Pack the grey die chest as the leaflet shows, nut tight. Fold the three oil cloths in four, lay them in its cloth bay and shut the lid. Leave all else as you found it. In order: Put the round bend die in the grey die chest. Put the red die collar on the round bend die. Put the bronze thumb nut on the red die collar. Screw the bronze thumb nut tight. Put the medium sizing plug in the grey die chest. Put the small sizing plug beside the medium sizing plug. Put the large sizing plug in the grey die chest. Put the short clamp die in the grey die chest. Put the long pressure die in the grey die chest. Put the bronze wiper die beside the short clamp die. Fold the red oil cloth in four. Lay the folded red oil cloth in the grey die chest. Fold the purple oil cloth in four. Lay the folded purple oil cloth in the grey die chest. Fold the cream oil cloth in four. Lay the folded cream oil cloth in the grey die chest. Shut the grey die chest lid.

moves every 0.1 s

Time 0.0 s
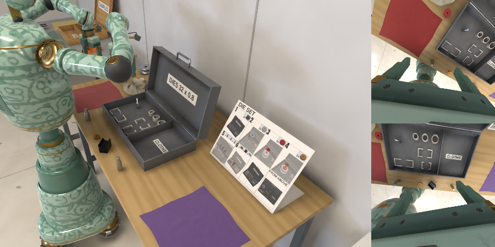C536 R432643544499600499579500438110e443605476 L378656613500600500579500438110e319591656

hold
R499502500 L500502500e500498499
R500508500e501511502 L500508500e501496498
R500515500e502521502 L500515500e501500497
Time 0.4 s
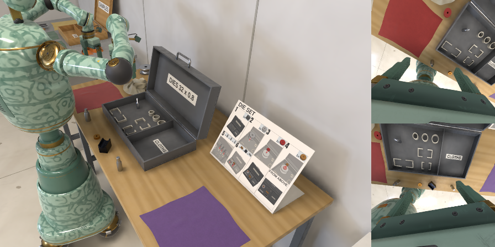C536 R432646545499600499579500438110e444607476 L378658613500600500579500438110e319591655

R500522500e503527502 L500522500e502506498
R500527501e502530502 L500527500e503511499
R500529501e502529501 L499529501e504514499
R500527500e502527501 L499526500e503515500
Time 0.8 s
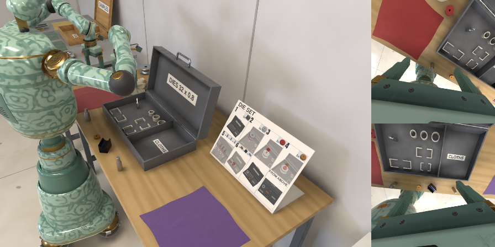C536 R432657545500600499579500438110e445619476 L378670613500600500579500438110e321595654

R500522500e502526501 L500522500499500500500e503514500
R499522499e502525501 L500522500e503514500
R499522499e501524501 L499521500e503514500
R500521500e501523501 L499520499e503513500
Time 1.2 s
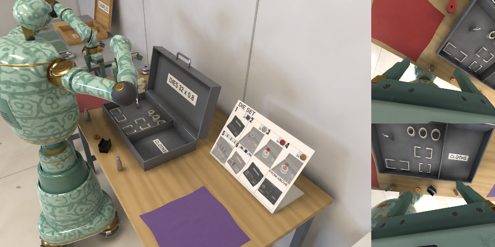C536 R432666545500600499579500438110e445630477 L378679613500600499579499438110e322601655

R500516500e502522502 L499516499e503510499
R499510499e502517502 L499510499501500500500e501505498
Le500498497
hold
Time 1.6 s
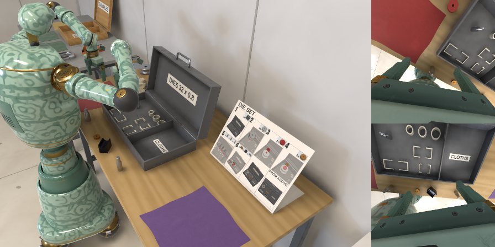C536 R432670545500600499579500438110e446637477 L378683613500600500579500438110e323603654

hold
hold
hold
L503500510500501499500
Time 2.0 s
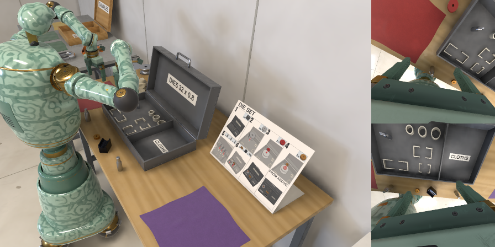C536 R432671545500600499579500438110e446637477 L378683613500600500578500438110e323603653

L505500520501502499500
L508501532502504498500
L511501540502505498500
L513501544502506497500
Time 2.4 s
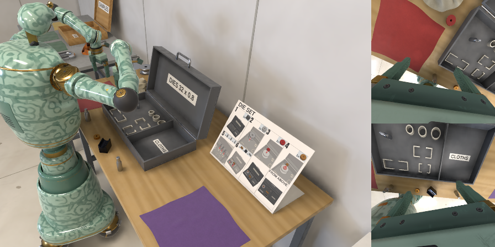C536 R432671545500600499579500438110e446637477 L382683628503600502575499433110e319607658

L513502545503506497500
L512501545503505497500
L512501544503505497500
L513501545503506497500
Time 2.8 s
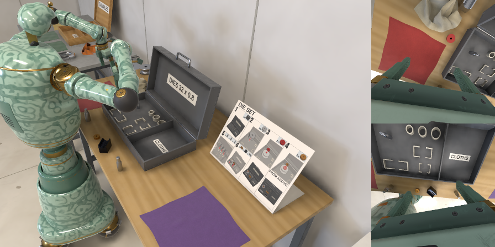C536 R432671545500600499579500438110e446637477 L387684647507600505569499427110e315613663

L513501546503506497500
L513501545503506497500
L513501545503506497500
L513500545503505497500
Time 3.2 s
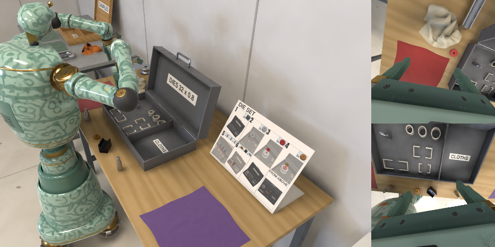C536 R432671545500600499579500438110e446637477 L392685667512599508562499421110e314620665

L513500544503505497500
L513500543503505497500
L512500541503505497500
L510500532503504497500
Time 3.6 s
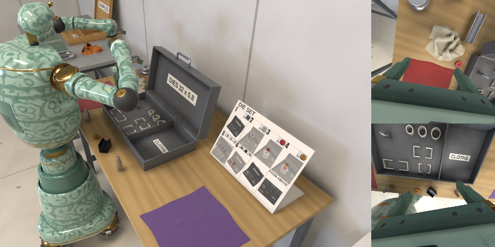C536 R432671545500600499579500438110e446637477 L397685685516598510556499417110e317626666

L507500521502503498500
L504499510
hold
L500499500501500499500
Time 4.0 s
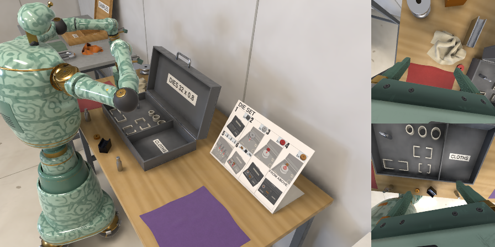C536 R432671545500600499579500438110e446637477 L399685689517598510554500416110e319628665

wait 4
L500499499
hold
L500499499
hold
hold
hold
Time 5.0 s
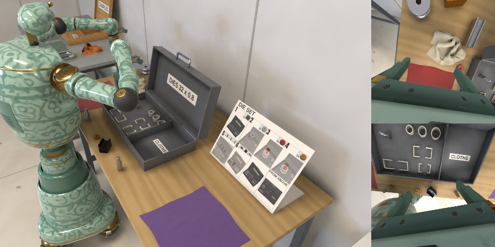C536 R432671545500600499579500438110e446637477 L399685689517598511554500416110e318628665

L499500500
L498500500 B500500499
L497500501500499500500 B500501497
L496499501 B500501496
L495499501500499500500 B501501496
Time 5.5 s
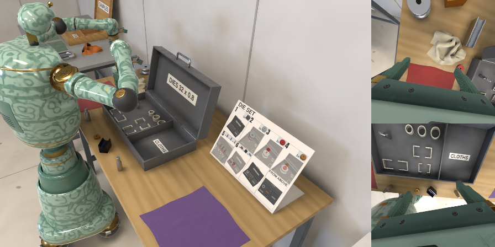C536 R431671544499600499578500438110e445637476 L398685689517598511554500416110e318628666

L494499502500499500500 B501501495
L494500503500499500500 B500502493
L493500502500498500500 B500502492
L492499502 B501502492
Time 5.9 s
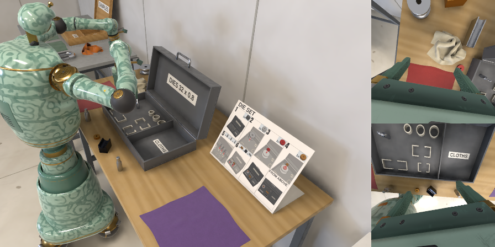C536 R431671543499600499577500436110e443637475 L398685689517598511554500416110e317628668

L491499503500498500500 B501502491
L490500503500498500500 B501502489
L489500503500498500500 B501503489
R499499499 L488499504500497500500 B501503488
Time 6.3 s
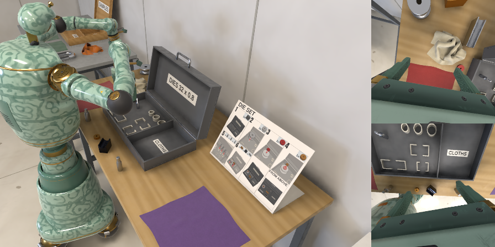C536 R431671541499600499575500434110e441637472 L398685689518598511554500416110e317627670

L487500504500497500500 B501503487
L487500504500497500500 B501503486
L487499504499497500500 B501503485
L485499505499497500500 B502504484
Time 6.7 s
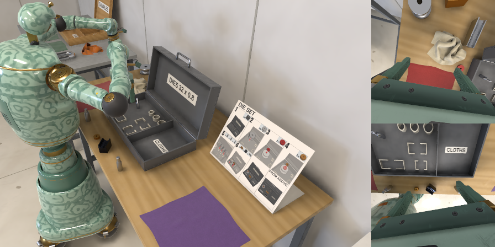C536 R429671537499600499572500431110e437637468 L398685689518598511555499416110e316626674

L484500505500497500500 B502504484
L484500506500496500500 B501504483
L483499506500496501500e486493503 B501504482
L482499505500496501500e485493503 B502505481
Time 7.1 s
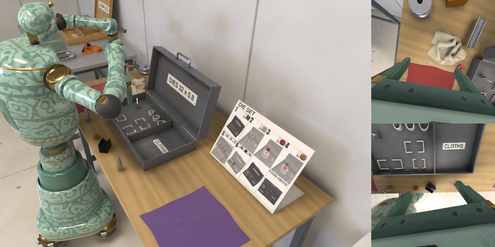C536 R428671533499600499569500427110e432636464 L397685690518598511555500417110e315625678

L482500505500496500500e483498505 B502505481
L481501507500496500500e483501506 B502505480
L481500507500496500500e482499505 B502505479
L481498506500496500500 B502505479
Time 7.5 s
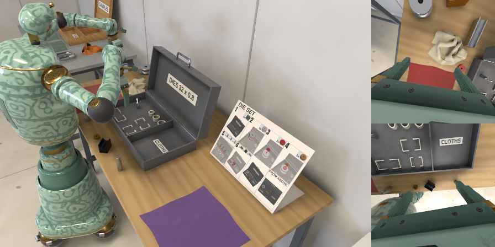C536 R426671529499600499564500423110e426637460 L397685690518598511555500417110e315624682

L480498506500496500500 B502505478
L478500506500495501500 B502505478
L479500507499495501500 B502505477
L478500507499495500500 B502505477
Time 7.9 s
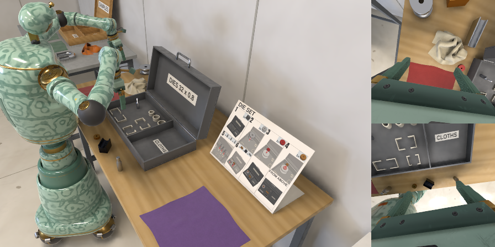C536 R423671524499600499559500419110e419637455 L397685690517598511555500417110e315624687

L478500507500495500500 B502506476
L477500507500495500500 B502506476
L477500508500495500500 B502506475
L478499507500495501500 B502505475
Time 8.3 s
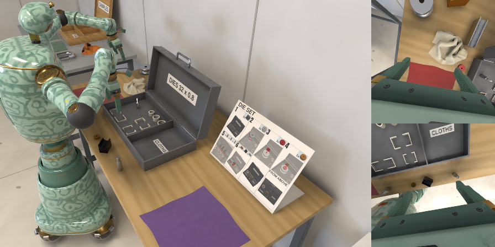C536 R420671519499600500553500415110e410637451 L396685691518598511556499417110e314624692

L477499507500495501500 B502506475
L476500507500495500500 B502506475
L476500508500495500500 B502506475
L477499508500495500500 B502506475
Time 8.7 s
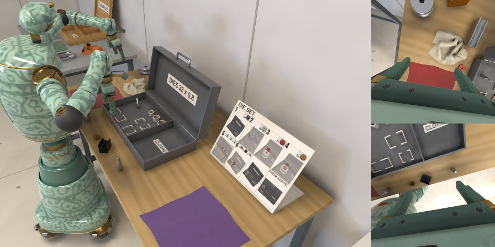C536 R416670514499600500547500412110e402637447 L396685691518598511556500417110e314625696

L477500507500495501500 B503506474
L476500507500494501500 B503506474
L476500507500494500500 B502506474
L476500508499495500500 B502506475
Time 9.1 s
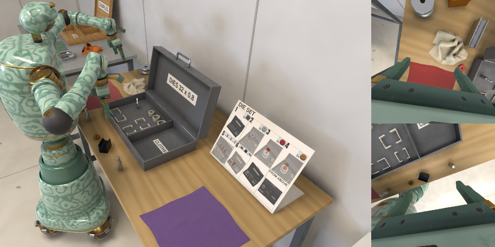C536 R413671510499600500540500408110e393637444 L396685691518598512556500417110e315627701

L476499507500495500500 B502506475
L477499507500495501500 B502506475
L477500507500495501500 B502506474
L477500507500495500500 B502506474
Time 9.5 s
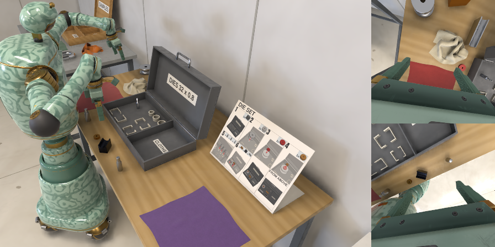C536 R408671505499600500533500405110e383637441 L395685691517598511556500417110e315629705

L477500507500495500500 B503506475
L477500508500495501500 B503506476
L478500508500495501500 B502506476
L478500507500495500500 B502505476
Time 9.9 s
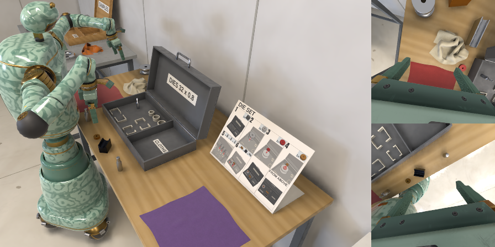C536 R404671501499600500526500403110e374637439 L395685692517598511556500417110e316633708

L478499506500495500500 B502505476
L479499506500495500500 B502505477
L479500507500495500500 B502506477
L480500507500495501500 B502506478
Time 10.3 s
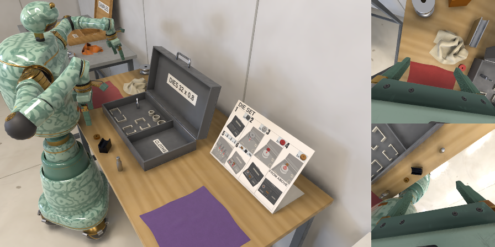C536 R399671498499600500519500402110e365637438 L395685691518598511556499417110e317638710

L480500507500495501500 B502505478
L481500506500496500500 B502505479
L481499505500496500500 B502505479
L481499506500496500500 B501504480
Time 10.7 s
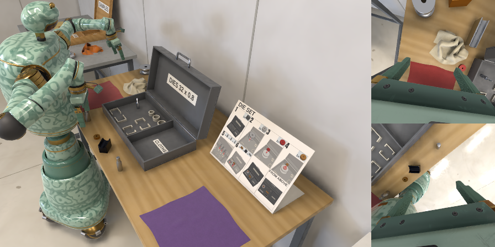C536 R395671495499600500512500401110e357637437 L395685692518598511557499418110e318643712

L482500506500496501500e483513497 B501504481
L483500505500496501500 B502505481
L484500505500496500500 B502505482
L485501506500497500500 B502504483
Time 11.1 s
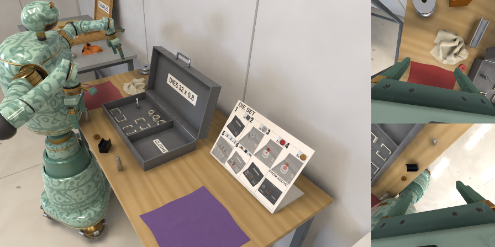C536 R391671493499600500507500400110e350637437 L394685692518598511557499418110e319648712

L485500505500497501500 B501503484
L485499504500497501500 B501503484
L486499504500497500500 B501504485
L487500504500497500500e489509496 B501504486
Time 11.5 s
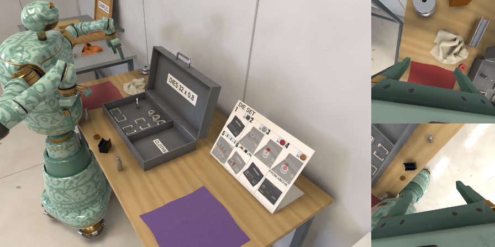C536 R387671491499600500502500400110e344637438 L394685692518598511556499417110e320651712

L488500505500497500500e490510496 B501503487
L489499504500497500500 B501503488
L490500502 B501503489
L491500503501498501500 B501502490
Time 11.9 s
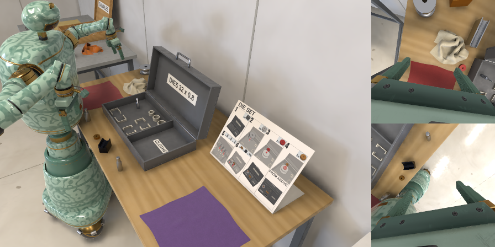C536 R385671490499600500498500400110e339637438 L394685692518598511557499418110e320654712

L491500503500498500500 B501502490
L492500502500498500500 B501502491
L493500502500498500500 B501502493
L494500502 B501501494
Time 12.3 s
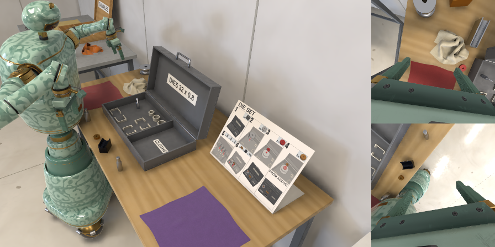C536 R383671489499600500496500400110e336637438 L394685692517598511557500418110e321655712

L495500502500499500500 B500501495
L496499501 B500501496
L497499501500499500500 B500501496
L498500501
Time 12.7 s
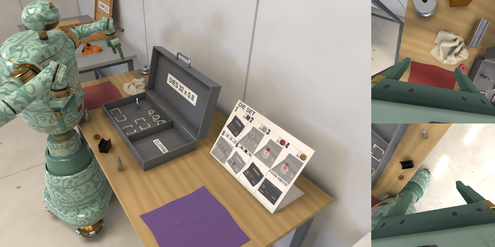C536 R382670489499600500494500400110e334637439 L394685692518598511557499418110e321656712

hold
hold
hold
hold
B499500497
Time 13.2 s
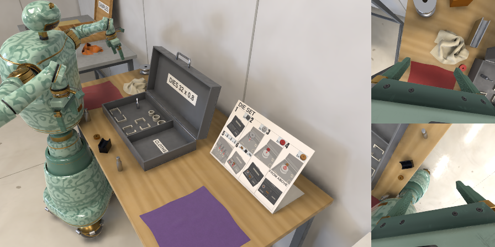C536 R382671489499600500494500400110e334637439 L394685692517598511557499418110e321656712

B495501485
B488502468
B482503452
B478503442
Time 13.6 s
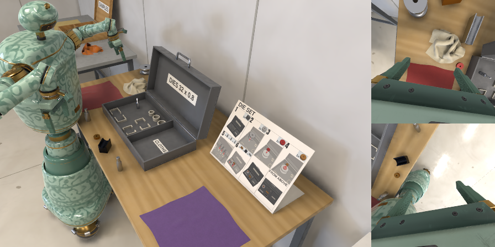C536 R369671485499600500486500401110e318637439 L399685686518598510550499413110e328656712

B477503438
B479503442
B483503453
B489502470
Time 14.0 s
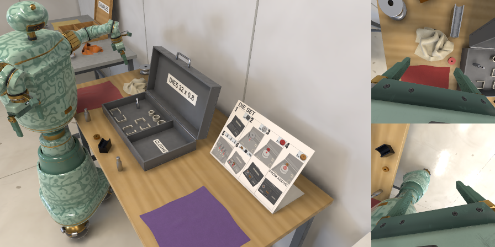C536 R346671480499600500471500404110e286637443 L406685675520598507536499407110e341656711

hold
hold
hold
hold
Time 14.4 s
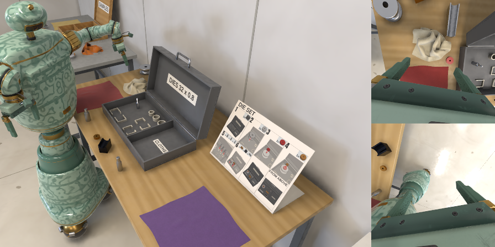C536 R341671480499600500468500405110e282637444 L408685672520598506533500405110e343656711

hold
hold
hold
L503503509500498501500
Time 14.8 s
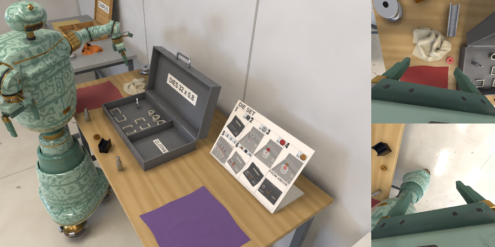C536 R341671480499600500468500405110e282637444 L408685672520598506533499406110e343656711

L505506519499497501500
L508509528499495502500e493510498
L511511535499493502500e495512497
L513513539499493502500e497511497
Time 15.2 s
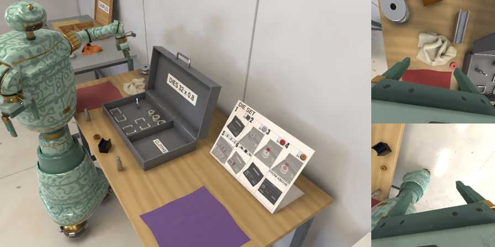C536 R341670480499600500468500405110e282637444 L411689684517598506540499408110e341659710

L513513540499493503500e500508498
L513513541499492503500e504507498
L513513542499492502500
L513514541499493502500
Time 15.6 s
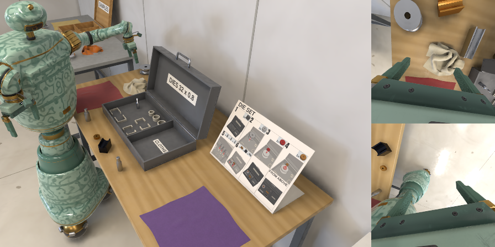C536 R341671480499600500468500405110e282637444 L417694701512599505550498413110e342662709

L513513540499493502500e511502499
L513512541500492502500e514501499
L513513541500492503500e517499499
L513513541500493503500e519497499
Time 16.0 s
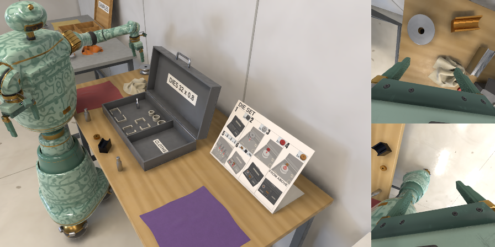C536 R341670480499600500468500405110e282637444 L422700718506600504559499419110e347662709

L513514540499493502500e521494499
L513518537499493502500e521490499
L513523533499494502500e523481500
L511530525499497502500e524478500
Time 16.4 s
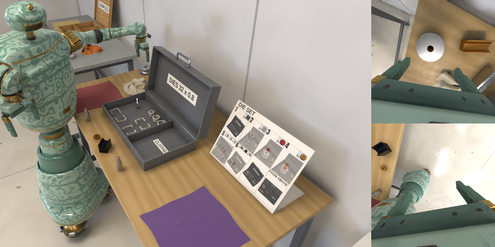C536 R341671480499600500468500405110e282637444 L427709734502600501567499425110e357657709

L509534517500499502500
L506528511e519485497
L504517508500500500500e517479496
L502509504e511483497
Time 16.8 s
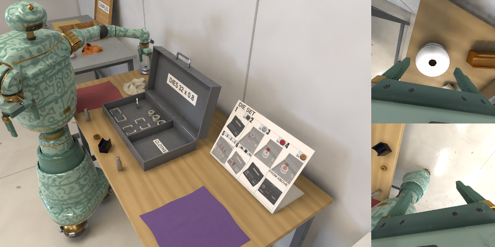C536 R342670480499600500468500405110e282637444 L429720739499600500567500426110e366648708

Le504493498
L501500500
hold
hold
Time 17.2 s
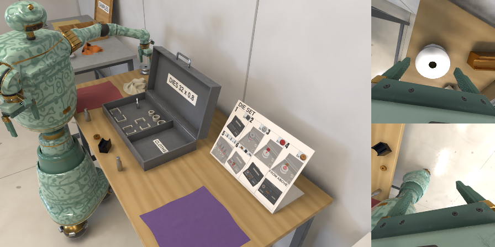C536 R341671480499600500468500405110e282637444 L430721740500600500567500426110e368646708

L500504500
L499508500
L498513501
L499516501500499499500
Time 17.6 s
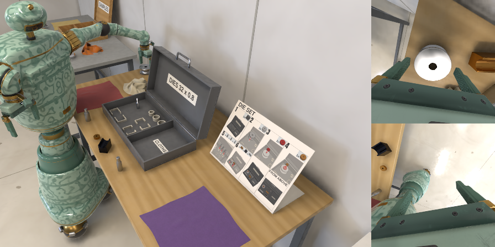C536 R341671480499600500468500405110e282637444 L430724740500600500567500426110e370645707

L499518501
L499518500
L499517501501500500500
L499516501
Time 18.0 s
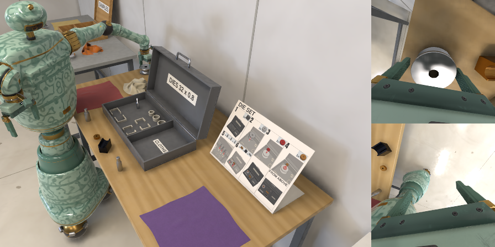C536 R341671480499600500468500405110e282637444 L430733740500600500568500426110e375644705

L499513501
L499509500
L500504500
hold
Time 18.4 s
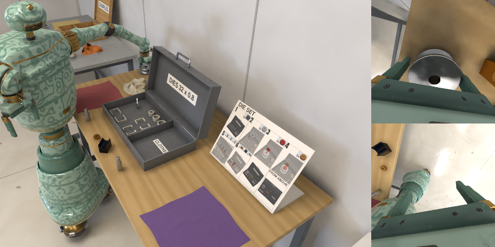C536 R341671480499600500468500405110e282636444 L430736740501600500568500426110e378645703

hold
L500501500500500500470
hold
hold
hold
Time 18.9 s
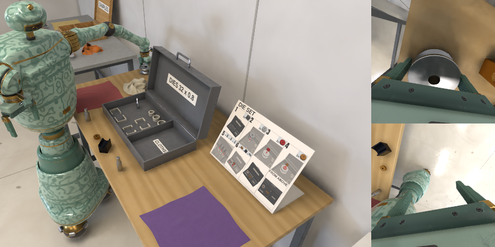C536 R341671480499600500468500405110e282637444 L430736739501600500568499426093e378645703

hold
hold
hold
hold
L499493501
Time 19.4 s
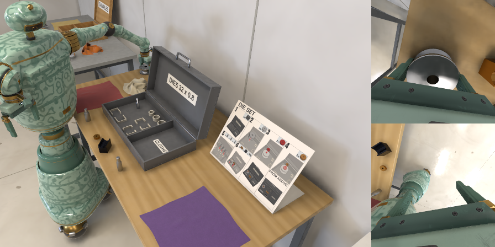C536 R341671480499600500468500405110e282637444 L430736739501600500568499426094e378645703

L500482500500501501500
L501466499
L501454496500502500500e474499513
Re499499500 L500447492e474497511
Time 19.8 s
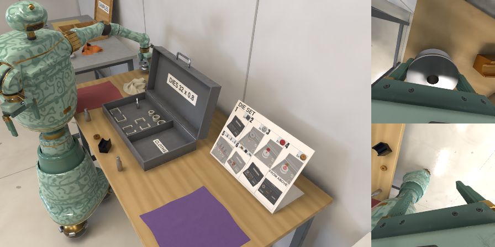C536 R342670480499600500468500405110e282636444 L429729740499600500567500426093e370644707

L500450486500502500500
L497460476500504500500
L495471465500505499500
L493481459500505499500
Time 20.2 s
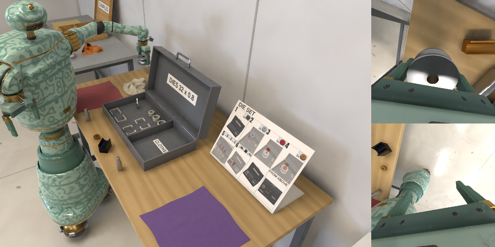C536 R342670480499600500468500405110e282636444 L428712730499600500563501422094e359643711

L493486457499504499500
L493489456499504500500
L492490456500505500500e491502501
L492489455500505500500e493503501
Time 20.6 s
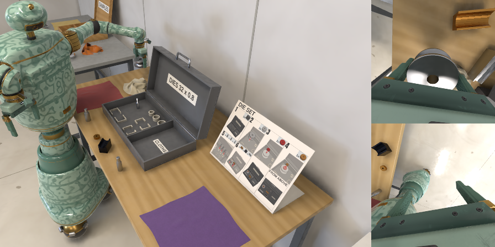C536 R342670480499600500468500405110e282636444 L425710712499600501557501418094e353644712

L492489455499504500500
L493489455499504499500
L493490456499504500500
L493489456499505500500
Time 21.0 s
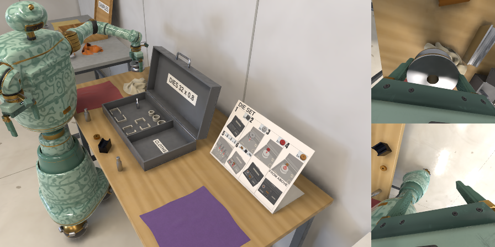C536 R342670480499600500468500405110e282637444 L422709696499600501553501415094e352643712

L493490456500505500500
L494491456500505499500e512500499
L496491456499504499500e516501497
L498492456499505500500e521500495
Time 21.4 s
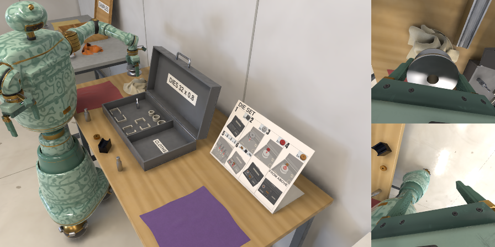C536 R342670480499600500468500405110e282637444 L419708675499600500547501412094e357643711

L499494456500505500500
L500495456500505500500
L501495456499506499500
L502496457499506500500
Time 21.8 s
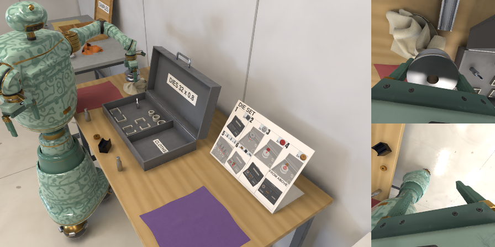C536 R342670480499600500468500405110e282637444 L420708657499600500540501408094e369642708

L502496457500505500500
L503496457500505500500
L502496460499505499500e533496479
L502495469499504499500
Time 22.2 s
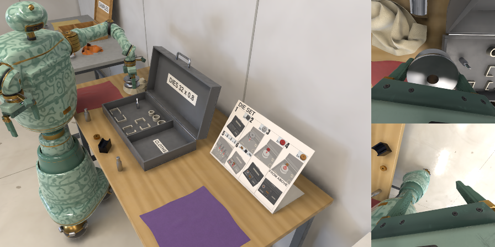C536 R342671480499600500468500405110e282637444 L421709639499600500533501406094e384641700

L501494480500503500500
L500494490
hold
hold
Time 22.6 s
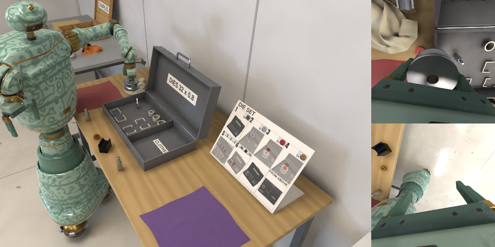C536 R342671480499600500468500405110e282637444 L422709633499600501530501405094e389640696

hold
L501495495499503499500
L504495490499506499500
L506495485500510500500
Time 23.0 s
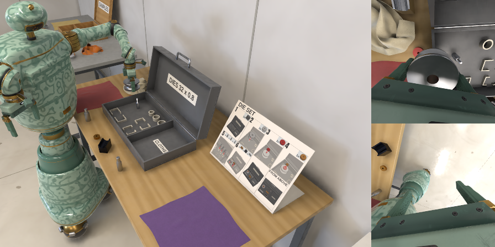C536 R342670480499600500468500405110e282637444 L423710631500600500526500403094e390640695

L508495481500512500500
L509496479500513500500
L510496479500514499500
L509496479500514499500
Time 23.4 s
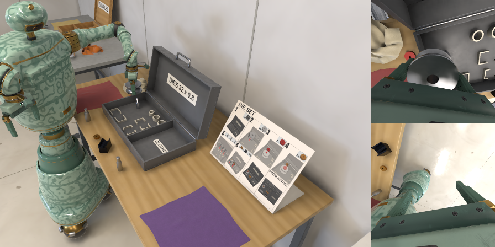C536 R342671480499600500468500405110e282637444 L427710623500600500507500400094e398640688

L509497479499513499500
L509501481499510500500
L508504484500507500500
L505505489
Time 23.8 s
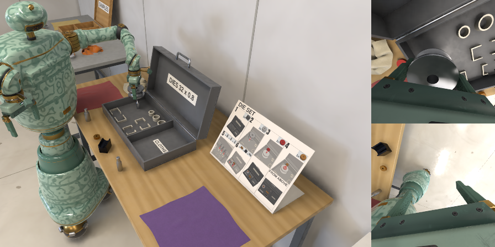C536 R342671480499600500468500405110e282637444 L431713615500600500491500400094e404642681

L502502494
L500498498
hold
L499494500
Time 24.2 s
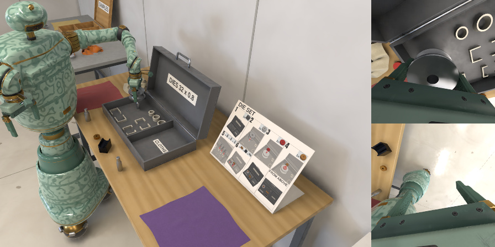C536 R342671480499600500468500405110e282637444 L432715613500600500491500400094e405643679

hold
L499495500
L499497500
L498500499500501500500
L498503499
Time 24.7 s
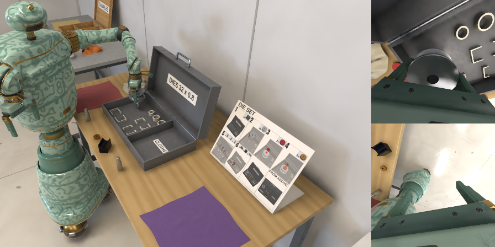C536 R342671480499600500468500405110e282637444 L432717613500600500490500400094e406644679

L498506499
L498507500
L498507500
L499507500
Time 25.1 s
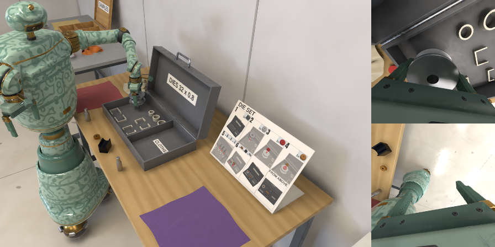C536 R342671480499600500468500405110e282637444 L431723613500600500490500400094e406646678

L499507500
L499504500
L498500500
L499496500
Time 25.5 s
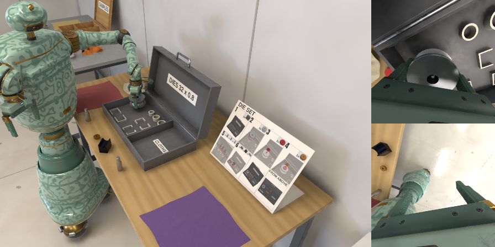C536 R342671480499600500468500405110e282637444 L432726613500600500490500400094e406648677

L499495500
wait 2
L499496500
L499499500
L499502500
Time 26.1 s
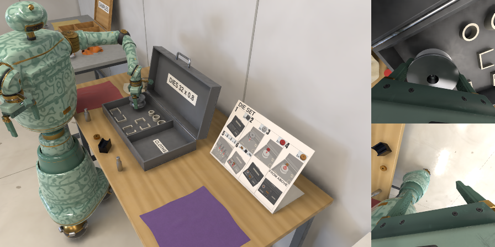C536 R342671480499600500468500405110e282637444 L432727613500600500490500400094e406649677

L499503500
L499504500
L498504500
L498504500e501501497
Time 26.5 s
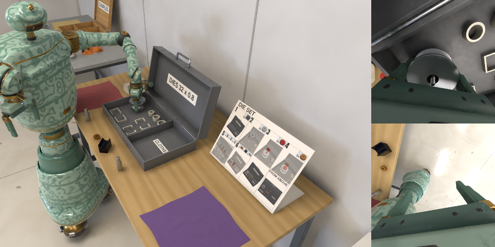C536 R342671480499600500468500405110e282637444 L432731613500600500490500400094e406651676

L499504500e501501497
L499502500e501501498
L499499499e500501500
L499499500e500501500
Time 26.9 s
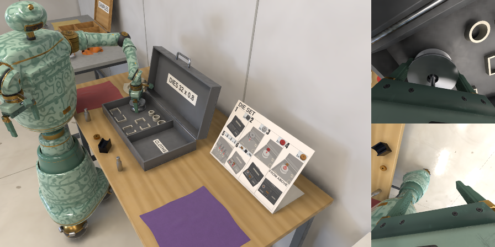C536 R341671480499600500468500405110e282637444 L432734613500600500490500400093e407651676

Le500501499
hold
hold
L499504500500500500515
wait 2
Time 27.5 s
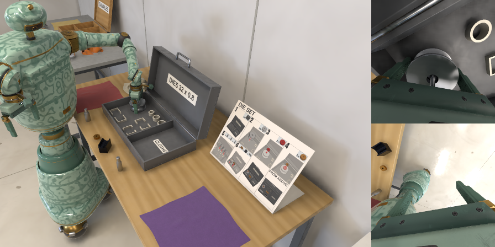C536 R341671480499600500468500405110e282637444 L431735613500600500490500400108e407652675

hold
hold
hold
L500493501
L500484501
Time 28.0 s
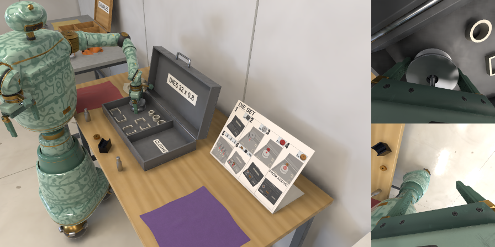C536 R341671480499600500468500405110e282637444 L431735613500600500490500400108e407652676

L499473501
L498466502500499500497
L497469506500496500500
L496475509500492500493
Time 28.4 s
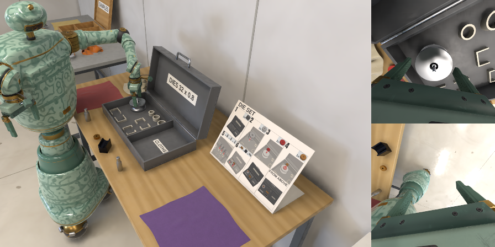C536 R341671480499600500468500405110e282637444 L431722614501600500493500400105e405646679

L495482511500488500500
L493488512500486501495
L492491514500485501500
L492493516500484501495
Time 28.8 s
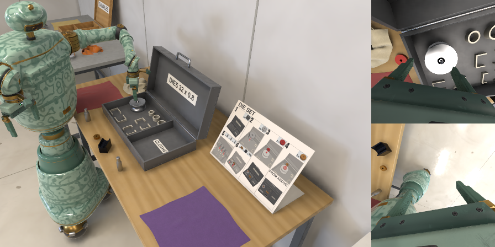C536 R341671480499600500468500405110e282637444 L428716619501600500512500401094e401643685

L492494516500484500500
L491496517500484500495
L490498519500484500500
L490500521500484501495
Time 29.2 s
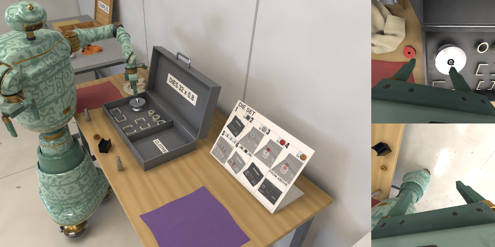C536 R341671480499600500468500405110e282637444 L425714627501600499536499407084e395642692

L489501522500484501500
L489502523500484500496
L489503523501484500500
L489504522501484500495
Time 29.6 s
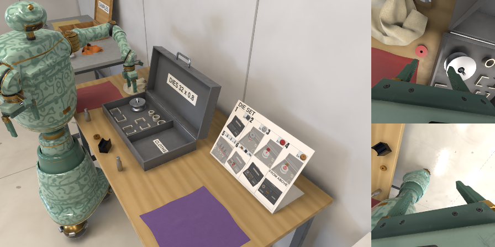C536 R341671480499600500468500405110e282637444 L421715635501600499554499416075e386642699

L490506520500485500500
L492509518500485500497
L494518513500486501500
L496526508500488501500
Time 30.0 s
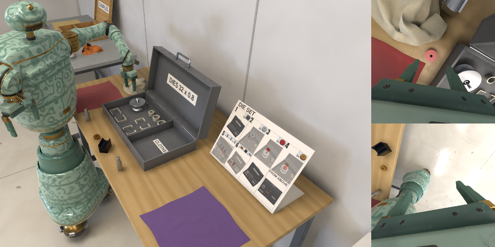C536 R341670480499600500468500405110e282637444 L416720644500600500574500432067e379643703

L498524504500492500500
L499517501500495499500
L499508500
L500502500500499500500
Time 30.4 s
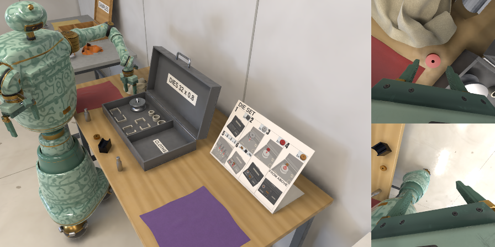C536 R341671480499600500468500405110e282637444 L416728645501600500579499439067e380644702

hold
hold
L500503500500500500497
L500507500500500500495
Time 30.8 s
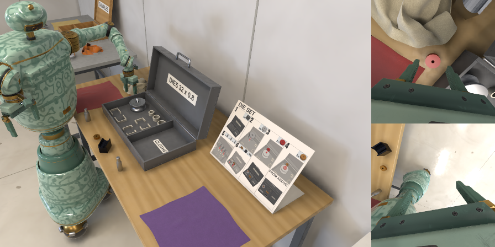C536 R341671480499600500468500405110e282637444 L416728645500600500580500439064e381645702

L500511501
L500513501
L500514501
L500514501e506501496
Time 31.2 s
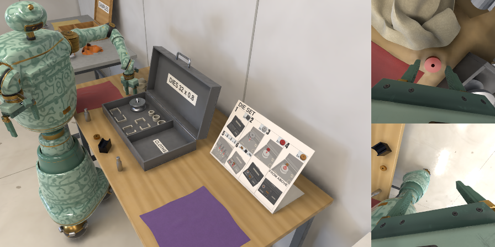C536 R341671480499600500468500405110e282637444 L416734645500600500580500439062e382646701

L500511501
L501506500500501500497
L500503500
hold
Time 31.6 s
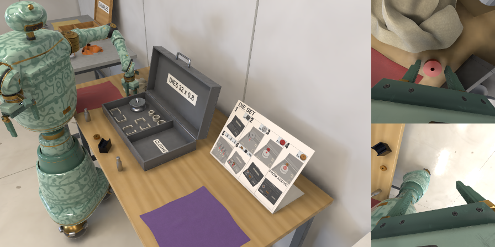C536 R341671480499600500468500405110e282637444 L417737645500600500579500439059e384646700

hold
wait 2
L499501501500500500471
hold
L500501500
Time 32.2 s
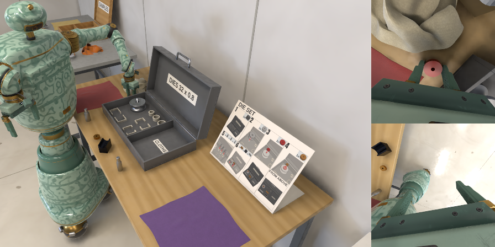C536 R341671480499600500468500405110e282637444 L416737645500600500579500439043e384646700

hold
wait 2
L500493500
L500484500
L500474500
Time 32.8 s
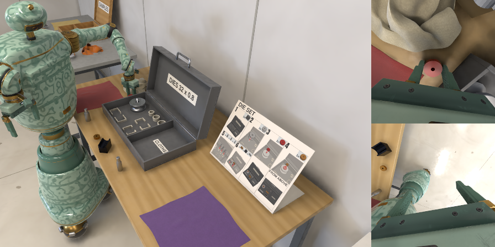C536 R342671480499600500468500405110e282637444 L417734645500600500579500439043e383645701

L500468500
L500465500
L501466498
L505469490
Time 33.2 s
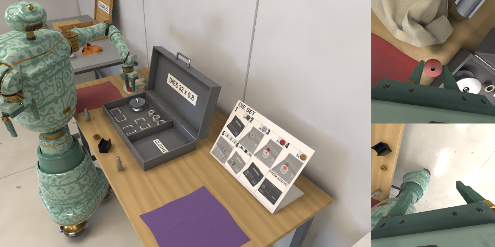C536 R341671480499600500468500405110e282637444 L417720645501600500579499439043e378643703

L509474482501502501500
L512483474501504500500
L514493470500505500500
L515498468500506500500e531495477
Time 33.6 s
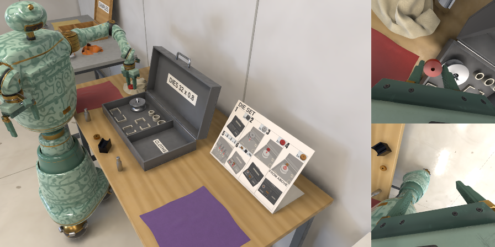C536 R341671480499600500468500405110e282637444 L421712635500600500576500435043e388641697

L515499468499506500500
L516498468499505500500
L515499468500505500500
L514501469500505499500
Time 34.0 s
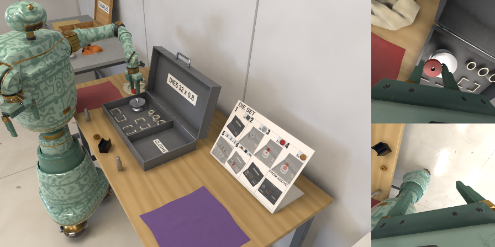C536 R341670480499600500468500405110e282637444 L428712621499600500571501429043e400640686

L512505473500504499500
L507509484
L502511495499501500500
L500507500
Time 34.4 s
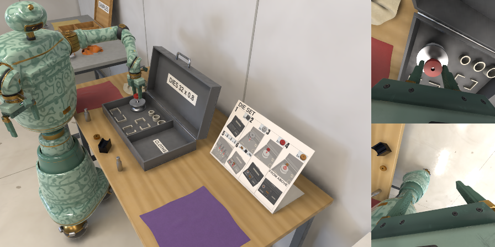C536 R341671480499600500468500405110e282637444 L432715613500600500568500426043e406642679

L499503501
hold
hold
hold
L499500500
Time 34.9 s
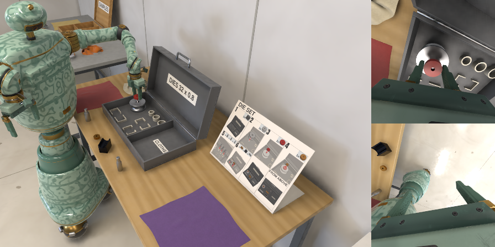C536 R341671480499600500468500405110e282637444 L432716613500600500568500426043e406642679

L499501500
L499502500
L499502500
L499503500
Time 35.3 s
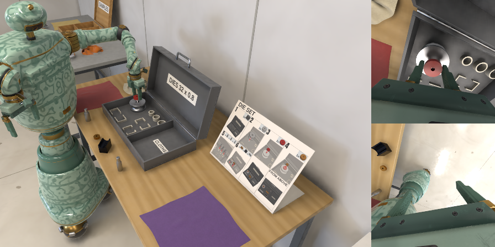C536 R341671480499600500468500405110e282637444 L431717613500600500568500426043e406642679

L500503500
L500503500
hold
L499501500
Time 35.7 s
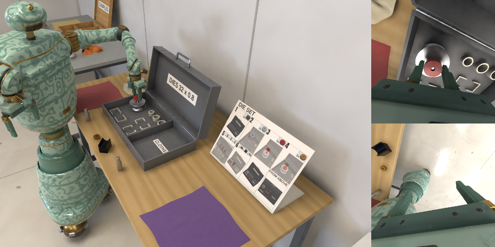C536 R341671480499600500468500405110e282637444 L431718613500600500568500426043e406643679

hold
hold
hold
L500501500
L500503500
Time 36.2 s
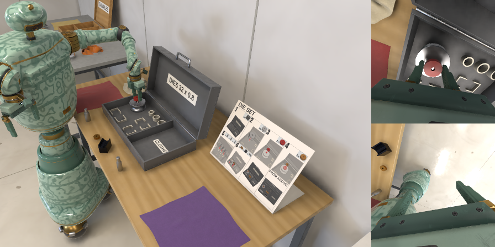C536 R341671480499600500468500405110e282637444 L431719613500600500568500426043e406643678

L500506500
L500507500
L500507501
L499507501
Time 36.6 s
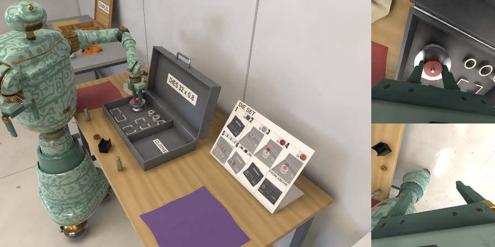C536 R341671480499600500468500405110e282637444 L431722613500600500568500426043e406645678

L499506500
L500504500
hold
hold
hold
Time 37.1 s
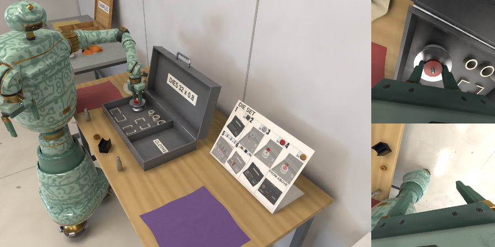C536 R341671480499600500468500405110e282637444 L431723613500600500568500426043e406645678

L500502500500500500517
hold
hold
hold
hold
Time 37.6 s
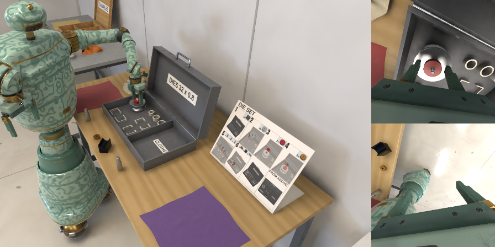C536 R341671480499600500468500405110e282637444 L431723613500600500568500426060e406645678

hold
L500492501500502500500
L499481500500504500500
L497469496500506500500
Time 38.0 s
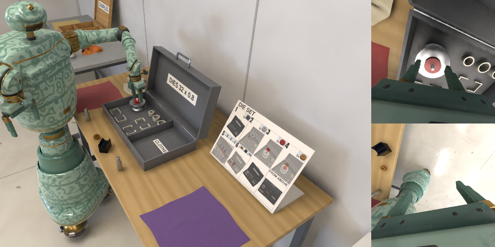C536 R342671480499600500468500405110e282637444 L431720613500600500566500424060e406644679

L493465492501509501500
L488474484501513501500
L484487475500516500500
L480496470500516500500
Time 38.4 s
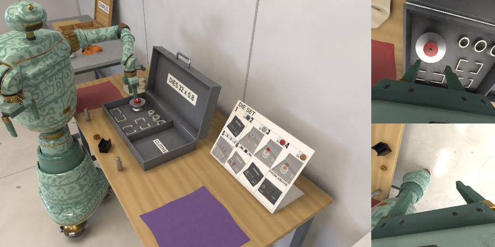C536 R341671480499600500468500405110e282637444 L426709605500600500548500412060e408639675

L478499469500516500500
L478501468500516501500
L477501467500517501500
L477501467499517500500
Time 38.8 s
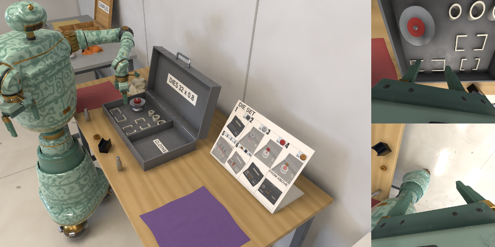C536 R341671480499600500468500405110e282637444 L416709591500600501526501403060e414640663

L477500467499517500500
L478500468499517500500
L479500468500516500500
L479501468500516500500
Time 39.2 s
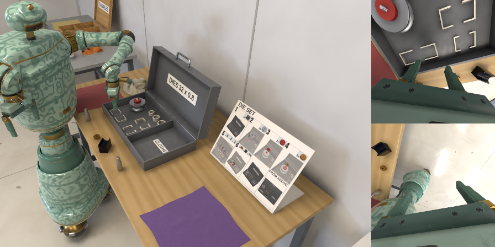C536 R341671480499600500468500405110e282637444 L407710577500600501502501400060e418640649

L478501467500517500500
L477500467499517500500
L477501467499516501500
L478503469499516501500
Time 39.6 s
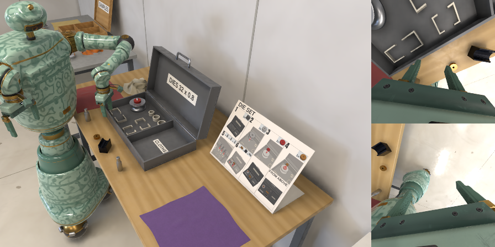C536 R341671480499600500468500405110e282637444 L397710562499600501477501403060e419641632

L480506470499516500500
L481513471499514500500
L481521472500511500500
L484528475500508500500
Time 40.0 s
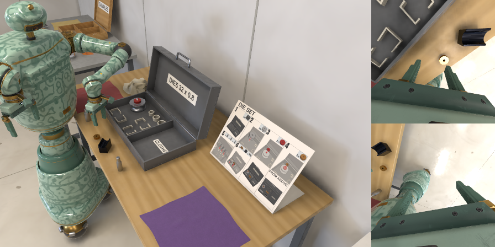C536 R341671480499600500468500405110e282637444 L389717550499600501459501409060e417647617

L486532478499506500500
L490528485499504500500
L493519491
L497509496499501499500
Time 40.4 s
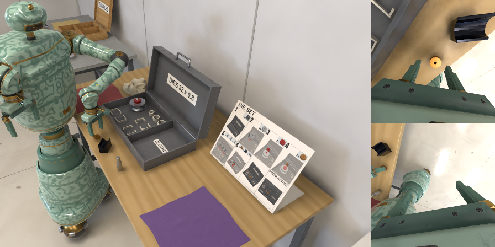C536 R341671480499600500468500405110e282637444 L386727544499600501454500411060e414655609

L500503499
hold
hold
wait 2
L499503500500500500496
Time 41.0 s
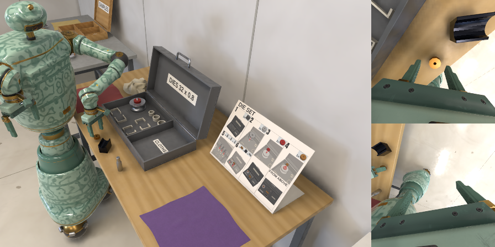C536 R341671480499600500468500405110e282637444 L386728544500600500454500411060e413656609

L499506499500500500493
L499510499
L499512498500500500496e497513500
L498513498e496514500
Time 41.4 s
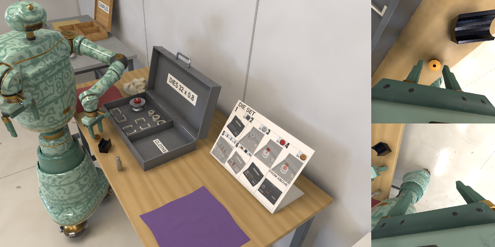C536 R341671480499600500468500405110e282637444 L385732543500600500454500411049e412659608

L499512498e496511500
L499510499e497507500
L499507499e499504500
hold
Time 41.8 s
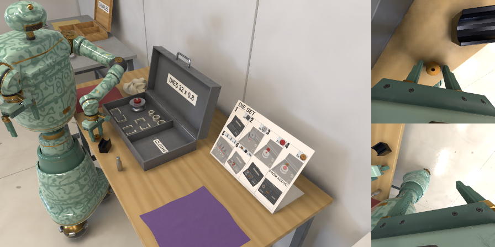C536 R341671480499600500468500405110e282636444 L385736542500600500454500411049e411663608

hold
hold
hold
L500500501500500501466
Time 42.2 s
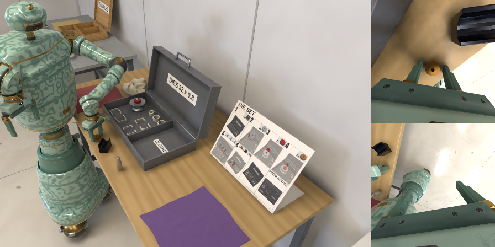C536 R341671480499600500468500405110e282637444 L385736542500600500454500411049e411663608

hold
hold
hold
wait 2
L499490500500498499500
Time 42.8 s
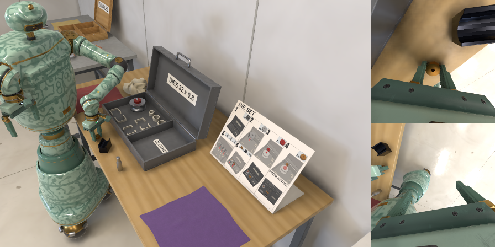C536 R341671480499600500468500405110e282637444 L385736543499600500454500411033e411663608

L499478500500496499500
L500466500500495500500
L501458501500494500500
L504455506500492500500
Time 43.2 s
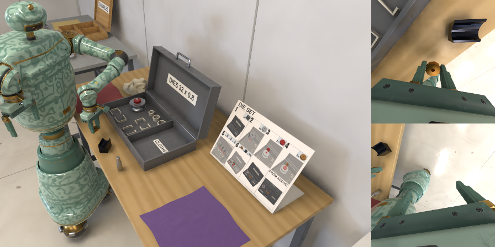C536 R341671480499600500468500405110e282637444 L385721543500600499462500408033e414653608

L507458512500489500500
L512471519501487500500
L515483523501485500500
L518493528500483500500e508492532
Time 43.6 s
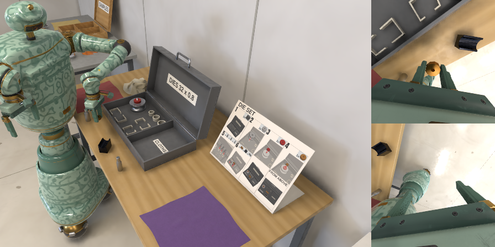C536 R341671480499600500468500405110e282637444 L390710551500600500481500402033e417642616

L520497531500483500500e507496536
L521499533501483500500e505497536
L522499534501483500500
L521500533500483500500
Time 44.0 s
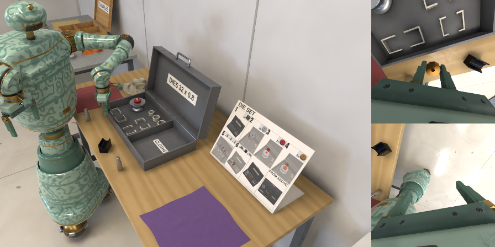C536 R341671480499600500468500405110e282636444 L400710565500600500506500400033e419640632

L521499533500483500500
L521499533501483500500
L521499533501483500500
L521499533500483500500
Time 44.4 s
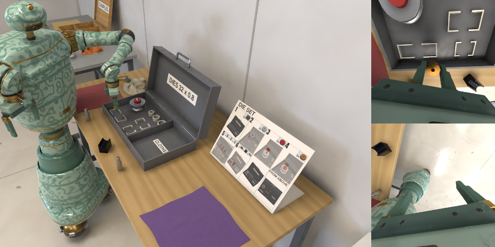C536 R341671480499600500468500405110e282636444 L409710579500600500531500405033e418638648

L522499534500483500500
L522499534500483500500
L521500533501483500500
L521499532501483500500
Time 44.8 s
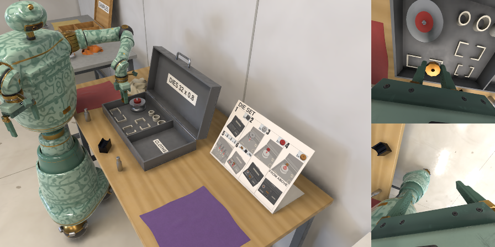C536 R341671480499600500468500405110e282636444 L418710594500600500554500416033e414638663

L521499533500483500500
L521499533500483500500
L521500533501484500500
L520503529501484499500
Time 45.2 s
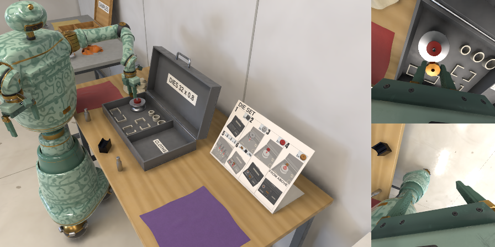C536 R341670480499600500468500405110e282636444 L427710608500600500573500432033e408637675

L517507525500486499500
L510512515500490500500
L503515506500494500500
L500510501
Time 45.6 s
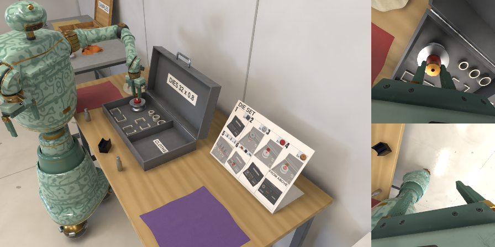C536 R341671480499600500468500405110e282636444 L431715614500600500582500442033e406640679

L500503499
hold
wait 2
L500501500
L500502500
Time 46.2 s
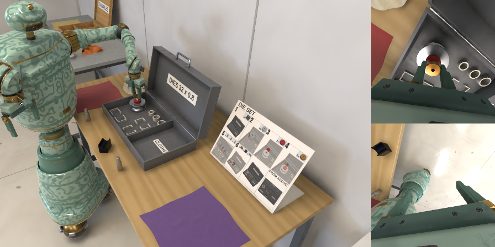C536 R341671480499600500468500405110e282636444 L431716613500600500582499442033e406640679

L500503500
L500503500
L499503500
L499503501
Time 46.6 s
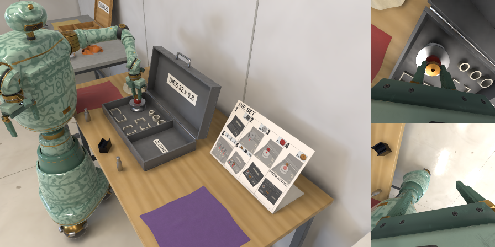C536 R341671480499600500468500405110e282636444 L431717613500600500582500442033e406641678

L500503500
L500502500
hold
L500500501
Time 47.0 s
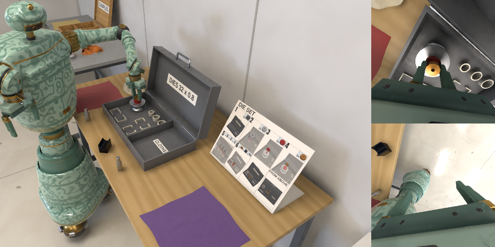C536 R341671480499600500468500405110e282636444 L431719613500600500582500442033e406641678

hold
L500500501501501500500
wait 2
L500501501
L500502501
L500504501
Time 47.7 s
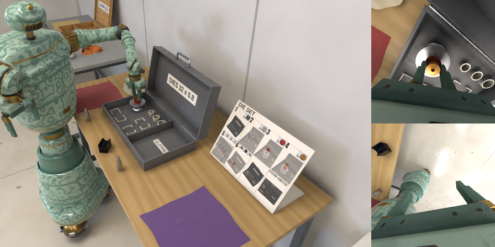C536 R341671480499600500468500405110e282636444 L431719613500600500581500441033e406642678

L500505501
hold
hold
L500506501500507500500
L500506501500516500500
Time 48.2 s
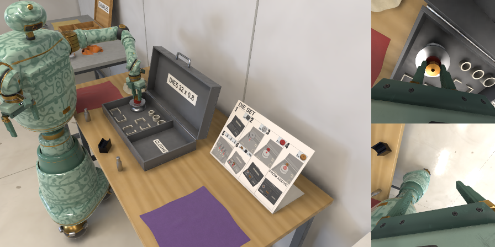C536 R341671480499600500468500405110e282636444 L431719613501600500577499436033e406642678

L500505501500526501500
L500505501500535501500
L500505501500543500500
L499505501500549500500
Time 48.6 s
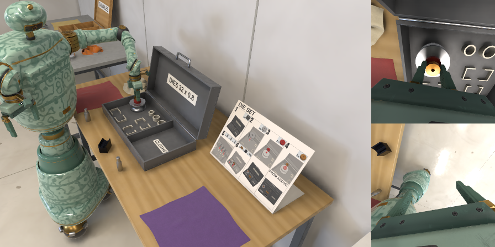C536 R341671480499600500468500405110e282636444 L431719613500600500532500405033e406643678

L499505501500552500500
L499505502500553500500
L499505502500553500500
L499505502500552500500
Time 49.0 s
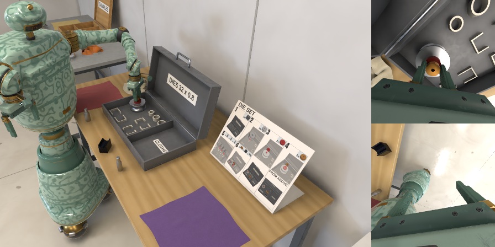C536 R341671479499600500468500405110e282636444 L431719613500600500466500406033e405645679

L499505503500552500500
L500505503500553500500
L500505503501553500500
L500505504501553500500
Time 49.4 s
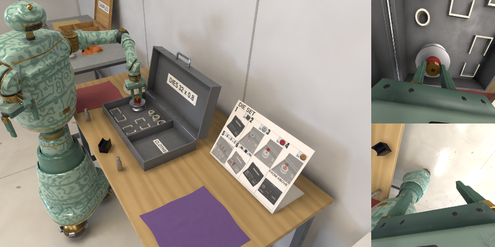C536 R341671479499600500468500405110e282636444 L431719612500600500410500456033e405648679

L500505504500552500500
L501505504501551500500
L501505504501547500500
L502505504501541500500
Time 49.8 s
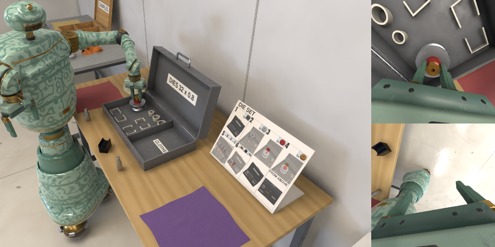C536 R341671480499600500468500405110e282636444 L430719612500600500406500534033e405649679

L502504504501531500500e500501500
L502504504500522500500e500500500
L502504504500512500500
hold
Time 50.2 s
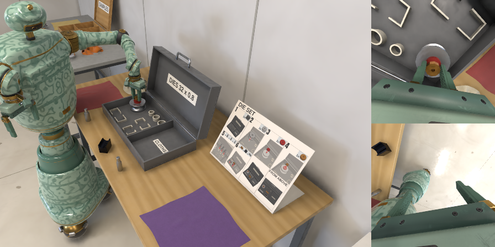C536 R341671479499600500468500405110e282637444 L430719612499600499418500558033e404650679

hold
L501504502
L500503501
hold
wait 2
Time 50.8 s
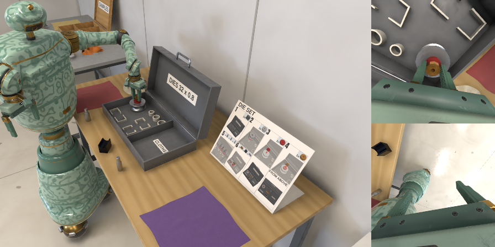C536 R341671480499600500468500405110e282637444 L430719612500600499418500558033e405650679

L500503501501510500500
L500503501501521500500
L500503502500533500500
L500503502500543500500
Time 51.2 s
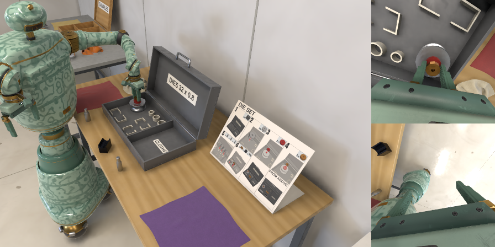C536 R341671480499600500468500405110e282637444 L430719613500600500437500578033e404650679

L500503502500550500500
L500503502500553500500
L500503502500555500500
L500503502500555500500
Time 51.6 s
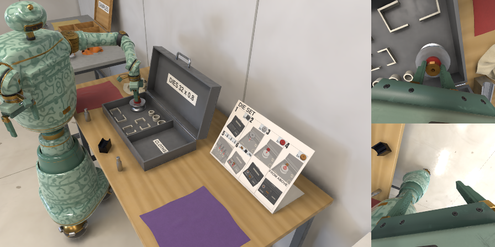C536 R341671480499600500468500405110e282637444 L430719613500600500509500600033e404652680

L500502502500555500500
L501502502499554500500e499502500
L501502501499553500500
L501502501500550500500
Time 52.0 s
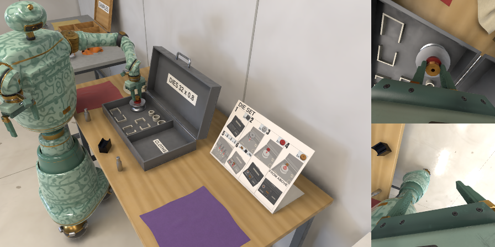C536 R341670480499600500468500405110e282637444 L430719613500600500570500571033e403653680

L501502501500543500500
L501502501500536500500
L501502501500527500500
L500502501500518500500
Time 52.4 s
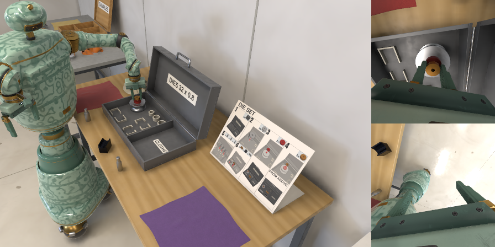C536 R341671480499600500468500405110e282637444 L430719613500600500599500516033e403655680

L500502501500509500500
hold
L500502501500501500500
hold
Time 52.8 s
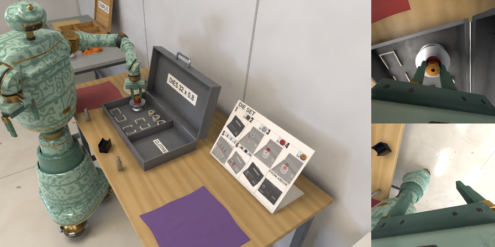C536 R341671480499600500468500405110e282637444 L431719613500600500600500508033e403655680

L500502501500500500511
hold
hold
hold
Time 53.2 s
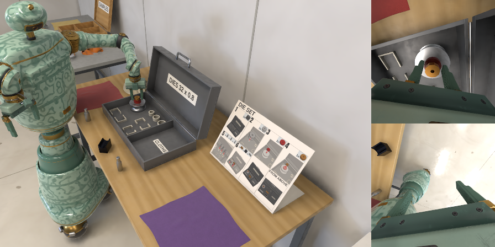C536 R342671480499600500468500405110e282637444 L431720614500600500600500508044e403655680

L500500499500498500500
L500500500500486500500
L499500500500472500500
L499499500500459500500
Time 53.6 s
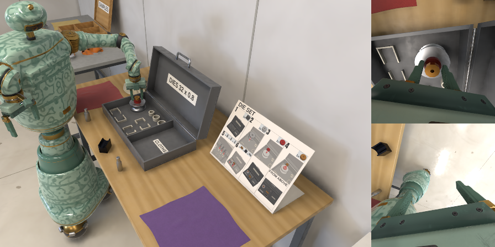C536 R341671480499600500468500405110e282637444 L431720614500600500596500528044e403655680

L499499500500451500500
L499500500500447500500
L499500499500446500500
L499500499500446500500e502493499
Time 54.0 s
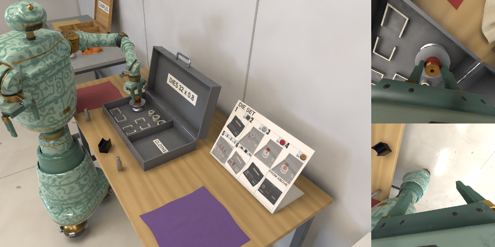C536 R341671480499600500468500405110e282637444 L430720613500600500559500581044e403654680

L499499499500446500500
L499499500501446500500
L499500500501445500500
L500500499500445500500
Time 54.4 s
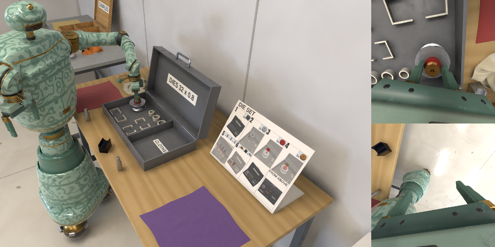C536 R341671480499600500468500405110e282636444 L430720613500600500473500596044e404651680

L500500499500446500500
L500500500500446500500
L500500499500446500500
L501499500501446500500
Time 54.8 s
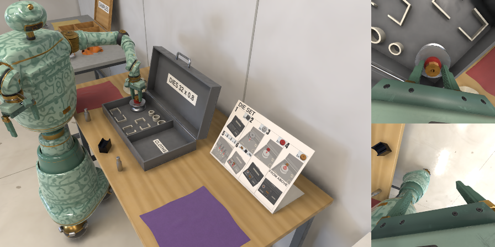C536 R341671480499600500468500405110e282636444 L430720613500600500417500556044e404650679

L501499500501447500500e503493498
L501500500500446500500
L500500500500446500500
L500499501500445500500
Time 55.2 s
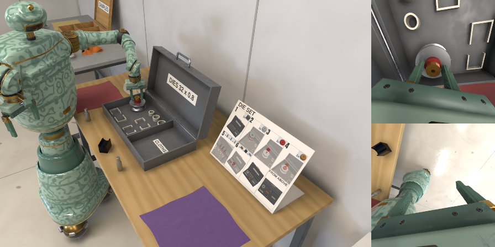C536 R341671480499600500468500405110e282637444 L431720613500600500402500480044e405648679

L500499500500446500500
L501500501500446500500
L501500501500446500500
L500500501500446500500
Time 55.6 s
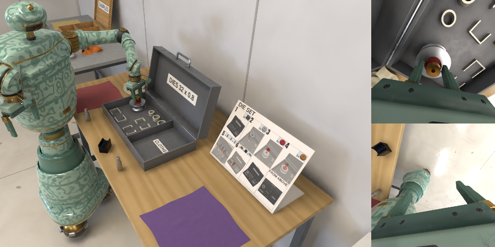C536 R341671480499600500468500405110e282637444 L431720613500600500455500410044e405646679

L499500501500446500500e502493497
L500499501500446500500
L500499501500446500500
L499500501500446500500
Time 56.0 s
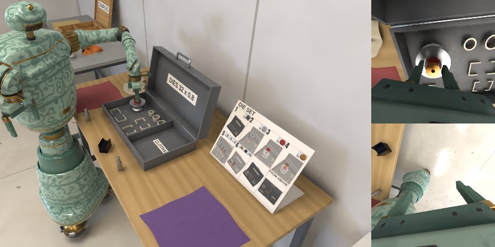C536 R341671480499600500468500405110e282637444 L431720613500600500533500406044e406644678

L499500501500448500500
L499499500500457500500
L499499500500469500500
L499500500500484500500
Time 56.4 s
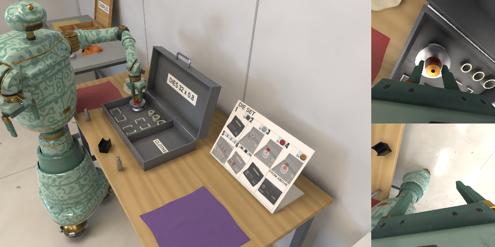C536 R341671480499600500468500405110e282637444 L431720613500600500583500444044e406643678

L500500500500495500500
hold
L500499500500500500471
hold
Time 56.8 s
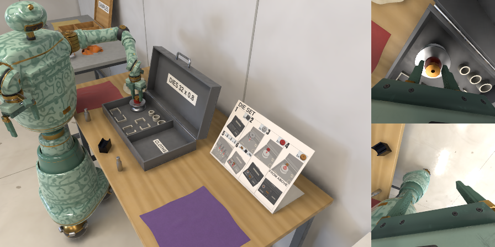C536 R341671480499600500468500405110e282637444 L431720613500600500585500448044e406643678

hold
hold
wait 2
L500500500500514500500
L500500500500529500500
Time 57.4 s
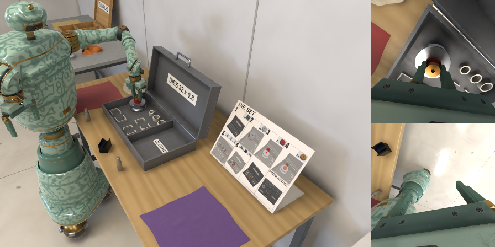C536 R341671480499600500468500405110e282637444 L431720613500600500584500446033e406643678

L500500500500542500500
L500500500500550500500
L500500500500553500500
L499500500500554500500
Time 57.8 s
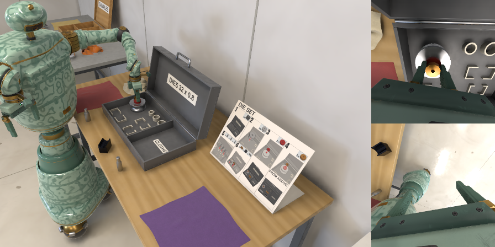C536 R341671480499600500468500405110e282637444 L431720613500600500525500403033e406645678

L499500500500554500500e500501500
L499499500500554500500
L499499500500554500500
L499499500500554501500
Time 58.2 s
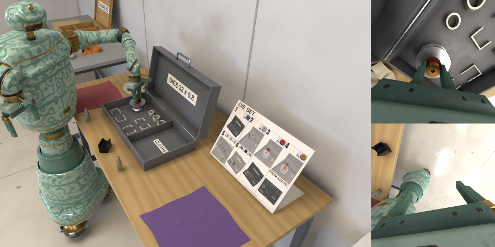C536 R341671480499600500468500405110e282637444 L431720613500600500448501415033e406646678

L499499500500554501500
L499499501499554500500
L499499501499555500500
L499499501500554500500
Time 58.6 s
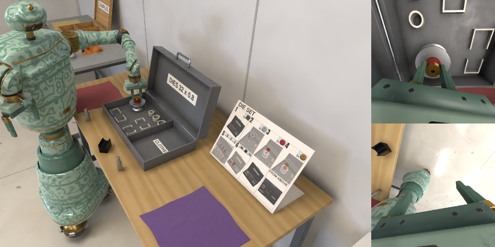C536 R341671480499600500468500405110e282637444 L431720612500600500402500478033e405648679

L499499501500554500500
L499499502500554500500
L499499502500554500500
L499499502500554500500
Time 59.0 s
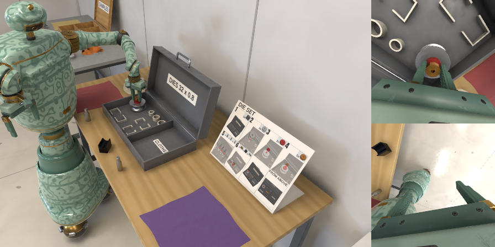C536 R341671480499600500468500405110e282637444 L430720612500600500416500555033e404650679

L499499502500554500500
L500499502500554500500e499501501
L500499502500554500500
L500499502500554500500
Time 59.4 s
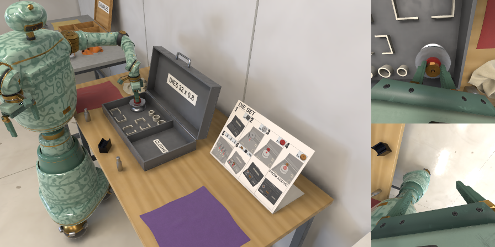C536 R341671480499600500468500405110e282637444 L430720613500600500471500596033e404652680

L500499502500554500500
L501499502500554500500
L501499502500554500500
L501498501500555500500
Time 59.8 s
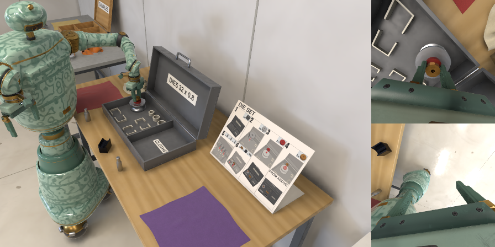C536 R341671480499600500468500405110e282637444 L430720613500600500557500582033e403654680

L501498501500554500500
L501498501500552500500
L501498501500543500500
L501498501500531500500e501498499
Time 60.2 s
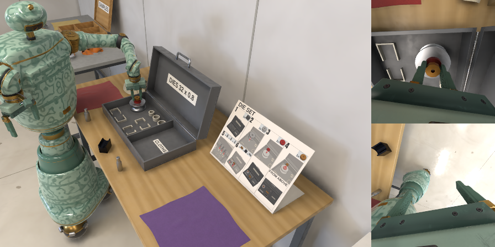C536 R341671480499600500468500405110e282637444 L430720613500600500597500523033e403656680

L501498500500517500500
hold
hold
L500498500500500500511
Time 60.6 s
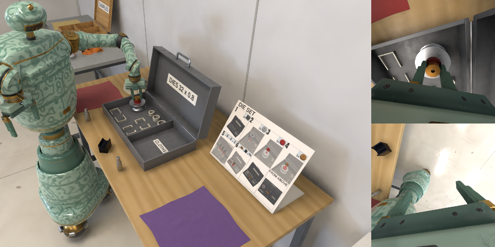C536 R341671480499600500468500405110e282637444 L431720613500600500600500508033e403655680

hold
hold
hold
L500500500500497500500
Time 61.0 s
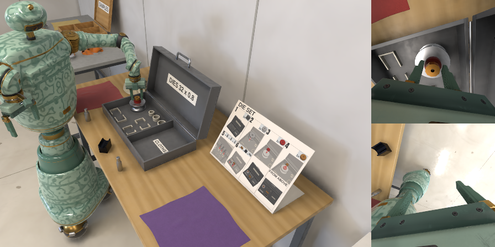C536 R341671480499600500468500405110e282637444 L431720613500600500600500508044e403655680

L500500500500486500500
L499500500500472500500
L498500500500459500500
L499499500500451500500
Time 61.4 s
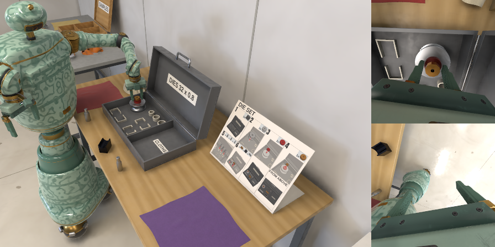C536 R341671480499600500468500405110e282637444 L430720613500600500590500544044e403654680

L499499500500447500500
L499500500500446500500
L499500499500445500500
L499499499500446500500
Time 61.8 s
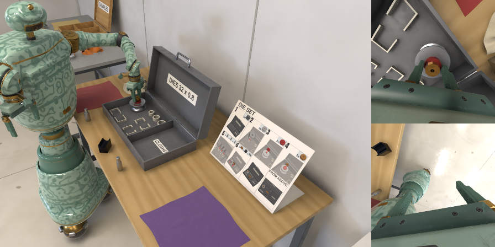C536 R341671480499600500468500405110e282637444 L430720613500600500541500591044e403653680

L499499499501446500500
L500500499501446500500e503493498
L500500499500446500500
L500499500500446500500
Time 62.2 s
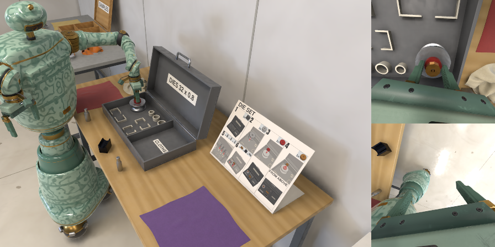C536 R341671480499600500468500405110e282637444 L430720613500600500455500589044e404651679

L500499500500446500500
L501500500500446500500
L501500500500446500500
L500500500501446500500
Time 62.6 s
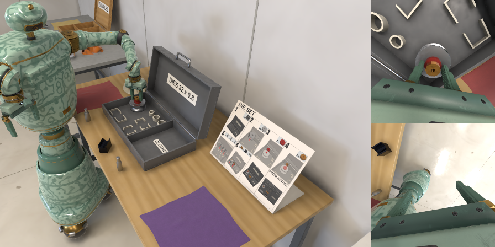C536 R341671480499600500468500405110e282637444 L431720613500600500408500539044e405650679

L500499500501446500500
L501499500500446500500
L501500500500446500500e502493499
L500500501500446500500
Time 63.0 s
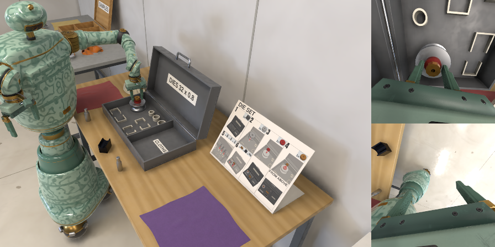C536 R341671480499600500468500405110e282637444 L431720613500600500412500452044e405648679

L500499501500446500500
L500499501500445500500
L500500501500446500500
L500500501500446500500
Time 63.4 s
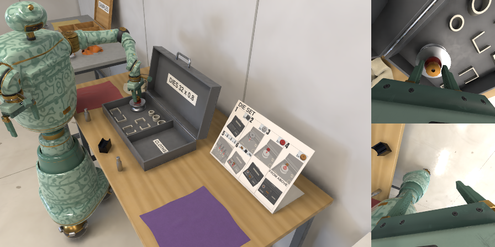C536 R341670480499600500468500405110e282637444 L431720613500600500474500403044e406646679

L500500501500446500500
L500499501500446500500
L499499501500446500500e501491499
L499500501500448500500
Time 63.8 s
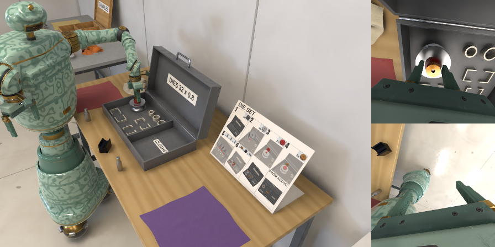C536 R341671480499600500468500405110e282637444 L431720613500600500551500414044e406643678

L499500500500457500500
L499500500500469500500
L500499500500484500500
hold
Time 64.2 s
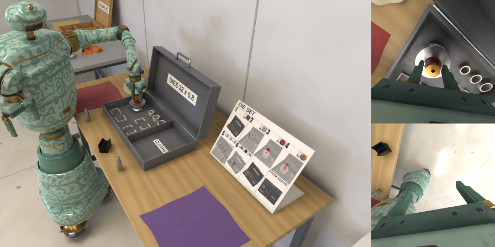C536 R341671480499600500468500405110e282637444 L431720613500600500584500446044e406642678

hold
L499500500500500500471
hold
hold
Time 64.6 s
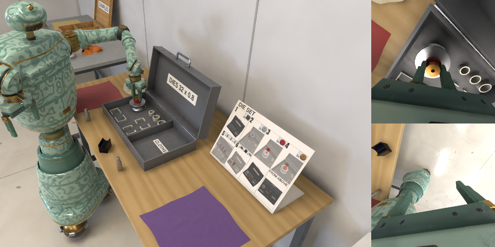C536 R341671480499600500468500405110e282637444 L431720613500600500585500448033e406642678

hold
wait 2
L500499500500514500500
L500499500500530500500
L500499500500542500500
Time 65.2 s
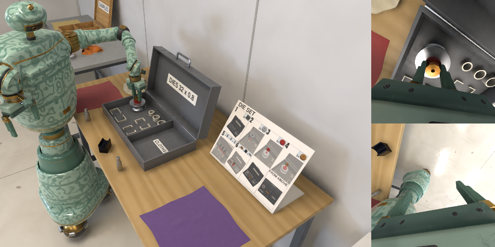C536 R341671480499600500468500405110e282637444 L431720613500600500577500436033e406643678

L500499500500549500500
L500499500500553500500
L500499500500555500500
L499499500500554500500
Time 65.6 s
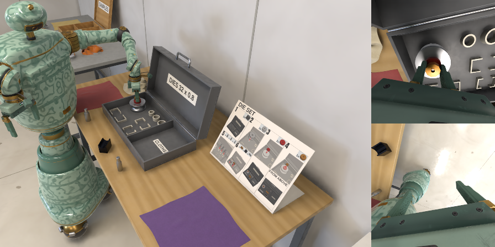C536 R341671480499600500468500405110e282637444 L431720613500600500505500400033e406645678

L499499500500553500500
L499499500500554500500
L499499500499555500500
L499499500499554500500
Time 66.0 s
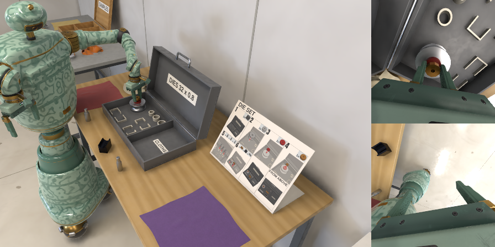C536 R341671480499600500468500405110e282637444 L431720612500600500432500427033e406647678

L499499501500554501500
L499499501500554501500
L499499501500555500500e499501501
L499499501500555500500
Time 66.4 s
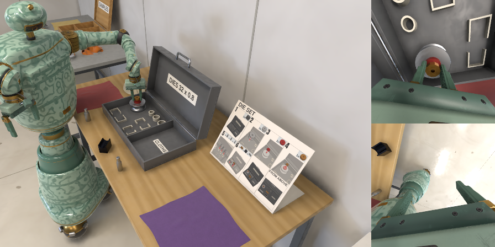C536 R341671480499600500468500405110e282636444 L431720612500600500400500498033e405649679

L499499501500554500500
L499499502500553500500
L499499502500554500500
L499499502500554500500
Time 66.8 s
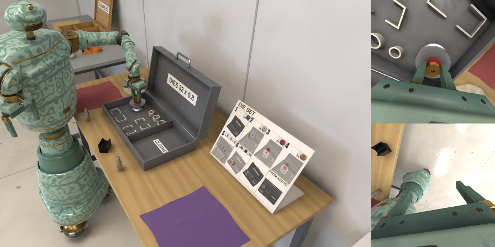C536 R341671480499600500468500405110e282636444 L430720612500600500429500570033e404651679

L500498502500554501500
L500498502500554501500
L500498502500554500500
L500498502500554500500
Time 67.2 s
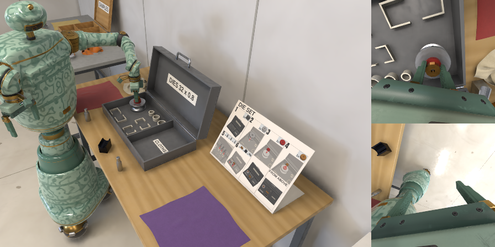C536 R341671480499600500468500405110e282636444 L430720613500600500500500600033e404653680

L501498502499555500500
L501498502499555500500e499500502
L501498501499554500500
L501498501499553500500
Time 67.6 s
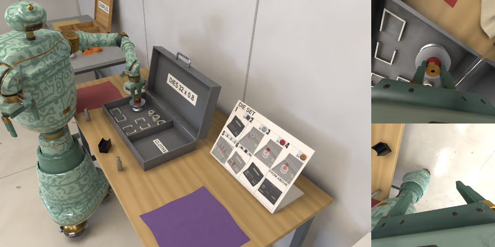C536 R341671480499600500468500405110e282637444 L430720613500600501573500569033e403654680

L501498501499552500500
L501498501499543500500
L501498501500531500500
L501498501500517500500
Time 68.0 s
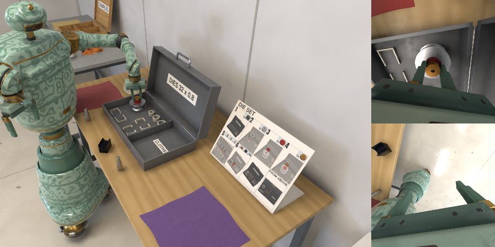C536 R341671480499600500468500405110e282637444 L430720613500600500598500517033e403655680

hold
hold
hold
L500498500500500500511
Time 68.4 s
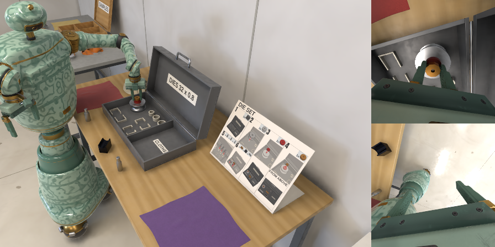C536 R341671480499600500468500405110e282637444 L431720613500600500600500507033e403656680

hold
hold
hold
L500500500500492500500
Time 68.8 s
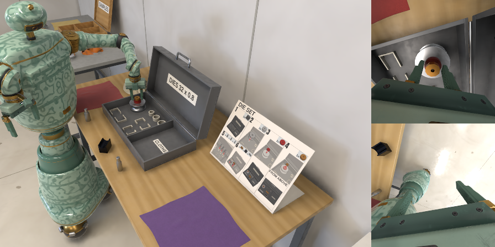C536 R341671480499600500468500405110e282637444 L431720613500600500600500507044e403655680

L500500500500479500500
L499499500500465500500
L498499500500454500500
L499500500500448500500
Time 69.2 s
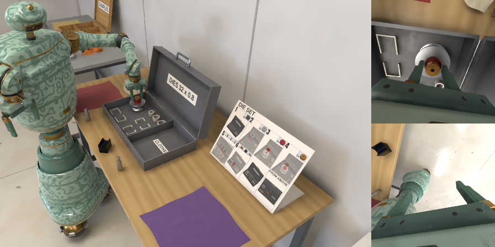C536 R341671480499600500468500405110e282637444 L430720613500600500585500552044e403655680

L499500500500446500500
L499499499500446500500
L499499499500446500500e502493499
L499500499501446500500
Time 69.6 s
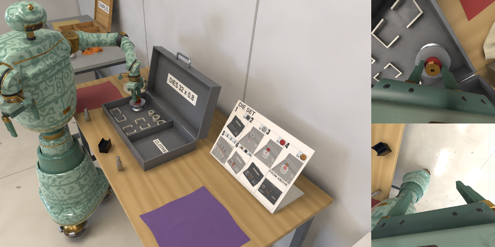C536 R341671480499600500468500405110e282637444 L430720613500600500522500597044e403653680

L500500500501446500500
L500500499500446500500
L500499499500446500500
L500499500500446500500
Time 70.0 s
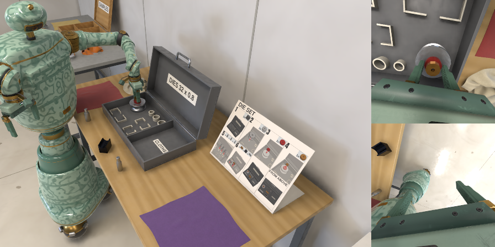C536 R341671480499600500468500405110e282637444 L430720613500600500446500584044e404651679

L500500500501445500500
L500500500501446500500
L500500500500446500500e502493498
L501499500500446500500
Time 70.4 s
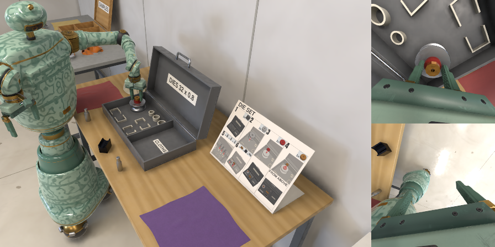C536 R341671480499600500468500405110e282636444 L430720613500600500402500519044e405649679

L501499500500446500500
L500500500500446500500
L501499500500446500500
L500499501500446500500
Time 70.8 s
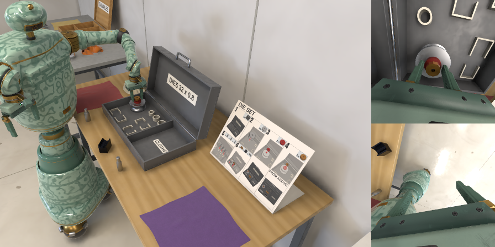C536 R341671480499600500468500405110e282636444 L431720613500600500418500443044e405647679

L500500501501446500500
L500500501500446500500
L500500501500446500500
L500499501500446500500e501493500
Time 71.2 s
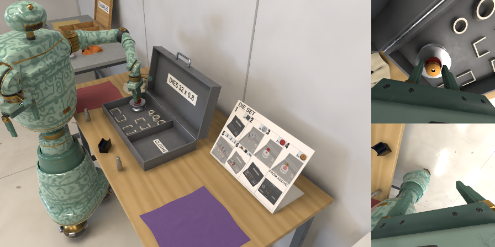C536 R341671480499600500468500405110e282636444 L431720613500600500484500401044e406646679

L500499501500446500500
L499500501500446500500
L499500501500446500500
L499499501500452500500
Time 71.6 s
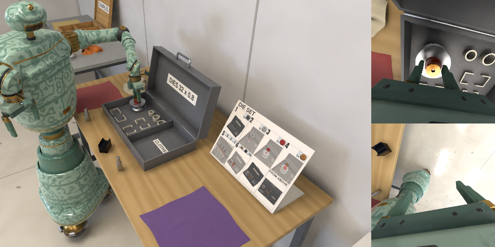C536 R341671480499600500468500405110e282637444 L431720613500600500551500414044e406644678

L499499500500463500500
L499500500500477500500
L500500500500490500500
hold
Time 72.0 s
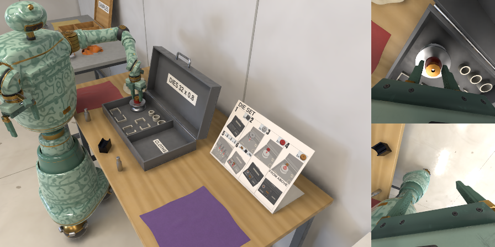C536 R341671480499600500468500405110e282637444 L431720613500600500585500448044e406643678

L500499500500500500500
L499500500500500500471
hold
hold
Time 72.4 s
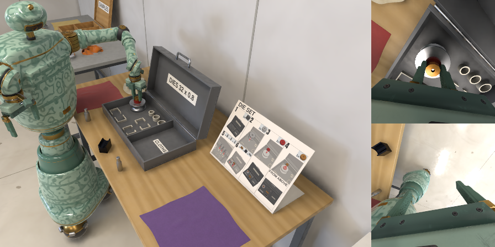C536 R341671480499600500468500405110e282637444 L431720613500600500585500448033e406643678

hold
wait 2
L500500500500514500500
L500500500500529500500
L500500500500542500500
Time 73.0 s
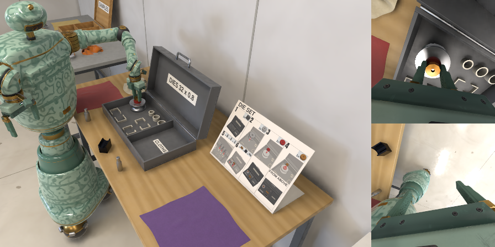C536 R341671480499600500468500405110e282637444 L431720613500600500568500426033e406643678

L500500500500550500500
L500500500500554500500e500501500
L499500500500554500500
L499500500500554500500
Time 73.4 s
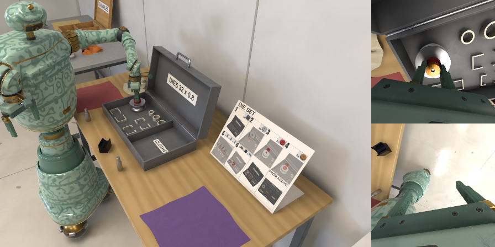C536 R341671480499600500468500405110e282637444 L431720613500600500495500400033e406644678

L499500500499554500500
L499500500499554501500
L499499500500554500500
L499499500500554500500
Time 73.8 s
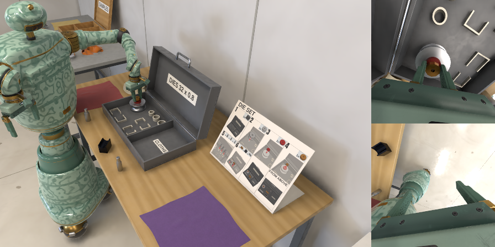C536 R341671480499600500468500405110e282637444 L431720612500600500432500427033e406647678

L499499501500554500500
L499499501500554500500
L499499501500554500500
L499499501500554500500
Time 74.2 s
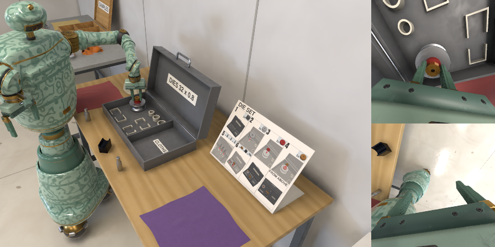C536 R341671480499600500468500405110e282637444 L431720612500600500400500508033e405649679

L499499502500554501500
L499499502500555501500e499501502
L499499502500554500500
L500499502500554500500
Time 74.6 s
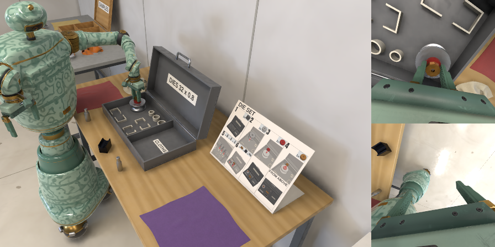C536 R341671480499600500468500405110e282637444 L430720612500600500429500570033e405650679

L500499502500554500500
L500499502500554500500
L500499502500554500500
L501499502500554500500
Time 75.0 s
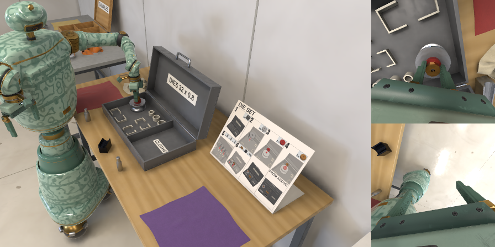C536 R341671480499600500468500405110e282637444 L430720613500600500500500600033e404652680

L501499502500555500500
L501499502500554500500
L501499501500554500500
L501498501500554501500e500500500
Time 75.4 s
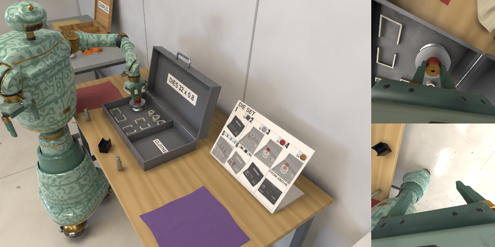C536 R341671480499600500468500405110e282637444 L430720613500600501579499561033e403655680

L501498501500552501500
L501498501499543500500
L501498500499531500500
L501498500500517500500
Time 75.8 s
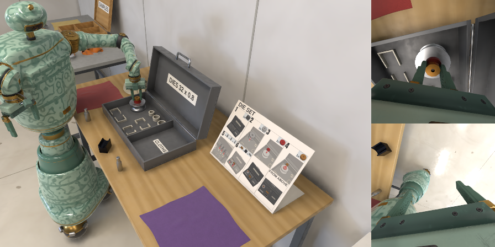C536 R341671480499600500468500405110e282637444 L430720613500600500600500509033e403655680

hold
hold
L500498500500500500511
hold
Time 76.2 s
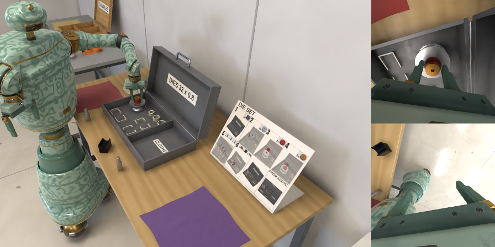C536 R341671480499600500468500405110e282637444 L431720613500600500600500507044e403655680

hold
hold
L500500500500497500500
L500500500500486500500
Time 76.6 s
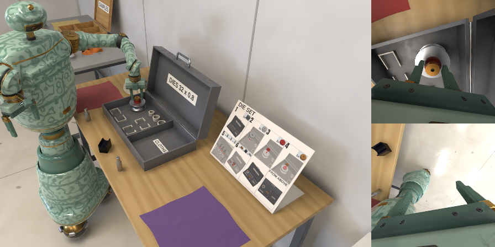C536 R341671480499600500468500405110e282637444 L431720613500600500599500511044e403655680

L499500500500472500500
L499500500500459500500
L499500500500450500500
L499499500500447500500
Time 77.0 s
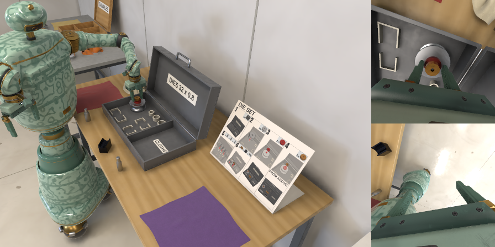C536 R341671480499600500468500405110e282637444 L430720613500600500574500568044e403654680

L499499500500446500500
L499500500500446500500
L499500499500445500500e502493499
L499500499501446500500
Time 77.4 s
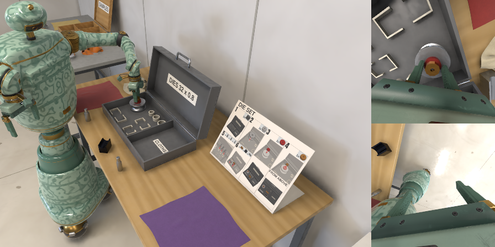C536 R341670480499600500468500405110e282637444 L430720613500600500502500600044e404652680

L499499499501446500500
L500499499500446500500
L500499500500446500500
L500500500500446500500
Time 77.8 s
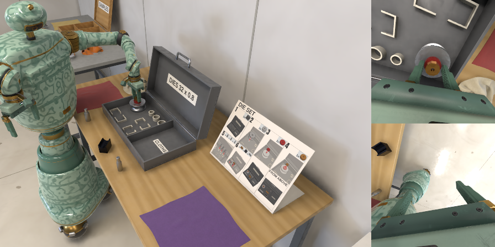C536 R341671480499600500468500405110e282637444 L430720613500600500430500572044e404651679

L500500499500446500500
L501500499500446500500
L501499500501446500500
L500499500501446500500e503493497
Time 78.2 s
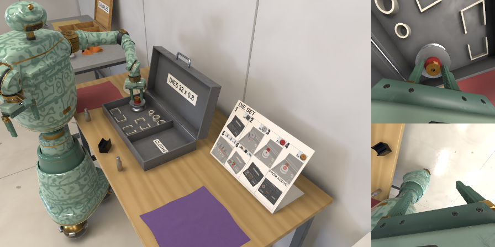C536 R341671480499600500468500405110e282637444 L431720612500600500400500509044e405649679

L500500500500446500500
L501500501500445500500
L501500501500446500500
L500499501500446500500
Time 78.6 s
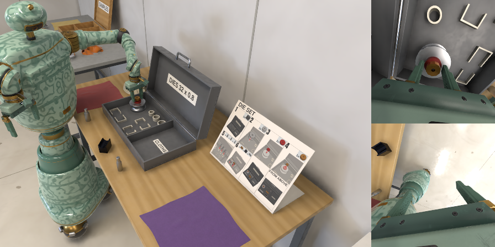C536 R341671480499600500468500405110e282637444 L431720613500600500430500428044e405647678

L500499501500446500500
L500500501500446500500
L500500501500446500500e501492500
L500499501500446500500
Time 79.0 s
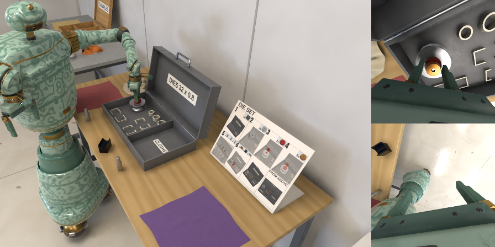C536 R341671480499600500468500405110e282637444 L431720613500600500494500400044e406645678

L499499501500446500500
L499500501500446500500
L499500501500448500500
L500499500500457500500
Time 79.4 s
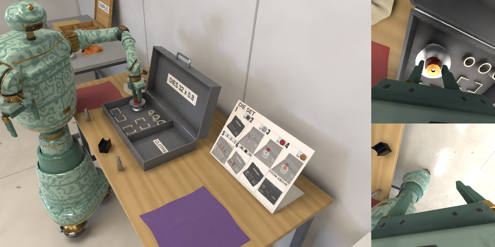C536 R341671480499600500468500405110e282637444 L431720613500600500566500425044e406643678

L499499500500469500500
L499500500500483500500
hold
hold
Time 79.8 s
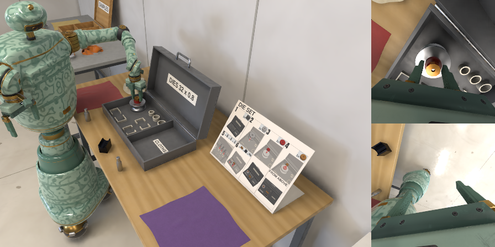C536 R341671480499600500468500405110e282637444 L431720613500600500585500448044e406643678

L500499500500501500471
hold
hold
hold
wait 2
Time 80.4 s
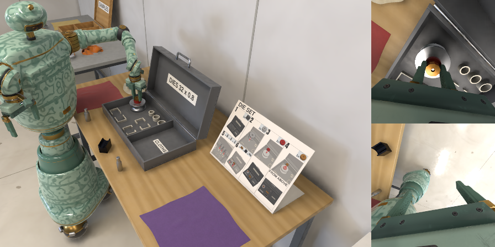C536 R341671480499600500468500405110e282637444 L431720613500600500585500447033e406643678

L500500500500514500500
L500499500500529500500
L500499500500541500500
L500499500500549500500
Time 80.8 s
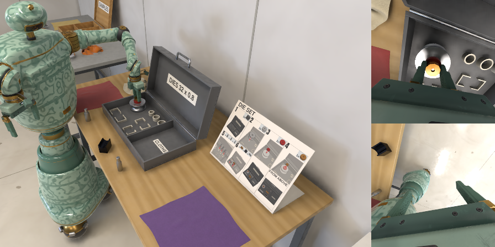C536 R342671480499600500468500405110e282637444 L431720613500600500552500415033e406644678

L500499500500553500500
L500499500500554500500
L499499500500554500500
L499499500500554500500
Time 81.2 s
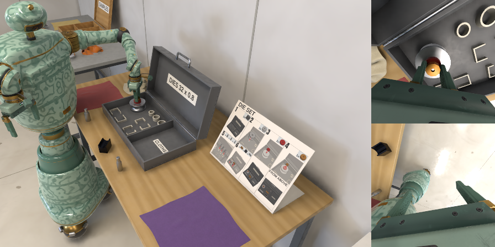C536 R341671480499600500468500405110e282637444 L431720613500600500486500401033e406646678

L499499500500554500500e500501500
L499499500500554500500
L499499500499554500500
L499499501499554501500
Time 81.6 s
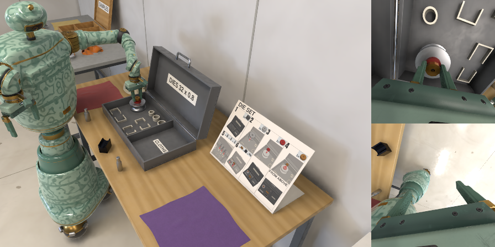C536 R341671480499600500468500405110e282637444 L431720612500600500419500442033e406647678

L499499501500554501500
L499499501500554500500
L499499501500554500500
L499499501500555500500
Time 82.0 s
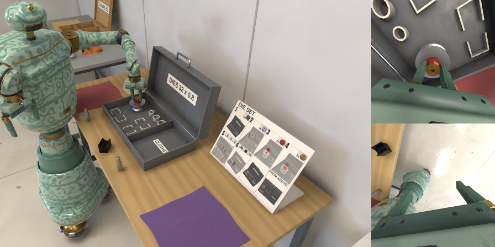C536 R341671480499600500468500405110e282637444 L430720612500600500404500527033e405649679

L499499501500555500500
L499499501500555500500
L499499501500555501500
L499499501500555501500e499500501
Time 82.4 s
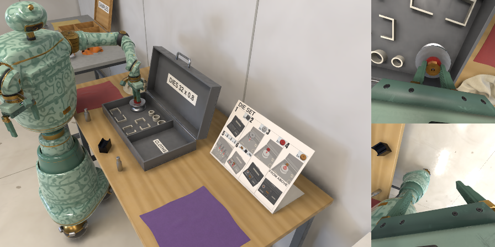C536 R341671480499600500468500405110e282637444 L430720613500600500451500587032e404651679

L499499501500555500500
L499499501500556500500
L499499502500557500500
L500500502500556500500
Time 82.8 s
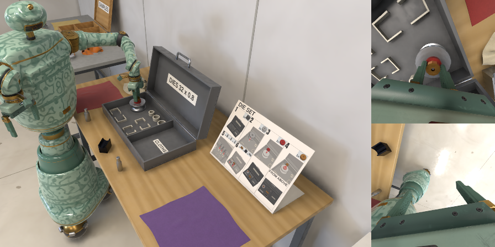C536 R341671480499600500468500405110e282636444 L430720613500600500520500598032e404652680

L500500502500555500500
L500500502500556500500
L500500502500555500500
L501500501500553500500
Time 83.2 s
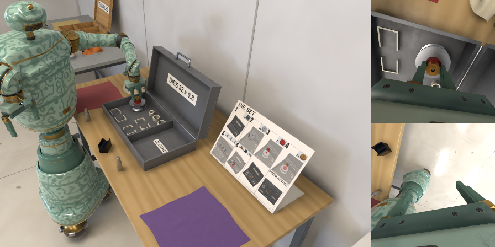C536 R341671480499600500468500405110e282636444 L430720613500600500589500546034e403655680

L501500501500545500500
L501500500500533500500
L501499500500518501500
hold
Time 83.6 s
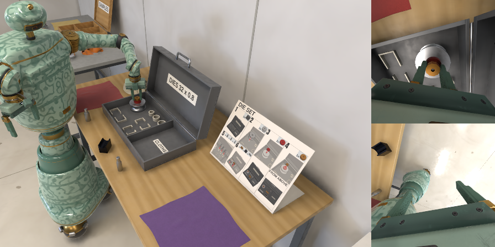C536 R341671480499600500468500405110e282636444 L430720613500600500600500510032e403656680

hold
L500499500500502500512
hold
hold
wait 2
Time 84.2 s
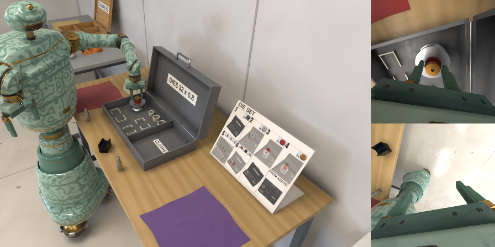C536 R341671480499600500468500405110e282636444 L431720613500600500600500508044e403656680

L500500500
L500500500500499500500
L499500500500490500500
L499500501500480500500
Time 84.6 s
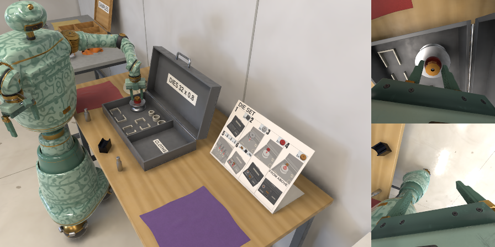C536 R341671480499600500468500405110e282636444 L431720613500600500598500518044e403656680

L499500501500472499500
L499500500500466499500e502494500
L499499499500463500500
L499499499500464500500
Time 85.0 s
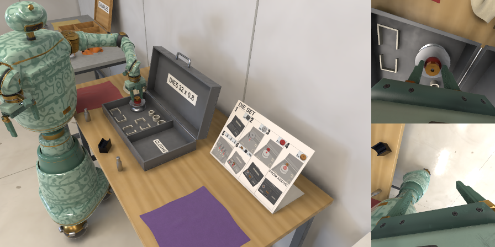C536 R341671480499600500468500405110e282637444 L430720613500600500582500558044e403654680

L499499500500470500500
L499500500500478500500
L500500500500488500500
hold
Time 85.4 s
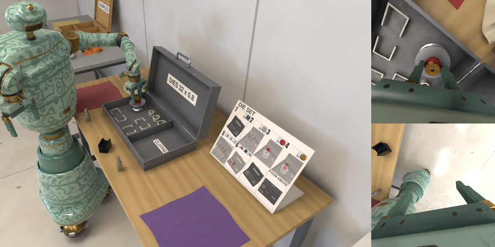C536 R341671480499600500468500405110e282637444 L430720613500600500558500582044e403653680

hold
L499499500500501500471
hold
hold
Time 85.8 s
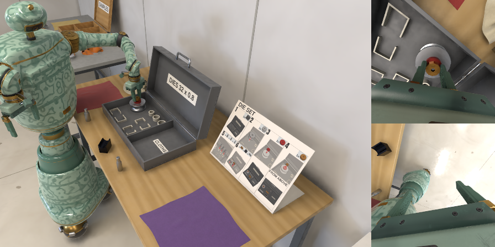C536 R341671480499600500468500405110e282637444 L430720613500600500558500581033e403653680

hold
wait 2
L500500501500504500500
L500500501500508500500
L500500501500513500500
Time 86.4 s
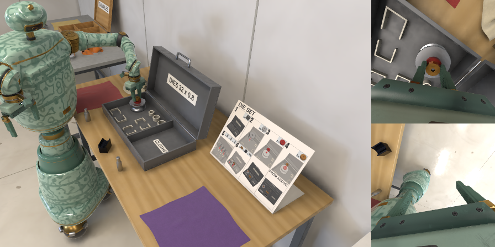C536 R341671480499600500468500405110e282637444 L430720613500600500564500576032e403653680

L500500501500517500500
L501500501500520500500
L501499501500521500500
L501499501500523500500
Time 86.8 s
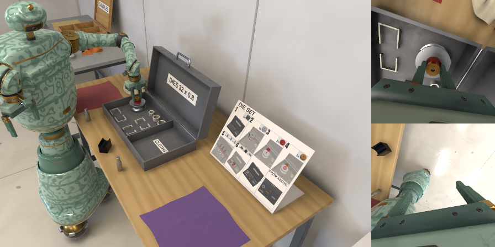C536 R341671480499600500468500405110e282637444 L430720613500600500583500556033e403654680

L501500501500523500500
L501500501500523500500
L501500501500523500500
L501500501500520499500
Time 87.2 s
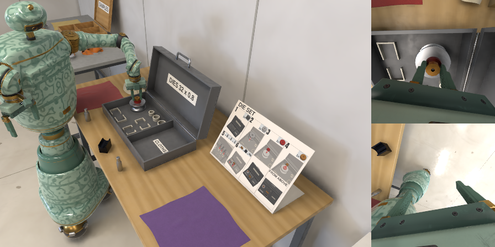C536 R341671480499600500468500405110e282637444 L430720613499600500596500527033e403655680

L501499501500518499500
L501499500500514500500
L501499500500510500500
L500499500500506500500
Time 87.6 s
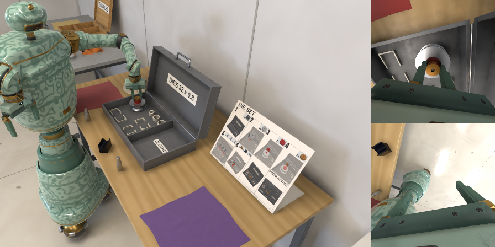C536 R341671480499600500468500405110e282637444 L430720614500600500599500510032e403656680

hold
hold
L500499500500502500516
hold
hold
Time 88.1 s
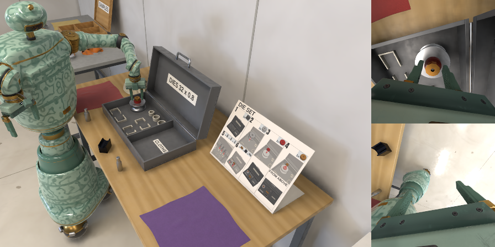C536 R341671480499600500468500405110e282637444 L431720614500600500600500509048e403656680

L500500500
hold
hold
hold
L499490500500499500500
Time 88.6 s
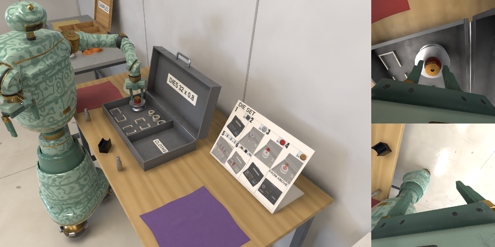C536 R341671480499600500468500405110e282637444 L431720613500600500600500508048e403656680

L498480500500496500504
L495469499500493500500
L491466497500490500500
L486474494501487501500
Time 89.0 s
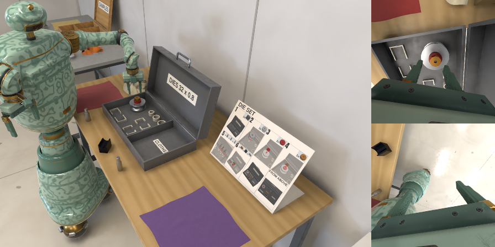C536 R341671480499600500468500405110e282637444 L429708613500600500598500517052e403650681

L481486493503485503503
L477494491504485504500
L474498489504485504500
L472499488503484503500
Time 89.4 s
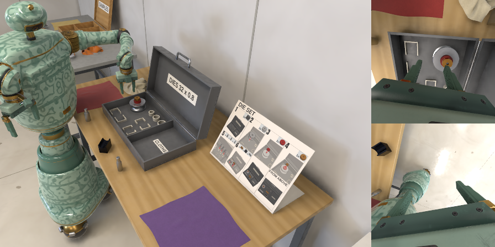C536 R341671480499600500468500405110e282637444 L418705608495600505591503541055e406647678

L471499488503483503500e508492488
L471499489504484504500
L472499489504485504503
L473499488503484504500
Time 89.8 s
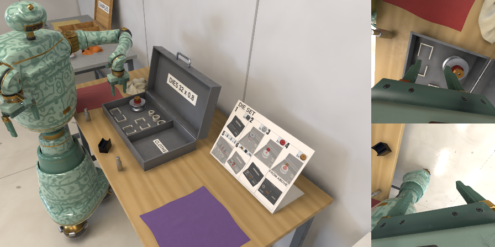C536 R341671480499600500468500405110e282637444 L406704603489599508578504562058e410644672

L473499488503484503500
L473499489503485503500
L472499489503485503503
L473499488503484504500
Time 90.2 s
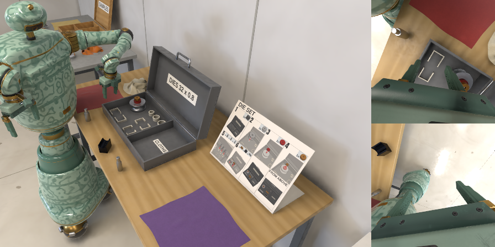C536 R341671480499600500468500405110e282637444 L394704598483598509562504579061e413643666

L473498488503484504500
L472498488503485503500
L472499488503485503500
L473499488503484504500
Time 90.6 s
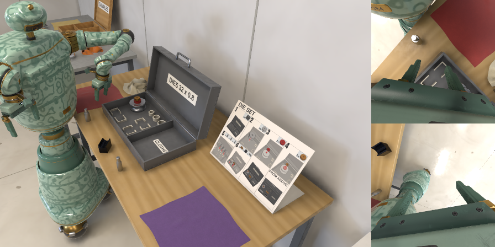C536 R341671480499600500468500405110e282637444 L383704592476597508542503591061e416642658

L473500489503485504503
L473503489503485503500
L472507489503486503500
L470515491501489502500
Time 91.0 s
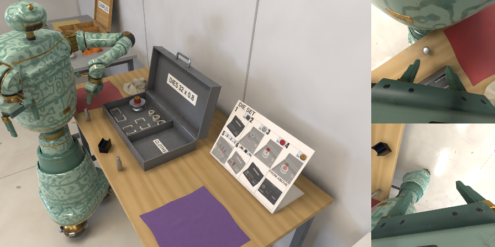C536 R341671480499600500468500405110e282637444 L373706588471595507523500597064e418643650

L470522493500492501500
L476520495499494500500
L484514497499496500500
L492507499
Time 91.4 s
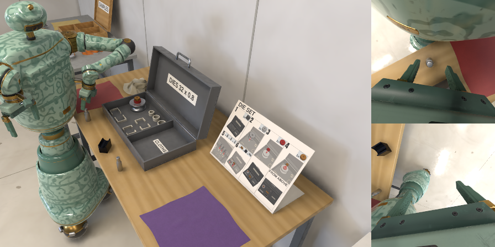C536 R341671480499600500468500405110e282637444 L363714585470595504514500599064e418650644

hold
L500500501500500500500
hold
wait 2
L499503498
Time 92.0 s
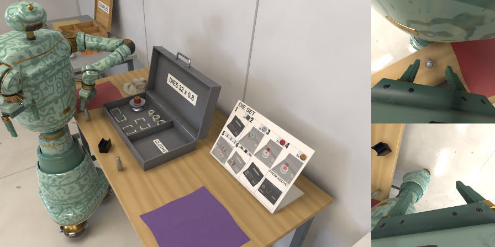C536 R341671480499600500468500405110e282637444 L362714585469595504513500599064e418651644

L499507497500500500496
L499512496
L499516495500499500495
L499518497
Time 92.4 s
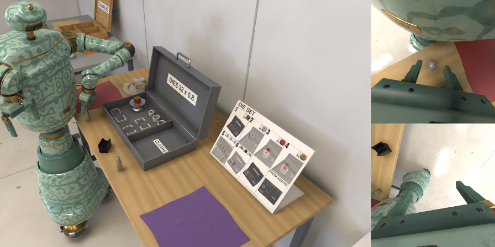C536 R341671480499600500468500405110e282637444 L362720583469595504513500599055e418655642

L499518499500500500495
L499518500
L499517499
L499513500
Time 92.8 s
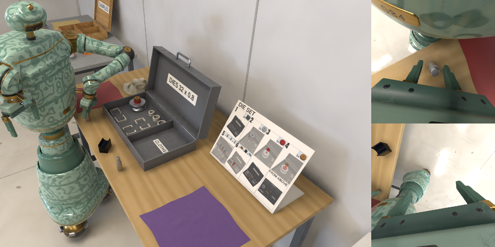C536 R341671480499600500468500405110e282637444 L361728583469595504513500599050e416661641

L500508500
L500504500
L500501500500500500497
L500500501500500500497
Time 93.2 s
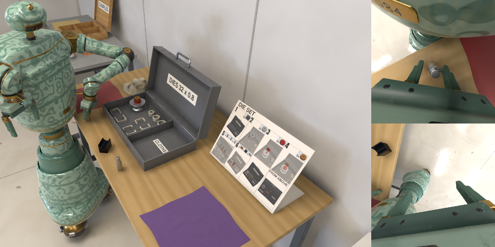C536 R341671480499600500468500405110e282637444 L361730583469595504513500599047e416663641

hold
hold
hold
L500499500500500500463
hold
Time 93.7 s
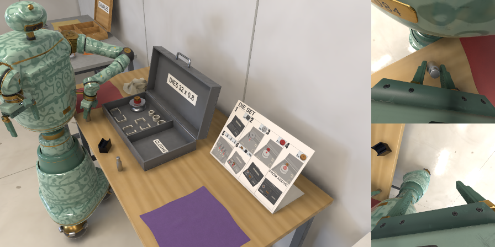C536 R341671480499600500468500405110e282637444 L362730583469595504513500599029e416663642

hold
hold
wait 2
L501490500500499500500
L503479500500497500500
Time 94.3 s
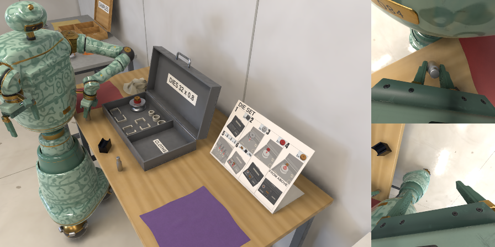C536 R341671480499600500468500405110e282637444 L362728583469595504512500599029e416662642

L505466500500496499500
L507458500500494500500
L512460499500491500500
L517469499500488500500
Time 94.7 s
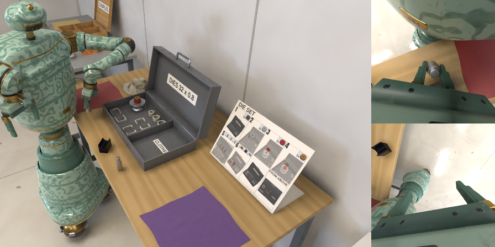C536 R341671480499600500468500405110e282637444 L366711583470595500501500600029e418649645

L518479499500486500500
L518488498500484500500
L518494497500482500500
L520497497500482500500
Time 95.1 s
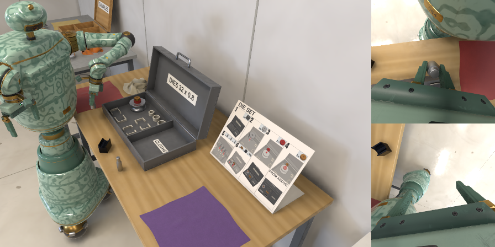C536 R341671480499600500468500405110e282637444 L374707582470595492476500597029e417644652

L522498497500482500500
L522498497500482500500
L522498498500482500500
L522498498500482500500
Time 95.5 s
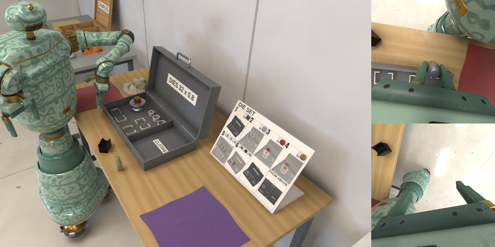C536 R341671480499600500468500405110e282637444 L384706581473595485452500587029e415643659

L522498497500482500500
L523498497500482499500
L523498498500482499500
L523498498500482500500
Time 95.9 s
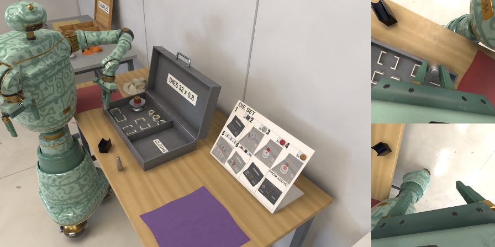C536 R341671480499600500468500405110e282637444 L394706580478595478430500571029e414642663

L522498498500482500500
L522498498500482500500
L523498498500482500500
L524498498500482500500
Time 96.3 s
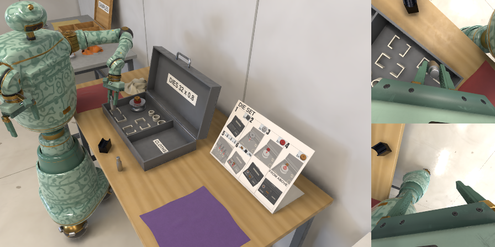C536 R341671480499600500468500405110e282637444 L402706579484595474415500553029e413641666

L523498498500482500500
L522498499500482499500
L522499499500482499500
L522499499499482500500
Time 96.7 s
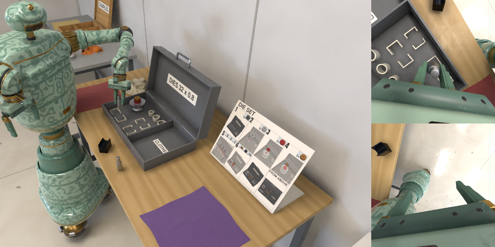C536 R341671480499600500468500405110e282637444 L412706579492595470404501528029e412641667

L523499499499482500500
L523499500500482500500
L522499500500482500500
L522500500500482500500
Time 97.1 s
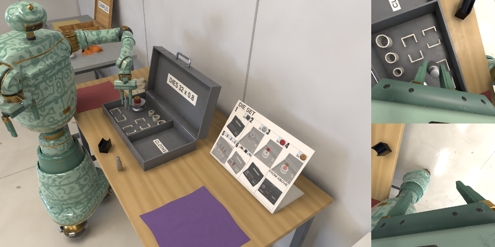C536 R341671480499600500468500405110e282637444 L422706579500595469400500502029e412640667

L522500501500482500500
L521500502500482499500
L521500502500482499500
L522500502500482500500
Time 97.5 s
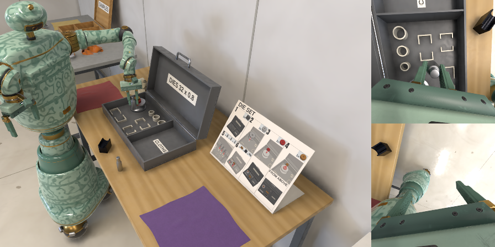C536 R341671480499600500468500405110e282637444 L433707579509595470404500472029e413640666

L522500501500482500500
L522501502500482500500
L521501502500483500500
L521500502500483500500
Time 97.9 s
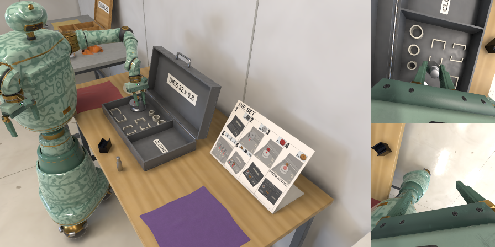C536 R341671480499600500468500405110e282637444 L441708580515595473413500450029e414640664

L521500502500482499500e503495492
L521500502500482499500e503495491
L521500502500482500500e503497491
L521500503500482500500e503498491
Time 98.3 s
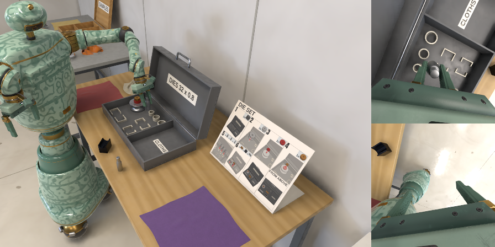C536 R341671480499600500468500405110e282636444 L452708581523595479432500427029e415638660

L520501503500482500500e503498491
L520502503500483499500
L517509502500486499500
L513516501500489500500
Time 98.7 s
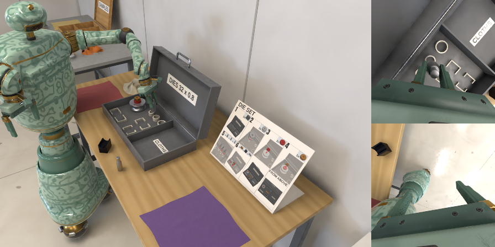C536 R341671480499600500468500405110e282637444 L459711582527595484449500414029e417639655

L506519501500494500500
L501517501
L499509500
hold
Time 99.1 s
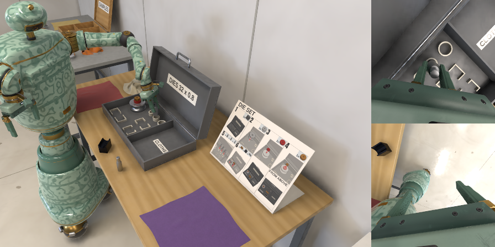C536 R341671480499600500468500405110e282637444 L461718582528595485454500411029e417643653

hold
L499500500
L500501501
L500503501
L500504501
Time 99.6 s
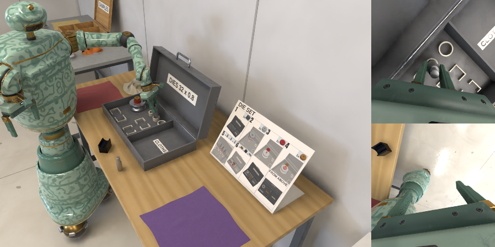C536 R341671480499600500468500405110e282637444 L461719582528595485454500411029e417643653

L500505500
L500505500
L499505501
L499505501
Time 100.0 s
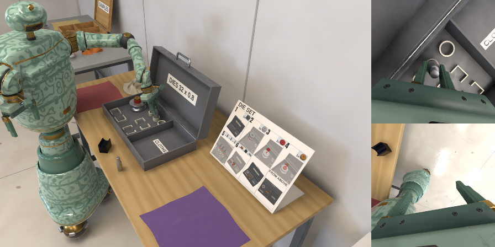C536 R342671480499600500468500405110e282637444 L461722582528595485454500411029e417645653

L499503501
L499502500
hold
hold
hold
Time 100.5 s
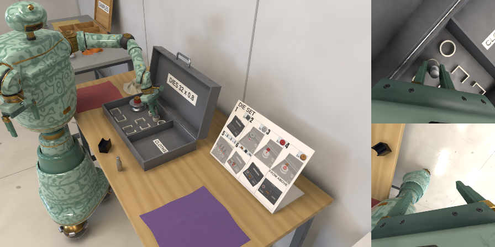C536 R342671480499600500468500405110e282637444 L461724582528595485454500411029e417646652

L499500500
L499501500
L500503500
L500505501
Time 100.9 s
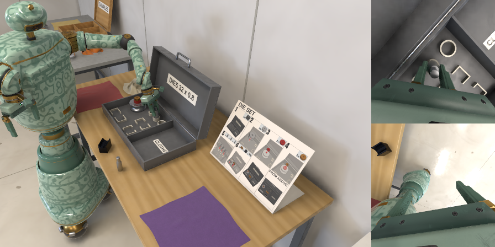C536 R341671480499600500468500405110e282637444 L461725582528595485454500411029e417647652

L499505501
L499505500
L499504500
hold
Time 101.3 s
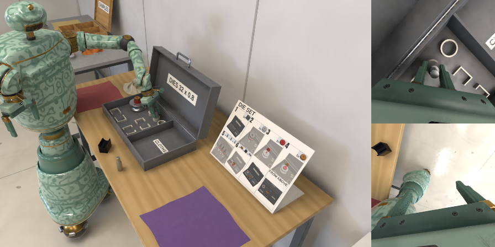C536 R341670480499600500468500405110e282637444 L461727582528595485454500411029e417648652

L499502501
hold
hold
L499503501501500501519
hold
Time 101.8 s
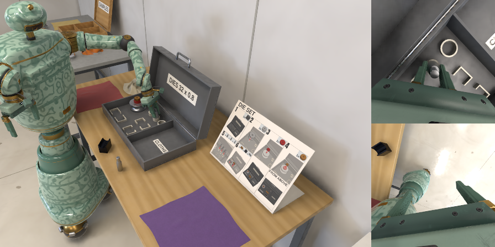C536 R341671480499600500468500405110e282637444 L461727582528595486454500411044e417648652

hold
L500500500
hold
hold
L500490500
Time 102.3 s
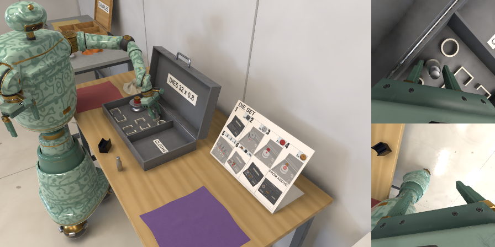C536 R341671480499600500468500405110e282637444 L461728582527595486454500411048e417648651

L499479500
L498467500499500499500
L497461498499500499503e500476505
L492461491500501500500
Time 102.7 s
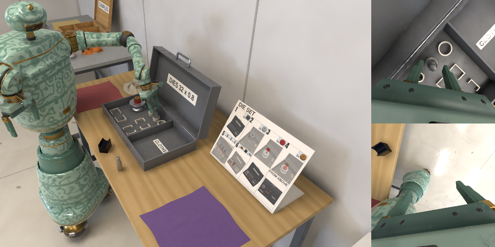C536 R341671480499600500468500405110e282637444 L461718582528595485454500411048e417641654

L486466482501504501500
L480479471501506502500
L476490465501507502500
L474497463501508501500
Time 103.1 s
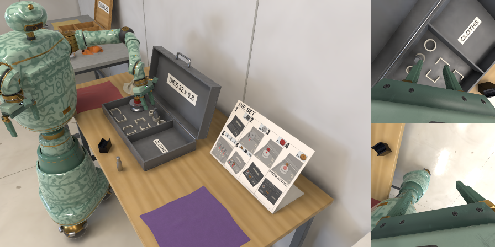C536 R341671480499600500468500405110e282637444 L453706571526595484447500415051e418636647

L474499463501508501504
L474500463501508502500
L474499462501508502500
L474499462501508501500
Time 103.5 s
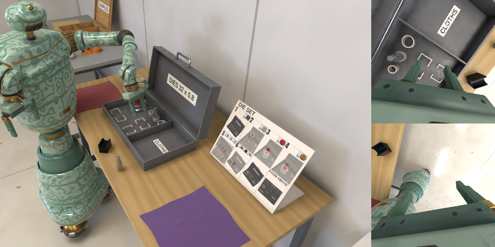C536 R341671480499600500468500405110e282637444 L442706555521596483437500422055e419635634

L475499463501508501500
L475499464501508502500
L476499466501507501503
L481500473500506501500
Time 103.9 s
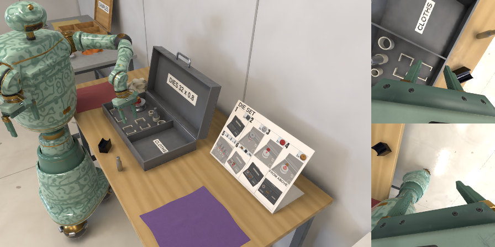C536 R341671480499600500468500405110e282637444 L431705539518597483429500430057e418636620

L487500482
L494499493500502500500
L498499498500501500500
hold
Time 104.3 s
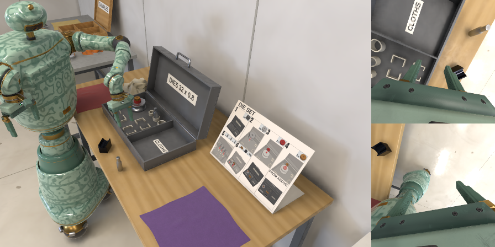C536 R341671480499600500468500405110e282637444 L428705534517597482426500432058e417636615

hold
hold
hold
B501499500
B505496500
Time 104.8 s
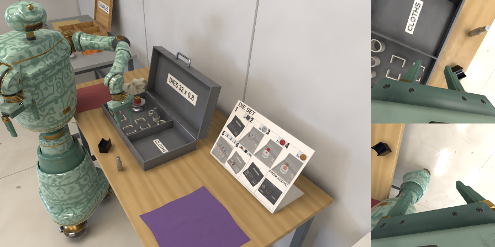C536 R342670479499600500468500405110e282637444 L428705534516597482426500432058e417637615

B510492500
B515487500
B519483500
B523481499
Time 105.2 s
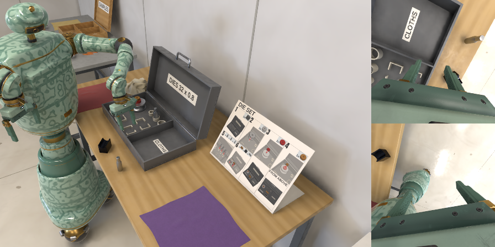C536 R346671471499600500468500405110e286637437 L433705526516597482426500432058e421637608

B525480499
B526479500
B525479500
B524480500
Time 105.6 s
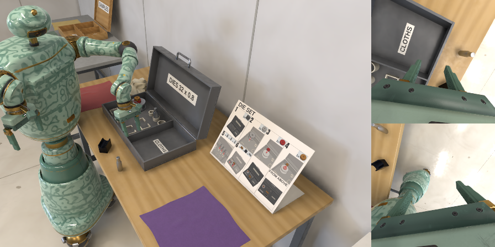C536 R353671459499600500468500405110e293637426 L440706514516597482426500432058e428637596

B521482500
B517486500
B512490500
B507494500
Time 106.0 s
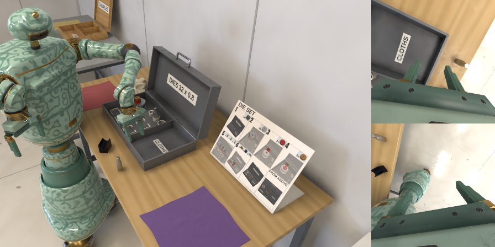C536 R358671452499600500468500405110e298637417 L444706507516597482426500432058e433637588

hold
hold
hold
hold
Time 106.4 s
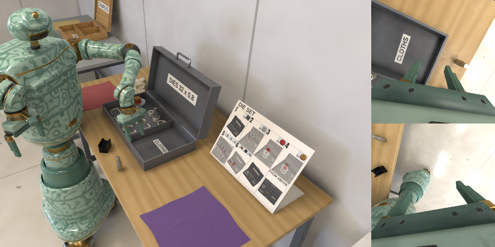C536 R358670452499600500468500405110e299637417 L445705506516597482426500432058e434637587

hold
L495500495
L490501489500501500500
L484503482501502500500
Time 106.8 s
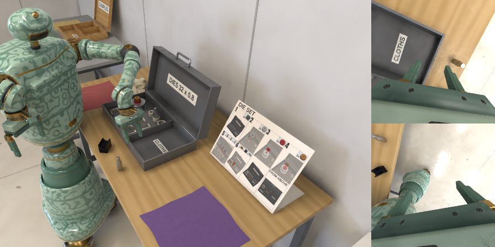C536 R358671452499600500468500405110e299637417 L442706503516597482426500433058e433637585

L481503478501503501500
L479503476501503501500
L479503475501503500500
L478503475501503500500
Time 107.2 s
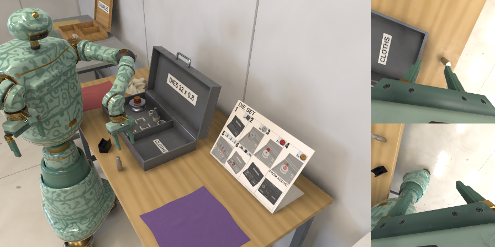C536 R358671452499600500468500405110e299637417 L433708492514598483423501436058e429638574

L479504476500503501500
L482510480500503501500
L486515485500502500497
L492515492
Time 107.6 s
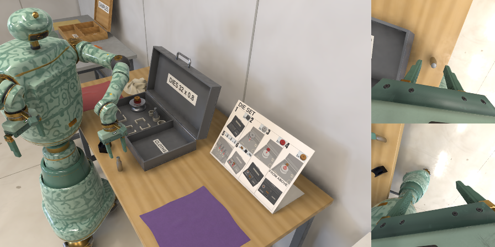C536 R358671452499600500468500405110e299637417 L427712485513598484421500439055e424642565

L498512497
L500507500
hold
hold
hold
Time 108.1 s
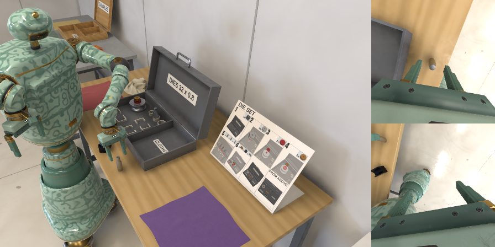C536 R358671452499600500468500405110e299637417 L426715484513598483421500439055e423644564

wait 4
L500500501
hold
hold
hold
L500504500500500500497
L500510500
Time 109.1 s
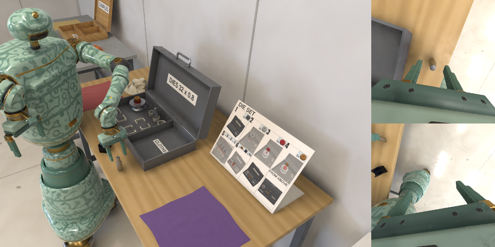C536 R358671452499600500468500405110e299637417 L426717484513598483421500439052e423645564

L499517500500500500495
L499521500500500500492
L499522500
L499521501
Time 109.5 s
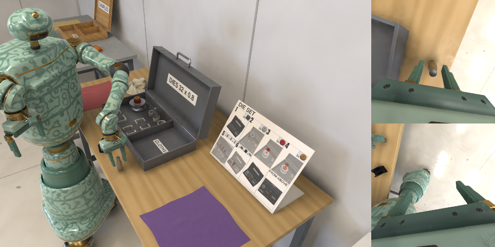C536 R358671452499600500468500405110e299637417 L426725484513598484421500439044e422650563

L500517501
L500511501
L499505500
L499501500500500501497
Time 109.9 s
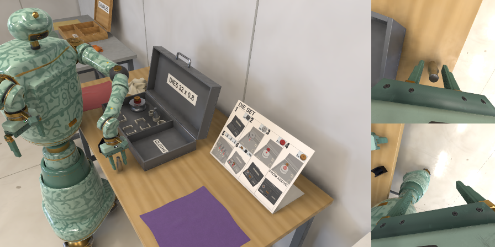C536 R358671452499600500468500405110e299637417 L426730484513598484421500439044e421654563

hold
hold
hold
hold
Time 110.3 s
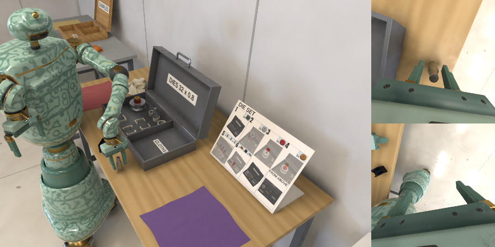C536 R358671452499600500468500405110e299637417 L426730484512598484421500439043e421654563

hold
hold
hold
L500500500500500500468
hold
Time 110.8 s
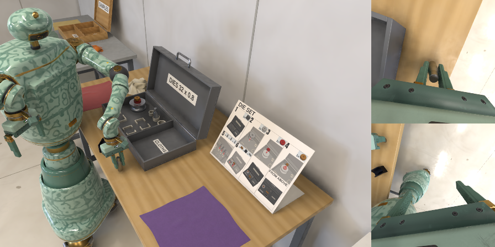C536 R358671452499600500468500405110e299637417 L426730484512598484421500439023e421654563

hold
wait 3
L500490500
L500479500500499500500
L500467501500498499500e505475502
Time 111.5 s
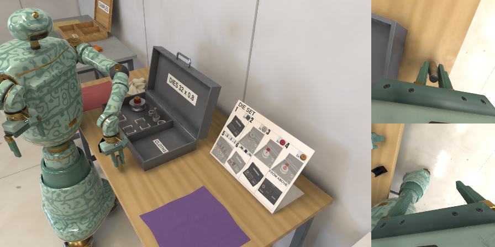C536 R358671452499600500468500405110e299637417 L426726484512598484421500439023e422652563

L500459502500497499500
L501455507500496500500
L502459515501496501500
L505471527501494501500
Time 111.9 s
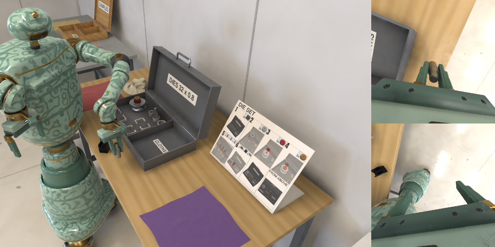C536 R358671452499600500468500405110e299636417 L427709487514598484424500435023e425639567

L507485538500492500500
L509494545500491500500
L509498547501491501500
L509499546501492501500
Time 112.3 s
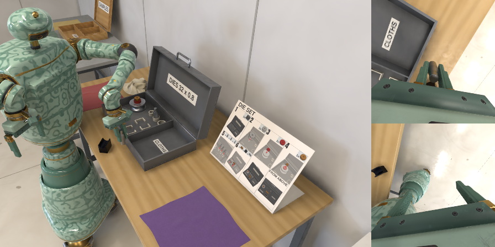C536 R358671452499600500468500405110e299636417 L430705502515598485432500427023e432633582

L508500545501492500500
L508500545501492500500
L508500546500491501500
L509500547500491501500
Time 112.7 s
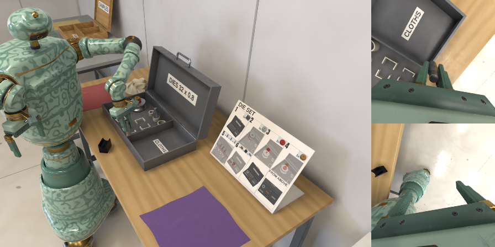C536 R358671452499600500468500405110e299636417 L433705521517598488441500420023e435630599

L509500547501492500500
L509500546501492500500
L508500545501492500500
L508500545500492501500
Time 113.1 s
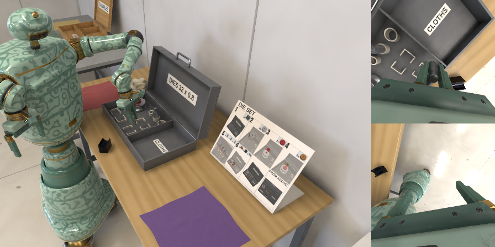C536 R358671452499600500468500405110e299636417 L437705540518598489451500413023e435629617

L509500546500491500500
L509500546501491500500
L508500545501492500500
L508499545500492500500
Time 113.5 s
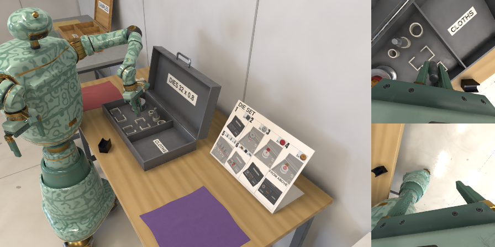C536 R358671452499600500468500405110e299636417 L442705562519598492463500407023e430629635

L508500545500492500500
L508500545500492500500
L509501543501492500500
L513506541501491500500
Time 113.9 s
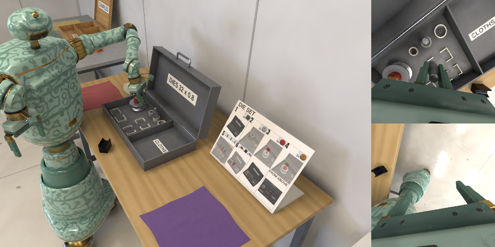C536 R358670452499600500468500405110e299636417 L445706581520598494474499403023e421632653

L517512537501491500500
L519520530500492500500
L517526522500493500500
L510524512
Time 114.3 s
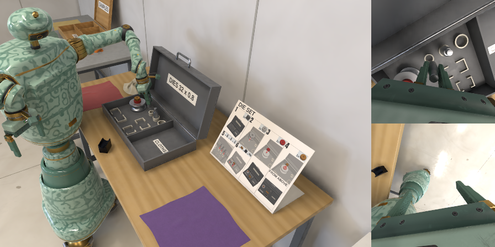C536 R358670452499600500468500405110e299636417 L453714594520598497486500401023e415637660

L504518504e503504497
L500509500
hold
L499499500
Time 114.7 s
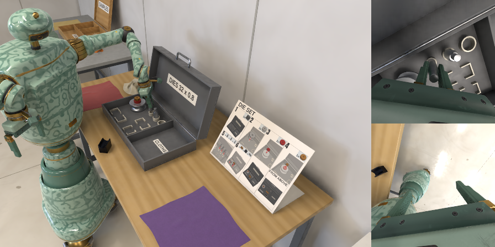C536 R358670452499600500468500405110e299637417 L454719595520598497487500401023e416638659

hold
hold
L500500500
L500502500
L500503501
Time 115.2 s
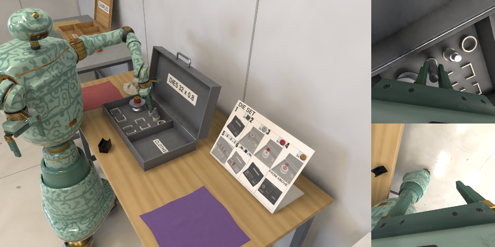C536 R358671452499600500468500405110e299637417 L454720595520598497487500401023e416638659

L501504501500499501500
L500505501
L500505500
L500505500
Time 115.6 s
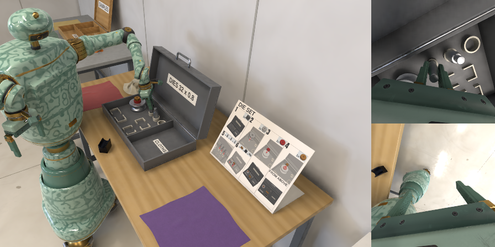C536 R358671452499600500468500405110e299637417 L454723596519598497488500401023e417639658

L500505500
L499504500
L499502500
hold
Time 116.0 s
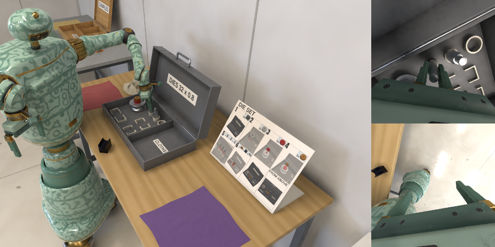C536 R358671452499600500468500405110e299637417 L454725596519598497488500401023e417640658

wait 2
L499500500
L499502500
L500504500
L500505500
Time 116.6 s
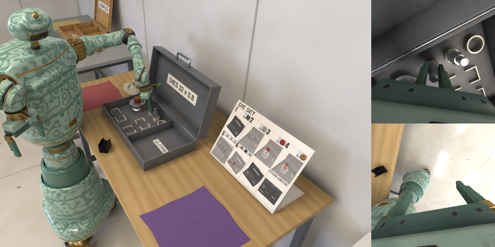C536 R358671452499600500468500405110e299637417 L454726595519598497488500401023e418640657

L500505500
L499505500
L499504501
L500502501
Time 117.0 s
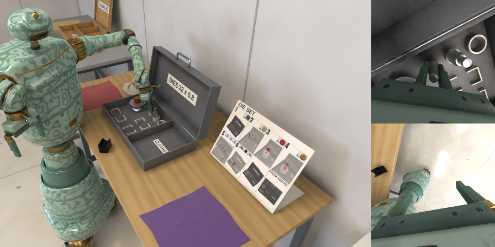C536 R358670452499600500468500405110e299637417 L454728595520598497488500401023e418641657

hold
L500503500
hold
hold
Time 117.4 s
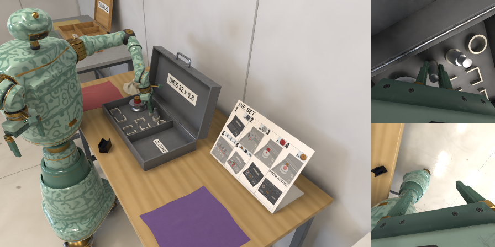C536 R358671452499600500468500405110e299637417 L454728595520598498488500401023e418641657

L500503501500500500517
hold
hold
hold
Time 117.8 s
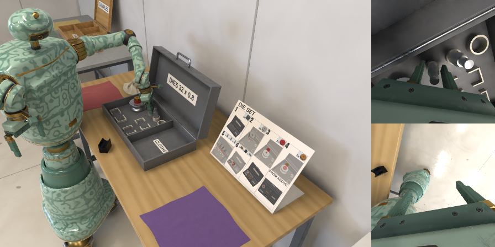C536 R358671452499600500468500405110e299637417 L454729596520598498488500401040e418642657

hold
hold
hold
L500490500
L499479500
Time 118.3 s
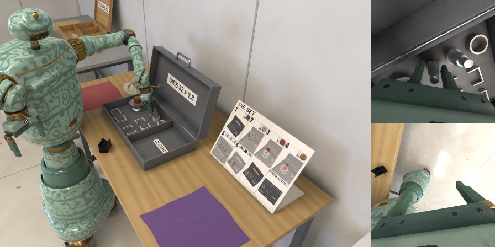C536 R358671452499600500468500405110e299637417 L454727596520598498488500401040e418641657

L499467500
L498459501500500500503
L495457507
L490460515500501500504
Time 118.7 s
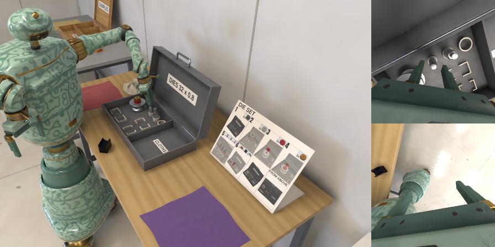C536 R358671452499600500468500405110e299637417 L453711597520598497488500401043e413636662

L483471525500502499500
L477481533500502499500
L475489537500502499500
L475493538500502499500
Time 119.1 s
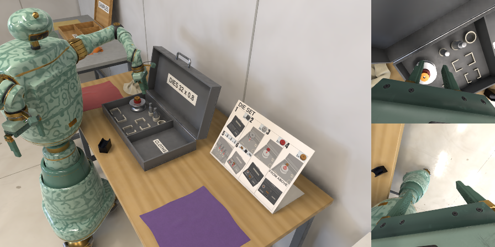C536 R358671452499600500468500405110e299637417 L444702609522597496485499401044e397639675

L474495539501502499503
L474495539501502499504
L474495539500502499500e439526514
L475495539500502499500e439527508
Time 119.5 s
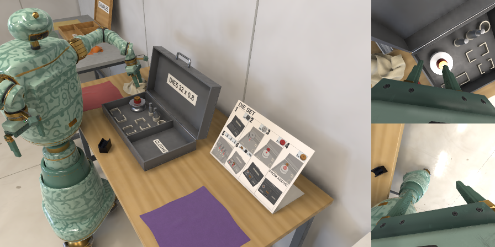C536 R358671452499600500468500405110e299637417 L435700624523597496482500402048e372648683

L477495539500502499500e442524502
L480495541501502499503e445520498
L486495544501502499500e451518495
L492496546500503499500e464515492
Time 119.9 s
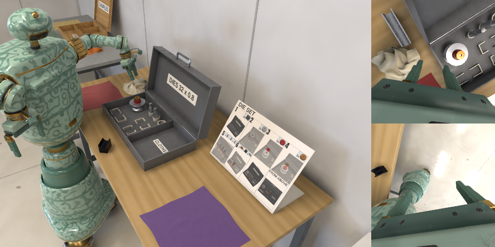C536 R358671452499600500468500405110e299636417 L425697643526596494478500402051e349657682

L500497547500504498500e476513492
L507498546500505498504e487510495
L511498546500505498500e497508497
L514497545500504498500e503507499
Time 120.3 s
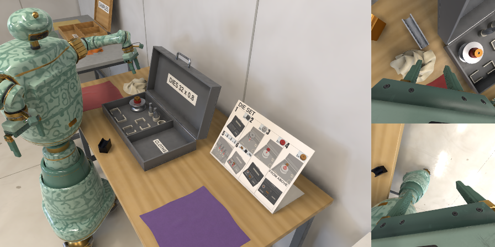C536 R358671452499600500468500405110e299637417 L426696660527596491472499404055e342662680

L515497545500504497500e508507499
L514498545501504497504e511505500
L514498544501504498500e514501502
L513498541500504498500e516501502
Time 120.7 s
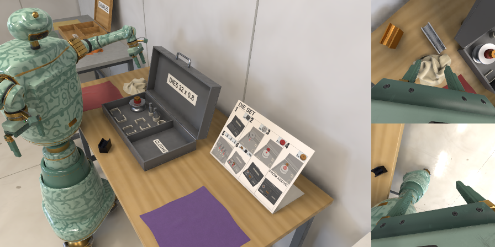C536 R358671452499600500468500405110e299637417 L432695681530595488465499406059e346664680

L511497532500503498500e514502501
L507498523501502498500e510500501
L504499512501501499500
hold
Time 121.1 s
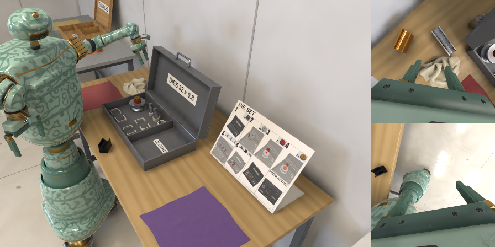C536 R358670452499600500468500405110e299637417 L435694692532594486461500408059e351664681

hold
hold
L503501500500503499500
L508501500499506498500
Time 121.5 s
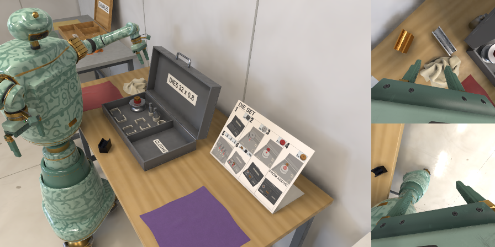C536 R358671452499600500468500405110e299637417 L436694692532594486460500408059e351664681

L513502499498509497500
L515503499497511497500
L517503499497513497500
L518503498497513496500e519502499
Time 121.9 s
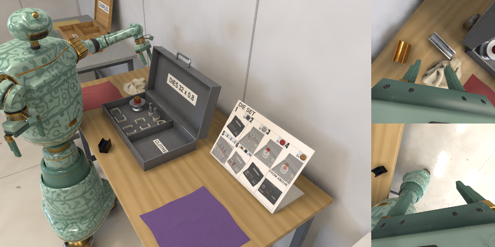C536 R358671452499600500468500405110e299637417 L441696691533592479448499414059e357664681

L517504498497513496500
L517503499497513496500
L517503499497512496500
L517504499497512496500
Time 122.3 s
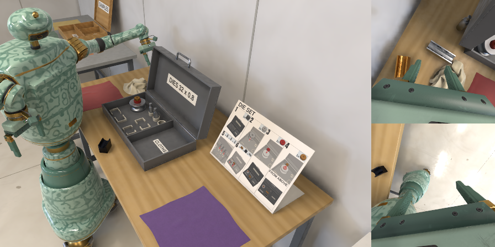C536 R358670452499600500468500405110e299636417 L450697691533588467431498428059e366663681

L516504499497513496500
L515503499498512496500e520485501
L511502499498509497500
L507501500499506498500
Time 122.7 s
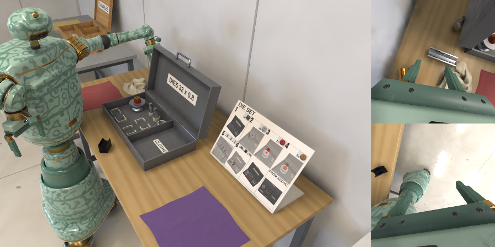C536 R358670452499600500468500405110e299636417 L456699690530585458419500441059e374657681

hold
hold
hold
hold
L500500500500500500540
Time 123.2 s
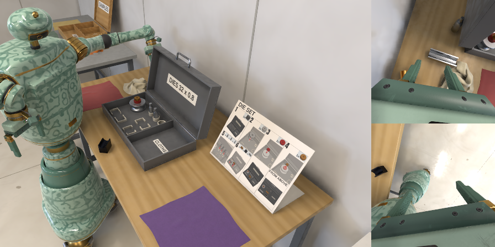C536 R358671452499600500468500405110e299636417 L457699690530585457418500443059e376657681

L500500500500500500540
L500499500500500500539
hold
hold
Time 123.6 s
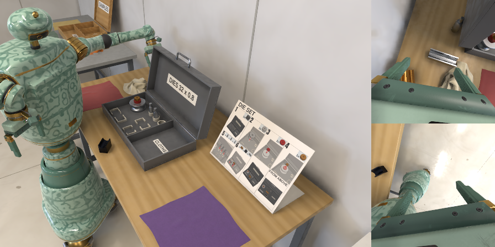C536 R358671452499600500468500405110e299636417 L457699690530585457418500443110e376656681

hold
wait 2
B501499504
B502498514
B505496529
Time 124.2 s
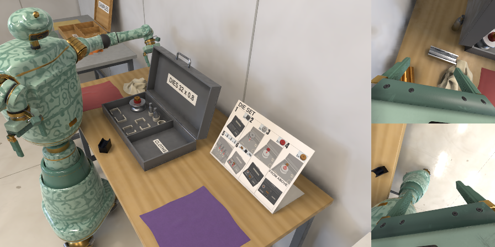C536 R361671452499600500470500405110e301636416 L454699693531585458420500441110e374656681

B507494543
B509492555
B511491565
B512491570
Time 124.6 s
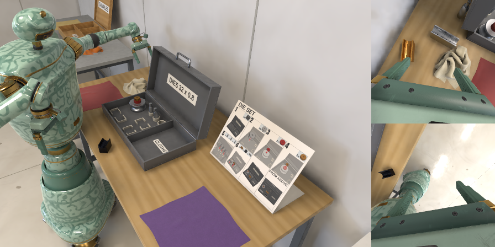C536 R381671456499600500487500401110e326636410 L431699709538585464431500428110e356656684

B512490573
B511490571
B511491567
B510492557
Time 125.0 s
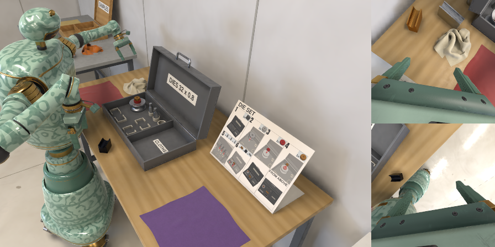C536 R401671463499600500505500400110e359636409 L404699721544585471445500416110e332656683

B508494546
B505496532
B502498516
hold
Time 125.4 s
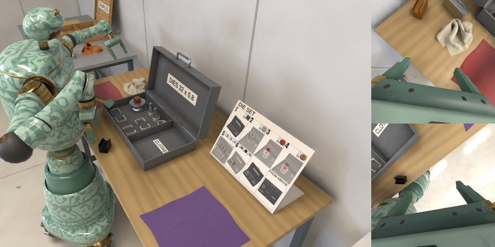C536 R411670469499600500515500401110e375636410 L389699726547585476454500411110e321656680

hold
hold
hold
hold
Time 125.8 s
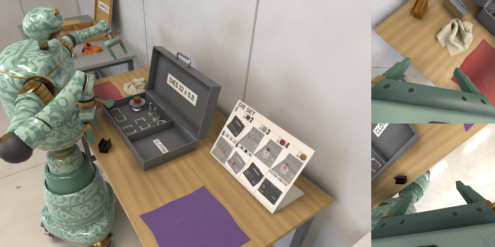C536 R411671469499600500515500401110e375636410 L389699726547585476454500411110e321656680

R503496506500497498500 L502499496500499501500
R507493512500493497495 L504499492501497502495
R511489519500489495500 L507498488501495504500
R513486524500486494493 L508497486501494504497
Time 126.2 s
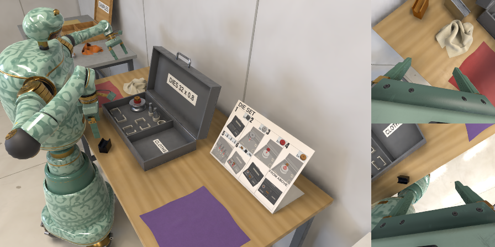C536 R415667475505600500527499404101e381634412 L391698722544587479458499409101e319657680

R514485527501485493500 L509497484501494505500
R515484527501485493497 L509498483501493505496
R515484527501485493500 L509497483501493505500
R515484528501485492497 L509497483501494505497
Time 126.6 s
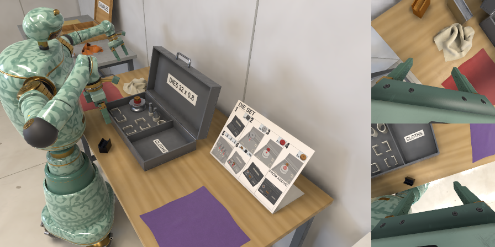C536 R420661485513599502545496411098e393628418 L395697716540590485467498406097e317657679

R515485528501485492500 L509497483501494505500e500499500
R515485527501485493496 L508498484501494505497
R514484527501485493500 L508497483501494505500
R514484527501485493497 L509498483501494505496
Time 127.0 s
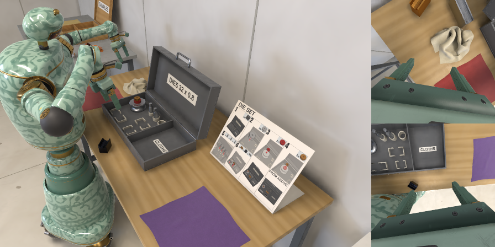C536 R427654499523597508565490425088e404624425 L399696708533594490477498403087e317655679

R514485527501485492500 L509497483501494505500
R515485528500485492496 L509497483501494505497
R515485528500485493500 L508497483502494505500
R515486528501484493497 L509497483501493505497
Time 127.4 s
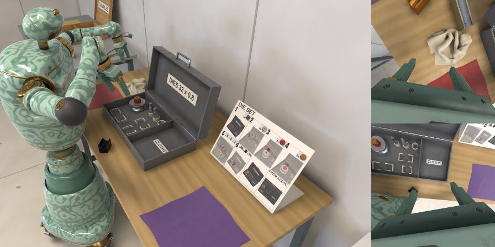C536 R433648509530594513577484439084e413621434 L403696702528596495486499401084e319651681

R516488527501485493500 L509498483501493505500
R517489527501486492496 L508498483501494505497
R519490530500486491500 L507499485501495504500
R521491532498487489497 L507499487500495504500
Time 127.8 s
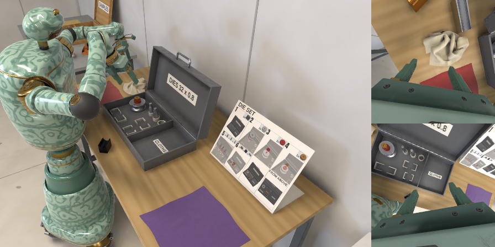C536 R442643523538590522587473459074e420622443 L407695695520598499496500400078e323647682

R524493533497488488500 L506499488499495503500
R525494533497489488497 L505499489499495503496
R526496534496490487500e519512533 L505499489500495503500
R527497534496490487496 L506499489500495503500
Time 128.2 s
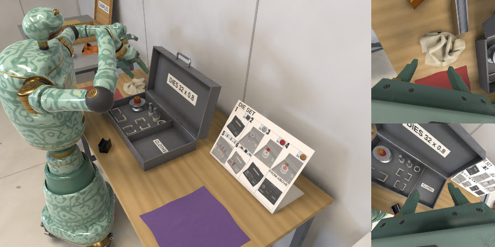C536 R452641538549584524587456476067e428624457 L409695690516599500504500400074e328644683

R528498534496490487500 L506499489499495503500
R529498533497490487497 L505499489499495503496
R528498533497489487500 L505499489500495503500
R528498534496489487497 L505499489500495503500
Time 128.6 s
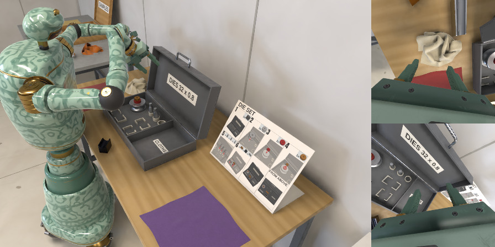C536 R463641551558577527581442490064e434631472 L412695686512599501511499401070e332641684

R528498534496490486500e507525534 L505500489499495503500
R527498534497490486496 L505500490499495503496
R528498535497489487500 L506500489500495503500
R528498535496489486497 L506499488500494503500
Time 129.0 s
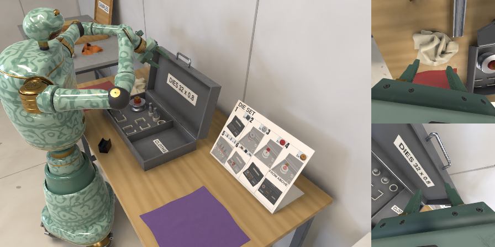C536 R475640566566567533570429506057e436640486 L414695681507600501518499402066e338639684

R527498535496489486500 L505499488499495504500
R527498534497489486497 L505499490499495504496
R526498533497490487500 L505500490499495503500
R525498531497490488500 L505500489500495502500
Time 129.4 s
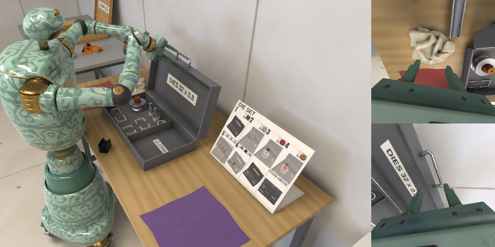C536 R488639583572556541551417522051e435643497 L417695676502600500527500404062e343636684

R519497524498492490500 L504499491500496502500
R512498515499495493500 L502499495
R505498507 L501499497
R501499502
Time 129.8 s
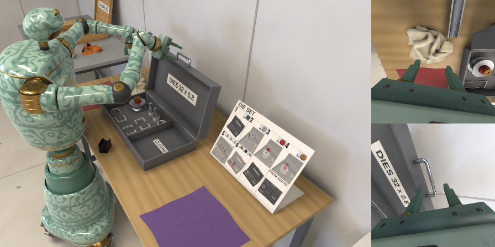C536 R492639589574551545543414526051e434643502 L418695674500600500530500404062e346635684

R500499499500500499500
R500500499 L499500500
R500500500500500500493
R501502502
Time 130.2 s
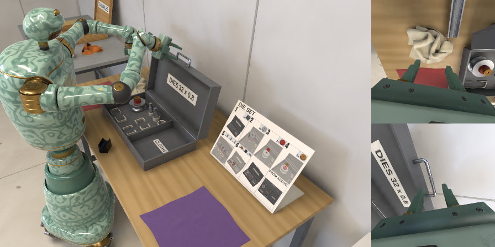C536 R492639589574550545543414526044e434643502 L418695674500600500529500404062e346635684

R503504504500500500489
R506507507
R508509509501500499500
R510509509
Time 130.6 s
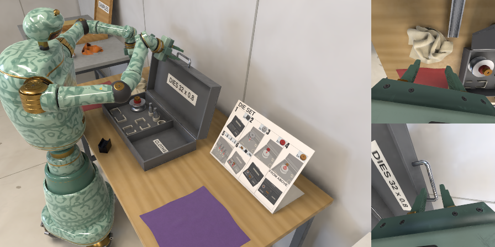C536 R495643592574550545542413526033e434644504 L418695674500600500529500404062e346635684

R511509509500499499497
R512508508
R512507507500500500500
R509505505
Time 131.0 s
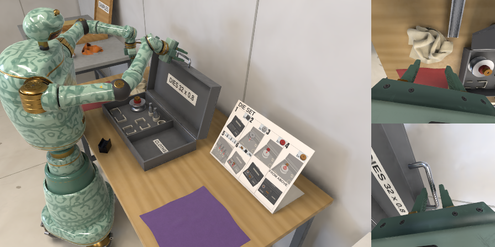C536 R501646596574550546542413527030e433644509 L418695674500600500529500404062e346635684

R505504503
R502502501
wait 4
R499499500
hold
hold
hold
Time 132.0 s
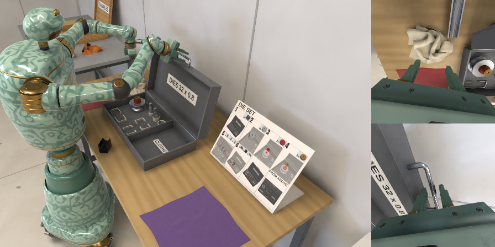C536 R502647597574550546542413526030e432644510 L418695674500600500529500404062e346635684

R499499500500500500494
hold
R499499499500500500494
R500499499
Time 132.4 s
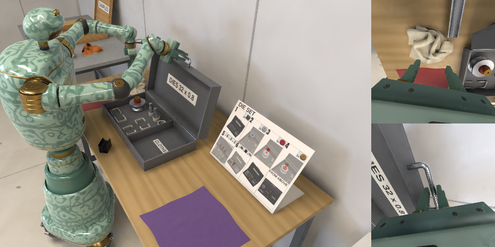C536 R502647597574550546542413526018e432644510 L418695674500600500529500404062e346635684

R500499499500500500494
hold
R499499500500500500496
hold
R499500500500500500496
hold
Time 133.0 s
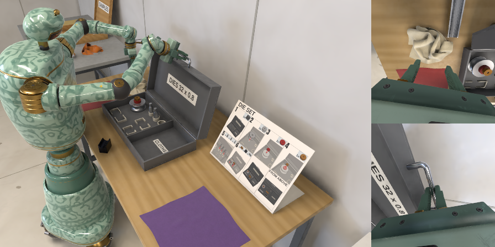C536 R502647597574550546542413526012e432644510 L418695674500600500529500404062e346635684

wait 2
R496499498
R493497496
R487496492499500502500
R482495489498500503500
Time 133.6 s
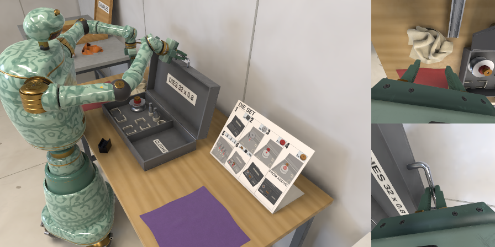C536 R499646595574550545543414526012e433644508 L419695674500600500529500404062e346635684

R477494487498500503500
R475495486498500503500
R474496485498499503500
R473497484498499504500
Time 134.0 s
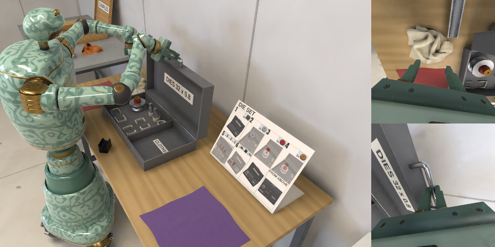C536 R490643589572554544546416528012e434645502 L418695674500600500529500404062e346635684

R473499484497500504500
R473500485497500504500
R474502485498500504500
R474503485498499504500
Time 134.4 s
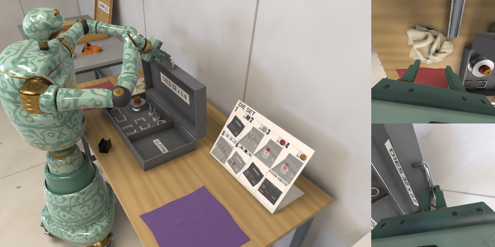C536 R480642583570558542549418530012e435645496 L418695674500600500529500404062e346635684

R474505485497499504500
R474506485497500505500
R474507486497500505500
R475508486498500504500
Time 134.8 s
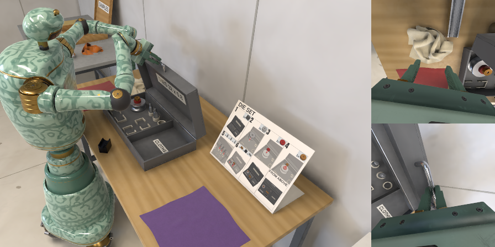C536 R469643576567562540553422533012e436644491 L418695674500600500529500404062e346635684

R475509486498499504500
R475510486498499505500
R475511486498500505500
R475512487497500505500
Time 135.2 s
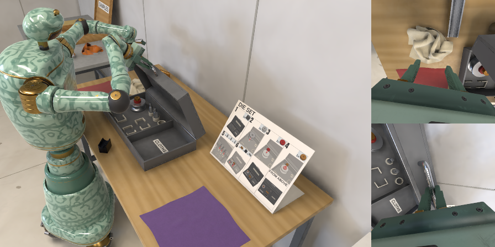C536 R457647569563567539557426535012e436642484 L418695674500600500529500404062e346635684

R476514487497500505500
R476514487497500506500
R476516487496500507500
R477516488496500507500
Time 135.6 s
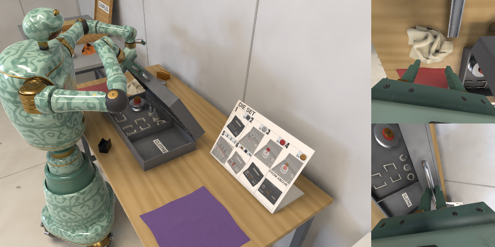C536 R447653562559573535562432539012e435639479 L418695674500600500529500404062e346635684

R477517488497500507500
R477518488497500507500
R478518489497500507500
R478519489497500507500
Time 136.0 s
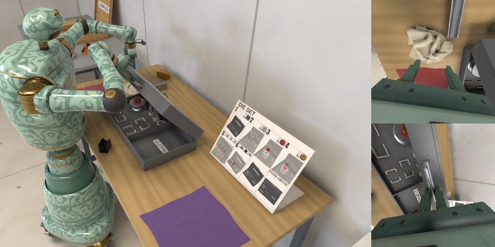C536 R437660556552580531568440542012e435636475 L418695674500600500529500404062e346635684

R479520489497500507500e499503495
R479520490497500507500e499505496
R480521490497500507500e499506497
R481522491497501507500e500507497
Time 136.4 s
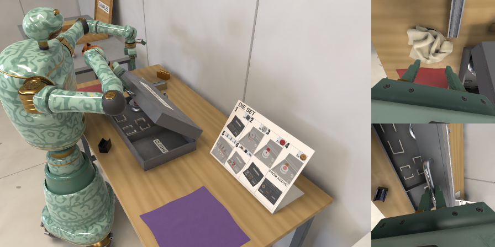C536 R429669551544585527572448546012e435638473 L418695674500600500529500404062e346634684

R482523491497501506500
R483523492497500506500
R483523492498500505500
R484524492498501505500
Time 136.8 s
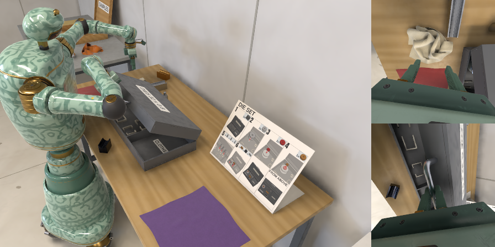C536 R421679547538590523576456548012e434642472 L418695674500600500529500404062e346634684

R485525493498501505500
R486525494498501505500e499520498
R488525494499501504500
R489526495499501504500
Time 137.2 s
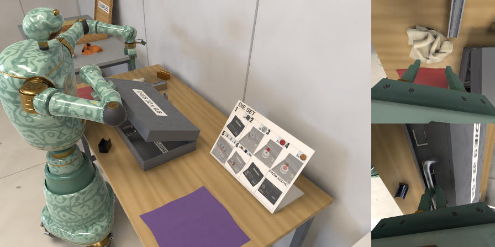C536 R415691543532593519578462550012e434649471 L418695674500600500529500404062e346635684

R490526496499501505500
R492525497498501505500
R493522497
R495518498500501502500e494519496
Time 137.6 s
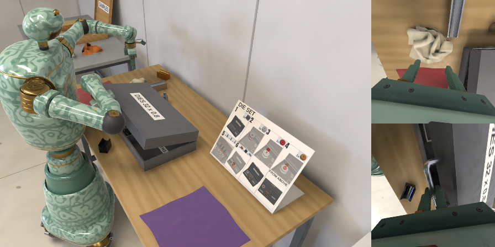C536 R411702541528595516580468551012e432658469 L418695674500600500529500404062e346635684

R496512499500501503500e495515497
R498506500e497508499
R499502501e498503499
Re499500500
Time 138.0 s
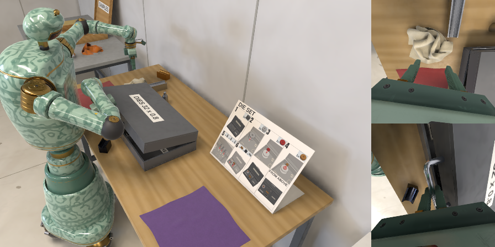C536 R410706540525596515581471551012e430663468 L418695674500600500529500404062e346635684

hold
hold
L507500495
L515501488500502500500
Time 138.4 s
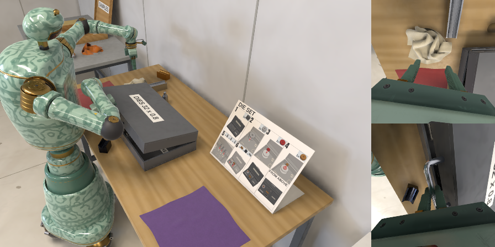C536 R410706540525596515581471551012e430663468 L420695672500600500529500404062e347634684

L524502481500504500500e530487493
L530502477500504500500e536485491
L533502474500504500500e540486488
L534503474500505500500
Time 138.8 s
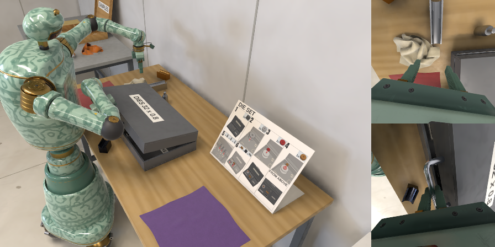C536 R410706540525596515581471551012e430663468 L434696662499600500523501403062e362628680

L534502474499505499500
L534502474499505499500
L535502473500505499500
L535502473500505500500
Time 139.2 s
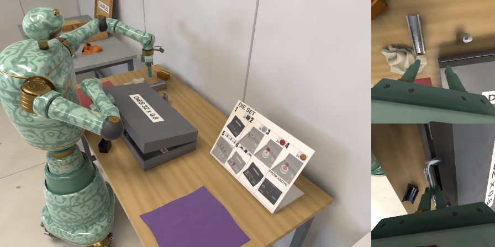C536 R410706540525596515581471551012e430663468 L449697651499600500516500401062e379626673

L534503473500505500500
L534504474500505499500
L532509475500504499500
L529516475500503499500
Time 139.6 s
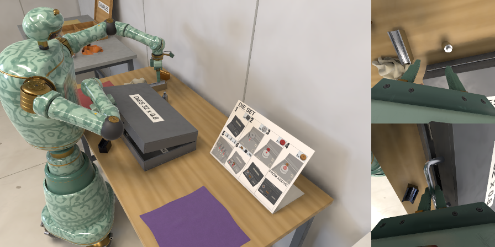C536 R410706540525596515581471551012e430662468 L463700640499600500509500400062e394628662

L524524477
L518528480
L513524485
L508517491
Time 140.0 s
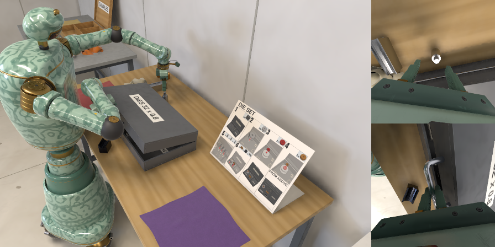C536 R410706540525596515581471551012e430662468 L470711632499600500508500400062e403635652

L503508496
hold
hold
hold
hold
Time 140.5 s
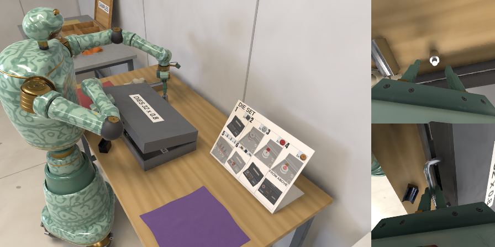C536 R410706540525596515581471551012e430663468 L471712631500600500509500400062e404637651

hold
L499500501
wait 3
L500503499
L501508499500501500497e503501496
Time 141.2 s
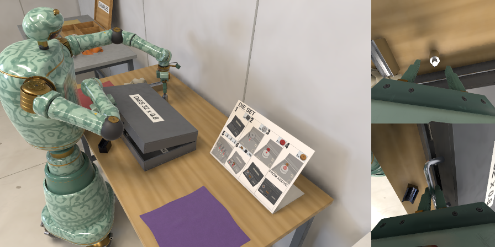C536 R410706540525596515581471551012e430663468 L471713631500600500509500400062e404637651

L502513498
L502516498
L501518498500500499500
L500519499500500499495
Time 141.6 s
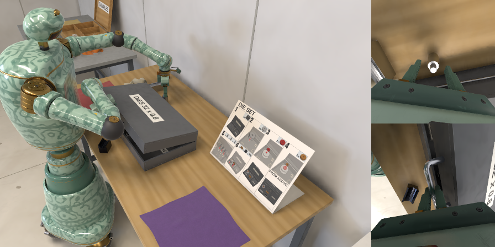C536 R410706540525596515581471551012e430663468 L472721630500600500508500400054e405640649

L500519500
L499517500
L499513500
L499509500
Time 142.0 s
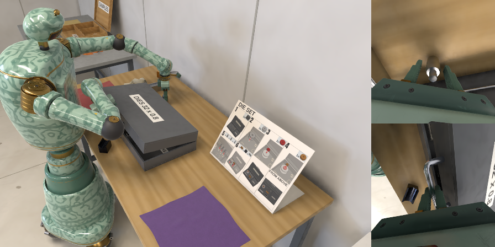C536 R410706540525596515581471551012e430663468 L472727630500600500508500400054e406645647

hold
hold
L500499501
hold
L500499500500500500460
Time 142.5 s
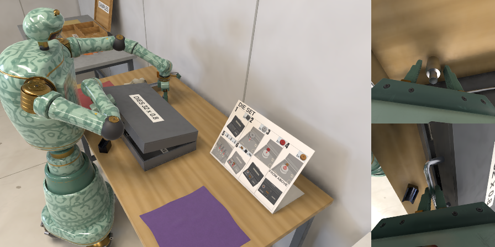C536 R410706540525596515581471551012e430663468 L471728630500600500508500400054e406646647

hold
hold
hold
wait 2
L500490501
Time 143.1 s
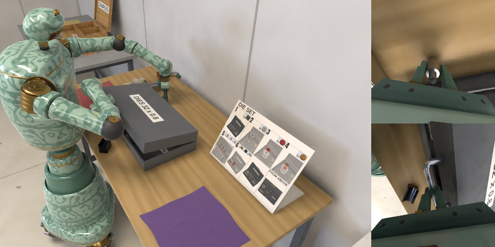C536 R410706540525596515581471551012e430663468 L471728630500600500508500400035e406646647

L500480501
L499467500
L499459499
L499454500e496473505
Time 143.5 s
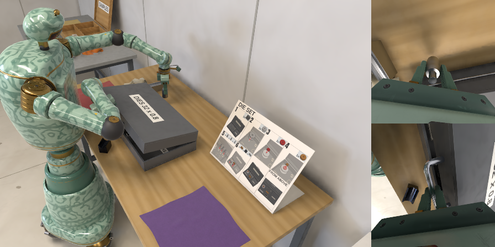C536 R410706540525596515581471551012e430663468 L472714630500600500508500400035e405639650

L498455502e495473505
L494457507e491475509
L488462514
L481470522500499500500
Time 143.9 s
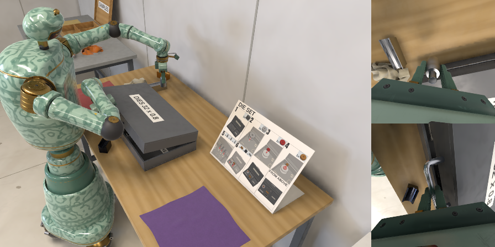C536 R410706540525596516581471551012e430663468 L468698634501600500508500400035e401629654

L475481528
L473490532500499501500
L472495533500498501500
L471498533
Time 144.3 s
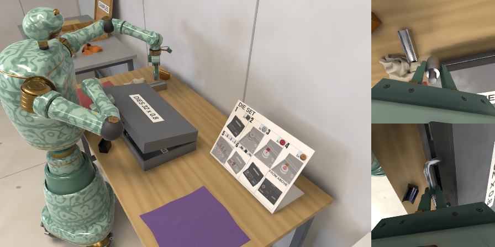C536 R410706540525596516581471551012e430663468 L457695648500600500510500401035e389626665

L471499533
L469499532500499500500
L467498529500498500500
L464498523
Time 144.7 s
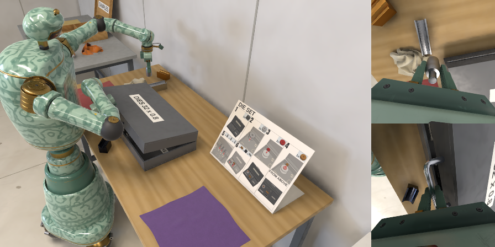C536 R410706540525596516581471551012e430663468 L444695661501600500512500401035e375627675

L461498516499499501500
L458498509
L456499503
L456499498
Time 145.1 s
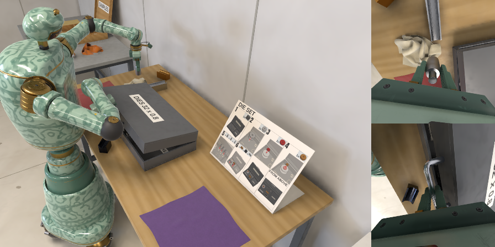C536 R410706540525596516581471551012e430663468 L426695664501600500513500401035e358630682

L460498496
L469498496
L479499497
L489499499
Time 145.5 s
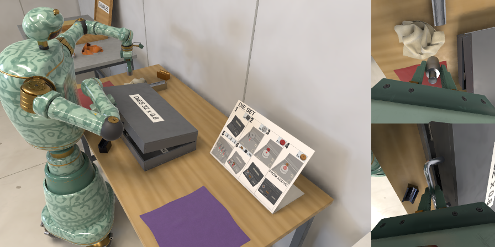C536 R410706540525596516581471551012e430663468 L414695663500600500513500401035e345635684

hold
L499498500
hold
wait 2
R501494502501502499500
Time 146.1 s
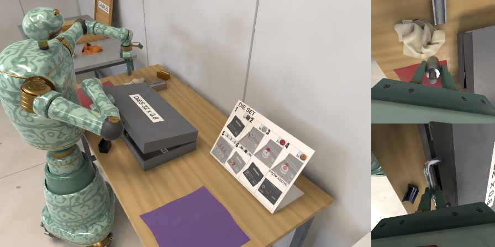C536 R410706540525596516581471551012e430663468 L414695663500600500513500401035e345635684

R503489503
R505483504502502498500
R507478505502503497500
R509474507503503496500
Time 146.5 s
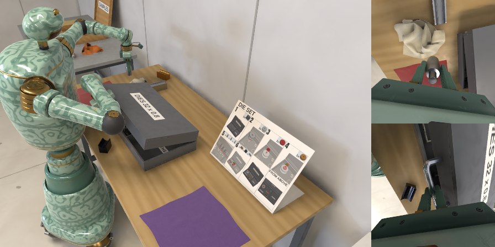C536 R412699541527595516581468550012e432657469 L414695663500600500513500401035e345635684

R511471507503502495500e506478505
R512469508504501495500
R514469509504502495500
R515470510504502495500
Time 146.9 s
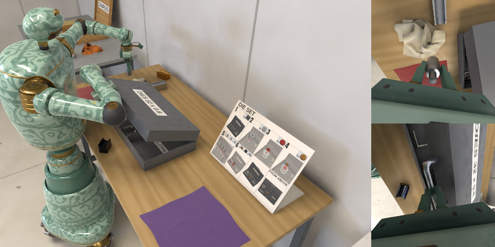C536 R416689543532593520579463549012e434648470 L414695663500600500513500401035e345635684

R517470510504502495500
R518471511504502494500
R519472511503502494500e502486505
R520473512504502494500
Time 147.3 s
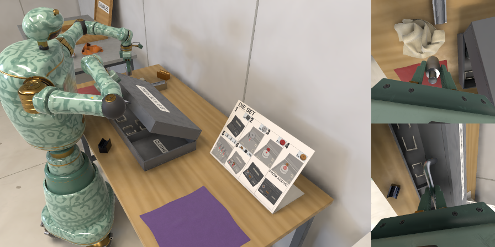C536 R423676548539589523576455547012e434640472 L414695663500600500513500401035e345635684

R521474512504502494500
R522475512505502493500
R523476513505502493500
R524477513505502493500
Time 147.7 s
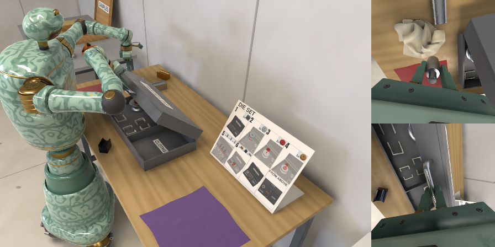C536 R431666553546584528571446544012e435637473 L414695663500600500513500401035e345635684

R524478513504502493500
R525478513504502493500e502502507
R525479513505502493500 Le500498501
R525481513505502493500
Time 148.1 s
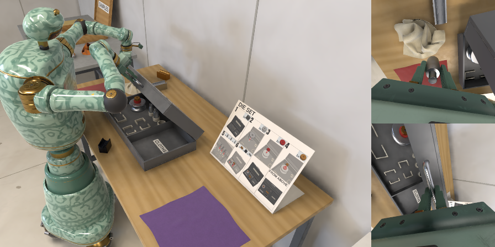C536 R440658558553579532567438542012e435637476 L414695663500600500513500401035e345635684

R526482513505502493500
R526483513504502494500
R527484514504502494500
R528485514504502494500
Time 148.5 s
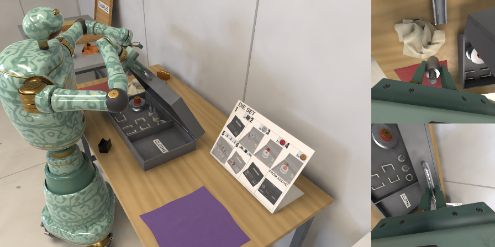C536 R452650566560571536561430538012e435639481 L414695663500600500513500401035e345635684

R527487513504501494500e501511513
R527488513504501495500e500511515
R527489513503501496500e500509514
R528490513503502496500 L500498499
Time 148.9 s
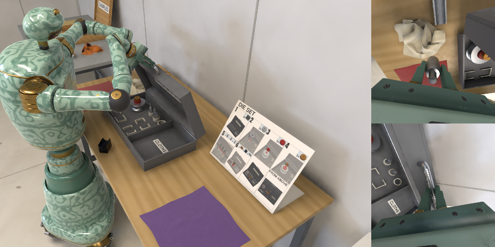C536 R462646572563567539557426535012e436643487 L414695663500600500513500401035e345635684

R528492513503502496500
R529493513503501496500
R528495513503501496500
R528496512503502496500
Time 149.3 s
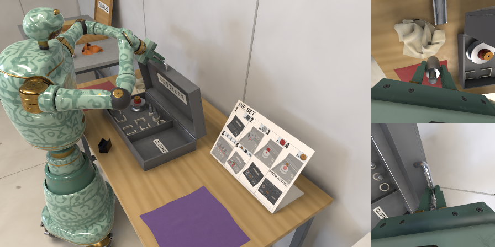C536 R473644578566563541553422533012e435645493 L414695663500600500513500401035e345635684

R528497512502502496500
R529498512502502496500
R529500512503501496500
R528501512503501496500
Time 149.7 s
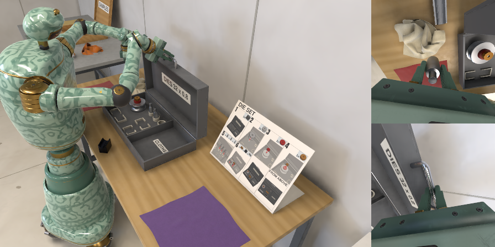C536 R486643586570557543549418530012e435645499 L414695663500600500513500401035e345635684

R527502511502501496500
R527503511502502496500
R526504510502501496500
R523505508502501497500
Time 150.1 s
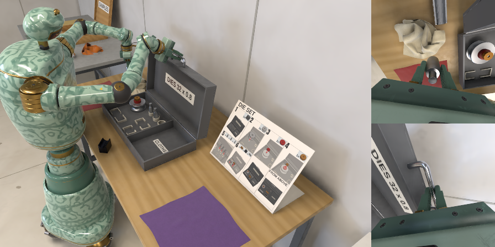C536 R497645593573552545545415527012e433645505 L414695663500600500513500401035e345635684

R518504506
R513503502501501498500
R508501500
R504500497
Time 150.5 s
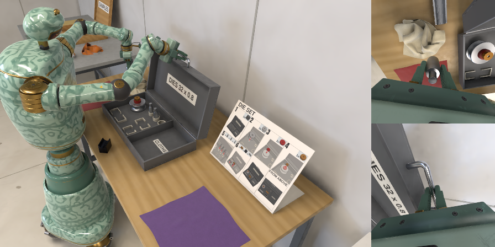C536 R501647596574551545543414526012e432644509 L414695663500600500513500401035e345635684

hold
R501499495
hold
R501499495500501500520
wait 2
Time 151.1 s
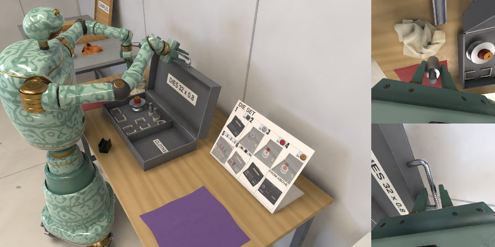C536 R502647595574551544543414526032e432644509 L414695663500600500513500401035e345635684

hold
hold
hold
hold
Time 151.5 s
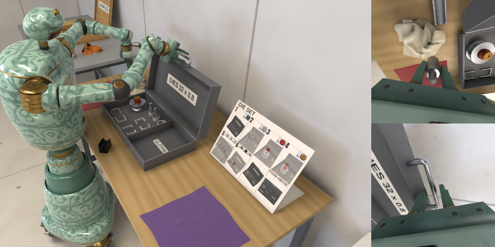C536 R502647595574550544543414526032e432644509 L414695663500600500513500401035e345635684

hold
R492494495
R483489491500500500504
R474484484
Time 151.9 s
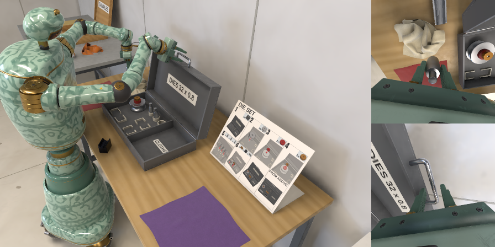C536 R497644592574550544543414526036e433645507 L414695663500600500513500401035e345635684

R468484479500500501503
R467493475498503504500
R467504473496505509503
R468514472495507513500
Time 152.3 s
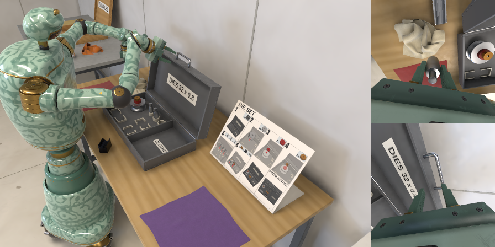C536 R485641583573555541549417526042e435646499 L414695663500600500513500401035e345635684

R469520471495508514503
R470523470494508515500
R470523470494508515503e502494483
R469523470494508515500
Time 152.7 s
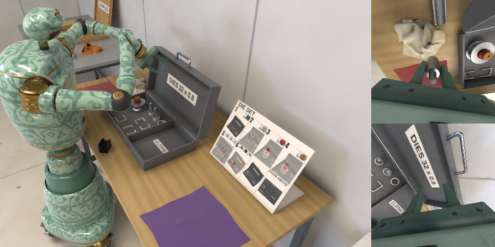C536 R471652569562573527569432524048e435646492 L414695663500600500513500401035e345635684

R468523469494508515503
R468523469494508516500
R469523470494508516504
R468524471494508515500
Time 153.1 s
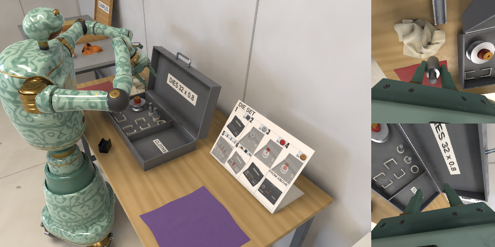C536 R459660558550585516583448521055e436641483 L414695663500600500513500401035e345635684

R467524473495508515500
R466525474496508514500
R465527476497508513506e498501483
R465530479498508513500e498507484
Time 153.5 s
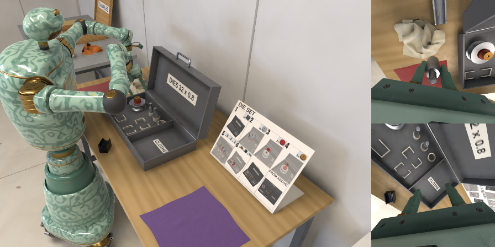C536 R444673546532595505594467512061e435637475 L414695663500600500513500401035e345635684

R465531481499507512500
R465531482499507511500
R464531482499508511505
R464531482500508512500
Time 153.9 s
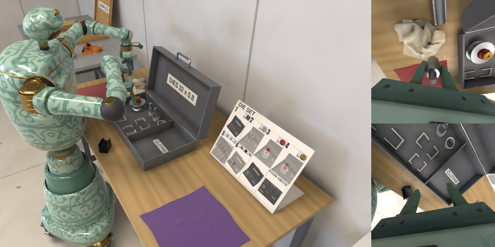C536 R431684540520598502598480503066e434641468 L414695663500600500513500401035e345635684

R465531482500507511503e494521487
R465531482499507511500e494524487
R465531483499507511500
R468532484500506508500
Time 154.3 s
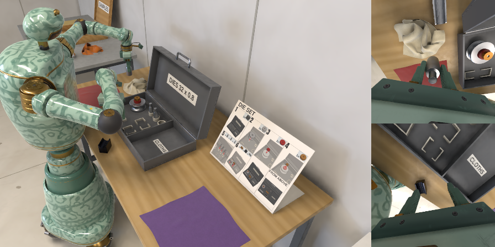C536 R415699532503600500600497491069e431651462 L414695663500600500513500401035e345635684

R471533485500504504500
R472534486500503501500
R474531487500503500500e488529491
R479525490
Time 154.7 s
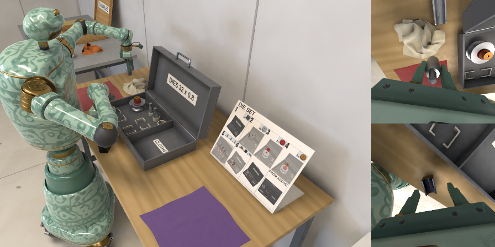C536 R405712526501600500599499487069e427662458 L414695663500600500513500401035e345635684

R486517493500501500500
R493508496
hold
hold
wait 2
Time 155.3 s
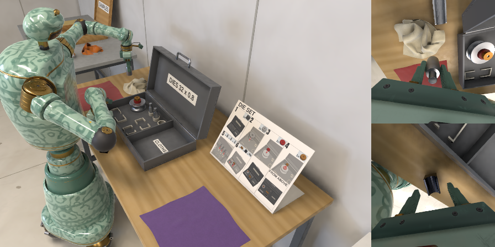C536 R401716525501600500599499486069e425667456 L414695663500600500513500401035e345635684

L498497490500501500500
L496497479500502500500
L493496466500503500500e508493499
L492496458500504500500e512490497
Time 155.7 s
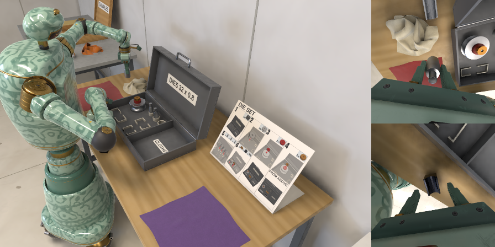C536 R401716525501600500599499486069e424666456 L412694652500600500509500400035e346634684

L494496454500505500500e519488496
L498497453500505500500e527485494
L505497454500504500500e536483490
L511497455499504500500e542481485
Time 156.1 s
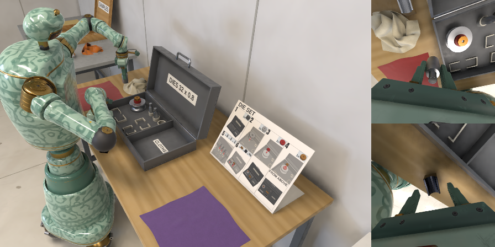C536 R401716525501600500599499486069e425666456 L413694633500600501503501400035e358628681

L517498456499505500500
L522499458500505500500
L524499459500505500500
L524499459499505500500
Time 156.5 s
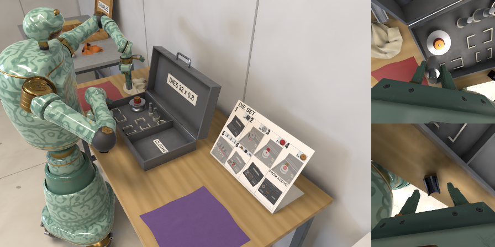C536 R401716525501600500599499486069e424666456 L423694615499600501495501400035e378621672

L524499459499504499500
L525499459500504499500
L525498459500505499500
L525499460499505500500
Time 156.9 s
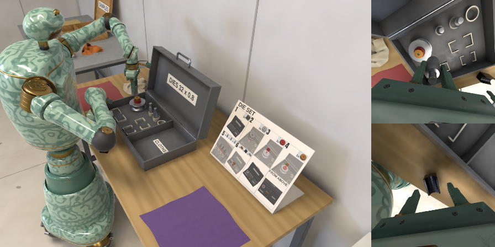C536 R401716524501600500599499486069e425666456 L433695597500600501488501401035e395619658

L526500461499504499500
L528502463500504499500
L531504465500504499500
L534507468500503500500
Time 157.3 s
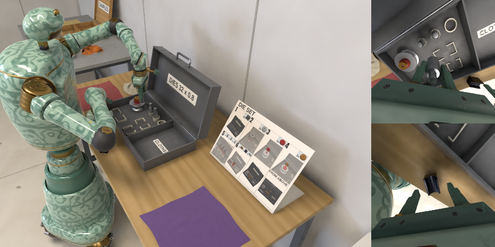C536 R401716524501600500599499486069e424666456 L445697582499600501483500402035e407621643

L537510473500503499500
L539513476500503499500
L540515478
L538517480499502499500
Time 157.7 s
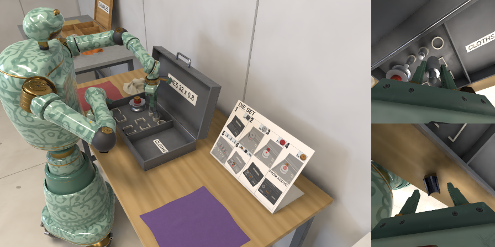C536 R401716525501600500599499486069e425666456 L462703571499600500480500402035e415629626

L529525486
L519532493500501498500
L511529498
L505520500
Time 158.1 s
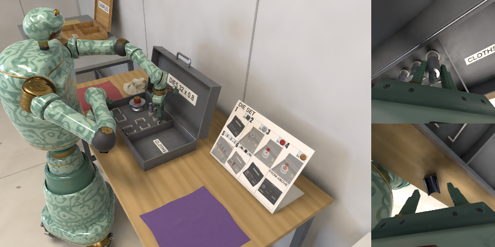C536 R401716525501600500599499486069e425666456 L469716568500600500478500402035e417641616

L502509501
L500502501500500500500
hold
R499500500
hold
L500499500
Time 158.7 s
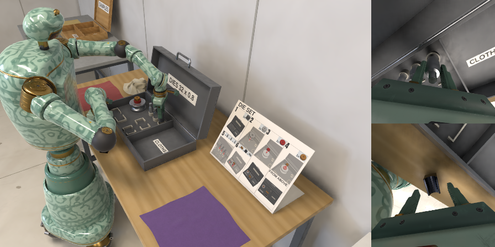C536 R401716524501600500599499486069e424667456 L469718569500600500478500402035e417643616

L500500500
L499502500
L499504500
L499505500
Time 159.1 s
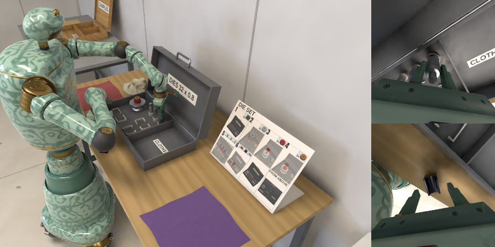C536 R401716524501600500599499486069e424667456 L469720569500600500478500402035e417644616

L499504500
L500504500
L500503500
L499502500
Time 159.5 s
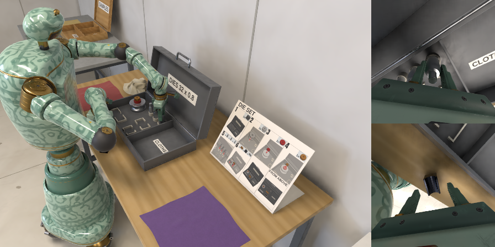C536 R401716525501600500599499486069e424667456 L469722569500600500478500402035e417646615

L499501500
hold
hold
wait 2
L499499500
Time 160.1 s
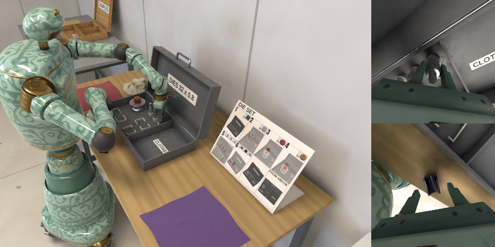C536 R401716525501600500599499486069e424667456 L469723569500600500478500402035e417646615

L499500500
L499502500
L499502500
L499503500
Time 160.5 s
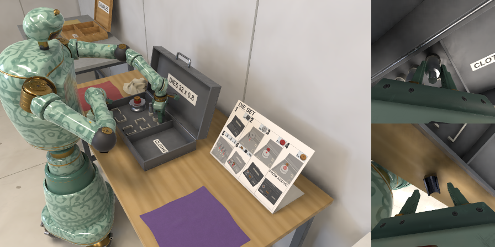C536 R401716524501600500599499486069e424667456 L469725569500600500478500402035e417647615

L499502500
L499502500
L499502500
L499502500
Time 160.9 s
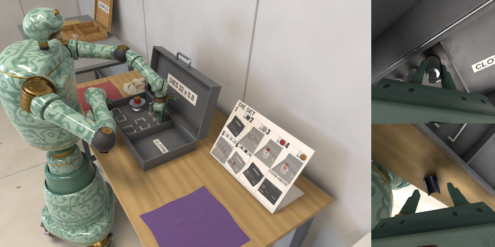C536 R401716524501600500599499486069e424667456 L469726569500600500478500402035e417648614

L499501500
hold
hold
L499502500500500500510
L499502500500500500509
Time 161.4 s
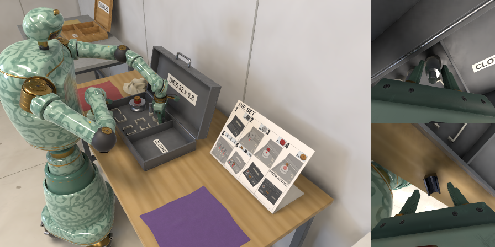C536 R401716525501600500599499486069e424667456 L469727569500600500478500402043e417649614

L499502500
hold
hold
hold
L500489500e501490501
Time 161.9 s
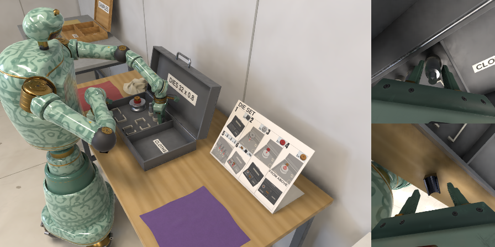C536 R401716524501600500599499486069e424667456 L469727569500600500478500402044e417649614

L499478500
L497466502
L493461505500499500503
L483465513500496500500
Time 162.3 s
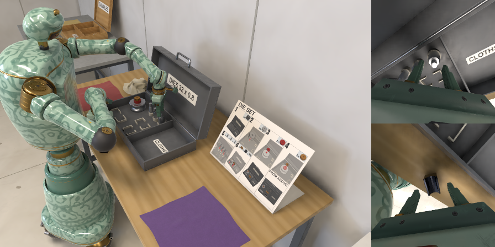C536 R401716524501600500599499486069e424667456 L467713570501600500479500402047e417640618

L472473521500493500504
L466479525500492501500
L463482527500492501503
L463485527500493501500
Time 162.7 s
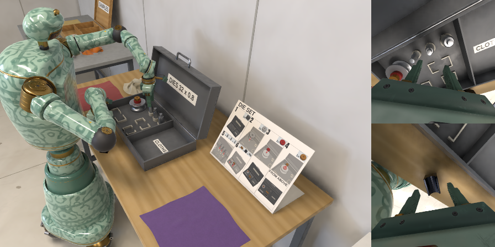C536 R401716525501600500599499486069e424667456 L453704581502600500490500400052e412629635

L463486527500493501500e480477534
L463487529500492501500e478480533
L465488531500492502506
L469492536500492502500
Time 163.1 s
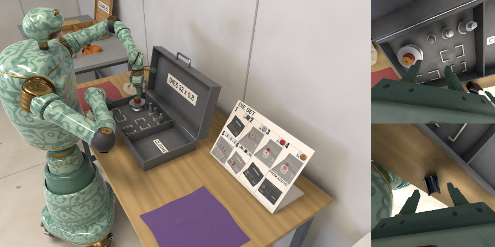C536 R401716524501600500599499486069e424667456 L440700591501600500500500400058e402621650

L474495539500492501503
L477498541501492501500
L478499542501492501504
L479500543500492501500
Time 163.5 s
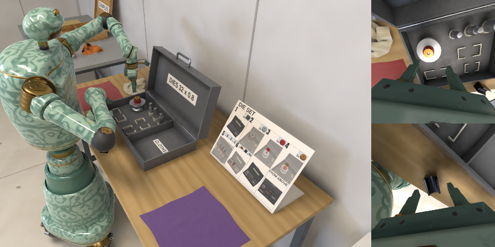C536 R401716524501600500599499486069e424667456 L429698611501600500513500401065e389620664

L479500543500492501503
L480500543501492500500
L480500542501492500503
L480500542500492501500e457519523
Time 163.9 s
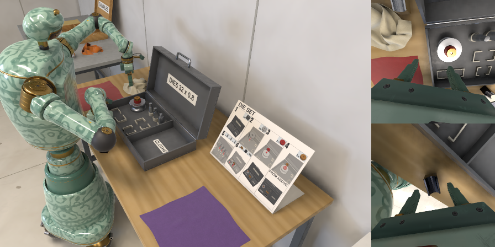C536 R401716524501600500599499486069e424667456 L420698629501600500525500403071e371624676

L481501543500492501504
L486502545501492500500
L495503544501492500500
L510506541501493501500
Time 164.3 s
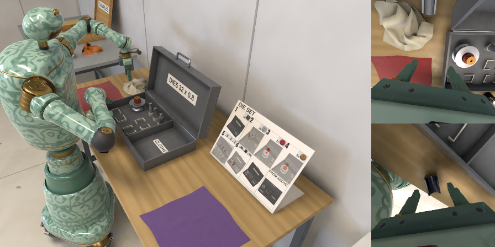C536 R401716525501600500599499486069e424667456 L416699647501600499536499407075e354632683

L524509537501495501500
L532510534501496500500
L534510532501496500503
L534510531501496500500
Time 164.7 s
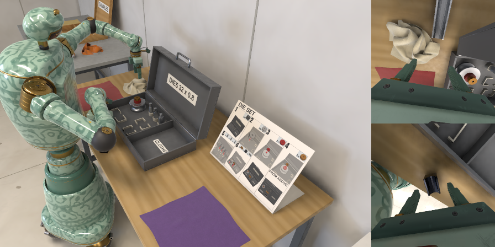C536 R401716525501600500599499486069e424667456 L427703660500600500541500409079e360632681

L535509531501496499500
L535509531501496499500
L533509529501496499500
L526507523
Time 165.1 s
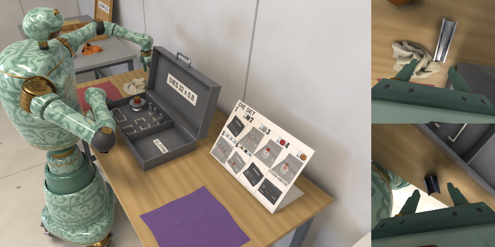C536 R401716525501600500599499486069e424667456 L443707673500600499546500411078e371633677

L517505515501498499500
L508502508
hold
hold
L500499500
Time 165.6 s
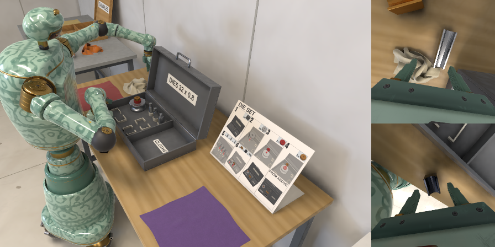C536 R401716525501600500599499486069e424667456 L446708676500600500547500412078e375634676

hold
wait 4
R499504499
R499509498500501501495
R498514497
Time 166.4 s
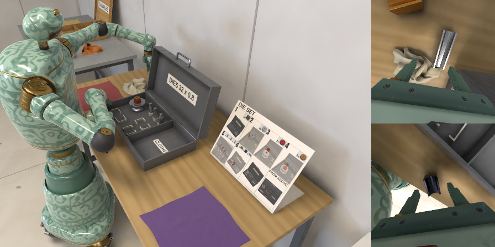C536 R401717524501600500599499486069e423668456 L446708676500600500547500412078e375634676

R497518496
R497520497
R499520498500500500497
R499520499
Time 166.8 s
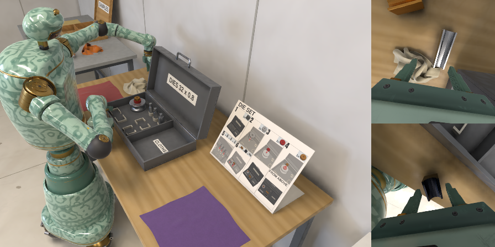C536 R400725523500600500599500485061e419674453 L446708676500600500547500412078e375634676

R499519499
R499514499
R499509500
R500504500
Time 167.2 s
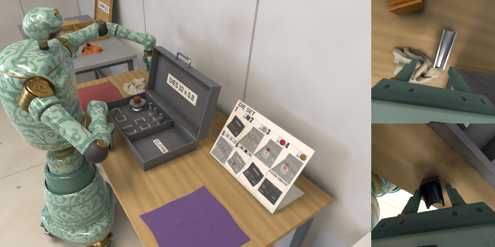C536 R400732523499600500599501485061e416678452 L446708676500600500547500412078e375634676

R500501500
hold
hold
R499500500500500500477
hold
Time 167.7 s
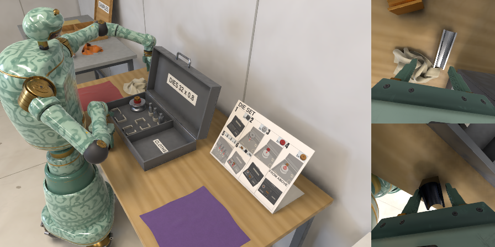C536 R400733523499600500599501485061e416678452 L446708676500600500547500412078e375634676

hold
hold
R500499500500500500490
R500499500500500500490
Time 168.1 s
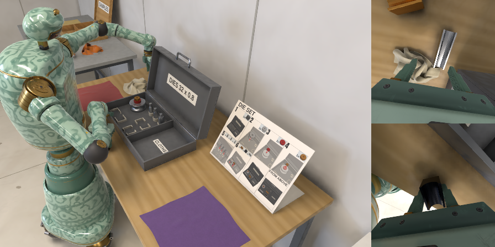C536 R400733523499600500599501485042e416678452 L446708676500600500547500412078e375634676

R500499500500500500490
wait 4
R501491500
R501482501e507492503
R502472503500501499500 Le501495499
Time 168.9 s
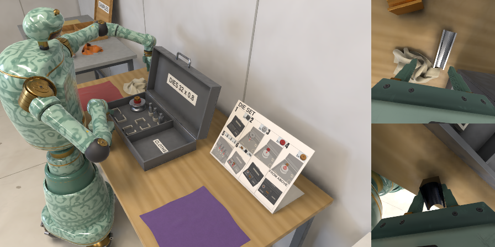C536 R400730523499600500599501485042e417677453 L446708676500600500547500412078e375634676

R503464505500500499500
R508462510500495499500 L500499499
R513468515500490500500
R518476521500487500500
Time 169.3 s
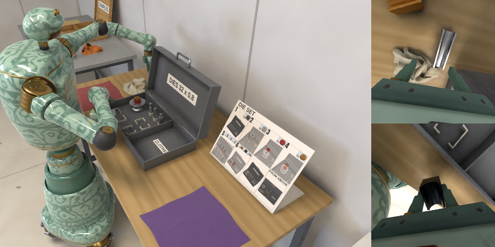C536 R404716528500600500600500494042e425667458 L446708676500600500547500412078e376633675

R520482525500485500500
R520488526500484500500
R520492526500483499500e506504522
R519495526500483499500e504507523
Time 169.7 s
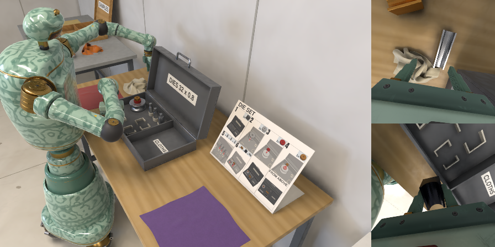C536 R413712539500600500598500519042e429665468 L446708676500600500547500412078e376633675

R518497526500484499500e503506523
R518498526500484500500e503504523
R518498525501484500500e502505522 L499500500
R517501523501484499500e500507521
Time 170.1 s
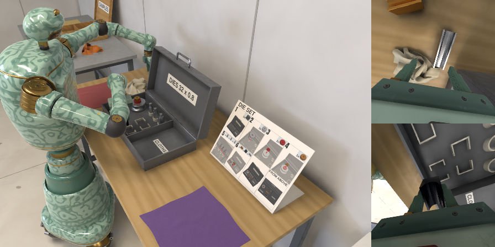C536 R421712550499600500591501542042e430668478 L446708676500600500547500412078e376633675

R515506520500485499500e497510519
R510516514500490499500e493517513
R506525509e490522507
R503524504e491520502
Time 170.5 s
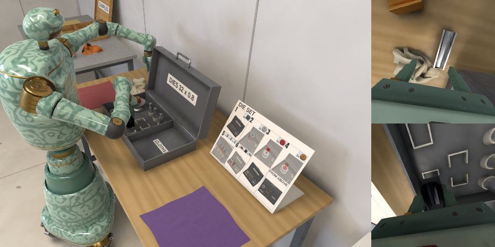C536 R425721556500600500585500552042e427675484 L446708676500600500547500412078e376633675

R501515501e493512500
R500506499e497505499
R499500499e499501499
Re501499500
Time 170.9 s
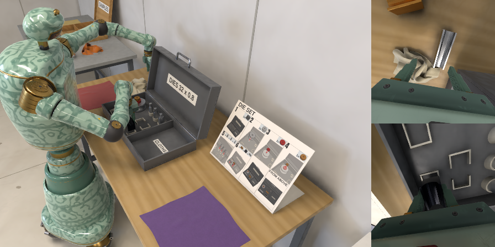C536 R425724556500600500585500552042e425679484 L446708676500600500547500412078e376633675

hold
hold
R499498500
R498499500
R497501501500499500500
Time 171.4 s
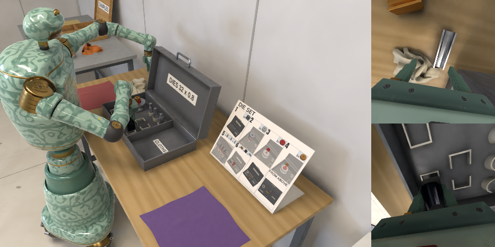C536 R425725556500600500585500552042e425679484 L446708676500600500547500412078e376633675

R497502501
R498502500500499501500
R499501500
R499500500
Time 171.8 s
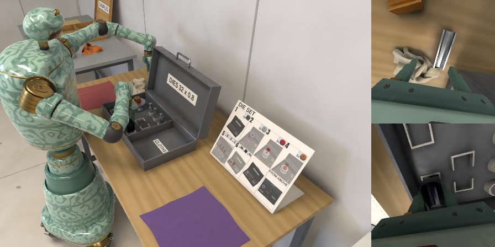C536 R425727557499600500585501553042e424681485 L446708676500600500547500412078e376633675

R499500500
hold
hold
hold
R500497499499500499500
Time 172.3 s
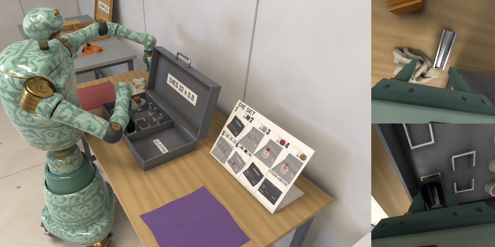C536 R424727556499600500585500553042e424681485 L446708676500600500547500412078e376633675

R499498499
R499499499
R499500499
R500501499
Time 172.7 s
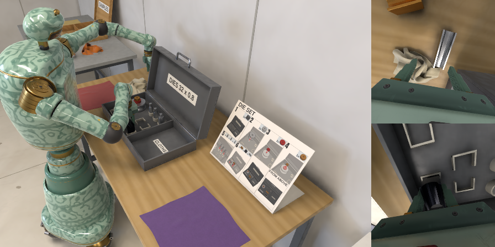C536 R424728556500600499585500553042e424681485 L446708676500600500547500412078e376633675

R499501500
R499500500
R499500500
hold
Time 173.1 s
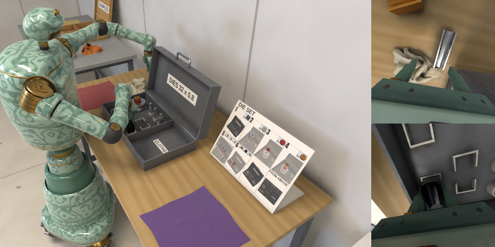C536 R424729556500600499585500553042e423682485 L446708676500600500547500412078e376633675

R500499499
R500498499
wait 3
R500498500
R500499500
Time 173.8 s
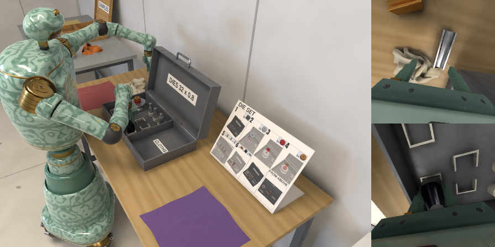C536 R424730556500600499585500553042e423682485 L446708676500600500547500412078e376633675

R500500499
R499501499
R500501499
R500501499
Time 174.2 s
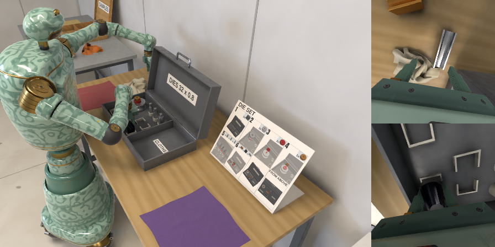C536 R424731556500600499585500553042e422683485 L446708676500600500547500412078e376633675

R500500499
R500500499
hold
hold
R500502499500500499510
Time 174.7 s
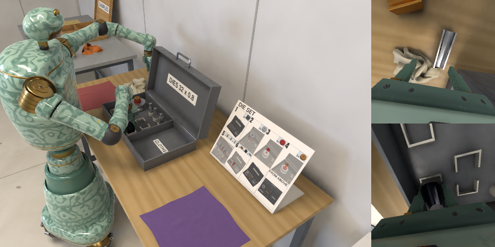C536 R424732556500600500585500553042e422684484 L446708676500600500547500412078e376633675

hold
hold
hold
hold
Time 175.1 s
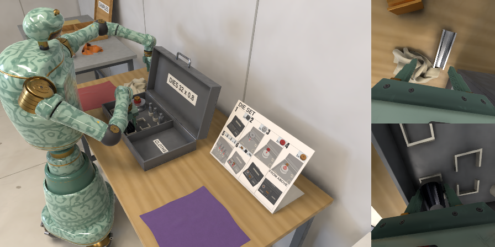C536 R425732556500600500585500553052e422684484 L446708676500600500547500412078e376633675

R499499500
hold
hold
R499490500
R499478500
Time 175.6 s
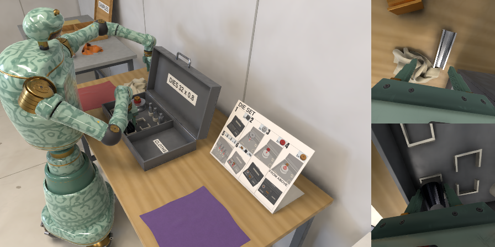C536 R424731556501600500585500553052e423683484 L446708676500600500547500412078e376633675

R500466498500500501500
R501461496499501501500
R501466493499507501500
R502474489500513500500
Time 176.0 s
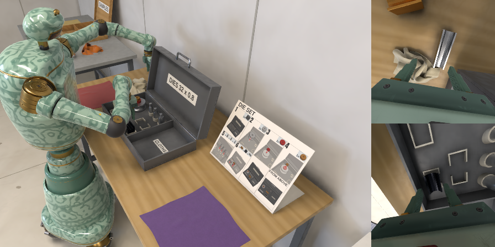C536 R425716555500600499587500550052e429671484 L446708676500600500547500412078e376633675

R503479485500516500500e506483486
R503481483500517501500
R503482483500517501500
R503483482500517500500
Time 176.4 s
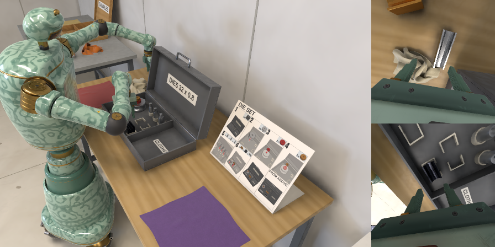C536 R426708548500600500596500527052e431663477 L446708676500600500547500412078e376633675

R504486480500516500500
R504489478500516500500
R504492477500517500500
R504495476500517500500
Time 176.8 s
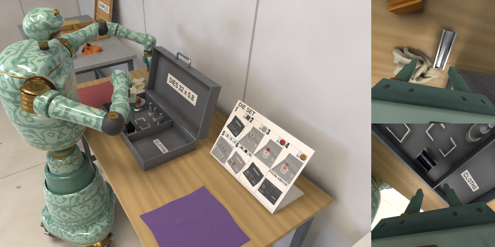C536 R428703539500600500600500502052e431657467 L446708676500600500547500412078e376633675

R504496475500516500500
R504497475500516501500e492496476
R504498475499517501500e492495477
R504498475499517500500e491495477
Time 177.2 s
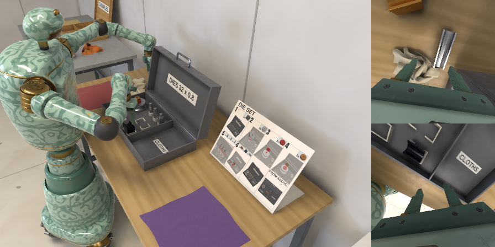C536 R430702528500600500597500477052e428654456 L446708676500600500547500412078e376633675

R504497475500516500500
R504497476500515500500
R503498481500512500500
R502499488499508500500
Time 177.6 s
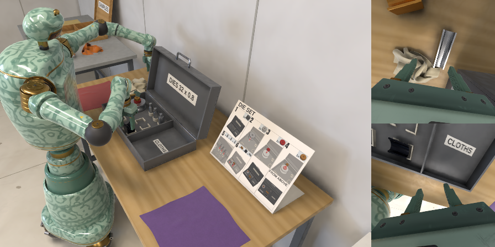C536 R432701519500600500590500457052e424652447 L446708676500600500547500412078e376633675

R501499495
R500499498500501500500
hold
hold
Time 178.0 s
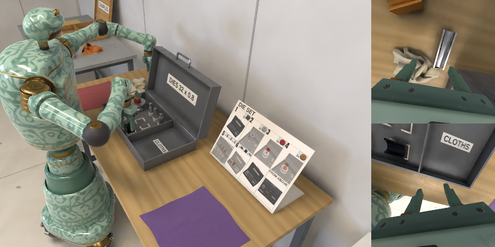C536 R432701517500600500589500454052e423652446 L446708676500600500547500412078e376633675

L502503499
L505508498500500500496
L508512496
L510515495500500500496
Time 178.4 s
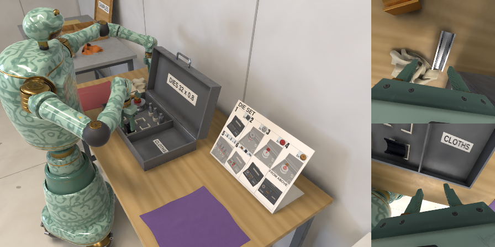C536 R432701517500600500589500454052e423652446 L448711675500600500547500412074e379635674

L511516495
L511517495500500500496
L510518495
L508519496
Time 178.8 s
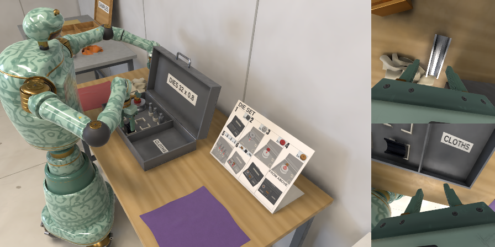C536 R432701517500600500589500454052e423652446 L453719673499600500547500412066e385639670

L505520498
L502520499500500499496
L501520499
L501519499
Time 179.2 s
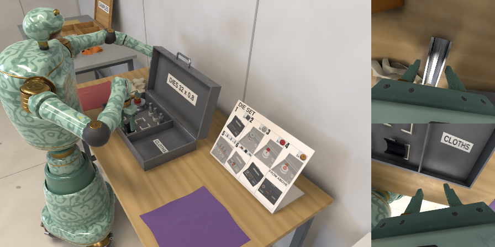C536 R432701517500600500589500454052e423652446 L455728672500600500547500412062e388644668

L501515500
L501510500
L500505500
hold
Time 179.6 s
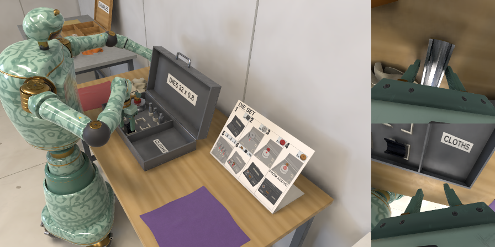C536 R432701517500600500589500454052e423652446 L455733672500600500547500412062e389647666

hold
L500499499500500500485
L501499499500500500460
L501499499500500500461
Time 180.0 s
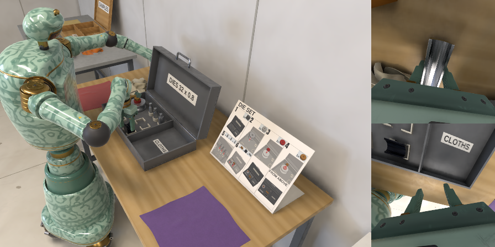C536 R432701517500600500589500454052e423652446 L455733672500600500547500412041e389647666

hold
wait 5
L500495500
L499490500
L498482501
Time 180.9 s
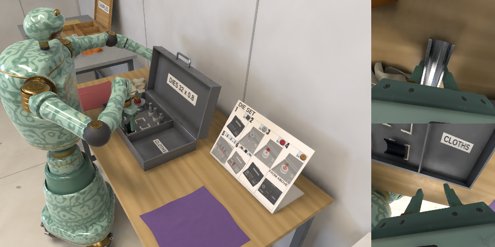C536 R433701518500600500589500454052e423652446 L455732673500600500547500412042e389647667

L498472501
L498465501
L497457501e492478508
L495456500e491476508
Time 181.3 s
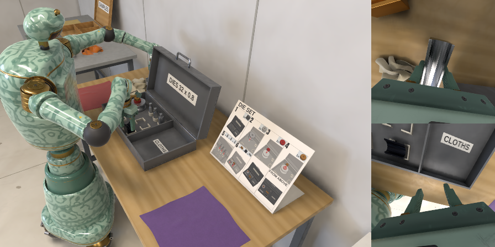C536 R433701517500600500589500454052e423652446 L454719673500600500547500412042e386641669

L491460498500501500500e486478509
L484468494500503500500e481482511
L477475490500505500500
L473481486500506499500
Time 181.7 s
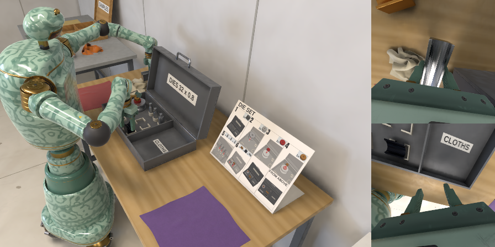C536 R433701517500600500589500454052e423651446 L448710672500600500544500410042e378633674

L470487483500506500500
L470490483499506500500
L470490483499506500500
L470490483500506500500
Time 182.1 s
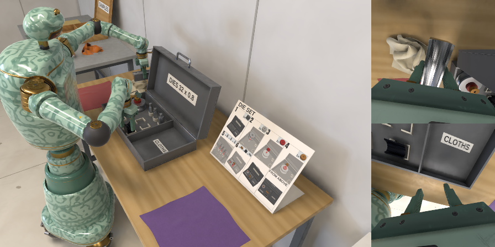C536 R433701517500600500589500454052e423652446 L434707664500600500535500406042e366633679

L469490482500506500500
L470490482499506500500
L472491481499506500500
L475492480500508500500
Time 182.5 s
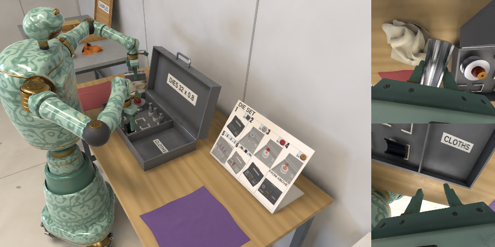C536 R432701517500600500589500454052e423652446 L422706657500600500526500404042e356634682

L478493478500511500500
L482493476500514500500
L485494476499516500500
L487495474499517500500
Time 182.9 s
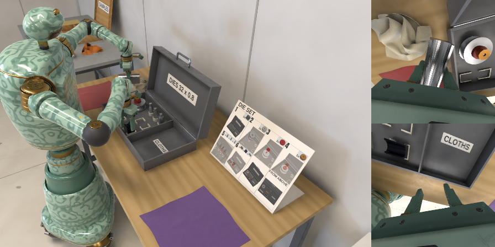C536 R432701517500600500589500454052e423652446 L415706648500600500505500400042e353635683

L488495474500517500500
L488495473500517500500e509494498
L488495474500516500500
L488495475500516500500
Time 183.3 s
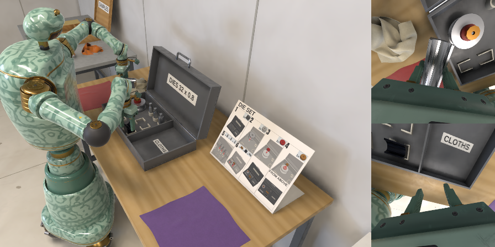C536 R433701517500600500589500454052e423652446 L410706637500600500481500402042e356634683

L488495475500516500500
L488496474500516501500
L488496474500516501500
L489496474499517500500
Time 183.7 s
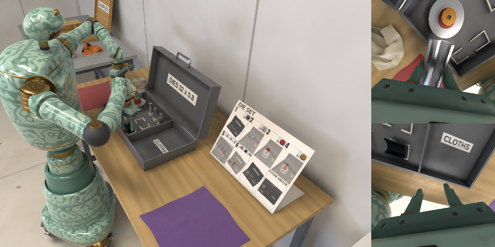C536 R433701517500600500589500454052e423652446 L406707626500600500457500410042e362633681

L489496474499517500500
L490496474500516500500
L493497474500516500500
L495498471500515500500
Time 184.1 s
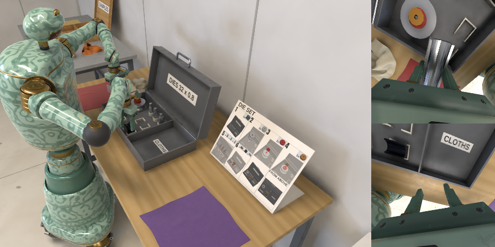C536 R432701517500600500589500454052e423652446 L403708615500600500437500423042e371632678

L497499469500514500500
L499499467500513500500
L501500467500513500500
L502501468500514500500
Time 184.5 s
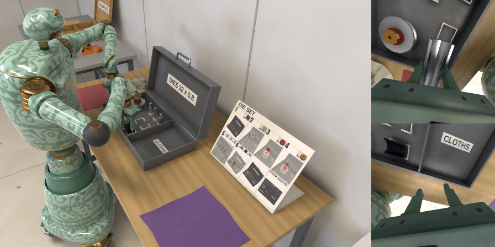C536 R432701517500600500589500454052e423652446 L403710601500600500422500437042e386632669

L501504470500514500500
L501511477500509500500
L500517486500505500500
L499519494
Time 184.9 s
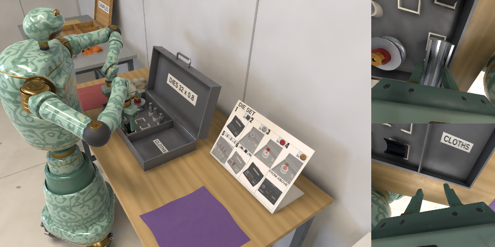C536 R432701517500600500589500454052e423652446 L404718592500600500415500448042e397636660

L499516498
L500510500
L500504501
L499499501500500500500
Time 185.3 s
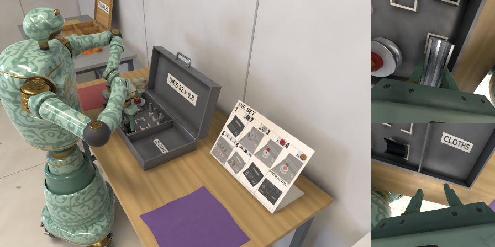C536 R432701517500600500589500454052e423652446 L404724592500600500415500448042e398642659

hold
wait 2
L500496499
L500497499
L500498500500499500500
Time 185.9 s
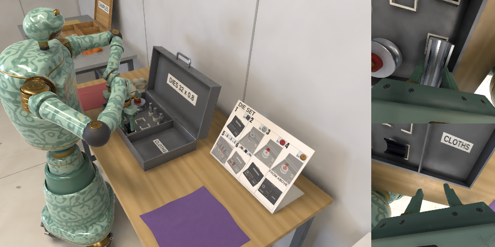C536 R432701517500600500589500454052e423652446 L404725592500600500415500448042e398642659

L501499500
L501499500
L500499499
L500498499
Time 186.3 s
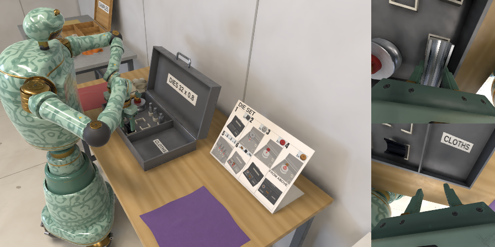C536 R432701517500600500589500454052e423652446 L405726592500600500415500447042e398644658

L499497500
hold
L499495500
hold
hold
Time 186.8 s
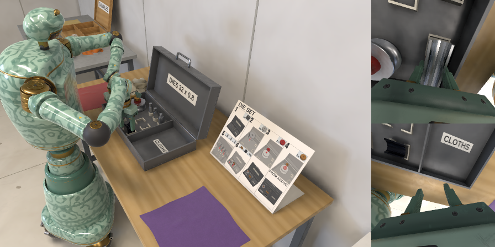C536 R432701517500600500589500454052e423652446 L405727592500600500415500447042e398644658

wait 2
L499496499
L499497499
L499499500
L499499500
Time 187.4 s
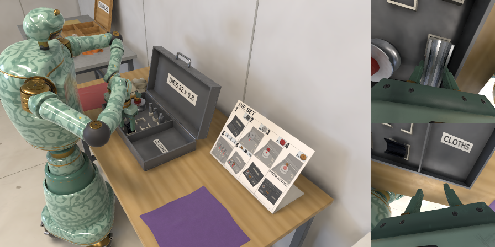C536 R432701517500600500589500454052e423652446 L405728592500600500415500447042e398645658

L499499500
L500498499
hold
hold
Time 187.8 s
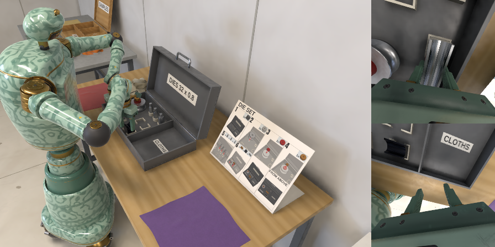C536 R432701517500600500589500454052e423652446 L405730592500600500415500447042e398646658

L499494500
hold
hold
L499496499
L499498499
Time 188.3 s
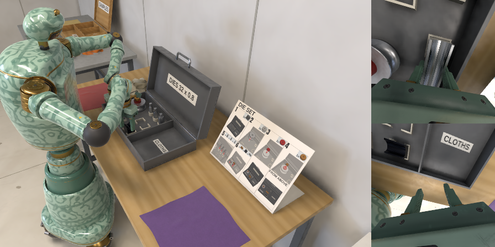C536 R432701517500600500589500454052e423652446 L405730592500600500415500447042e398646658

L499500500
L499500500
L499499500
L499499500
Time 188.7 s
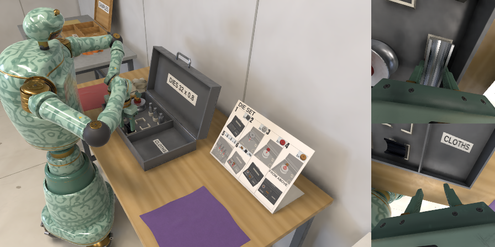C536 R432701517500600500589500454052e423652446 L405731592500600500415500447042e398647658

hold
hold
hold
L499504500499500501510
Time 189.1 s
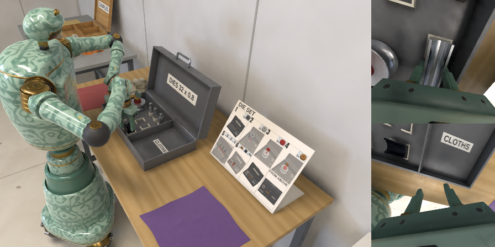C536 R432701517500600500589500454052e423652446 L405731592501600501415501447042e398647658

hold
hold
L500499500500500500500
hold
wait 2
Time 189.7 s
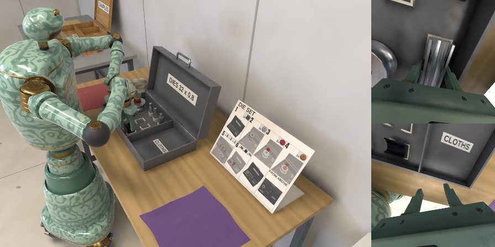C536 R432701517500600500589500454052e423652446 L405732592500600500415500447052e398648658

L499491500
L500480500
L501468502501500499500
L501463506501499499500
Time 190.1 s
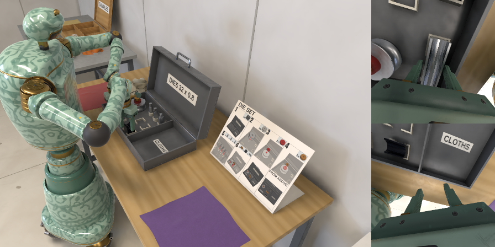C536 R432701517500600500589500454052e423652446 L405725592501600500415501447052e397643659

L504467516501494500500
L506475527500488501503
L509482535500485501500
L510486540500484500500
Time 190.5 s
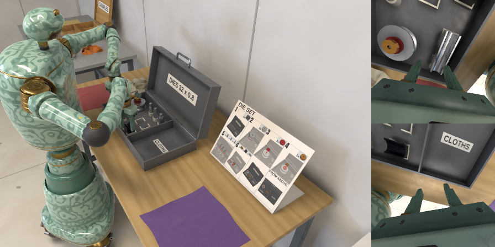C536 R432701517500600500589500454052e423652446 L407714600501600500422501437055e387634668

L509488540500484500500
L507490540500484501500
L502493542500485501500
L496495544501487500504
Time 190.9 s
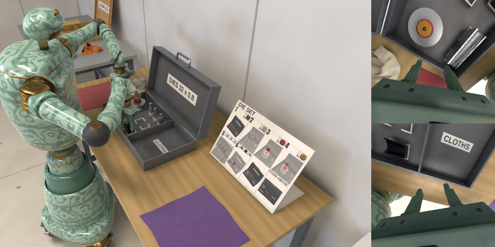C536 R432701517500600500589500454052e423652446 L410709620500600499441499419055e370633678

L492496544501488500500
L491497543501488500500
L491498543501488500500
L491499543501488500503
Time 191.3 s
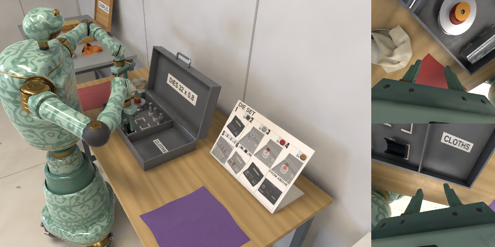C536 R432701517500600500589500454052e423652446 L406708639500600500456500410059e351637684

L490498543501488500500
L489498543501488500500
L485498542501489500500
L480499540501491500500
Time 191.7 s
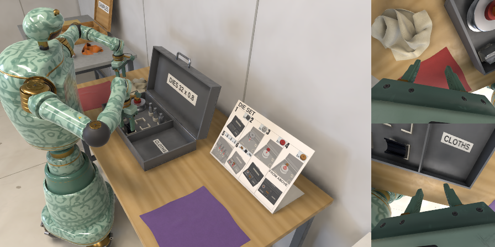C536 R432701517500600500589500454052e423652446 L402707655500600500471500404062e334641684

L475499537501492500500e461515493
L472499535501492500503e460517491
L472499534500493500500e464517489
L472500534501493501504
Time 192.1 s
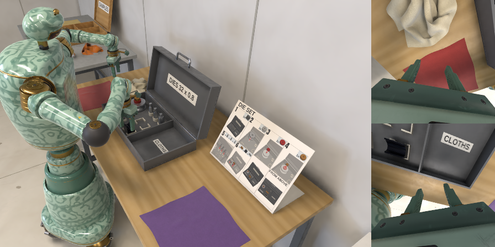C536 R432701517500600500589500454052e423652446 L389706673501600499484499401062e316648680

L472500534501493501500
L471499535501492501505
L471499535501492500500e477508488
L472499534501493500500e479510488
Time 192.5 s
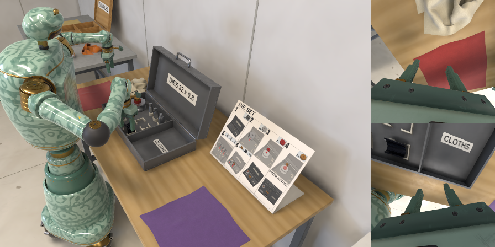C536 R432701517500600500589500454052e423652446 L377706687500600499495499400067e305652675

L472499534501493500500e483509489
L474499532501493501500e488505492
L480499525501495501500
L487499517501497500500
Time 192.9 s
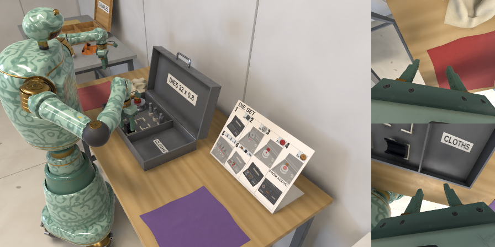C536 R432701517500600500589500454052e423652446 L366706700500600500505500400067e299655671

L493499508
hold
hold
L500500500
hold
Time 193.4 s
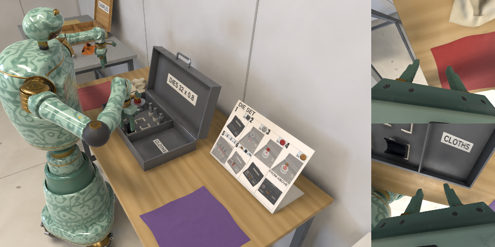C536 R432701517500600500589500454052e423652446 L364706702500600500506500400067e298655671

B498502494
B494506483
B490510470
B486514459
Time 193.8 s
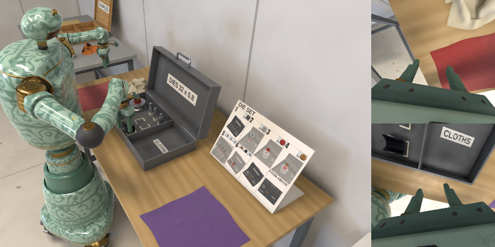C536 R428701514500600500586500450052e416652444 L369706702500600500501500400067e301655674

B483518448
B480521439
B478523432
B476526426
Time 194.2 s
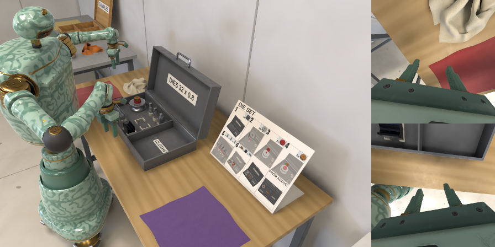C536 R415701507500600500578500438052e388652438 L384706701500600500486500401067e315655685

B475527423
L500500501 B474527422
B475527422
B476526426
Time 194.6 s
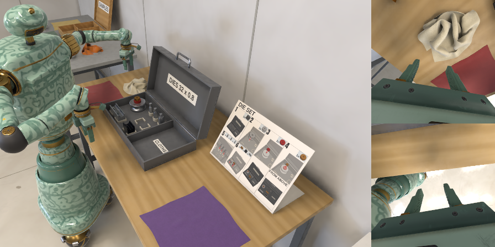C536 R390701499500600500560500420052e350652439 L409706695500600500461500408067e336655696

B477524431
B480521438
B483518447
B485515457
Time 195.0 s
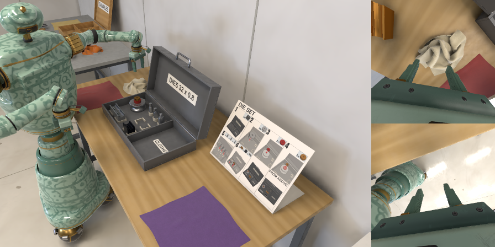C536 R371701497500600500544500410052e321652445 L426706686500600500445500417067e355655700

B489511469
B494506481
hold
hold
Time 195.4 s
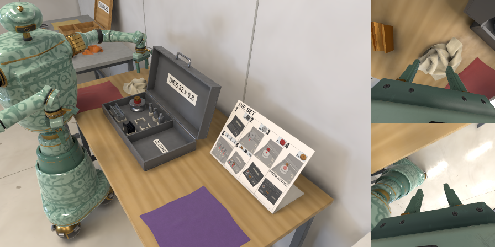C536 R364701498500600500538500407052e311652449 L432706682500600500440500420067e361655701

hold
hold
hold
hold
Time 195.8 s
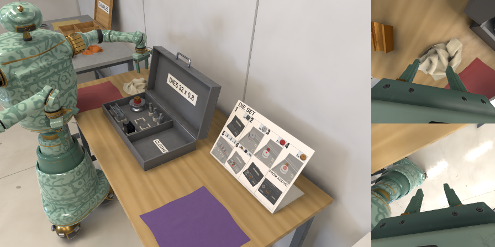C536 R364701498500600500538500407052e311652449 L432706683500600500440500420067e361655701

L503501504
L507502509
L512504514
L517505518500500500503
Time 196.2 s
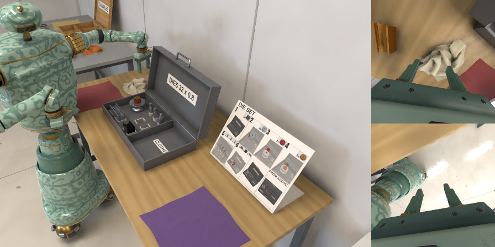C536 R364701497500600500538500407052e311652449 L434707686500600500440500420067e363655701

L520506522e516504496
L521507524
L522507525
L522507525
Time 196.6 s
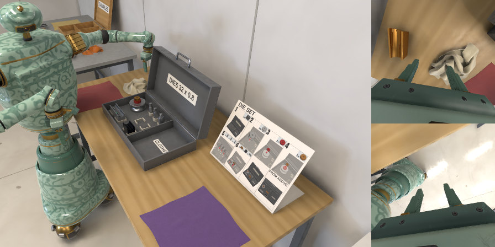C536 R364701497500600500538500407052e311652449 L443710696500600499440499420070e371655699

L522507525
L522507525501501500500e523497492
L522508524
L522510523
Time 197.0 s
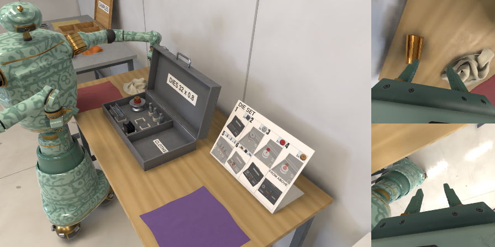C536 R364701497500600500538500407052e311652449 L453714706499600499439499421070e381652696

L520514521
L518517519e536477484
L514518517e537476479
L511517515501499500500e536485474
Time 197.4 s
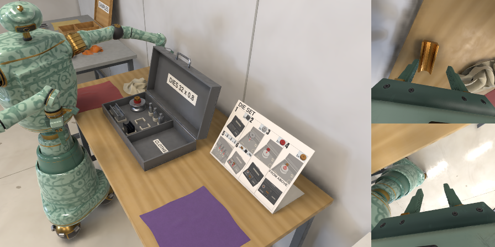C536 R364701497500600500538500407052e311652449 L459719713499600499439499421070e396643689

L509518512501499499497
L507519507501500499500
L505519503
L503516501
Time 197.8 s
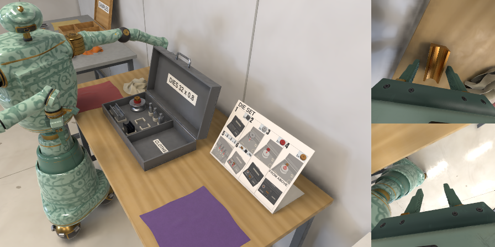C536 R364701497500600500538500407052e311652449 L463729717500600500439500421067e407647680

L500513501
L499507502
L499503501
hold
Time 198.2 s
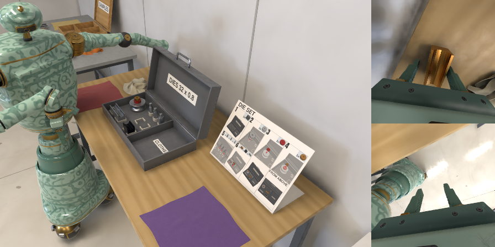C536 R364701497500600500538500407052e311652449 L463733717500600500439500420067e408653678

hold
L499499499500500500496
L499499499500500500491
L500500498
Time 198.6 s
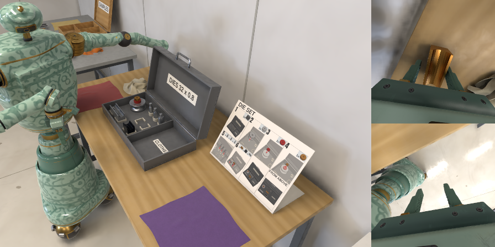C536 R364701497500600500538500407052e311652449 L463733716500600500439500420058e407652678

L500501496
hold
L499499498
hold
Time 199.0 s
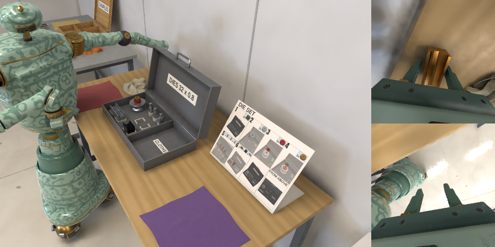C536 R364701497500600500538500407052e311652449 L463733715500600500439500421058e407650679

L499499500500500499497
L500499500500500499497
L500500500500500500500
L500500500
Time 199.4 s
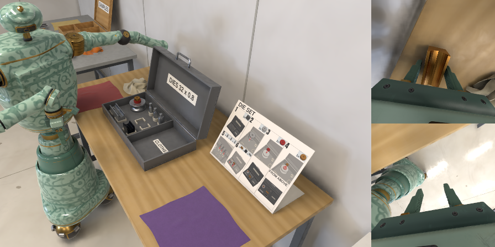C536 R364701497500600500538500407052e311652449 L463733715500600500439500420055e406650680

hold
hold
L500499500500500500481
hold
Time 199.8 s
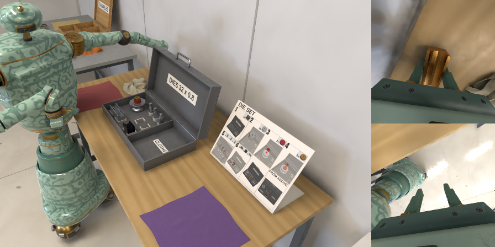C536 R364701497500600500538500407052e311652449 L463733715500600500439500421041e406650680

hold
hold
L500499500500500500490
L500499500500500500490
L500499500500500500490
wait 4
L499495499
L498489498
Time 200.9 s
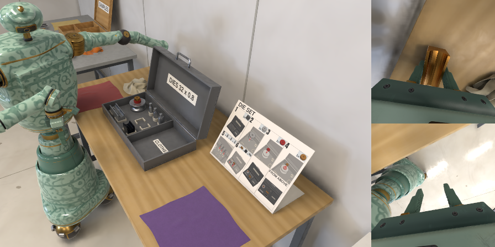C536 R365701498500600500538500407052e311652449 L463732715500600500439500421042e406649680

L497479497
L495471496
L494465494499500499500
L492459492
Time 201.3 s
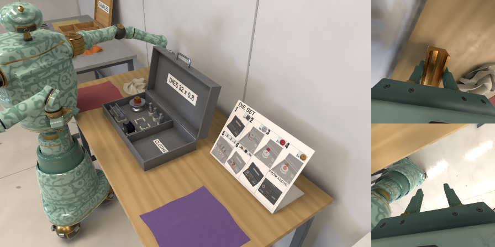C536 R364701498500600500538500407052e311652449 L461721714500600500439500420042e398643688

L487461487
L481467483
L477475478
L474480475
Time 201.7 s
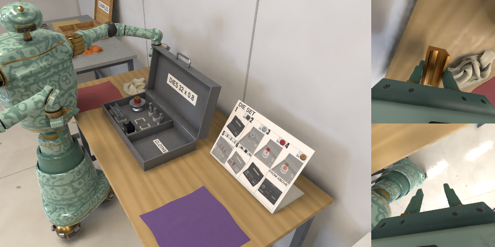C536 R364701498500600500538500407052e311652449 L454710708500600501440501420042e383643697

L472485473499501500500
L471488472499502500500
L472491471499502500500
L473493470500503501500
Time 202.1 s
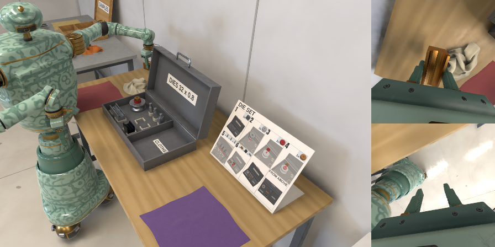C536 R364701498500600500538500407052e311652449 L442706695501600500438501421042e370642701

L473495469500503501500
L473495469499503500500e480497504
L472494469e482499503
L472494469499502501500e485499502
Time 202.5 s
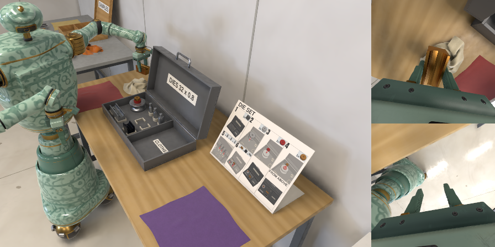C536 R364701498500600500538500407052e311652449 L431706682501600501436501423042e362641703

L472495470499503501500
L473495470499503501500
L473495469500503501500
L475495467500503501500e497496500
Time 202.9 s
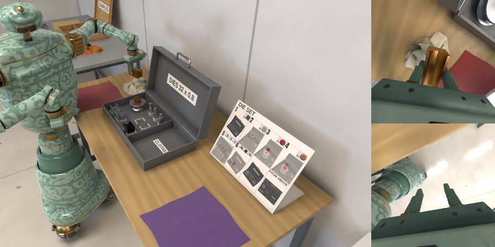C536 R364701498500600500538500407052e311652449 L420705670501600501433501426042e356639703

L481495464499504501500
L488495462499504500500
L495496461500504500500
L499497463500504501500e529501496
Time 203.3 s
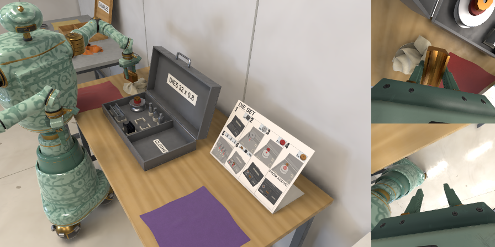C536 R364701497500600500538500407052e311652449 L417705654501600501429501430042e362638703

L501496476499503501500
L500496491
hold
hold
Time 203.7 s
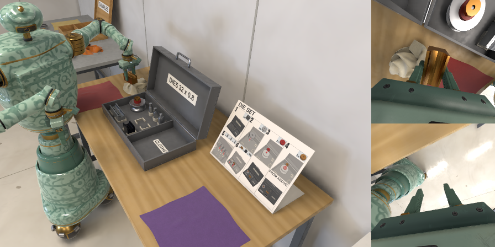C536 R364701498500600500538500407052e311652449 L417705650500600500427500431042e367639702

hold
hold
hold
L499497499
hold
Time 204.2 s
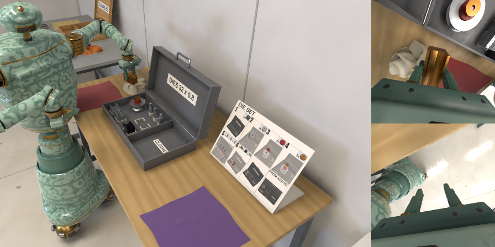C536 R364701497500600500538500407052e311652449 L417705650500600500427500431042e367639702

L499496499
hold
hold
L500496485501502500500
L501495469501504500500
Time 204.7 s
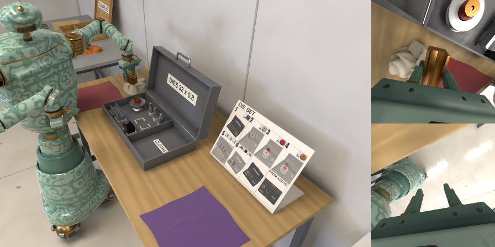C536 R364701498500600500538500407052e311652449 L417705649500600500427500431042e369638701

L502495461500505500500
L502496461500505500500
L503496462500505500500
L505496463500504500500
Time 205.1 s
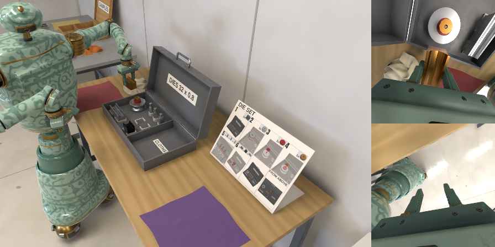C536 R364701497500600500538500407052e311652449 L419705631500600501422501437042e386639695

L508497463499503500500
L510498463499503500500
L512498464
L514498465500502500500
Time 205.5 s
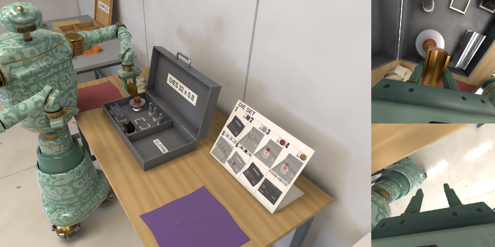C536 R364701497500600500538500407052e311652449 L423705615500600500420500440042e402642684

L515498465500502499500e530502470
L515498464500502499500e529499466
L515497464500502499500
L515497465500502500500
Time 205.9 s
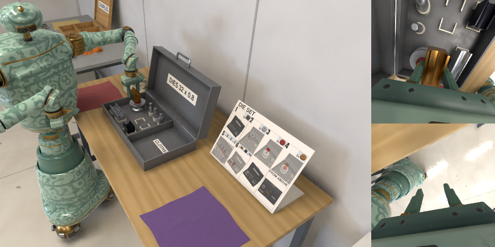C536 R364701497500600500538500407052e311652449 L429706602500600501418500442042e415643670

L515498465
L515498465499502499500
L516498465499502499500
L515498465500502499500
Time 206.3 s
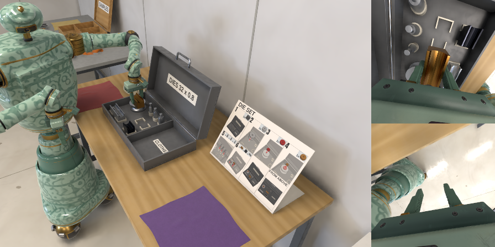C536 R365701497500600500538500407052e311652449 L436707584500600500417500445042e423644656

L515501466500502499500
L514506469500502499500
L510516479
L506524488
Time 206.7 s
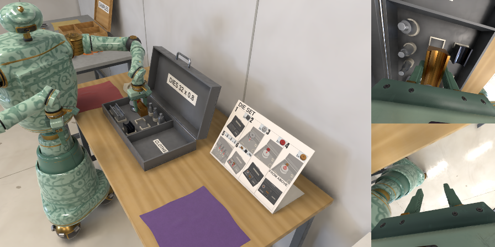C536 R365701497500600500538500407052e311652449 L441711572500600501415500447042e427647642

L502525496
L501521500
L500514502
L500507502
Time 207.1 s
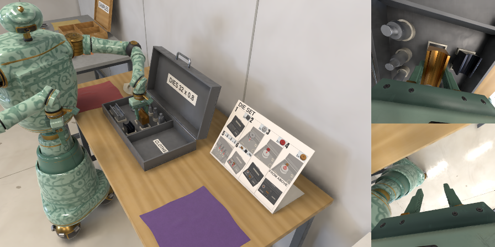C536 R365701497500600500538500407052e311652449 L443723570500600501415500447042e427653640

L500501501
hold
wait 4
L499495501
hold
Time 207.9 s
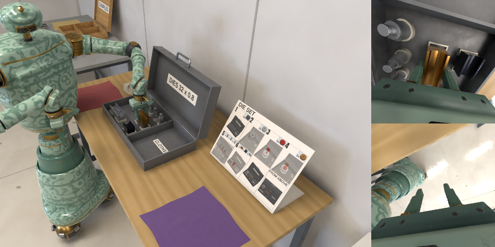C536 R365701497500600500538500407052e311652449 L443724571500600501415501447042e427653640

L498495501
hold
hold
L500497500
L499498499
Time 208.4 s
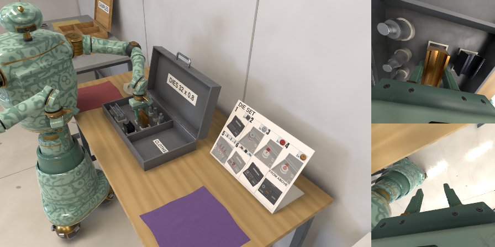C536 R364701497500600500538500407052e311652449 L443724571500600501415501447042e427653640

L499499498499500500500
L498500498
L499501499
L499501500
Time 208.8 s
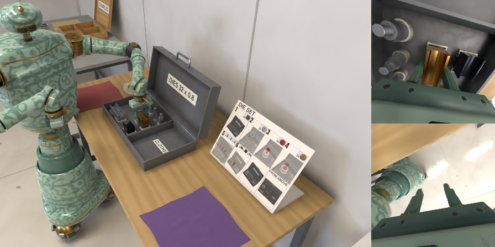C536 R364701497500600500538500407052e311652449 L442726570500600500415500447042e427654639

L499500500
hold
hold
hold
L499497500
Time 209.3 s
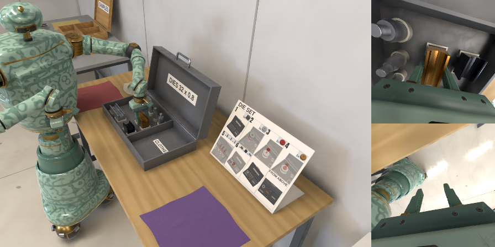C536 R365701497500600500538500407052e311652449 L442727570500600500415500447042e427655639

L499499500
L499500500
L499500500
L499500501
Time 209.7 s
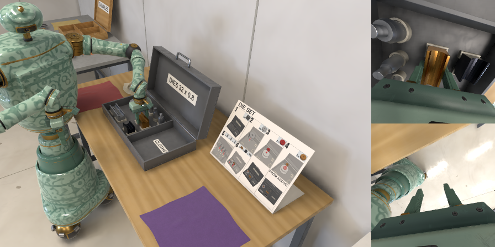C536 R365701497500600500538500407052e311652449 L442729570500600500415500447042e426656639

L499500501
hold
hold
hold
L499497500
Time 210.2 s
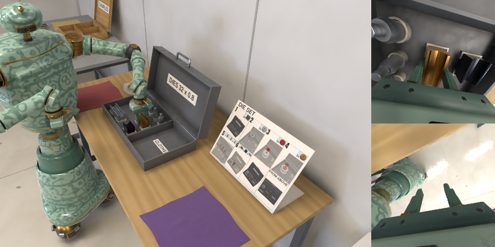C536 R365701497500600500538500407052e311652449 L442730570500600500415500447042e426656639

L499499500
L499500500
L499500500
L499500500
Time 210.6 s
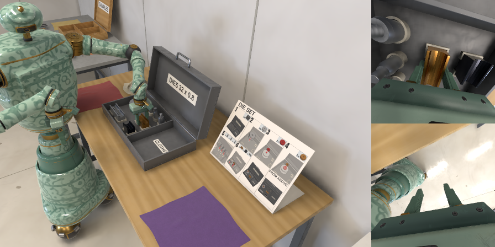C536 R364701497500600500538500407052e311652449 L442731570500600500415500447042e426657638

L499502500
L499502500499500500500
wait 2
L499505501499500500510
hold
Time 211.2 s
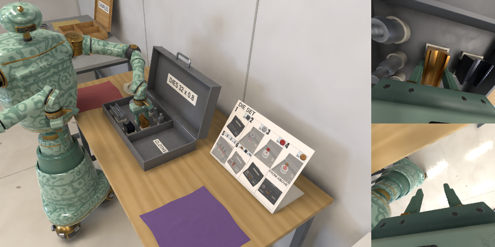C536 R364701497500600500538500407052e311652449 L442731570500600500415500447044e426657638

hold
hold
hold
hold
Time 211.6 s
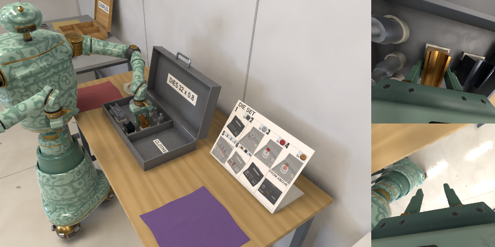C536 R364701497500600500538500407052e311652449 L442732570500600500415500447052e426658638

hold
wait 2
L500492500
L500484500
L500475500501500500500
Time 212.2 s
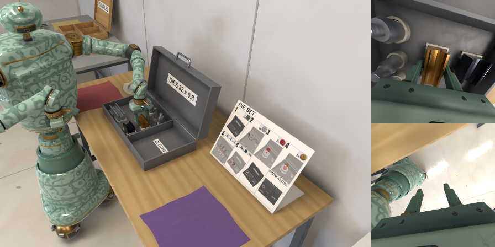C536 R364701497500600500538500407052e311652449 L442729570500600500415500447052e426656639

L499470499
L498467497501502500500
L496467494500505500497
L493469491500508500500
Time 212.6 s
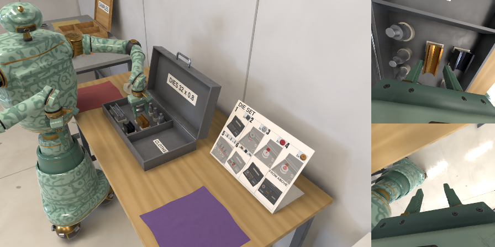C536 R364701497500600500538500407052e311652449 L442716568500600500414500450049e427650639

L491472489500510500500
L492479490500509500500
L495486493500506500500
L498493497500503500500
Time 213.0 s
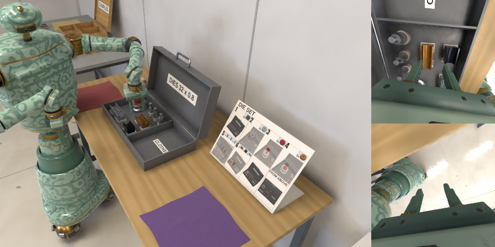C536 R364701497500600500538500407052e311652449 L439706564501600500408501461049e428645637

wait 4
L499500500
hold
hold
L500500500
hold
hold
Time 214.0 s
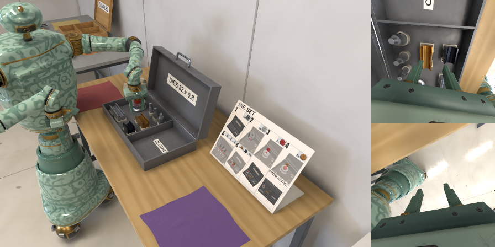C536 R364701497500600500538500407052e311652449 L438706564500600500408500462049e428645636

B499500502
B498501508
B496502516
B493502526
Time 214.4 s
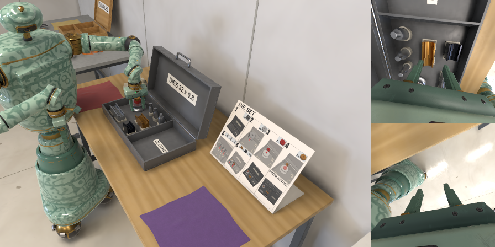C536 R366701499500600500540500408052e314652450 L438706568500600500409500459049e427645640

B490503535
B488504543
B487504550
B485505558
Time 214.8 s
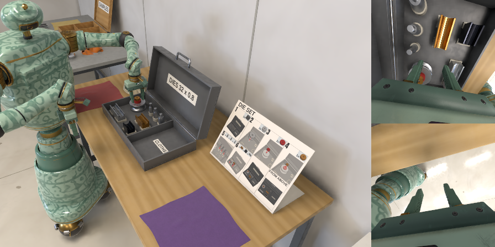C536 R373701513500600500553500415052e327652455 L435706591500600500415500447049e415645658

B483505564
B481505570
B479506574
B478506578
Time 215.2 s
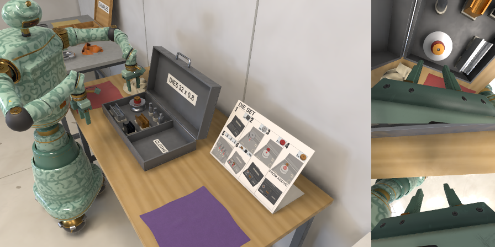C536 R380701535500600500570500428052e346652468 L424706625500600500429500430049e392645685

B478506581
B478506583
B477507584
B477507584
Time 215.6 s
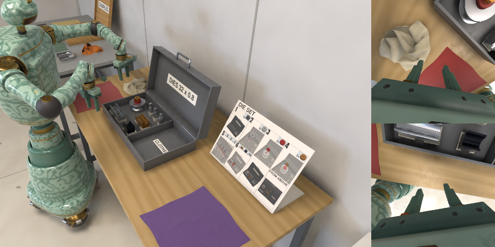C536 R382701562500600500585500447052e366652489 L403706660500600500448500415049e357645710

B478506582
B478506579
B479506577
B481506572
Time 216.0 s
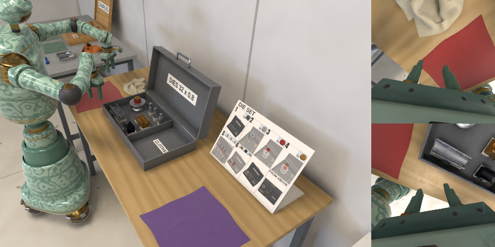C536 R378701587500600500595500469052e379652512 L375706687500600500469500405049e319645725

B482505568
B483505561
B485504555
B487504548
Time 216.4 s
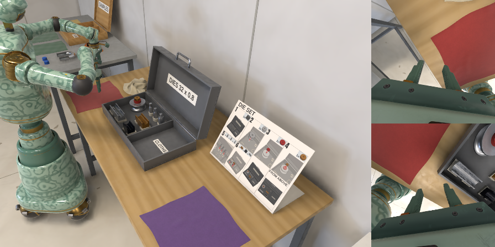C536 R371701605500600500599500486052e386652533 L351706703500600500486500401049e287645730

B489504540
B492503531
B494502522
B496501513
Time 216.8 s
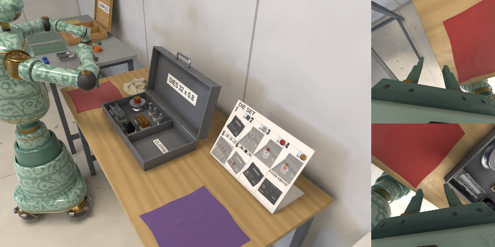C536 R367701613500600500600500494052e388652544 L338706709500600500495500400049e270645731

hold
hold
hold
hold
hold
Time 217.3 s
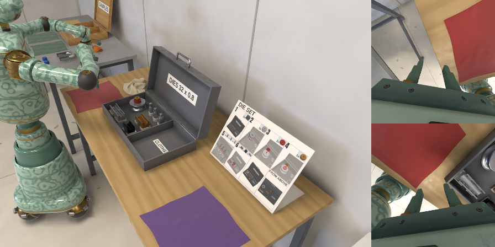C536 R366701613500600500600500495052e388652545 L338706709500600500495500400049e269645731

R504502504500498500500 L503501498500504500497
R511505509500495500496 L508504497500508500500
R517508514500492500500 L513507496500511500500
R520510517500490500497 L517508496500514500497
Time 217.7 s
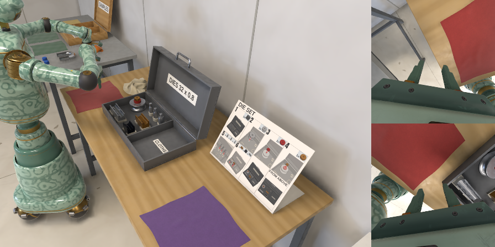C536 R371703617500600500600500501048e388654547 L341708708500600500485500401046e272647730

R522511519500488499500 L518508495500516500500
R523511519500488499500 L518509495500516500500
R523511519501489500500 L518509495500516499500
R522510520501489500495 L518509495500516499496
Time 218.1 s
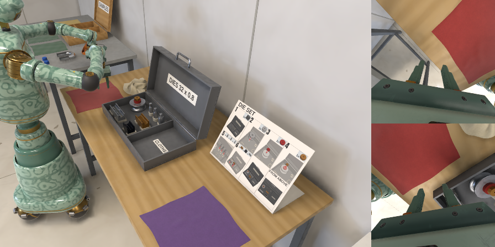C536 R380708625499600499598501518045e387659554 L349712706500600500462500407043e279651726

R522510520501489499500 L518508495500516499500
R523511520500489499497e495514519 L518509495501516500500
R523512519500488499500 L518509494501516500500
R523513519501488499500 L518509494500516499496
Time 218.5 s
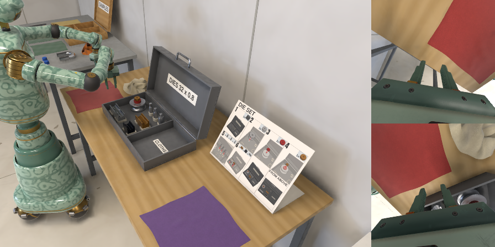C536 R390713634499600499594501535037e385664562 L357716704499600500441500419039e287654721

R521515518501489499500 L516512495500516499500
R520518517501490499496 L516515495500516500500
R518524514501491499500 L515519495500516500500
R516527512500492499500 L514521495500515499497
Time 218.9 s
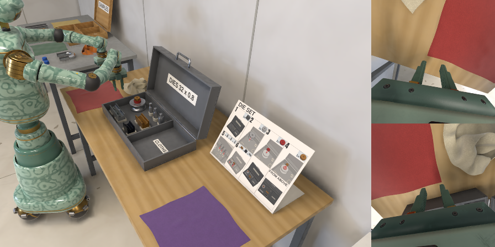C536 R398719640499600500588501547033e382669571 L363721702499600499425499433035e293659715

R511523508500494499500 L511518496501512499500
R507515506501496499500 L507512498501508499500
R504508502 L503505499500504499500
hold
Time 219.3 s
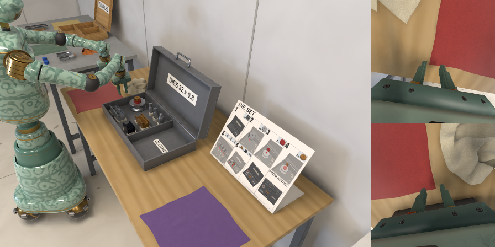C536 R402728644499600500584501554033e379672575 L367728700499600500416499446032e296663711

hold
L499500500
hold
hold
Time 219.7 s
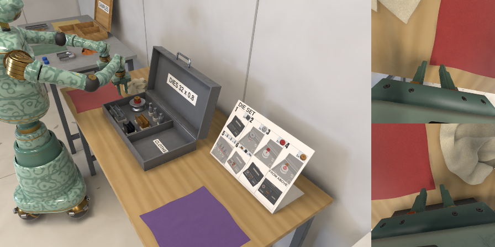C536 R402729644500600500584500554033e379672575 L367729701500600500416500446032e296663711

R499500500 L499500499
R498502499 L499501499
R496504498 L498504498
R496505496 L497506497
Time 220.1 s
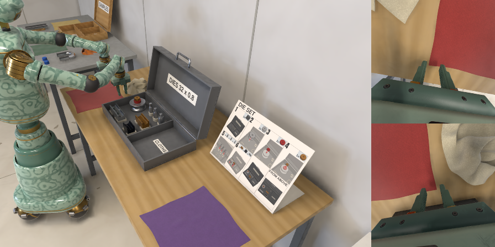C536 R401730643500600500584500554033e379672574 L367729700500600500416500446032e296663711

R495506496 L496506497
R495507496 L496506497
R495508496 L496507497
R495507496 L496507497
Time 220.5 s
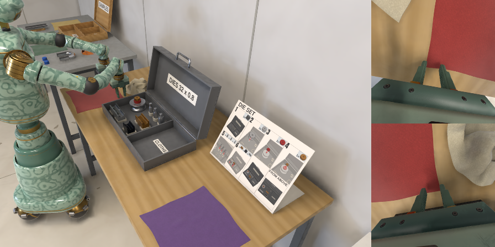C536 R399733641500600500584500554033e379674572 L365733699500600500416500446032e295665711

R496507496 L497507497
R497508497 L498508498
R498509499 L498509499
R499507500 L499508499
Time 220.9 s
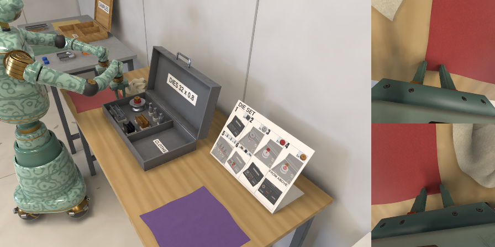C536 R398736640500600500584500554033e378676571 L365736698500600500416500446032e294667711

R500505500 L500505499
R500503500 L499505500
R500502500500500500497 L499505500500499500500
hold
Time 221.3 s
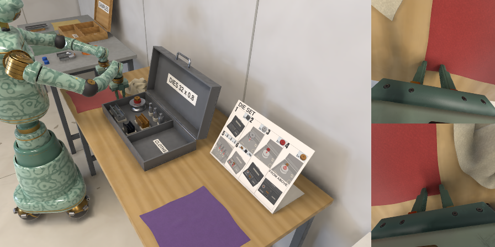C536 R398737641500600500584500554030e378677572 L365736698500600500416500446032e294667711

hold
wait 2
R500502500500500500497 L500504500500500500496
R500502500500500500490 L500502500500500500490
hold
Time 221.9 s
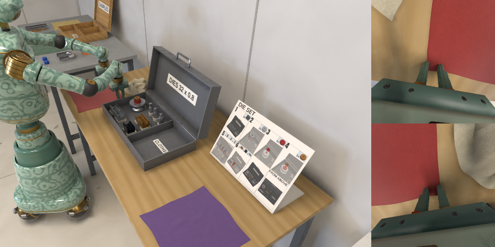C536 R398737641500600500584500554021e378677572 L365736698500600500416500446022e294667711

hold
R500502499500500500497 L499502500500500500495
hold
hold
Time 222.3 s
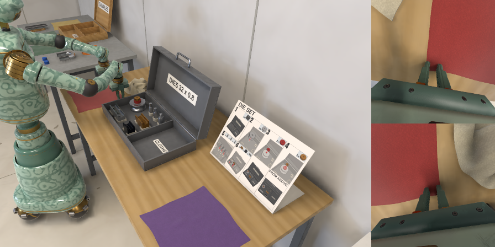C536 R398737641500600500584500554018e378677571 L365736698500600500416500446018e294667711

R500502499500500500494 L500502500501500500494
hold
L500502500500500500500
R500502499499500500495 L500502500500500500496
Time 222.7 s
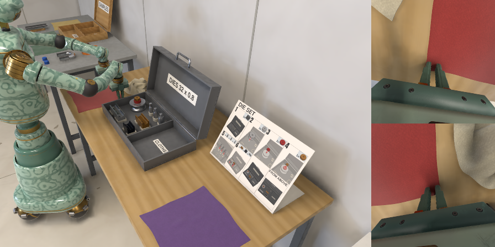C536 R398737641500600500584500554013e378677571 L365736698500600500416500446012e294667711

hold
hold
R500502499500500500495 L499502500500500500495
R500502499500500500495
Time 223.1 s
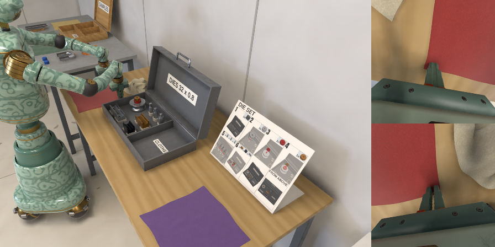C536 R398737641500600500584500554006e378677572 L365736698500600500416501446000e294667711

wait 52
L500501501
L499499501500500501508
L499497501
L500495500500500500522
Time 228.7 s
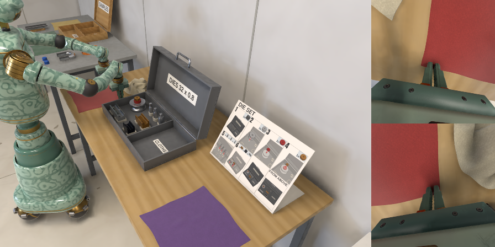C536 R398737641500600500584500554006e378677572 L364736698500600500416500446006e294667711

L499494498
L497495497500500500518
L495498496
L495500496500500501507
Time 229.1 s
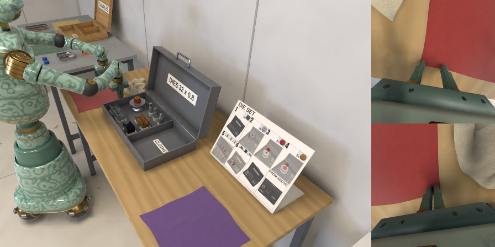C536 R398737641500600500584500554006e378677572 L363734697500600500416500446040e293666712

L496502497
L497503498
L498505499
L500506500
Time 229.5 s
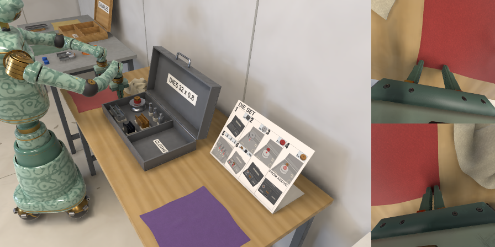C536 R398737641500600500584500554006e378677572 L362736696499600500416500446047e293667712

L501505500
hold
hold
L500503500500500500490
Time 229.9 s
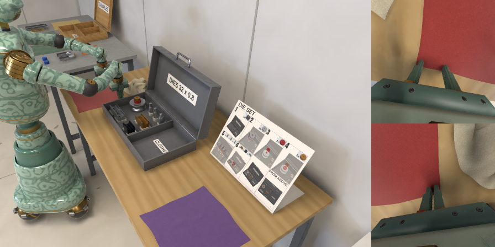C536 R398737641500600500584500554006e378677572 L362736696500600500416500446047e293668712

hold
hold
hold
L499502500500500500490
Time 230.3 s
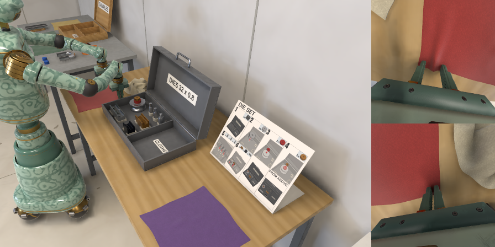C536 R398737641500600500584500554006e378677572 L362736696500600500416500446027e293668712

L499502500500500500490
hold
hold
L499503500500500500492
hold
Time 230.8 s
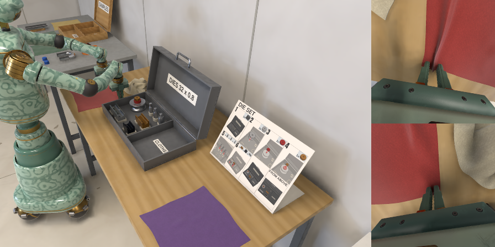C536 R398737641500600500584500554006e378677572 L362736696500600500416500446019e293668712

hold
hold
L499502500500500501491
hold
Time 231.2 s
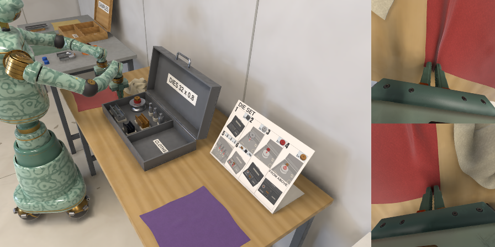C536 R398737641500600500584500554006e378677572 L362736696500600500416500446011e293668712

hold
hold
L500503500500500500495
L500503500500500500495
hold
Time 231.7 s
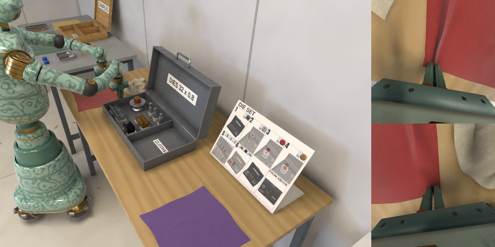C536 R398737641501600500584500554006e378677572 L362736696500600500416500446003e293668712

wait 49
R499499499 L499500500
R499495499 L499498500
R498490498 L498493500
R496485498 L497489499500501500500
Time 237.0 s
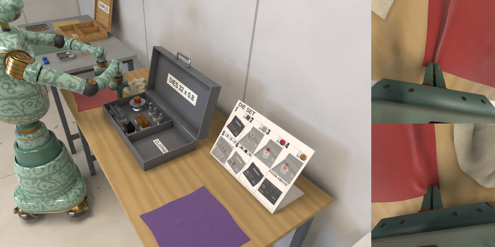C536 R398735640500600500584500554002e378676571 L362735696500600500416500446003e292667713

R494480496 L495486497
R492478495500501501500 L493485497
R489479494 L491485496
R487480493 L490485495500501500500
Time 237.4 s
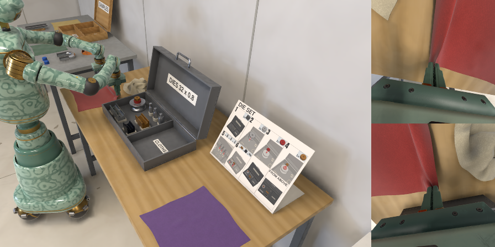C536 R395727638500600500585500553002e381672567 L359729695500600500416500446003e290664716

R484482492 L488487495
R483484491499501500500 L487488494
R482485491 L486489494500501500500
R481486490500501500500 L486490494
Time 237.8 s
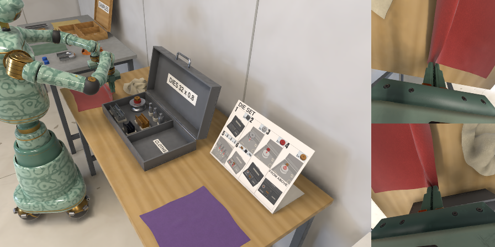C536 R388720635500600500585500553002e383669563 L354724693501600500415501448003e287661719

R480488489501501499500 L485492493501501499500
R480491489502501497500 L485493492502501498500
R480492489502501496500 L485494493502501497500
R480493490502501497500 L485494494502501496500
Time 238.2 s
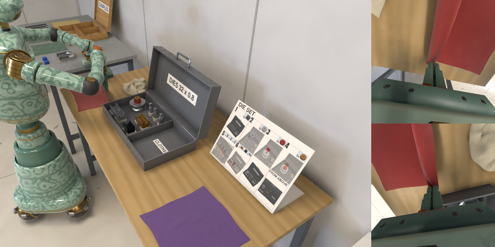C536 R380716631504600502586496552002e384667557 L349721690503600502414504449003e282660722

R480495490502501497500 L484495493502501496500
R479497489502501496500 L484497493503501496500
R479498488502501495500e499503492 L484498493503501495500
R479499488502501495500 L484499493502501495500
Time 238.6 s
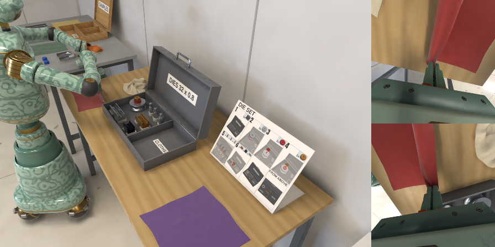C536 R371714626511599506586487550002e384667553 L342719687511599507414513451003e276659725

R479501489502501495500 L483500493502501496500
R480502489502501495500 L484501493503501496500
R480504489503501496500 L484503493503501495500
R480506489503501496500 L485504493503501495500
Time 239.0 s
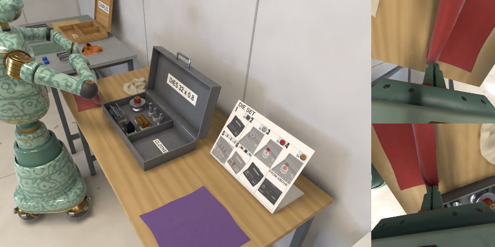C536 R362715621518598510585479548002e384668551 L335720684519598510415521453003e271660727

R480508489502501495500 L485505493503501495500
R481509490502501494500 L485506494503501495500
R482511490502501494500 L486507494503501495500
R483513490502501494500 L487508494503501495500
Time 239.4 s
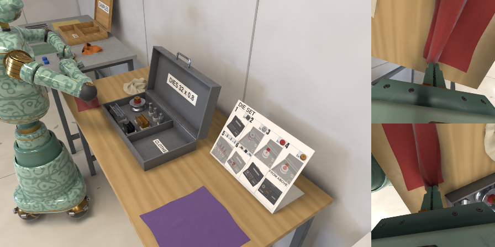C536 R354719617526596514584471545002e382671551 L329722681526595514416530455003e267664728

R485515491503501494500 L488510495503500494500
R487517493503500494500e489520498 L490511496503500494500
R489519494503500494500 L491513497503501494500
R491520495503501494500 L493513497503501494500
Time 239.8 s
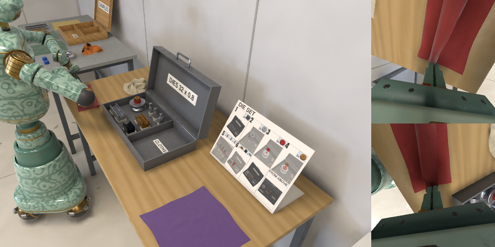C536 R348726614534592519581461543002e378679550 L325727679535592518418539457003e262668727

R494518496502501494500 L495512498503500495500
R496515497502500495500 L497510499503500496500
R498511498501500497500 L498508500502500497500
R499507498500500498500 L499505500502500498500
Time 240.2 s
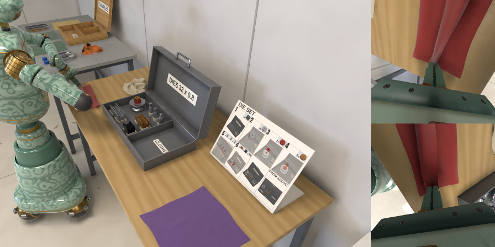C536 R346732613540589521579454541002e375685549 L323732678540589521421546459003e260673726

hold
hold
R501501499500500500500
hold
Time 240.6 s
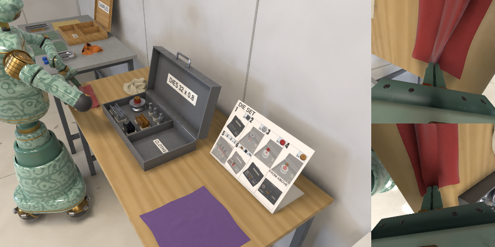C536 R346733613541589522578454541002e374685549 L323732678541588522421547460003e260673725

hold
L500500501
R502502500
R503503500 L499501501
R503503500499500500514 L499501502500500500514
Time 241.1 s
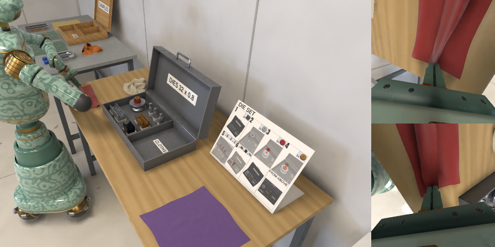C536 R346734613541589522578453541002e374685549 L323733678541588522421547460003e260673725

R501502500 L498501501
R499500499500500500510 L498500499500500500510
L498499498
R499500499 L498499499
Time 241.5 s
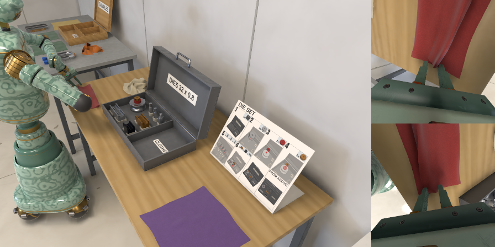C536 R346734613541589522578454541026e374685549 L322733678541588522421547460026e259673725

R499500499
hold
hold
hold
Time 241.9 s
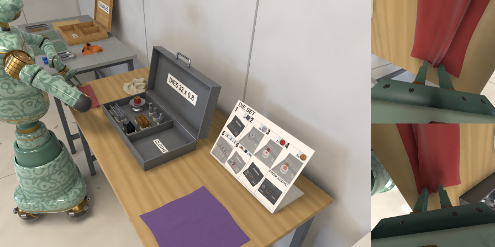C536 R346734612541589522578454541026e374685549 L322733678541588522421547460026e259673726

Re503497503
Re506492508
Re509488512
R500497500e509486512 L500497499e502497501
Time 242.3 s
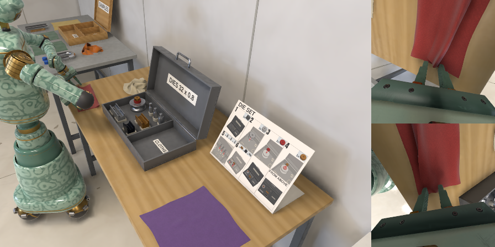C536 R346734612541589522578453541026e377682551 L322733678541588522421547460026e259673726

R500492500e508487510 L499492499e503495502
R500487501e507487508 L498487499e503492503
R502483501498500503500 L498483500499499503500e503490504
R504482502496500506504 L499483502497498506504e505487504
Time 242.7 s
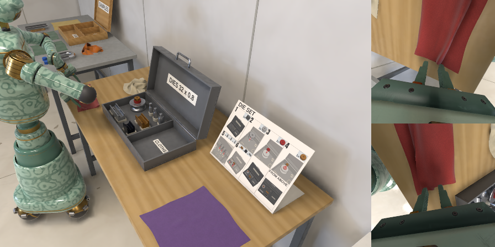C536 R347728613539590520580456542026e380676555 L322727678539590521420544458026e260670727

R507485502495500509500 L500486503495498509500
R509488503494500511505 L500489503494498511503
R510488504494500512500 L500490503493497512500
R509487504494500512503 L501490504493497512503
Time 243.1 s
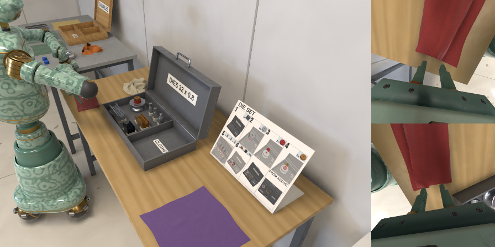C536 R350723614523596512585474545036e384668553 L322722679523596513417527452036e263664729

R509488503494500512500 L501490504494497512500
R509488504494500512503 L500489504494497512503
R509488504494500512500 L500489504493498512500
R507489503495500510500 L500490503494498510500
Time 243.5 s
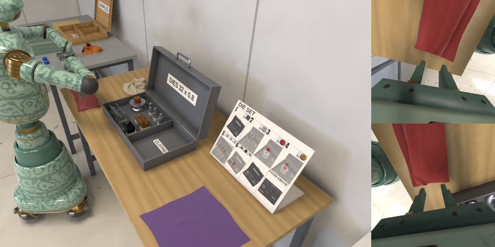C536 R354718616506600503588493547039e386662551 L322718681506600504415507447039e266658729

R505491502496499508500 L501492502496498507500
R503494501498499505500 L500495501497499505500
R501497500499500502500
R500499500
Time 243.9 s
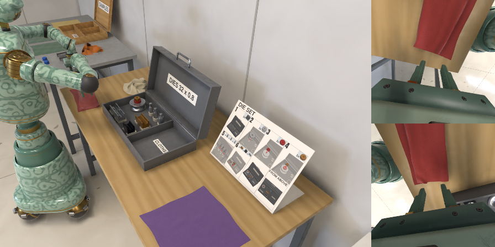C536 R355716616500600500588500548039e386659551 L322716682500600500416500446039e267655730

hold
hold
hold
L500503498500501500500
L500508496500503500500
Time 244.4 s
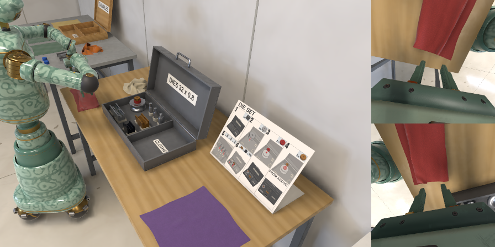C536 R356716616500600500588500548039e386659551 L322717681500600500415500447039e267656729

L500513495500505500500
L500516494500506500500
L499517493500507500500
L499517492500507500500
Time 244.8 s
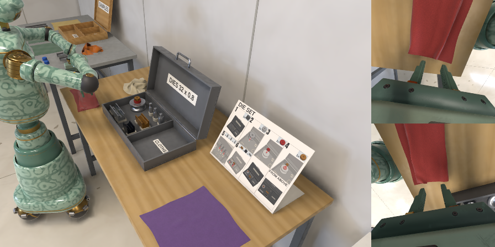C536 R356716616500600500588500548039e386659551 L322724678500600500411500455039e269660728

L499517493500507499500
L500518494500506499500
L500518496
L500517498
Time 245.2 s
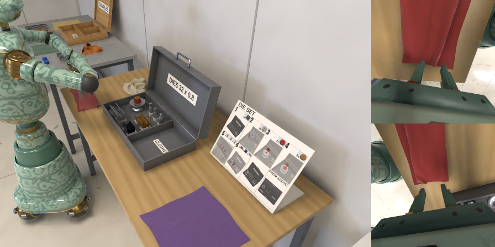C536 R356716616500600500588500548039e386659551 L322731676500600500408500461039e269666726

L500513500
L499509500
hold
hold
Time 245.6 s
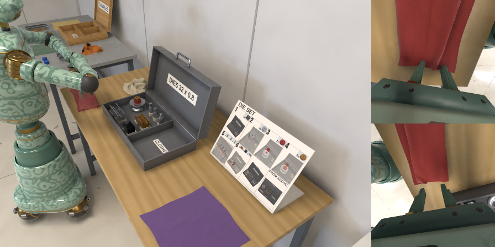C536 R356716616500600500588500548039e386659551 L322735676500600500408500461039e269668725

hold
hold
L500500500500500500480
hold
hold
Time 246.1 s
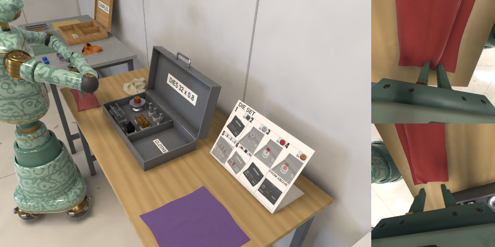C536 R356716616500600500588500548039e386659551 L322735676500600500408500461019e269668725

hold
L500499499500500500491
L500499499500500500481
L499500500
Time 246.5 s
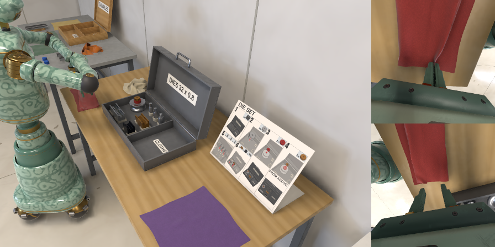C536 R356716616500600500588500548039e386659551 L322735676500600500408500461002e269668725

hold
hold
L500500500
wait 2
L498497500
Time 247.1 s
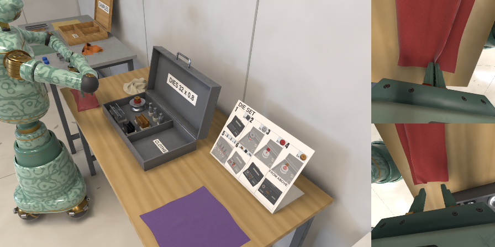C536 R356716616500600500588500548039e386659551 L322735676500600500408500461002e269668725

L497494499
L495491498
L494488498500501501500
L493487498
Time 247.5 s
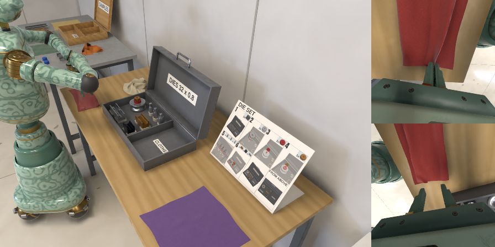C536 R356716616500600500588500548039e386659551 L320732676500600500408500461002e268666726

L493487498
L493488498
L493488497
L494491498
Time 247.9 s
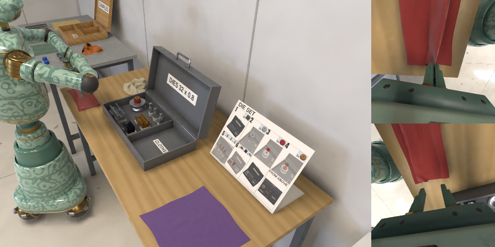C536 R356716616500600500588500548039e386659551 L317726675500600500408500462002e268663727

L496494499
L498497499
hold
hold
hold
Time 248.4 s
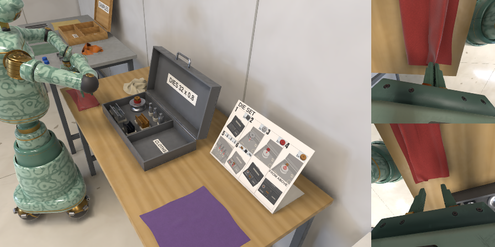C536 R356716616500600500588500548039e386659551 L316725674500600500408500462002e268662728

L501502500
L501505501
L502508501
L503509501
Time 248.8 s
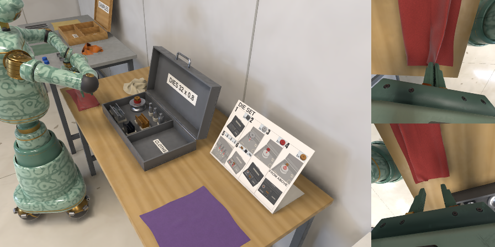C536 R356716616500600500588500548039e386659551 L317727675499600500408500462002e268663727

L504510501
L503510502500500499500
L502508501
L501505501
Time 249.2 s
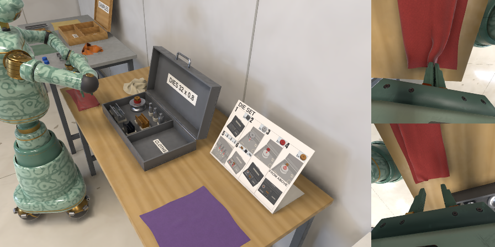C536 R356716616500600500588500548039e386659551 L319731675500600500408500462002e267666727

hold
hold
hold
L500500500500499500528
hold
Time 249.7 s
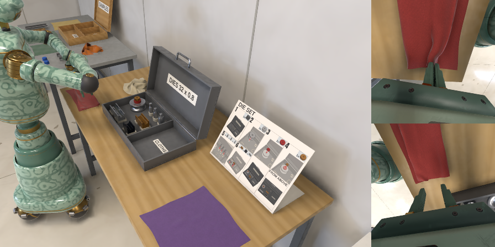C536 R356716616500600500588500548039e386659551 L319732676500600500408500462002e267666726

hold
hold
hold
hold
R503502502500500500503 L501495500500501500503
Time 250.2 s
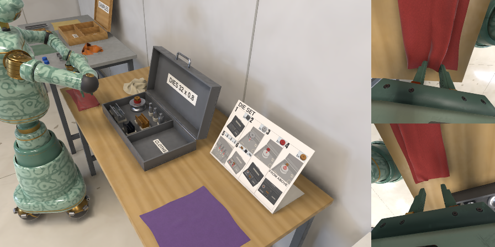C536 R356716617500600500588500548039e386659551 L319732676500600500408500461030e267666726

R507504504 L502491501500501500509
R512506507 L504488503
R514507508 L507486504
R513507508 L511488506501498500500
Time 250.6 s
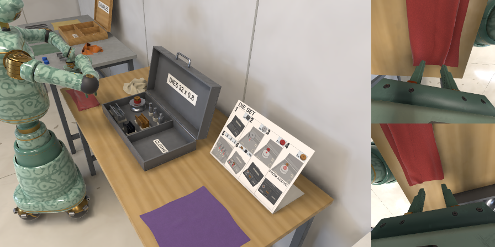C536 R361719620500600500588500548042e386661552 L321726677500600500408500462039e268663727

R511507506 L515491508501496500503
R510507505 L517494510500494500500
R508507504500500500503 L518496510500494500500
R507507504 L518497510500495500500
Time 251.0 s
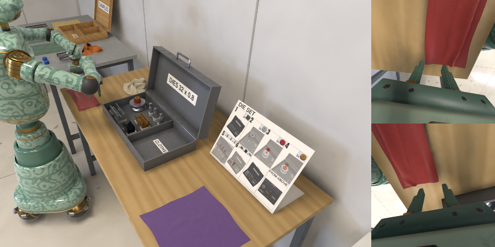C536 R364722622500600500588500548045e386663553 L328724681500600500411500455042e272661727

R507507503 L517497510500495500500
R505505503 L513498508500496500500
R503503502 L508498505500497500500
L504499502
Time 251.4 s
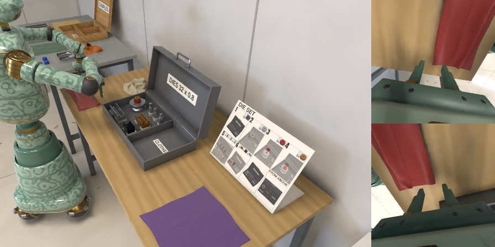C536 R367724623500600500588500548045e385664553 L333723684499600500414500450042e274660726

R501500500 L501499501
hold
hold
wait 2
R499503500500499500500 L498503500
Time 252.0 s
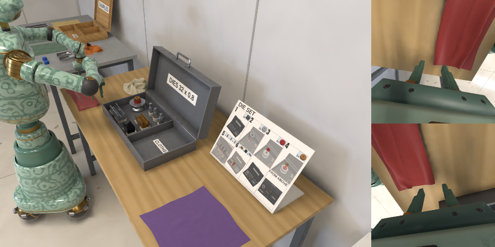C536 R367724623500600500588500548045e385664553 L334723684500600500414500450042e274660726

R498506500500498500497 L496506500500499499500
R497510501500498500500 L494509501
R497512502500497500496e496512501 L493511501500499500497
R497514502500497500500 L493513501500499500500
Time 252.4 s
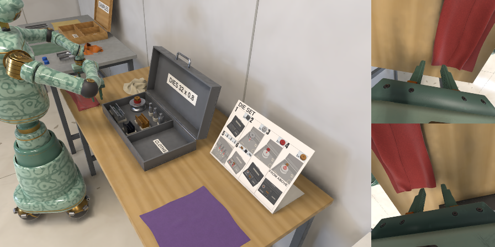C536 R366729624500600500586500551039e384668554 L331728685500600500414500448039e272662726

R498514501500498499500 L494514501
R498514500 L496514500500499500500
R498514500501499500500 L498513500
R500511500 L500511500
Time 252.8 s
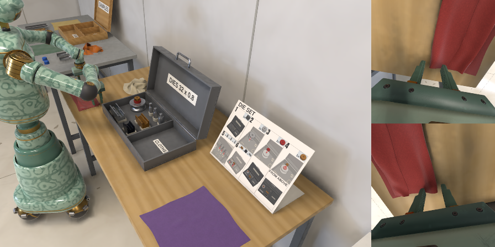C536 R365735624500600500585500553039e382672554 L330734685500600500415500447039e271666726

R500507500500500500500 L500507500
R500503500 L500503500
hold
hold
hold
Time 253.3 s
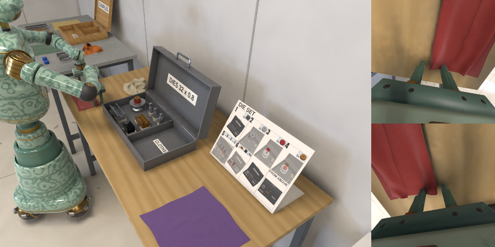C536 R366737624500600500585500553039e382673554 L330735685500600500415500447039e270667725

R500499500500500500480 L499500499500500500480
hold
hold
R499500499 L500499500
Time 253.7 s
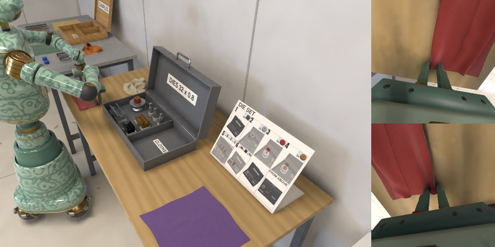C536 R366736624500600500585500553019e382673554 L330736685500600500415500447019e270667725

hold
hold
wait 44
R500500500500500500490 L500500500500500499481
R500500500500500500490
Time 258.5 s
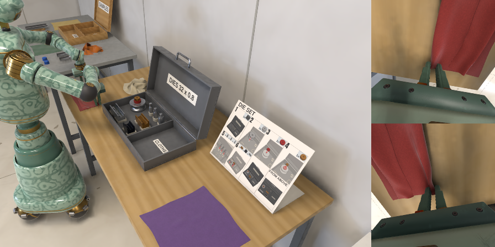C536 R366737624500600500585500553012e382673554 L330735685501600500415501447002e270667725

R500499500500500500494 L499499500500500500500
R499499500500500500494
R499500500500500500495
R500500500500500500495 L500500499
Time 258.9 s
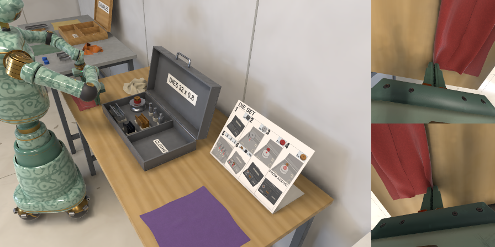C536 R365736624500600500585500553003e382673554 L330735685501600500415501447002e270667725

hold
hold
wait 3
R500497499 L499496500
R499493499 L499492500
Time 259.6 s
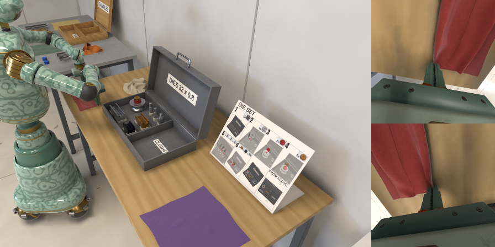C536 R366736624500600500585500553003e382673554 L330734685501600500415501447002e270667725

R499488499 L499488499
R499484499500499500500 L498484499
R498479498 L497479499500499501500
R498476498 L496476498
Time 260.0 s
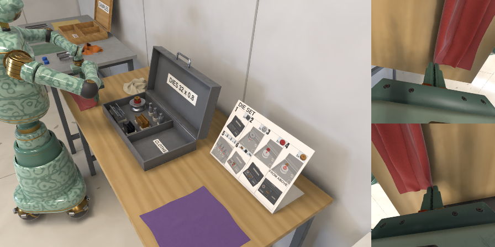C536 R365728623500600500585500553003e384669554 L329727685500600500415500447002e270663727

R497475498500499500500 L496475497
R497475497 L496475497500499500500
R495475496 L495476497
R494476495 L493476495
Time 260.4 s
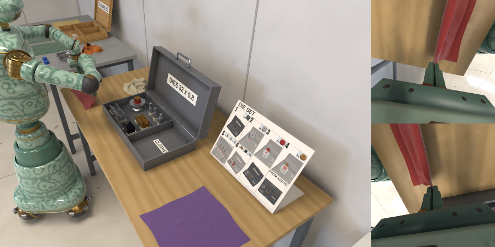C536 R364718622500600500584500554003e386662553 L327716683501600500416500446002e270656729

R494476495500500500500 L492476494
R493476494 L492476494
R493476494 L493477494
R493477494 L493477494
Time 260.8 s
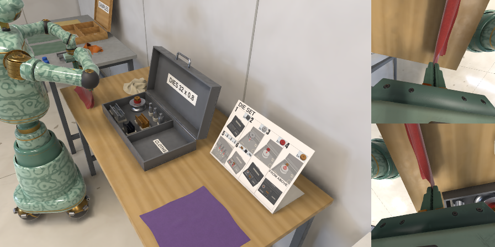C536 R361707620500600500584500554003e388654553 L324706680501600500416500446002e270649730

R493477494 L492477494
R493478494 L492477494e500488501
R493480495 L493480495
R494484496e501491500 L495484496
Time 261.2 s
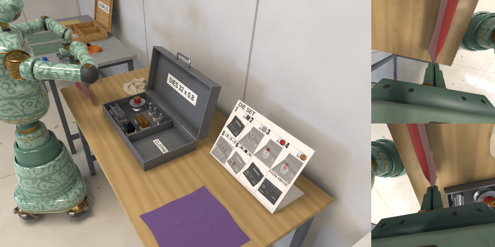C536 R358699618500600500584500554003e389647552 L321698678501600500416500446002e270644730

R496489497 L497489497
R498493498 L498493498
hold
hold
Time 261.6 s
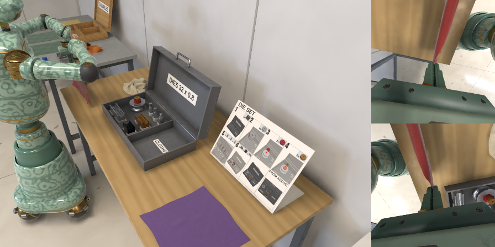C536 R357696617500600500584500554003e389645552 L320695677500600500416500446002e270641730

hold
hold
hold
hold
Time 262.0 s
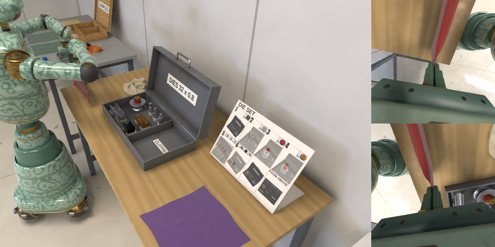C536 R357696617500600500584500554003e389645552 L320695678500600500416500446002e270641730

hold
hold
hold
hold
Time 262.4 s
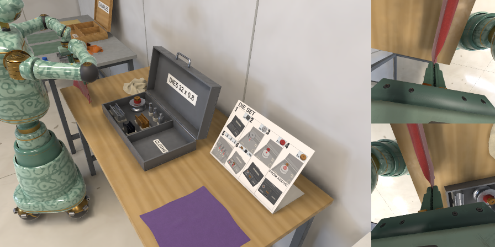C536 R357696617500600500584500554003e389645552 L320695678500600500416500446002e270641730

hold
hold
hold
hold
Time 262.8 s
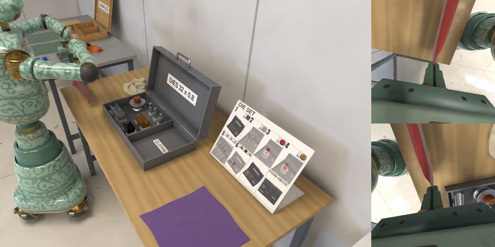C536 R357696617500600500584500554003e389645552 L320695678500600500416500446002e270641730

hold
hold
hold
hold
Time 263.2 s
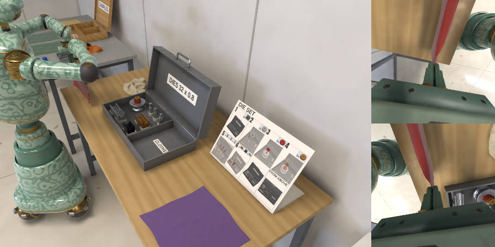C536 R357696617500600500584500554003e389645552 L320695678500600500416500446002e270641730

hold
hold
hold
hold
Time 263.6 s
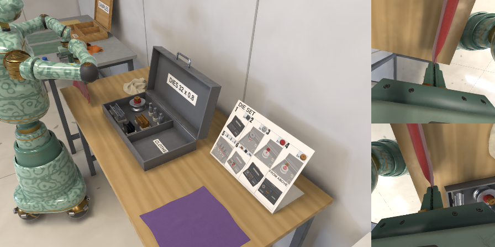C536 R357696617500600500584500554003e389645552 L320695678500600500416500446002e270641730

hold
hold
hold
R501501501 L501501501
R503504502 L503504502
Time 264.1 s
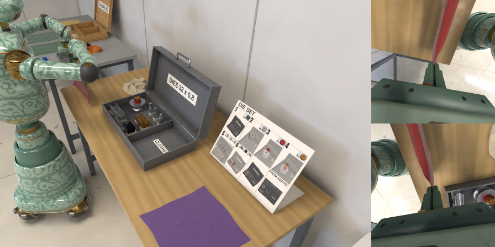C536 R358696617500600500584500554003e389646552 L321695678500600500416500446002e270642730

R506507504 L506508503
R509509505 L508510505
R511512506 L510512507501500501500
R513513508 L512513508
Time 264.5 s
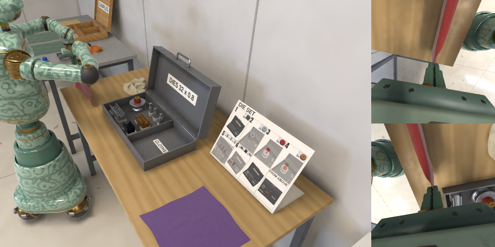C536 R361700619500600500584500554003e389649552 L324699680499600500416500446002e271644730

R514513509 L514514509
R516512510 L515513510
R516511510 L516511510500500499500
R516511509 L516511510
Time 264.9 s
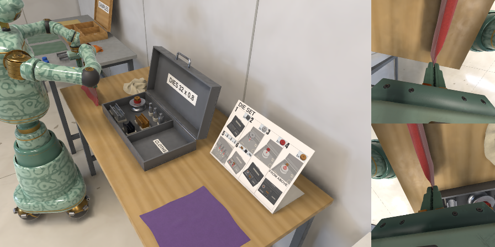C536 R368706624500600500584500554003e388653554 L330705684499600500416499446002e273649729

R515512509 L516512510
R515513509 L515513510
R515514509 L514514509
R514514509 L514515508
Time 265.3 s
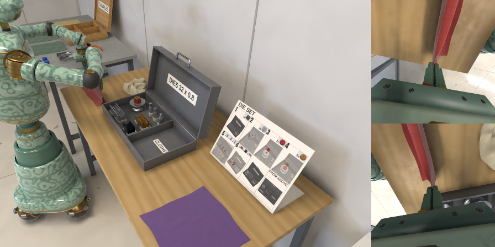C536 R374712628500600500584501554003e387657556 L337711688499600500416499446002e276653727

R513514509 L514514509
R513514508 L513514509
R513515508 L513514509
R514515508 L513515508
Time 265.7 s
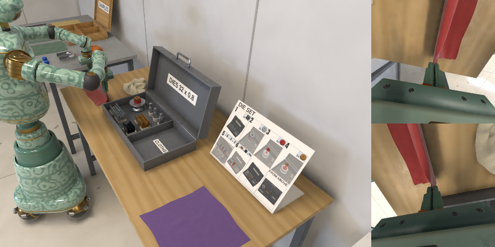C536 R380718631500600500584500554003e386661559 L343717692499600500416499446002e278657725

R514514508e495513508 L514514508
R514514509 L514515509
R514515509 L514514509
R514515509 L513515509
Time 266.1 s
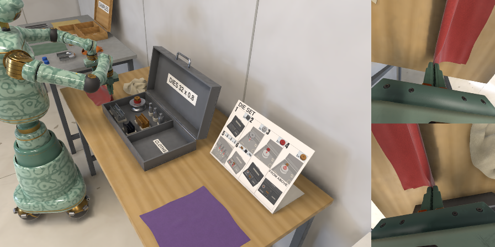C536 R386725635500600500584501554003e384666563 L349724696499600500416499446002e282661722

R514514508 L514514509
R513514509 L514514509
R513514508 L513514508501500499500
R513514508 L513514508
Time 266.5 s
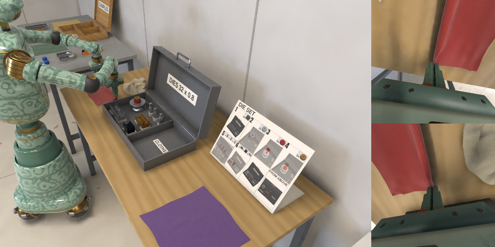C536 R392731639500600500584500554003e382670568 L355730700499600500416499446002e286665718

R512511507 L512512507
R510509506 L510509506
R506506504 L507505505
R503503503 L504503503
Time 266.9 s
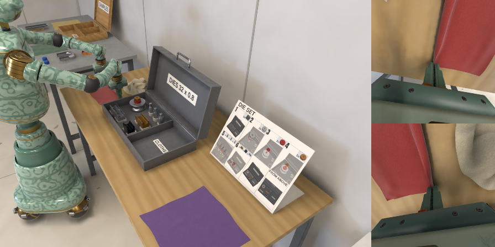C536 R396735642500600500584500554003e380671572 L359735702499600500416499446002e289667715

R502501501
hold
hold
hold
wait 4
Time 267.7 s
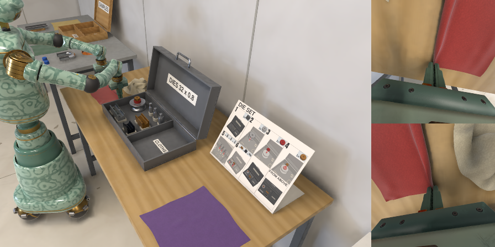C536 R397736642500600500584500554003e380672572 L359735703500600500416500446002e289667715

R500500500500500500523 L499499501500500500524
hold
R499499500
L500500499
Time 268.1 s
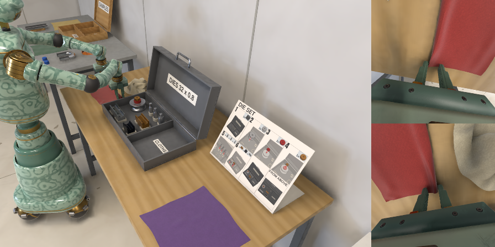C536 R397736642500600500584500554026e380672572 L359735703499600500416500446026e289667715

hold
hold
hold
R500491500500500500503 L499491499
R499483500500500500505 L500482499500500500505
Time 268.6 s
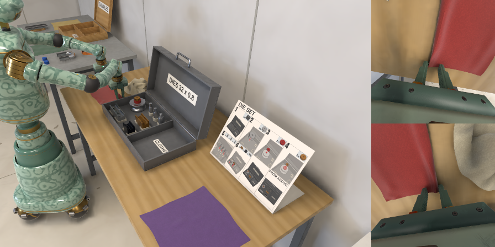C536 R397735642500600500584500554029e380671572 L359734703499600500416500446026e289666715

R496477499500502500500 L502476497500503499500
R491476498500506500503 L504477494499506499500
R486482497499511500500 L506482494500510500503
R483489498499515500503 L507489493500515501506
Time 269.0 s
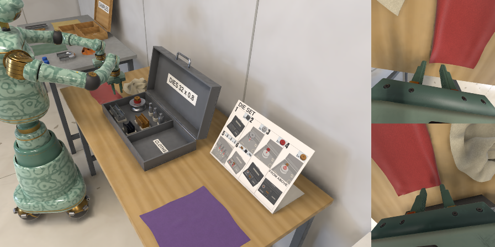C536 R394726642500600500589500547034e383667570 L361725701501600500412500453034e290662716

R481495497500516501500 L507494493500517500500
R480496497500516501503 L508495493500516500500
R479495497500516500500 L508495492500516500500
R478495498500517500503 L508495491500517500505
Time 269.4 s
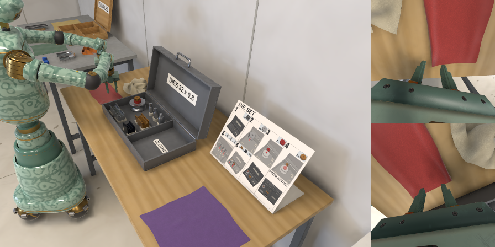C536 R386724641500600500596500527040e384665568 L364723699500600500404500473037e293662714

R479496497500517501500 L508496491500517500500
R479497497500516501500 L508496492500516500503
R480496498500516500500 L508496492500516499500
R479496498500516500505 L508496491500516499503
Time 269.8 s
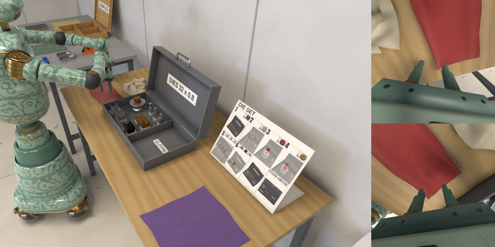C536 R377722639500600500600500499043e384663568 L368721695500600500400500501045e297662711

R479497499500517501500 L507497490500516500500
R481498501500517501500 L507498490501516500500
R483500505500516500500 L507500490501517500500
R485502508500516500500 L507502489500517500500
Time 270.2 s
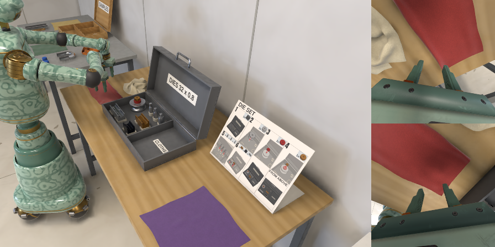C536 R369722640500600500597500475048e384662570 L371721690500600500403500526048e300662707

R486503510500516500500 L506503488500516500500
R486504511500517500500 L506504486500516499500
R487505511500517500500 L506504486500516499500
R488505512500516501500 L505504486500517500500
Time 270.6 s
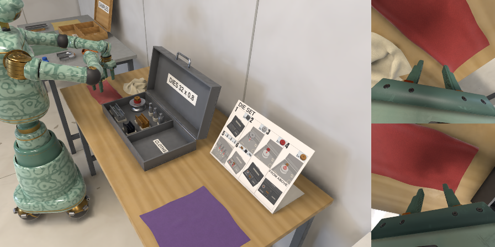C536 R363723644500600500589499454048e383662576 L374722686500600500411500545048e303664703

R488505513500516501500 L505505486500517500500
R487505512500516500500 L506505487500516500500
R487504512501517499500 L506505486500516500500
R487504512501516500503 L505505487500516499500
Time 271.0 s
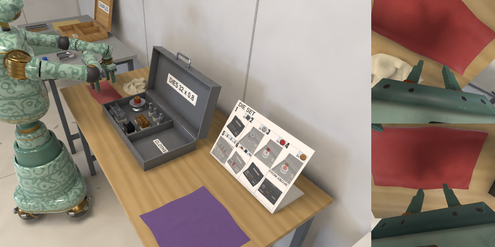C536 R358726650500600500573499432048e381662582 L377725679500600500427500568048e306665698

R488504512500516500500 L505505487500516499500
R488504511500515500500 L505504488500515500500
R491503509501512500500 L504503490500512500500
R494502506501508500500 L502502493500508500500
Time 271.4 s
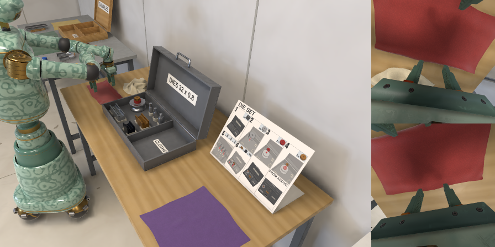C536 R353728654500600500557500418051e378662588 L379727674500600500443500582048e309667693

R497501503 L501501497
hold
hold
hold
R500501499 L500500499
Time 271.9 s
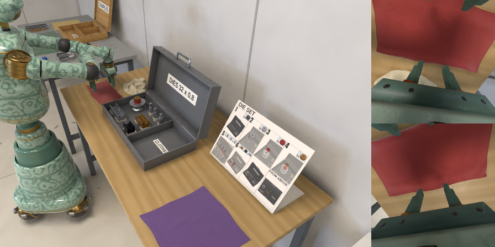C536 R352728655500600500554500416051e378662588 L379727674500600500446500584048e309667692

R501503500 L500502498500501499503
R502505500 L500505498
R502507501 L499508498501500500500
R502509501 L499509497
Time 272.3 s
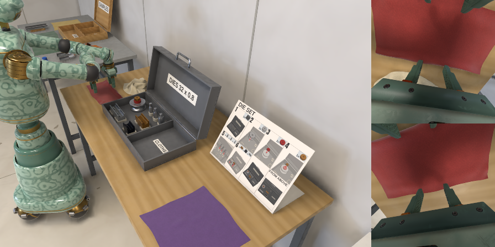C536 R353730655500600500554500416051e377664588 L379729673501600500446501584051e309668692

R502510500500500501500e497510499 L500509496
R503510500e497510499 L500509497
R502509500e497508500 L500510498
R500509501 L500509500
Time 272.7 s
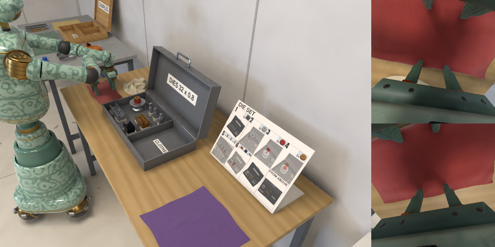C536 R354735656499600500554500416051e376667588 L379734672500600500446500584051e309670690

R500508500 L500508500
R500506500 L500506500
R500503499 L499503499
L499501499
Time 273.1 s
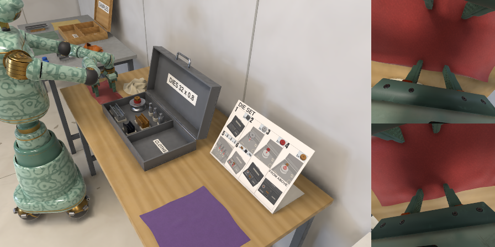C536 R354737656499600500554500416051e375669588 L379736672500600500446500584051e309671689

R500502500
L500501500
hold
R500502500500500500490 L500501500500500500490
hold
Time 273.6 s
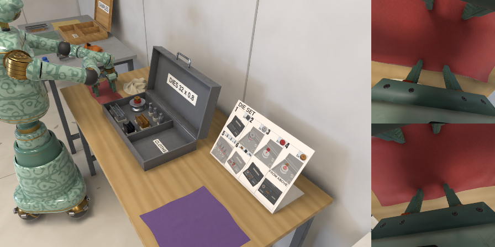C536 R354737656500600500554500416043e375669588 L379736672500600500446500584041e309671689

R500502499500500500497 L500501500500500500497
hold
hold
R500502499500500500490 L499501500500500500490
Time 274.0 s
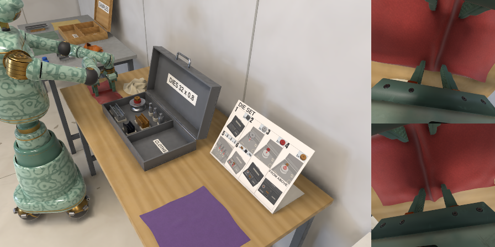C536 R354737656500600500554500416040e375669588 L379736672500600500446500584038e309671689

R500502499500500500490
R500502500500500500497 L500501500500500500497
hold
hold
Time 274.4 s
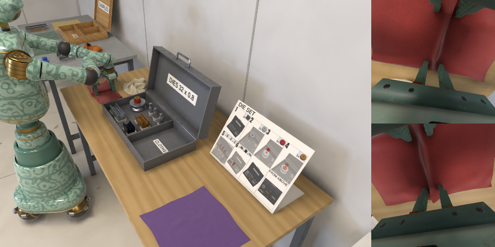C536 R354737656500600500554500416027e375669588 L379736672500600500446500584026e309671689

hold
R499502499500501500490 L500501500500500500490
R499502499500501500490
R500502499499500501497 L500501500500500500497
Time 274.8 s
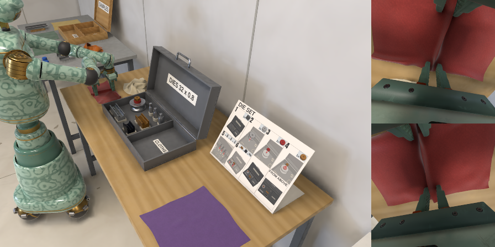C536 R354737656500600500554500416015e375669588 L379736672500600500446500584014e309671689

hold
hold
R500502500500500500500
R500502500500500500492 L499501500500500500493
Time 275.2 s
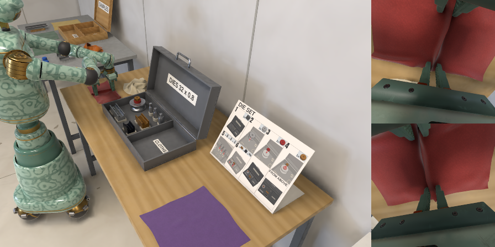C536 R354737656500600500554500416006e375669588 L379736672500600500446500584007e309671689

R500502499500500500492 L499501500500500500493
hold
L500501500
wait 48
R500500499 L500499500
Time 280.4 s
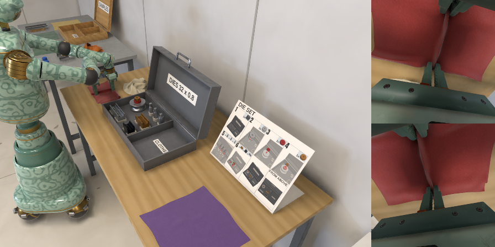C536 R354737656500600500554500416005e375669588 L379736672500600500446500584007e309671689

R500497499 L500496500
R499493499500500500495 L500492500
R499489499 L499488500
R499486499 L499486500
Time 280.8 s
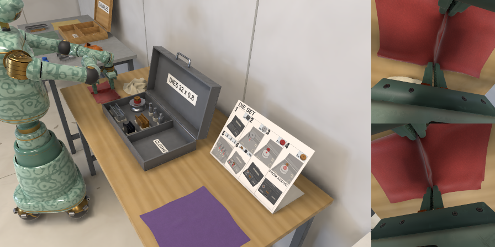C536 R354735656500600500554500416004e376667588 L379734672500600500446500584005e309670690

R499485500 L500485500
R499485500 L500484501500500500495
R499485500 L500485501
R499486499 L500486500
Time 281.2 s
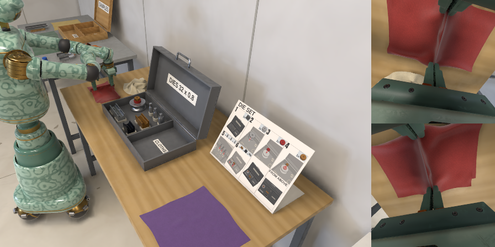C536 R354728656500600500554500416004e378663588 L379727672500600500446500584002e309667692

R499488499 L500487500
R500491499 L500491500500499500500
R500494500 L500495500
R499497500 L500497500
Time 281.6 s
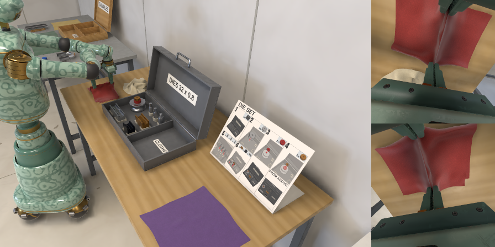C536 R354724656500600500554500416004e378661588 L379723672500600500446500584002e309666693

hold
hold
hold
R499496499 L499496500
R499492499 L499492500
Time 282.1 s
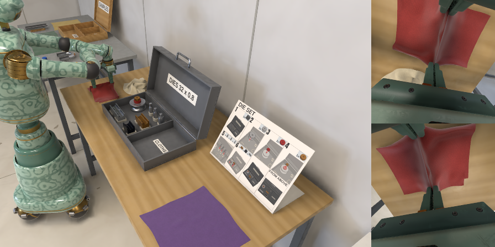C536 R354723656500600500554500416004e379660588 L379722672500600500446500584002e309665693

R500486500 L500486500
R500481500 L500481500
R499476500 L499477500
R499473500499500499500 L499474500
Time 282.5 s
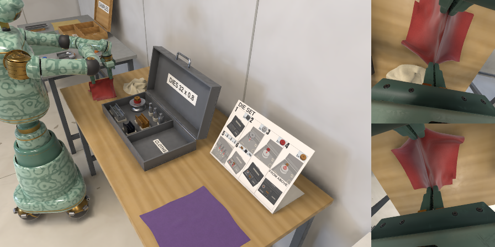C536 R354716656500600500554500416004e380655588 L379715672501600500446500584002e310662695

R500472499 L499472500
R500472499500499500500 L498472500500500501500
R501474497500495500500 L497475501500496501500
R502477496499490500500e503490497 L496478502500491500500
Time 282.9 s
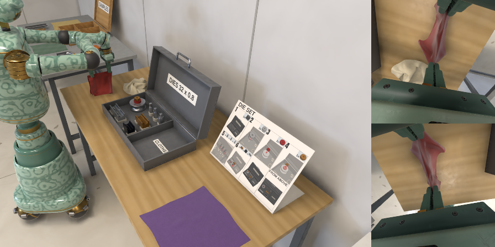C536 R355705655501600500556500417004e381646588 L379704672500600500444500583002e310655697

R503480495499487500500 L495481504500487500500
R503482495500486500500 L494482505500486501500
R504482494500486500500 L494481504500486501500
R504483493500486500500 L493482503500486500500
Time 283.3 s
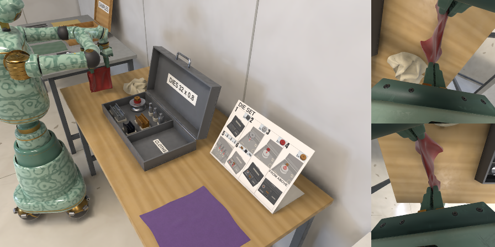C536 R357696653500600500573500432004e383643586 L376695674500600500427500568002e309650701

R504484494500485500500 L492485503500485500500
R505487495499485500500 L491488503500485500500
R504490495499486500500 L491490502499486501500
R503492496500486500500 L491491500499486501500
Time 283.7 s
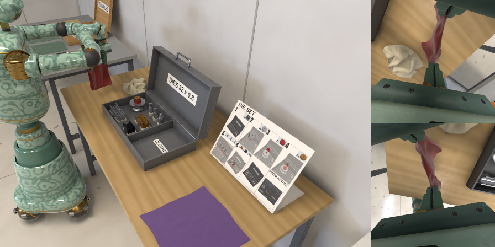C536 R358691651500600500586500449004e384641584 L373690675500600500414500551002e307645704

R503492496500485500500 L491492500500486500500
R504492495500486500500 L491492500500486500500
R504492495500486499500 L490492500500485500500
R504493495499486499500e501503497 L490492500500485500500
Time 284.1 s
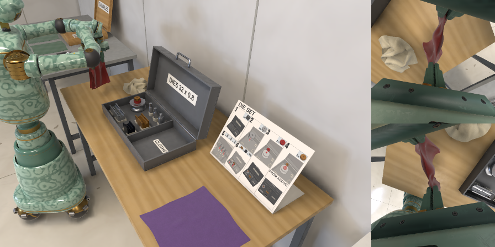C536 R360687649501600500595499469004e384641582 L369687675501600500405501531002e304641708

R503493496499485500500 L491493500500486501500
R504493496500485500500 L490494500500486501500
R504492496500486500500 L490493499500486500500
R504492495500486500500 L490493498500486500500
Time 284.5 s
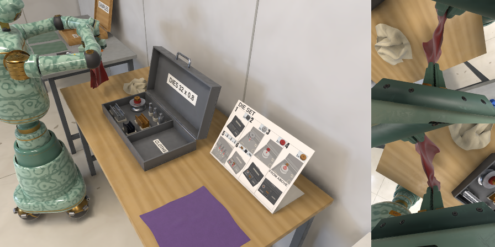C536 R362684647500600500599500490004e385642580 L365684675500600500401500511002e302637710

R503494497500486500500 L490494498500486500500
R503496498500486500500 L489496497500485500500
R503497498500486500500 L489496497499485501500
R502498498500485499500 L489496495499486501500
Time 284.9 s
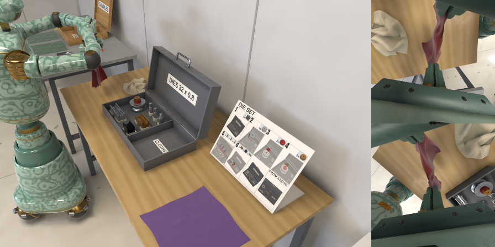C536 R364683646500600500599500511004e385642579 L361682674500600500401500489002e299633713

R502498498500485499500 L489497495500486500500
R502497498499485500500 L488498495500486500500
R502497498499486500500e499507500 L488497495500486500500
R502498499500486500500 L489497494500485500500
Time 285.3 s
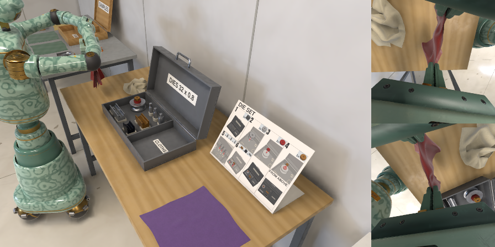C536 R365682646500600499595500532004e385644579 L356681672501600500405501468002e297629714

R502498499500486500500 L489497494500485500500
R502498498500486500500 L489498495500487501500
R502498498500488500500 L490498496500489501500
R501498499500491500500 L492498497500490500500
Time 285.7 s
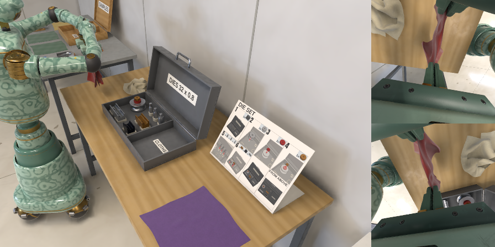C536 R366681645500600500587500549004e385646579 L352680670500600500413500451002e295626715

R501498499500493500500 L494498497500493500500
R500499499500495499500 L497499498500496500500
hold
L499499500
R500499500
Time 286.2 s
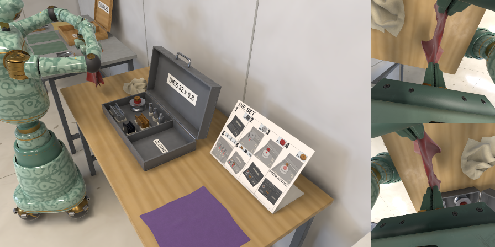C536 R366681645501600500584500554004e385646579 L351680669500600500415500447002e294624715

hold
hold
hold
hold
hold
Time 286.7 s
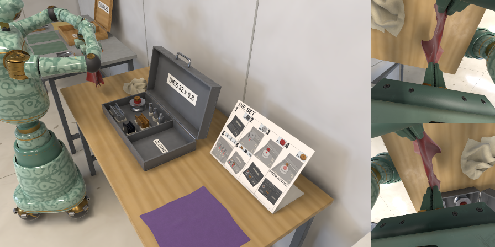C536 R366681645501600500584500554004e385646579 L351680669500600500415500447002e294624715

B500496500
B501491500
B501485500
B501479500
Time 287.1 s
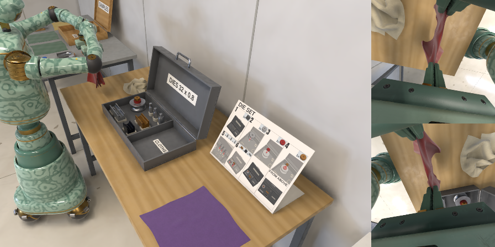C536 R369681641501600499584500554004e387646576 L354680665500600500415500447002e296624712

L500500499 B502474500
B502468500
B503463499
B503458499
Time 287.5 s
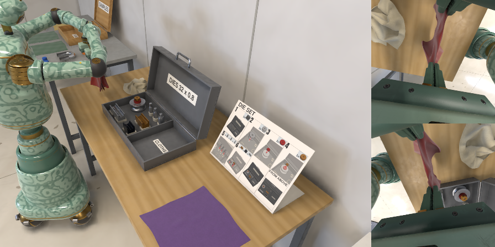C536 R378681630501600500584499554004e395646565 L362680654500600500415500447002e305624702

B503453499
B503449500
B504446499
B504442499
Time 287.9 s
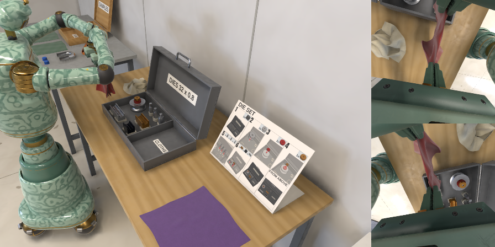C536 R389681614501600500584499554004e408646548 L374680638500600500415500447002e318624684

B504439499
B505436499
B505435499
B505433499
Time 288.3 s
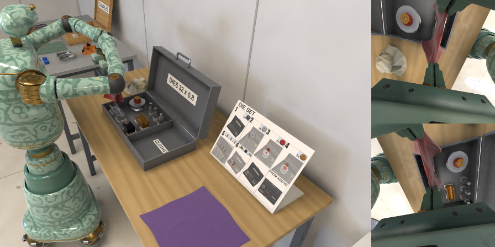C536 R408681589501600500584500554004e424646526 L393680613500600500415500447002e334624663

B505432499
B505432499
B504431499
B504433499
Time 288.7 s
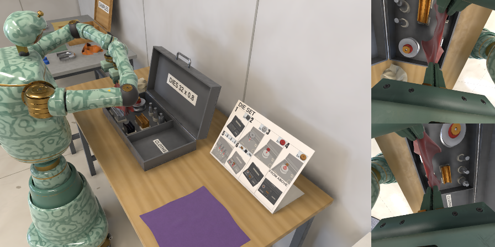C536 R425681565501600500585500553004e441646502 L410680589500600500415500447002e352624639

B505434499
B505435499
B504437499
B504439499
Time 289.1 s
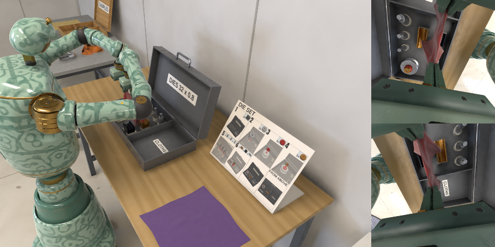C536 R442681543501600500585500553004e458646479 L427680567500600500415500448002e369624617

B504443499
B504446499
B504450500
B503454500
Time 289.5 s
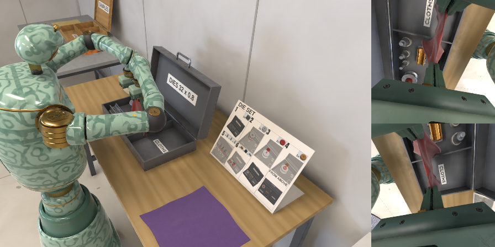C536 R455681524501600500585500553004e471646460 L440680549500600500415500448002e383624598

B503458499
B503464499
B502469500
B501475500
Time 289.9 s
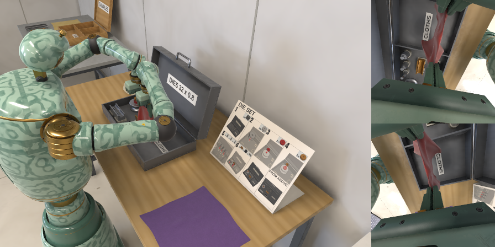C536 R463681513501600500585500553004e481646447 L448680537500600500415500448002e392624585

B501480499
B501486499
B501492500
hold
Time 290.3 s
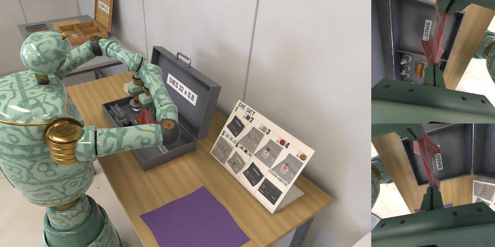C536 R467681508501600500585500553004e484646441 L452680532500600500415500448002e396624579

hold
hold
hold
hold
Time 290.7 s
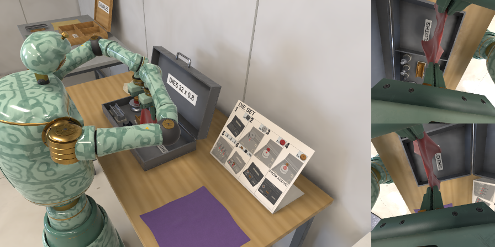C536 R467681508501600500585500553004e485646441 L452680532500600500415500448002e396624579

hold
hold
hold
hold
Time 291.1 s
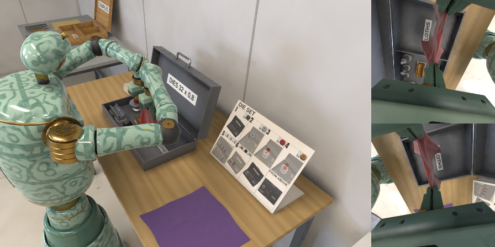C536 R467681508501600500585500553004e485646441 L452680532500600500415500448002e396624579

hold
hold
hold
R497500498 L496500498
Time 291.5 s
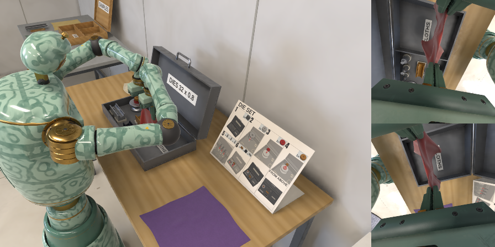C536 R467681508501600500585500553004e484646441 L452680532500600500415500448002e396624579

R493500496 L493500496
R489499493 L489499493
R485499491 L485499491
R482500488 L481500489500499500500
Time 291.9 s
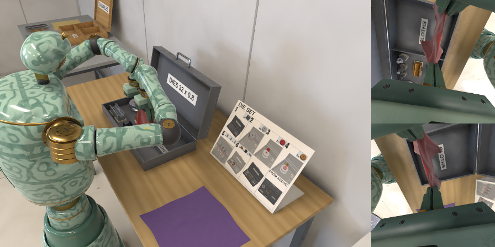C536 R462681505501600500585499553004e485645440 L447680529501600500415501448002e395623580

R479501487500499501500 L478501487
R478500486 L476501486
R477500486e501499497 L476500486500499501500
R477501486e500500499 L476500486
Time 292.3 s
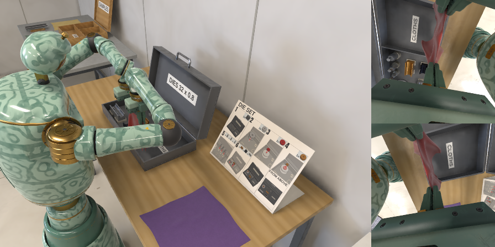C536 R452681499501600500585499553004e486644438 L437681523501600500415501447002e393621581

R478502486 L477502487
R479505486500499500500 L478505487
R479509487 L478508487
R480513488 L480512488
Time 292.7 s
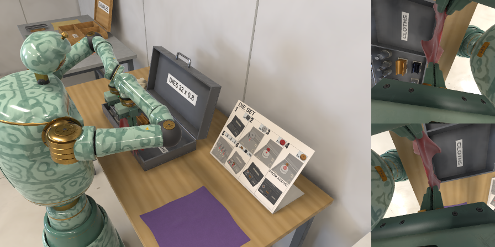C536 R443684493501600501584499554004e486645437 L428683517501600500415501447002e393620581

R482515489 L482515489
R484518490e498516501 L483518490
R486519491499500501500e498519500 L485519491499499501500
R491522494497500504500e497523498 L490521494497499504500
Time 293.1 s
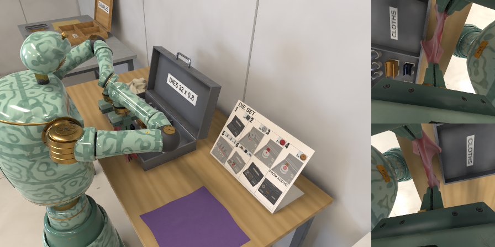C536 R437692489499600499584501554004e485651437 L422691513499600499416499446002e395623580

R497523498495500507500 L496523498496500507500
R506521503495500508500 L506521504496500507500
R513517508497499506500 L513517508496500506500
R517513510498499504500 L517513511497500505500
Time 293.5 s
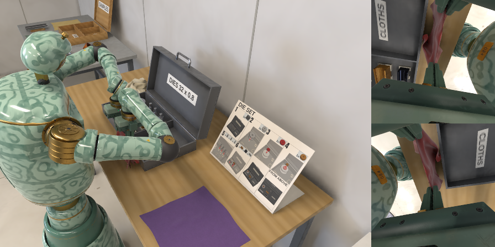C536 R440701491489599493583513554004e484660435 L425700515489599493416487447002e395633582

R519510512498500503500 L519510512498500503500
R520508512498500503500 L520509513498500503500
R521508513498500503500e496510503 L520509513498500503500
R521509513499500503500 L520509513498500503500
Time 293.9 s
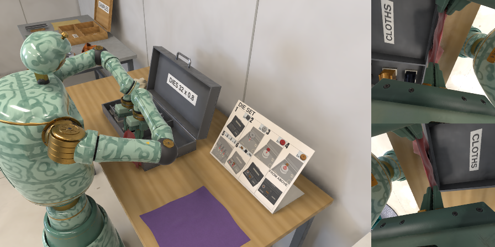C536 R449705497484598489583519553004e482664436 L433704521484598490417481447002e396637582

R520509512499500502500 L520509513499500502500
R520509512 L520510513
R521510513500500500500 L520510513
R521510513 L520510513
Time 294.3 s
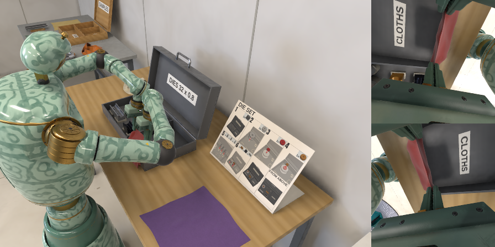C536 R457710502482598488582522553004e481667438 L442709526482598489418479447002e397641580

R521510513 L521510513
R520510513 L521511513
R521510513e493509510 L521511513
R521510513 L520510513
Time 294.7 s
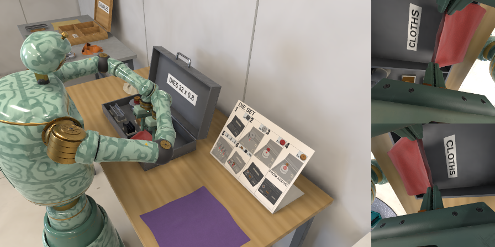C536 R466714508482598488582522553004e478670442 L451714532482598489418479447002e400645578

R521511512 L520510512
R521510513501500498500 L521511513501500499500
R520511513502500497500 L521512513502500498500
R520512513502500496500 L520513513502500496500
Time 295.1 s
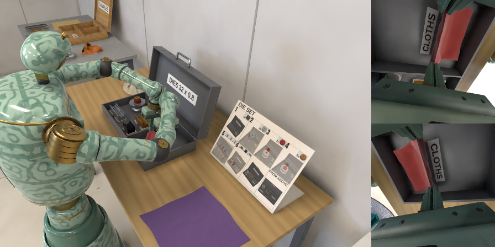C536 R473719513483598489582520553004e475672447 L458718537483598489418480447002e403649574

R520513513502500495500 L520513513503500495500
R521513513503500495500 L521513513503500495500
R521513512503500495500 L521513512503500495500
R521512512503500495500 L521512512503500495500
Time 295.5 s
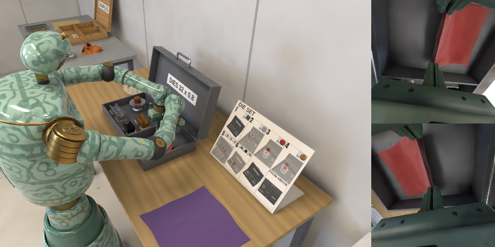C536 R482725518489599492583514553004e471674452 L467724542489599493417487447002e406654570

R521511513503500495500 L521511513503500495500
R521511514504500494500 L521512514504500495500
R521510513504499494500 L521511513504500494500
R518508511504500495500 L519509511503500494500
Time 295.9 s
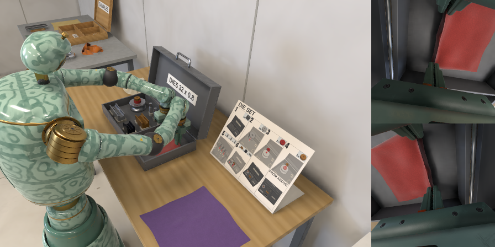C536 R492731524496600497584505554004e468674458 L476730548496600497416495446002e409657564

R515506510503500495500 L516507510503500495500
R511504507502500496500 L511504507
R507502505 L507503504502500498500
R504501502501500498500
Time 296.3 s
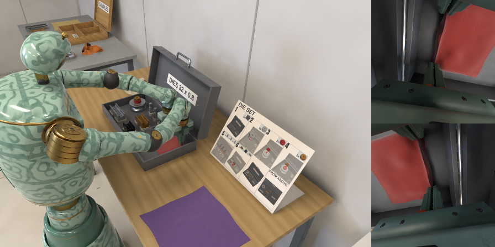C536 R496733527499600499584501554004e467672461 L480732551499600500416499446002e411659561

hold
hold
hold
R500500500500500500526 L500501500500500500528
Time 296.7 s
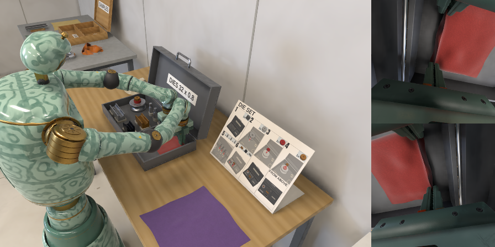C536 R496733527500600500584500554004e467672461 L480732551500600500416500446002e411659561

hold
hold
hold
hold
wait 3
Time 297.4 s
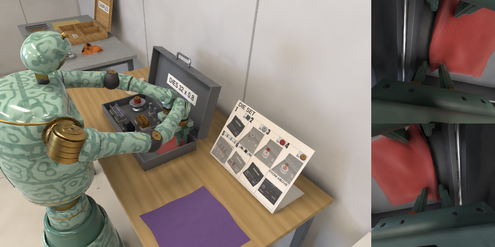C536 R496733527500600500584500554030e467672461 L481732551500600500416500446030e411659561

hold
hold
L500499499
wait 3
R500498500 L500498500
R500492500 L500492500
R499483500500500500504 L499484500500500499503
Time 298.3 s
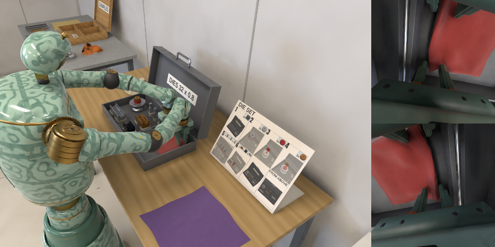C536 R496732527500600500584500554030e467672461 L481731551500600500416500446030e411659561

R499474499 L498474500
R498468497500500500503 L496467500500500500504
R494468490 L488467499
R489471484500500501504 L480471497500499501503
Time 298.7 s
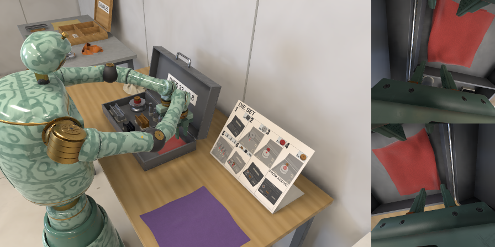C536 R495719525501600500584499554037e471670457 L479718551501600500416501446037e408652567

R485475478 L473476496
R483478475500500501503 L469480495499500500504
R482481473 L467482495
R481484472 L466484496
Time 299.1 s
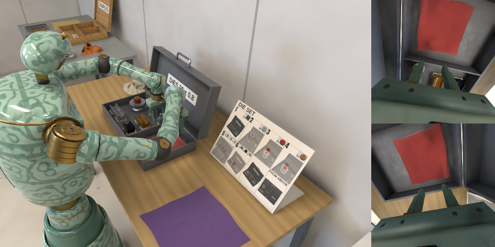C536 R488710515500600501584499554044e477670445 L467709549502600500416501446044e399646578

R481489470 L465489497
R482494468499500501504e509499469 L464494498499500501504
R482497466e507501469 L463498499
R482499466 L463500500e477493516
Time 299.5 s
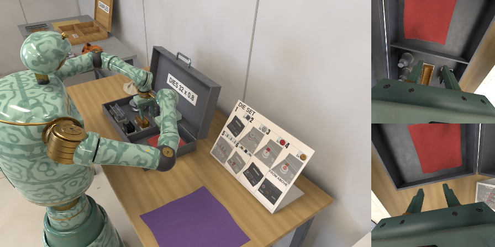C536 R481706502501600501584499554048e481669432 L452706548502600500416501446048e389643586

R483501467 L463500500e477493514
R484501469 L465500500
R487500476 L473500500
R491500483499500501503 L482500500500500501503
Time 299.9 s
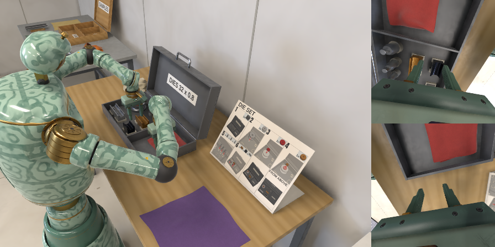C536 R475706490500600501584499554048e482669420 L438706548502600500416501446048e380641592

R495501491 L492500499
hold
L499500500
hold
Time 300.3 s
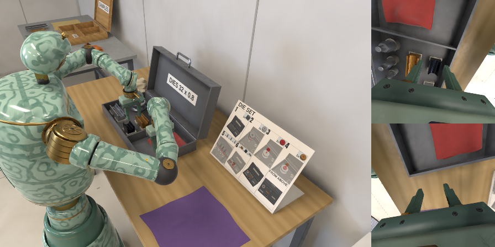C536 R474707487499600500584500554051e483669418 L436706548501600500416501446051e379641592

hold
hold
hold
B500497500
B499491500
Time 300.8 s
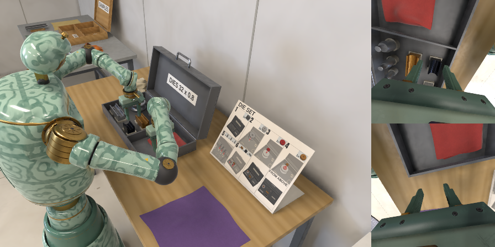C536 R474707487499600500584501554051e483669417 L436706548501600500416501446051e379640592

B499484500
B498478500
B498472501
B498467501
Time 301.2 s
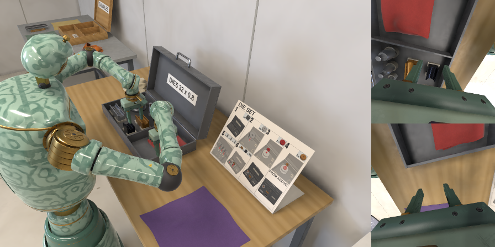C536 R478707479499600500584501554051e487669410 L440706540501600500416501446051e383641584

B497462501
B496456501
B496451501
B496448501
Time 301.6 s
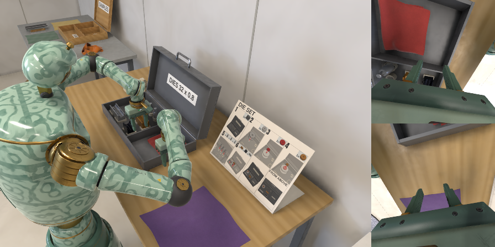C536 R485707466499600500584501554051e495669394 L447706527501600500416501446051e391641568

B496445501
B495443501
B495441501
B495439501
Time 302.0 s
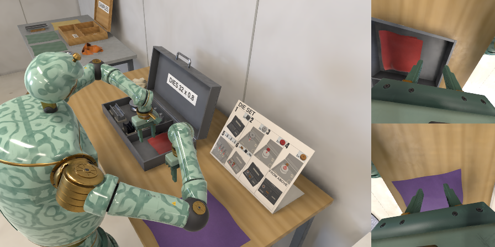C536 R497707442499600500584501555051e507669373 L459706503501600500416501445051e402641546

B495438501
B495438501
B496440501
B496442501
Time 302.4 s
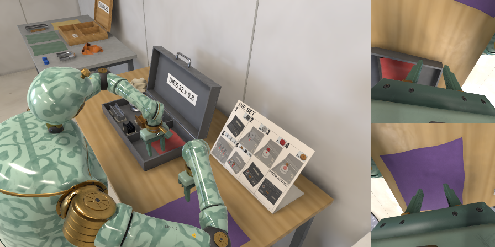C536 R510707419499600500584501555051e519669350 L472706480501600500416501445051e413641523

B496445501
B496447501
B496451501
B496456501
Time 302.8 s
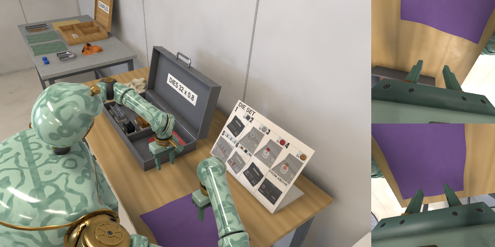C536 R520707399499600500583501555051e530669330 L482706460501600500417501445051e424641503

B497460501
B497465501
B498471501
B498477500
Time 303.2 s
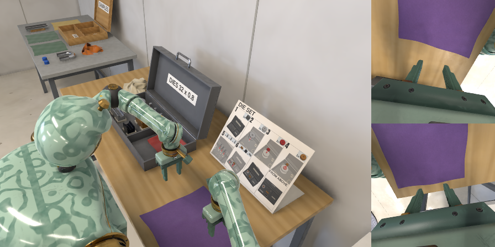C536 R528707386499600500583501555051e537669317 L489706446501600500417501445051e431641490

L499500501 B499483500
B499490500
hold
hold
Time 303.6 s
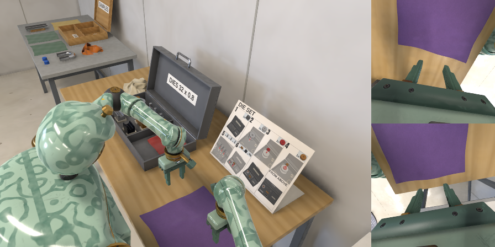C536 R530707382499600500583501555051e540669313 L491706442501600500417501445051e433641485

hold
hold
hold
hold
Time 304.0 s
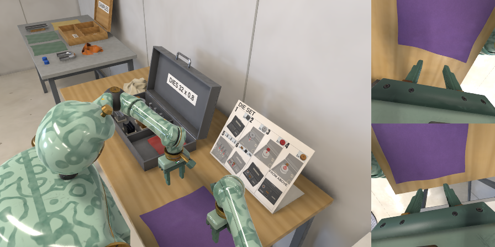C536 R530707382499600500583501555051e540669313 L491706442501600500417501445051e433641485

hold
R499502500 L500502500
R499505499 L500505499
R498508499500501500500 L499508498500501500500
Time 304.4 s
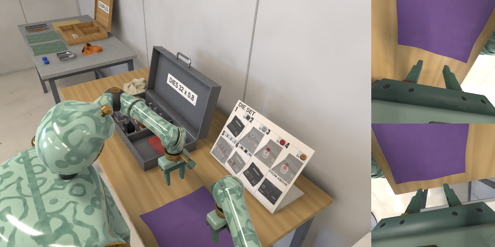C536 R529708382499600500583501555051e539669313 L491707442501600500417501445051e433641485

R498511498 L499511498
R497515498500501500500 L499514499500501500500
R497518498500501500500 L500517498500501500500
R496521498 L500520498500502500500
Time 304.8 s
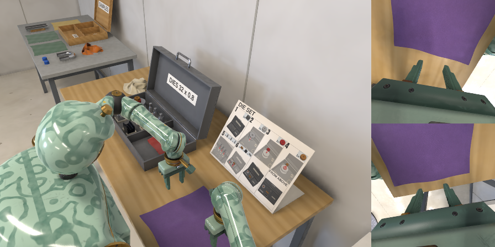C536 R528714381499600500584501554051e537674311 L491713442500600500416500446051e434645485

R496523497500502500503 L499523497
R496524497500502499500e489520495 L499524497500501500500
R496524497500502499500e488520496 L499523497500502500503
R495524497 L499523498
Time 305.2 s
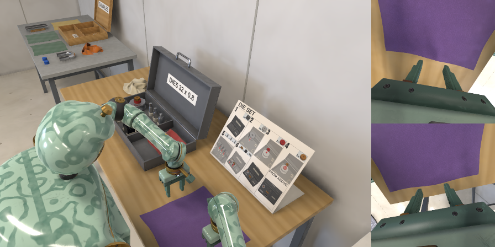C536 R527724380500600500586500552054e533682310 L491723441500600500415500448054e435652484

R496523497500501500500 L500523498500501500500
R497521498500502500500 L500521498500501499500
R498519499 L500518499500501499500
R498516499 L499515499
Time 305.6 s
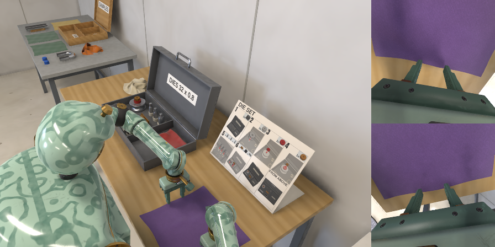C536 R526734380500600499587501550054e529687308 L491733440500600500414500449054e435657482

R499512499 L499512499
R500508500 L500508500
R500505500 L500505500
hold
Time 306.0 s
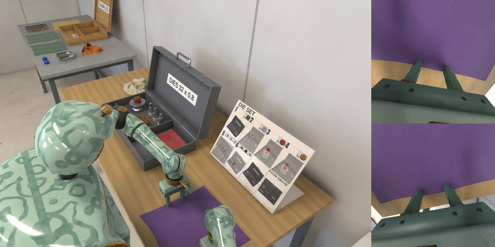C536 R525737379500600500587500550054e527689308 L491736440500600500414500449054e435660482

hold
R499502500500500500490 L500502500500500500490
R499503500500500500490 L500502500500500500490
R500503500500500500497 L500502500500500500490
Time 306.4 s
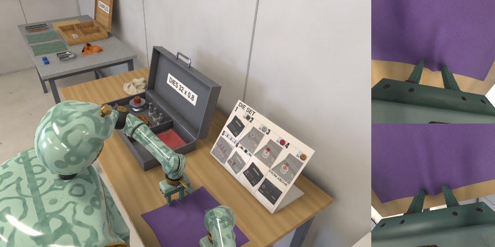C536 R525737379500600500587500550044e527689308 L491736440501600500414501449044e435660482

hold
hold
hold
R500503499500500500490 L499502500500500501490
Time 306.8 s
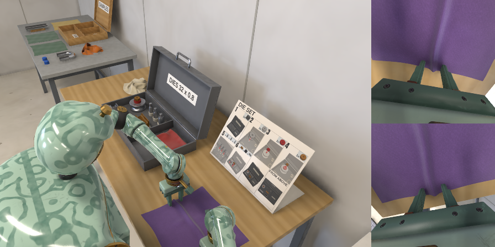C536 R525737379500600500587500550031e527689308 L491736440501600500414500450029e435660482

R500503499500500500490
R500503499500500500497 L500502500500500500497
hold
hold
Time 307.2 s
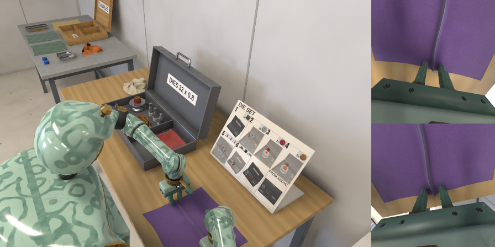C536 R525737379500600500587500550028e527689308 L491736440501600500414500450027e435660481

R500503500500500500490 L500502500500500500490
R499503500500500500490 L499502500500500500490
R499503499500500500496 L499502500500500500497
hold
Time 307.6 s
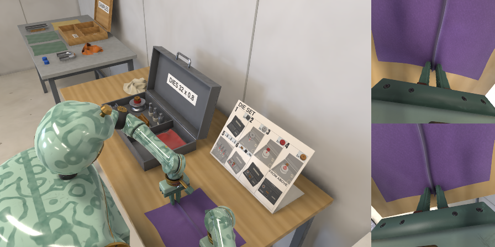C536 R525737379500600500587500550015e527689308 L491736440501600500414501450015e435660482

R500503500
hold
R500503500499500500492 L500502501500500501493
R500503500500500500492 L500502501500500501493
R500503499500500500495 L500502501500500500495
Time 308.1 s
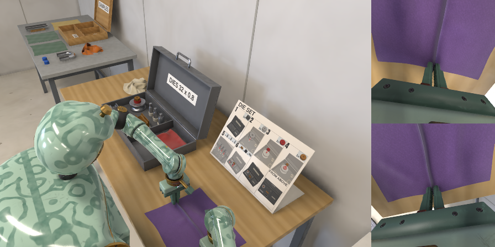C536 R525737379500600500587500550005e527689308 L491736440500600500414500450006e435660481

hold
hold
hold
R499500499 L499499500
R499496499 L499495500
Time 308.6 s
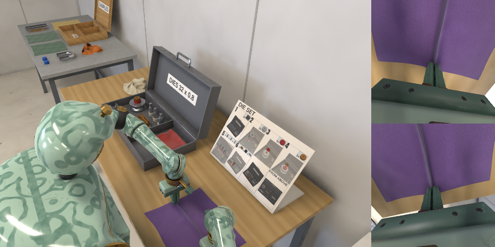C536 R525737379500600500587500550002e527689308 L491736440500600500414500450002e435660482

R499490499 L499489500
R499484499 L498483499
R498479499e507491501 L497479498501500501500
R498476498e508489502 L497477498
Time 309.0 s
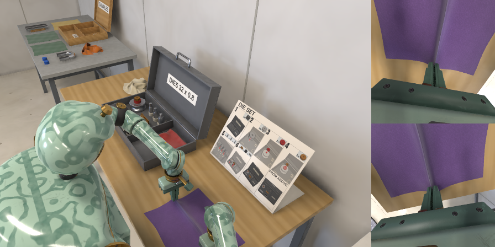C536 R525731379500600500587500550002e530686308 L490730440500600500414500450002e435656483

R498475498 L496476498
R496476497499499500500 L495476497
R494477497 L494476496
R494477496500499500500 L493477496500499501500
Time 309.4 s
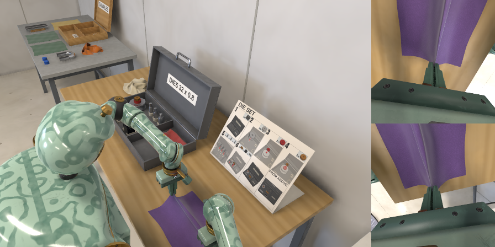C536 R523721378500600499586500551002e534679308 L488720438500600501414500450002e434649484

R494477495500499500500 L492477495
R492477495 L491478494500499500500
R491477495500499500500 L491478494500499500500
R491477495500498500500 L491478495500499500500
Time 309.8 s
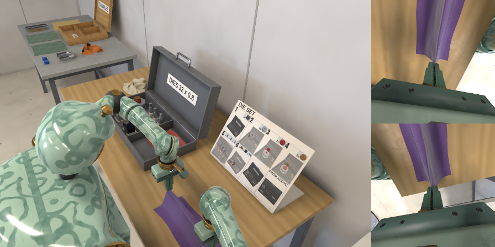C536 R520711376501600500586499552002e538671308 L485710436500600501414500448002e433643485

R492478495 L491478494500499501500
R493479496499499501500e506485502 L491478494500498501500
R493481496 L492481495
R494485497500499500500 L493485496
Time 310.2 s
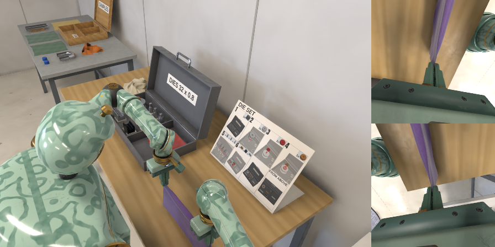C536 R517702374500600499585500553002e541664309 L481701434500600501415500447002e432636486

R496489497500499500500 L495490497
R498493498 L498493498
L499496499
R499499500
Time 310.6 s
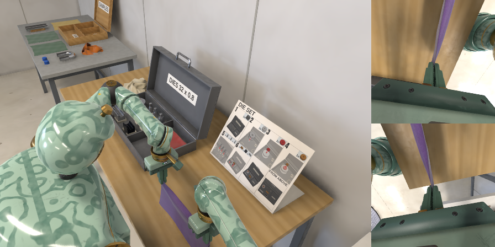C536 R516699373500600499584500554002e542661309 L480698433500600501415500447002e432634486

hold
hold
hold
hold
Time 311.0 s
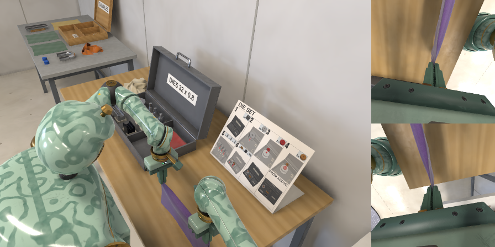C536 R516699374500600499584500554002e542661309 L480698433499600500415500447002e432634486

hold
hold
hold
hold
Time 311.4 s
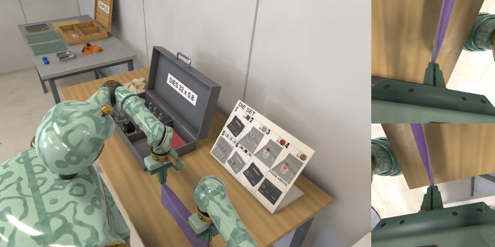C536 R516699374500600499584500554002e542661309 L480698433499600500415500447002e432634486

hold
hold
hold
hold
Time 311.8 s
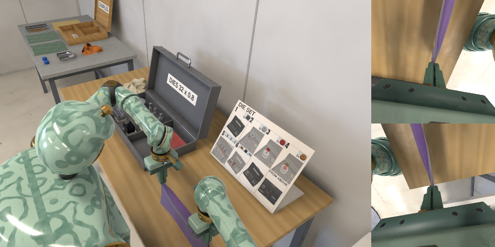C536 R516699374500600499584500554002e542661309 L480698433499600500415500447002e432634486

R501501501 L501502501500499500500
R504503502 L503504502
R507506504 L506506504
R509508505 L509508506500500499500
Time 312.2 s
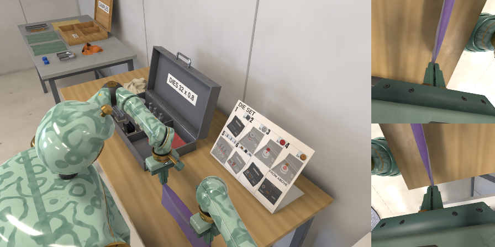C536 R518700375500600499584500554002e542663309 L482699434499600500416499446002e432635486

R511510507501500500500 L512511508
R513511508 L513512508
R514512509 L514511509
R515511509e495513506 L515510510
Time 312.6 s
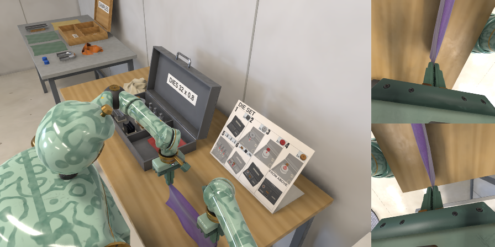C536 R523705378499600500584500554002e540667310 L487704437500600500416500446002e433639485

R515510509e495513506 L515510510
R515510509 L515511510
R515512509 L515512509
R515513509 L514513509
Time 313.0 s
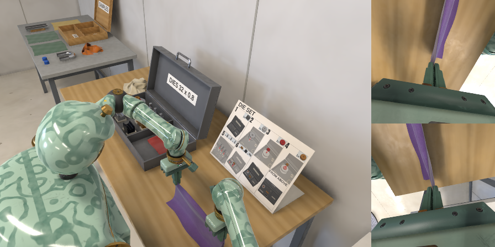C536 R529709382499600500584500554002e538672312 L493709441500600500416500446002e436643484

R514513509 L513513509
R513513508 L513513509
R513514508 L513514508
R513514508 L514514509
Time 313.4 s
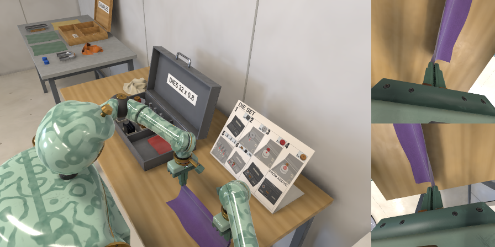C536 R536716386499600500584501554002e536676315 L500715446500600500416500446002e438647482

R514514509e492513509 L514514509
R514513508 L513513508
R513513508 L513513508
R513513508 L513513508
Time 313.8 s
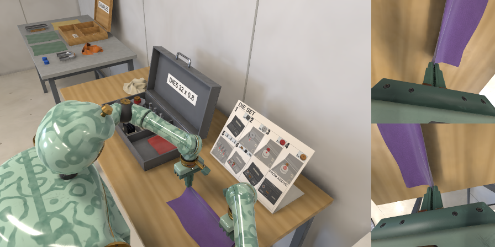C536 R542722390499600500584500554002e533681319 L505721449500600500416500446002e441651480

R513514509 L513514509
R514514508 L514513509
R513513508 L513513509
R513513508 L513513508
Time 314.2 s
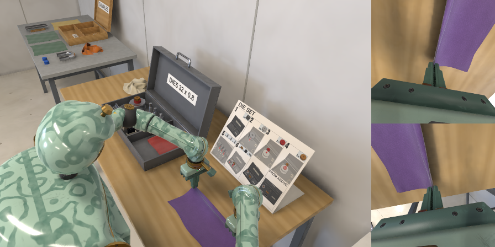C536 R547728393499600500584501554002e531683324 L511727453499600500416499446002e445655477

R513513508 L513513508
R513512508 L513513508
R512510507 L511511508
R509508506 L509509506
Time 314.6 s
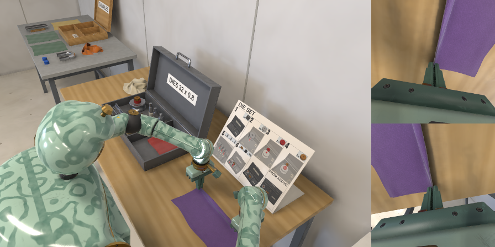C536 R553734397499600500584501554002e529684329 L517733457499600500416499446002e448659473

R506506504 L506505504
R504503503 L504503502
R502501501
hold
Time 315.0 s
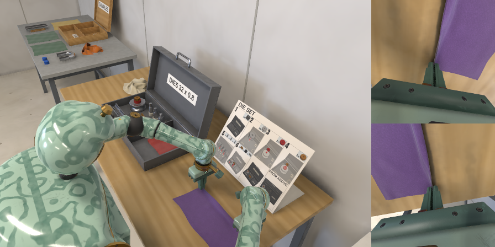C536 R555736398500600500584500554002e528684331 L519735458500600500416500446002e450660472

L500500500
hold
R500500500
R500500500500500500524 L499500500500500499524
hold
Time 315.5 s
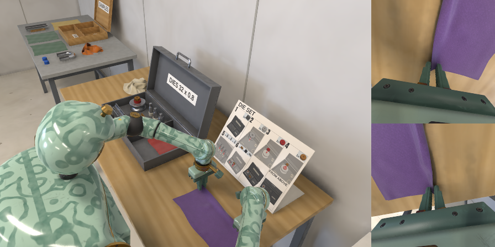C536 R555736398500600500584500554023e528684331 L519735458500600500416500446026e450660472

hold
hold
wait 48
R500491500 L500491500
R499482499500500500505 L500482499500500501505
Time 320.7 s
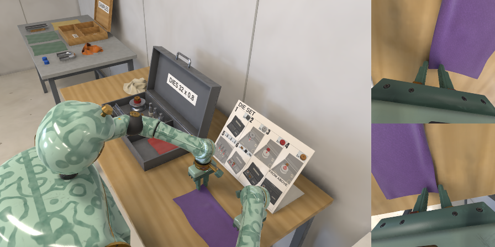C536 R555734398500600500584500554026e529684331 L519733458500600500416500446028e449660472

R495476499500502500500 L502476497500502501500
R491476499500505500503 L504476495500505501500
R486482498500510500500e502498496 L505482494500510500500
R483490497499515500503 L506489495500515500505
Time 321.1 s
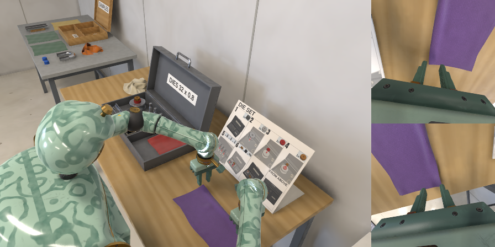C536 R551726398501600501588499547033e531681329 L520725456500600500412500453031e451655472

R481495497499517500500 L506494494500517500500
R480496498500517501503 L507496493500517500503
R479496498500517501500 L507496493500516500500
R479496497500517501503 L507496493500516500503
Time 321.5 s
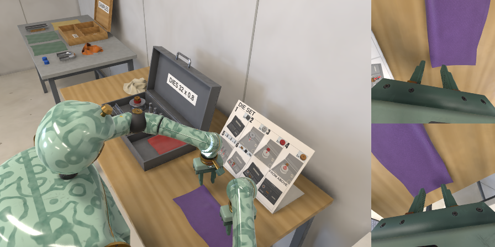C536 R542724397501600500598499520042e531681327 L524722453499600500402499479042e453655470

R479496497500516500500 L507496492500517500500
R479496497500516500503 L507496493501517500503
R479496497500517501500 L508496492501517500500
R479496498500517501500 L507496492500516499500
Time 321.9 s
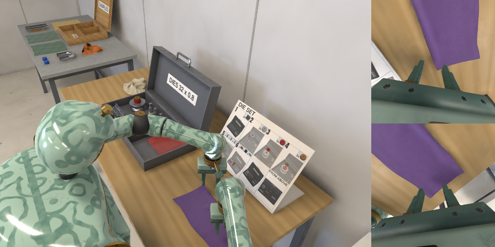C536 R533722395501600500600499496045e533680324 L527721450499600500400499504045e457656467

R480497500500516501500 L507497492500516500500
R481499502500516500503e500499504 L506498492500516500503
R483500505500517500500e499501507 L507500490500517500500
R485502507500517501500e498500509 L507501488500517499500
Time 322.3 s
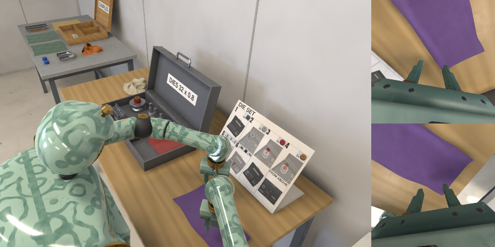C536 R526722397501600500596499471048e533679325 L530721446499600500404499529048e460657463

R487503510500516501500e498500511 L507502487500516500500
R488503512500516500500e497500513 L506503487500516500500
R487504513500516500500 L505505486500516500500
R488504513500517500503 L506505486500516499503
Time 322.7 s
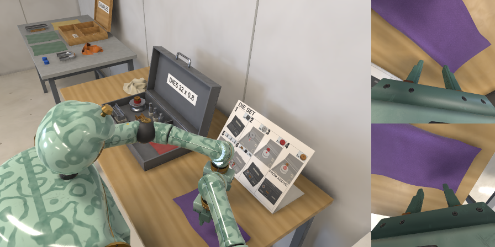C536 R520724402500600500586499449048e532679331 L533723441499600500414499551048e463658459

R488505513500516500500 L506505486500517500500
R488504513500516500500 L506504487500516500500
R488504513501516500500 L505504486500516500500
R488504513501517500500 L505505486500517499500
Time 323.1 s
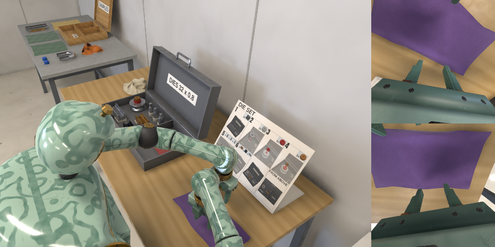C536 R516726407500600500573499432051e530679337 L535725436499600500427499568051e466660454

R488505512500516500500 L505505486500517499500
R488504512500515500500e492504513 L506504487500515500500
R491503510501512500500 L505502490500511500500
R494502506501508500500 L502502493500508500500
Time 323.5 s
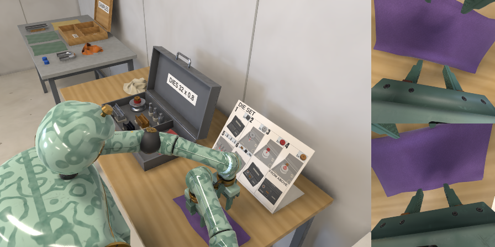C536 R512728412500600499556499417051e527680342 L537727430499600500443499582051e468662449

L501501497
L500500499
R500499500
hold
R499500500
R499501500 L499501499
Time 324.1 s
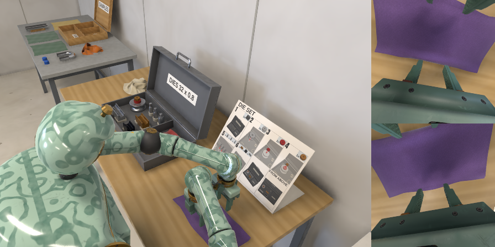C536 R511728412500600500554500416051e526680342 L538727430499600500446499584051e468662448

R500503500500501500500 L499503499500501500500
R500506500 L499506498
R500508501500501500503 L500508498500501499503
R500510501500502500500 L499509498500502499500
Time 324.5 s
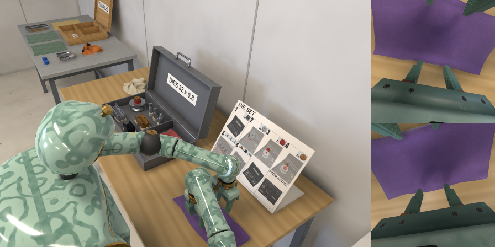C536 R511730413500600500553500415054e526682342 L538729429500600500447500585054e468664447

R500510501 L499509498
R499510500500501500500 L499510498500501500500
R499510500 L499510498
R499510500 L499510500500501499500
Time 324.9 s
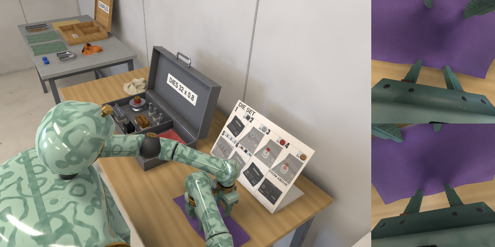C536 R511735413500600500551500414054e524684342 L537734428500600500449500586054e468666446

R500509500 L500508500e500501498
R500506500 L500506500500500500497e501499498
R500503500500500500497 L500503499500500500496e501500498
R500503500
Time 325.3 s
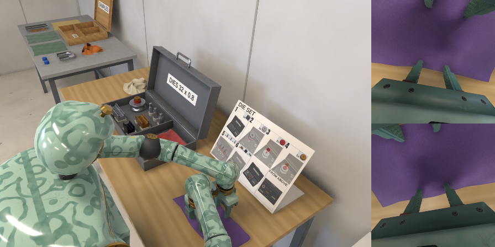C536 R511737413500600500551500414054e523685342 L537736428501600500449500586050e468666445

L500502500500500500503
hold
hold
hold
hold
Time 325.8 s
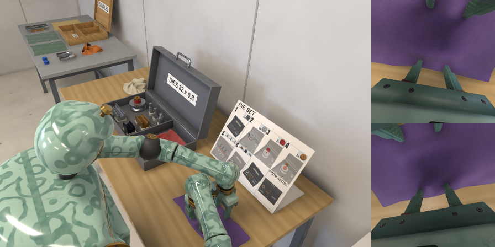C536 R511737413500600500551500414051e523685342 L537736428501600500449500586053e468666445

R500503499500501500503
R500503499500501500490 L499502500500500500490
R500504499500500500500 L499502500500500500490
L500502500500500500496
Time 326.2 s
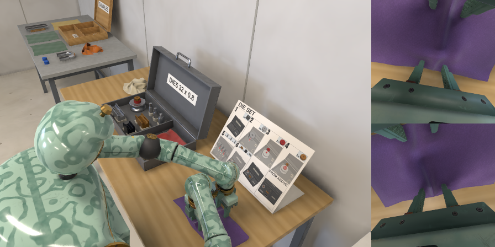C536 R511737413500600500551500414042e523685342 L537736428501600500449500586041e468666445

R500504499500500500497
hold
hold
R500504499500500500490 L500502500500500500490
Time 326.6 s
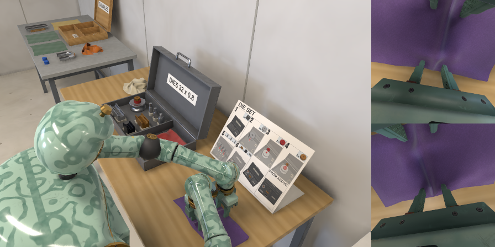C536 R511737413500600500551500414030e523685342 L537736428501600500449500586031e468666445

R500504499500500500490 L500502500500500500490
R500504499500500500497 L500502500500500500496
hold
hold
hold
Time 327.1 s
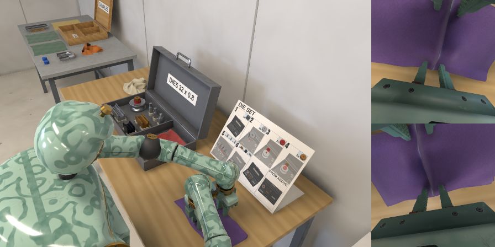C536 R511737413500600500551500414028e523685342 L537736428501600500449500586028e468666445

R500504500499500501490 L500502501500500500490
R500504500499500501490 L500502501500500500490
R500504500500500500496 L499502501500500500496
hold
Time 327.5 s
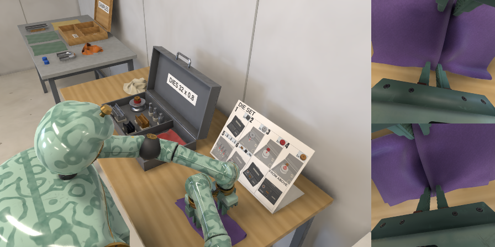C536 R511737413500600500551500414016e523685342 L537736428501600500449500586015e468666445

hold
hold
R500504499500500500492 L500502500500500500492
R500504499500500500492 L500502500500500500492
R500504499500500500495
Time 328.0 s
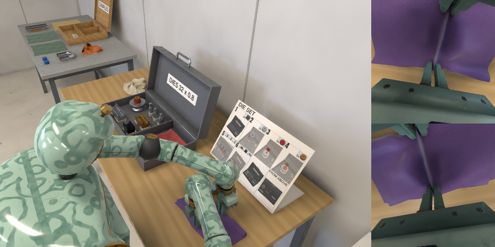C536 R511737413500600500551500414006e523685342 L537736428501600500449501586009e468666445

hold
hold
hold
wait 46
R500502499499500500523
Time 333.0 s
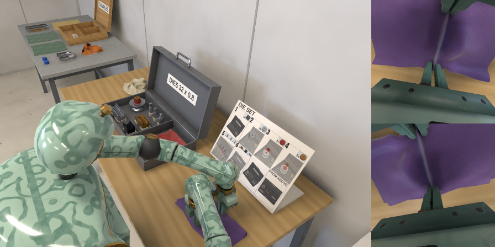C536 R511737413500600500551500414002e523685342 L537736428501600500449501586009e468666445

R500501499499500500540
R500500500500500500540
R499499499500500500516
R498497498
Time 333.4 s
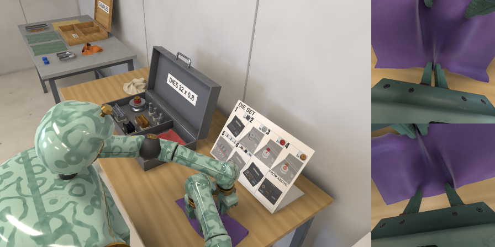C536 R511737413500600500551500414056e523685342 L537736428501600500449501586009e468666445

R497495498
R494496497
R492499496
R495503497
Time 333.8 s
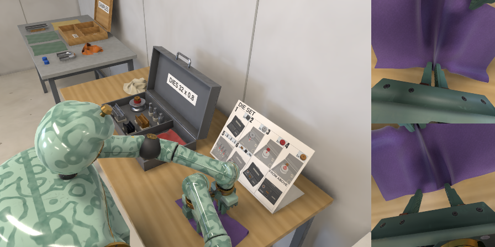C536 R508736412500600500551500414056e524685341 L537736428501600500449501586009e468666445

R498505499
R500506499
R500505500
hold
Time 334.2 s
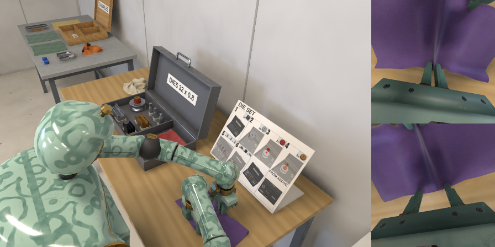C536 R508737411500600500551500414056e523685341 L537736428501600500449501586009e468666445

hold
R500504500500500500490
R500504499500500500490
R500504499500500500490
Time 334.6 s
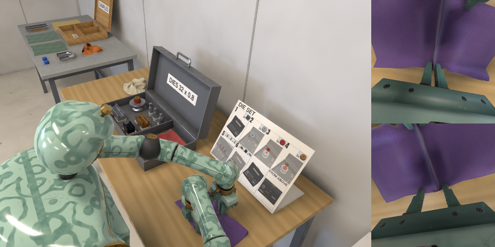C536 R508737412500600500551500414042e523685341 L537736428501600500449501586009e468666445

hold
R500504499500500501490
R500504499500500501490
R500504499500500500495
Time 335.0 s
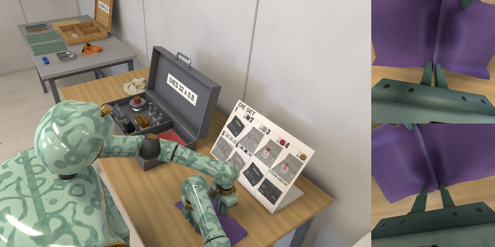C536 R508737411500600500551500414033e523685341 L537736428501600500449501586009e468666445

hold
hold
hold
R500504500499500501490
R500504500499500501490
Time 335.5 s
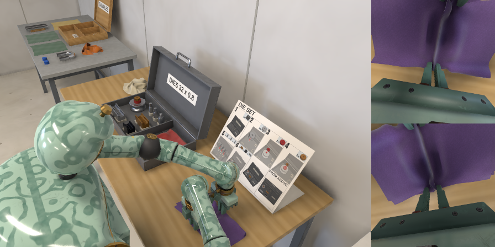C536 R508737412500600500551500414019e523685341 L537736428501600500449501586008e468666445

R500504499500500501496
hold
R499504499500500500492
R499504500499500500492
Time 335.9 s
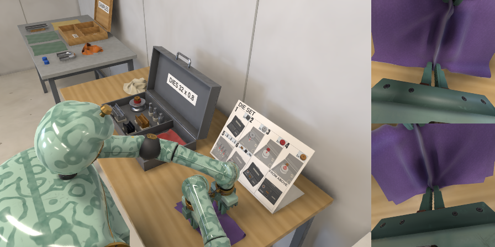C536 R508737411500600500551500414006e523685341 L537736428501600500449501586009e468666445

hold
hold
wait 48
R499501500 L499500501
R499498500 L499497501
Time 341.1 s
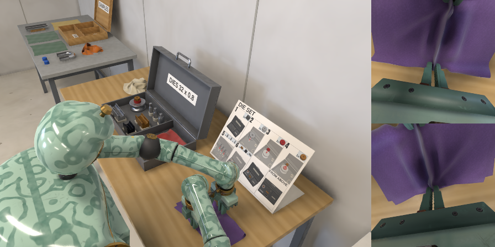C536 R508737411500600500551500414005e523685341 L537736428501600500449501586008e468666446

R500494500500500501495 L500493501
R500490499 L500489500
R500487499 L499486500
R500486500 L499486500500500501500
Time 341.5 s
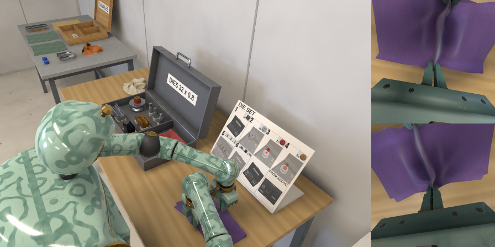C536 R508734411500600500551500414003e525683341 L537733428501600500449501586005e467664448

R499486500e503495501 L499486500
R499486499 L500486500
R500486499 L500486500
R499486500500500500500 L499486500
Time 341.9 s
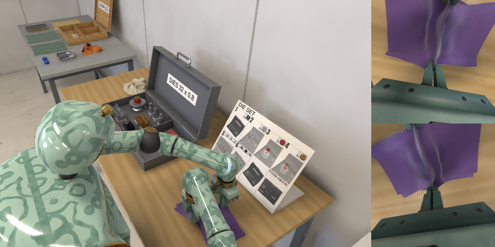C536 R508728411500600500551500414003e527680342 L537727428500600500449500586005e468662449

R499487500 L499487500
R500489500 L500488500
R500492500 L500492500
R499494500 L500495500
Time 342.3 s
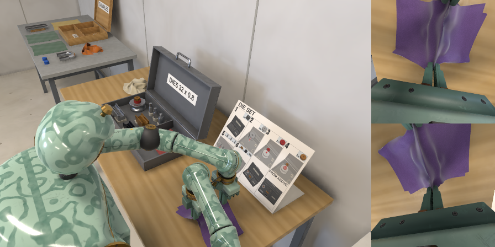C536 R509723411500600500551500414003e528677343 L537722428500600500449500586005e468659450

hold
L499498500
hold
hold
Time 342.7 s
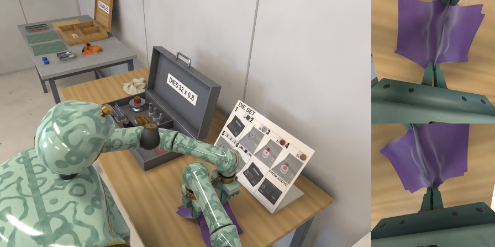C536 R508722411499600500551500414003e529677343 L537721429500600500449500586005e468659451

L500500500
R500499499
R500496499 L500496500
R499491500 L500492499500499500500
R499486500 L499486499
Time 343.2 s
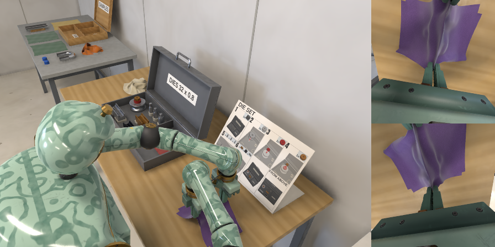C536 R508720411500600500551500414003e529675343 L537719428500600500449500586005e468658451

R499481499 L499482499
R499477499e506486502 L499477499
R499474499e506484503 L499474499
R499472497500499500500 L497474500501499500500
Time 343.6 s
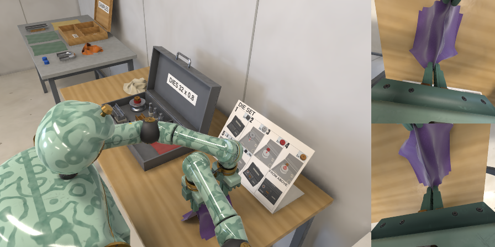C536 R508710411500600500551500414003e532669344 L537709428500600500449500586005e468653453

R498473495500497500500 L495475500500497500500
R498478494500493500500 L492479500500493501500
R499483493500488500500 L491482501500488501500
R499485491499486500500 L489484501500486500495
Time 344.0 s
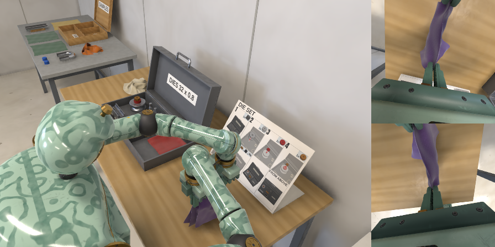C536 R508701408500600501561501421003e535662343 L534700428500600500438500578005e467648456

R499485490499486500500 L488485501500485500500
R498486489500486500500e504495494 L487486502500485500500
R498486489500485500500e504497494 L487487501500486501500
R498488489499485500500 L486488500500486501500
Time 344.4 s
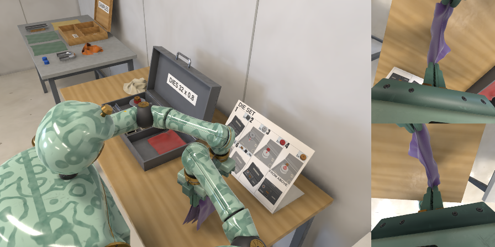C536 R508695404500600501577501436003e537659341 L528694429500600500423500564002e464642461

R498490490499486500500 L485490499500485500500
R497492491500486500500 L483491498500485500500e491485511
R496494491500485500500 L482493497500485500500
R496495491499486500500 L481494495500486501500
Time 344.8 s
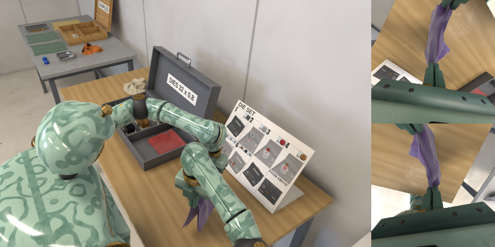C536 R507692400500600501588501452003e538658339 L522691428500600501412500548002e460637466

R497495491499486500500 L481495495500486501500
R497494491500486500500e503493494 L481495496500486501500
R497494491500486500500 L481495495499485500500
R496495491500486500500 L481495495500485500500
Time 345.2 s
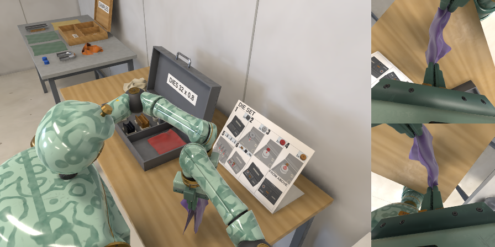C536 R505690396500600500596501473003e540655336 L513689426500600500403500526002e456632470

R496495491500485500500e503495494 L481495495500485501500
R497495491500485500500e504491494 L482495495500486501500
R496495491499486500500 L482495495500486500500
R495496491499486500500 L481495495500486500500
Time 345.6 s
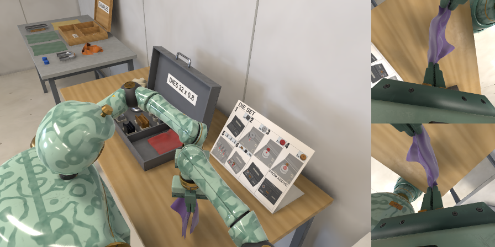C536 R504688393499600500600501492003e541653334 L507687424500600501400500507002e452628472

R494496491500486500500 L480495494500486500500
R494497492500486499500 L479496492500486501500
R494497492500486499500e502494496 L478496490500485501500
R493497492500485500500 L477497489500485500500
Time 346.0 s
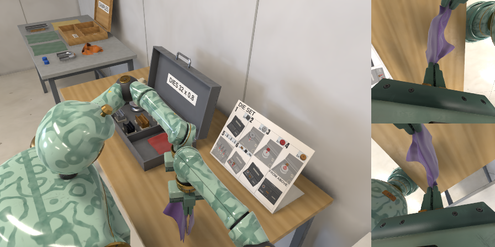C536 R502686389500600500599500516003e541652333 L497685420500600501401500483002e449622474

R493497492500485500500 L477498488500486500500
R493497492499486500500 L477498488500486501500
R493497493499486500500e502493499 L477497488500486501500
R492498493500486500500e502494498 L477497488500486500500
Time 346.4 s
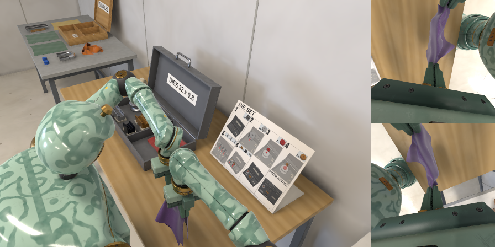C536 R499686386500600500593500536002e542650332 L487685415500600501407500463002e447617473

R492498493500486500500 L478497488500486500500
R493498494500488500500 L481498490500488501500
R494498495500490500500 L484498492499490501500
R496499496500493500500 L489499494499493500500
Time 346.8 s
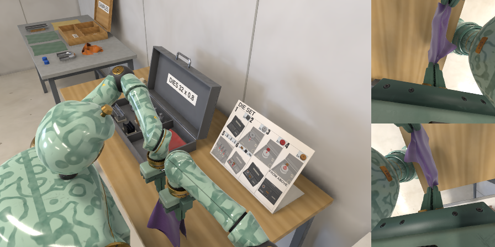C536 R496685384500600500586500551002e542650332 L480684411500600500415500448002e446613473

R498499498500496500500 L493499496500496500500
R499499499 L496499498
hold
hold
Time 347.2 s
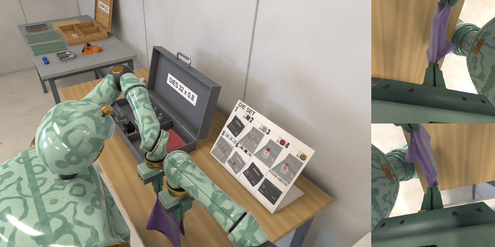C536 R496685383499600500585500553002e542650331 L479684410500600500416500446002e445611472

hold
hold
hold
hold
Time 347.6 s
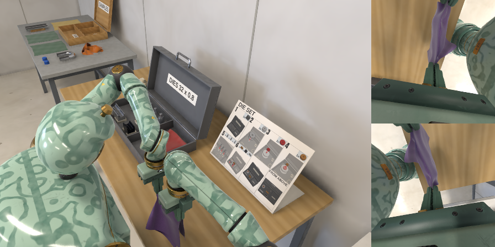C536 R496685383499600500585500553002e542650332 L479684410500600500416500446002e445611472

hold
hold
hold
hold
B500503500
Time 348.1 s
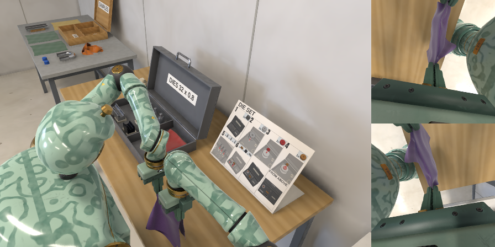C536 R496685383499600500585500553002e542650332 L479684410500600500416500446002e445611472

B501509500
R499500500 B502516500
B502524500
B503531500
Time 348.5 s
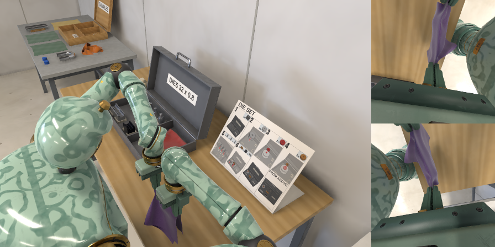C536 R493685389499600501585500553002e539650337 L476684415500600500416500446002e442611478

B503537500
B504542500
L499500501 B505548500
B505553500
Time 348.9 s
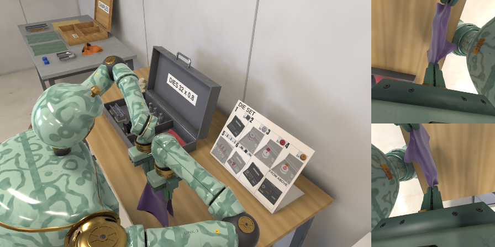C536 R485685404499600501585500553002e531650353 L468684431500600500416500446002e434611494

B505557500
B505561500
B506564500
B506565500
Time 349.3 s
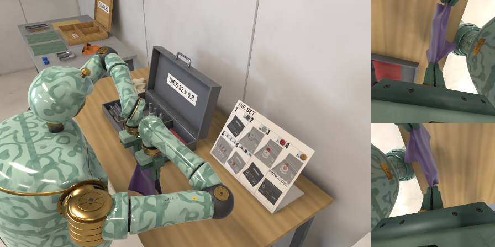C536 R472685428499600501585500553002e519650376 L455684454500600500416500446002e422612517

B506565500
B506565500
B506565501
B506563501
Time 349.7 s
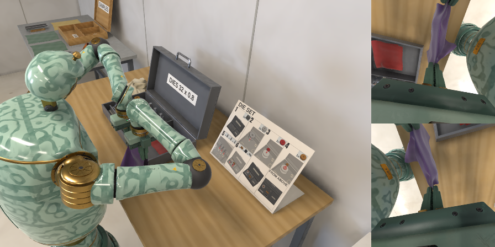C536 R459685452499600500585500553002e506650401 L442684479500600500416500446002e409612541

B506560500
B505556500
B505553500
B505548500
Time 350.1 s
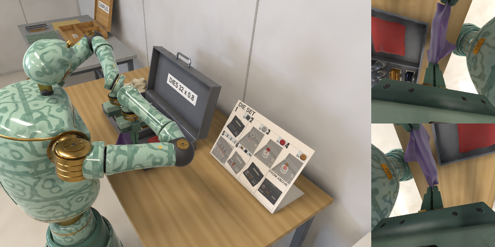C536 R448685474500600500585500553002e495650423 L431684501500600500416500446002e398612563

B504542500
B503536500
B502530500
B502524500
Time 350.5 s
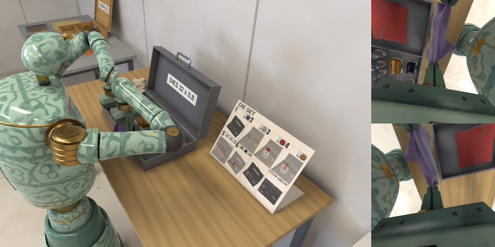C536 R441685489500600500585500553002e487650437 L424684515500600500416500446002e390612578

B502516500
B501508500
hold
hold
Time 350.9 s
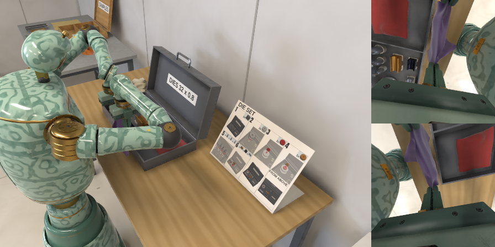C536 R439685493499600500585500553002e485650441 L422684519500600500416500446002e388612582

hold
hold
hold
hold
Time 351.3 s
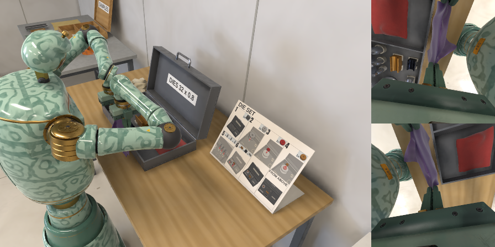C536 R439685493499600500585500553002e485650441 L422684519500600500416500446002e388612582

hold
hold
hold
hold
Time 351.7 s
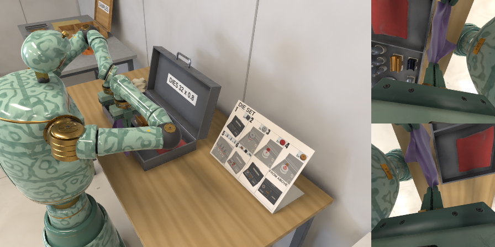C536 R439685492499600500585500553002e485650441 L422684519500600500416500446002e388612581

hold
hold
hold
hold
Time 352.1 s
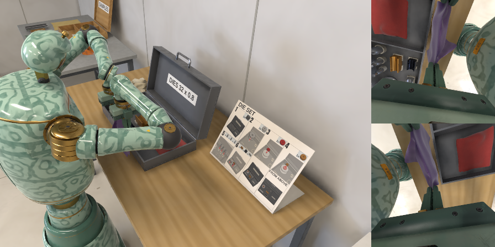C536 R439685492499600500585500553002e485650441 L422684519500600500416500446002e388612581

hold
hold
hold
hold
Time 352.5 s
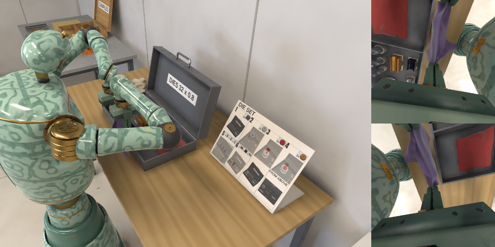C536 R439685492499600500585500553002e485650441 L422684519500600500416500446002e388612581

R500502498 L499502498
R499505496 L499505496
R499509493 L499509493
R499512491 L499512491
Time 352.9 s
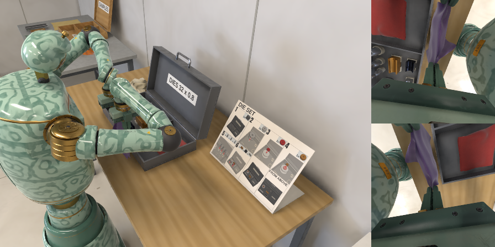C536 R438688490499600500585500553002e485652439 L422687517500600500416500446002e390613580

R500516490499499500500 L499516491499500501500
R500519490498499501500 L498520491498500502500
R501522494497500504500 L499522495497500504500
R502522498495500507500e494527491 L502522499496500506500
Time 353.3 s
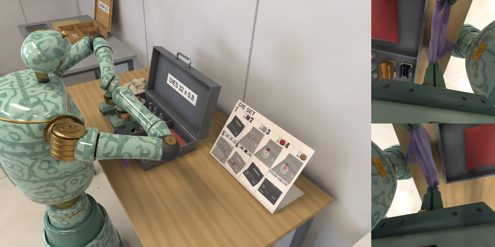C536 R439695487497600498584504554002e485659435 L421694514497600498416496446002e395619579

R507519504495500507500 L507519504496500507500
R512515508497500505500 L512515508497500505500
R516511510498500503500 L516511510498500503500
R518508510499500502500 L517508511498500503500
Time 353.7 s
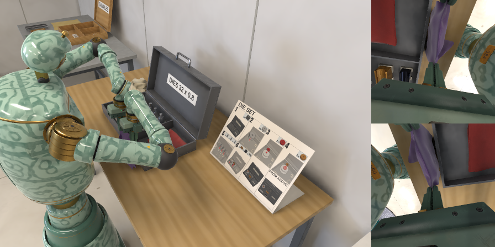C536 R444702491488599492583515553002e482667433 L427702517488599492417486447002e396627581

R518507511499500502500 L518507512498500503500
R518508511498500503500 L518508512498500502500
R518508511498500503500 L518508511499500502500
R518507511499500502500e499501504 L518508511499500503500
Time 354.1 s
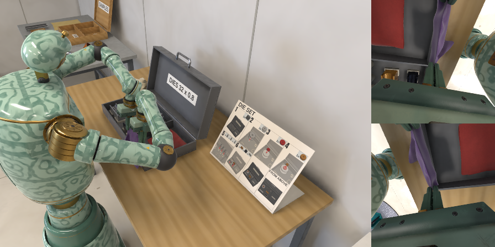C536 R451706495484598489583519553002e481669434 L434705522484598490417481447002e397631581

R518507511499500501500e499500505 L518508511
R518508512499500501500e498503506 L518508511500500501500
R518508512 L518509512
R518509511500500501500 L518509512499499501500
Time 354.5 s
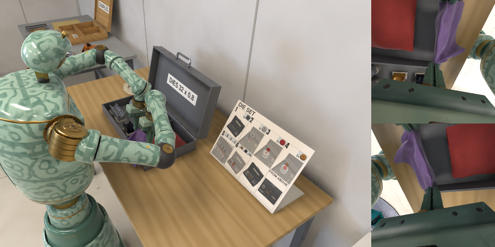C536 R459709500482598488582522552002e481670437 L442709527482598489418478448002e399635579

R518509511 L518509511
R518509511500500500500 L518509511500500500500
R518509511500500500500 L518509511
R519509511 L518509511500500500500
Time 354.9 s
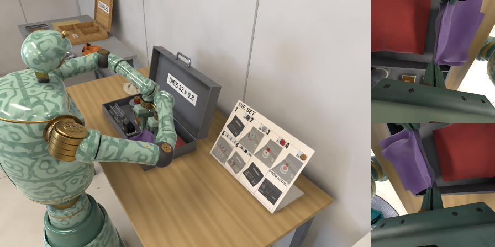C536 R468714506480597487582524552002e479672441 L451713533480597487418477448002e401640577

R518509511500500500500 L518510511500500501500
R518509511e492507514 L518510512
R517511511500500500500 L517511511500500500500
R517512511 L517512511
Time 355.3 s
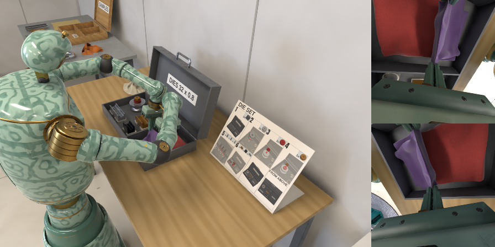C536 R475718511479597487582525552002e475674447 L458718537479597486418475448002e405644573

R516512510 L516513510
R516513510 L516514510
R515515509 L515514510
R514515508 L514515509
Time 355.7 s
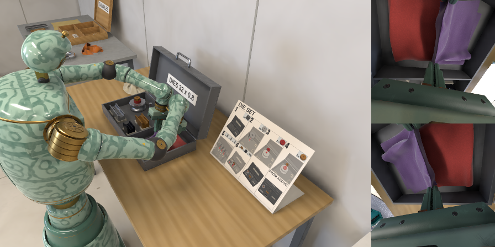C536 R482725515479597487582525552002e472676453 L465724542479597486418475448002e408650567

R511514507500500499500 L512514507
R509511506 L509512506
R506507504 L506508504
R504504503 L504504502
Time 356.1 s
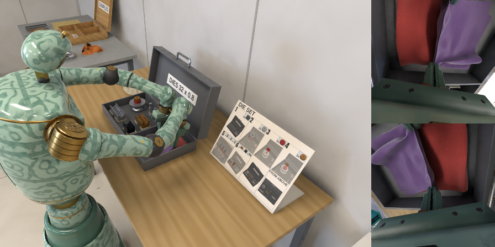C536 R486729517479597487582525552002e469676458 L469728544479597486418475448002e411654562

R502502501 L502502501
hold
hold
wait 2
R500499500500500500527 L499499500500500500528
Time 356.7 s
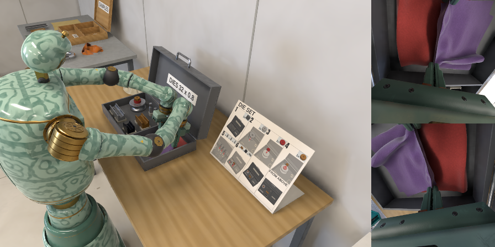C536 R486729518480597487582524552002e468676458 L469729544479597487418475448002e411655561

hold
R499499500
hold
hold
hold
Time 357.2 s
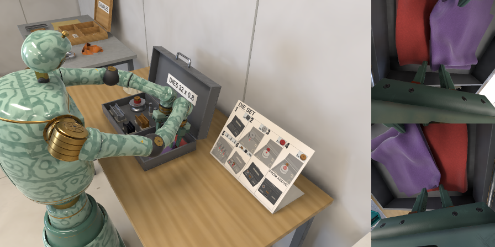C536 R486729518480597487582524552029e468676458 L469729544479597487418475448030e411655561

R501494500 L501494500
R502487501500500500504 L502487501500500500503
R503479502 L503479502
R503475500501500500505 L502475502501500499505
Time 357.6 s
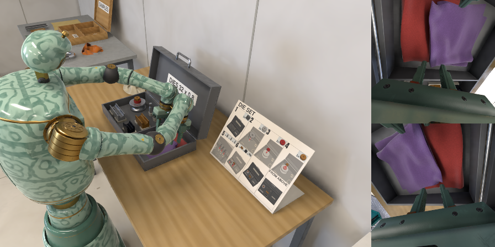C536 R487723518480597487582524552039e470674459 L470723545480597487418476448038e411652562

R500474495502500497500 L496475501502500497500
R495478489504500494505 L488477500504500495505
R492482483505500492500e512507468 L481481499505500493500e481476530
R489485480505500492504e510508467 L478484497505500491505
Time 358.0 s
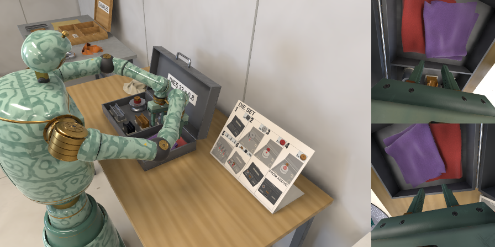C536 R485714513489599493584513553048e475673449 L465714545489599493417487446048e406643572

R488487480505500492500 L477486497505500491500
R489488481504500493500 L478487497504500492500
R491491484503500495500 L483490498503500495500
R494494489502500496500 L488493498502500497500
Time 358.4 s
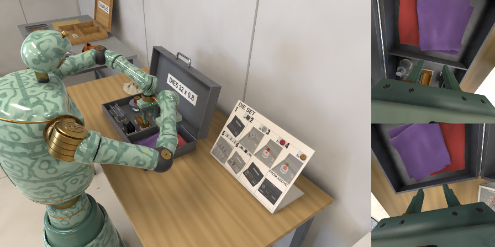C536 R481710506499600500584501554048e478675437 L457709544499600500416499446048e397636581

R497497495501500498500
R499499498500500500503
L499500500500500500500
hold
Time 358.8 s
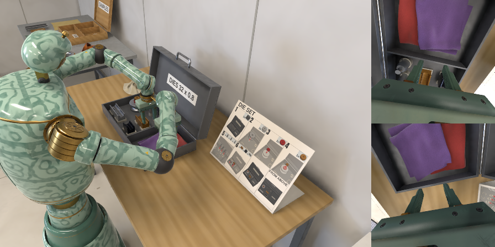C536 R481710505500600500584500554051e479674435 L456709544500600500416500446048e396636582

hold
hold
B500502500
B501506500
R499499501 B501513501
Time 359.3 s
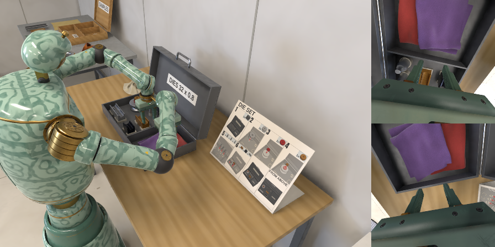C536 R481709506500600500584500554051e478674437 L456708544500600500416500446048e396636583

B502520501
B503526501
B503533502
B503539503
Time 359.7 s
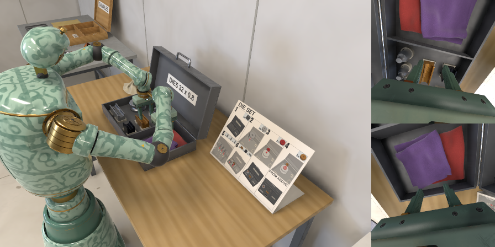C536 R476709516500600500584500554051e473674447 L450709555500600500416500446048e390636592

B504545503
B505550503
B505555503
B506558503
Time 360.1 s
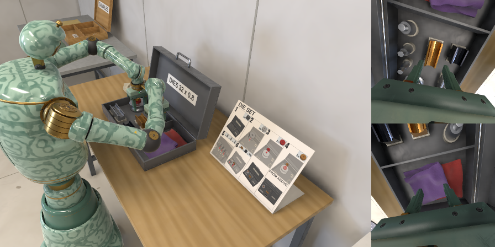C536 R465709536500600500583500555051e464674466 L440709574500600500417500445048e379636611

B506562504
B506565504
B506567504
B507570504
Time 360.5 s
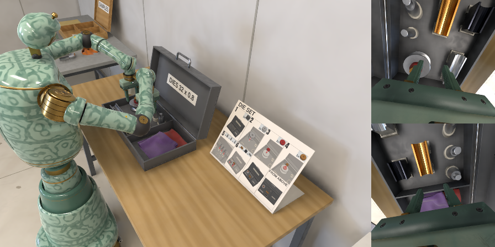C536 R451709561500600500583500556051e451674492 L426708599500600500417500444048e365636636

B507570504
B506569504
B506570504
B507569504
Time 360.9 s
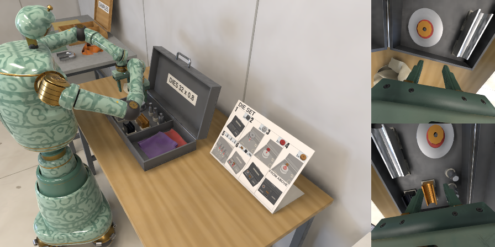C536 R438710585500600500582500557051e437674519 L412709623500600500418500443048e349636662

B506567504
B506564504
B506560504
B505556504
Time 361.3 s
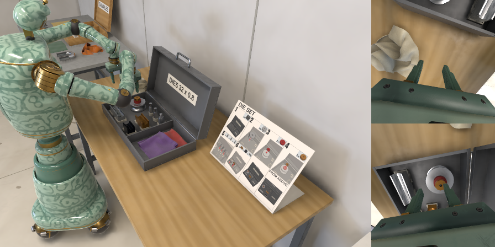C536 R422709614500600500581500558051e423674545 L395708652500600500419500442048e334636687

B505551503
B505547503
B504541502
B503535502
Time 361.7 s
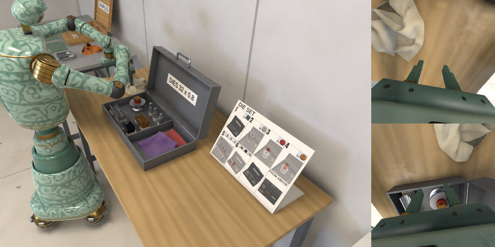C536 R412709631500600500581500559051e413674563 L385709669500600500419500441048e323636704

B502529502
B502523501
B502516501
B501509501
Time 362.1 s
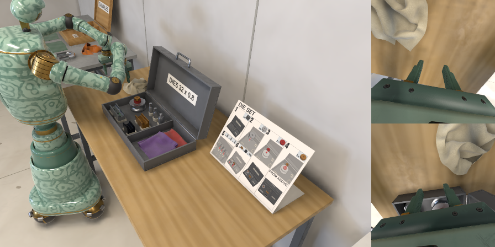C536 R406709642500600500581500559051e408674573 L379708679500600500419500441048e317636713

hold
hold
hold
hold
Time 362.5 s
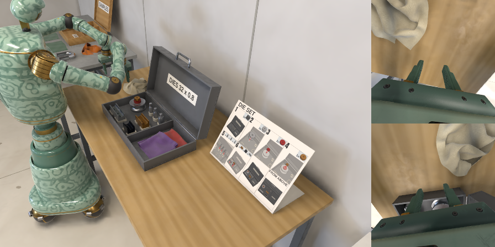C536 R406709643500600500581500559051e408674574 L378708680500600500419500441048e316636714

hold
hold
R502501501500503500500 L502501500500497500500
R504502503500507500497 L505503502500493500500
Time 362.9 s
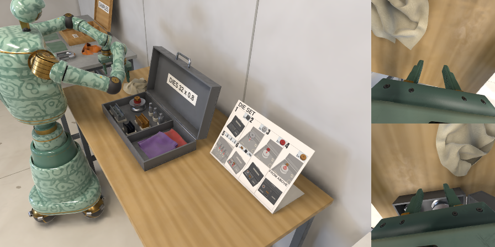C536 R406710643500600500582500558051e408674574 L379709680500600500420500439048e316636714

R507504506500511500500 L507505503500488500500
R510505507500514500500 L509506503500485500500
R511505507500515500500 L511507504500484500500
R510505507500515500500 L511507504500484500500
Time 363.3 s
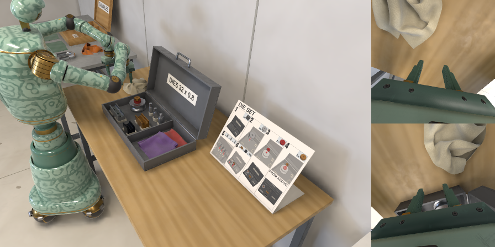C536 R410712646500600499591501541048e407674576 L383711682500600500434500425048e319637712

R510505508501515500500 L510507504501484500500
R510505508501515499497 L510507504501484499500
R510506507500515499500e496503508 L511507504500484499500
R510506508500515500500e495503509 L511507504500484500500
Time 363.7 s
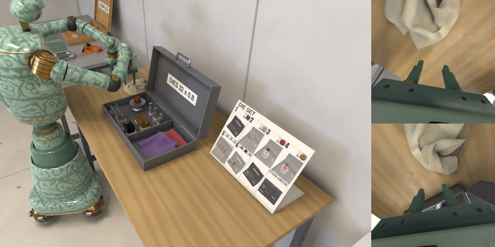C536 R414714649500600500598500520045e406674579 L387715683500600500454500411048e322639709

R510506508500515500500 L510507504500484500500
R510505508501515500500 L510507504500484500500
R510505507500515499500 L510507504501483499500
R511506507500515499497 L511507504501484499500
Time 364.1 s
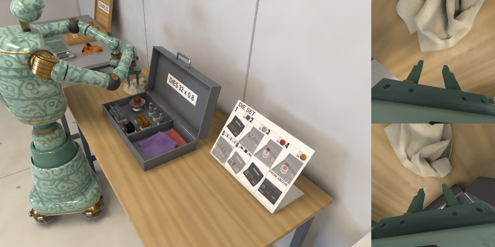C536 R419717653500600500600500497045e404674583 L392718685500600500477500403048e326640706

R513509508500514500500 L511509504500484500500
R516511509501512500500 L510510504500484500500
R517513510501511500496 L509511504500484500500
R517513509501510499500 L509511504500485499500
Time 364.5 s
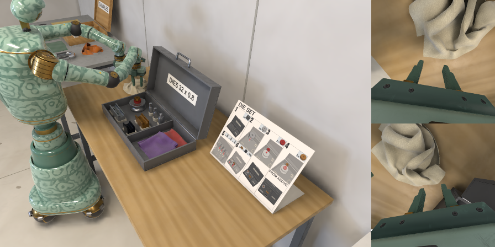C536 R425722657499600500598501478041e402673589 L396722687499600500501500400048e329644701

R513511507500507499500 L507509503501489499500
R509507505500505499500 L505506502501493499500
R504503502 L502503501500496500500
hold
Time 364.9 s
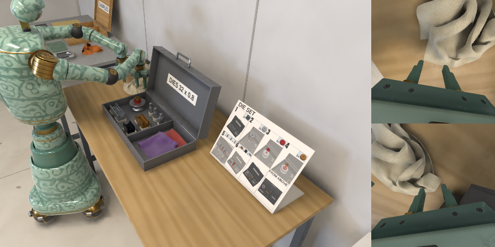C536 R430726659500600499595500470041e400671593 L398726688500600500513500401048e331646699

hold
R500499500
hold
hold
R499501500500501500500 L499501500
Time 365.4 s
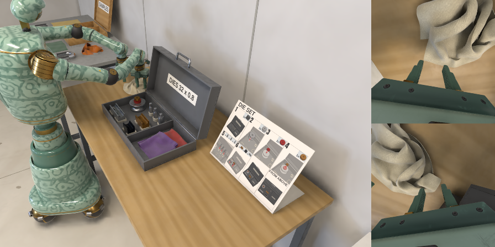C536 R430726659500600500595500470041e400672593 L398726688500600500513500401048e331647699

R499503501500503500500 L499503500500501500500
R500506501500504500500 L499506499500502500500
R500508501500505500500 L499507499500502499500
R499509501501506500500 L499509499500502499500
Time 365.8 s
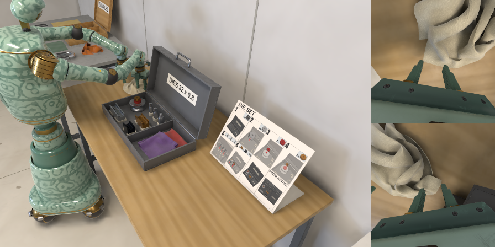C536 R430729660500600500593500464041e399672594 L398728688500600500511500401048e331648699

R499510502501507500500 L499510500500503500497
R500510501500507500500 L499510499501503500500
R500510501500505500500 L499509500501502500500
R500510500500503500500 L499509500
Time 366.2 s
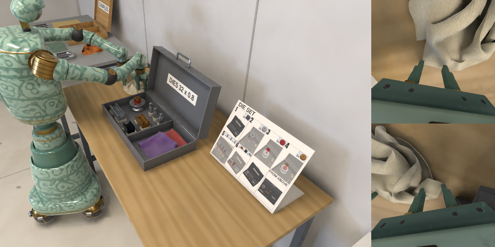C536 R430733660500600500590500456041e398673595 L398733688500600501507501400045e331651698

R499510500 L499508500
R499510500 L499507500e501502498
R499508500 L500506500e501501497
R500506500 L500505500
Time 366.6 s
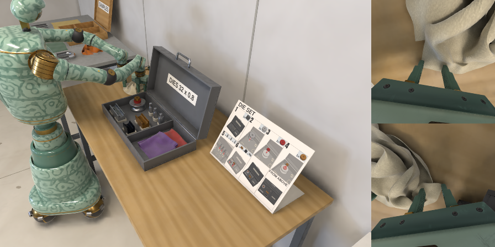C536 R430737660500600500590500456041e397674596 L398736688500600501507501400045e331653697

R500504500 L500503499
hold
hold
hold
R500503499500500500490 L500502500500500500490
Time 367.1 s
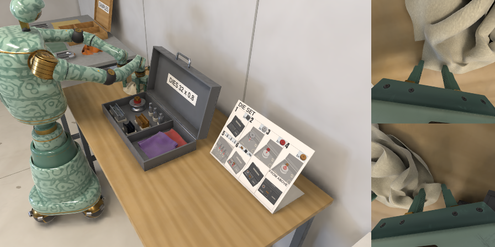C536 R430737660500600500590501456040e397674597 L398736688500600500507500400045e331653696

hold
L499502500500500500497
R501503499499500499497
hold
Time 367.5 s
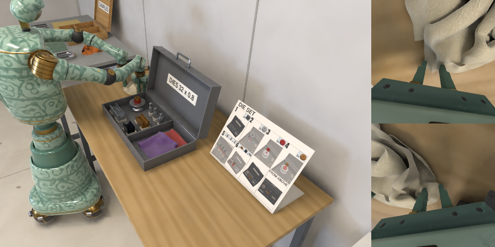C536 R429737661500600501590501456028e397674597 L398736688501600500507500400032e331653697

hold
R501503499500500500492 L500502500500500500490
hold
hold
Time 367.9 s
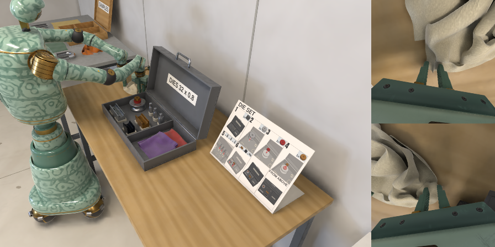C536 R429737661499600501590501456020e397674597 L398736688501600500507500400022e331653697

R501503498499500499490 L500502500500500501490
R501503498499500500490
L500502500501500500497
hold
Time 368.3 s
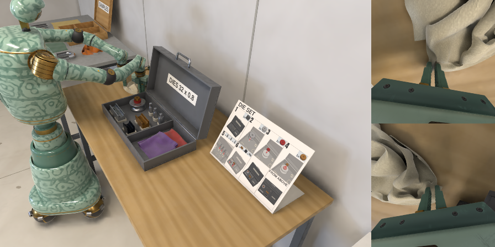C536 R429737661499600501590501456011e397674597 L398736688500600501507501400010e331653696

L499502500500500500500
hold
R501503499499500499494 L500502500500500500495
R501503498499501499494 L500502500500500500495
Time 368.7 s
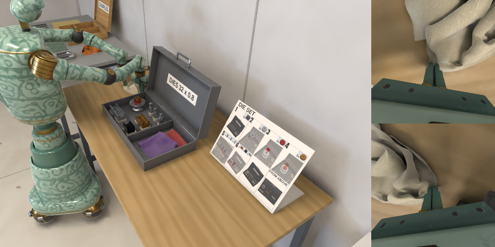C536 R430737661500600500590500456001e397674597 L398736688501600500507500400003e331653697

hold
R500503499500500500500
hold
hold
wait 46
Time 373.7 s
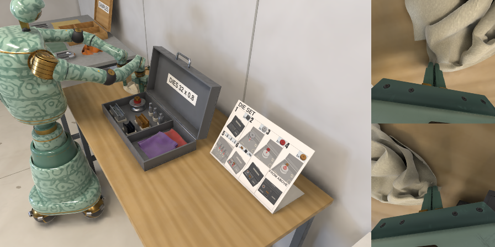C536 R430737661500600501590500456001e397674597 L398736688501600500507500400003e331653697

R500501498
R500499498
R500495499
R500492499
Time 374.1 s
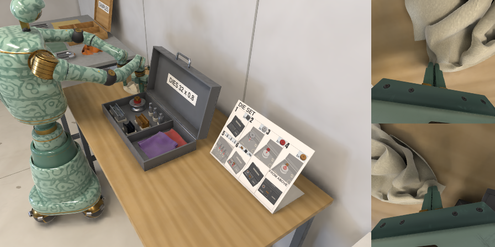C536 R429736660500600500590500456000e397674596 L398736688501600500507500400003e331653697

R500490499499500500500
R499490500
R499492500
R499495500
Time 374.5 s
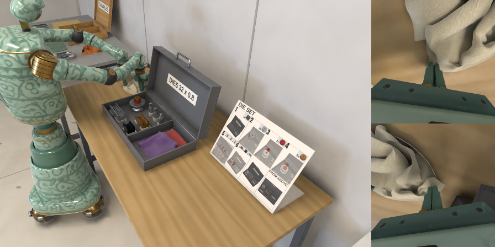C536 R429732660500600500590500456000e398673595 L398736688501600500507500400003e331653697

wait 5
R500500500
hold
hold
R500500499500497500507
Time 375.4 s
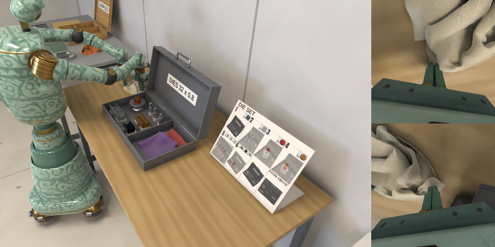C536 R429732660500600500590500456000e398673595 L398736688501600500507500400003e331653697

R500500499500494500514
R499500498500491500500
R499499497500488500512
R499499496500485500500
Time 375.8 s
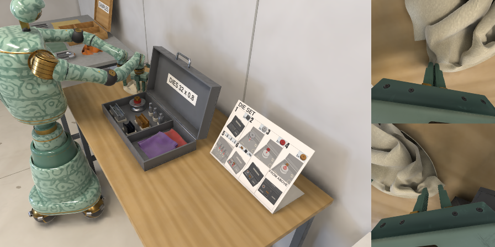C536 R429732659500600500595500468026e398674594 L398736688501600500507500400003e331653697

R499499496500484500512
R499500496500484500500
R499500497500484500504
R499501496500484500500
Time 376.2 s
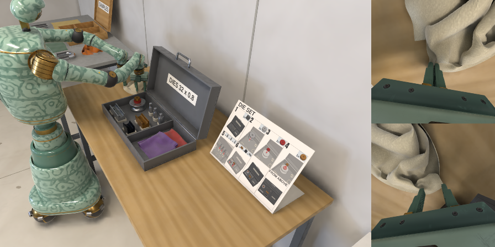C536 R429732658500600500600500491042e399675592 L398736688501600500507500400003e331653697

R499502496500484500504
R499504497500484501500
R499504498500484501500
R499506498500487500500
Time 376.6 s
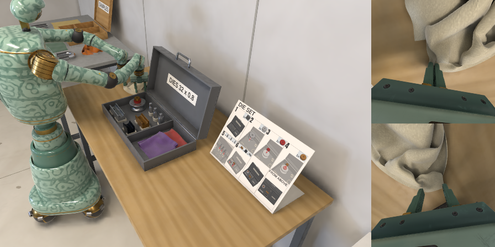C536 R428733657499600500599501512046e399676591 L398736688501600500507500400003e331653697

R500508498500491499500
R500509499500495500500
R500509500
R500507500
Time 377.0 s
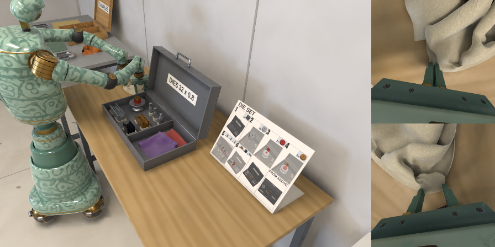C536 R428737656499600500597501524046e399677591 L398736688501600500507500400003e331653697

R500505500
hold
hold
R499503500500500500490
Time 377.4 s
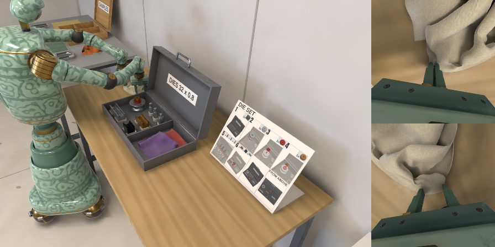C536 R428737656500600500597500524046e398677591 L398736688501600500507500400003e331653697

hold
R499503499500500500497
hold
hold
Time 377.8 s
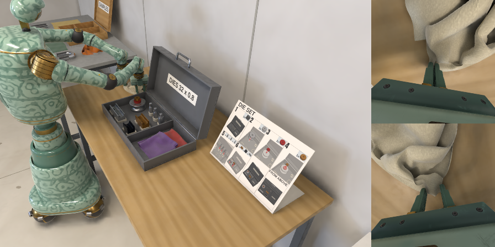C536 R428737656501600501597499524033e399678590 L398736688501600500507500400003e331653697

R500503499499501501500
R500503499499501501490
hold
R499503499500500500497
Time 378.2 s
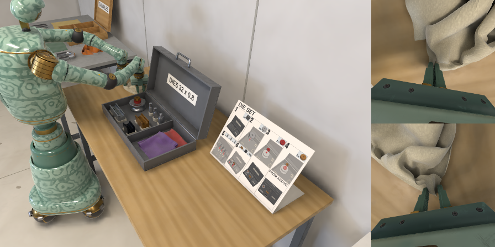C536 R428737656500600500597500524024e399677591 L398736688501600500507500400003e331653697

hold
R499503499499500501490
R499503499499500501500
hold
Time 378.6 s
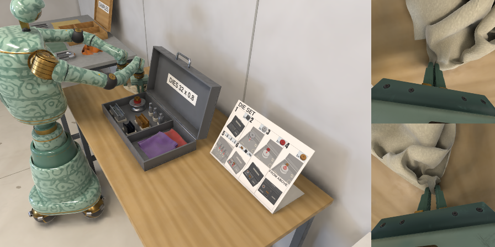C536 R428737656500600500597500524012e399677591 L398736688501600500507500400003e331653697

hold
R499503499500500500494
R499503499500500500494
hold
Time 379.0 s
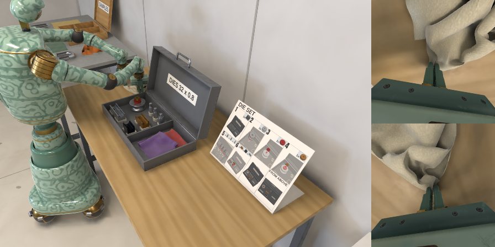C536 R428737656500600501597500524005e399677590 L398736688501600500507500400003e331653697

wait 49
R499500499499502501500 L498498501
R497495499499504501500 L497494502500498501500
R495488499499506500500 L497488503500497501500
R494482499500508500500 L496482504500496500500
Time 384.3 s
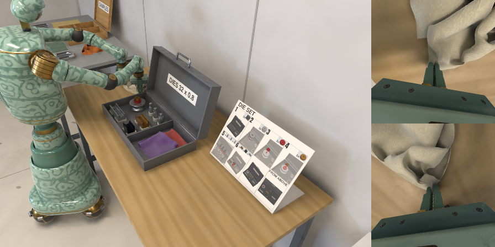C536 R427735656500600500598501519004e399677590 L397734689500600500510500400003e331651698

R492477499500511500500 L493477505500495500500
R491474499499513500500 L493474506500493500500
R491475499499513500500 L493475506500493501500
R492477500499514500500 L493477506500494501500
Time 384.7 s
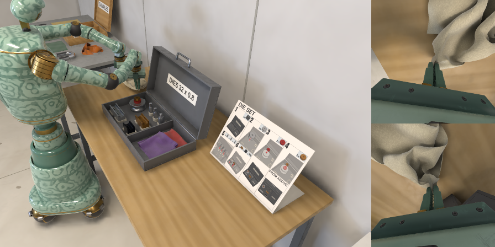C536 R424725656500600500600500501004e401676588 L395723691500600501518501402003e327643703

R493479500500515500500 L493479505500495500500
R492480501500514501500 L494480505500495500500e494483507
R492480501500514501500 L494481505500494501500e494483505
R493480501500515500500 L494481505500494501500
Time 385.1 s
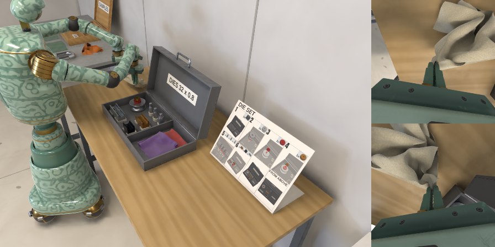C536 R421717656500600500599500483004e403672587 L392716693500600501525500403003e324636707

R493481501499515500500 L493481505500495500500
R493480501499514500500 L493481505500495500500
R493480501500514500500 L493481506500494500500
R493481501500515500500 L494481505500495500500
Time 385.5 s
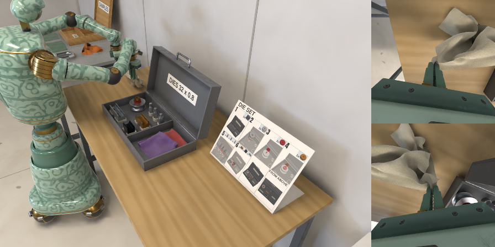C536 R418708657500600499591500459004e406667587 L389707696500600501534501406003e321631709

R493481501500515501500 L494480505500495500500
R492480501500514501500 L494481505500494501500
R493480501500514500500 L494481506500494501500
R494480501500514500500 L494481505500495500500
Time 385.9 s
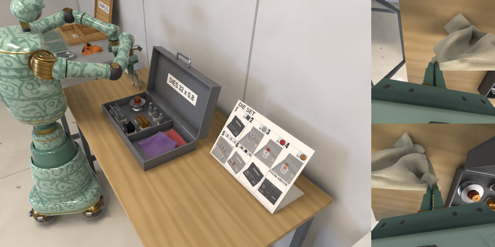C536 R415700657500600499580500441004e408661587 L387699698500600500542501409003e318625711

R495479501500514500500 L495479505500495500500
R495477500500512500500 L496477505500495500500
R497475500499509500500 L497475504
R499472500499506500500 L498472504500498501500
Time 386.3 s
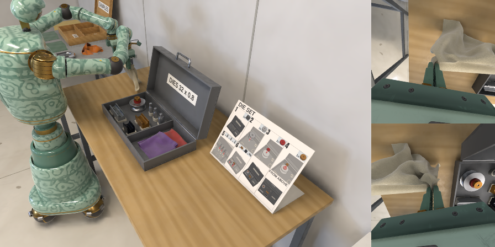C536 R413690658500600499569500427004e410652588 L386689700500600500547500412003e315620712

R500470500500505500500 L499471503500498501500
R501470500500504500500 L500471503501498500500
R502471500500504500500e500479504 L501471503501498500500
R501471500499504500500e499478503 L500471503501498501500
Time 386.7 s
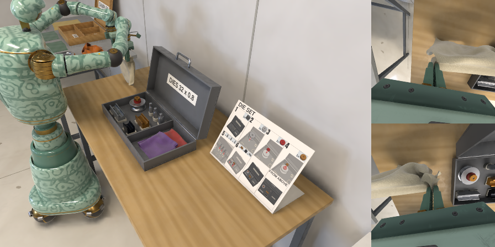C536 R413678659499600500564500423004e410642589 L386677701500600500550500413003e314614711

R502471500499505500500e498477504 L500470504501498501500
R502470500500505499500e498476503 L500470504501498501500
R501470500500504499500e497476503 L500471504500498500500
R501472499499504499500e496477503 L500472503501498500500
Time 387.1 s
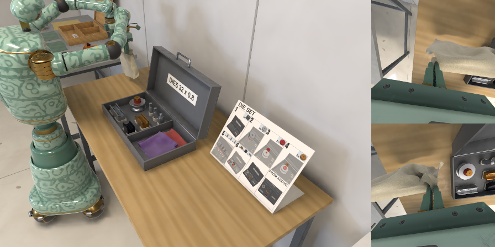C536 R413667659499600500559500419005e409633591 L386666702500600500552500414003e313608708

R502475500499504500500 L500475504501498501500e501494495
R502480499499503500500 L500480503
R502486499 L500487503501499501500
R502491499500501499500 L500491503
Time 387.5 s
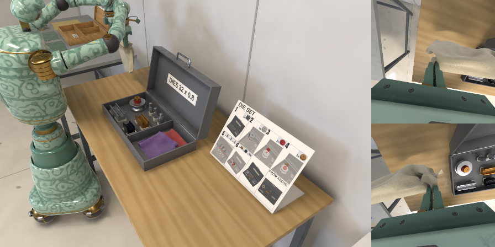C536 R413657660499600500555500416005e408626592 L387656702500600499553500415003e314606706

L499495502
R501498498
hold
R502500498
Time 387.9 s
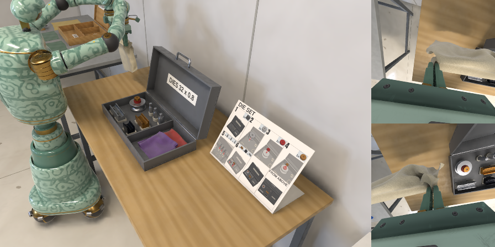C536 R413656660499600500554501416005e408625592 L387655702500600500554500416003e314605706

hold
hold
hold
hold
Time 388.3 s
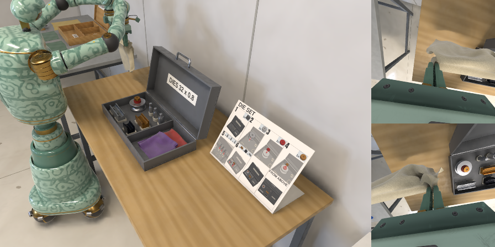C536 R413656660499600500554501416005e408625592 L387655702500600500554500416003e314605706

hold
hold
hold
hold
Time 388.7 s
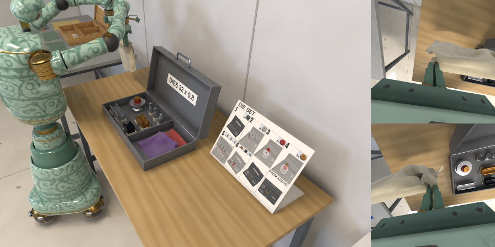C536 R413656660499600500554501416005e408625592 L387655702500600500554500416003e314605706

hold
hold
hold
hold
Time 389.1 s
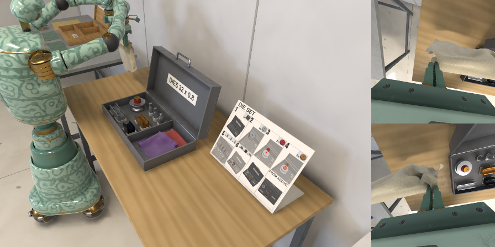C536 R413656660499600500554501416005e408625592 L387655702500600500554500416003e314605706

hold
hold
hold
hold
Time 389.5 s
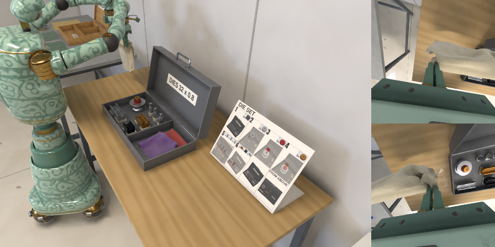C536 R413656660499600500554501416005e408625592 L387655702500600500554500416003e314605706

hold
hold
hold
hold
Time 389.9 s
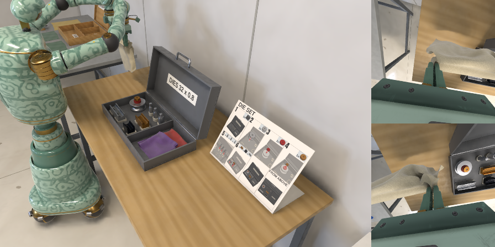C536 R413656660499600500554501416005e408625592 L387655702500600500554500416003e314605706

hold
hold
hold
hold
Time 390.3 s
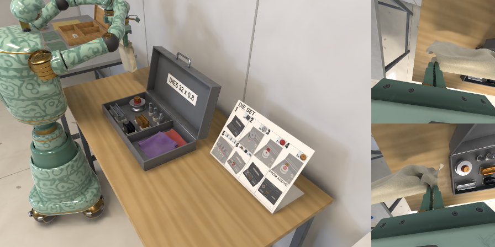C536 R413656660499600500554501416005e408625592 L387655702500600500554500416003e314605706

hold
hold
hold
hold
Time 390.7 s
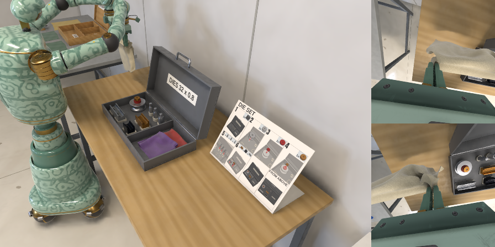C536 R413656660499600500554501416005e408625592 L387655702500600500554500416003e314605706

hold
hold
hold
hold
hold
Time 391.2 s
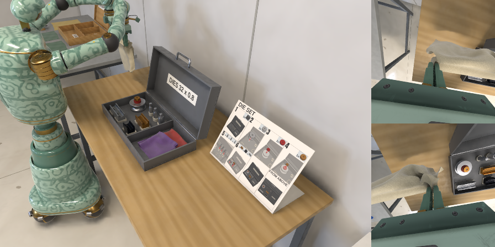C536 R413656660499600500554501416005e408625592 L387655702500600500554500416003e314605706

hold
hold
hold
R501500500 L500500501
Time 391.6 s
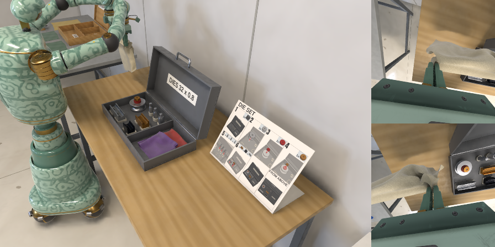C536 R413656660499600500554501416005e408625592 L387655702500600500554500416003e314605706

R500500501 L500500499
R500500501 L500500499
L500500499
R499500500
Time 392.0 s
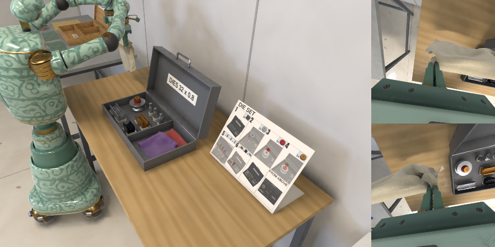C536 R413656660499600500554500416004e407625592 L387655702499600500554500416003e315605705

hold
hold
hold
hold
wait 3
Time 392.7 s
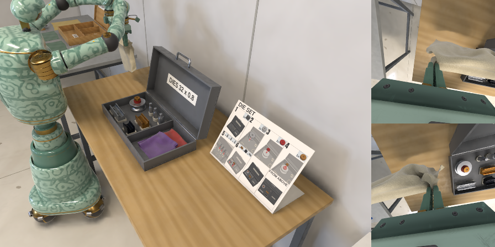C536 R413656660499600500554500416004e407625593 L387655702499600500554501416003e315605705

R501505500 L501505500
R503512501 L503511501
R505518503 L505518503
R506522504 L506523504
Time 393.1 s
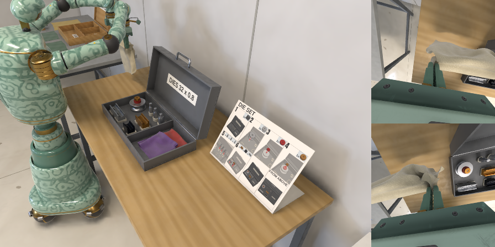C536 R414660661499600500554500416004e408628593 L388658702499600500554501416003e316608706

R506525505 L506525504500499499500
R506525505 L506525503
R506525504500501499500e499522504 L506525503
R506526504 L506526503
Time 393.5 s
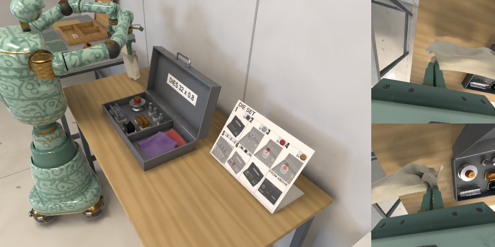C536 R417670663499600499554500416004e407636595 L391669704500600500554500416003e319614707

R506526504 L505526503
R504526503 L504526503
R501525501 L502525501
R499525499 L498525498
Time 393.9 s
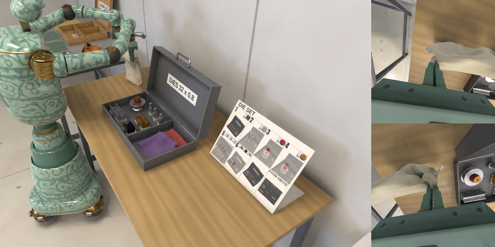C536 R419683665500600499554499416004e407644596 L393682706500600500555500416003e321621707

R495525496 L494525496
R492524494 L491524495
R489523493 L489523493
R487522492 L486522491
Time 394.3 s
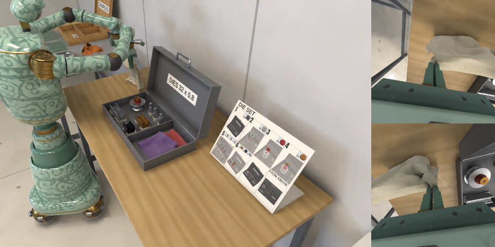C536 R416694663500600499554499416004e408652592 L390693704500600501555501416003e319625710

R485520490e502519489 L484520490e490502509
R483518489 L483517489e490501508
R482516489 L482516488499500500500e489500508
R480515488 L481515487e489501508
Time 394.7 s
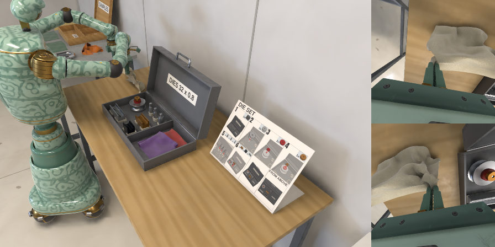C536 R409702658500600500554500416004e409659587 L383701699500600500555500416003e315626714

R481515488 L480514488
R481514488 L480514487
R480515487 L480514487
R480515487 L480514487
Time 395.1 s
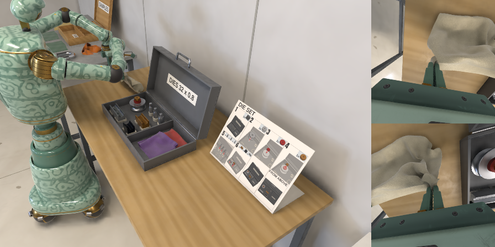C536 R401708653500600500554500416004e409663582 L375707694500600500555500416003e311627717

R481515488 L480514487
R481514488 L480514487
R481514488 L480514488
R480514488 L480515487
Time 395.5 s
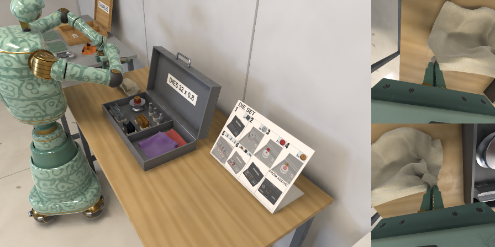C536 R393715648500600500554500416004e409667578 L367714689500600500555500416003e308629719

R480514488e497514492 L480514487
R481514487 L480514487
R481515487 L480514487499500500500
R480515487 L481513487
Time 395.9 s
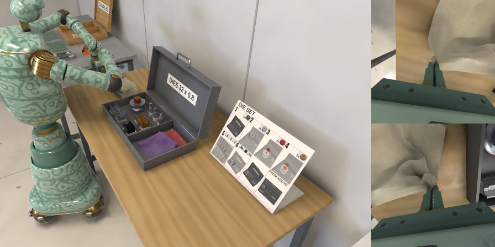C536 R384721642500600500554500416004e408673575 L359720683500600500555500416003e306631720

R480514488 L480513487
R480513487 L479513487
R480512487 L479512487
R479512487 L479512487
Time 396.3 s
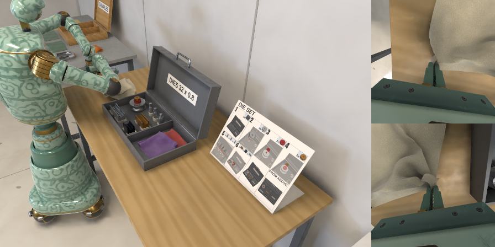C536 R376727637500600500554500416004e407677572 L350726678500600500554500416003e305634721

R479512487e494513495 L479512487
R479512487e493513495 L479511487
R479511487 L479510486
R478510487 L478510486
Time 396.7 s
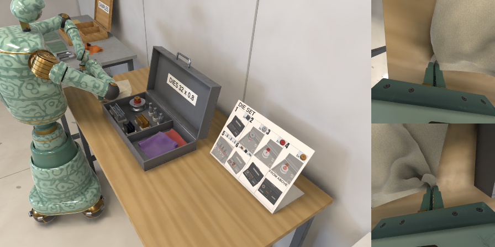C536 R367732631500600500554500416004e404681570 L341731672500600500555500416003e304638722

R478509486 L479508486
R479507487 L479507487
R484505490 L484504489e496512502
R489503493 L489502493e494513502
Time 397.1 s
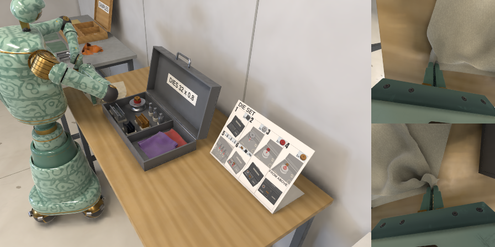C536 R359735627500600500554500416004e403684569 L334734667500600500554500416003e304642722

R494501496 L494501497
hold
hold
hold
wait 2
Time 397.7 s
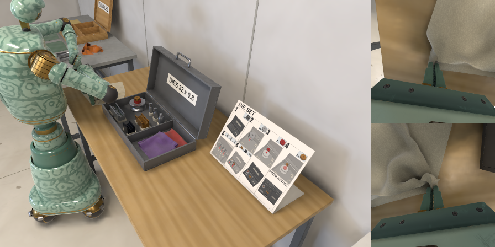C536 R357736625500600499554500416004e402685569 L332735666500600500554500416003e303644722

L500500500
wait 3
R500500500500500500536 L500500500500500500537
hold
hold
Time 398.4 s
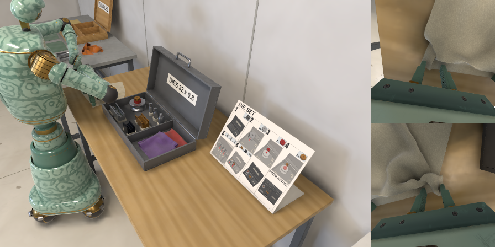C536 R357736625500600499554500416040e402685569 L332735666500600500554500416040e303644722

hold
hold
hold
R499491500 L499491500
R500482500500499499504 L500482500500501500504
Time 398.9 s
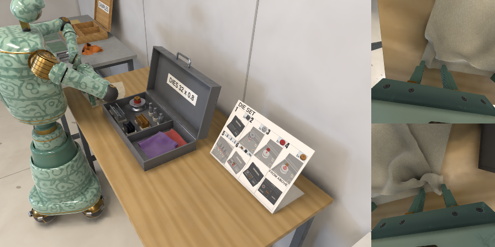C536 R357735625500600499554500416040e403684569 L332734666500600500554500416040e303643722

R502474500500498499500e509484507 L502474501500502500500
R503471500500496500500e510482507 L504472503500504500505
R504478500500492500500 L505479504501509500500
R504488501500488500500 L505488505500514500500
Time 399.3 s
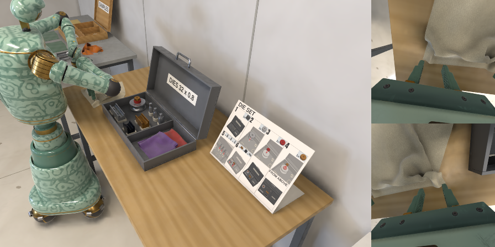C536 R359724625501600500561500421044e407677572 L334723667501600500546500411045e301635723

R505492501500485500500 L506492506500517500500
R506493501500485500500 L507494507500517500500
R506493501500485500500 L508494507500517500500
R506494501499485500503 L508494507500517500503
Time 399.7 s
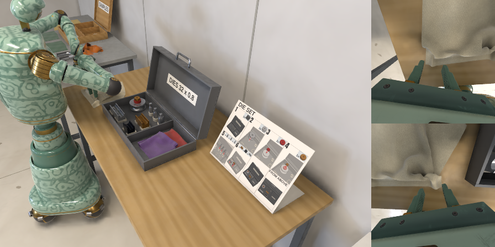C536 R361721626500600500575500434044e408675572 L336720670500600500525500403045e299632724

R506494501499485500500e500500498 L508494507500516500500
R506494501500486500500 L508495507500516500500
R507494501500486500500 L508495507500516500500
R507494501500485500500 L508494507500516500500
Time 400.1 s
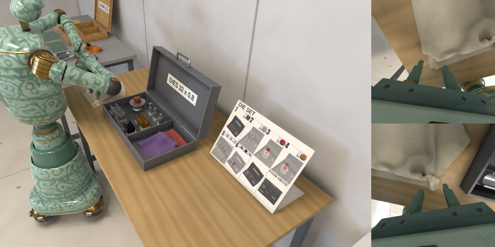C536 R364719626500600500588500452047e408675571 L340718673500600500501500400048e298631724

R507494501500485499500 L508494507500517500500
R507494501500485499500 L508494507501517500500
R506493501500485500500 L508494507501517500500
R506493501500486500503e500501498 L508494507500517499500
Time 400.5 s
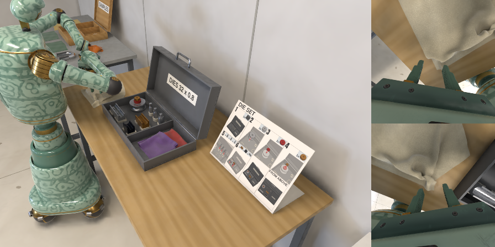C536 R367716627500600500597500476047e409673570 L344715677500600500472500404048e298631724

R507494501500486500500e500502498 L508494507500516499500
R506494501500485500500e501500499 L508494507500516500503
R507494501500485499500e501499499 L508494507500517500500
R507493501500485499500 L508494507500517500500
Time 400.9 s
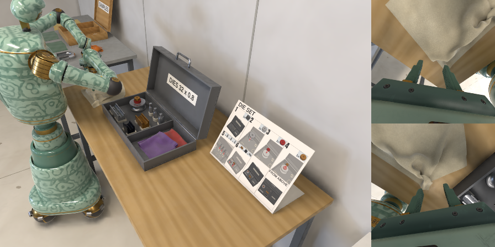C536 R370713628501600500600499498050e409674569 L347713680500600500449500414051e297631725

R506494501500485500500 L508495507500517500500
R506494501500485500500 L508495508500517500500
R507494501500485500500 L508494507500516500500
R507493501500485500500 L508494507501516500500
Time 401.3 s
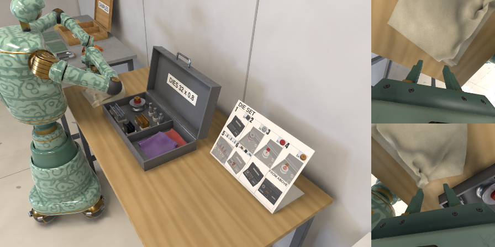C536 R373711628500600500598500521050e410673568 L351710683500600500430500429051e296631725

R506494501500486500500 L508494507500516500500
R506494501500487499500e499501500 L508495507500516499500
R505496501500490499500 L505496505500512499500
R503497500500493500500 L503497503500508500500
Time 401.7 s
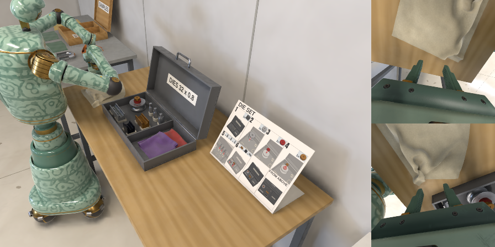C536 R376709629501600500593499537050e409673568 L353709686500600500417500444051e296631725

L502498501
R500499500500499500500
hold
hold
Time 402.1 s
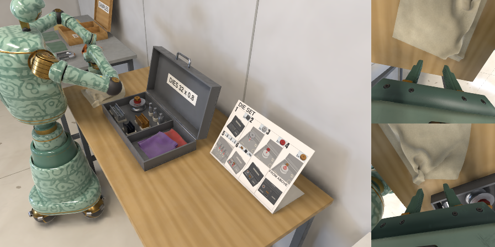C536 R376708629500600500592500539050e410673568 L354708686500600500416500446051e297631725

R503501500500501500500 L499501493
R507503501500502500496 L500502484500500500494
R512506502500504500500 L500503475
R515507503500505500497 L500504468500500500495
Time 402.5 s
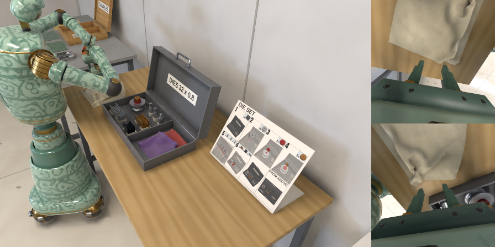C536 R379710630500600500593500536046e409674567 L354709680500600500416500446045e300631723

R515507503500505500500 L500505465
R516508503500506500496 L500505464500500500495
R516508504500506500500e496509497 L500505465
R515508504500505500496 L500505465500500500495
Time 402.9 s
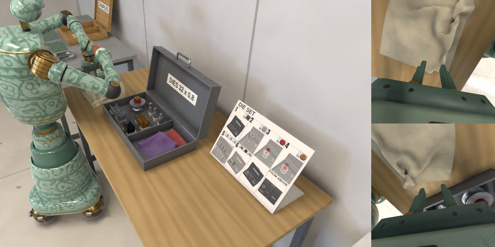C536 R386714631500600500596500527035e408676565 L354712663500600500416500446029e311632717

R513509503500505500500 L501506465
R512511502500505500500 L502507465500500499493
R509511501500504499500 L503509466
R507510501501503499496 L505511467500500500493
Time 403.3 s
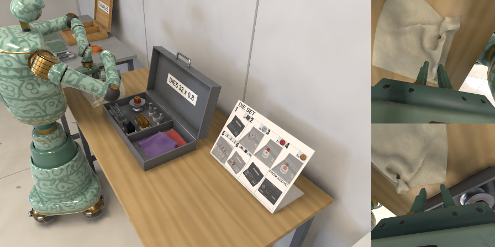C536 R391718632500600499598500521031e406680564 L356716648500600501416501446015e322633709

R505510501 L506512468
R505512500500502500500 L506513468499500500494
R504512501500502500500 L507514468
R503512500500502500496 L507514468500500499497
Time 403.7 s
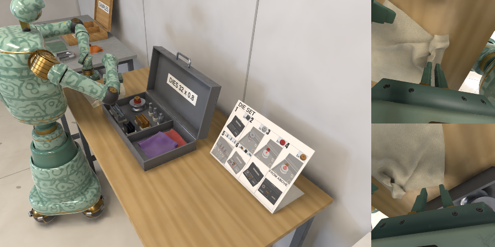C536 R393724633500600500598500518027e404683563 L359722634500600500416500446002e332638698

R503512500500502500500e492512498 L507513468
R503512500500502500500 L506511471500501500495
R502509500500502499500 L505509478
R501505500 L503506485
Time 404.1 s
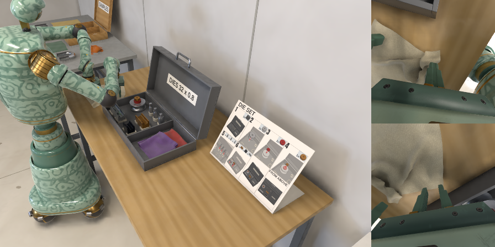C536 R395728633500600499599500515027e402687563 L362726623499600501416500446000e339643687

R500502500 L501503492
hold
hold
hold
R500502500 L500502499
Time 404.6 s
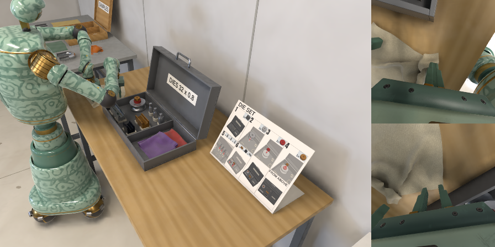C536 R395728633500600499599500515027e401687563 L362727622500600501416500446000e339644685

R500505500 L501505499
R499508500 L501508498
R499510500 L501510498
R500511500501500500500 L501512498
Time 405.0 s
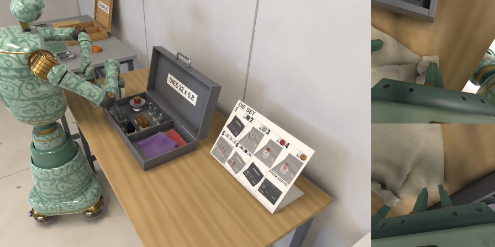C536 R394731633500600499599500515027e400689562 L362730622500600501416500446000e340646684

R500511500 L502512498499499499500
R500510500 L502511497
R499510500 L502511498
R500508500 L501508498
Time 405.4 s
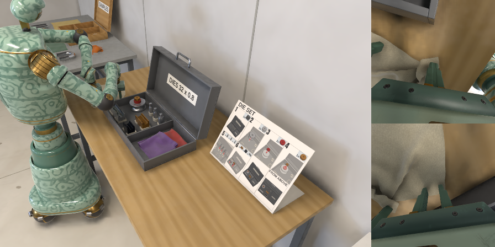C536 R394736633500600500599500516027e398692562 L363735621500600500416500446000e340650683

R500505500500501500500 L501505499
R500502500500501500497
R500502500500500500496
hold
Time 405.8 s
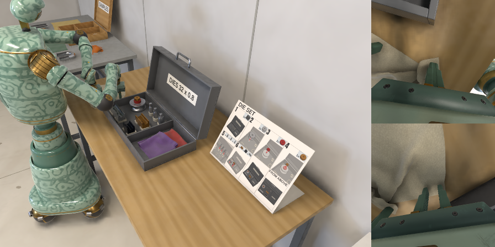C536 R395737633500600500599500515024e397692562 L364736620501600500416500446000e340651682

hold
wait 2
R502502501500499500503 L499502498
R506502502 L499502496
R510502503500499500497 L498502494
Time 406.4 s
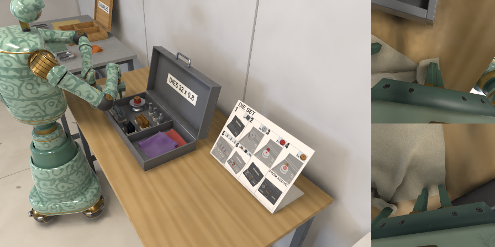C536 R395737634500600500599500516027e397692562 L363736620501600500416501446000e340651682

R513502504500498500500 L497502493
R514502505500498500500 L497501492
R515502506500498500500e498501506 L497501492
R514502506500498500500 L498502494
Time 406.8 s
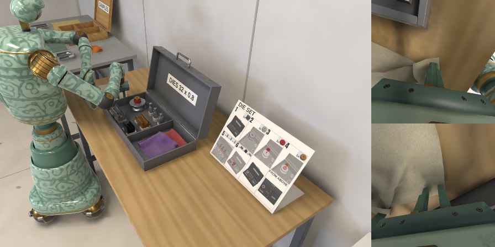C536 R401737636499600500598501518024e398692565 L363736617501600500416501446000e341651679

R514502505500498500500 L499502496
R514502505500498499503
R514502506500498499500
R514502506500498500500
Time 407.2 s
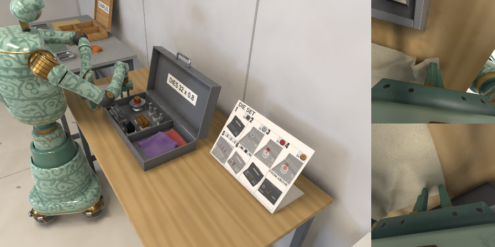C536 R407737639500600500598500521026e398691567 L362736616501600500416501446000e341651679

R515502506500498500497
R515502506500497500500
R514502506
R513502505500498500500
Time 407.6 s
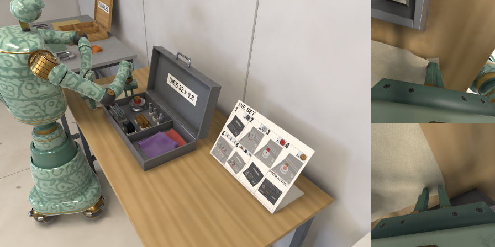C536 R413737641499600500597501525023e398689571 L362736616501600500416501446000e341651679

R512502505500498500500
R510502504500498499500
R508502503501499499503
hold
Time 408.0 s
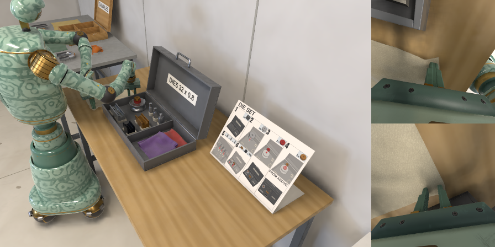C536 R417737643500600500596500527026e399688573 L362736616501600500416501446000e341651679

R502502500500500500500
hold
hold
hold
hold
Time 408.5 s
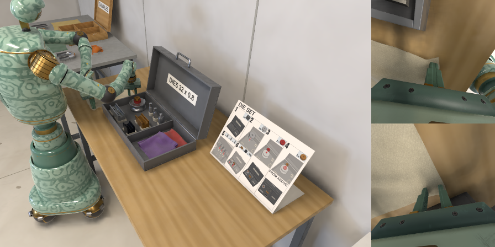C536 R417737643500600500596500527026e399688574 L362736616501600500416501446000e341651679

R500494499 L499493500500500500510
R500485499500500500503 L499484501
R497476499 L500475505
R494472498500499500500 L499471511500501501505
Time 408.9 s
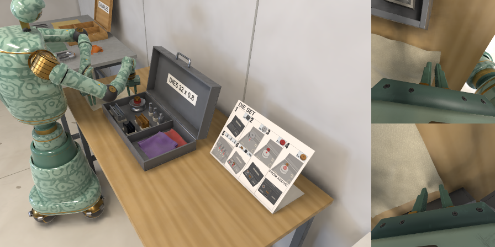C536 R416730643500600500596500527029e401686573 L362729617501600500416501446015e341647680

R492478497500498500500 L497477521
R492488496500497500505 L496486531500501500506
R490494496499497500500 L496491537500502500500
R489495496499497500503e500502497 L495492538500502501505e481496533
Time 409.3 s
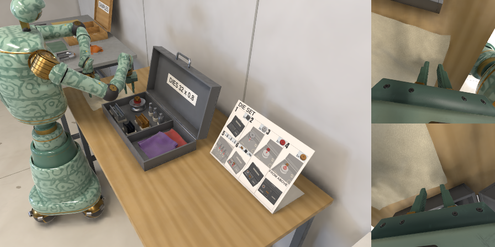C536 R413725641500600500595500531037e403683571 L361723631500600499415500448026e336641692

R489495495 L495493537
R489496495500498501500 L495493537501501500506
R489496495500497500500 L496493536501502500500
R488496495500497500505 L496493537500502501505
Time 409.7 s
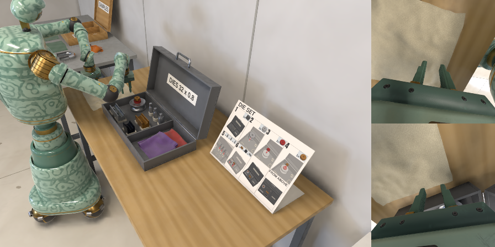C536 R409724639500600500594500534037e403684569 L359720645500600500414500450032e327638704

R488496495500497500500 L495492538500502501500
R488497495500497500503 L496493537501502500505
R487499493500497501500 L497497537501502500500
R485500492500497501503 L498501537500502500505
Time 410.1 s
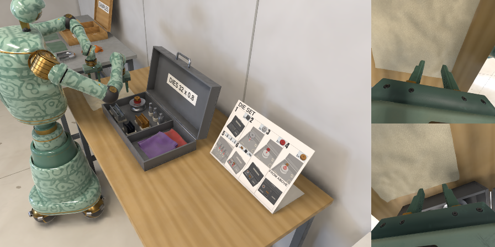C536 R403723637500600501592500538045e404683566 L357717661500600500412500452042e316637715

R483502490499496500500 L500506536500502500500
R480505488499496500503 L501510535500502500504
R480507487500496500500e495509489 L502512535501502500500
R481507487500496500500e494510489 L502511533501502500500
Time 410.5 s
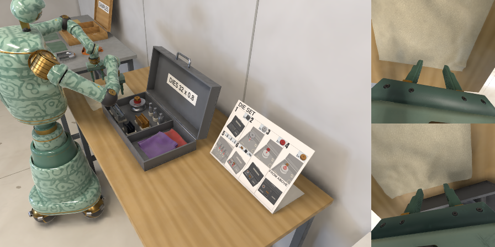C536 R395725632500600500590499544051e403685562 L358722678500600500411500455051e306640721

R485505490500497500500 L501508526
R490503494500498501500 L500505517500501500500
R495502497 L500503508
L500501502500500500503
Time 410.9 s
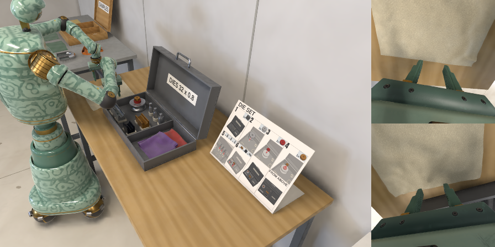C536 R391726629500600500589500546051e402687559 L358724685499600500410499457053e302642723

hold
hold
L500499500
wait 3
R499502499 L501503500
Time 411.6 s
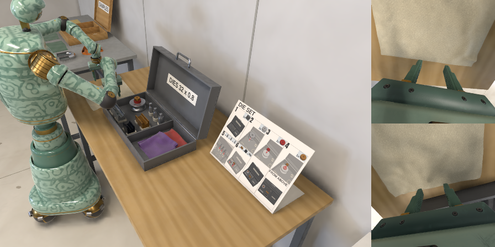C536 R391726629499600500589500546051e402687560 L358724685499600500410499456054e302642723

R499506499500500499500 L502507501500499500500
R500509499 L503511501500498500500
R499511500500499500500 L504513502501498499500
R499513500 L505515502501498499500
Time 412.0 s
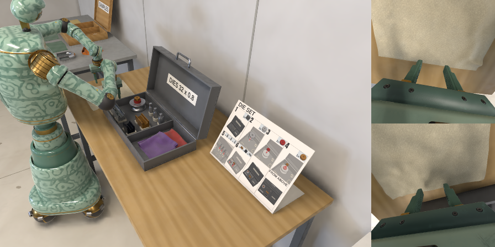C536 R391730629500600500588500547051e400690559 L360729686500600500411500454054e303645722

R499513499 L504515502500497500500
R499514499500500499500 L502516501
R500514500 L501515500
R499511500 L500511500
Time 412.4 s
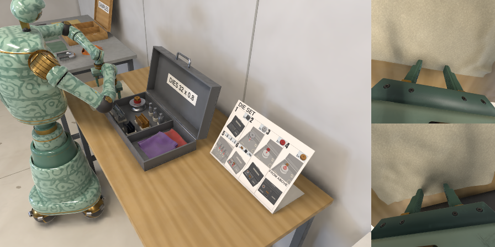C536 R391736629501600500588499547051e397693558 L361735686499600500412499452054e305649721

R500507499 L500507500
R500504499500500500500
Re496503500 L499503500500500500497
R500502500500500500503
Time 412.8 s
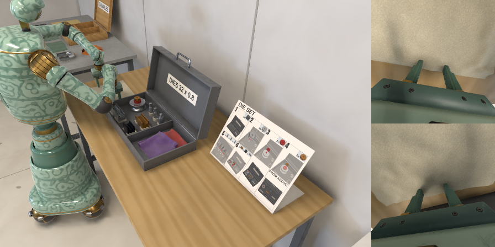C536 R391737629500600500588500547052e396694558 L361736686500600500412500452051e305650720

hold
R500502499500500500497
hold
R500502500
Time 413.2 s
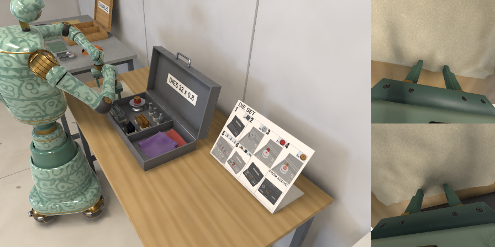C536 R391737629500600500588500547051e396694558 L361736686500600500412500452051e305650720

L499503500500500500503
hold
hold
R500502500500499499503 L499503500500500501497
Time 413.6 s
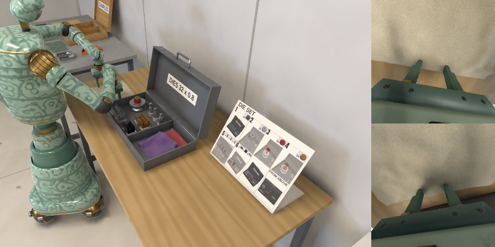C536 R391737629500600500588500547051e396694558 L361736686501600500412501452054e305650721

R500502500500499499490 L499503500500500501490
R500502499500500500500 L499503500500500500490
L499503500500500500497
R500502500
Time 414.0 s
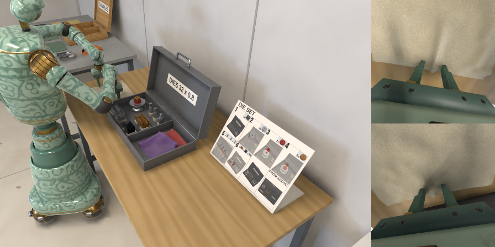C536 R391737629500600500588500547041e396694558 L361736686500600500412501452041e305650720

hold
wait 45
R500502500500500500490 L499503500500500500490
R500502500500500500490 L499503500500500500490
R500502500500500499490 L499503500500500501490
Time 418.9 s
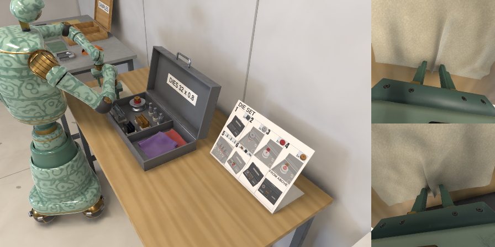C536 R391737629500600500588500547031e396694558 L361736686500600501412501452031e305650720

R500502499500500499496 L499503500500500501496
hold
hold
R500502500500500500490 L499503500500500500490
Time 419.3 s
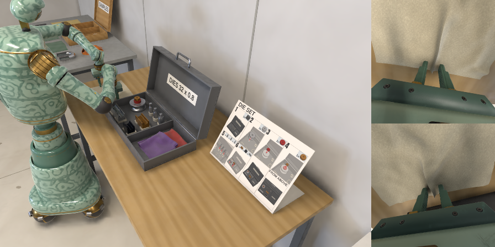C536 R391737629501600500588500547018e396694558 L361736686500600501412500452018e305650720

R500502500500500500490 L499503500500500500490
R501502500500500500497 L499503500499500500496
hold
hold
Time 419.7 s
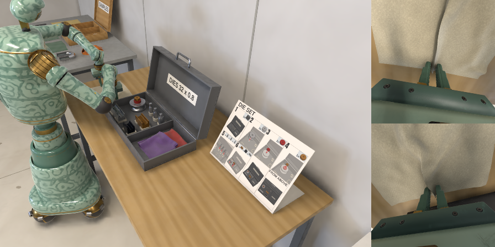C536 R391737629500600500588500547015e396694558 L361736686501600500412500452015e305650721

hold
R500502500500500500492 L499503500500500501492
R500502500500500500492 L499503500500500501492
R500502500500500500495 L499503500500500500495
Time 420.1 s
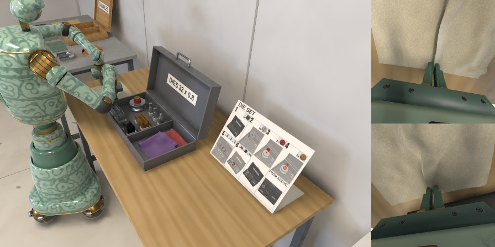C536 R391737629500600500588500547006e396694558 L361736686500600500412500452005e305650720

hold
hold
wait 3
R499498499 L498498500
R499492499500499500500 L497493499
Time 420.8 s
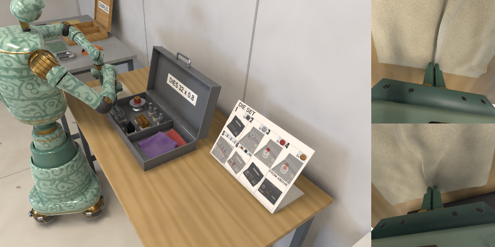C536 R391737629500600500588500547002e396694558 L361736686500600500412500452002e304650721

R498485500 L497485499
R498480500500499500500 L497480499
R498478500 L496478499500499501500
R497478500499499501500 L496478499
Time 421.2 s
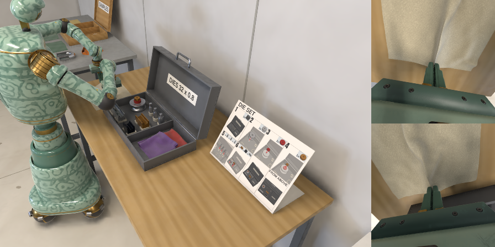C536 R390728629501600500587499548002e400689559 L359727686500600500413500451002e303645722

R496478500e510487505 L496478498
R496478499500499500500 L495478498
R495479498500499500500 L493479498500499501500
R494479498500498500500 L492480498
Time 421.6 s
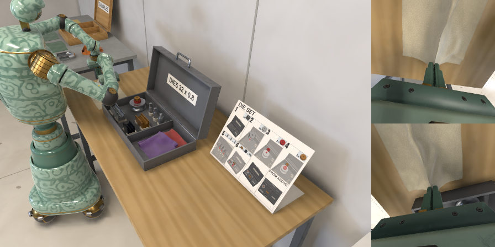C536 R388719629501600500587499550002e405683561 L357718685499600500413500450002e301639723

R493480499 L492480497500499500500
R493480499 L491480497500499500500
R492480498499499501500 L490481497500498501500
R492480497500498501500 L490481496
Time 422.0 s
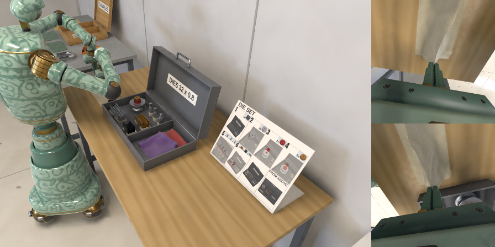C536 R386712628500600500586500551002e409675563 L354711684500600500414500449002e298633724

R492481497500498500500 L490480496500499500500
R491481498e506486506 L489480496500498500500
R491481498500498500500 L490481497
R492482498 L491483497500499501500
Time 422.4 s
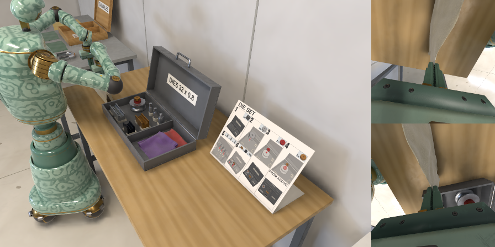C536 R382703627501600500584499554002e412669564 L349702682500600500415500447002e294628725

R494486498 L493486497500499501500
R495490499499499501500 L495490498
L497495499
hold
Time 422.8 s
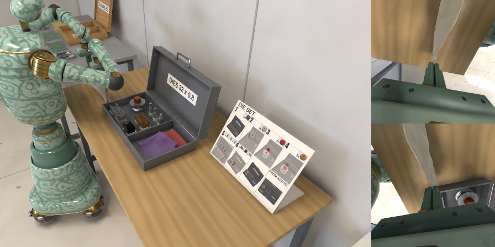C536 R380699627500600500584500554002e413664566 L347698682499600500415499447002e292625725

R500500499
hold
hold
hold
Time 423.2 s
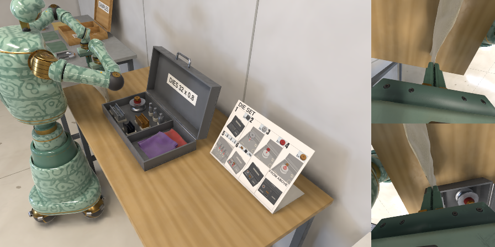C536 R380699626500600500584500554002e413664566 L347698682499600500415499447002e292625725

hold
hold
hold
hold
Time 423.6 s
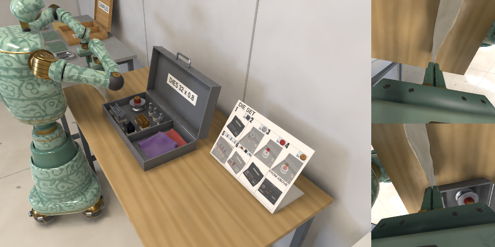C536 R380699626500600500584500554002e413664566 L347698682499600500415499447002e292625725

hold
hold
hold
hold
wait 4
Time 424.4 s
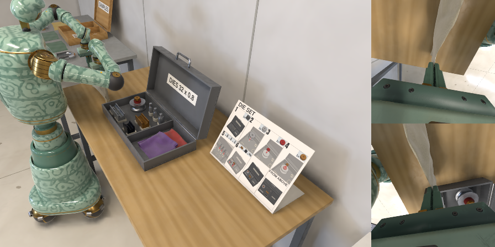C536 R380699626500600500584500554002e413664566 L347698682499600500415499447002e292625725

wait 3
R502502502 L502502502
R506506504 L505506504500499499500
R509509506 L509510506
R512511507501501500500 L512512507500499499500
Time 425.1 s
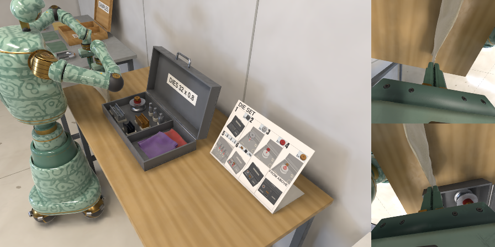C536 R382701628500600499584501554002e413667566 L349700683500600500416500446002e293627725

R513512509 L514512508
R514512509e493516502 L514511509
R515511509 L514511509
R515511509 L515511509
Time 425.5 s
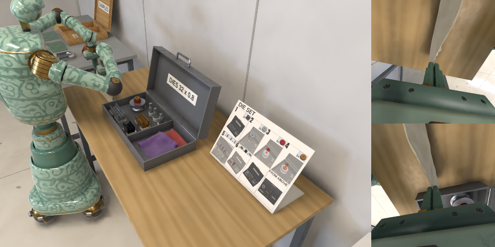C536 R388706632499600500584501554002e410673566 L355705687500600500416500446002e296631725

R515511509 L515511509
R514512509 L515511509
R514512509 L514512509
R514512508 L514512509
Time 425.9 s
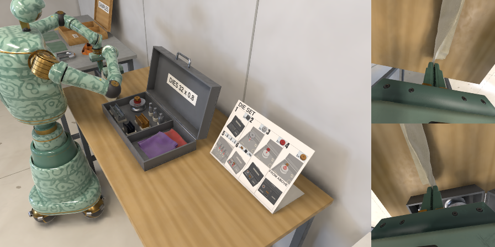C536 R395712636499600500584501554002e408677568 L362711691500600500416500446002e300635723

R513513508e490514505 L513513509
R513513508e489515506 L513513508
R513514508 L513514508
R513514508 L513513509
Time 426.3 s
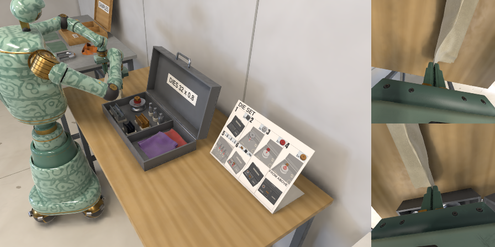C536 R401718640499600500584500554002e403683570 L368717695500600500416500446002e304639722

R513513509 L513513509
R513513508 L513513508
R513513508 L513514508
R513513508 L513513508
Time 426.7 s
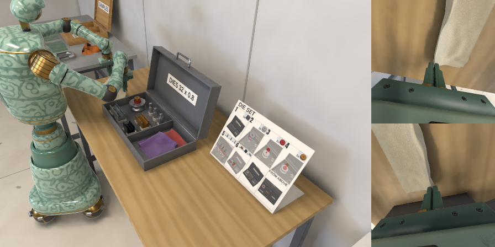C536 R407724643499600500584500554002e400686574 L373723699500600500416499446002e308644720

R513513509 L513513508
R513513508 L513513508
R512513508 L513513508
R513512509 L513513508
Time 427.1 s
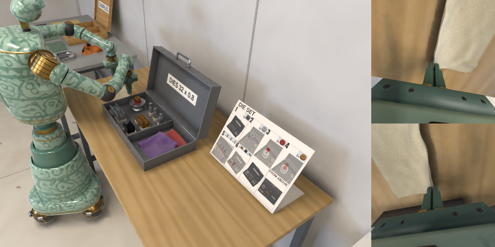C536 R412730647499600500584500554002e397688578 L379729702499600499416499446002e312649716

R513512509 L513512509
R512511508 L513512508
R509509506 L510509506
R506505504 L506506503
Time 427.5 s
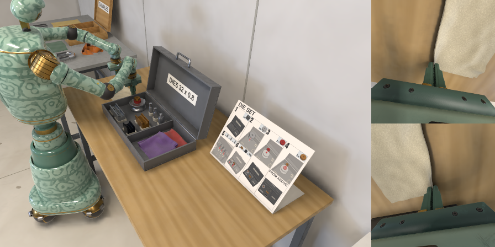C536 R417735650500600500584500554002e396687582 L384734706500600499416499445002e316654712

R503502502 L503502502
hold
hold
hold
R500500499500500500524 L499500500500500500524
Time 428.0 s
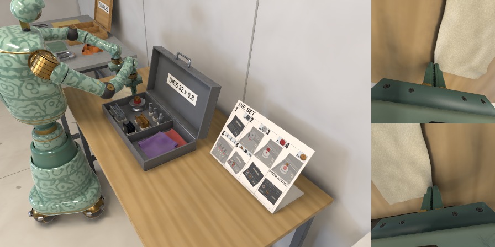C536 R418736651500600500584500554002e396687583 L385735706500600500416500445002e317654712

hold
R500500500
hold
hold
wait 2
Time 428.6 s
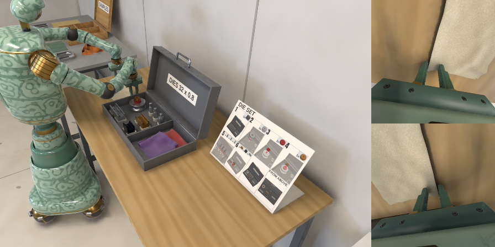C536 R418736651500600500584500554026e396687582 L385735706500600500416500445026e317654712

R499491500 L500491499
R499482500500500500505e502498501 L501482499500501499505
R495476499500502500500 L502476498500503499500
R490477498500506500500 L504476495500505500506e503484501
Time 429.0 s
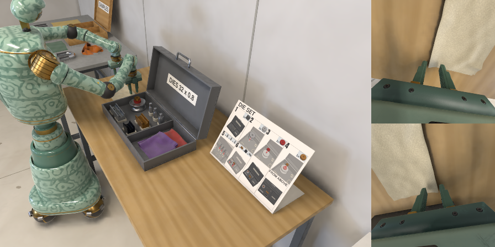C536 R417730651500600501585500553031e396686583 L385729706501600500415501447031e316651713

R487482496500511500500 L505482495500510501500
R484490495500514500505 L504490494500514501500
R482495495499516500500 L504495494500516500500
R480496495499516501503 L505495494500517500505
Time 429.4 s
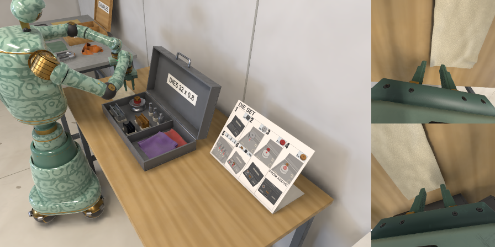C536 R411725649501600501593499536036e398686580 L387724703500600500407500464034e318648712

R479496494500516501500 L506496494500517500500
R480496493500517500503 L506496493500517500503
R480497494499517500500 L506496493501517499500
R480496495500516501503e502499496 L506496493501516499503
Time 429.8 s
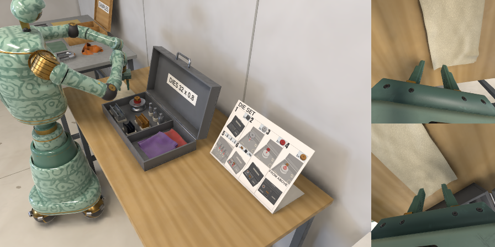C536 R403723647501600500599499512042e400686577 L390722701500600500401500489042e320649710

R480496494500516501500e502499495 L506496493500516500500
R479496494500517501500e503497496 L506496492500517500503
R480497497500517501500 L505498492500517500500
R482498500500516500503 L505499493500516500500
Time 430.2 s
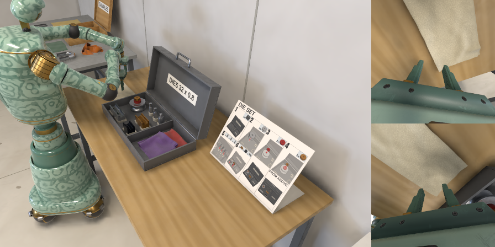C536 R394722645500600500599500487045e401685575 L393721698500600500401500513048e322650708

R484500503499516500500 L506500491500516500500
R485502506500517501500 L507500488500517500500
R486503510500517501500 L506502487500517500500
R487504512500516500500 L506503486500516499500
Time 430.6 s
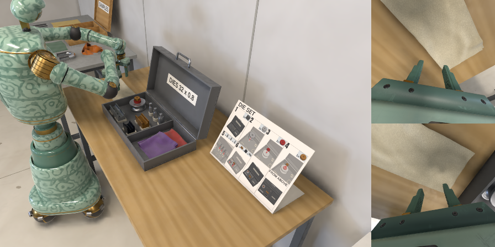C536 R388722647500600500593500463048e401683578 L395721693500600500407500537048e325651705

R488504513500516500500e492503513 L506505486500516499500
R488504513500516500503 L506505486500516500503
R488505512500516500500 L506504486501516500500
R488505513501516500500 L506504486501516500500
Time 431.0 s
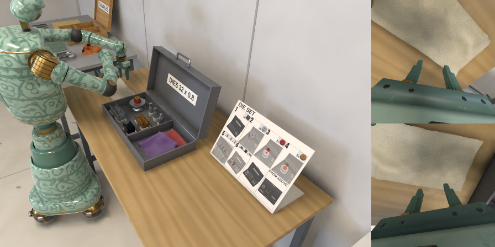C536 R383725653500600499581499442051e398684584 L398723687500600500419500558051e328654701

R488504513501517500500 L505505487500517500500
R487504513500517500500 L505505486500517500500e506502491
R487504513501516500500 L505504487500516500500
R489504512501515500500 L506503487500515500500
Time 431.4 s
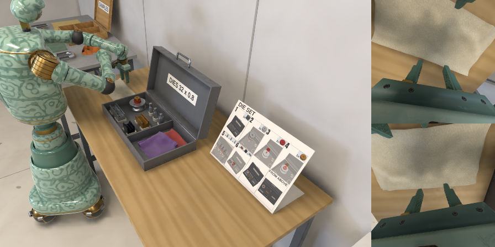C536 R378727658500600500564499423051e395684590 L401726682500600500436500577051e331655696

R492503509500511500500 L504503490500511499500
R494501506500507500500 L503502493500508499500
R496500503501504500500 L501501497
hold
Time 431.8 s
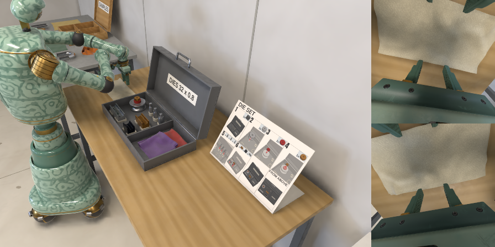C536 R375728661500600500554500416051e393684592 L402727679500600500446500584051e332657694

R500500499500500500500
hold
hold
R500502499 L499502499
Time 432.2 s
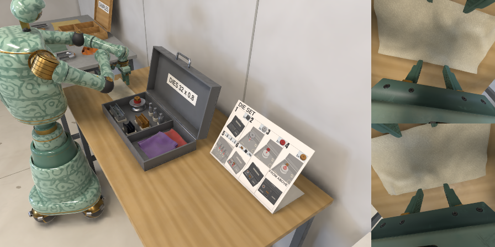C536 R375728661500600500554500416051e393684592 L402727679501600500446500584051e332657694

R500505499 L499505498
R501508499e495508497 L498508497
R501510499 L498510497
R500511498 L498511498
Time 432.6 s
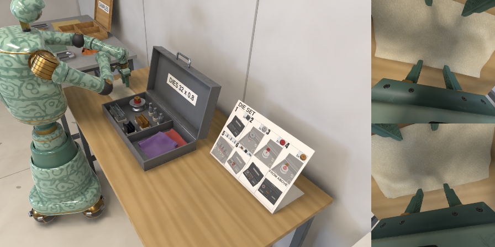C536 R375732661500600500554500416051e391686591 L401731678500600500446500584051e332659693

R500511499 L498511498
R500512499 L499512499
R499511499 L500511500
R500508500 L500508500
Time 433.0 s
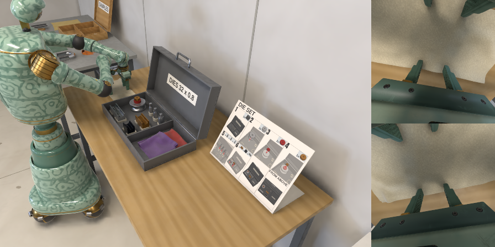C536 R376736660500600500554500416051e390689590 L401735677500600500446500584051e332662692

R500505500 L499505500500500500500
L499503500
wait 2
R499502499500500501490 L499502500500500501490
hold
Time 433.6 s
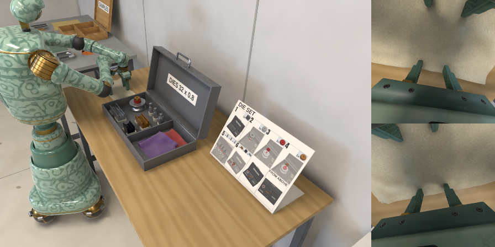C536 R376737661500600500554500416051e389689590 L401736677500600500446500584051e332662691

hold
R500502500500500500497
hold
hold
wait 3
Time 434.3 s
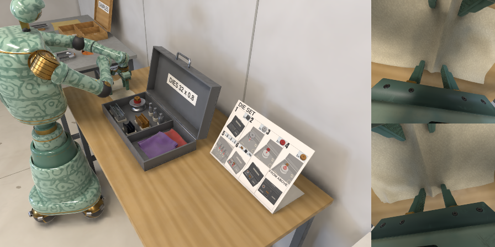C536 R375737661500600500554500416039e389689590 L401736677500600500446500584041e332662691

R500502500500500500503
hold
R500502499499500500497
hold
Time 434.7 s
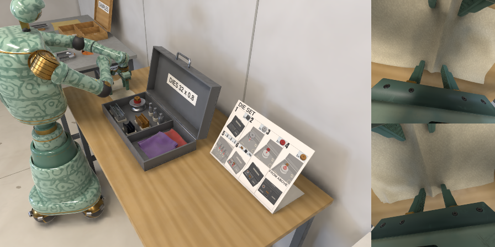C536 R376737661500600500554500416039e389689590 L401736677500600500446500584041e332662691

R500502500500500500500
hold
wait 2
R500502499500500500503
hold
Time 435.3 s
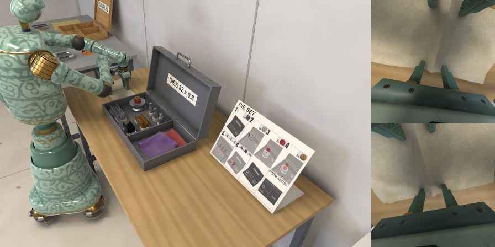C536 R376737661500600500554500416042e389689590 L401736677500600500446500584041e332662691

R500502500500500500497
hold
hold
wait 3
R499502499500500500503
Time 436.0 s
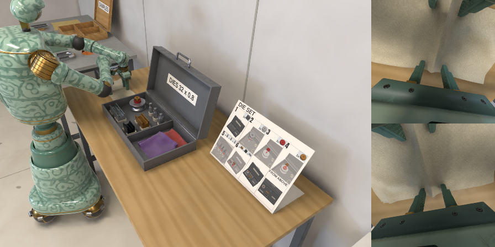C536 R376737661500600500554500416039e389689590 L401736677500600500446500584041e332662691

hold
hold
R500502499499500501497
hold
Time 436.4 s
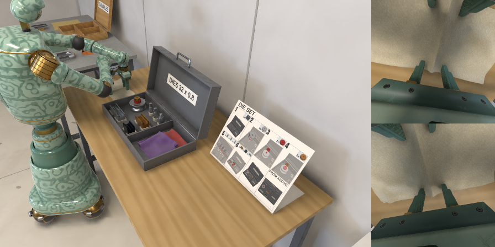C536 R375737661500600500554500416039e389689590 L401736677500600500446500584041e332662691

R500502500500500500500
hold
hold
hold
R500502499500500500503
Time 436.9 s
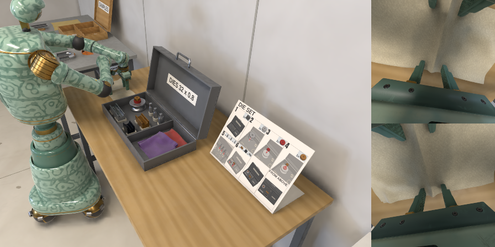C536 R375737661500600500554500416039e389689590 L401736677500600500446500584041e332662691

hold
hold
R500502500499500500497
hold
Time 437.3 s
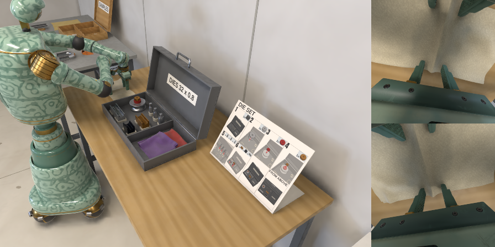C536 R376737661500600500554500416039e389689590 L401736677500600500446500584041e332662691

R499502499500500500500
hold
hold
hold
R500502500500500501503
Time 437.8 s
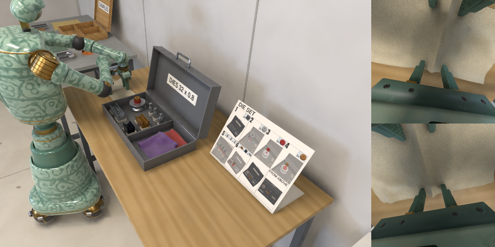C536 R375737661500600500554500416039e389689590 L401736677500600500446500584041e332662691

hold
hold
R500502499499500500497
hold
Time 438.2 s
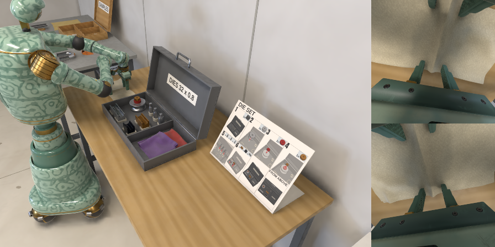C536 R375737661500600500554500416040e389689590 L401736677500600500446500584041e332662691

R500502499500500500500
hold
R500502499500500500490 L500502500500500500490
L500502500500500500490
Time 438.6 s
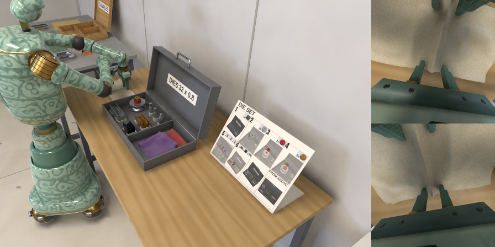C536 R376737661500600500554500416029e389689590 L401736677500600500446500584041e332662691

R499502500500500500497 L499503500500500500496
hold
hold
hold
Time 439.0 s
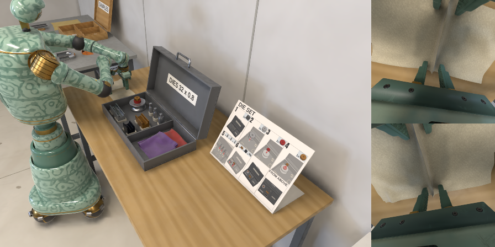C536 R375737661500600500554500416026e389689590 L401736677500600500446500584028e332662691

R500502499499500500490 L499502500500500500490
L499502500500500500490
R500502499500500500497 L499503500500500500496
hold
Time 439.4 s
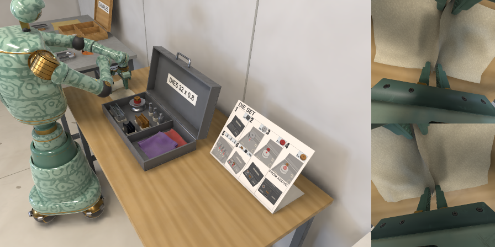C536 R375737661500600500554500416014e389689590 L401736677501600500446500584015e332662691

hold
hold
R500503500500500500493 L499502500500500501492
R500502500500500500493 L499502500500500501492
R500503499 L500503500500501500495
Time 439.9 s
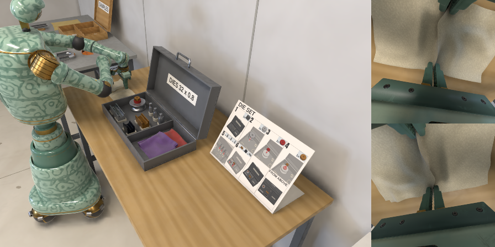C536 R375737661500600500554500416007e389689590 L401736677500600500446500584005e332662691

R500503499
L499502500500500500500
hold
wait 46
R500498499 L500498500
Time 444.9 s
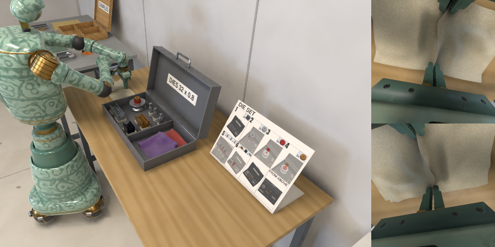C536 R375737661500600501554500416006e389689590 L401736677500600500446500584003e332662691

R500493499 L500493500
R500486500499500500495 L500486500
R499480500 L499480500
R499478500500500500500 L499478500
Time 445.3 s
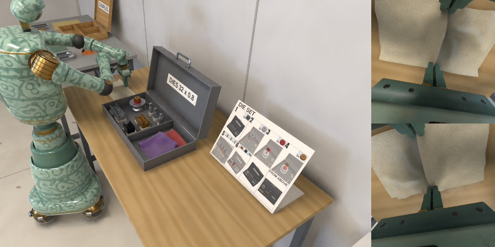C536 R375732661500600500554500416002e392686591 L401731677500600500446500584003e332660693

R500479500 L500478500
R500479500e506490503 L500479500e501485505
R500478500e506489504 L499479500
R499479500 L499479500
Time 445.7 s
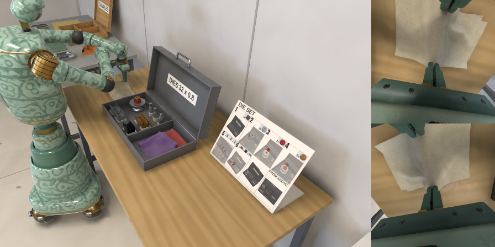C536 R376723661500600500554500416002e395681592 L401722677500600500446500584003e332654696

R500480500 L499480500
R500485499 L500485500
R500490499 L500490500
R499495500 L500494499
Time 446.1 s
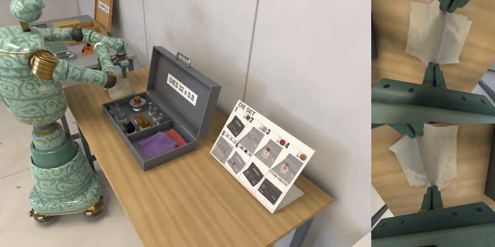C536 R376717661500600500554500416002e397676594 L401716677500600500446500584003e332650697

hold
hold
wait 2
R500499500
R500496500 L499496500
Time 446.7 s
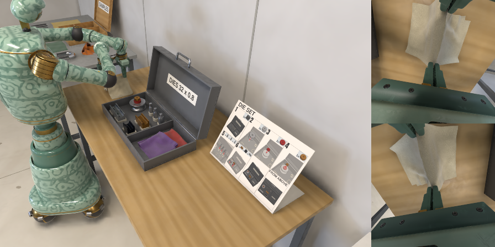C536 R376716661500600500554500416002e397676594 L401715677500600500446500584003e332650697

R500492500 L499492500
R499487499 L500487500
R499484499 L500485500
R500483500 L500483500
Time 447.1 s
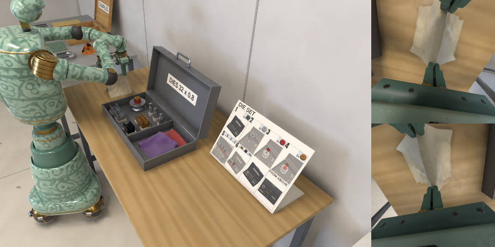C536 R375712661500600500554500416002e399672595 L401711677500600500446500584003e332647698

R500484500e503490503 L499484500
R499487500 L499487499
R499491499 L500491499
L500495499
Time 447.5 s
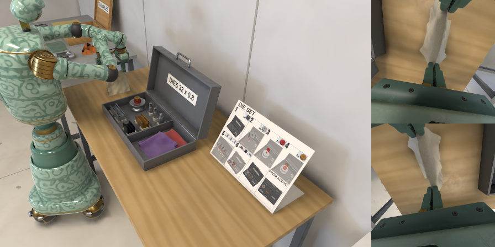C536 R375705661500600500554500416002e401668596 L401705677500600500446500584003e332644698

hold
L499500500
hold
hold
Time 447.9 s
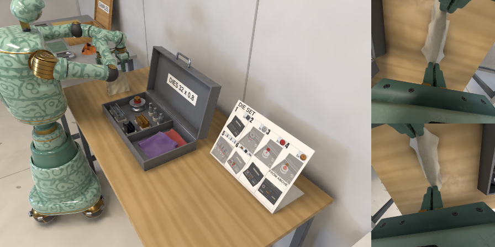C536 R376705661500600500554500416002e401668595 L401704677500600500446500584003e331644698

hold
R499494498500498500500 L498494499500498500500
R498487496500496500500 L495487499500496500500
R496480493500494500500 L492480499501493500500
R495477490500492501500 L489478498501491501500
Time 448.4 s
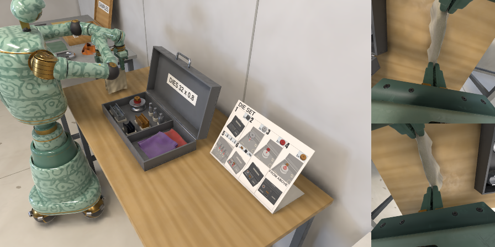C536 R375702660500600500558500418002e403664595 L400701677500600500443500582003e330641700

R496480489500488501500 L486481497500488501500
R496485489500485500500 L484485496499485501500
R496488488500484500500 L483488497500484500500
R496490487500484500500 L482490497500484500500
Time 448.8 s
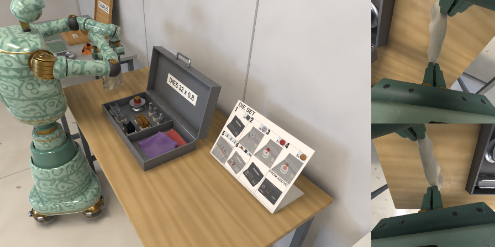C536 R374694655500600500572500430002e406659593 L394693676500600500428500570003e326634705

R496491486500483500500 L481491496500483501500
R495491486499483500500 L481491496499482501500e491482507
R495491486499483500500e506488493 L481492495500483501500e490483507
R495492487500483500500e507486492 L481492495500483500500e490485507
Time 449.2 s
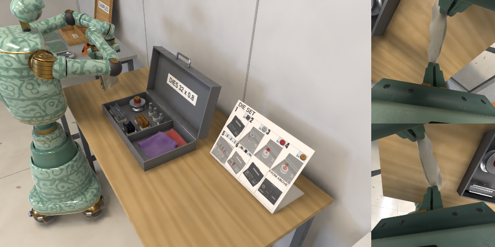C536 R372690648500600500588500453002e408656590 L386689674500600501412500547003e322628708

R496494488500483500500e505492493 L481493494500483500500
R496495488500484500500 L480494493500483501500
R496495489500484500500 L479495492500484501500
R496495490500483500500e504493495 L479495491499484500500
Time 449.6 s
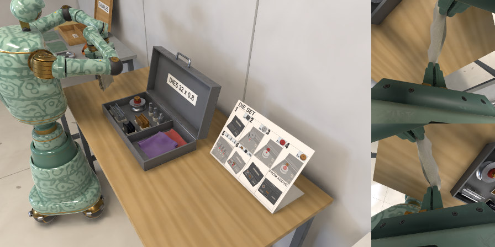C536 R370688643499600501597501476002e410654587 L377687671500600501403500524003e317622711

R496496490499483500500 L479495491499483500500
R496496490499483500500 L479496491500483501500
R496496489500483500500e504493494 L479496491500483501500
R496497489500484500500 L480496490500483500500
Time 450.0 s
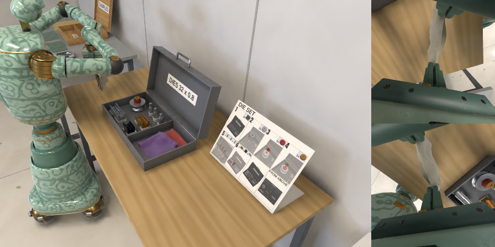C536 R369686639499600500600501501002e412651584 L369685667500600500400500499003e313616712

R496497490500484500500 L480497490500484500500
R495497491500483500500 L479497490500484501500
R495498492500483500500e502495496 L479497488500483501500
R495499492500483499500e501496498 L479498487500483500500
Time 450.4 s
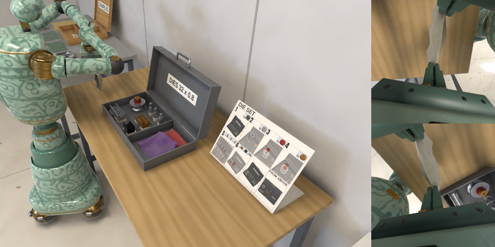C536 R367685635499600500597501526002e413650583 L360684663500600500403500474003e310611712

R495499493500483499500 L479499486500483500500
R495499493500484500500 L479499487500483501500
R495499493499484500500e501495498 L480498487500484501500
R495499493500485500500e501495498 L481498487499485500500
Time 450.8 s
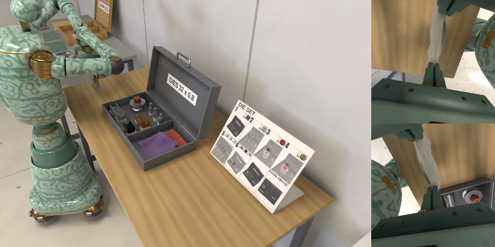C536 R365685632500600500588500548002e413650582 L351684657500600501413500451003e308605710

R496498495500488500500 L485499490500488500500
R497499497500492500500 L489500493500492501500
R499499499500496500500 L495499496500496501500
L498499499
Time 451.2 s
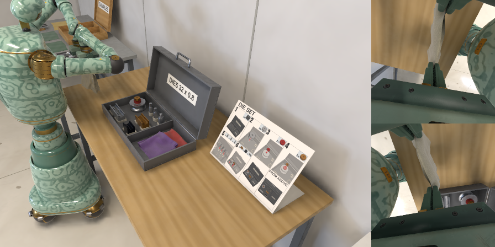C536 R364685631500600500581500559002e413650582 L347684654499600501420500441003e308602708

hold
hold
hold
hold
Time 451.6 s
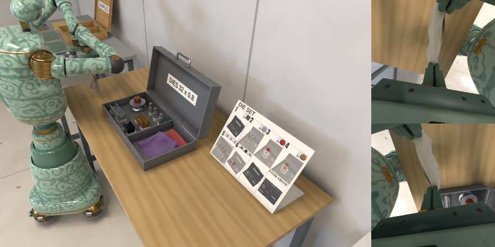C536 R364685631500600500581500559002e413650582 L347684654499600500420500441003e308602709

hold
hold
hold
hold
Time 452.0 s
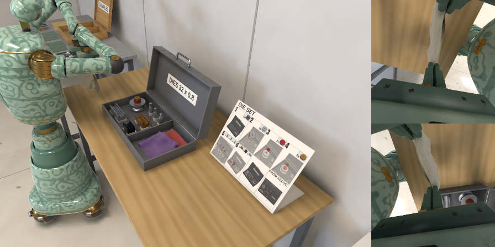C536 R364685631500600500581500559002e413650582 L347684654499600500420500441003e308602709

hold
hold
hold
hold
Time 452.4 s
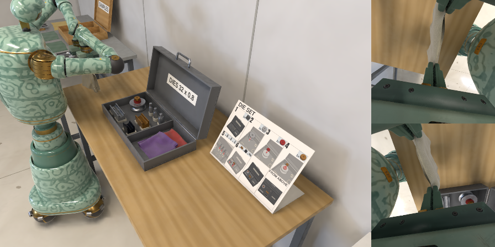C536 R364685631500600500581500559002e413650582 L347684654499600501420500441003e308602709

hold
hold
B500498500
B499493500
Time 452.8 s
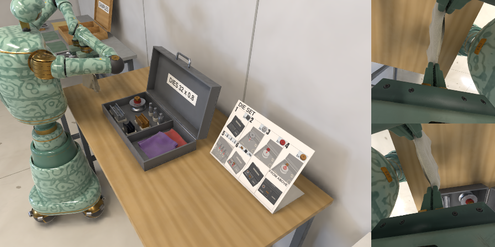C536 R364685631500600500581500559002e413650581 L347684654499600500420500441003e308602708

B499488500
B498483499
B498478499
B498474499
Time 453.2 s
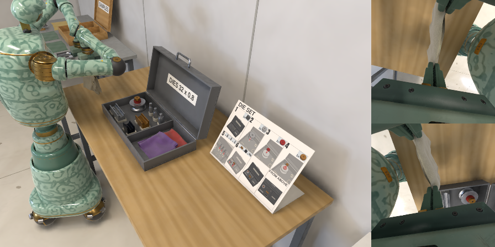C536 R368685625500600500581500559002e417649575 L350684648499600500419500441003e312602702

R500500499 B497469499
B496465498
B496460498
B496457498
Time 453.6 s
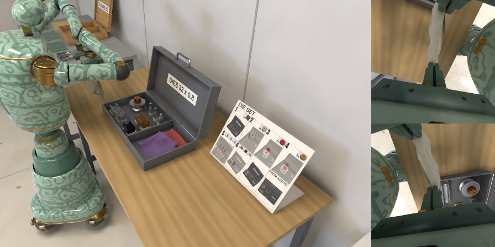C536 R375685612500600500581500558002e424650562 L358684635499600500419500441003e320602689

B495454498
B495450498
B495447498
B495445498
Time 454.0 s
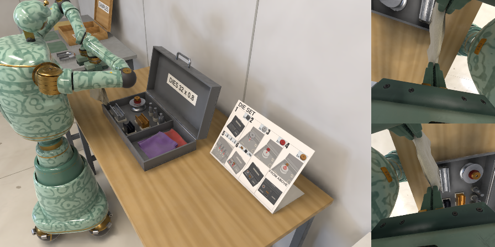C536 R385685596500600500581500558002e435650543 L368684619499600500419500442003e331602671

B494444497
B494442497
B494440497
B494440498
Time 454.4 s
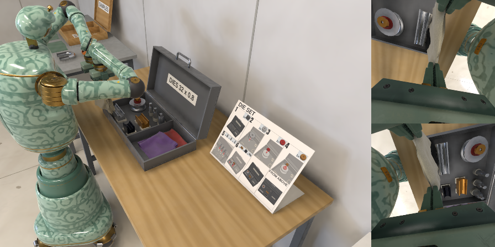C536 R399685571500600500582500557002e447650520 L382684594499600500418500442003e344602649

B494439498
B494439497
B494440497
B494442497
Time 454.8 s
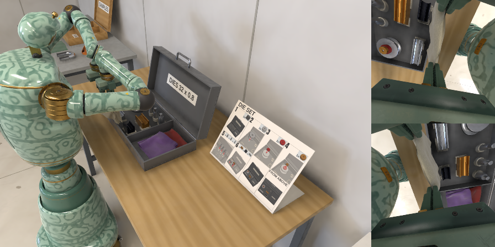C536 R412685547500600500582500557002e460650497 L396684571499600501418500443003e358602627

B494442498
B495444498
B495446498
B495449498
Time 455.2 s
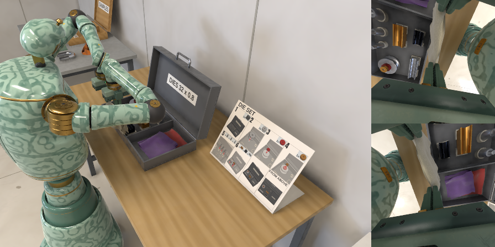C536 R423685528500600500583500556002e471650475 L406684552499600501418500443003e371602605

B495453498
B496456498
B496459498
L500500500 B496463498
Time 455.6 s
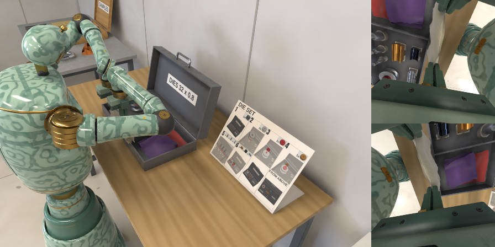C536 R434685508500600500583500556002e481650457 L417684532499600501417500444003e380602588

B497468498
B497472499
B498476499
B498481499
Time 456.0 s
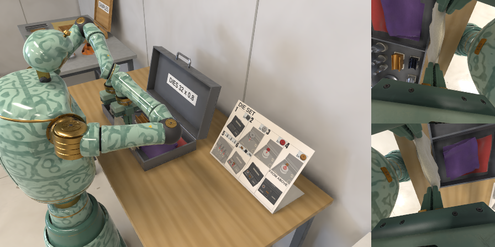C536 R440685497500600500583500555002e486650446 L424684521499600501417500444003e387602577

B499486499
B499491500
hold
hold
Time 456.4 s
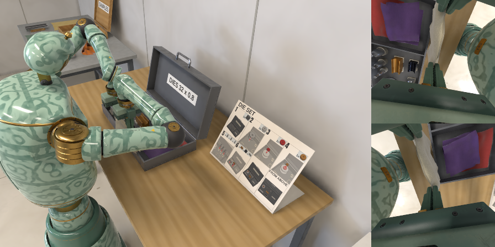C536 R442685493500600500583500555002e488650442 L426684517499600501417500444003e389602573

hold
hold
hold
hold
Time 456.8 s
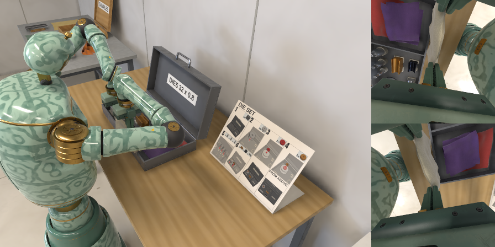C536 R442685493500600500583500555002e488650442 L426684517499600501417500444003e389602573

R498504497 L498504498
R496509494 L496508495500501500500
R494514491500501500500 L495514492
R493518490 L495518491499501499500
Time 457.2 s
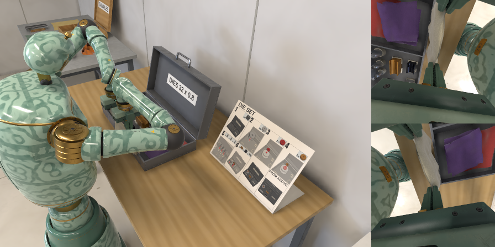C536 R440688491500600500584500555002e488652441 L424687515499600501416500445003e391603573

R495522491 L495521492499501499500
R497523494e496524493 L497522495
R503522499499500501500e495525492 L503521499499500501500
R509519503e495522492 L509519503
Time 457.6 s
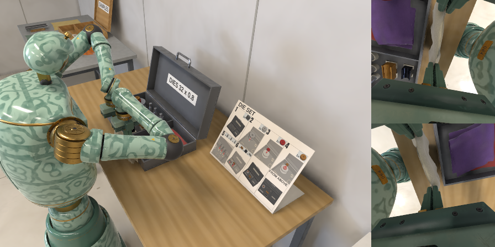C536 R439698489499600500584501554002e487662438 L424697513499600500416499446003e396609572

R515514508499500502500 L514515508499500502500
R518510511499500503500 L517510511498500503500
R519508512498500503500 L519507512498500503500
R519507512498500502500 L519507512498500502500
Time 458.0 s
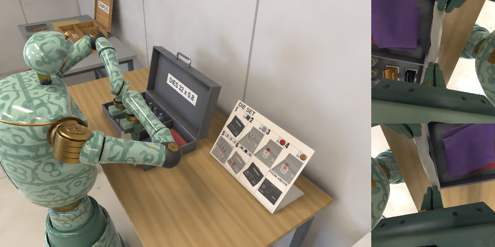C536 R447703493495600497584506554002e485667435 L431702518495600497416494446003e397616574

R519507512498500502500 L519508512498500502500
R519507511499500503500e496510502 L519508512498499503500
R519507512499500503500e495511503 L519508512499499503500
R518508512499500502500 L519507511499500502500
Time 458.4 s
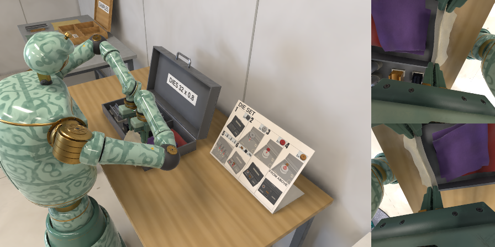C536 R455706498491599494583511554002e484671436 L439706523491599494416489446003e399622575

R518508512499500501500 L519507512499500501500
R519508512499500501500 L519508512499500501500
R519508512499500502500 L520509512499500501500
R519509511 L520509512499500501500
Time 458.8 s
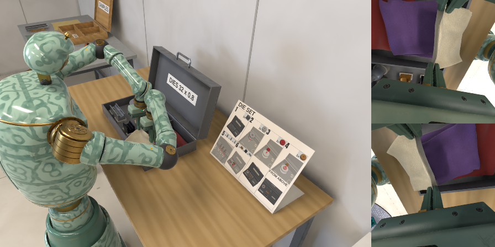C536 R463710504488599492583515554002e482673439 L447709528488599492417486447003e401627574

R519509511500500501500e497500507 L519508512500500502500
R519508512499500501500e497499509 L519508512500500502500
R519508512 L519509512
R518509513500500501500 L519510512
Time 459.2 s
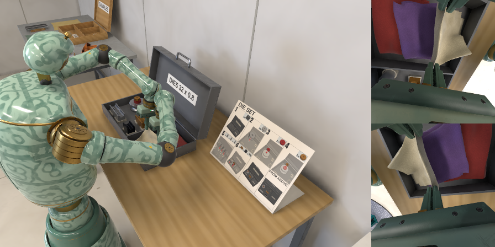C536 R471714509486599490583517554002e480673443 L456713533485599491417483447003e405632572

R519509512 L519510512
R519510512501500499500 L519510512
R519510512502500498500 L519510511501499498500
R519510512502500497500 L519510511501499497500
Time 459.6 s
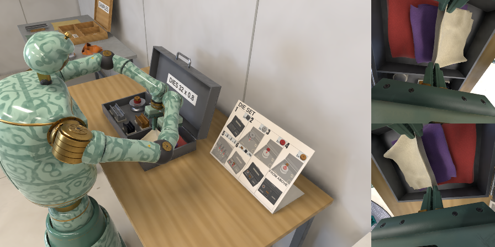C536 R479718514485599491583517554002e477675449 L463717538485599491417483447003e408638568

R519510512502500496500 L520510512502500496500
R519510513502501496500 L520510513502500496500
R519510512503501496500 L520510513503500496500
R518509512503500495500 L518510512503500496500
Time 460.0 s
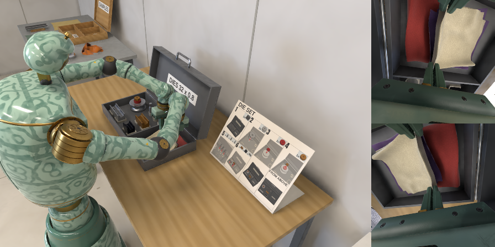C536 R488723520490599494584512554002e474676454 L472722544491599494416489446003e411644564

R514506509 L514507508502500497500
R510503507502500497500 L510504505501500497500
L505501503501500498500
R501500501 L501500501
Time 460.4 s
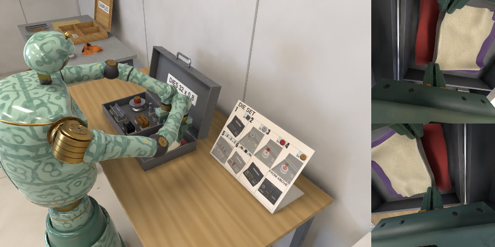C536 R492725523494600496584507554002e472675457 L477724547494600496416493446003e412646562

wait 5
L500499499
hold
hold
hold
R499499499500500500528 L499500499500500500527
hold
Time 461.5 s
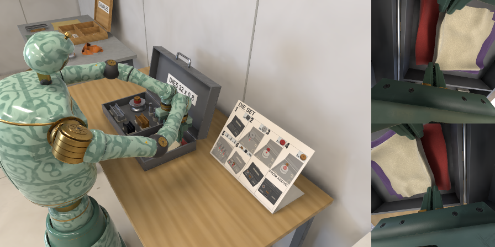C536 R492725523494600496584507554014e472675456 L477724547494600496416493446009e412646562

hold
R500499500 L500499500
hold
hold
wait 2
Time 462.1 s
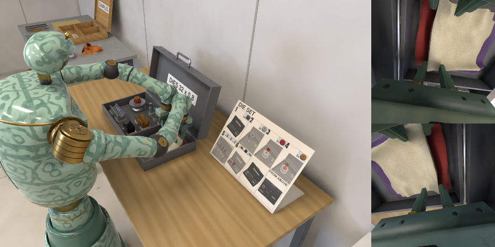C536 R493725523494600496584507554030e473675456 L477724547494600496416493446030e412646562

R499494500 L499494500e501493500
R499487500e501499501 L499487500
R499480500 L499479500
R498476499500500500504 L498475500500500500503
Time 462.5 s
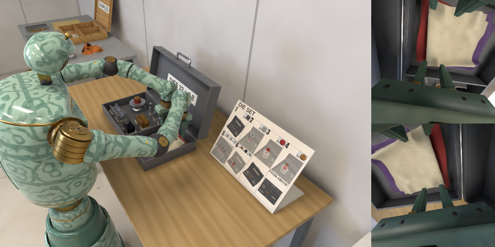C536 R492719523494600497584507554032e473674457 L477718547494600496416493446032e412642563

R497473496501500499500 L496472500501500499500
R495474492501500498504 L492474498501500498500
R493476489501500497500 L489476498502500497500
R492478489502500496500 L488478498502500497500
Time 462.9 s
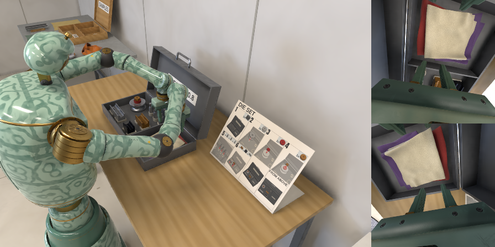C536 R491710520497600498584503554038e478671452 L474709546498600498416497446033e408634568

R493484490 L490483499502500498500
R495490492501500499500 L493489499501500499503e494486504
R497495496 L496495499e497491501
Le499497500
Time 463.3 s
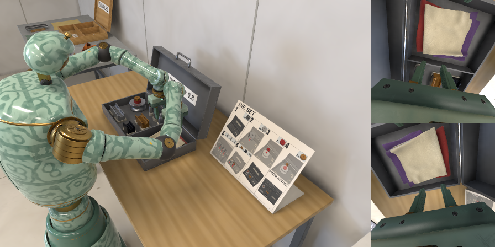C536 R488705517500600500584500554038e480670448 L471704546500600500416500446036e405628570

L500499500
hold
hold
hold
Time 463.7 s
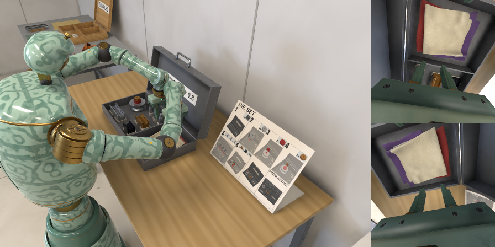C536 R488705517500600500584500554038e480669448 L471703546500600500416500446036e406628570

R499498495500501500503 L500493503502500497500
R499496489500503500505 L501485507504500493497
R498494483500505500500 L501476511505500490500
R497493479500506500503 L502470513507500488500
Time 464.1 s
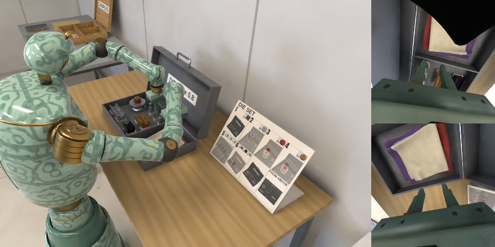C536 R488703512500600500587500550046e483668444 L472696550511599506416512446033e402624573

R497492478500507500500 L503467515508501487500
R497492477499507500500 L503466515508501487500
R497493477499507500500 L502466516508500487500
R497493477500507500504e506495478 L502466516509500487500
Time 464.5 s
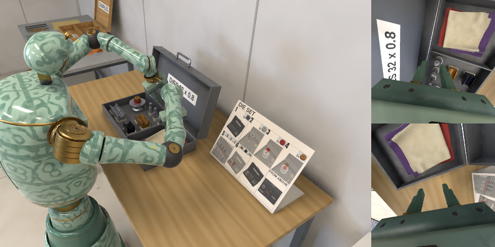C536 R487700502501600500591499540050e487665434 L473682557530594518421535450033e394615577

R496494476500507501500e505496478 L504466517508501487500
R496494475500507501500e505494477 L505466518508500487497
R496494475499507501500e505493476 L506465519507500488500
R496494474499508500505 L507464520507500489500
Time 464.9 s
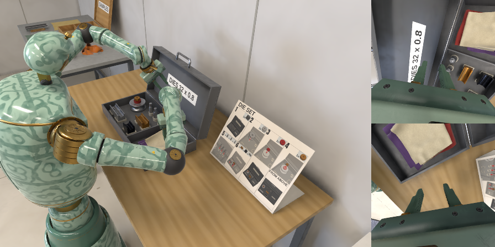C536 R486698492500600500595500531055e489663424 L475667565546584528429554455030e386609580

R496495473500508500500 L508463521507500490500
R495496473500508500500 L509463521507500490500
R495496473500509501500 L509463521506500490500
R496496473499509501504 L508464522506500489500e488493503
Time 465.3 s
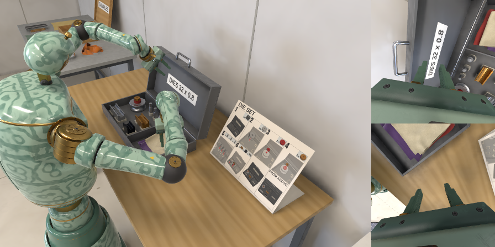C536 R484696480500600501598499518059e490660412 L479651574558573536438568461030e381606581

R496496473499508501500 L509464523507500489497e488494503
R495497472500508500504 L510467522507500489500e493497502
R494497468500510500500 L513475521506500490500
R494498464500512500505 L516483521505500492500
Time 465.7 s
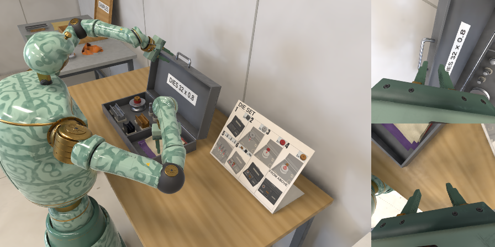C536 R482695469501600500600499507063e488657399 L483640582567562542448579467027e377605582

R494499462499512500500 L518491520504500494500
R494499464499511501500 L518496518503500495500
R495499471500509501500 L514498514502500495500
R496500480500507500500 L509499509502500496500
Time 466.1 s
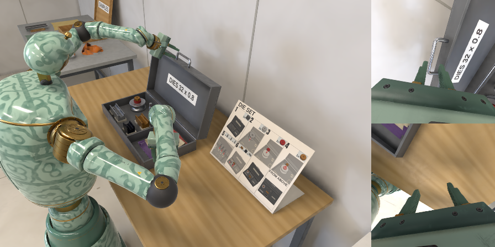C536 R480695454500600500599500489068e483653384 L491637591571554545454584471027e380608583

R498500490 L504499505
hold
hold
L500500499
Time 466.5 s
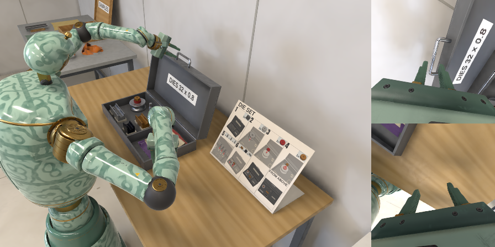C536 R480695452500600500599500488068e482652381 L491637592572553545455585472027e381609583

L500500499
L503502501
L506504503
L509507505
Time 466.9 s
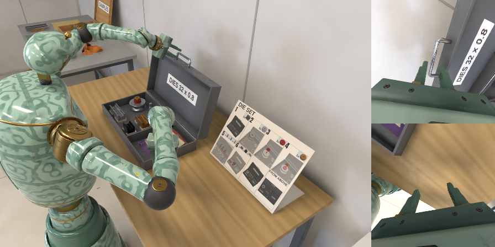C536 R480695452500600500599499488068e482652381 L493638592572553545455585472027e382610583

L512508507
L513509508
L513510508
L513510507
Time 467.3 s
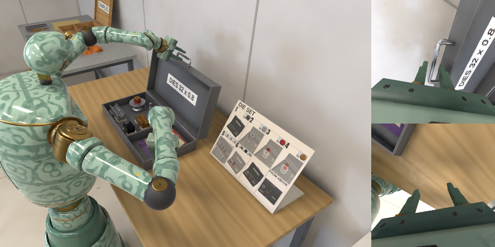C536 R480695452501600500599499488068e482652381 L499643596572553545455585472027e387613581

L512508507
L510506505
L506504504500500500500
hold
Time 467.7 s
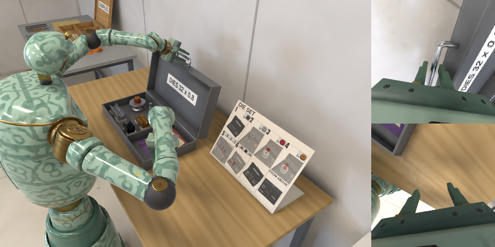C536 R480695452501600500599499488068e482652381 L503646598572553545455585472027e391616580

L500500500
hold
hold
L499499500500500500494
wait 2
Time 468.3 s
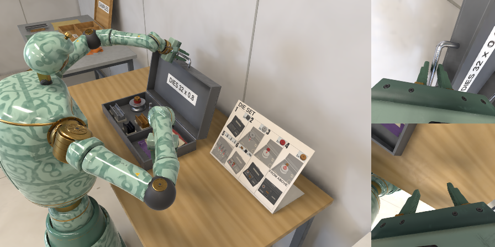C536 R480695452500600500599500488068e482652381 L503646598572553545455585472021e391616580

L500500500500500500494
hold
L500500500500500500494
L499499500
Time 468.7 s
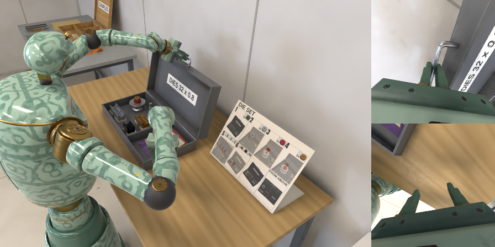C536 R480695452500600500599500488068e482652381 L503646598572553545455585472011e391616580

L499499500500500500496
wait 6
L499498500
hold
hold
L495497499
L491495497499500501500e494491501
L486494493498500503500e490489502
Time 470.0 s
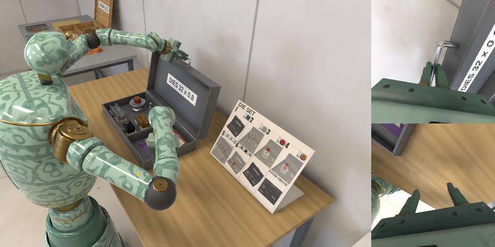C536 R480695452500600500599500488068e482653381 L502646598571554544454584472012e390615580

L480492490498500503500
L476491487497500504500
L473492486496500505500
L471493485496500506500
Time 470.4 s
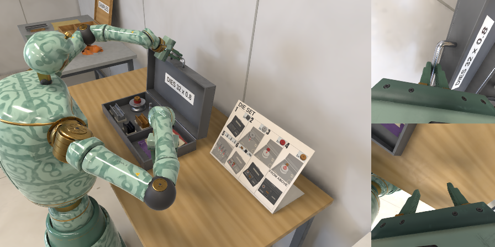C536 R480695452500600500599500488068e482652381 L494643592568560542449580469012e384611582

L470494485496500506500
R498499500 L470496485496500506500
L470497485497499506500
L470499485496499506500e484486500
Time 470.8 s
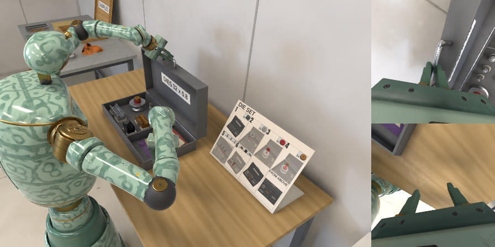C536 R480695452500600500599500488068e482652381 L482642585563567539443574465012e377606584

L470500485496500507500e485488500
L470502485496500507500e485491501
L470504485496500506500
L470505484496500507500
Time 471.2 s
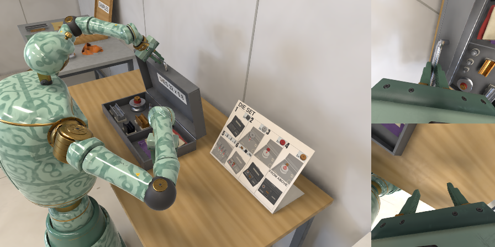C536 R480695452500600500599500488068e482652381 L472642579558574535437568461012e370602584

L470507485496500507500
L471508485496500507500
L471510485496499507500
L471511485496500508500
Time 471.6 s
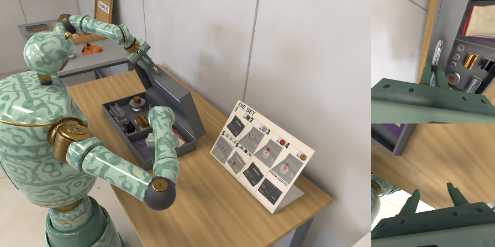C536 R480695452500600500599500488068e482652381 L459646571551581531432559457012e365600584

L472513485496500508500
L473514486496500508500
L473515486495500509500
L473516486495500509500
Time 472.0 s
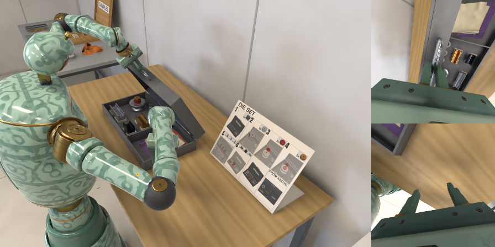C536 R480695452500600500599500488068e482653381 L448651564542587525426549454012e361600585

L474517486495500509500
L475518487495500509500
L475519487495500510500
L476520487495501510500e498499500
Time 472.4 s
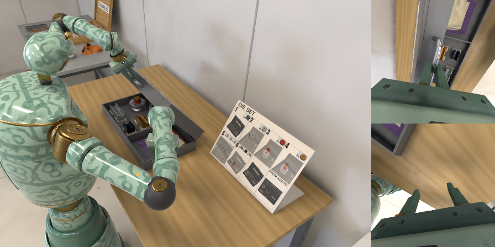C536 R479695452500600500599500488068e482653381 L438659558531593518421536450011e359600586

L477521488495501509500
L477521488496501509500
L478522488496500509500
L479523489496501508500
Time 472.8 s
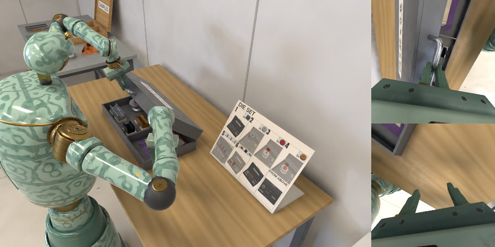C536 R480695452500600500599500488068e482652381 L429668552519597512418523448012e359601586

L480524489497501506500
L482524490497501506500
L483524491497501506500
L483525491497501506500
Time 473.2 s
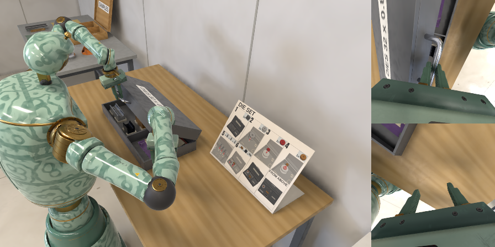C536 R479695452501600500599499488068e482652381 L421678548512599506416513447012e360605588

L484526492498501506500
L485526492498501506500
L487526493498501505500
L488527494
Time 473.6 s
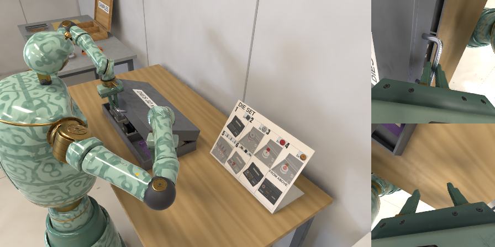C536 R479695452501600500599499488068e482652381 L416688545505600503416506446012e363610590

L489527494
L490527495
L492527495500501500500
L493527496501501499500
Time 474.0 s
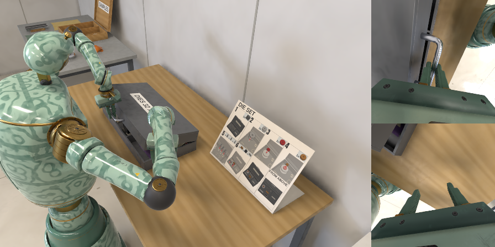C536 R479695452501600500599499488068e482652381 L411701542504600502416505446012e366618592

L494525497501502498500
L495521498502502498500
L496517498502501498500
L497511499
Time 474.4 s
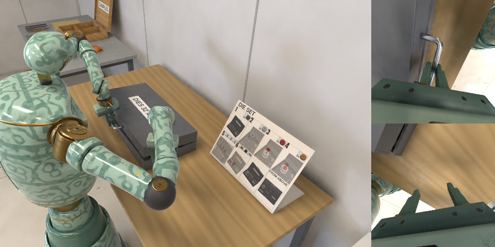C536 R480695452500600500599499488068e482652381 L409712541508600505416510447012e369625593

L498507499501501500500
Le501505501
hold
L499498500500501500500
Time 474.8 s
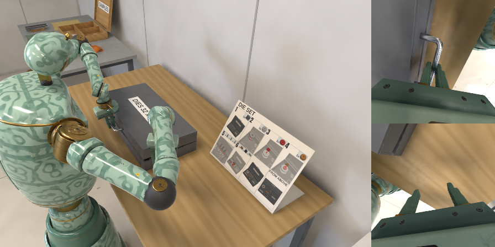C536 R480695452500600500599499488068e482653381 L409715541509599505416510447012e370628593

hold
hold
L499499500
L499501500
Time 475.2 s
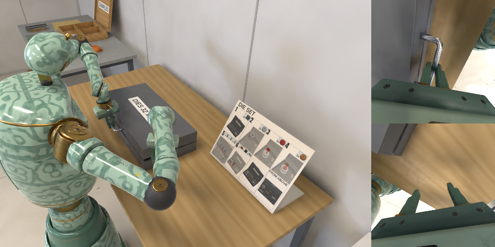C536 R480695452501600500599499488068e482653381 L409715541509599505416510447012e370628593

L499502500501501499500
L499503500
L499504500501501499500
L499504500
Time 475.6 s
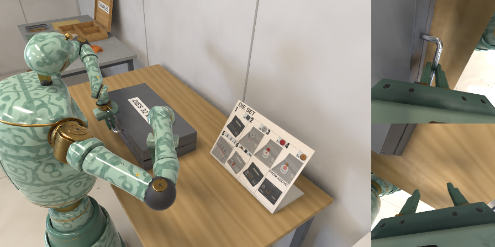C536 R480695452500600500599500488068e482653381 L409717540510599506416512447012e370630593

L499504500501502499500
L499504500e499510500
L499503500e497512501
L499503500e497511501
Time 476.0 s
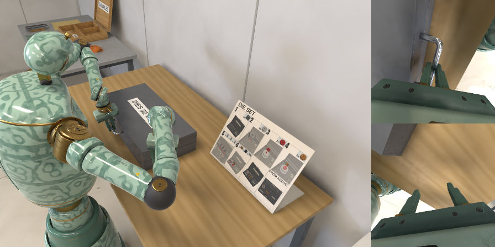C536 R479694452500600500599500488068e482652381 L409719540511599507416513447012e370633594

L499503500501502499500
L499504500
hold
hold
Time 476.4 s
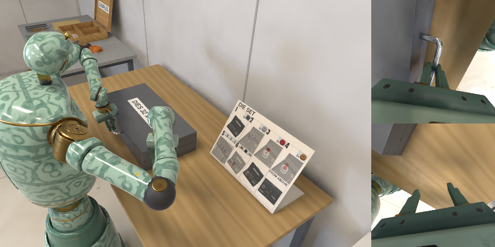C536 R479695452500600500599500488068e482653381 L409719540513599508416515448012e369635594

L498504499500501501512
L498503499
L499502499
hold
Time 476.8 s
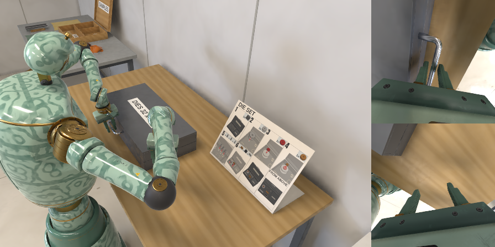C536 R480695452500600500599500488068e482653381 L409720540512599508416514448024e370635594

hold
hold
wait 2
L499492500499500501500
L499484500
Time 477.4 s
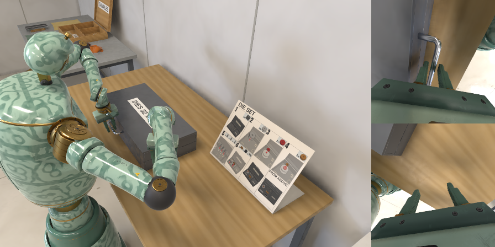C536 R480695452500600500599500488068e482653381 L408719540511599507415513448024e370634594

L499476500498500502500
L498470500498499503505
L499467501498499504500
L499467502498500504512
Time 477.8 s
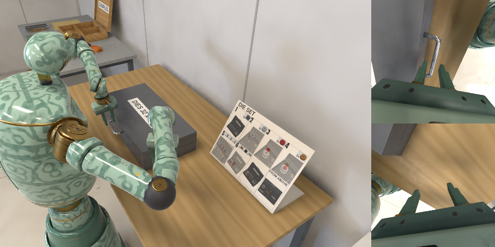C536 R479695452500600500599500488068e482653381 L408709540509600505415510448029e366625594

L500467505498500503500
L501467507499500503512
L501468508499500503500
L501468509499500503512
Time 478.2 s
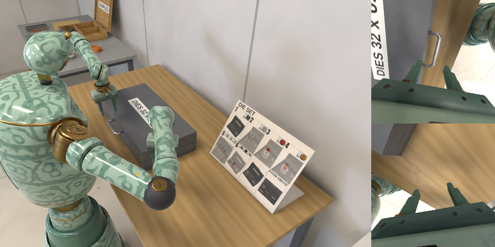C536 R479695452500600500599500488068e482653381 L408693543504600502415504447053e359616593

L501469509499500502500
L501471509499500502505
L501477506499500502500
L501484504
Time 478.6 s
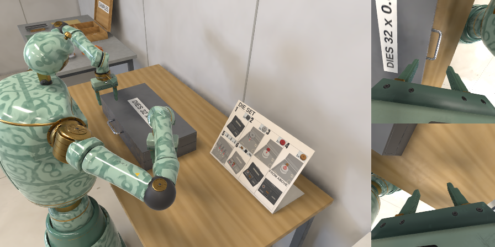C536 R479695452500600500599500488068e482653381 L408680546501600500415501447070e353611592

L500492502
hold
hold
hold
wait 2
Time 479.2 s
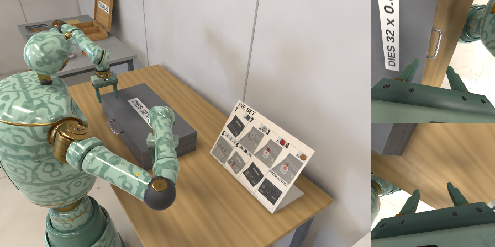C536 R480695452500600500599500488068e482653381 L408678547500600500415500447070e352610591

L501501500
hold
hold
hold
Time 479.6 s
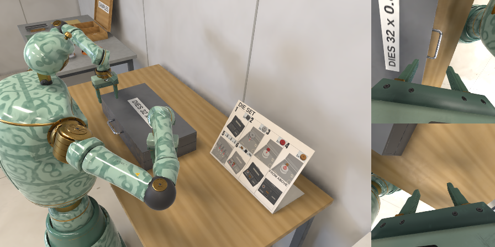C536 R480695452500600500599500488068e482653381 L409679547500600500415500447070e353610591

hold
hold
hold
hold
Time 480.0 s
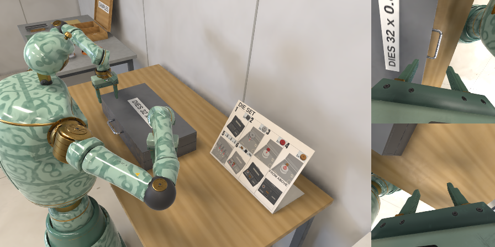C536 R480695452500600500599500488068e482653381 L409679547500600500415500447070e352610591

hold
hold
hold
hold
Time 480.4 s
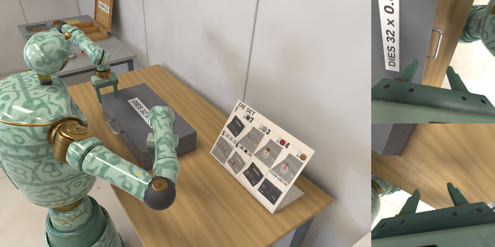C536 R479695452500600500599500488068e482653381 L409679547500600500415500447070e352610591

done
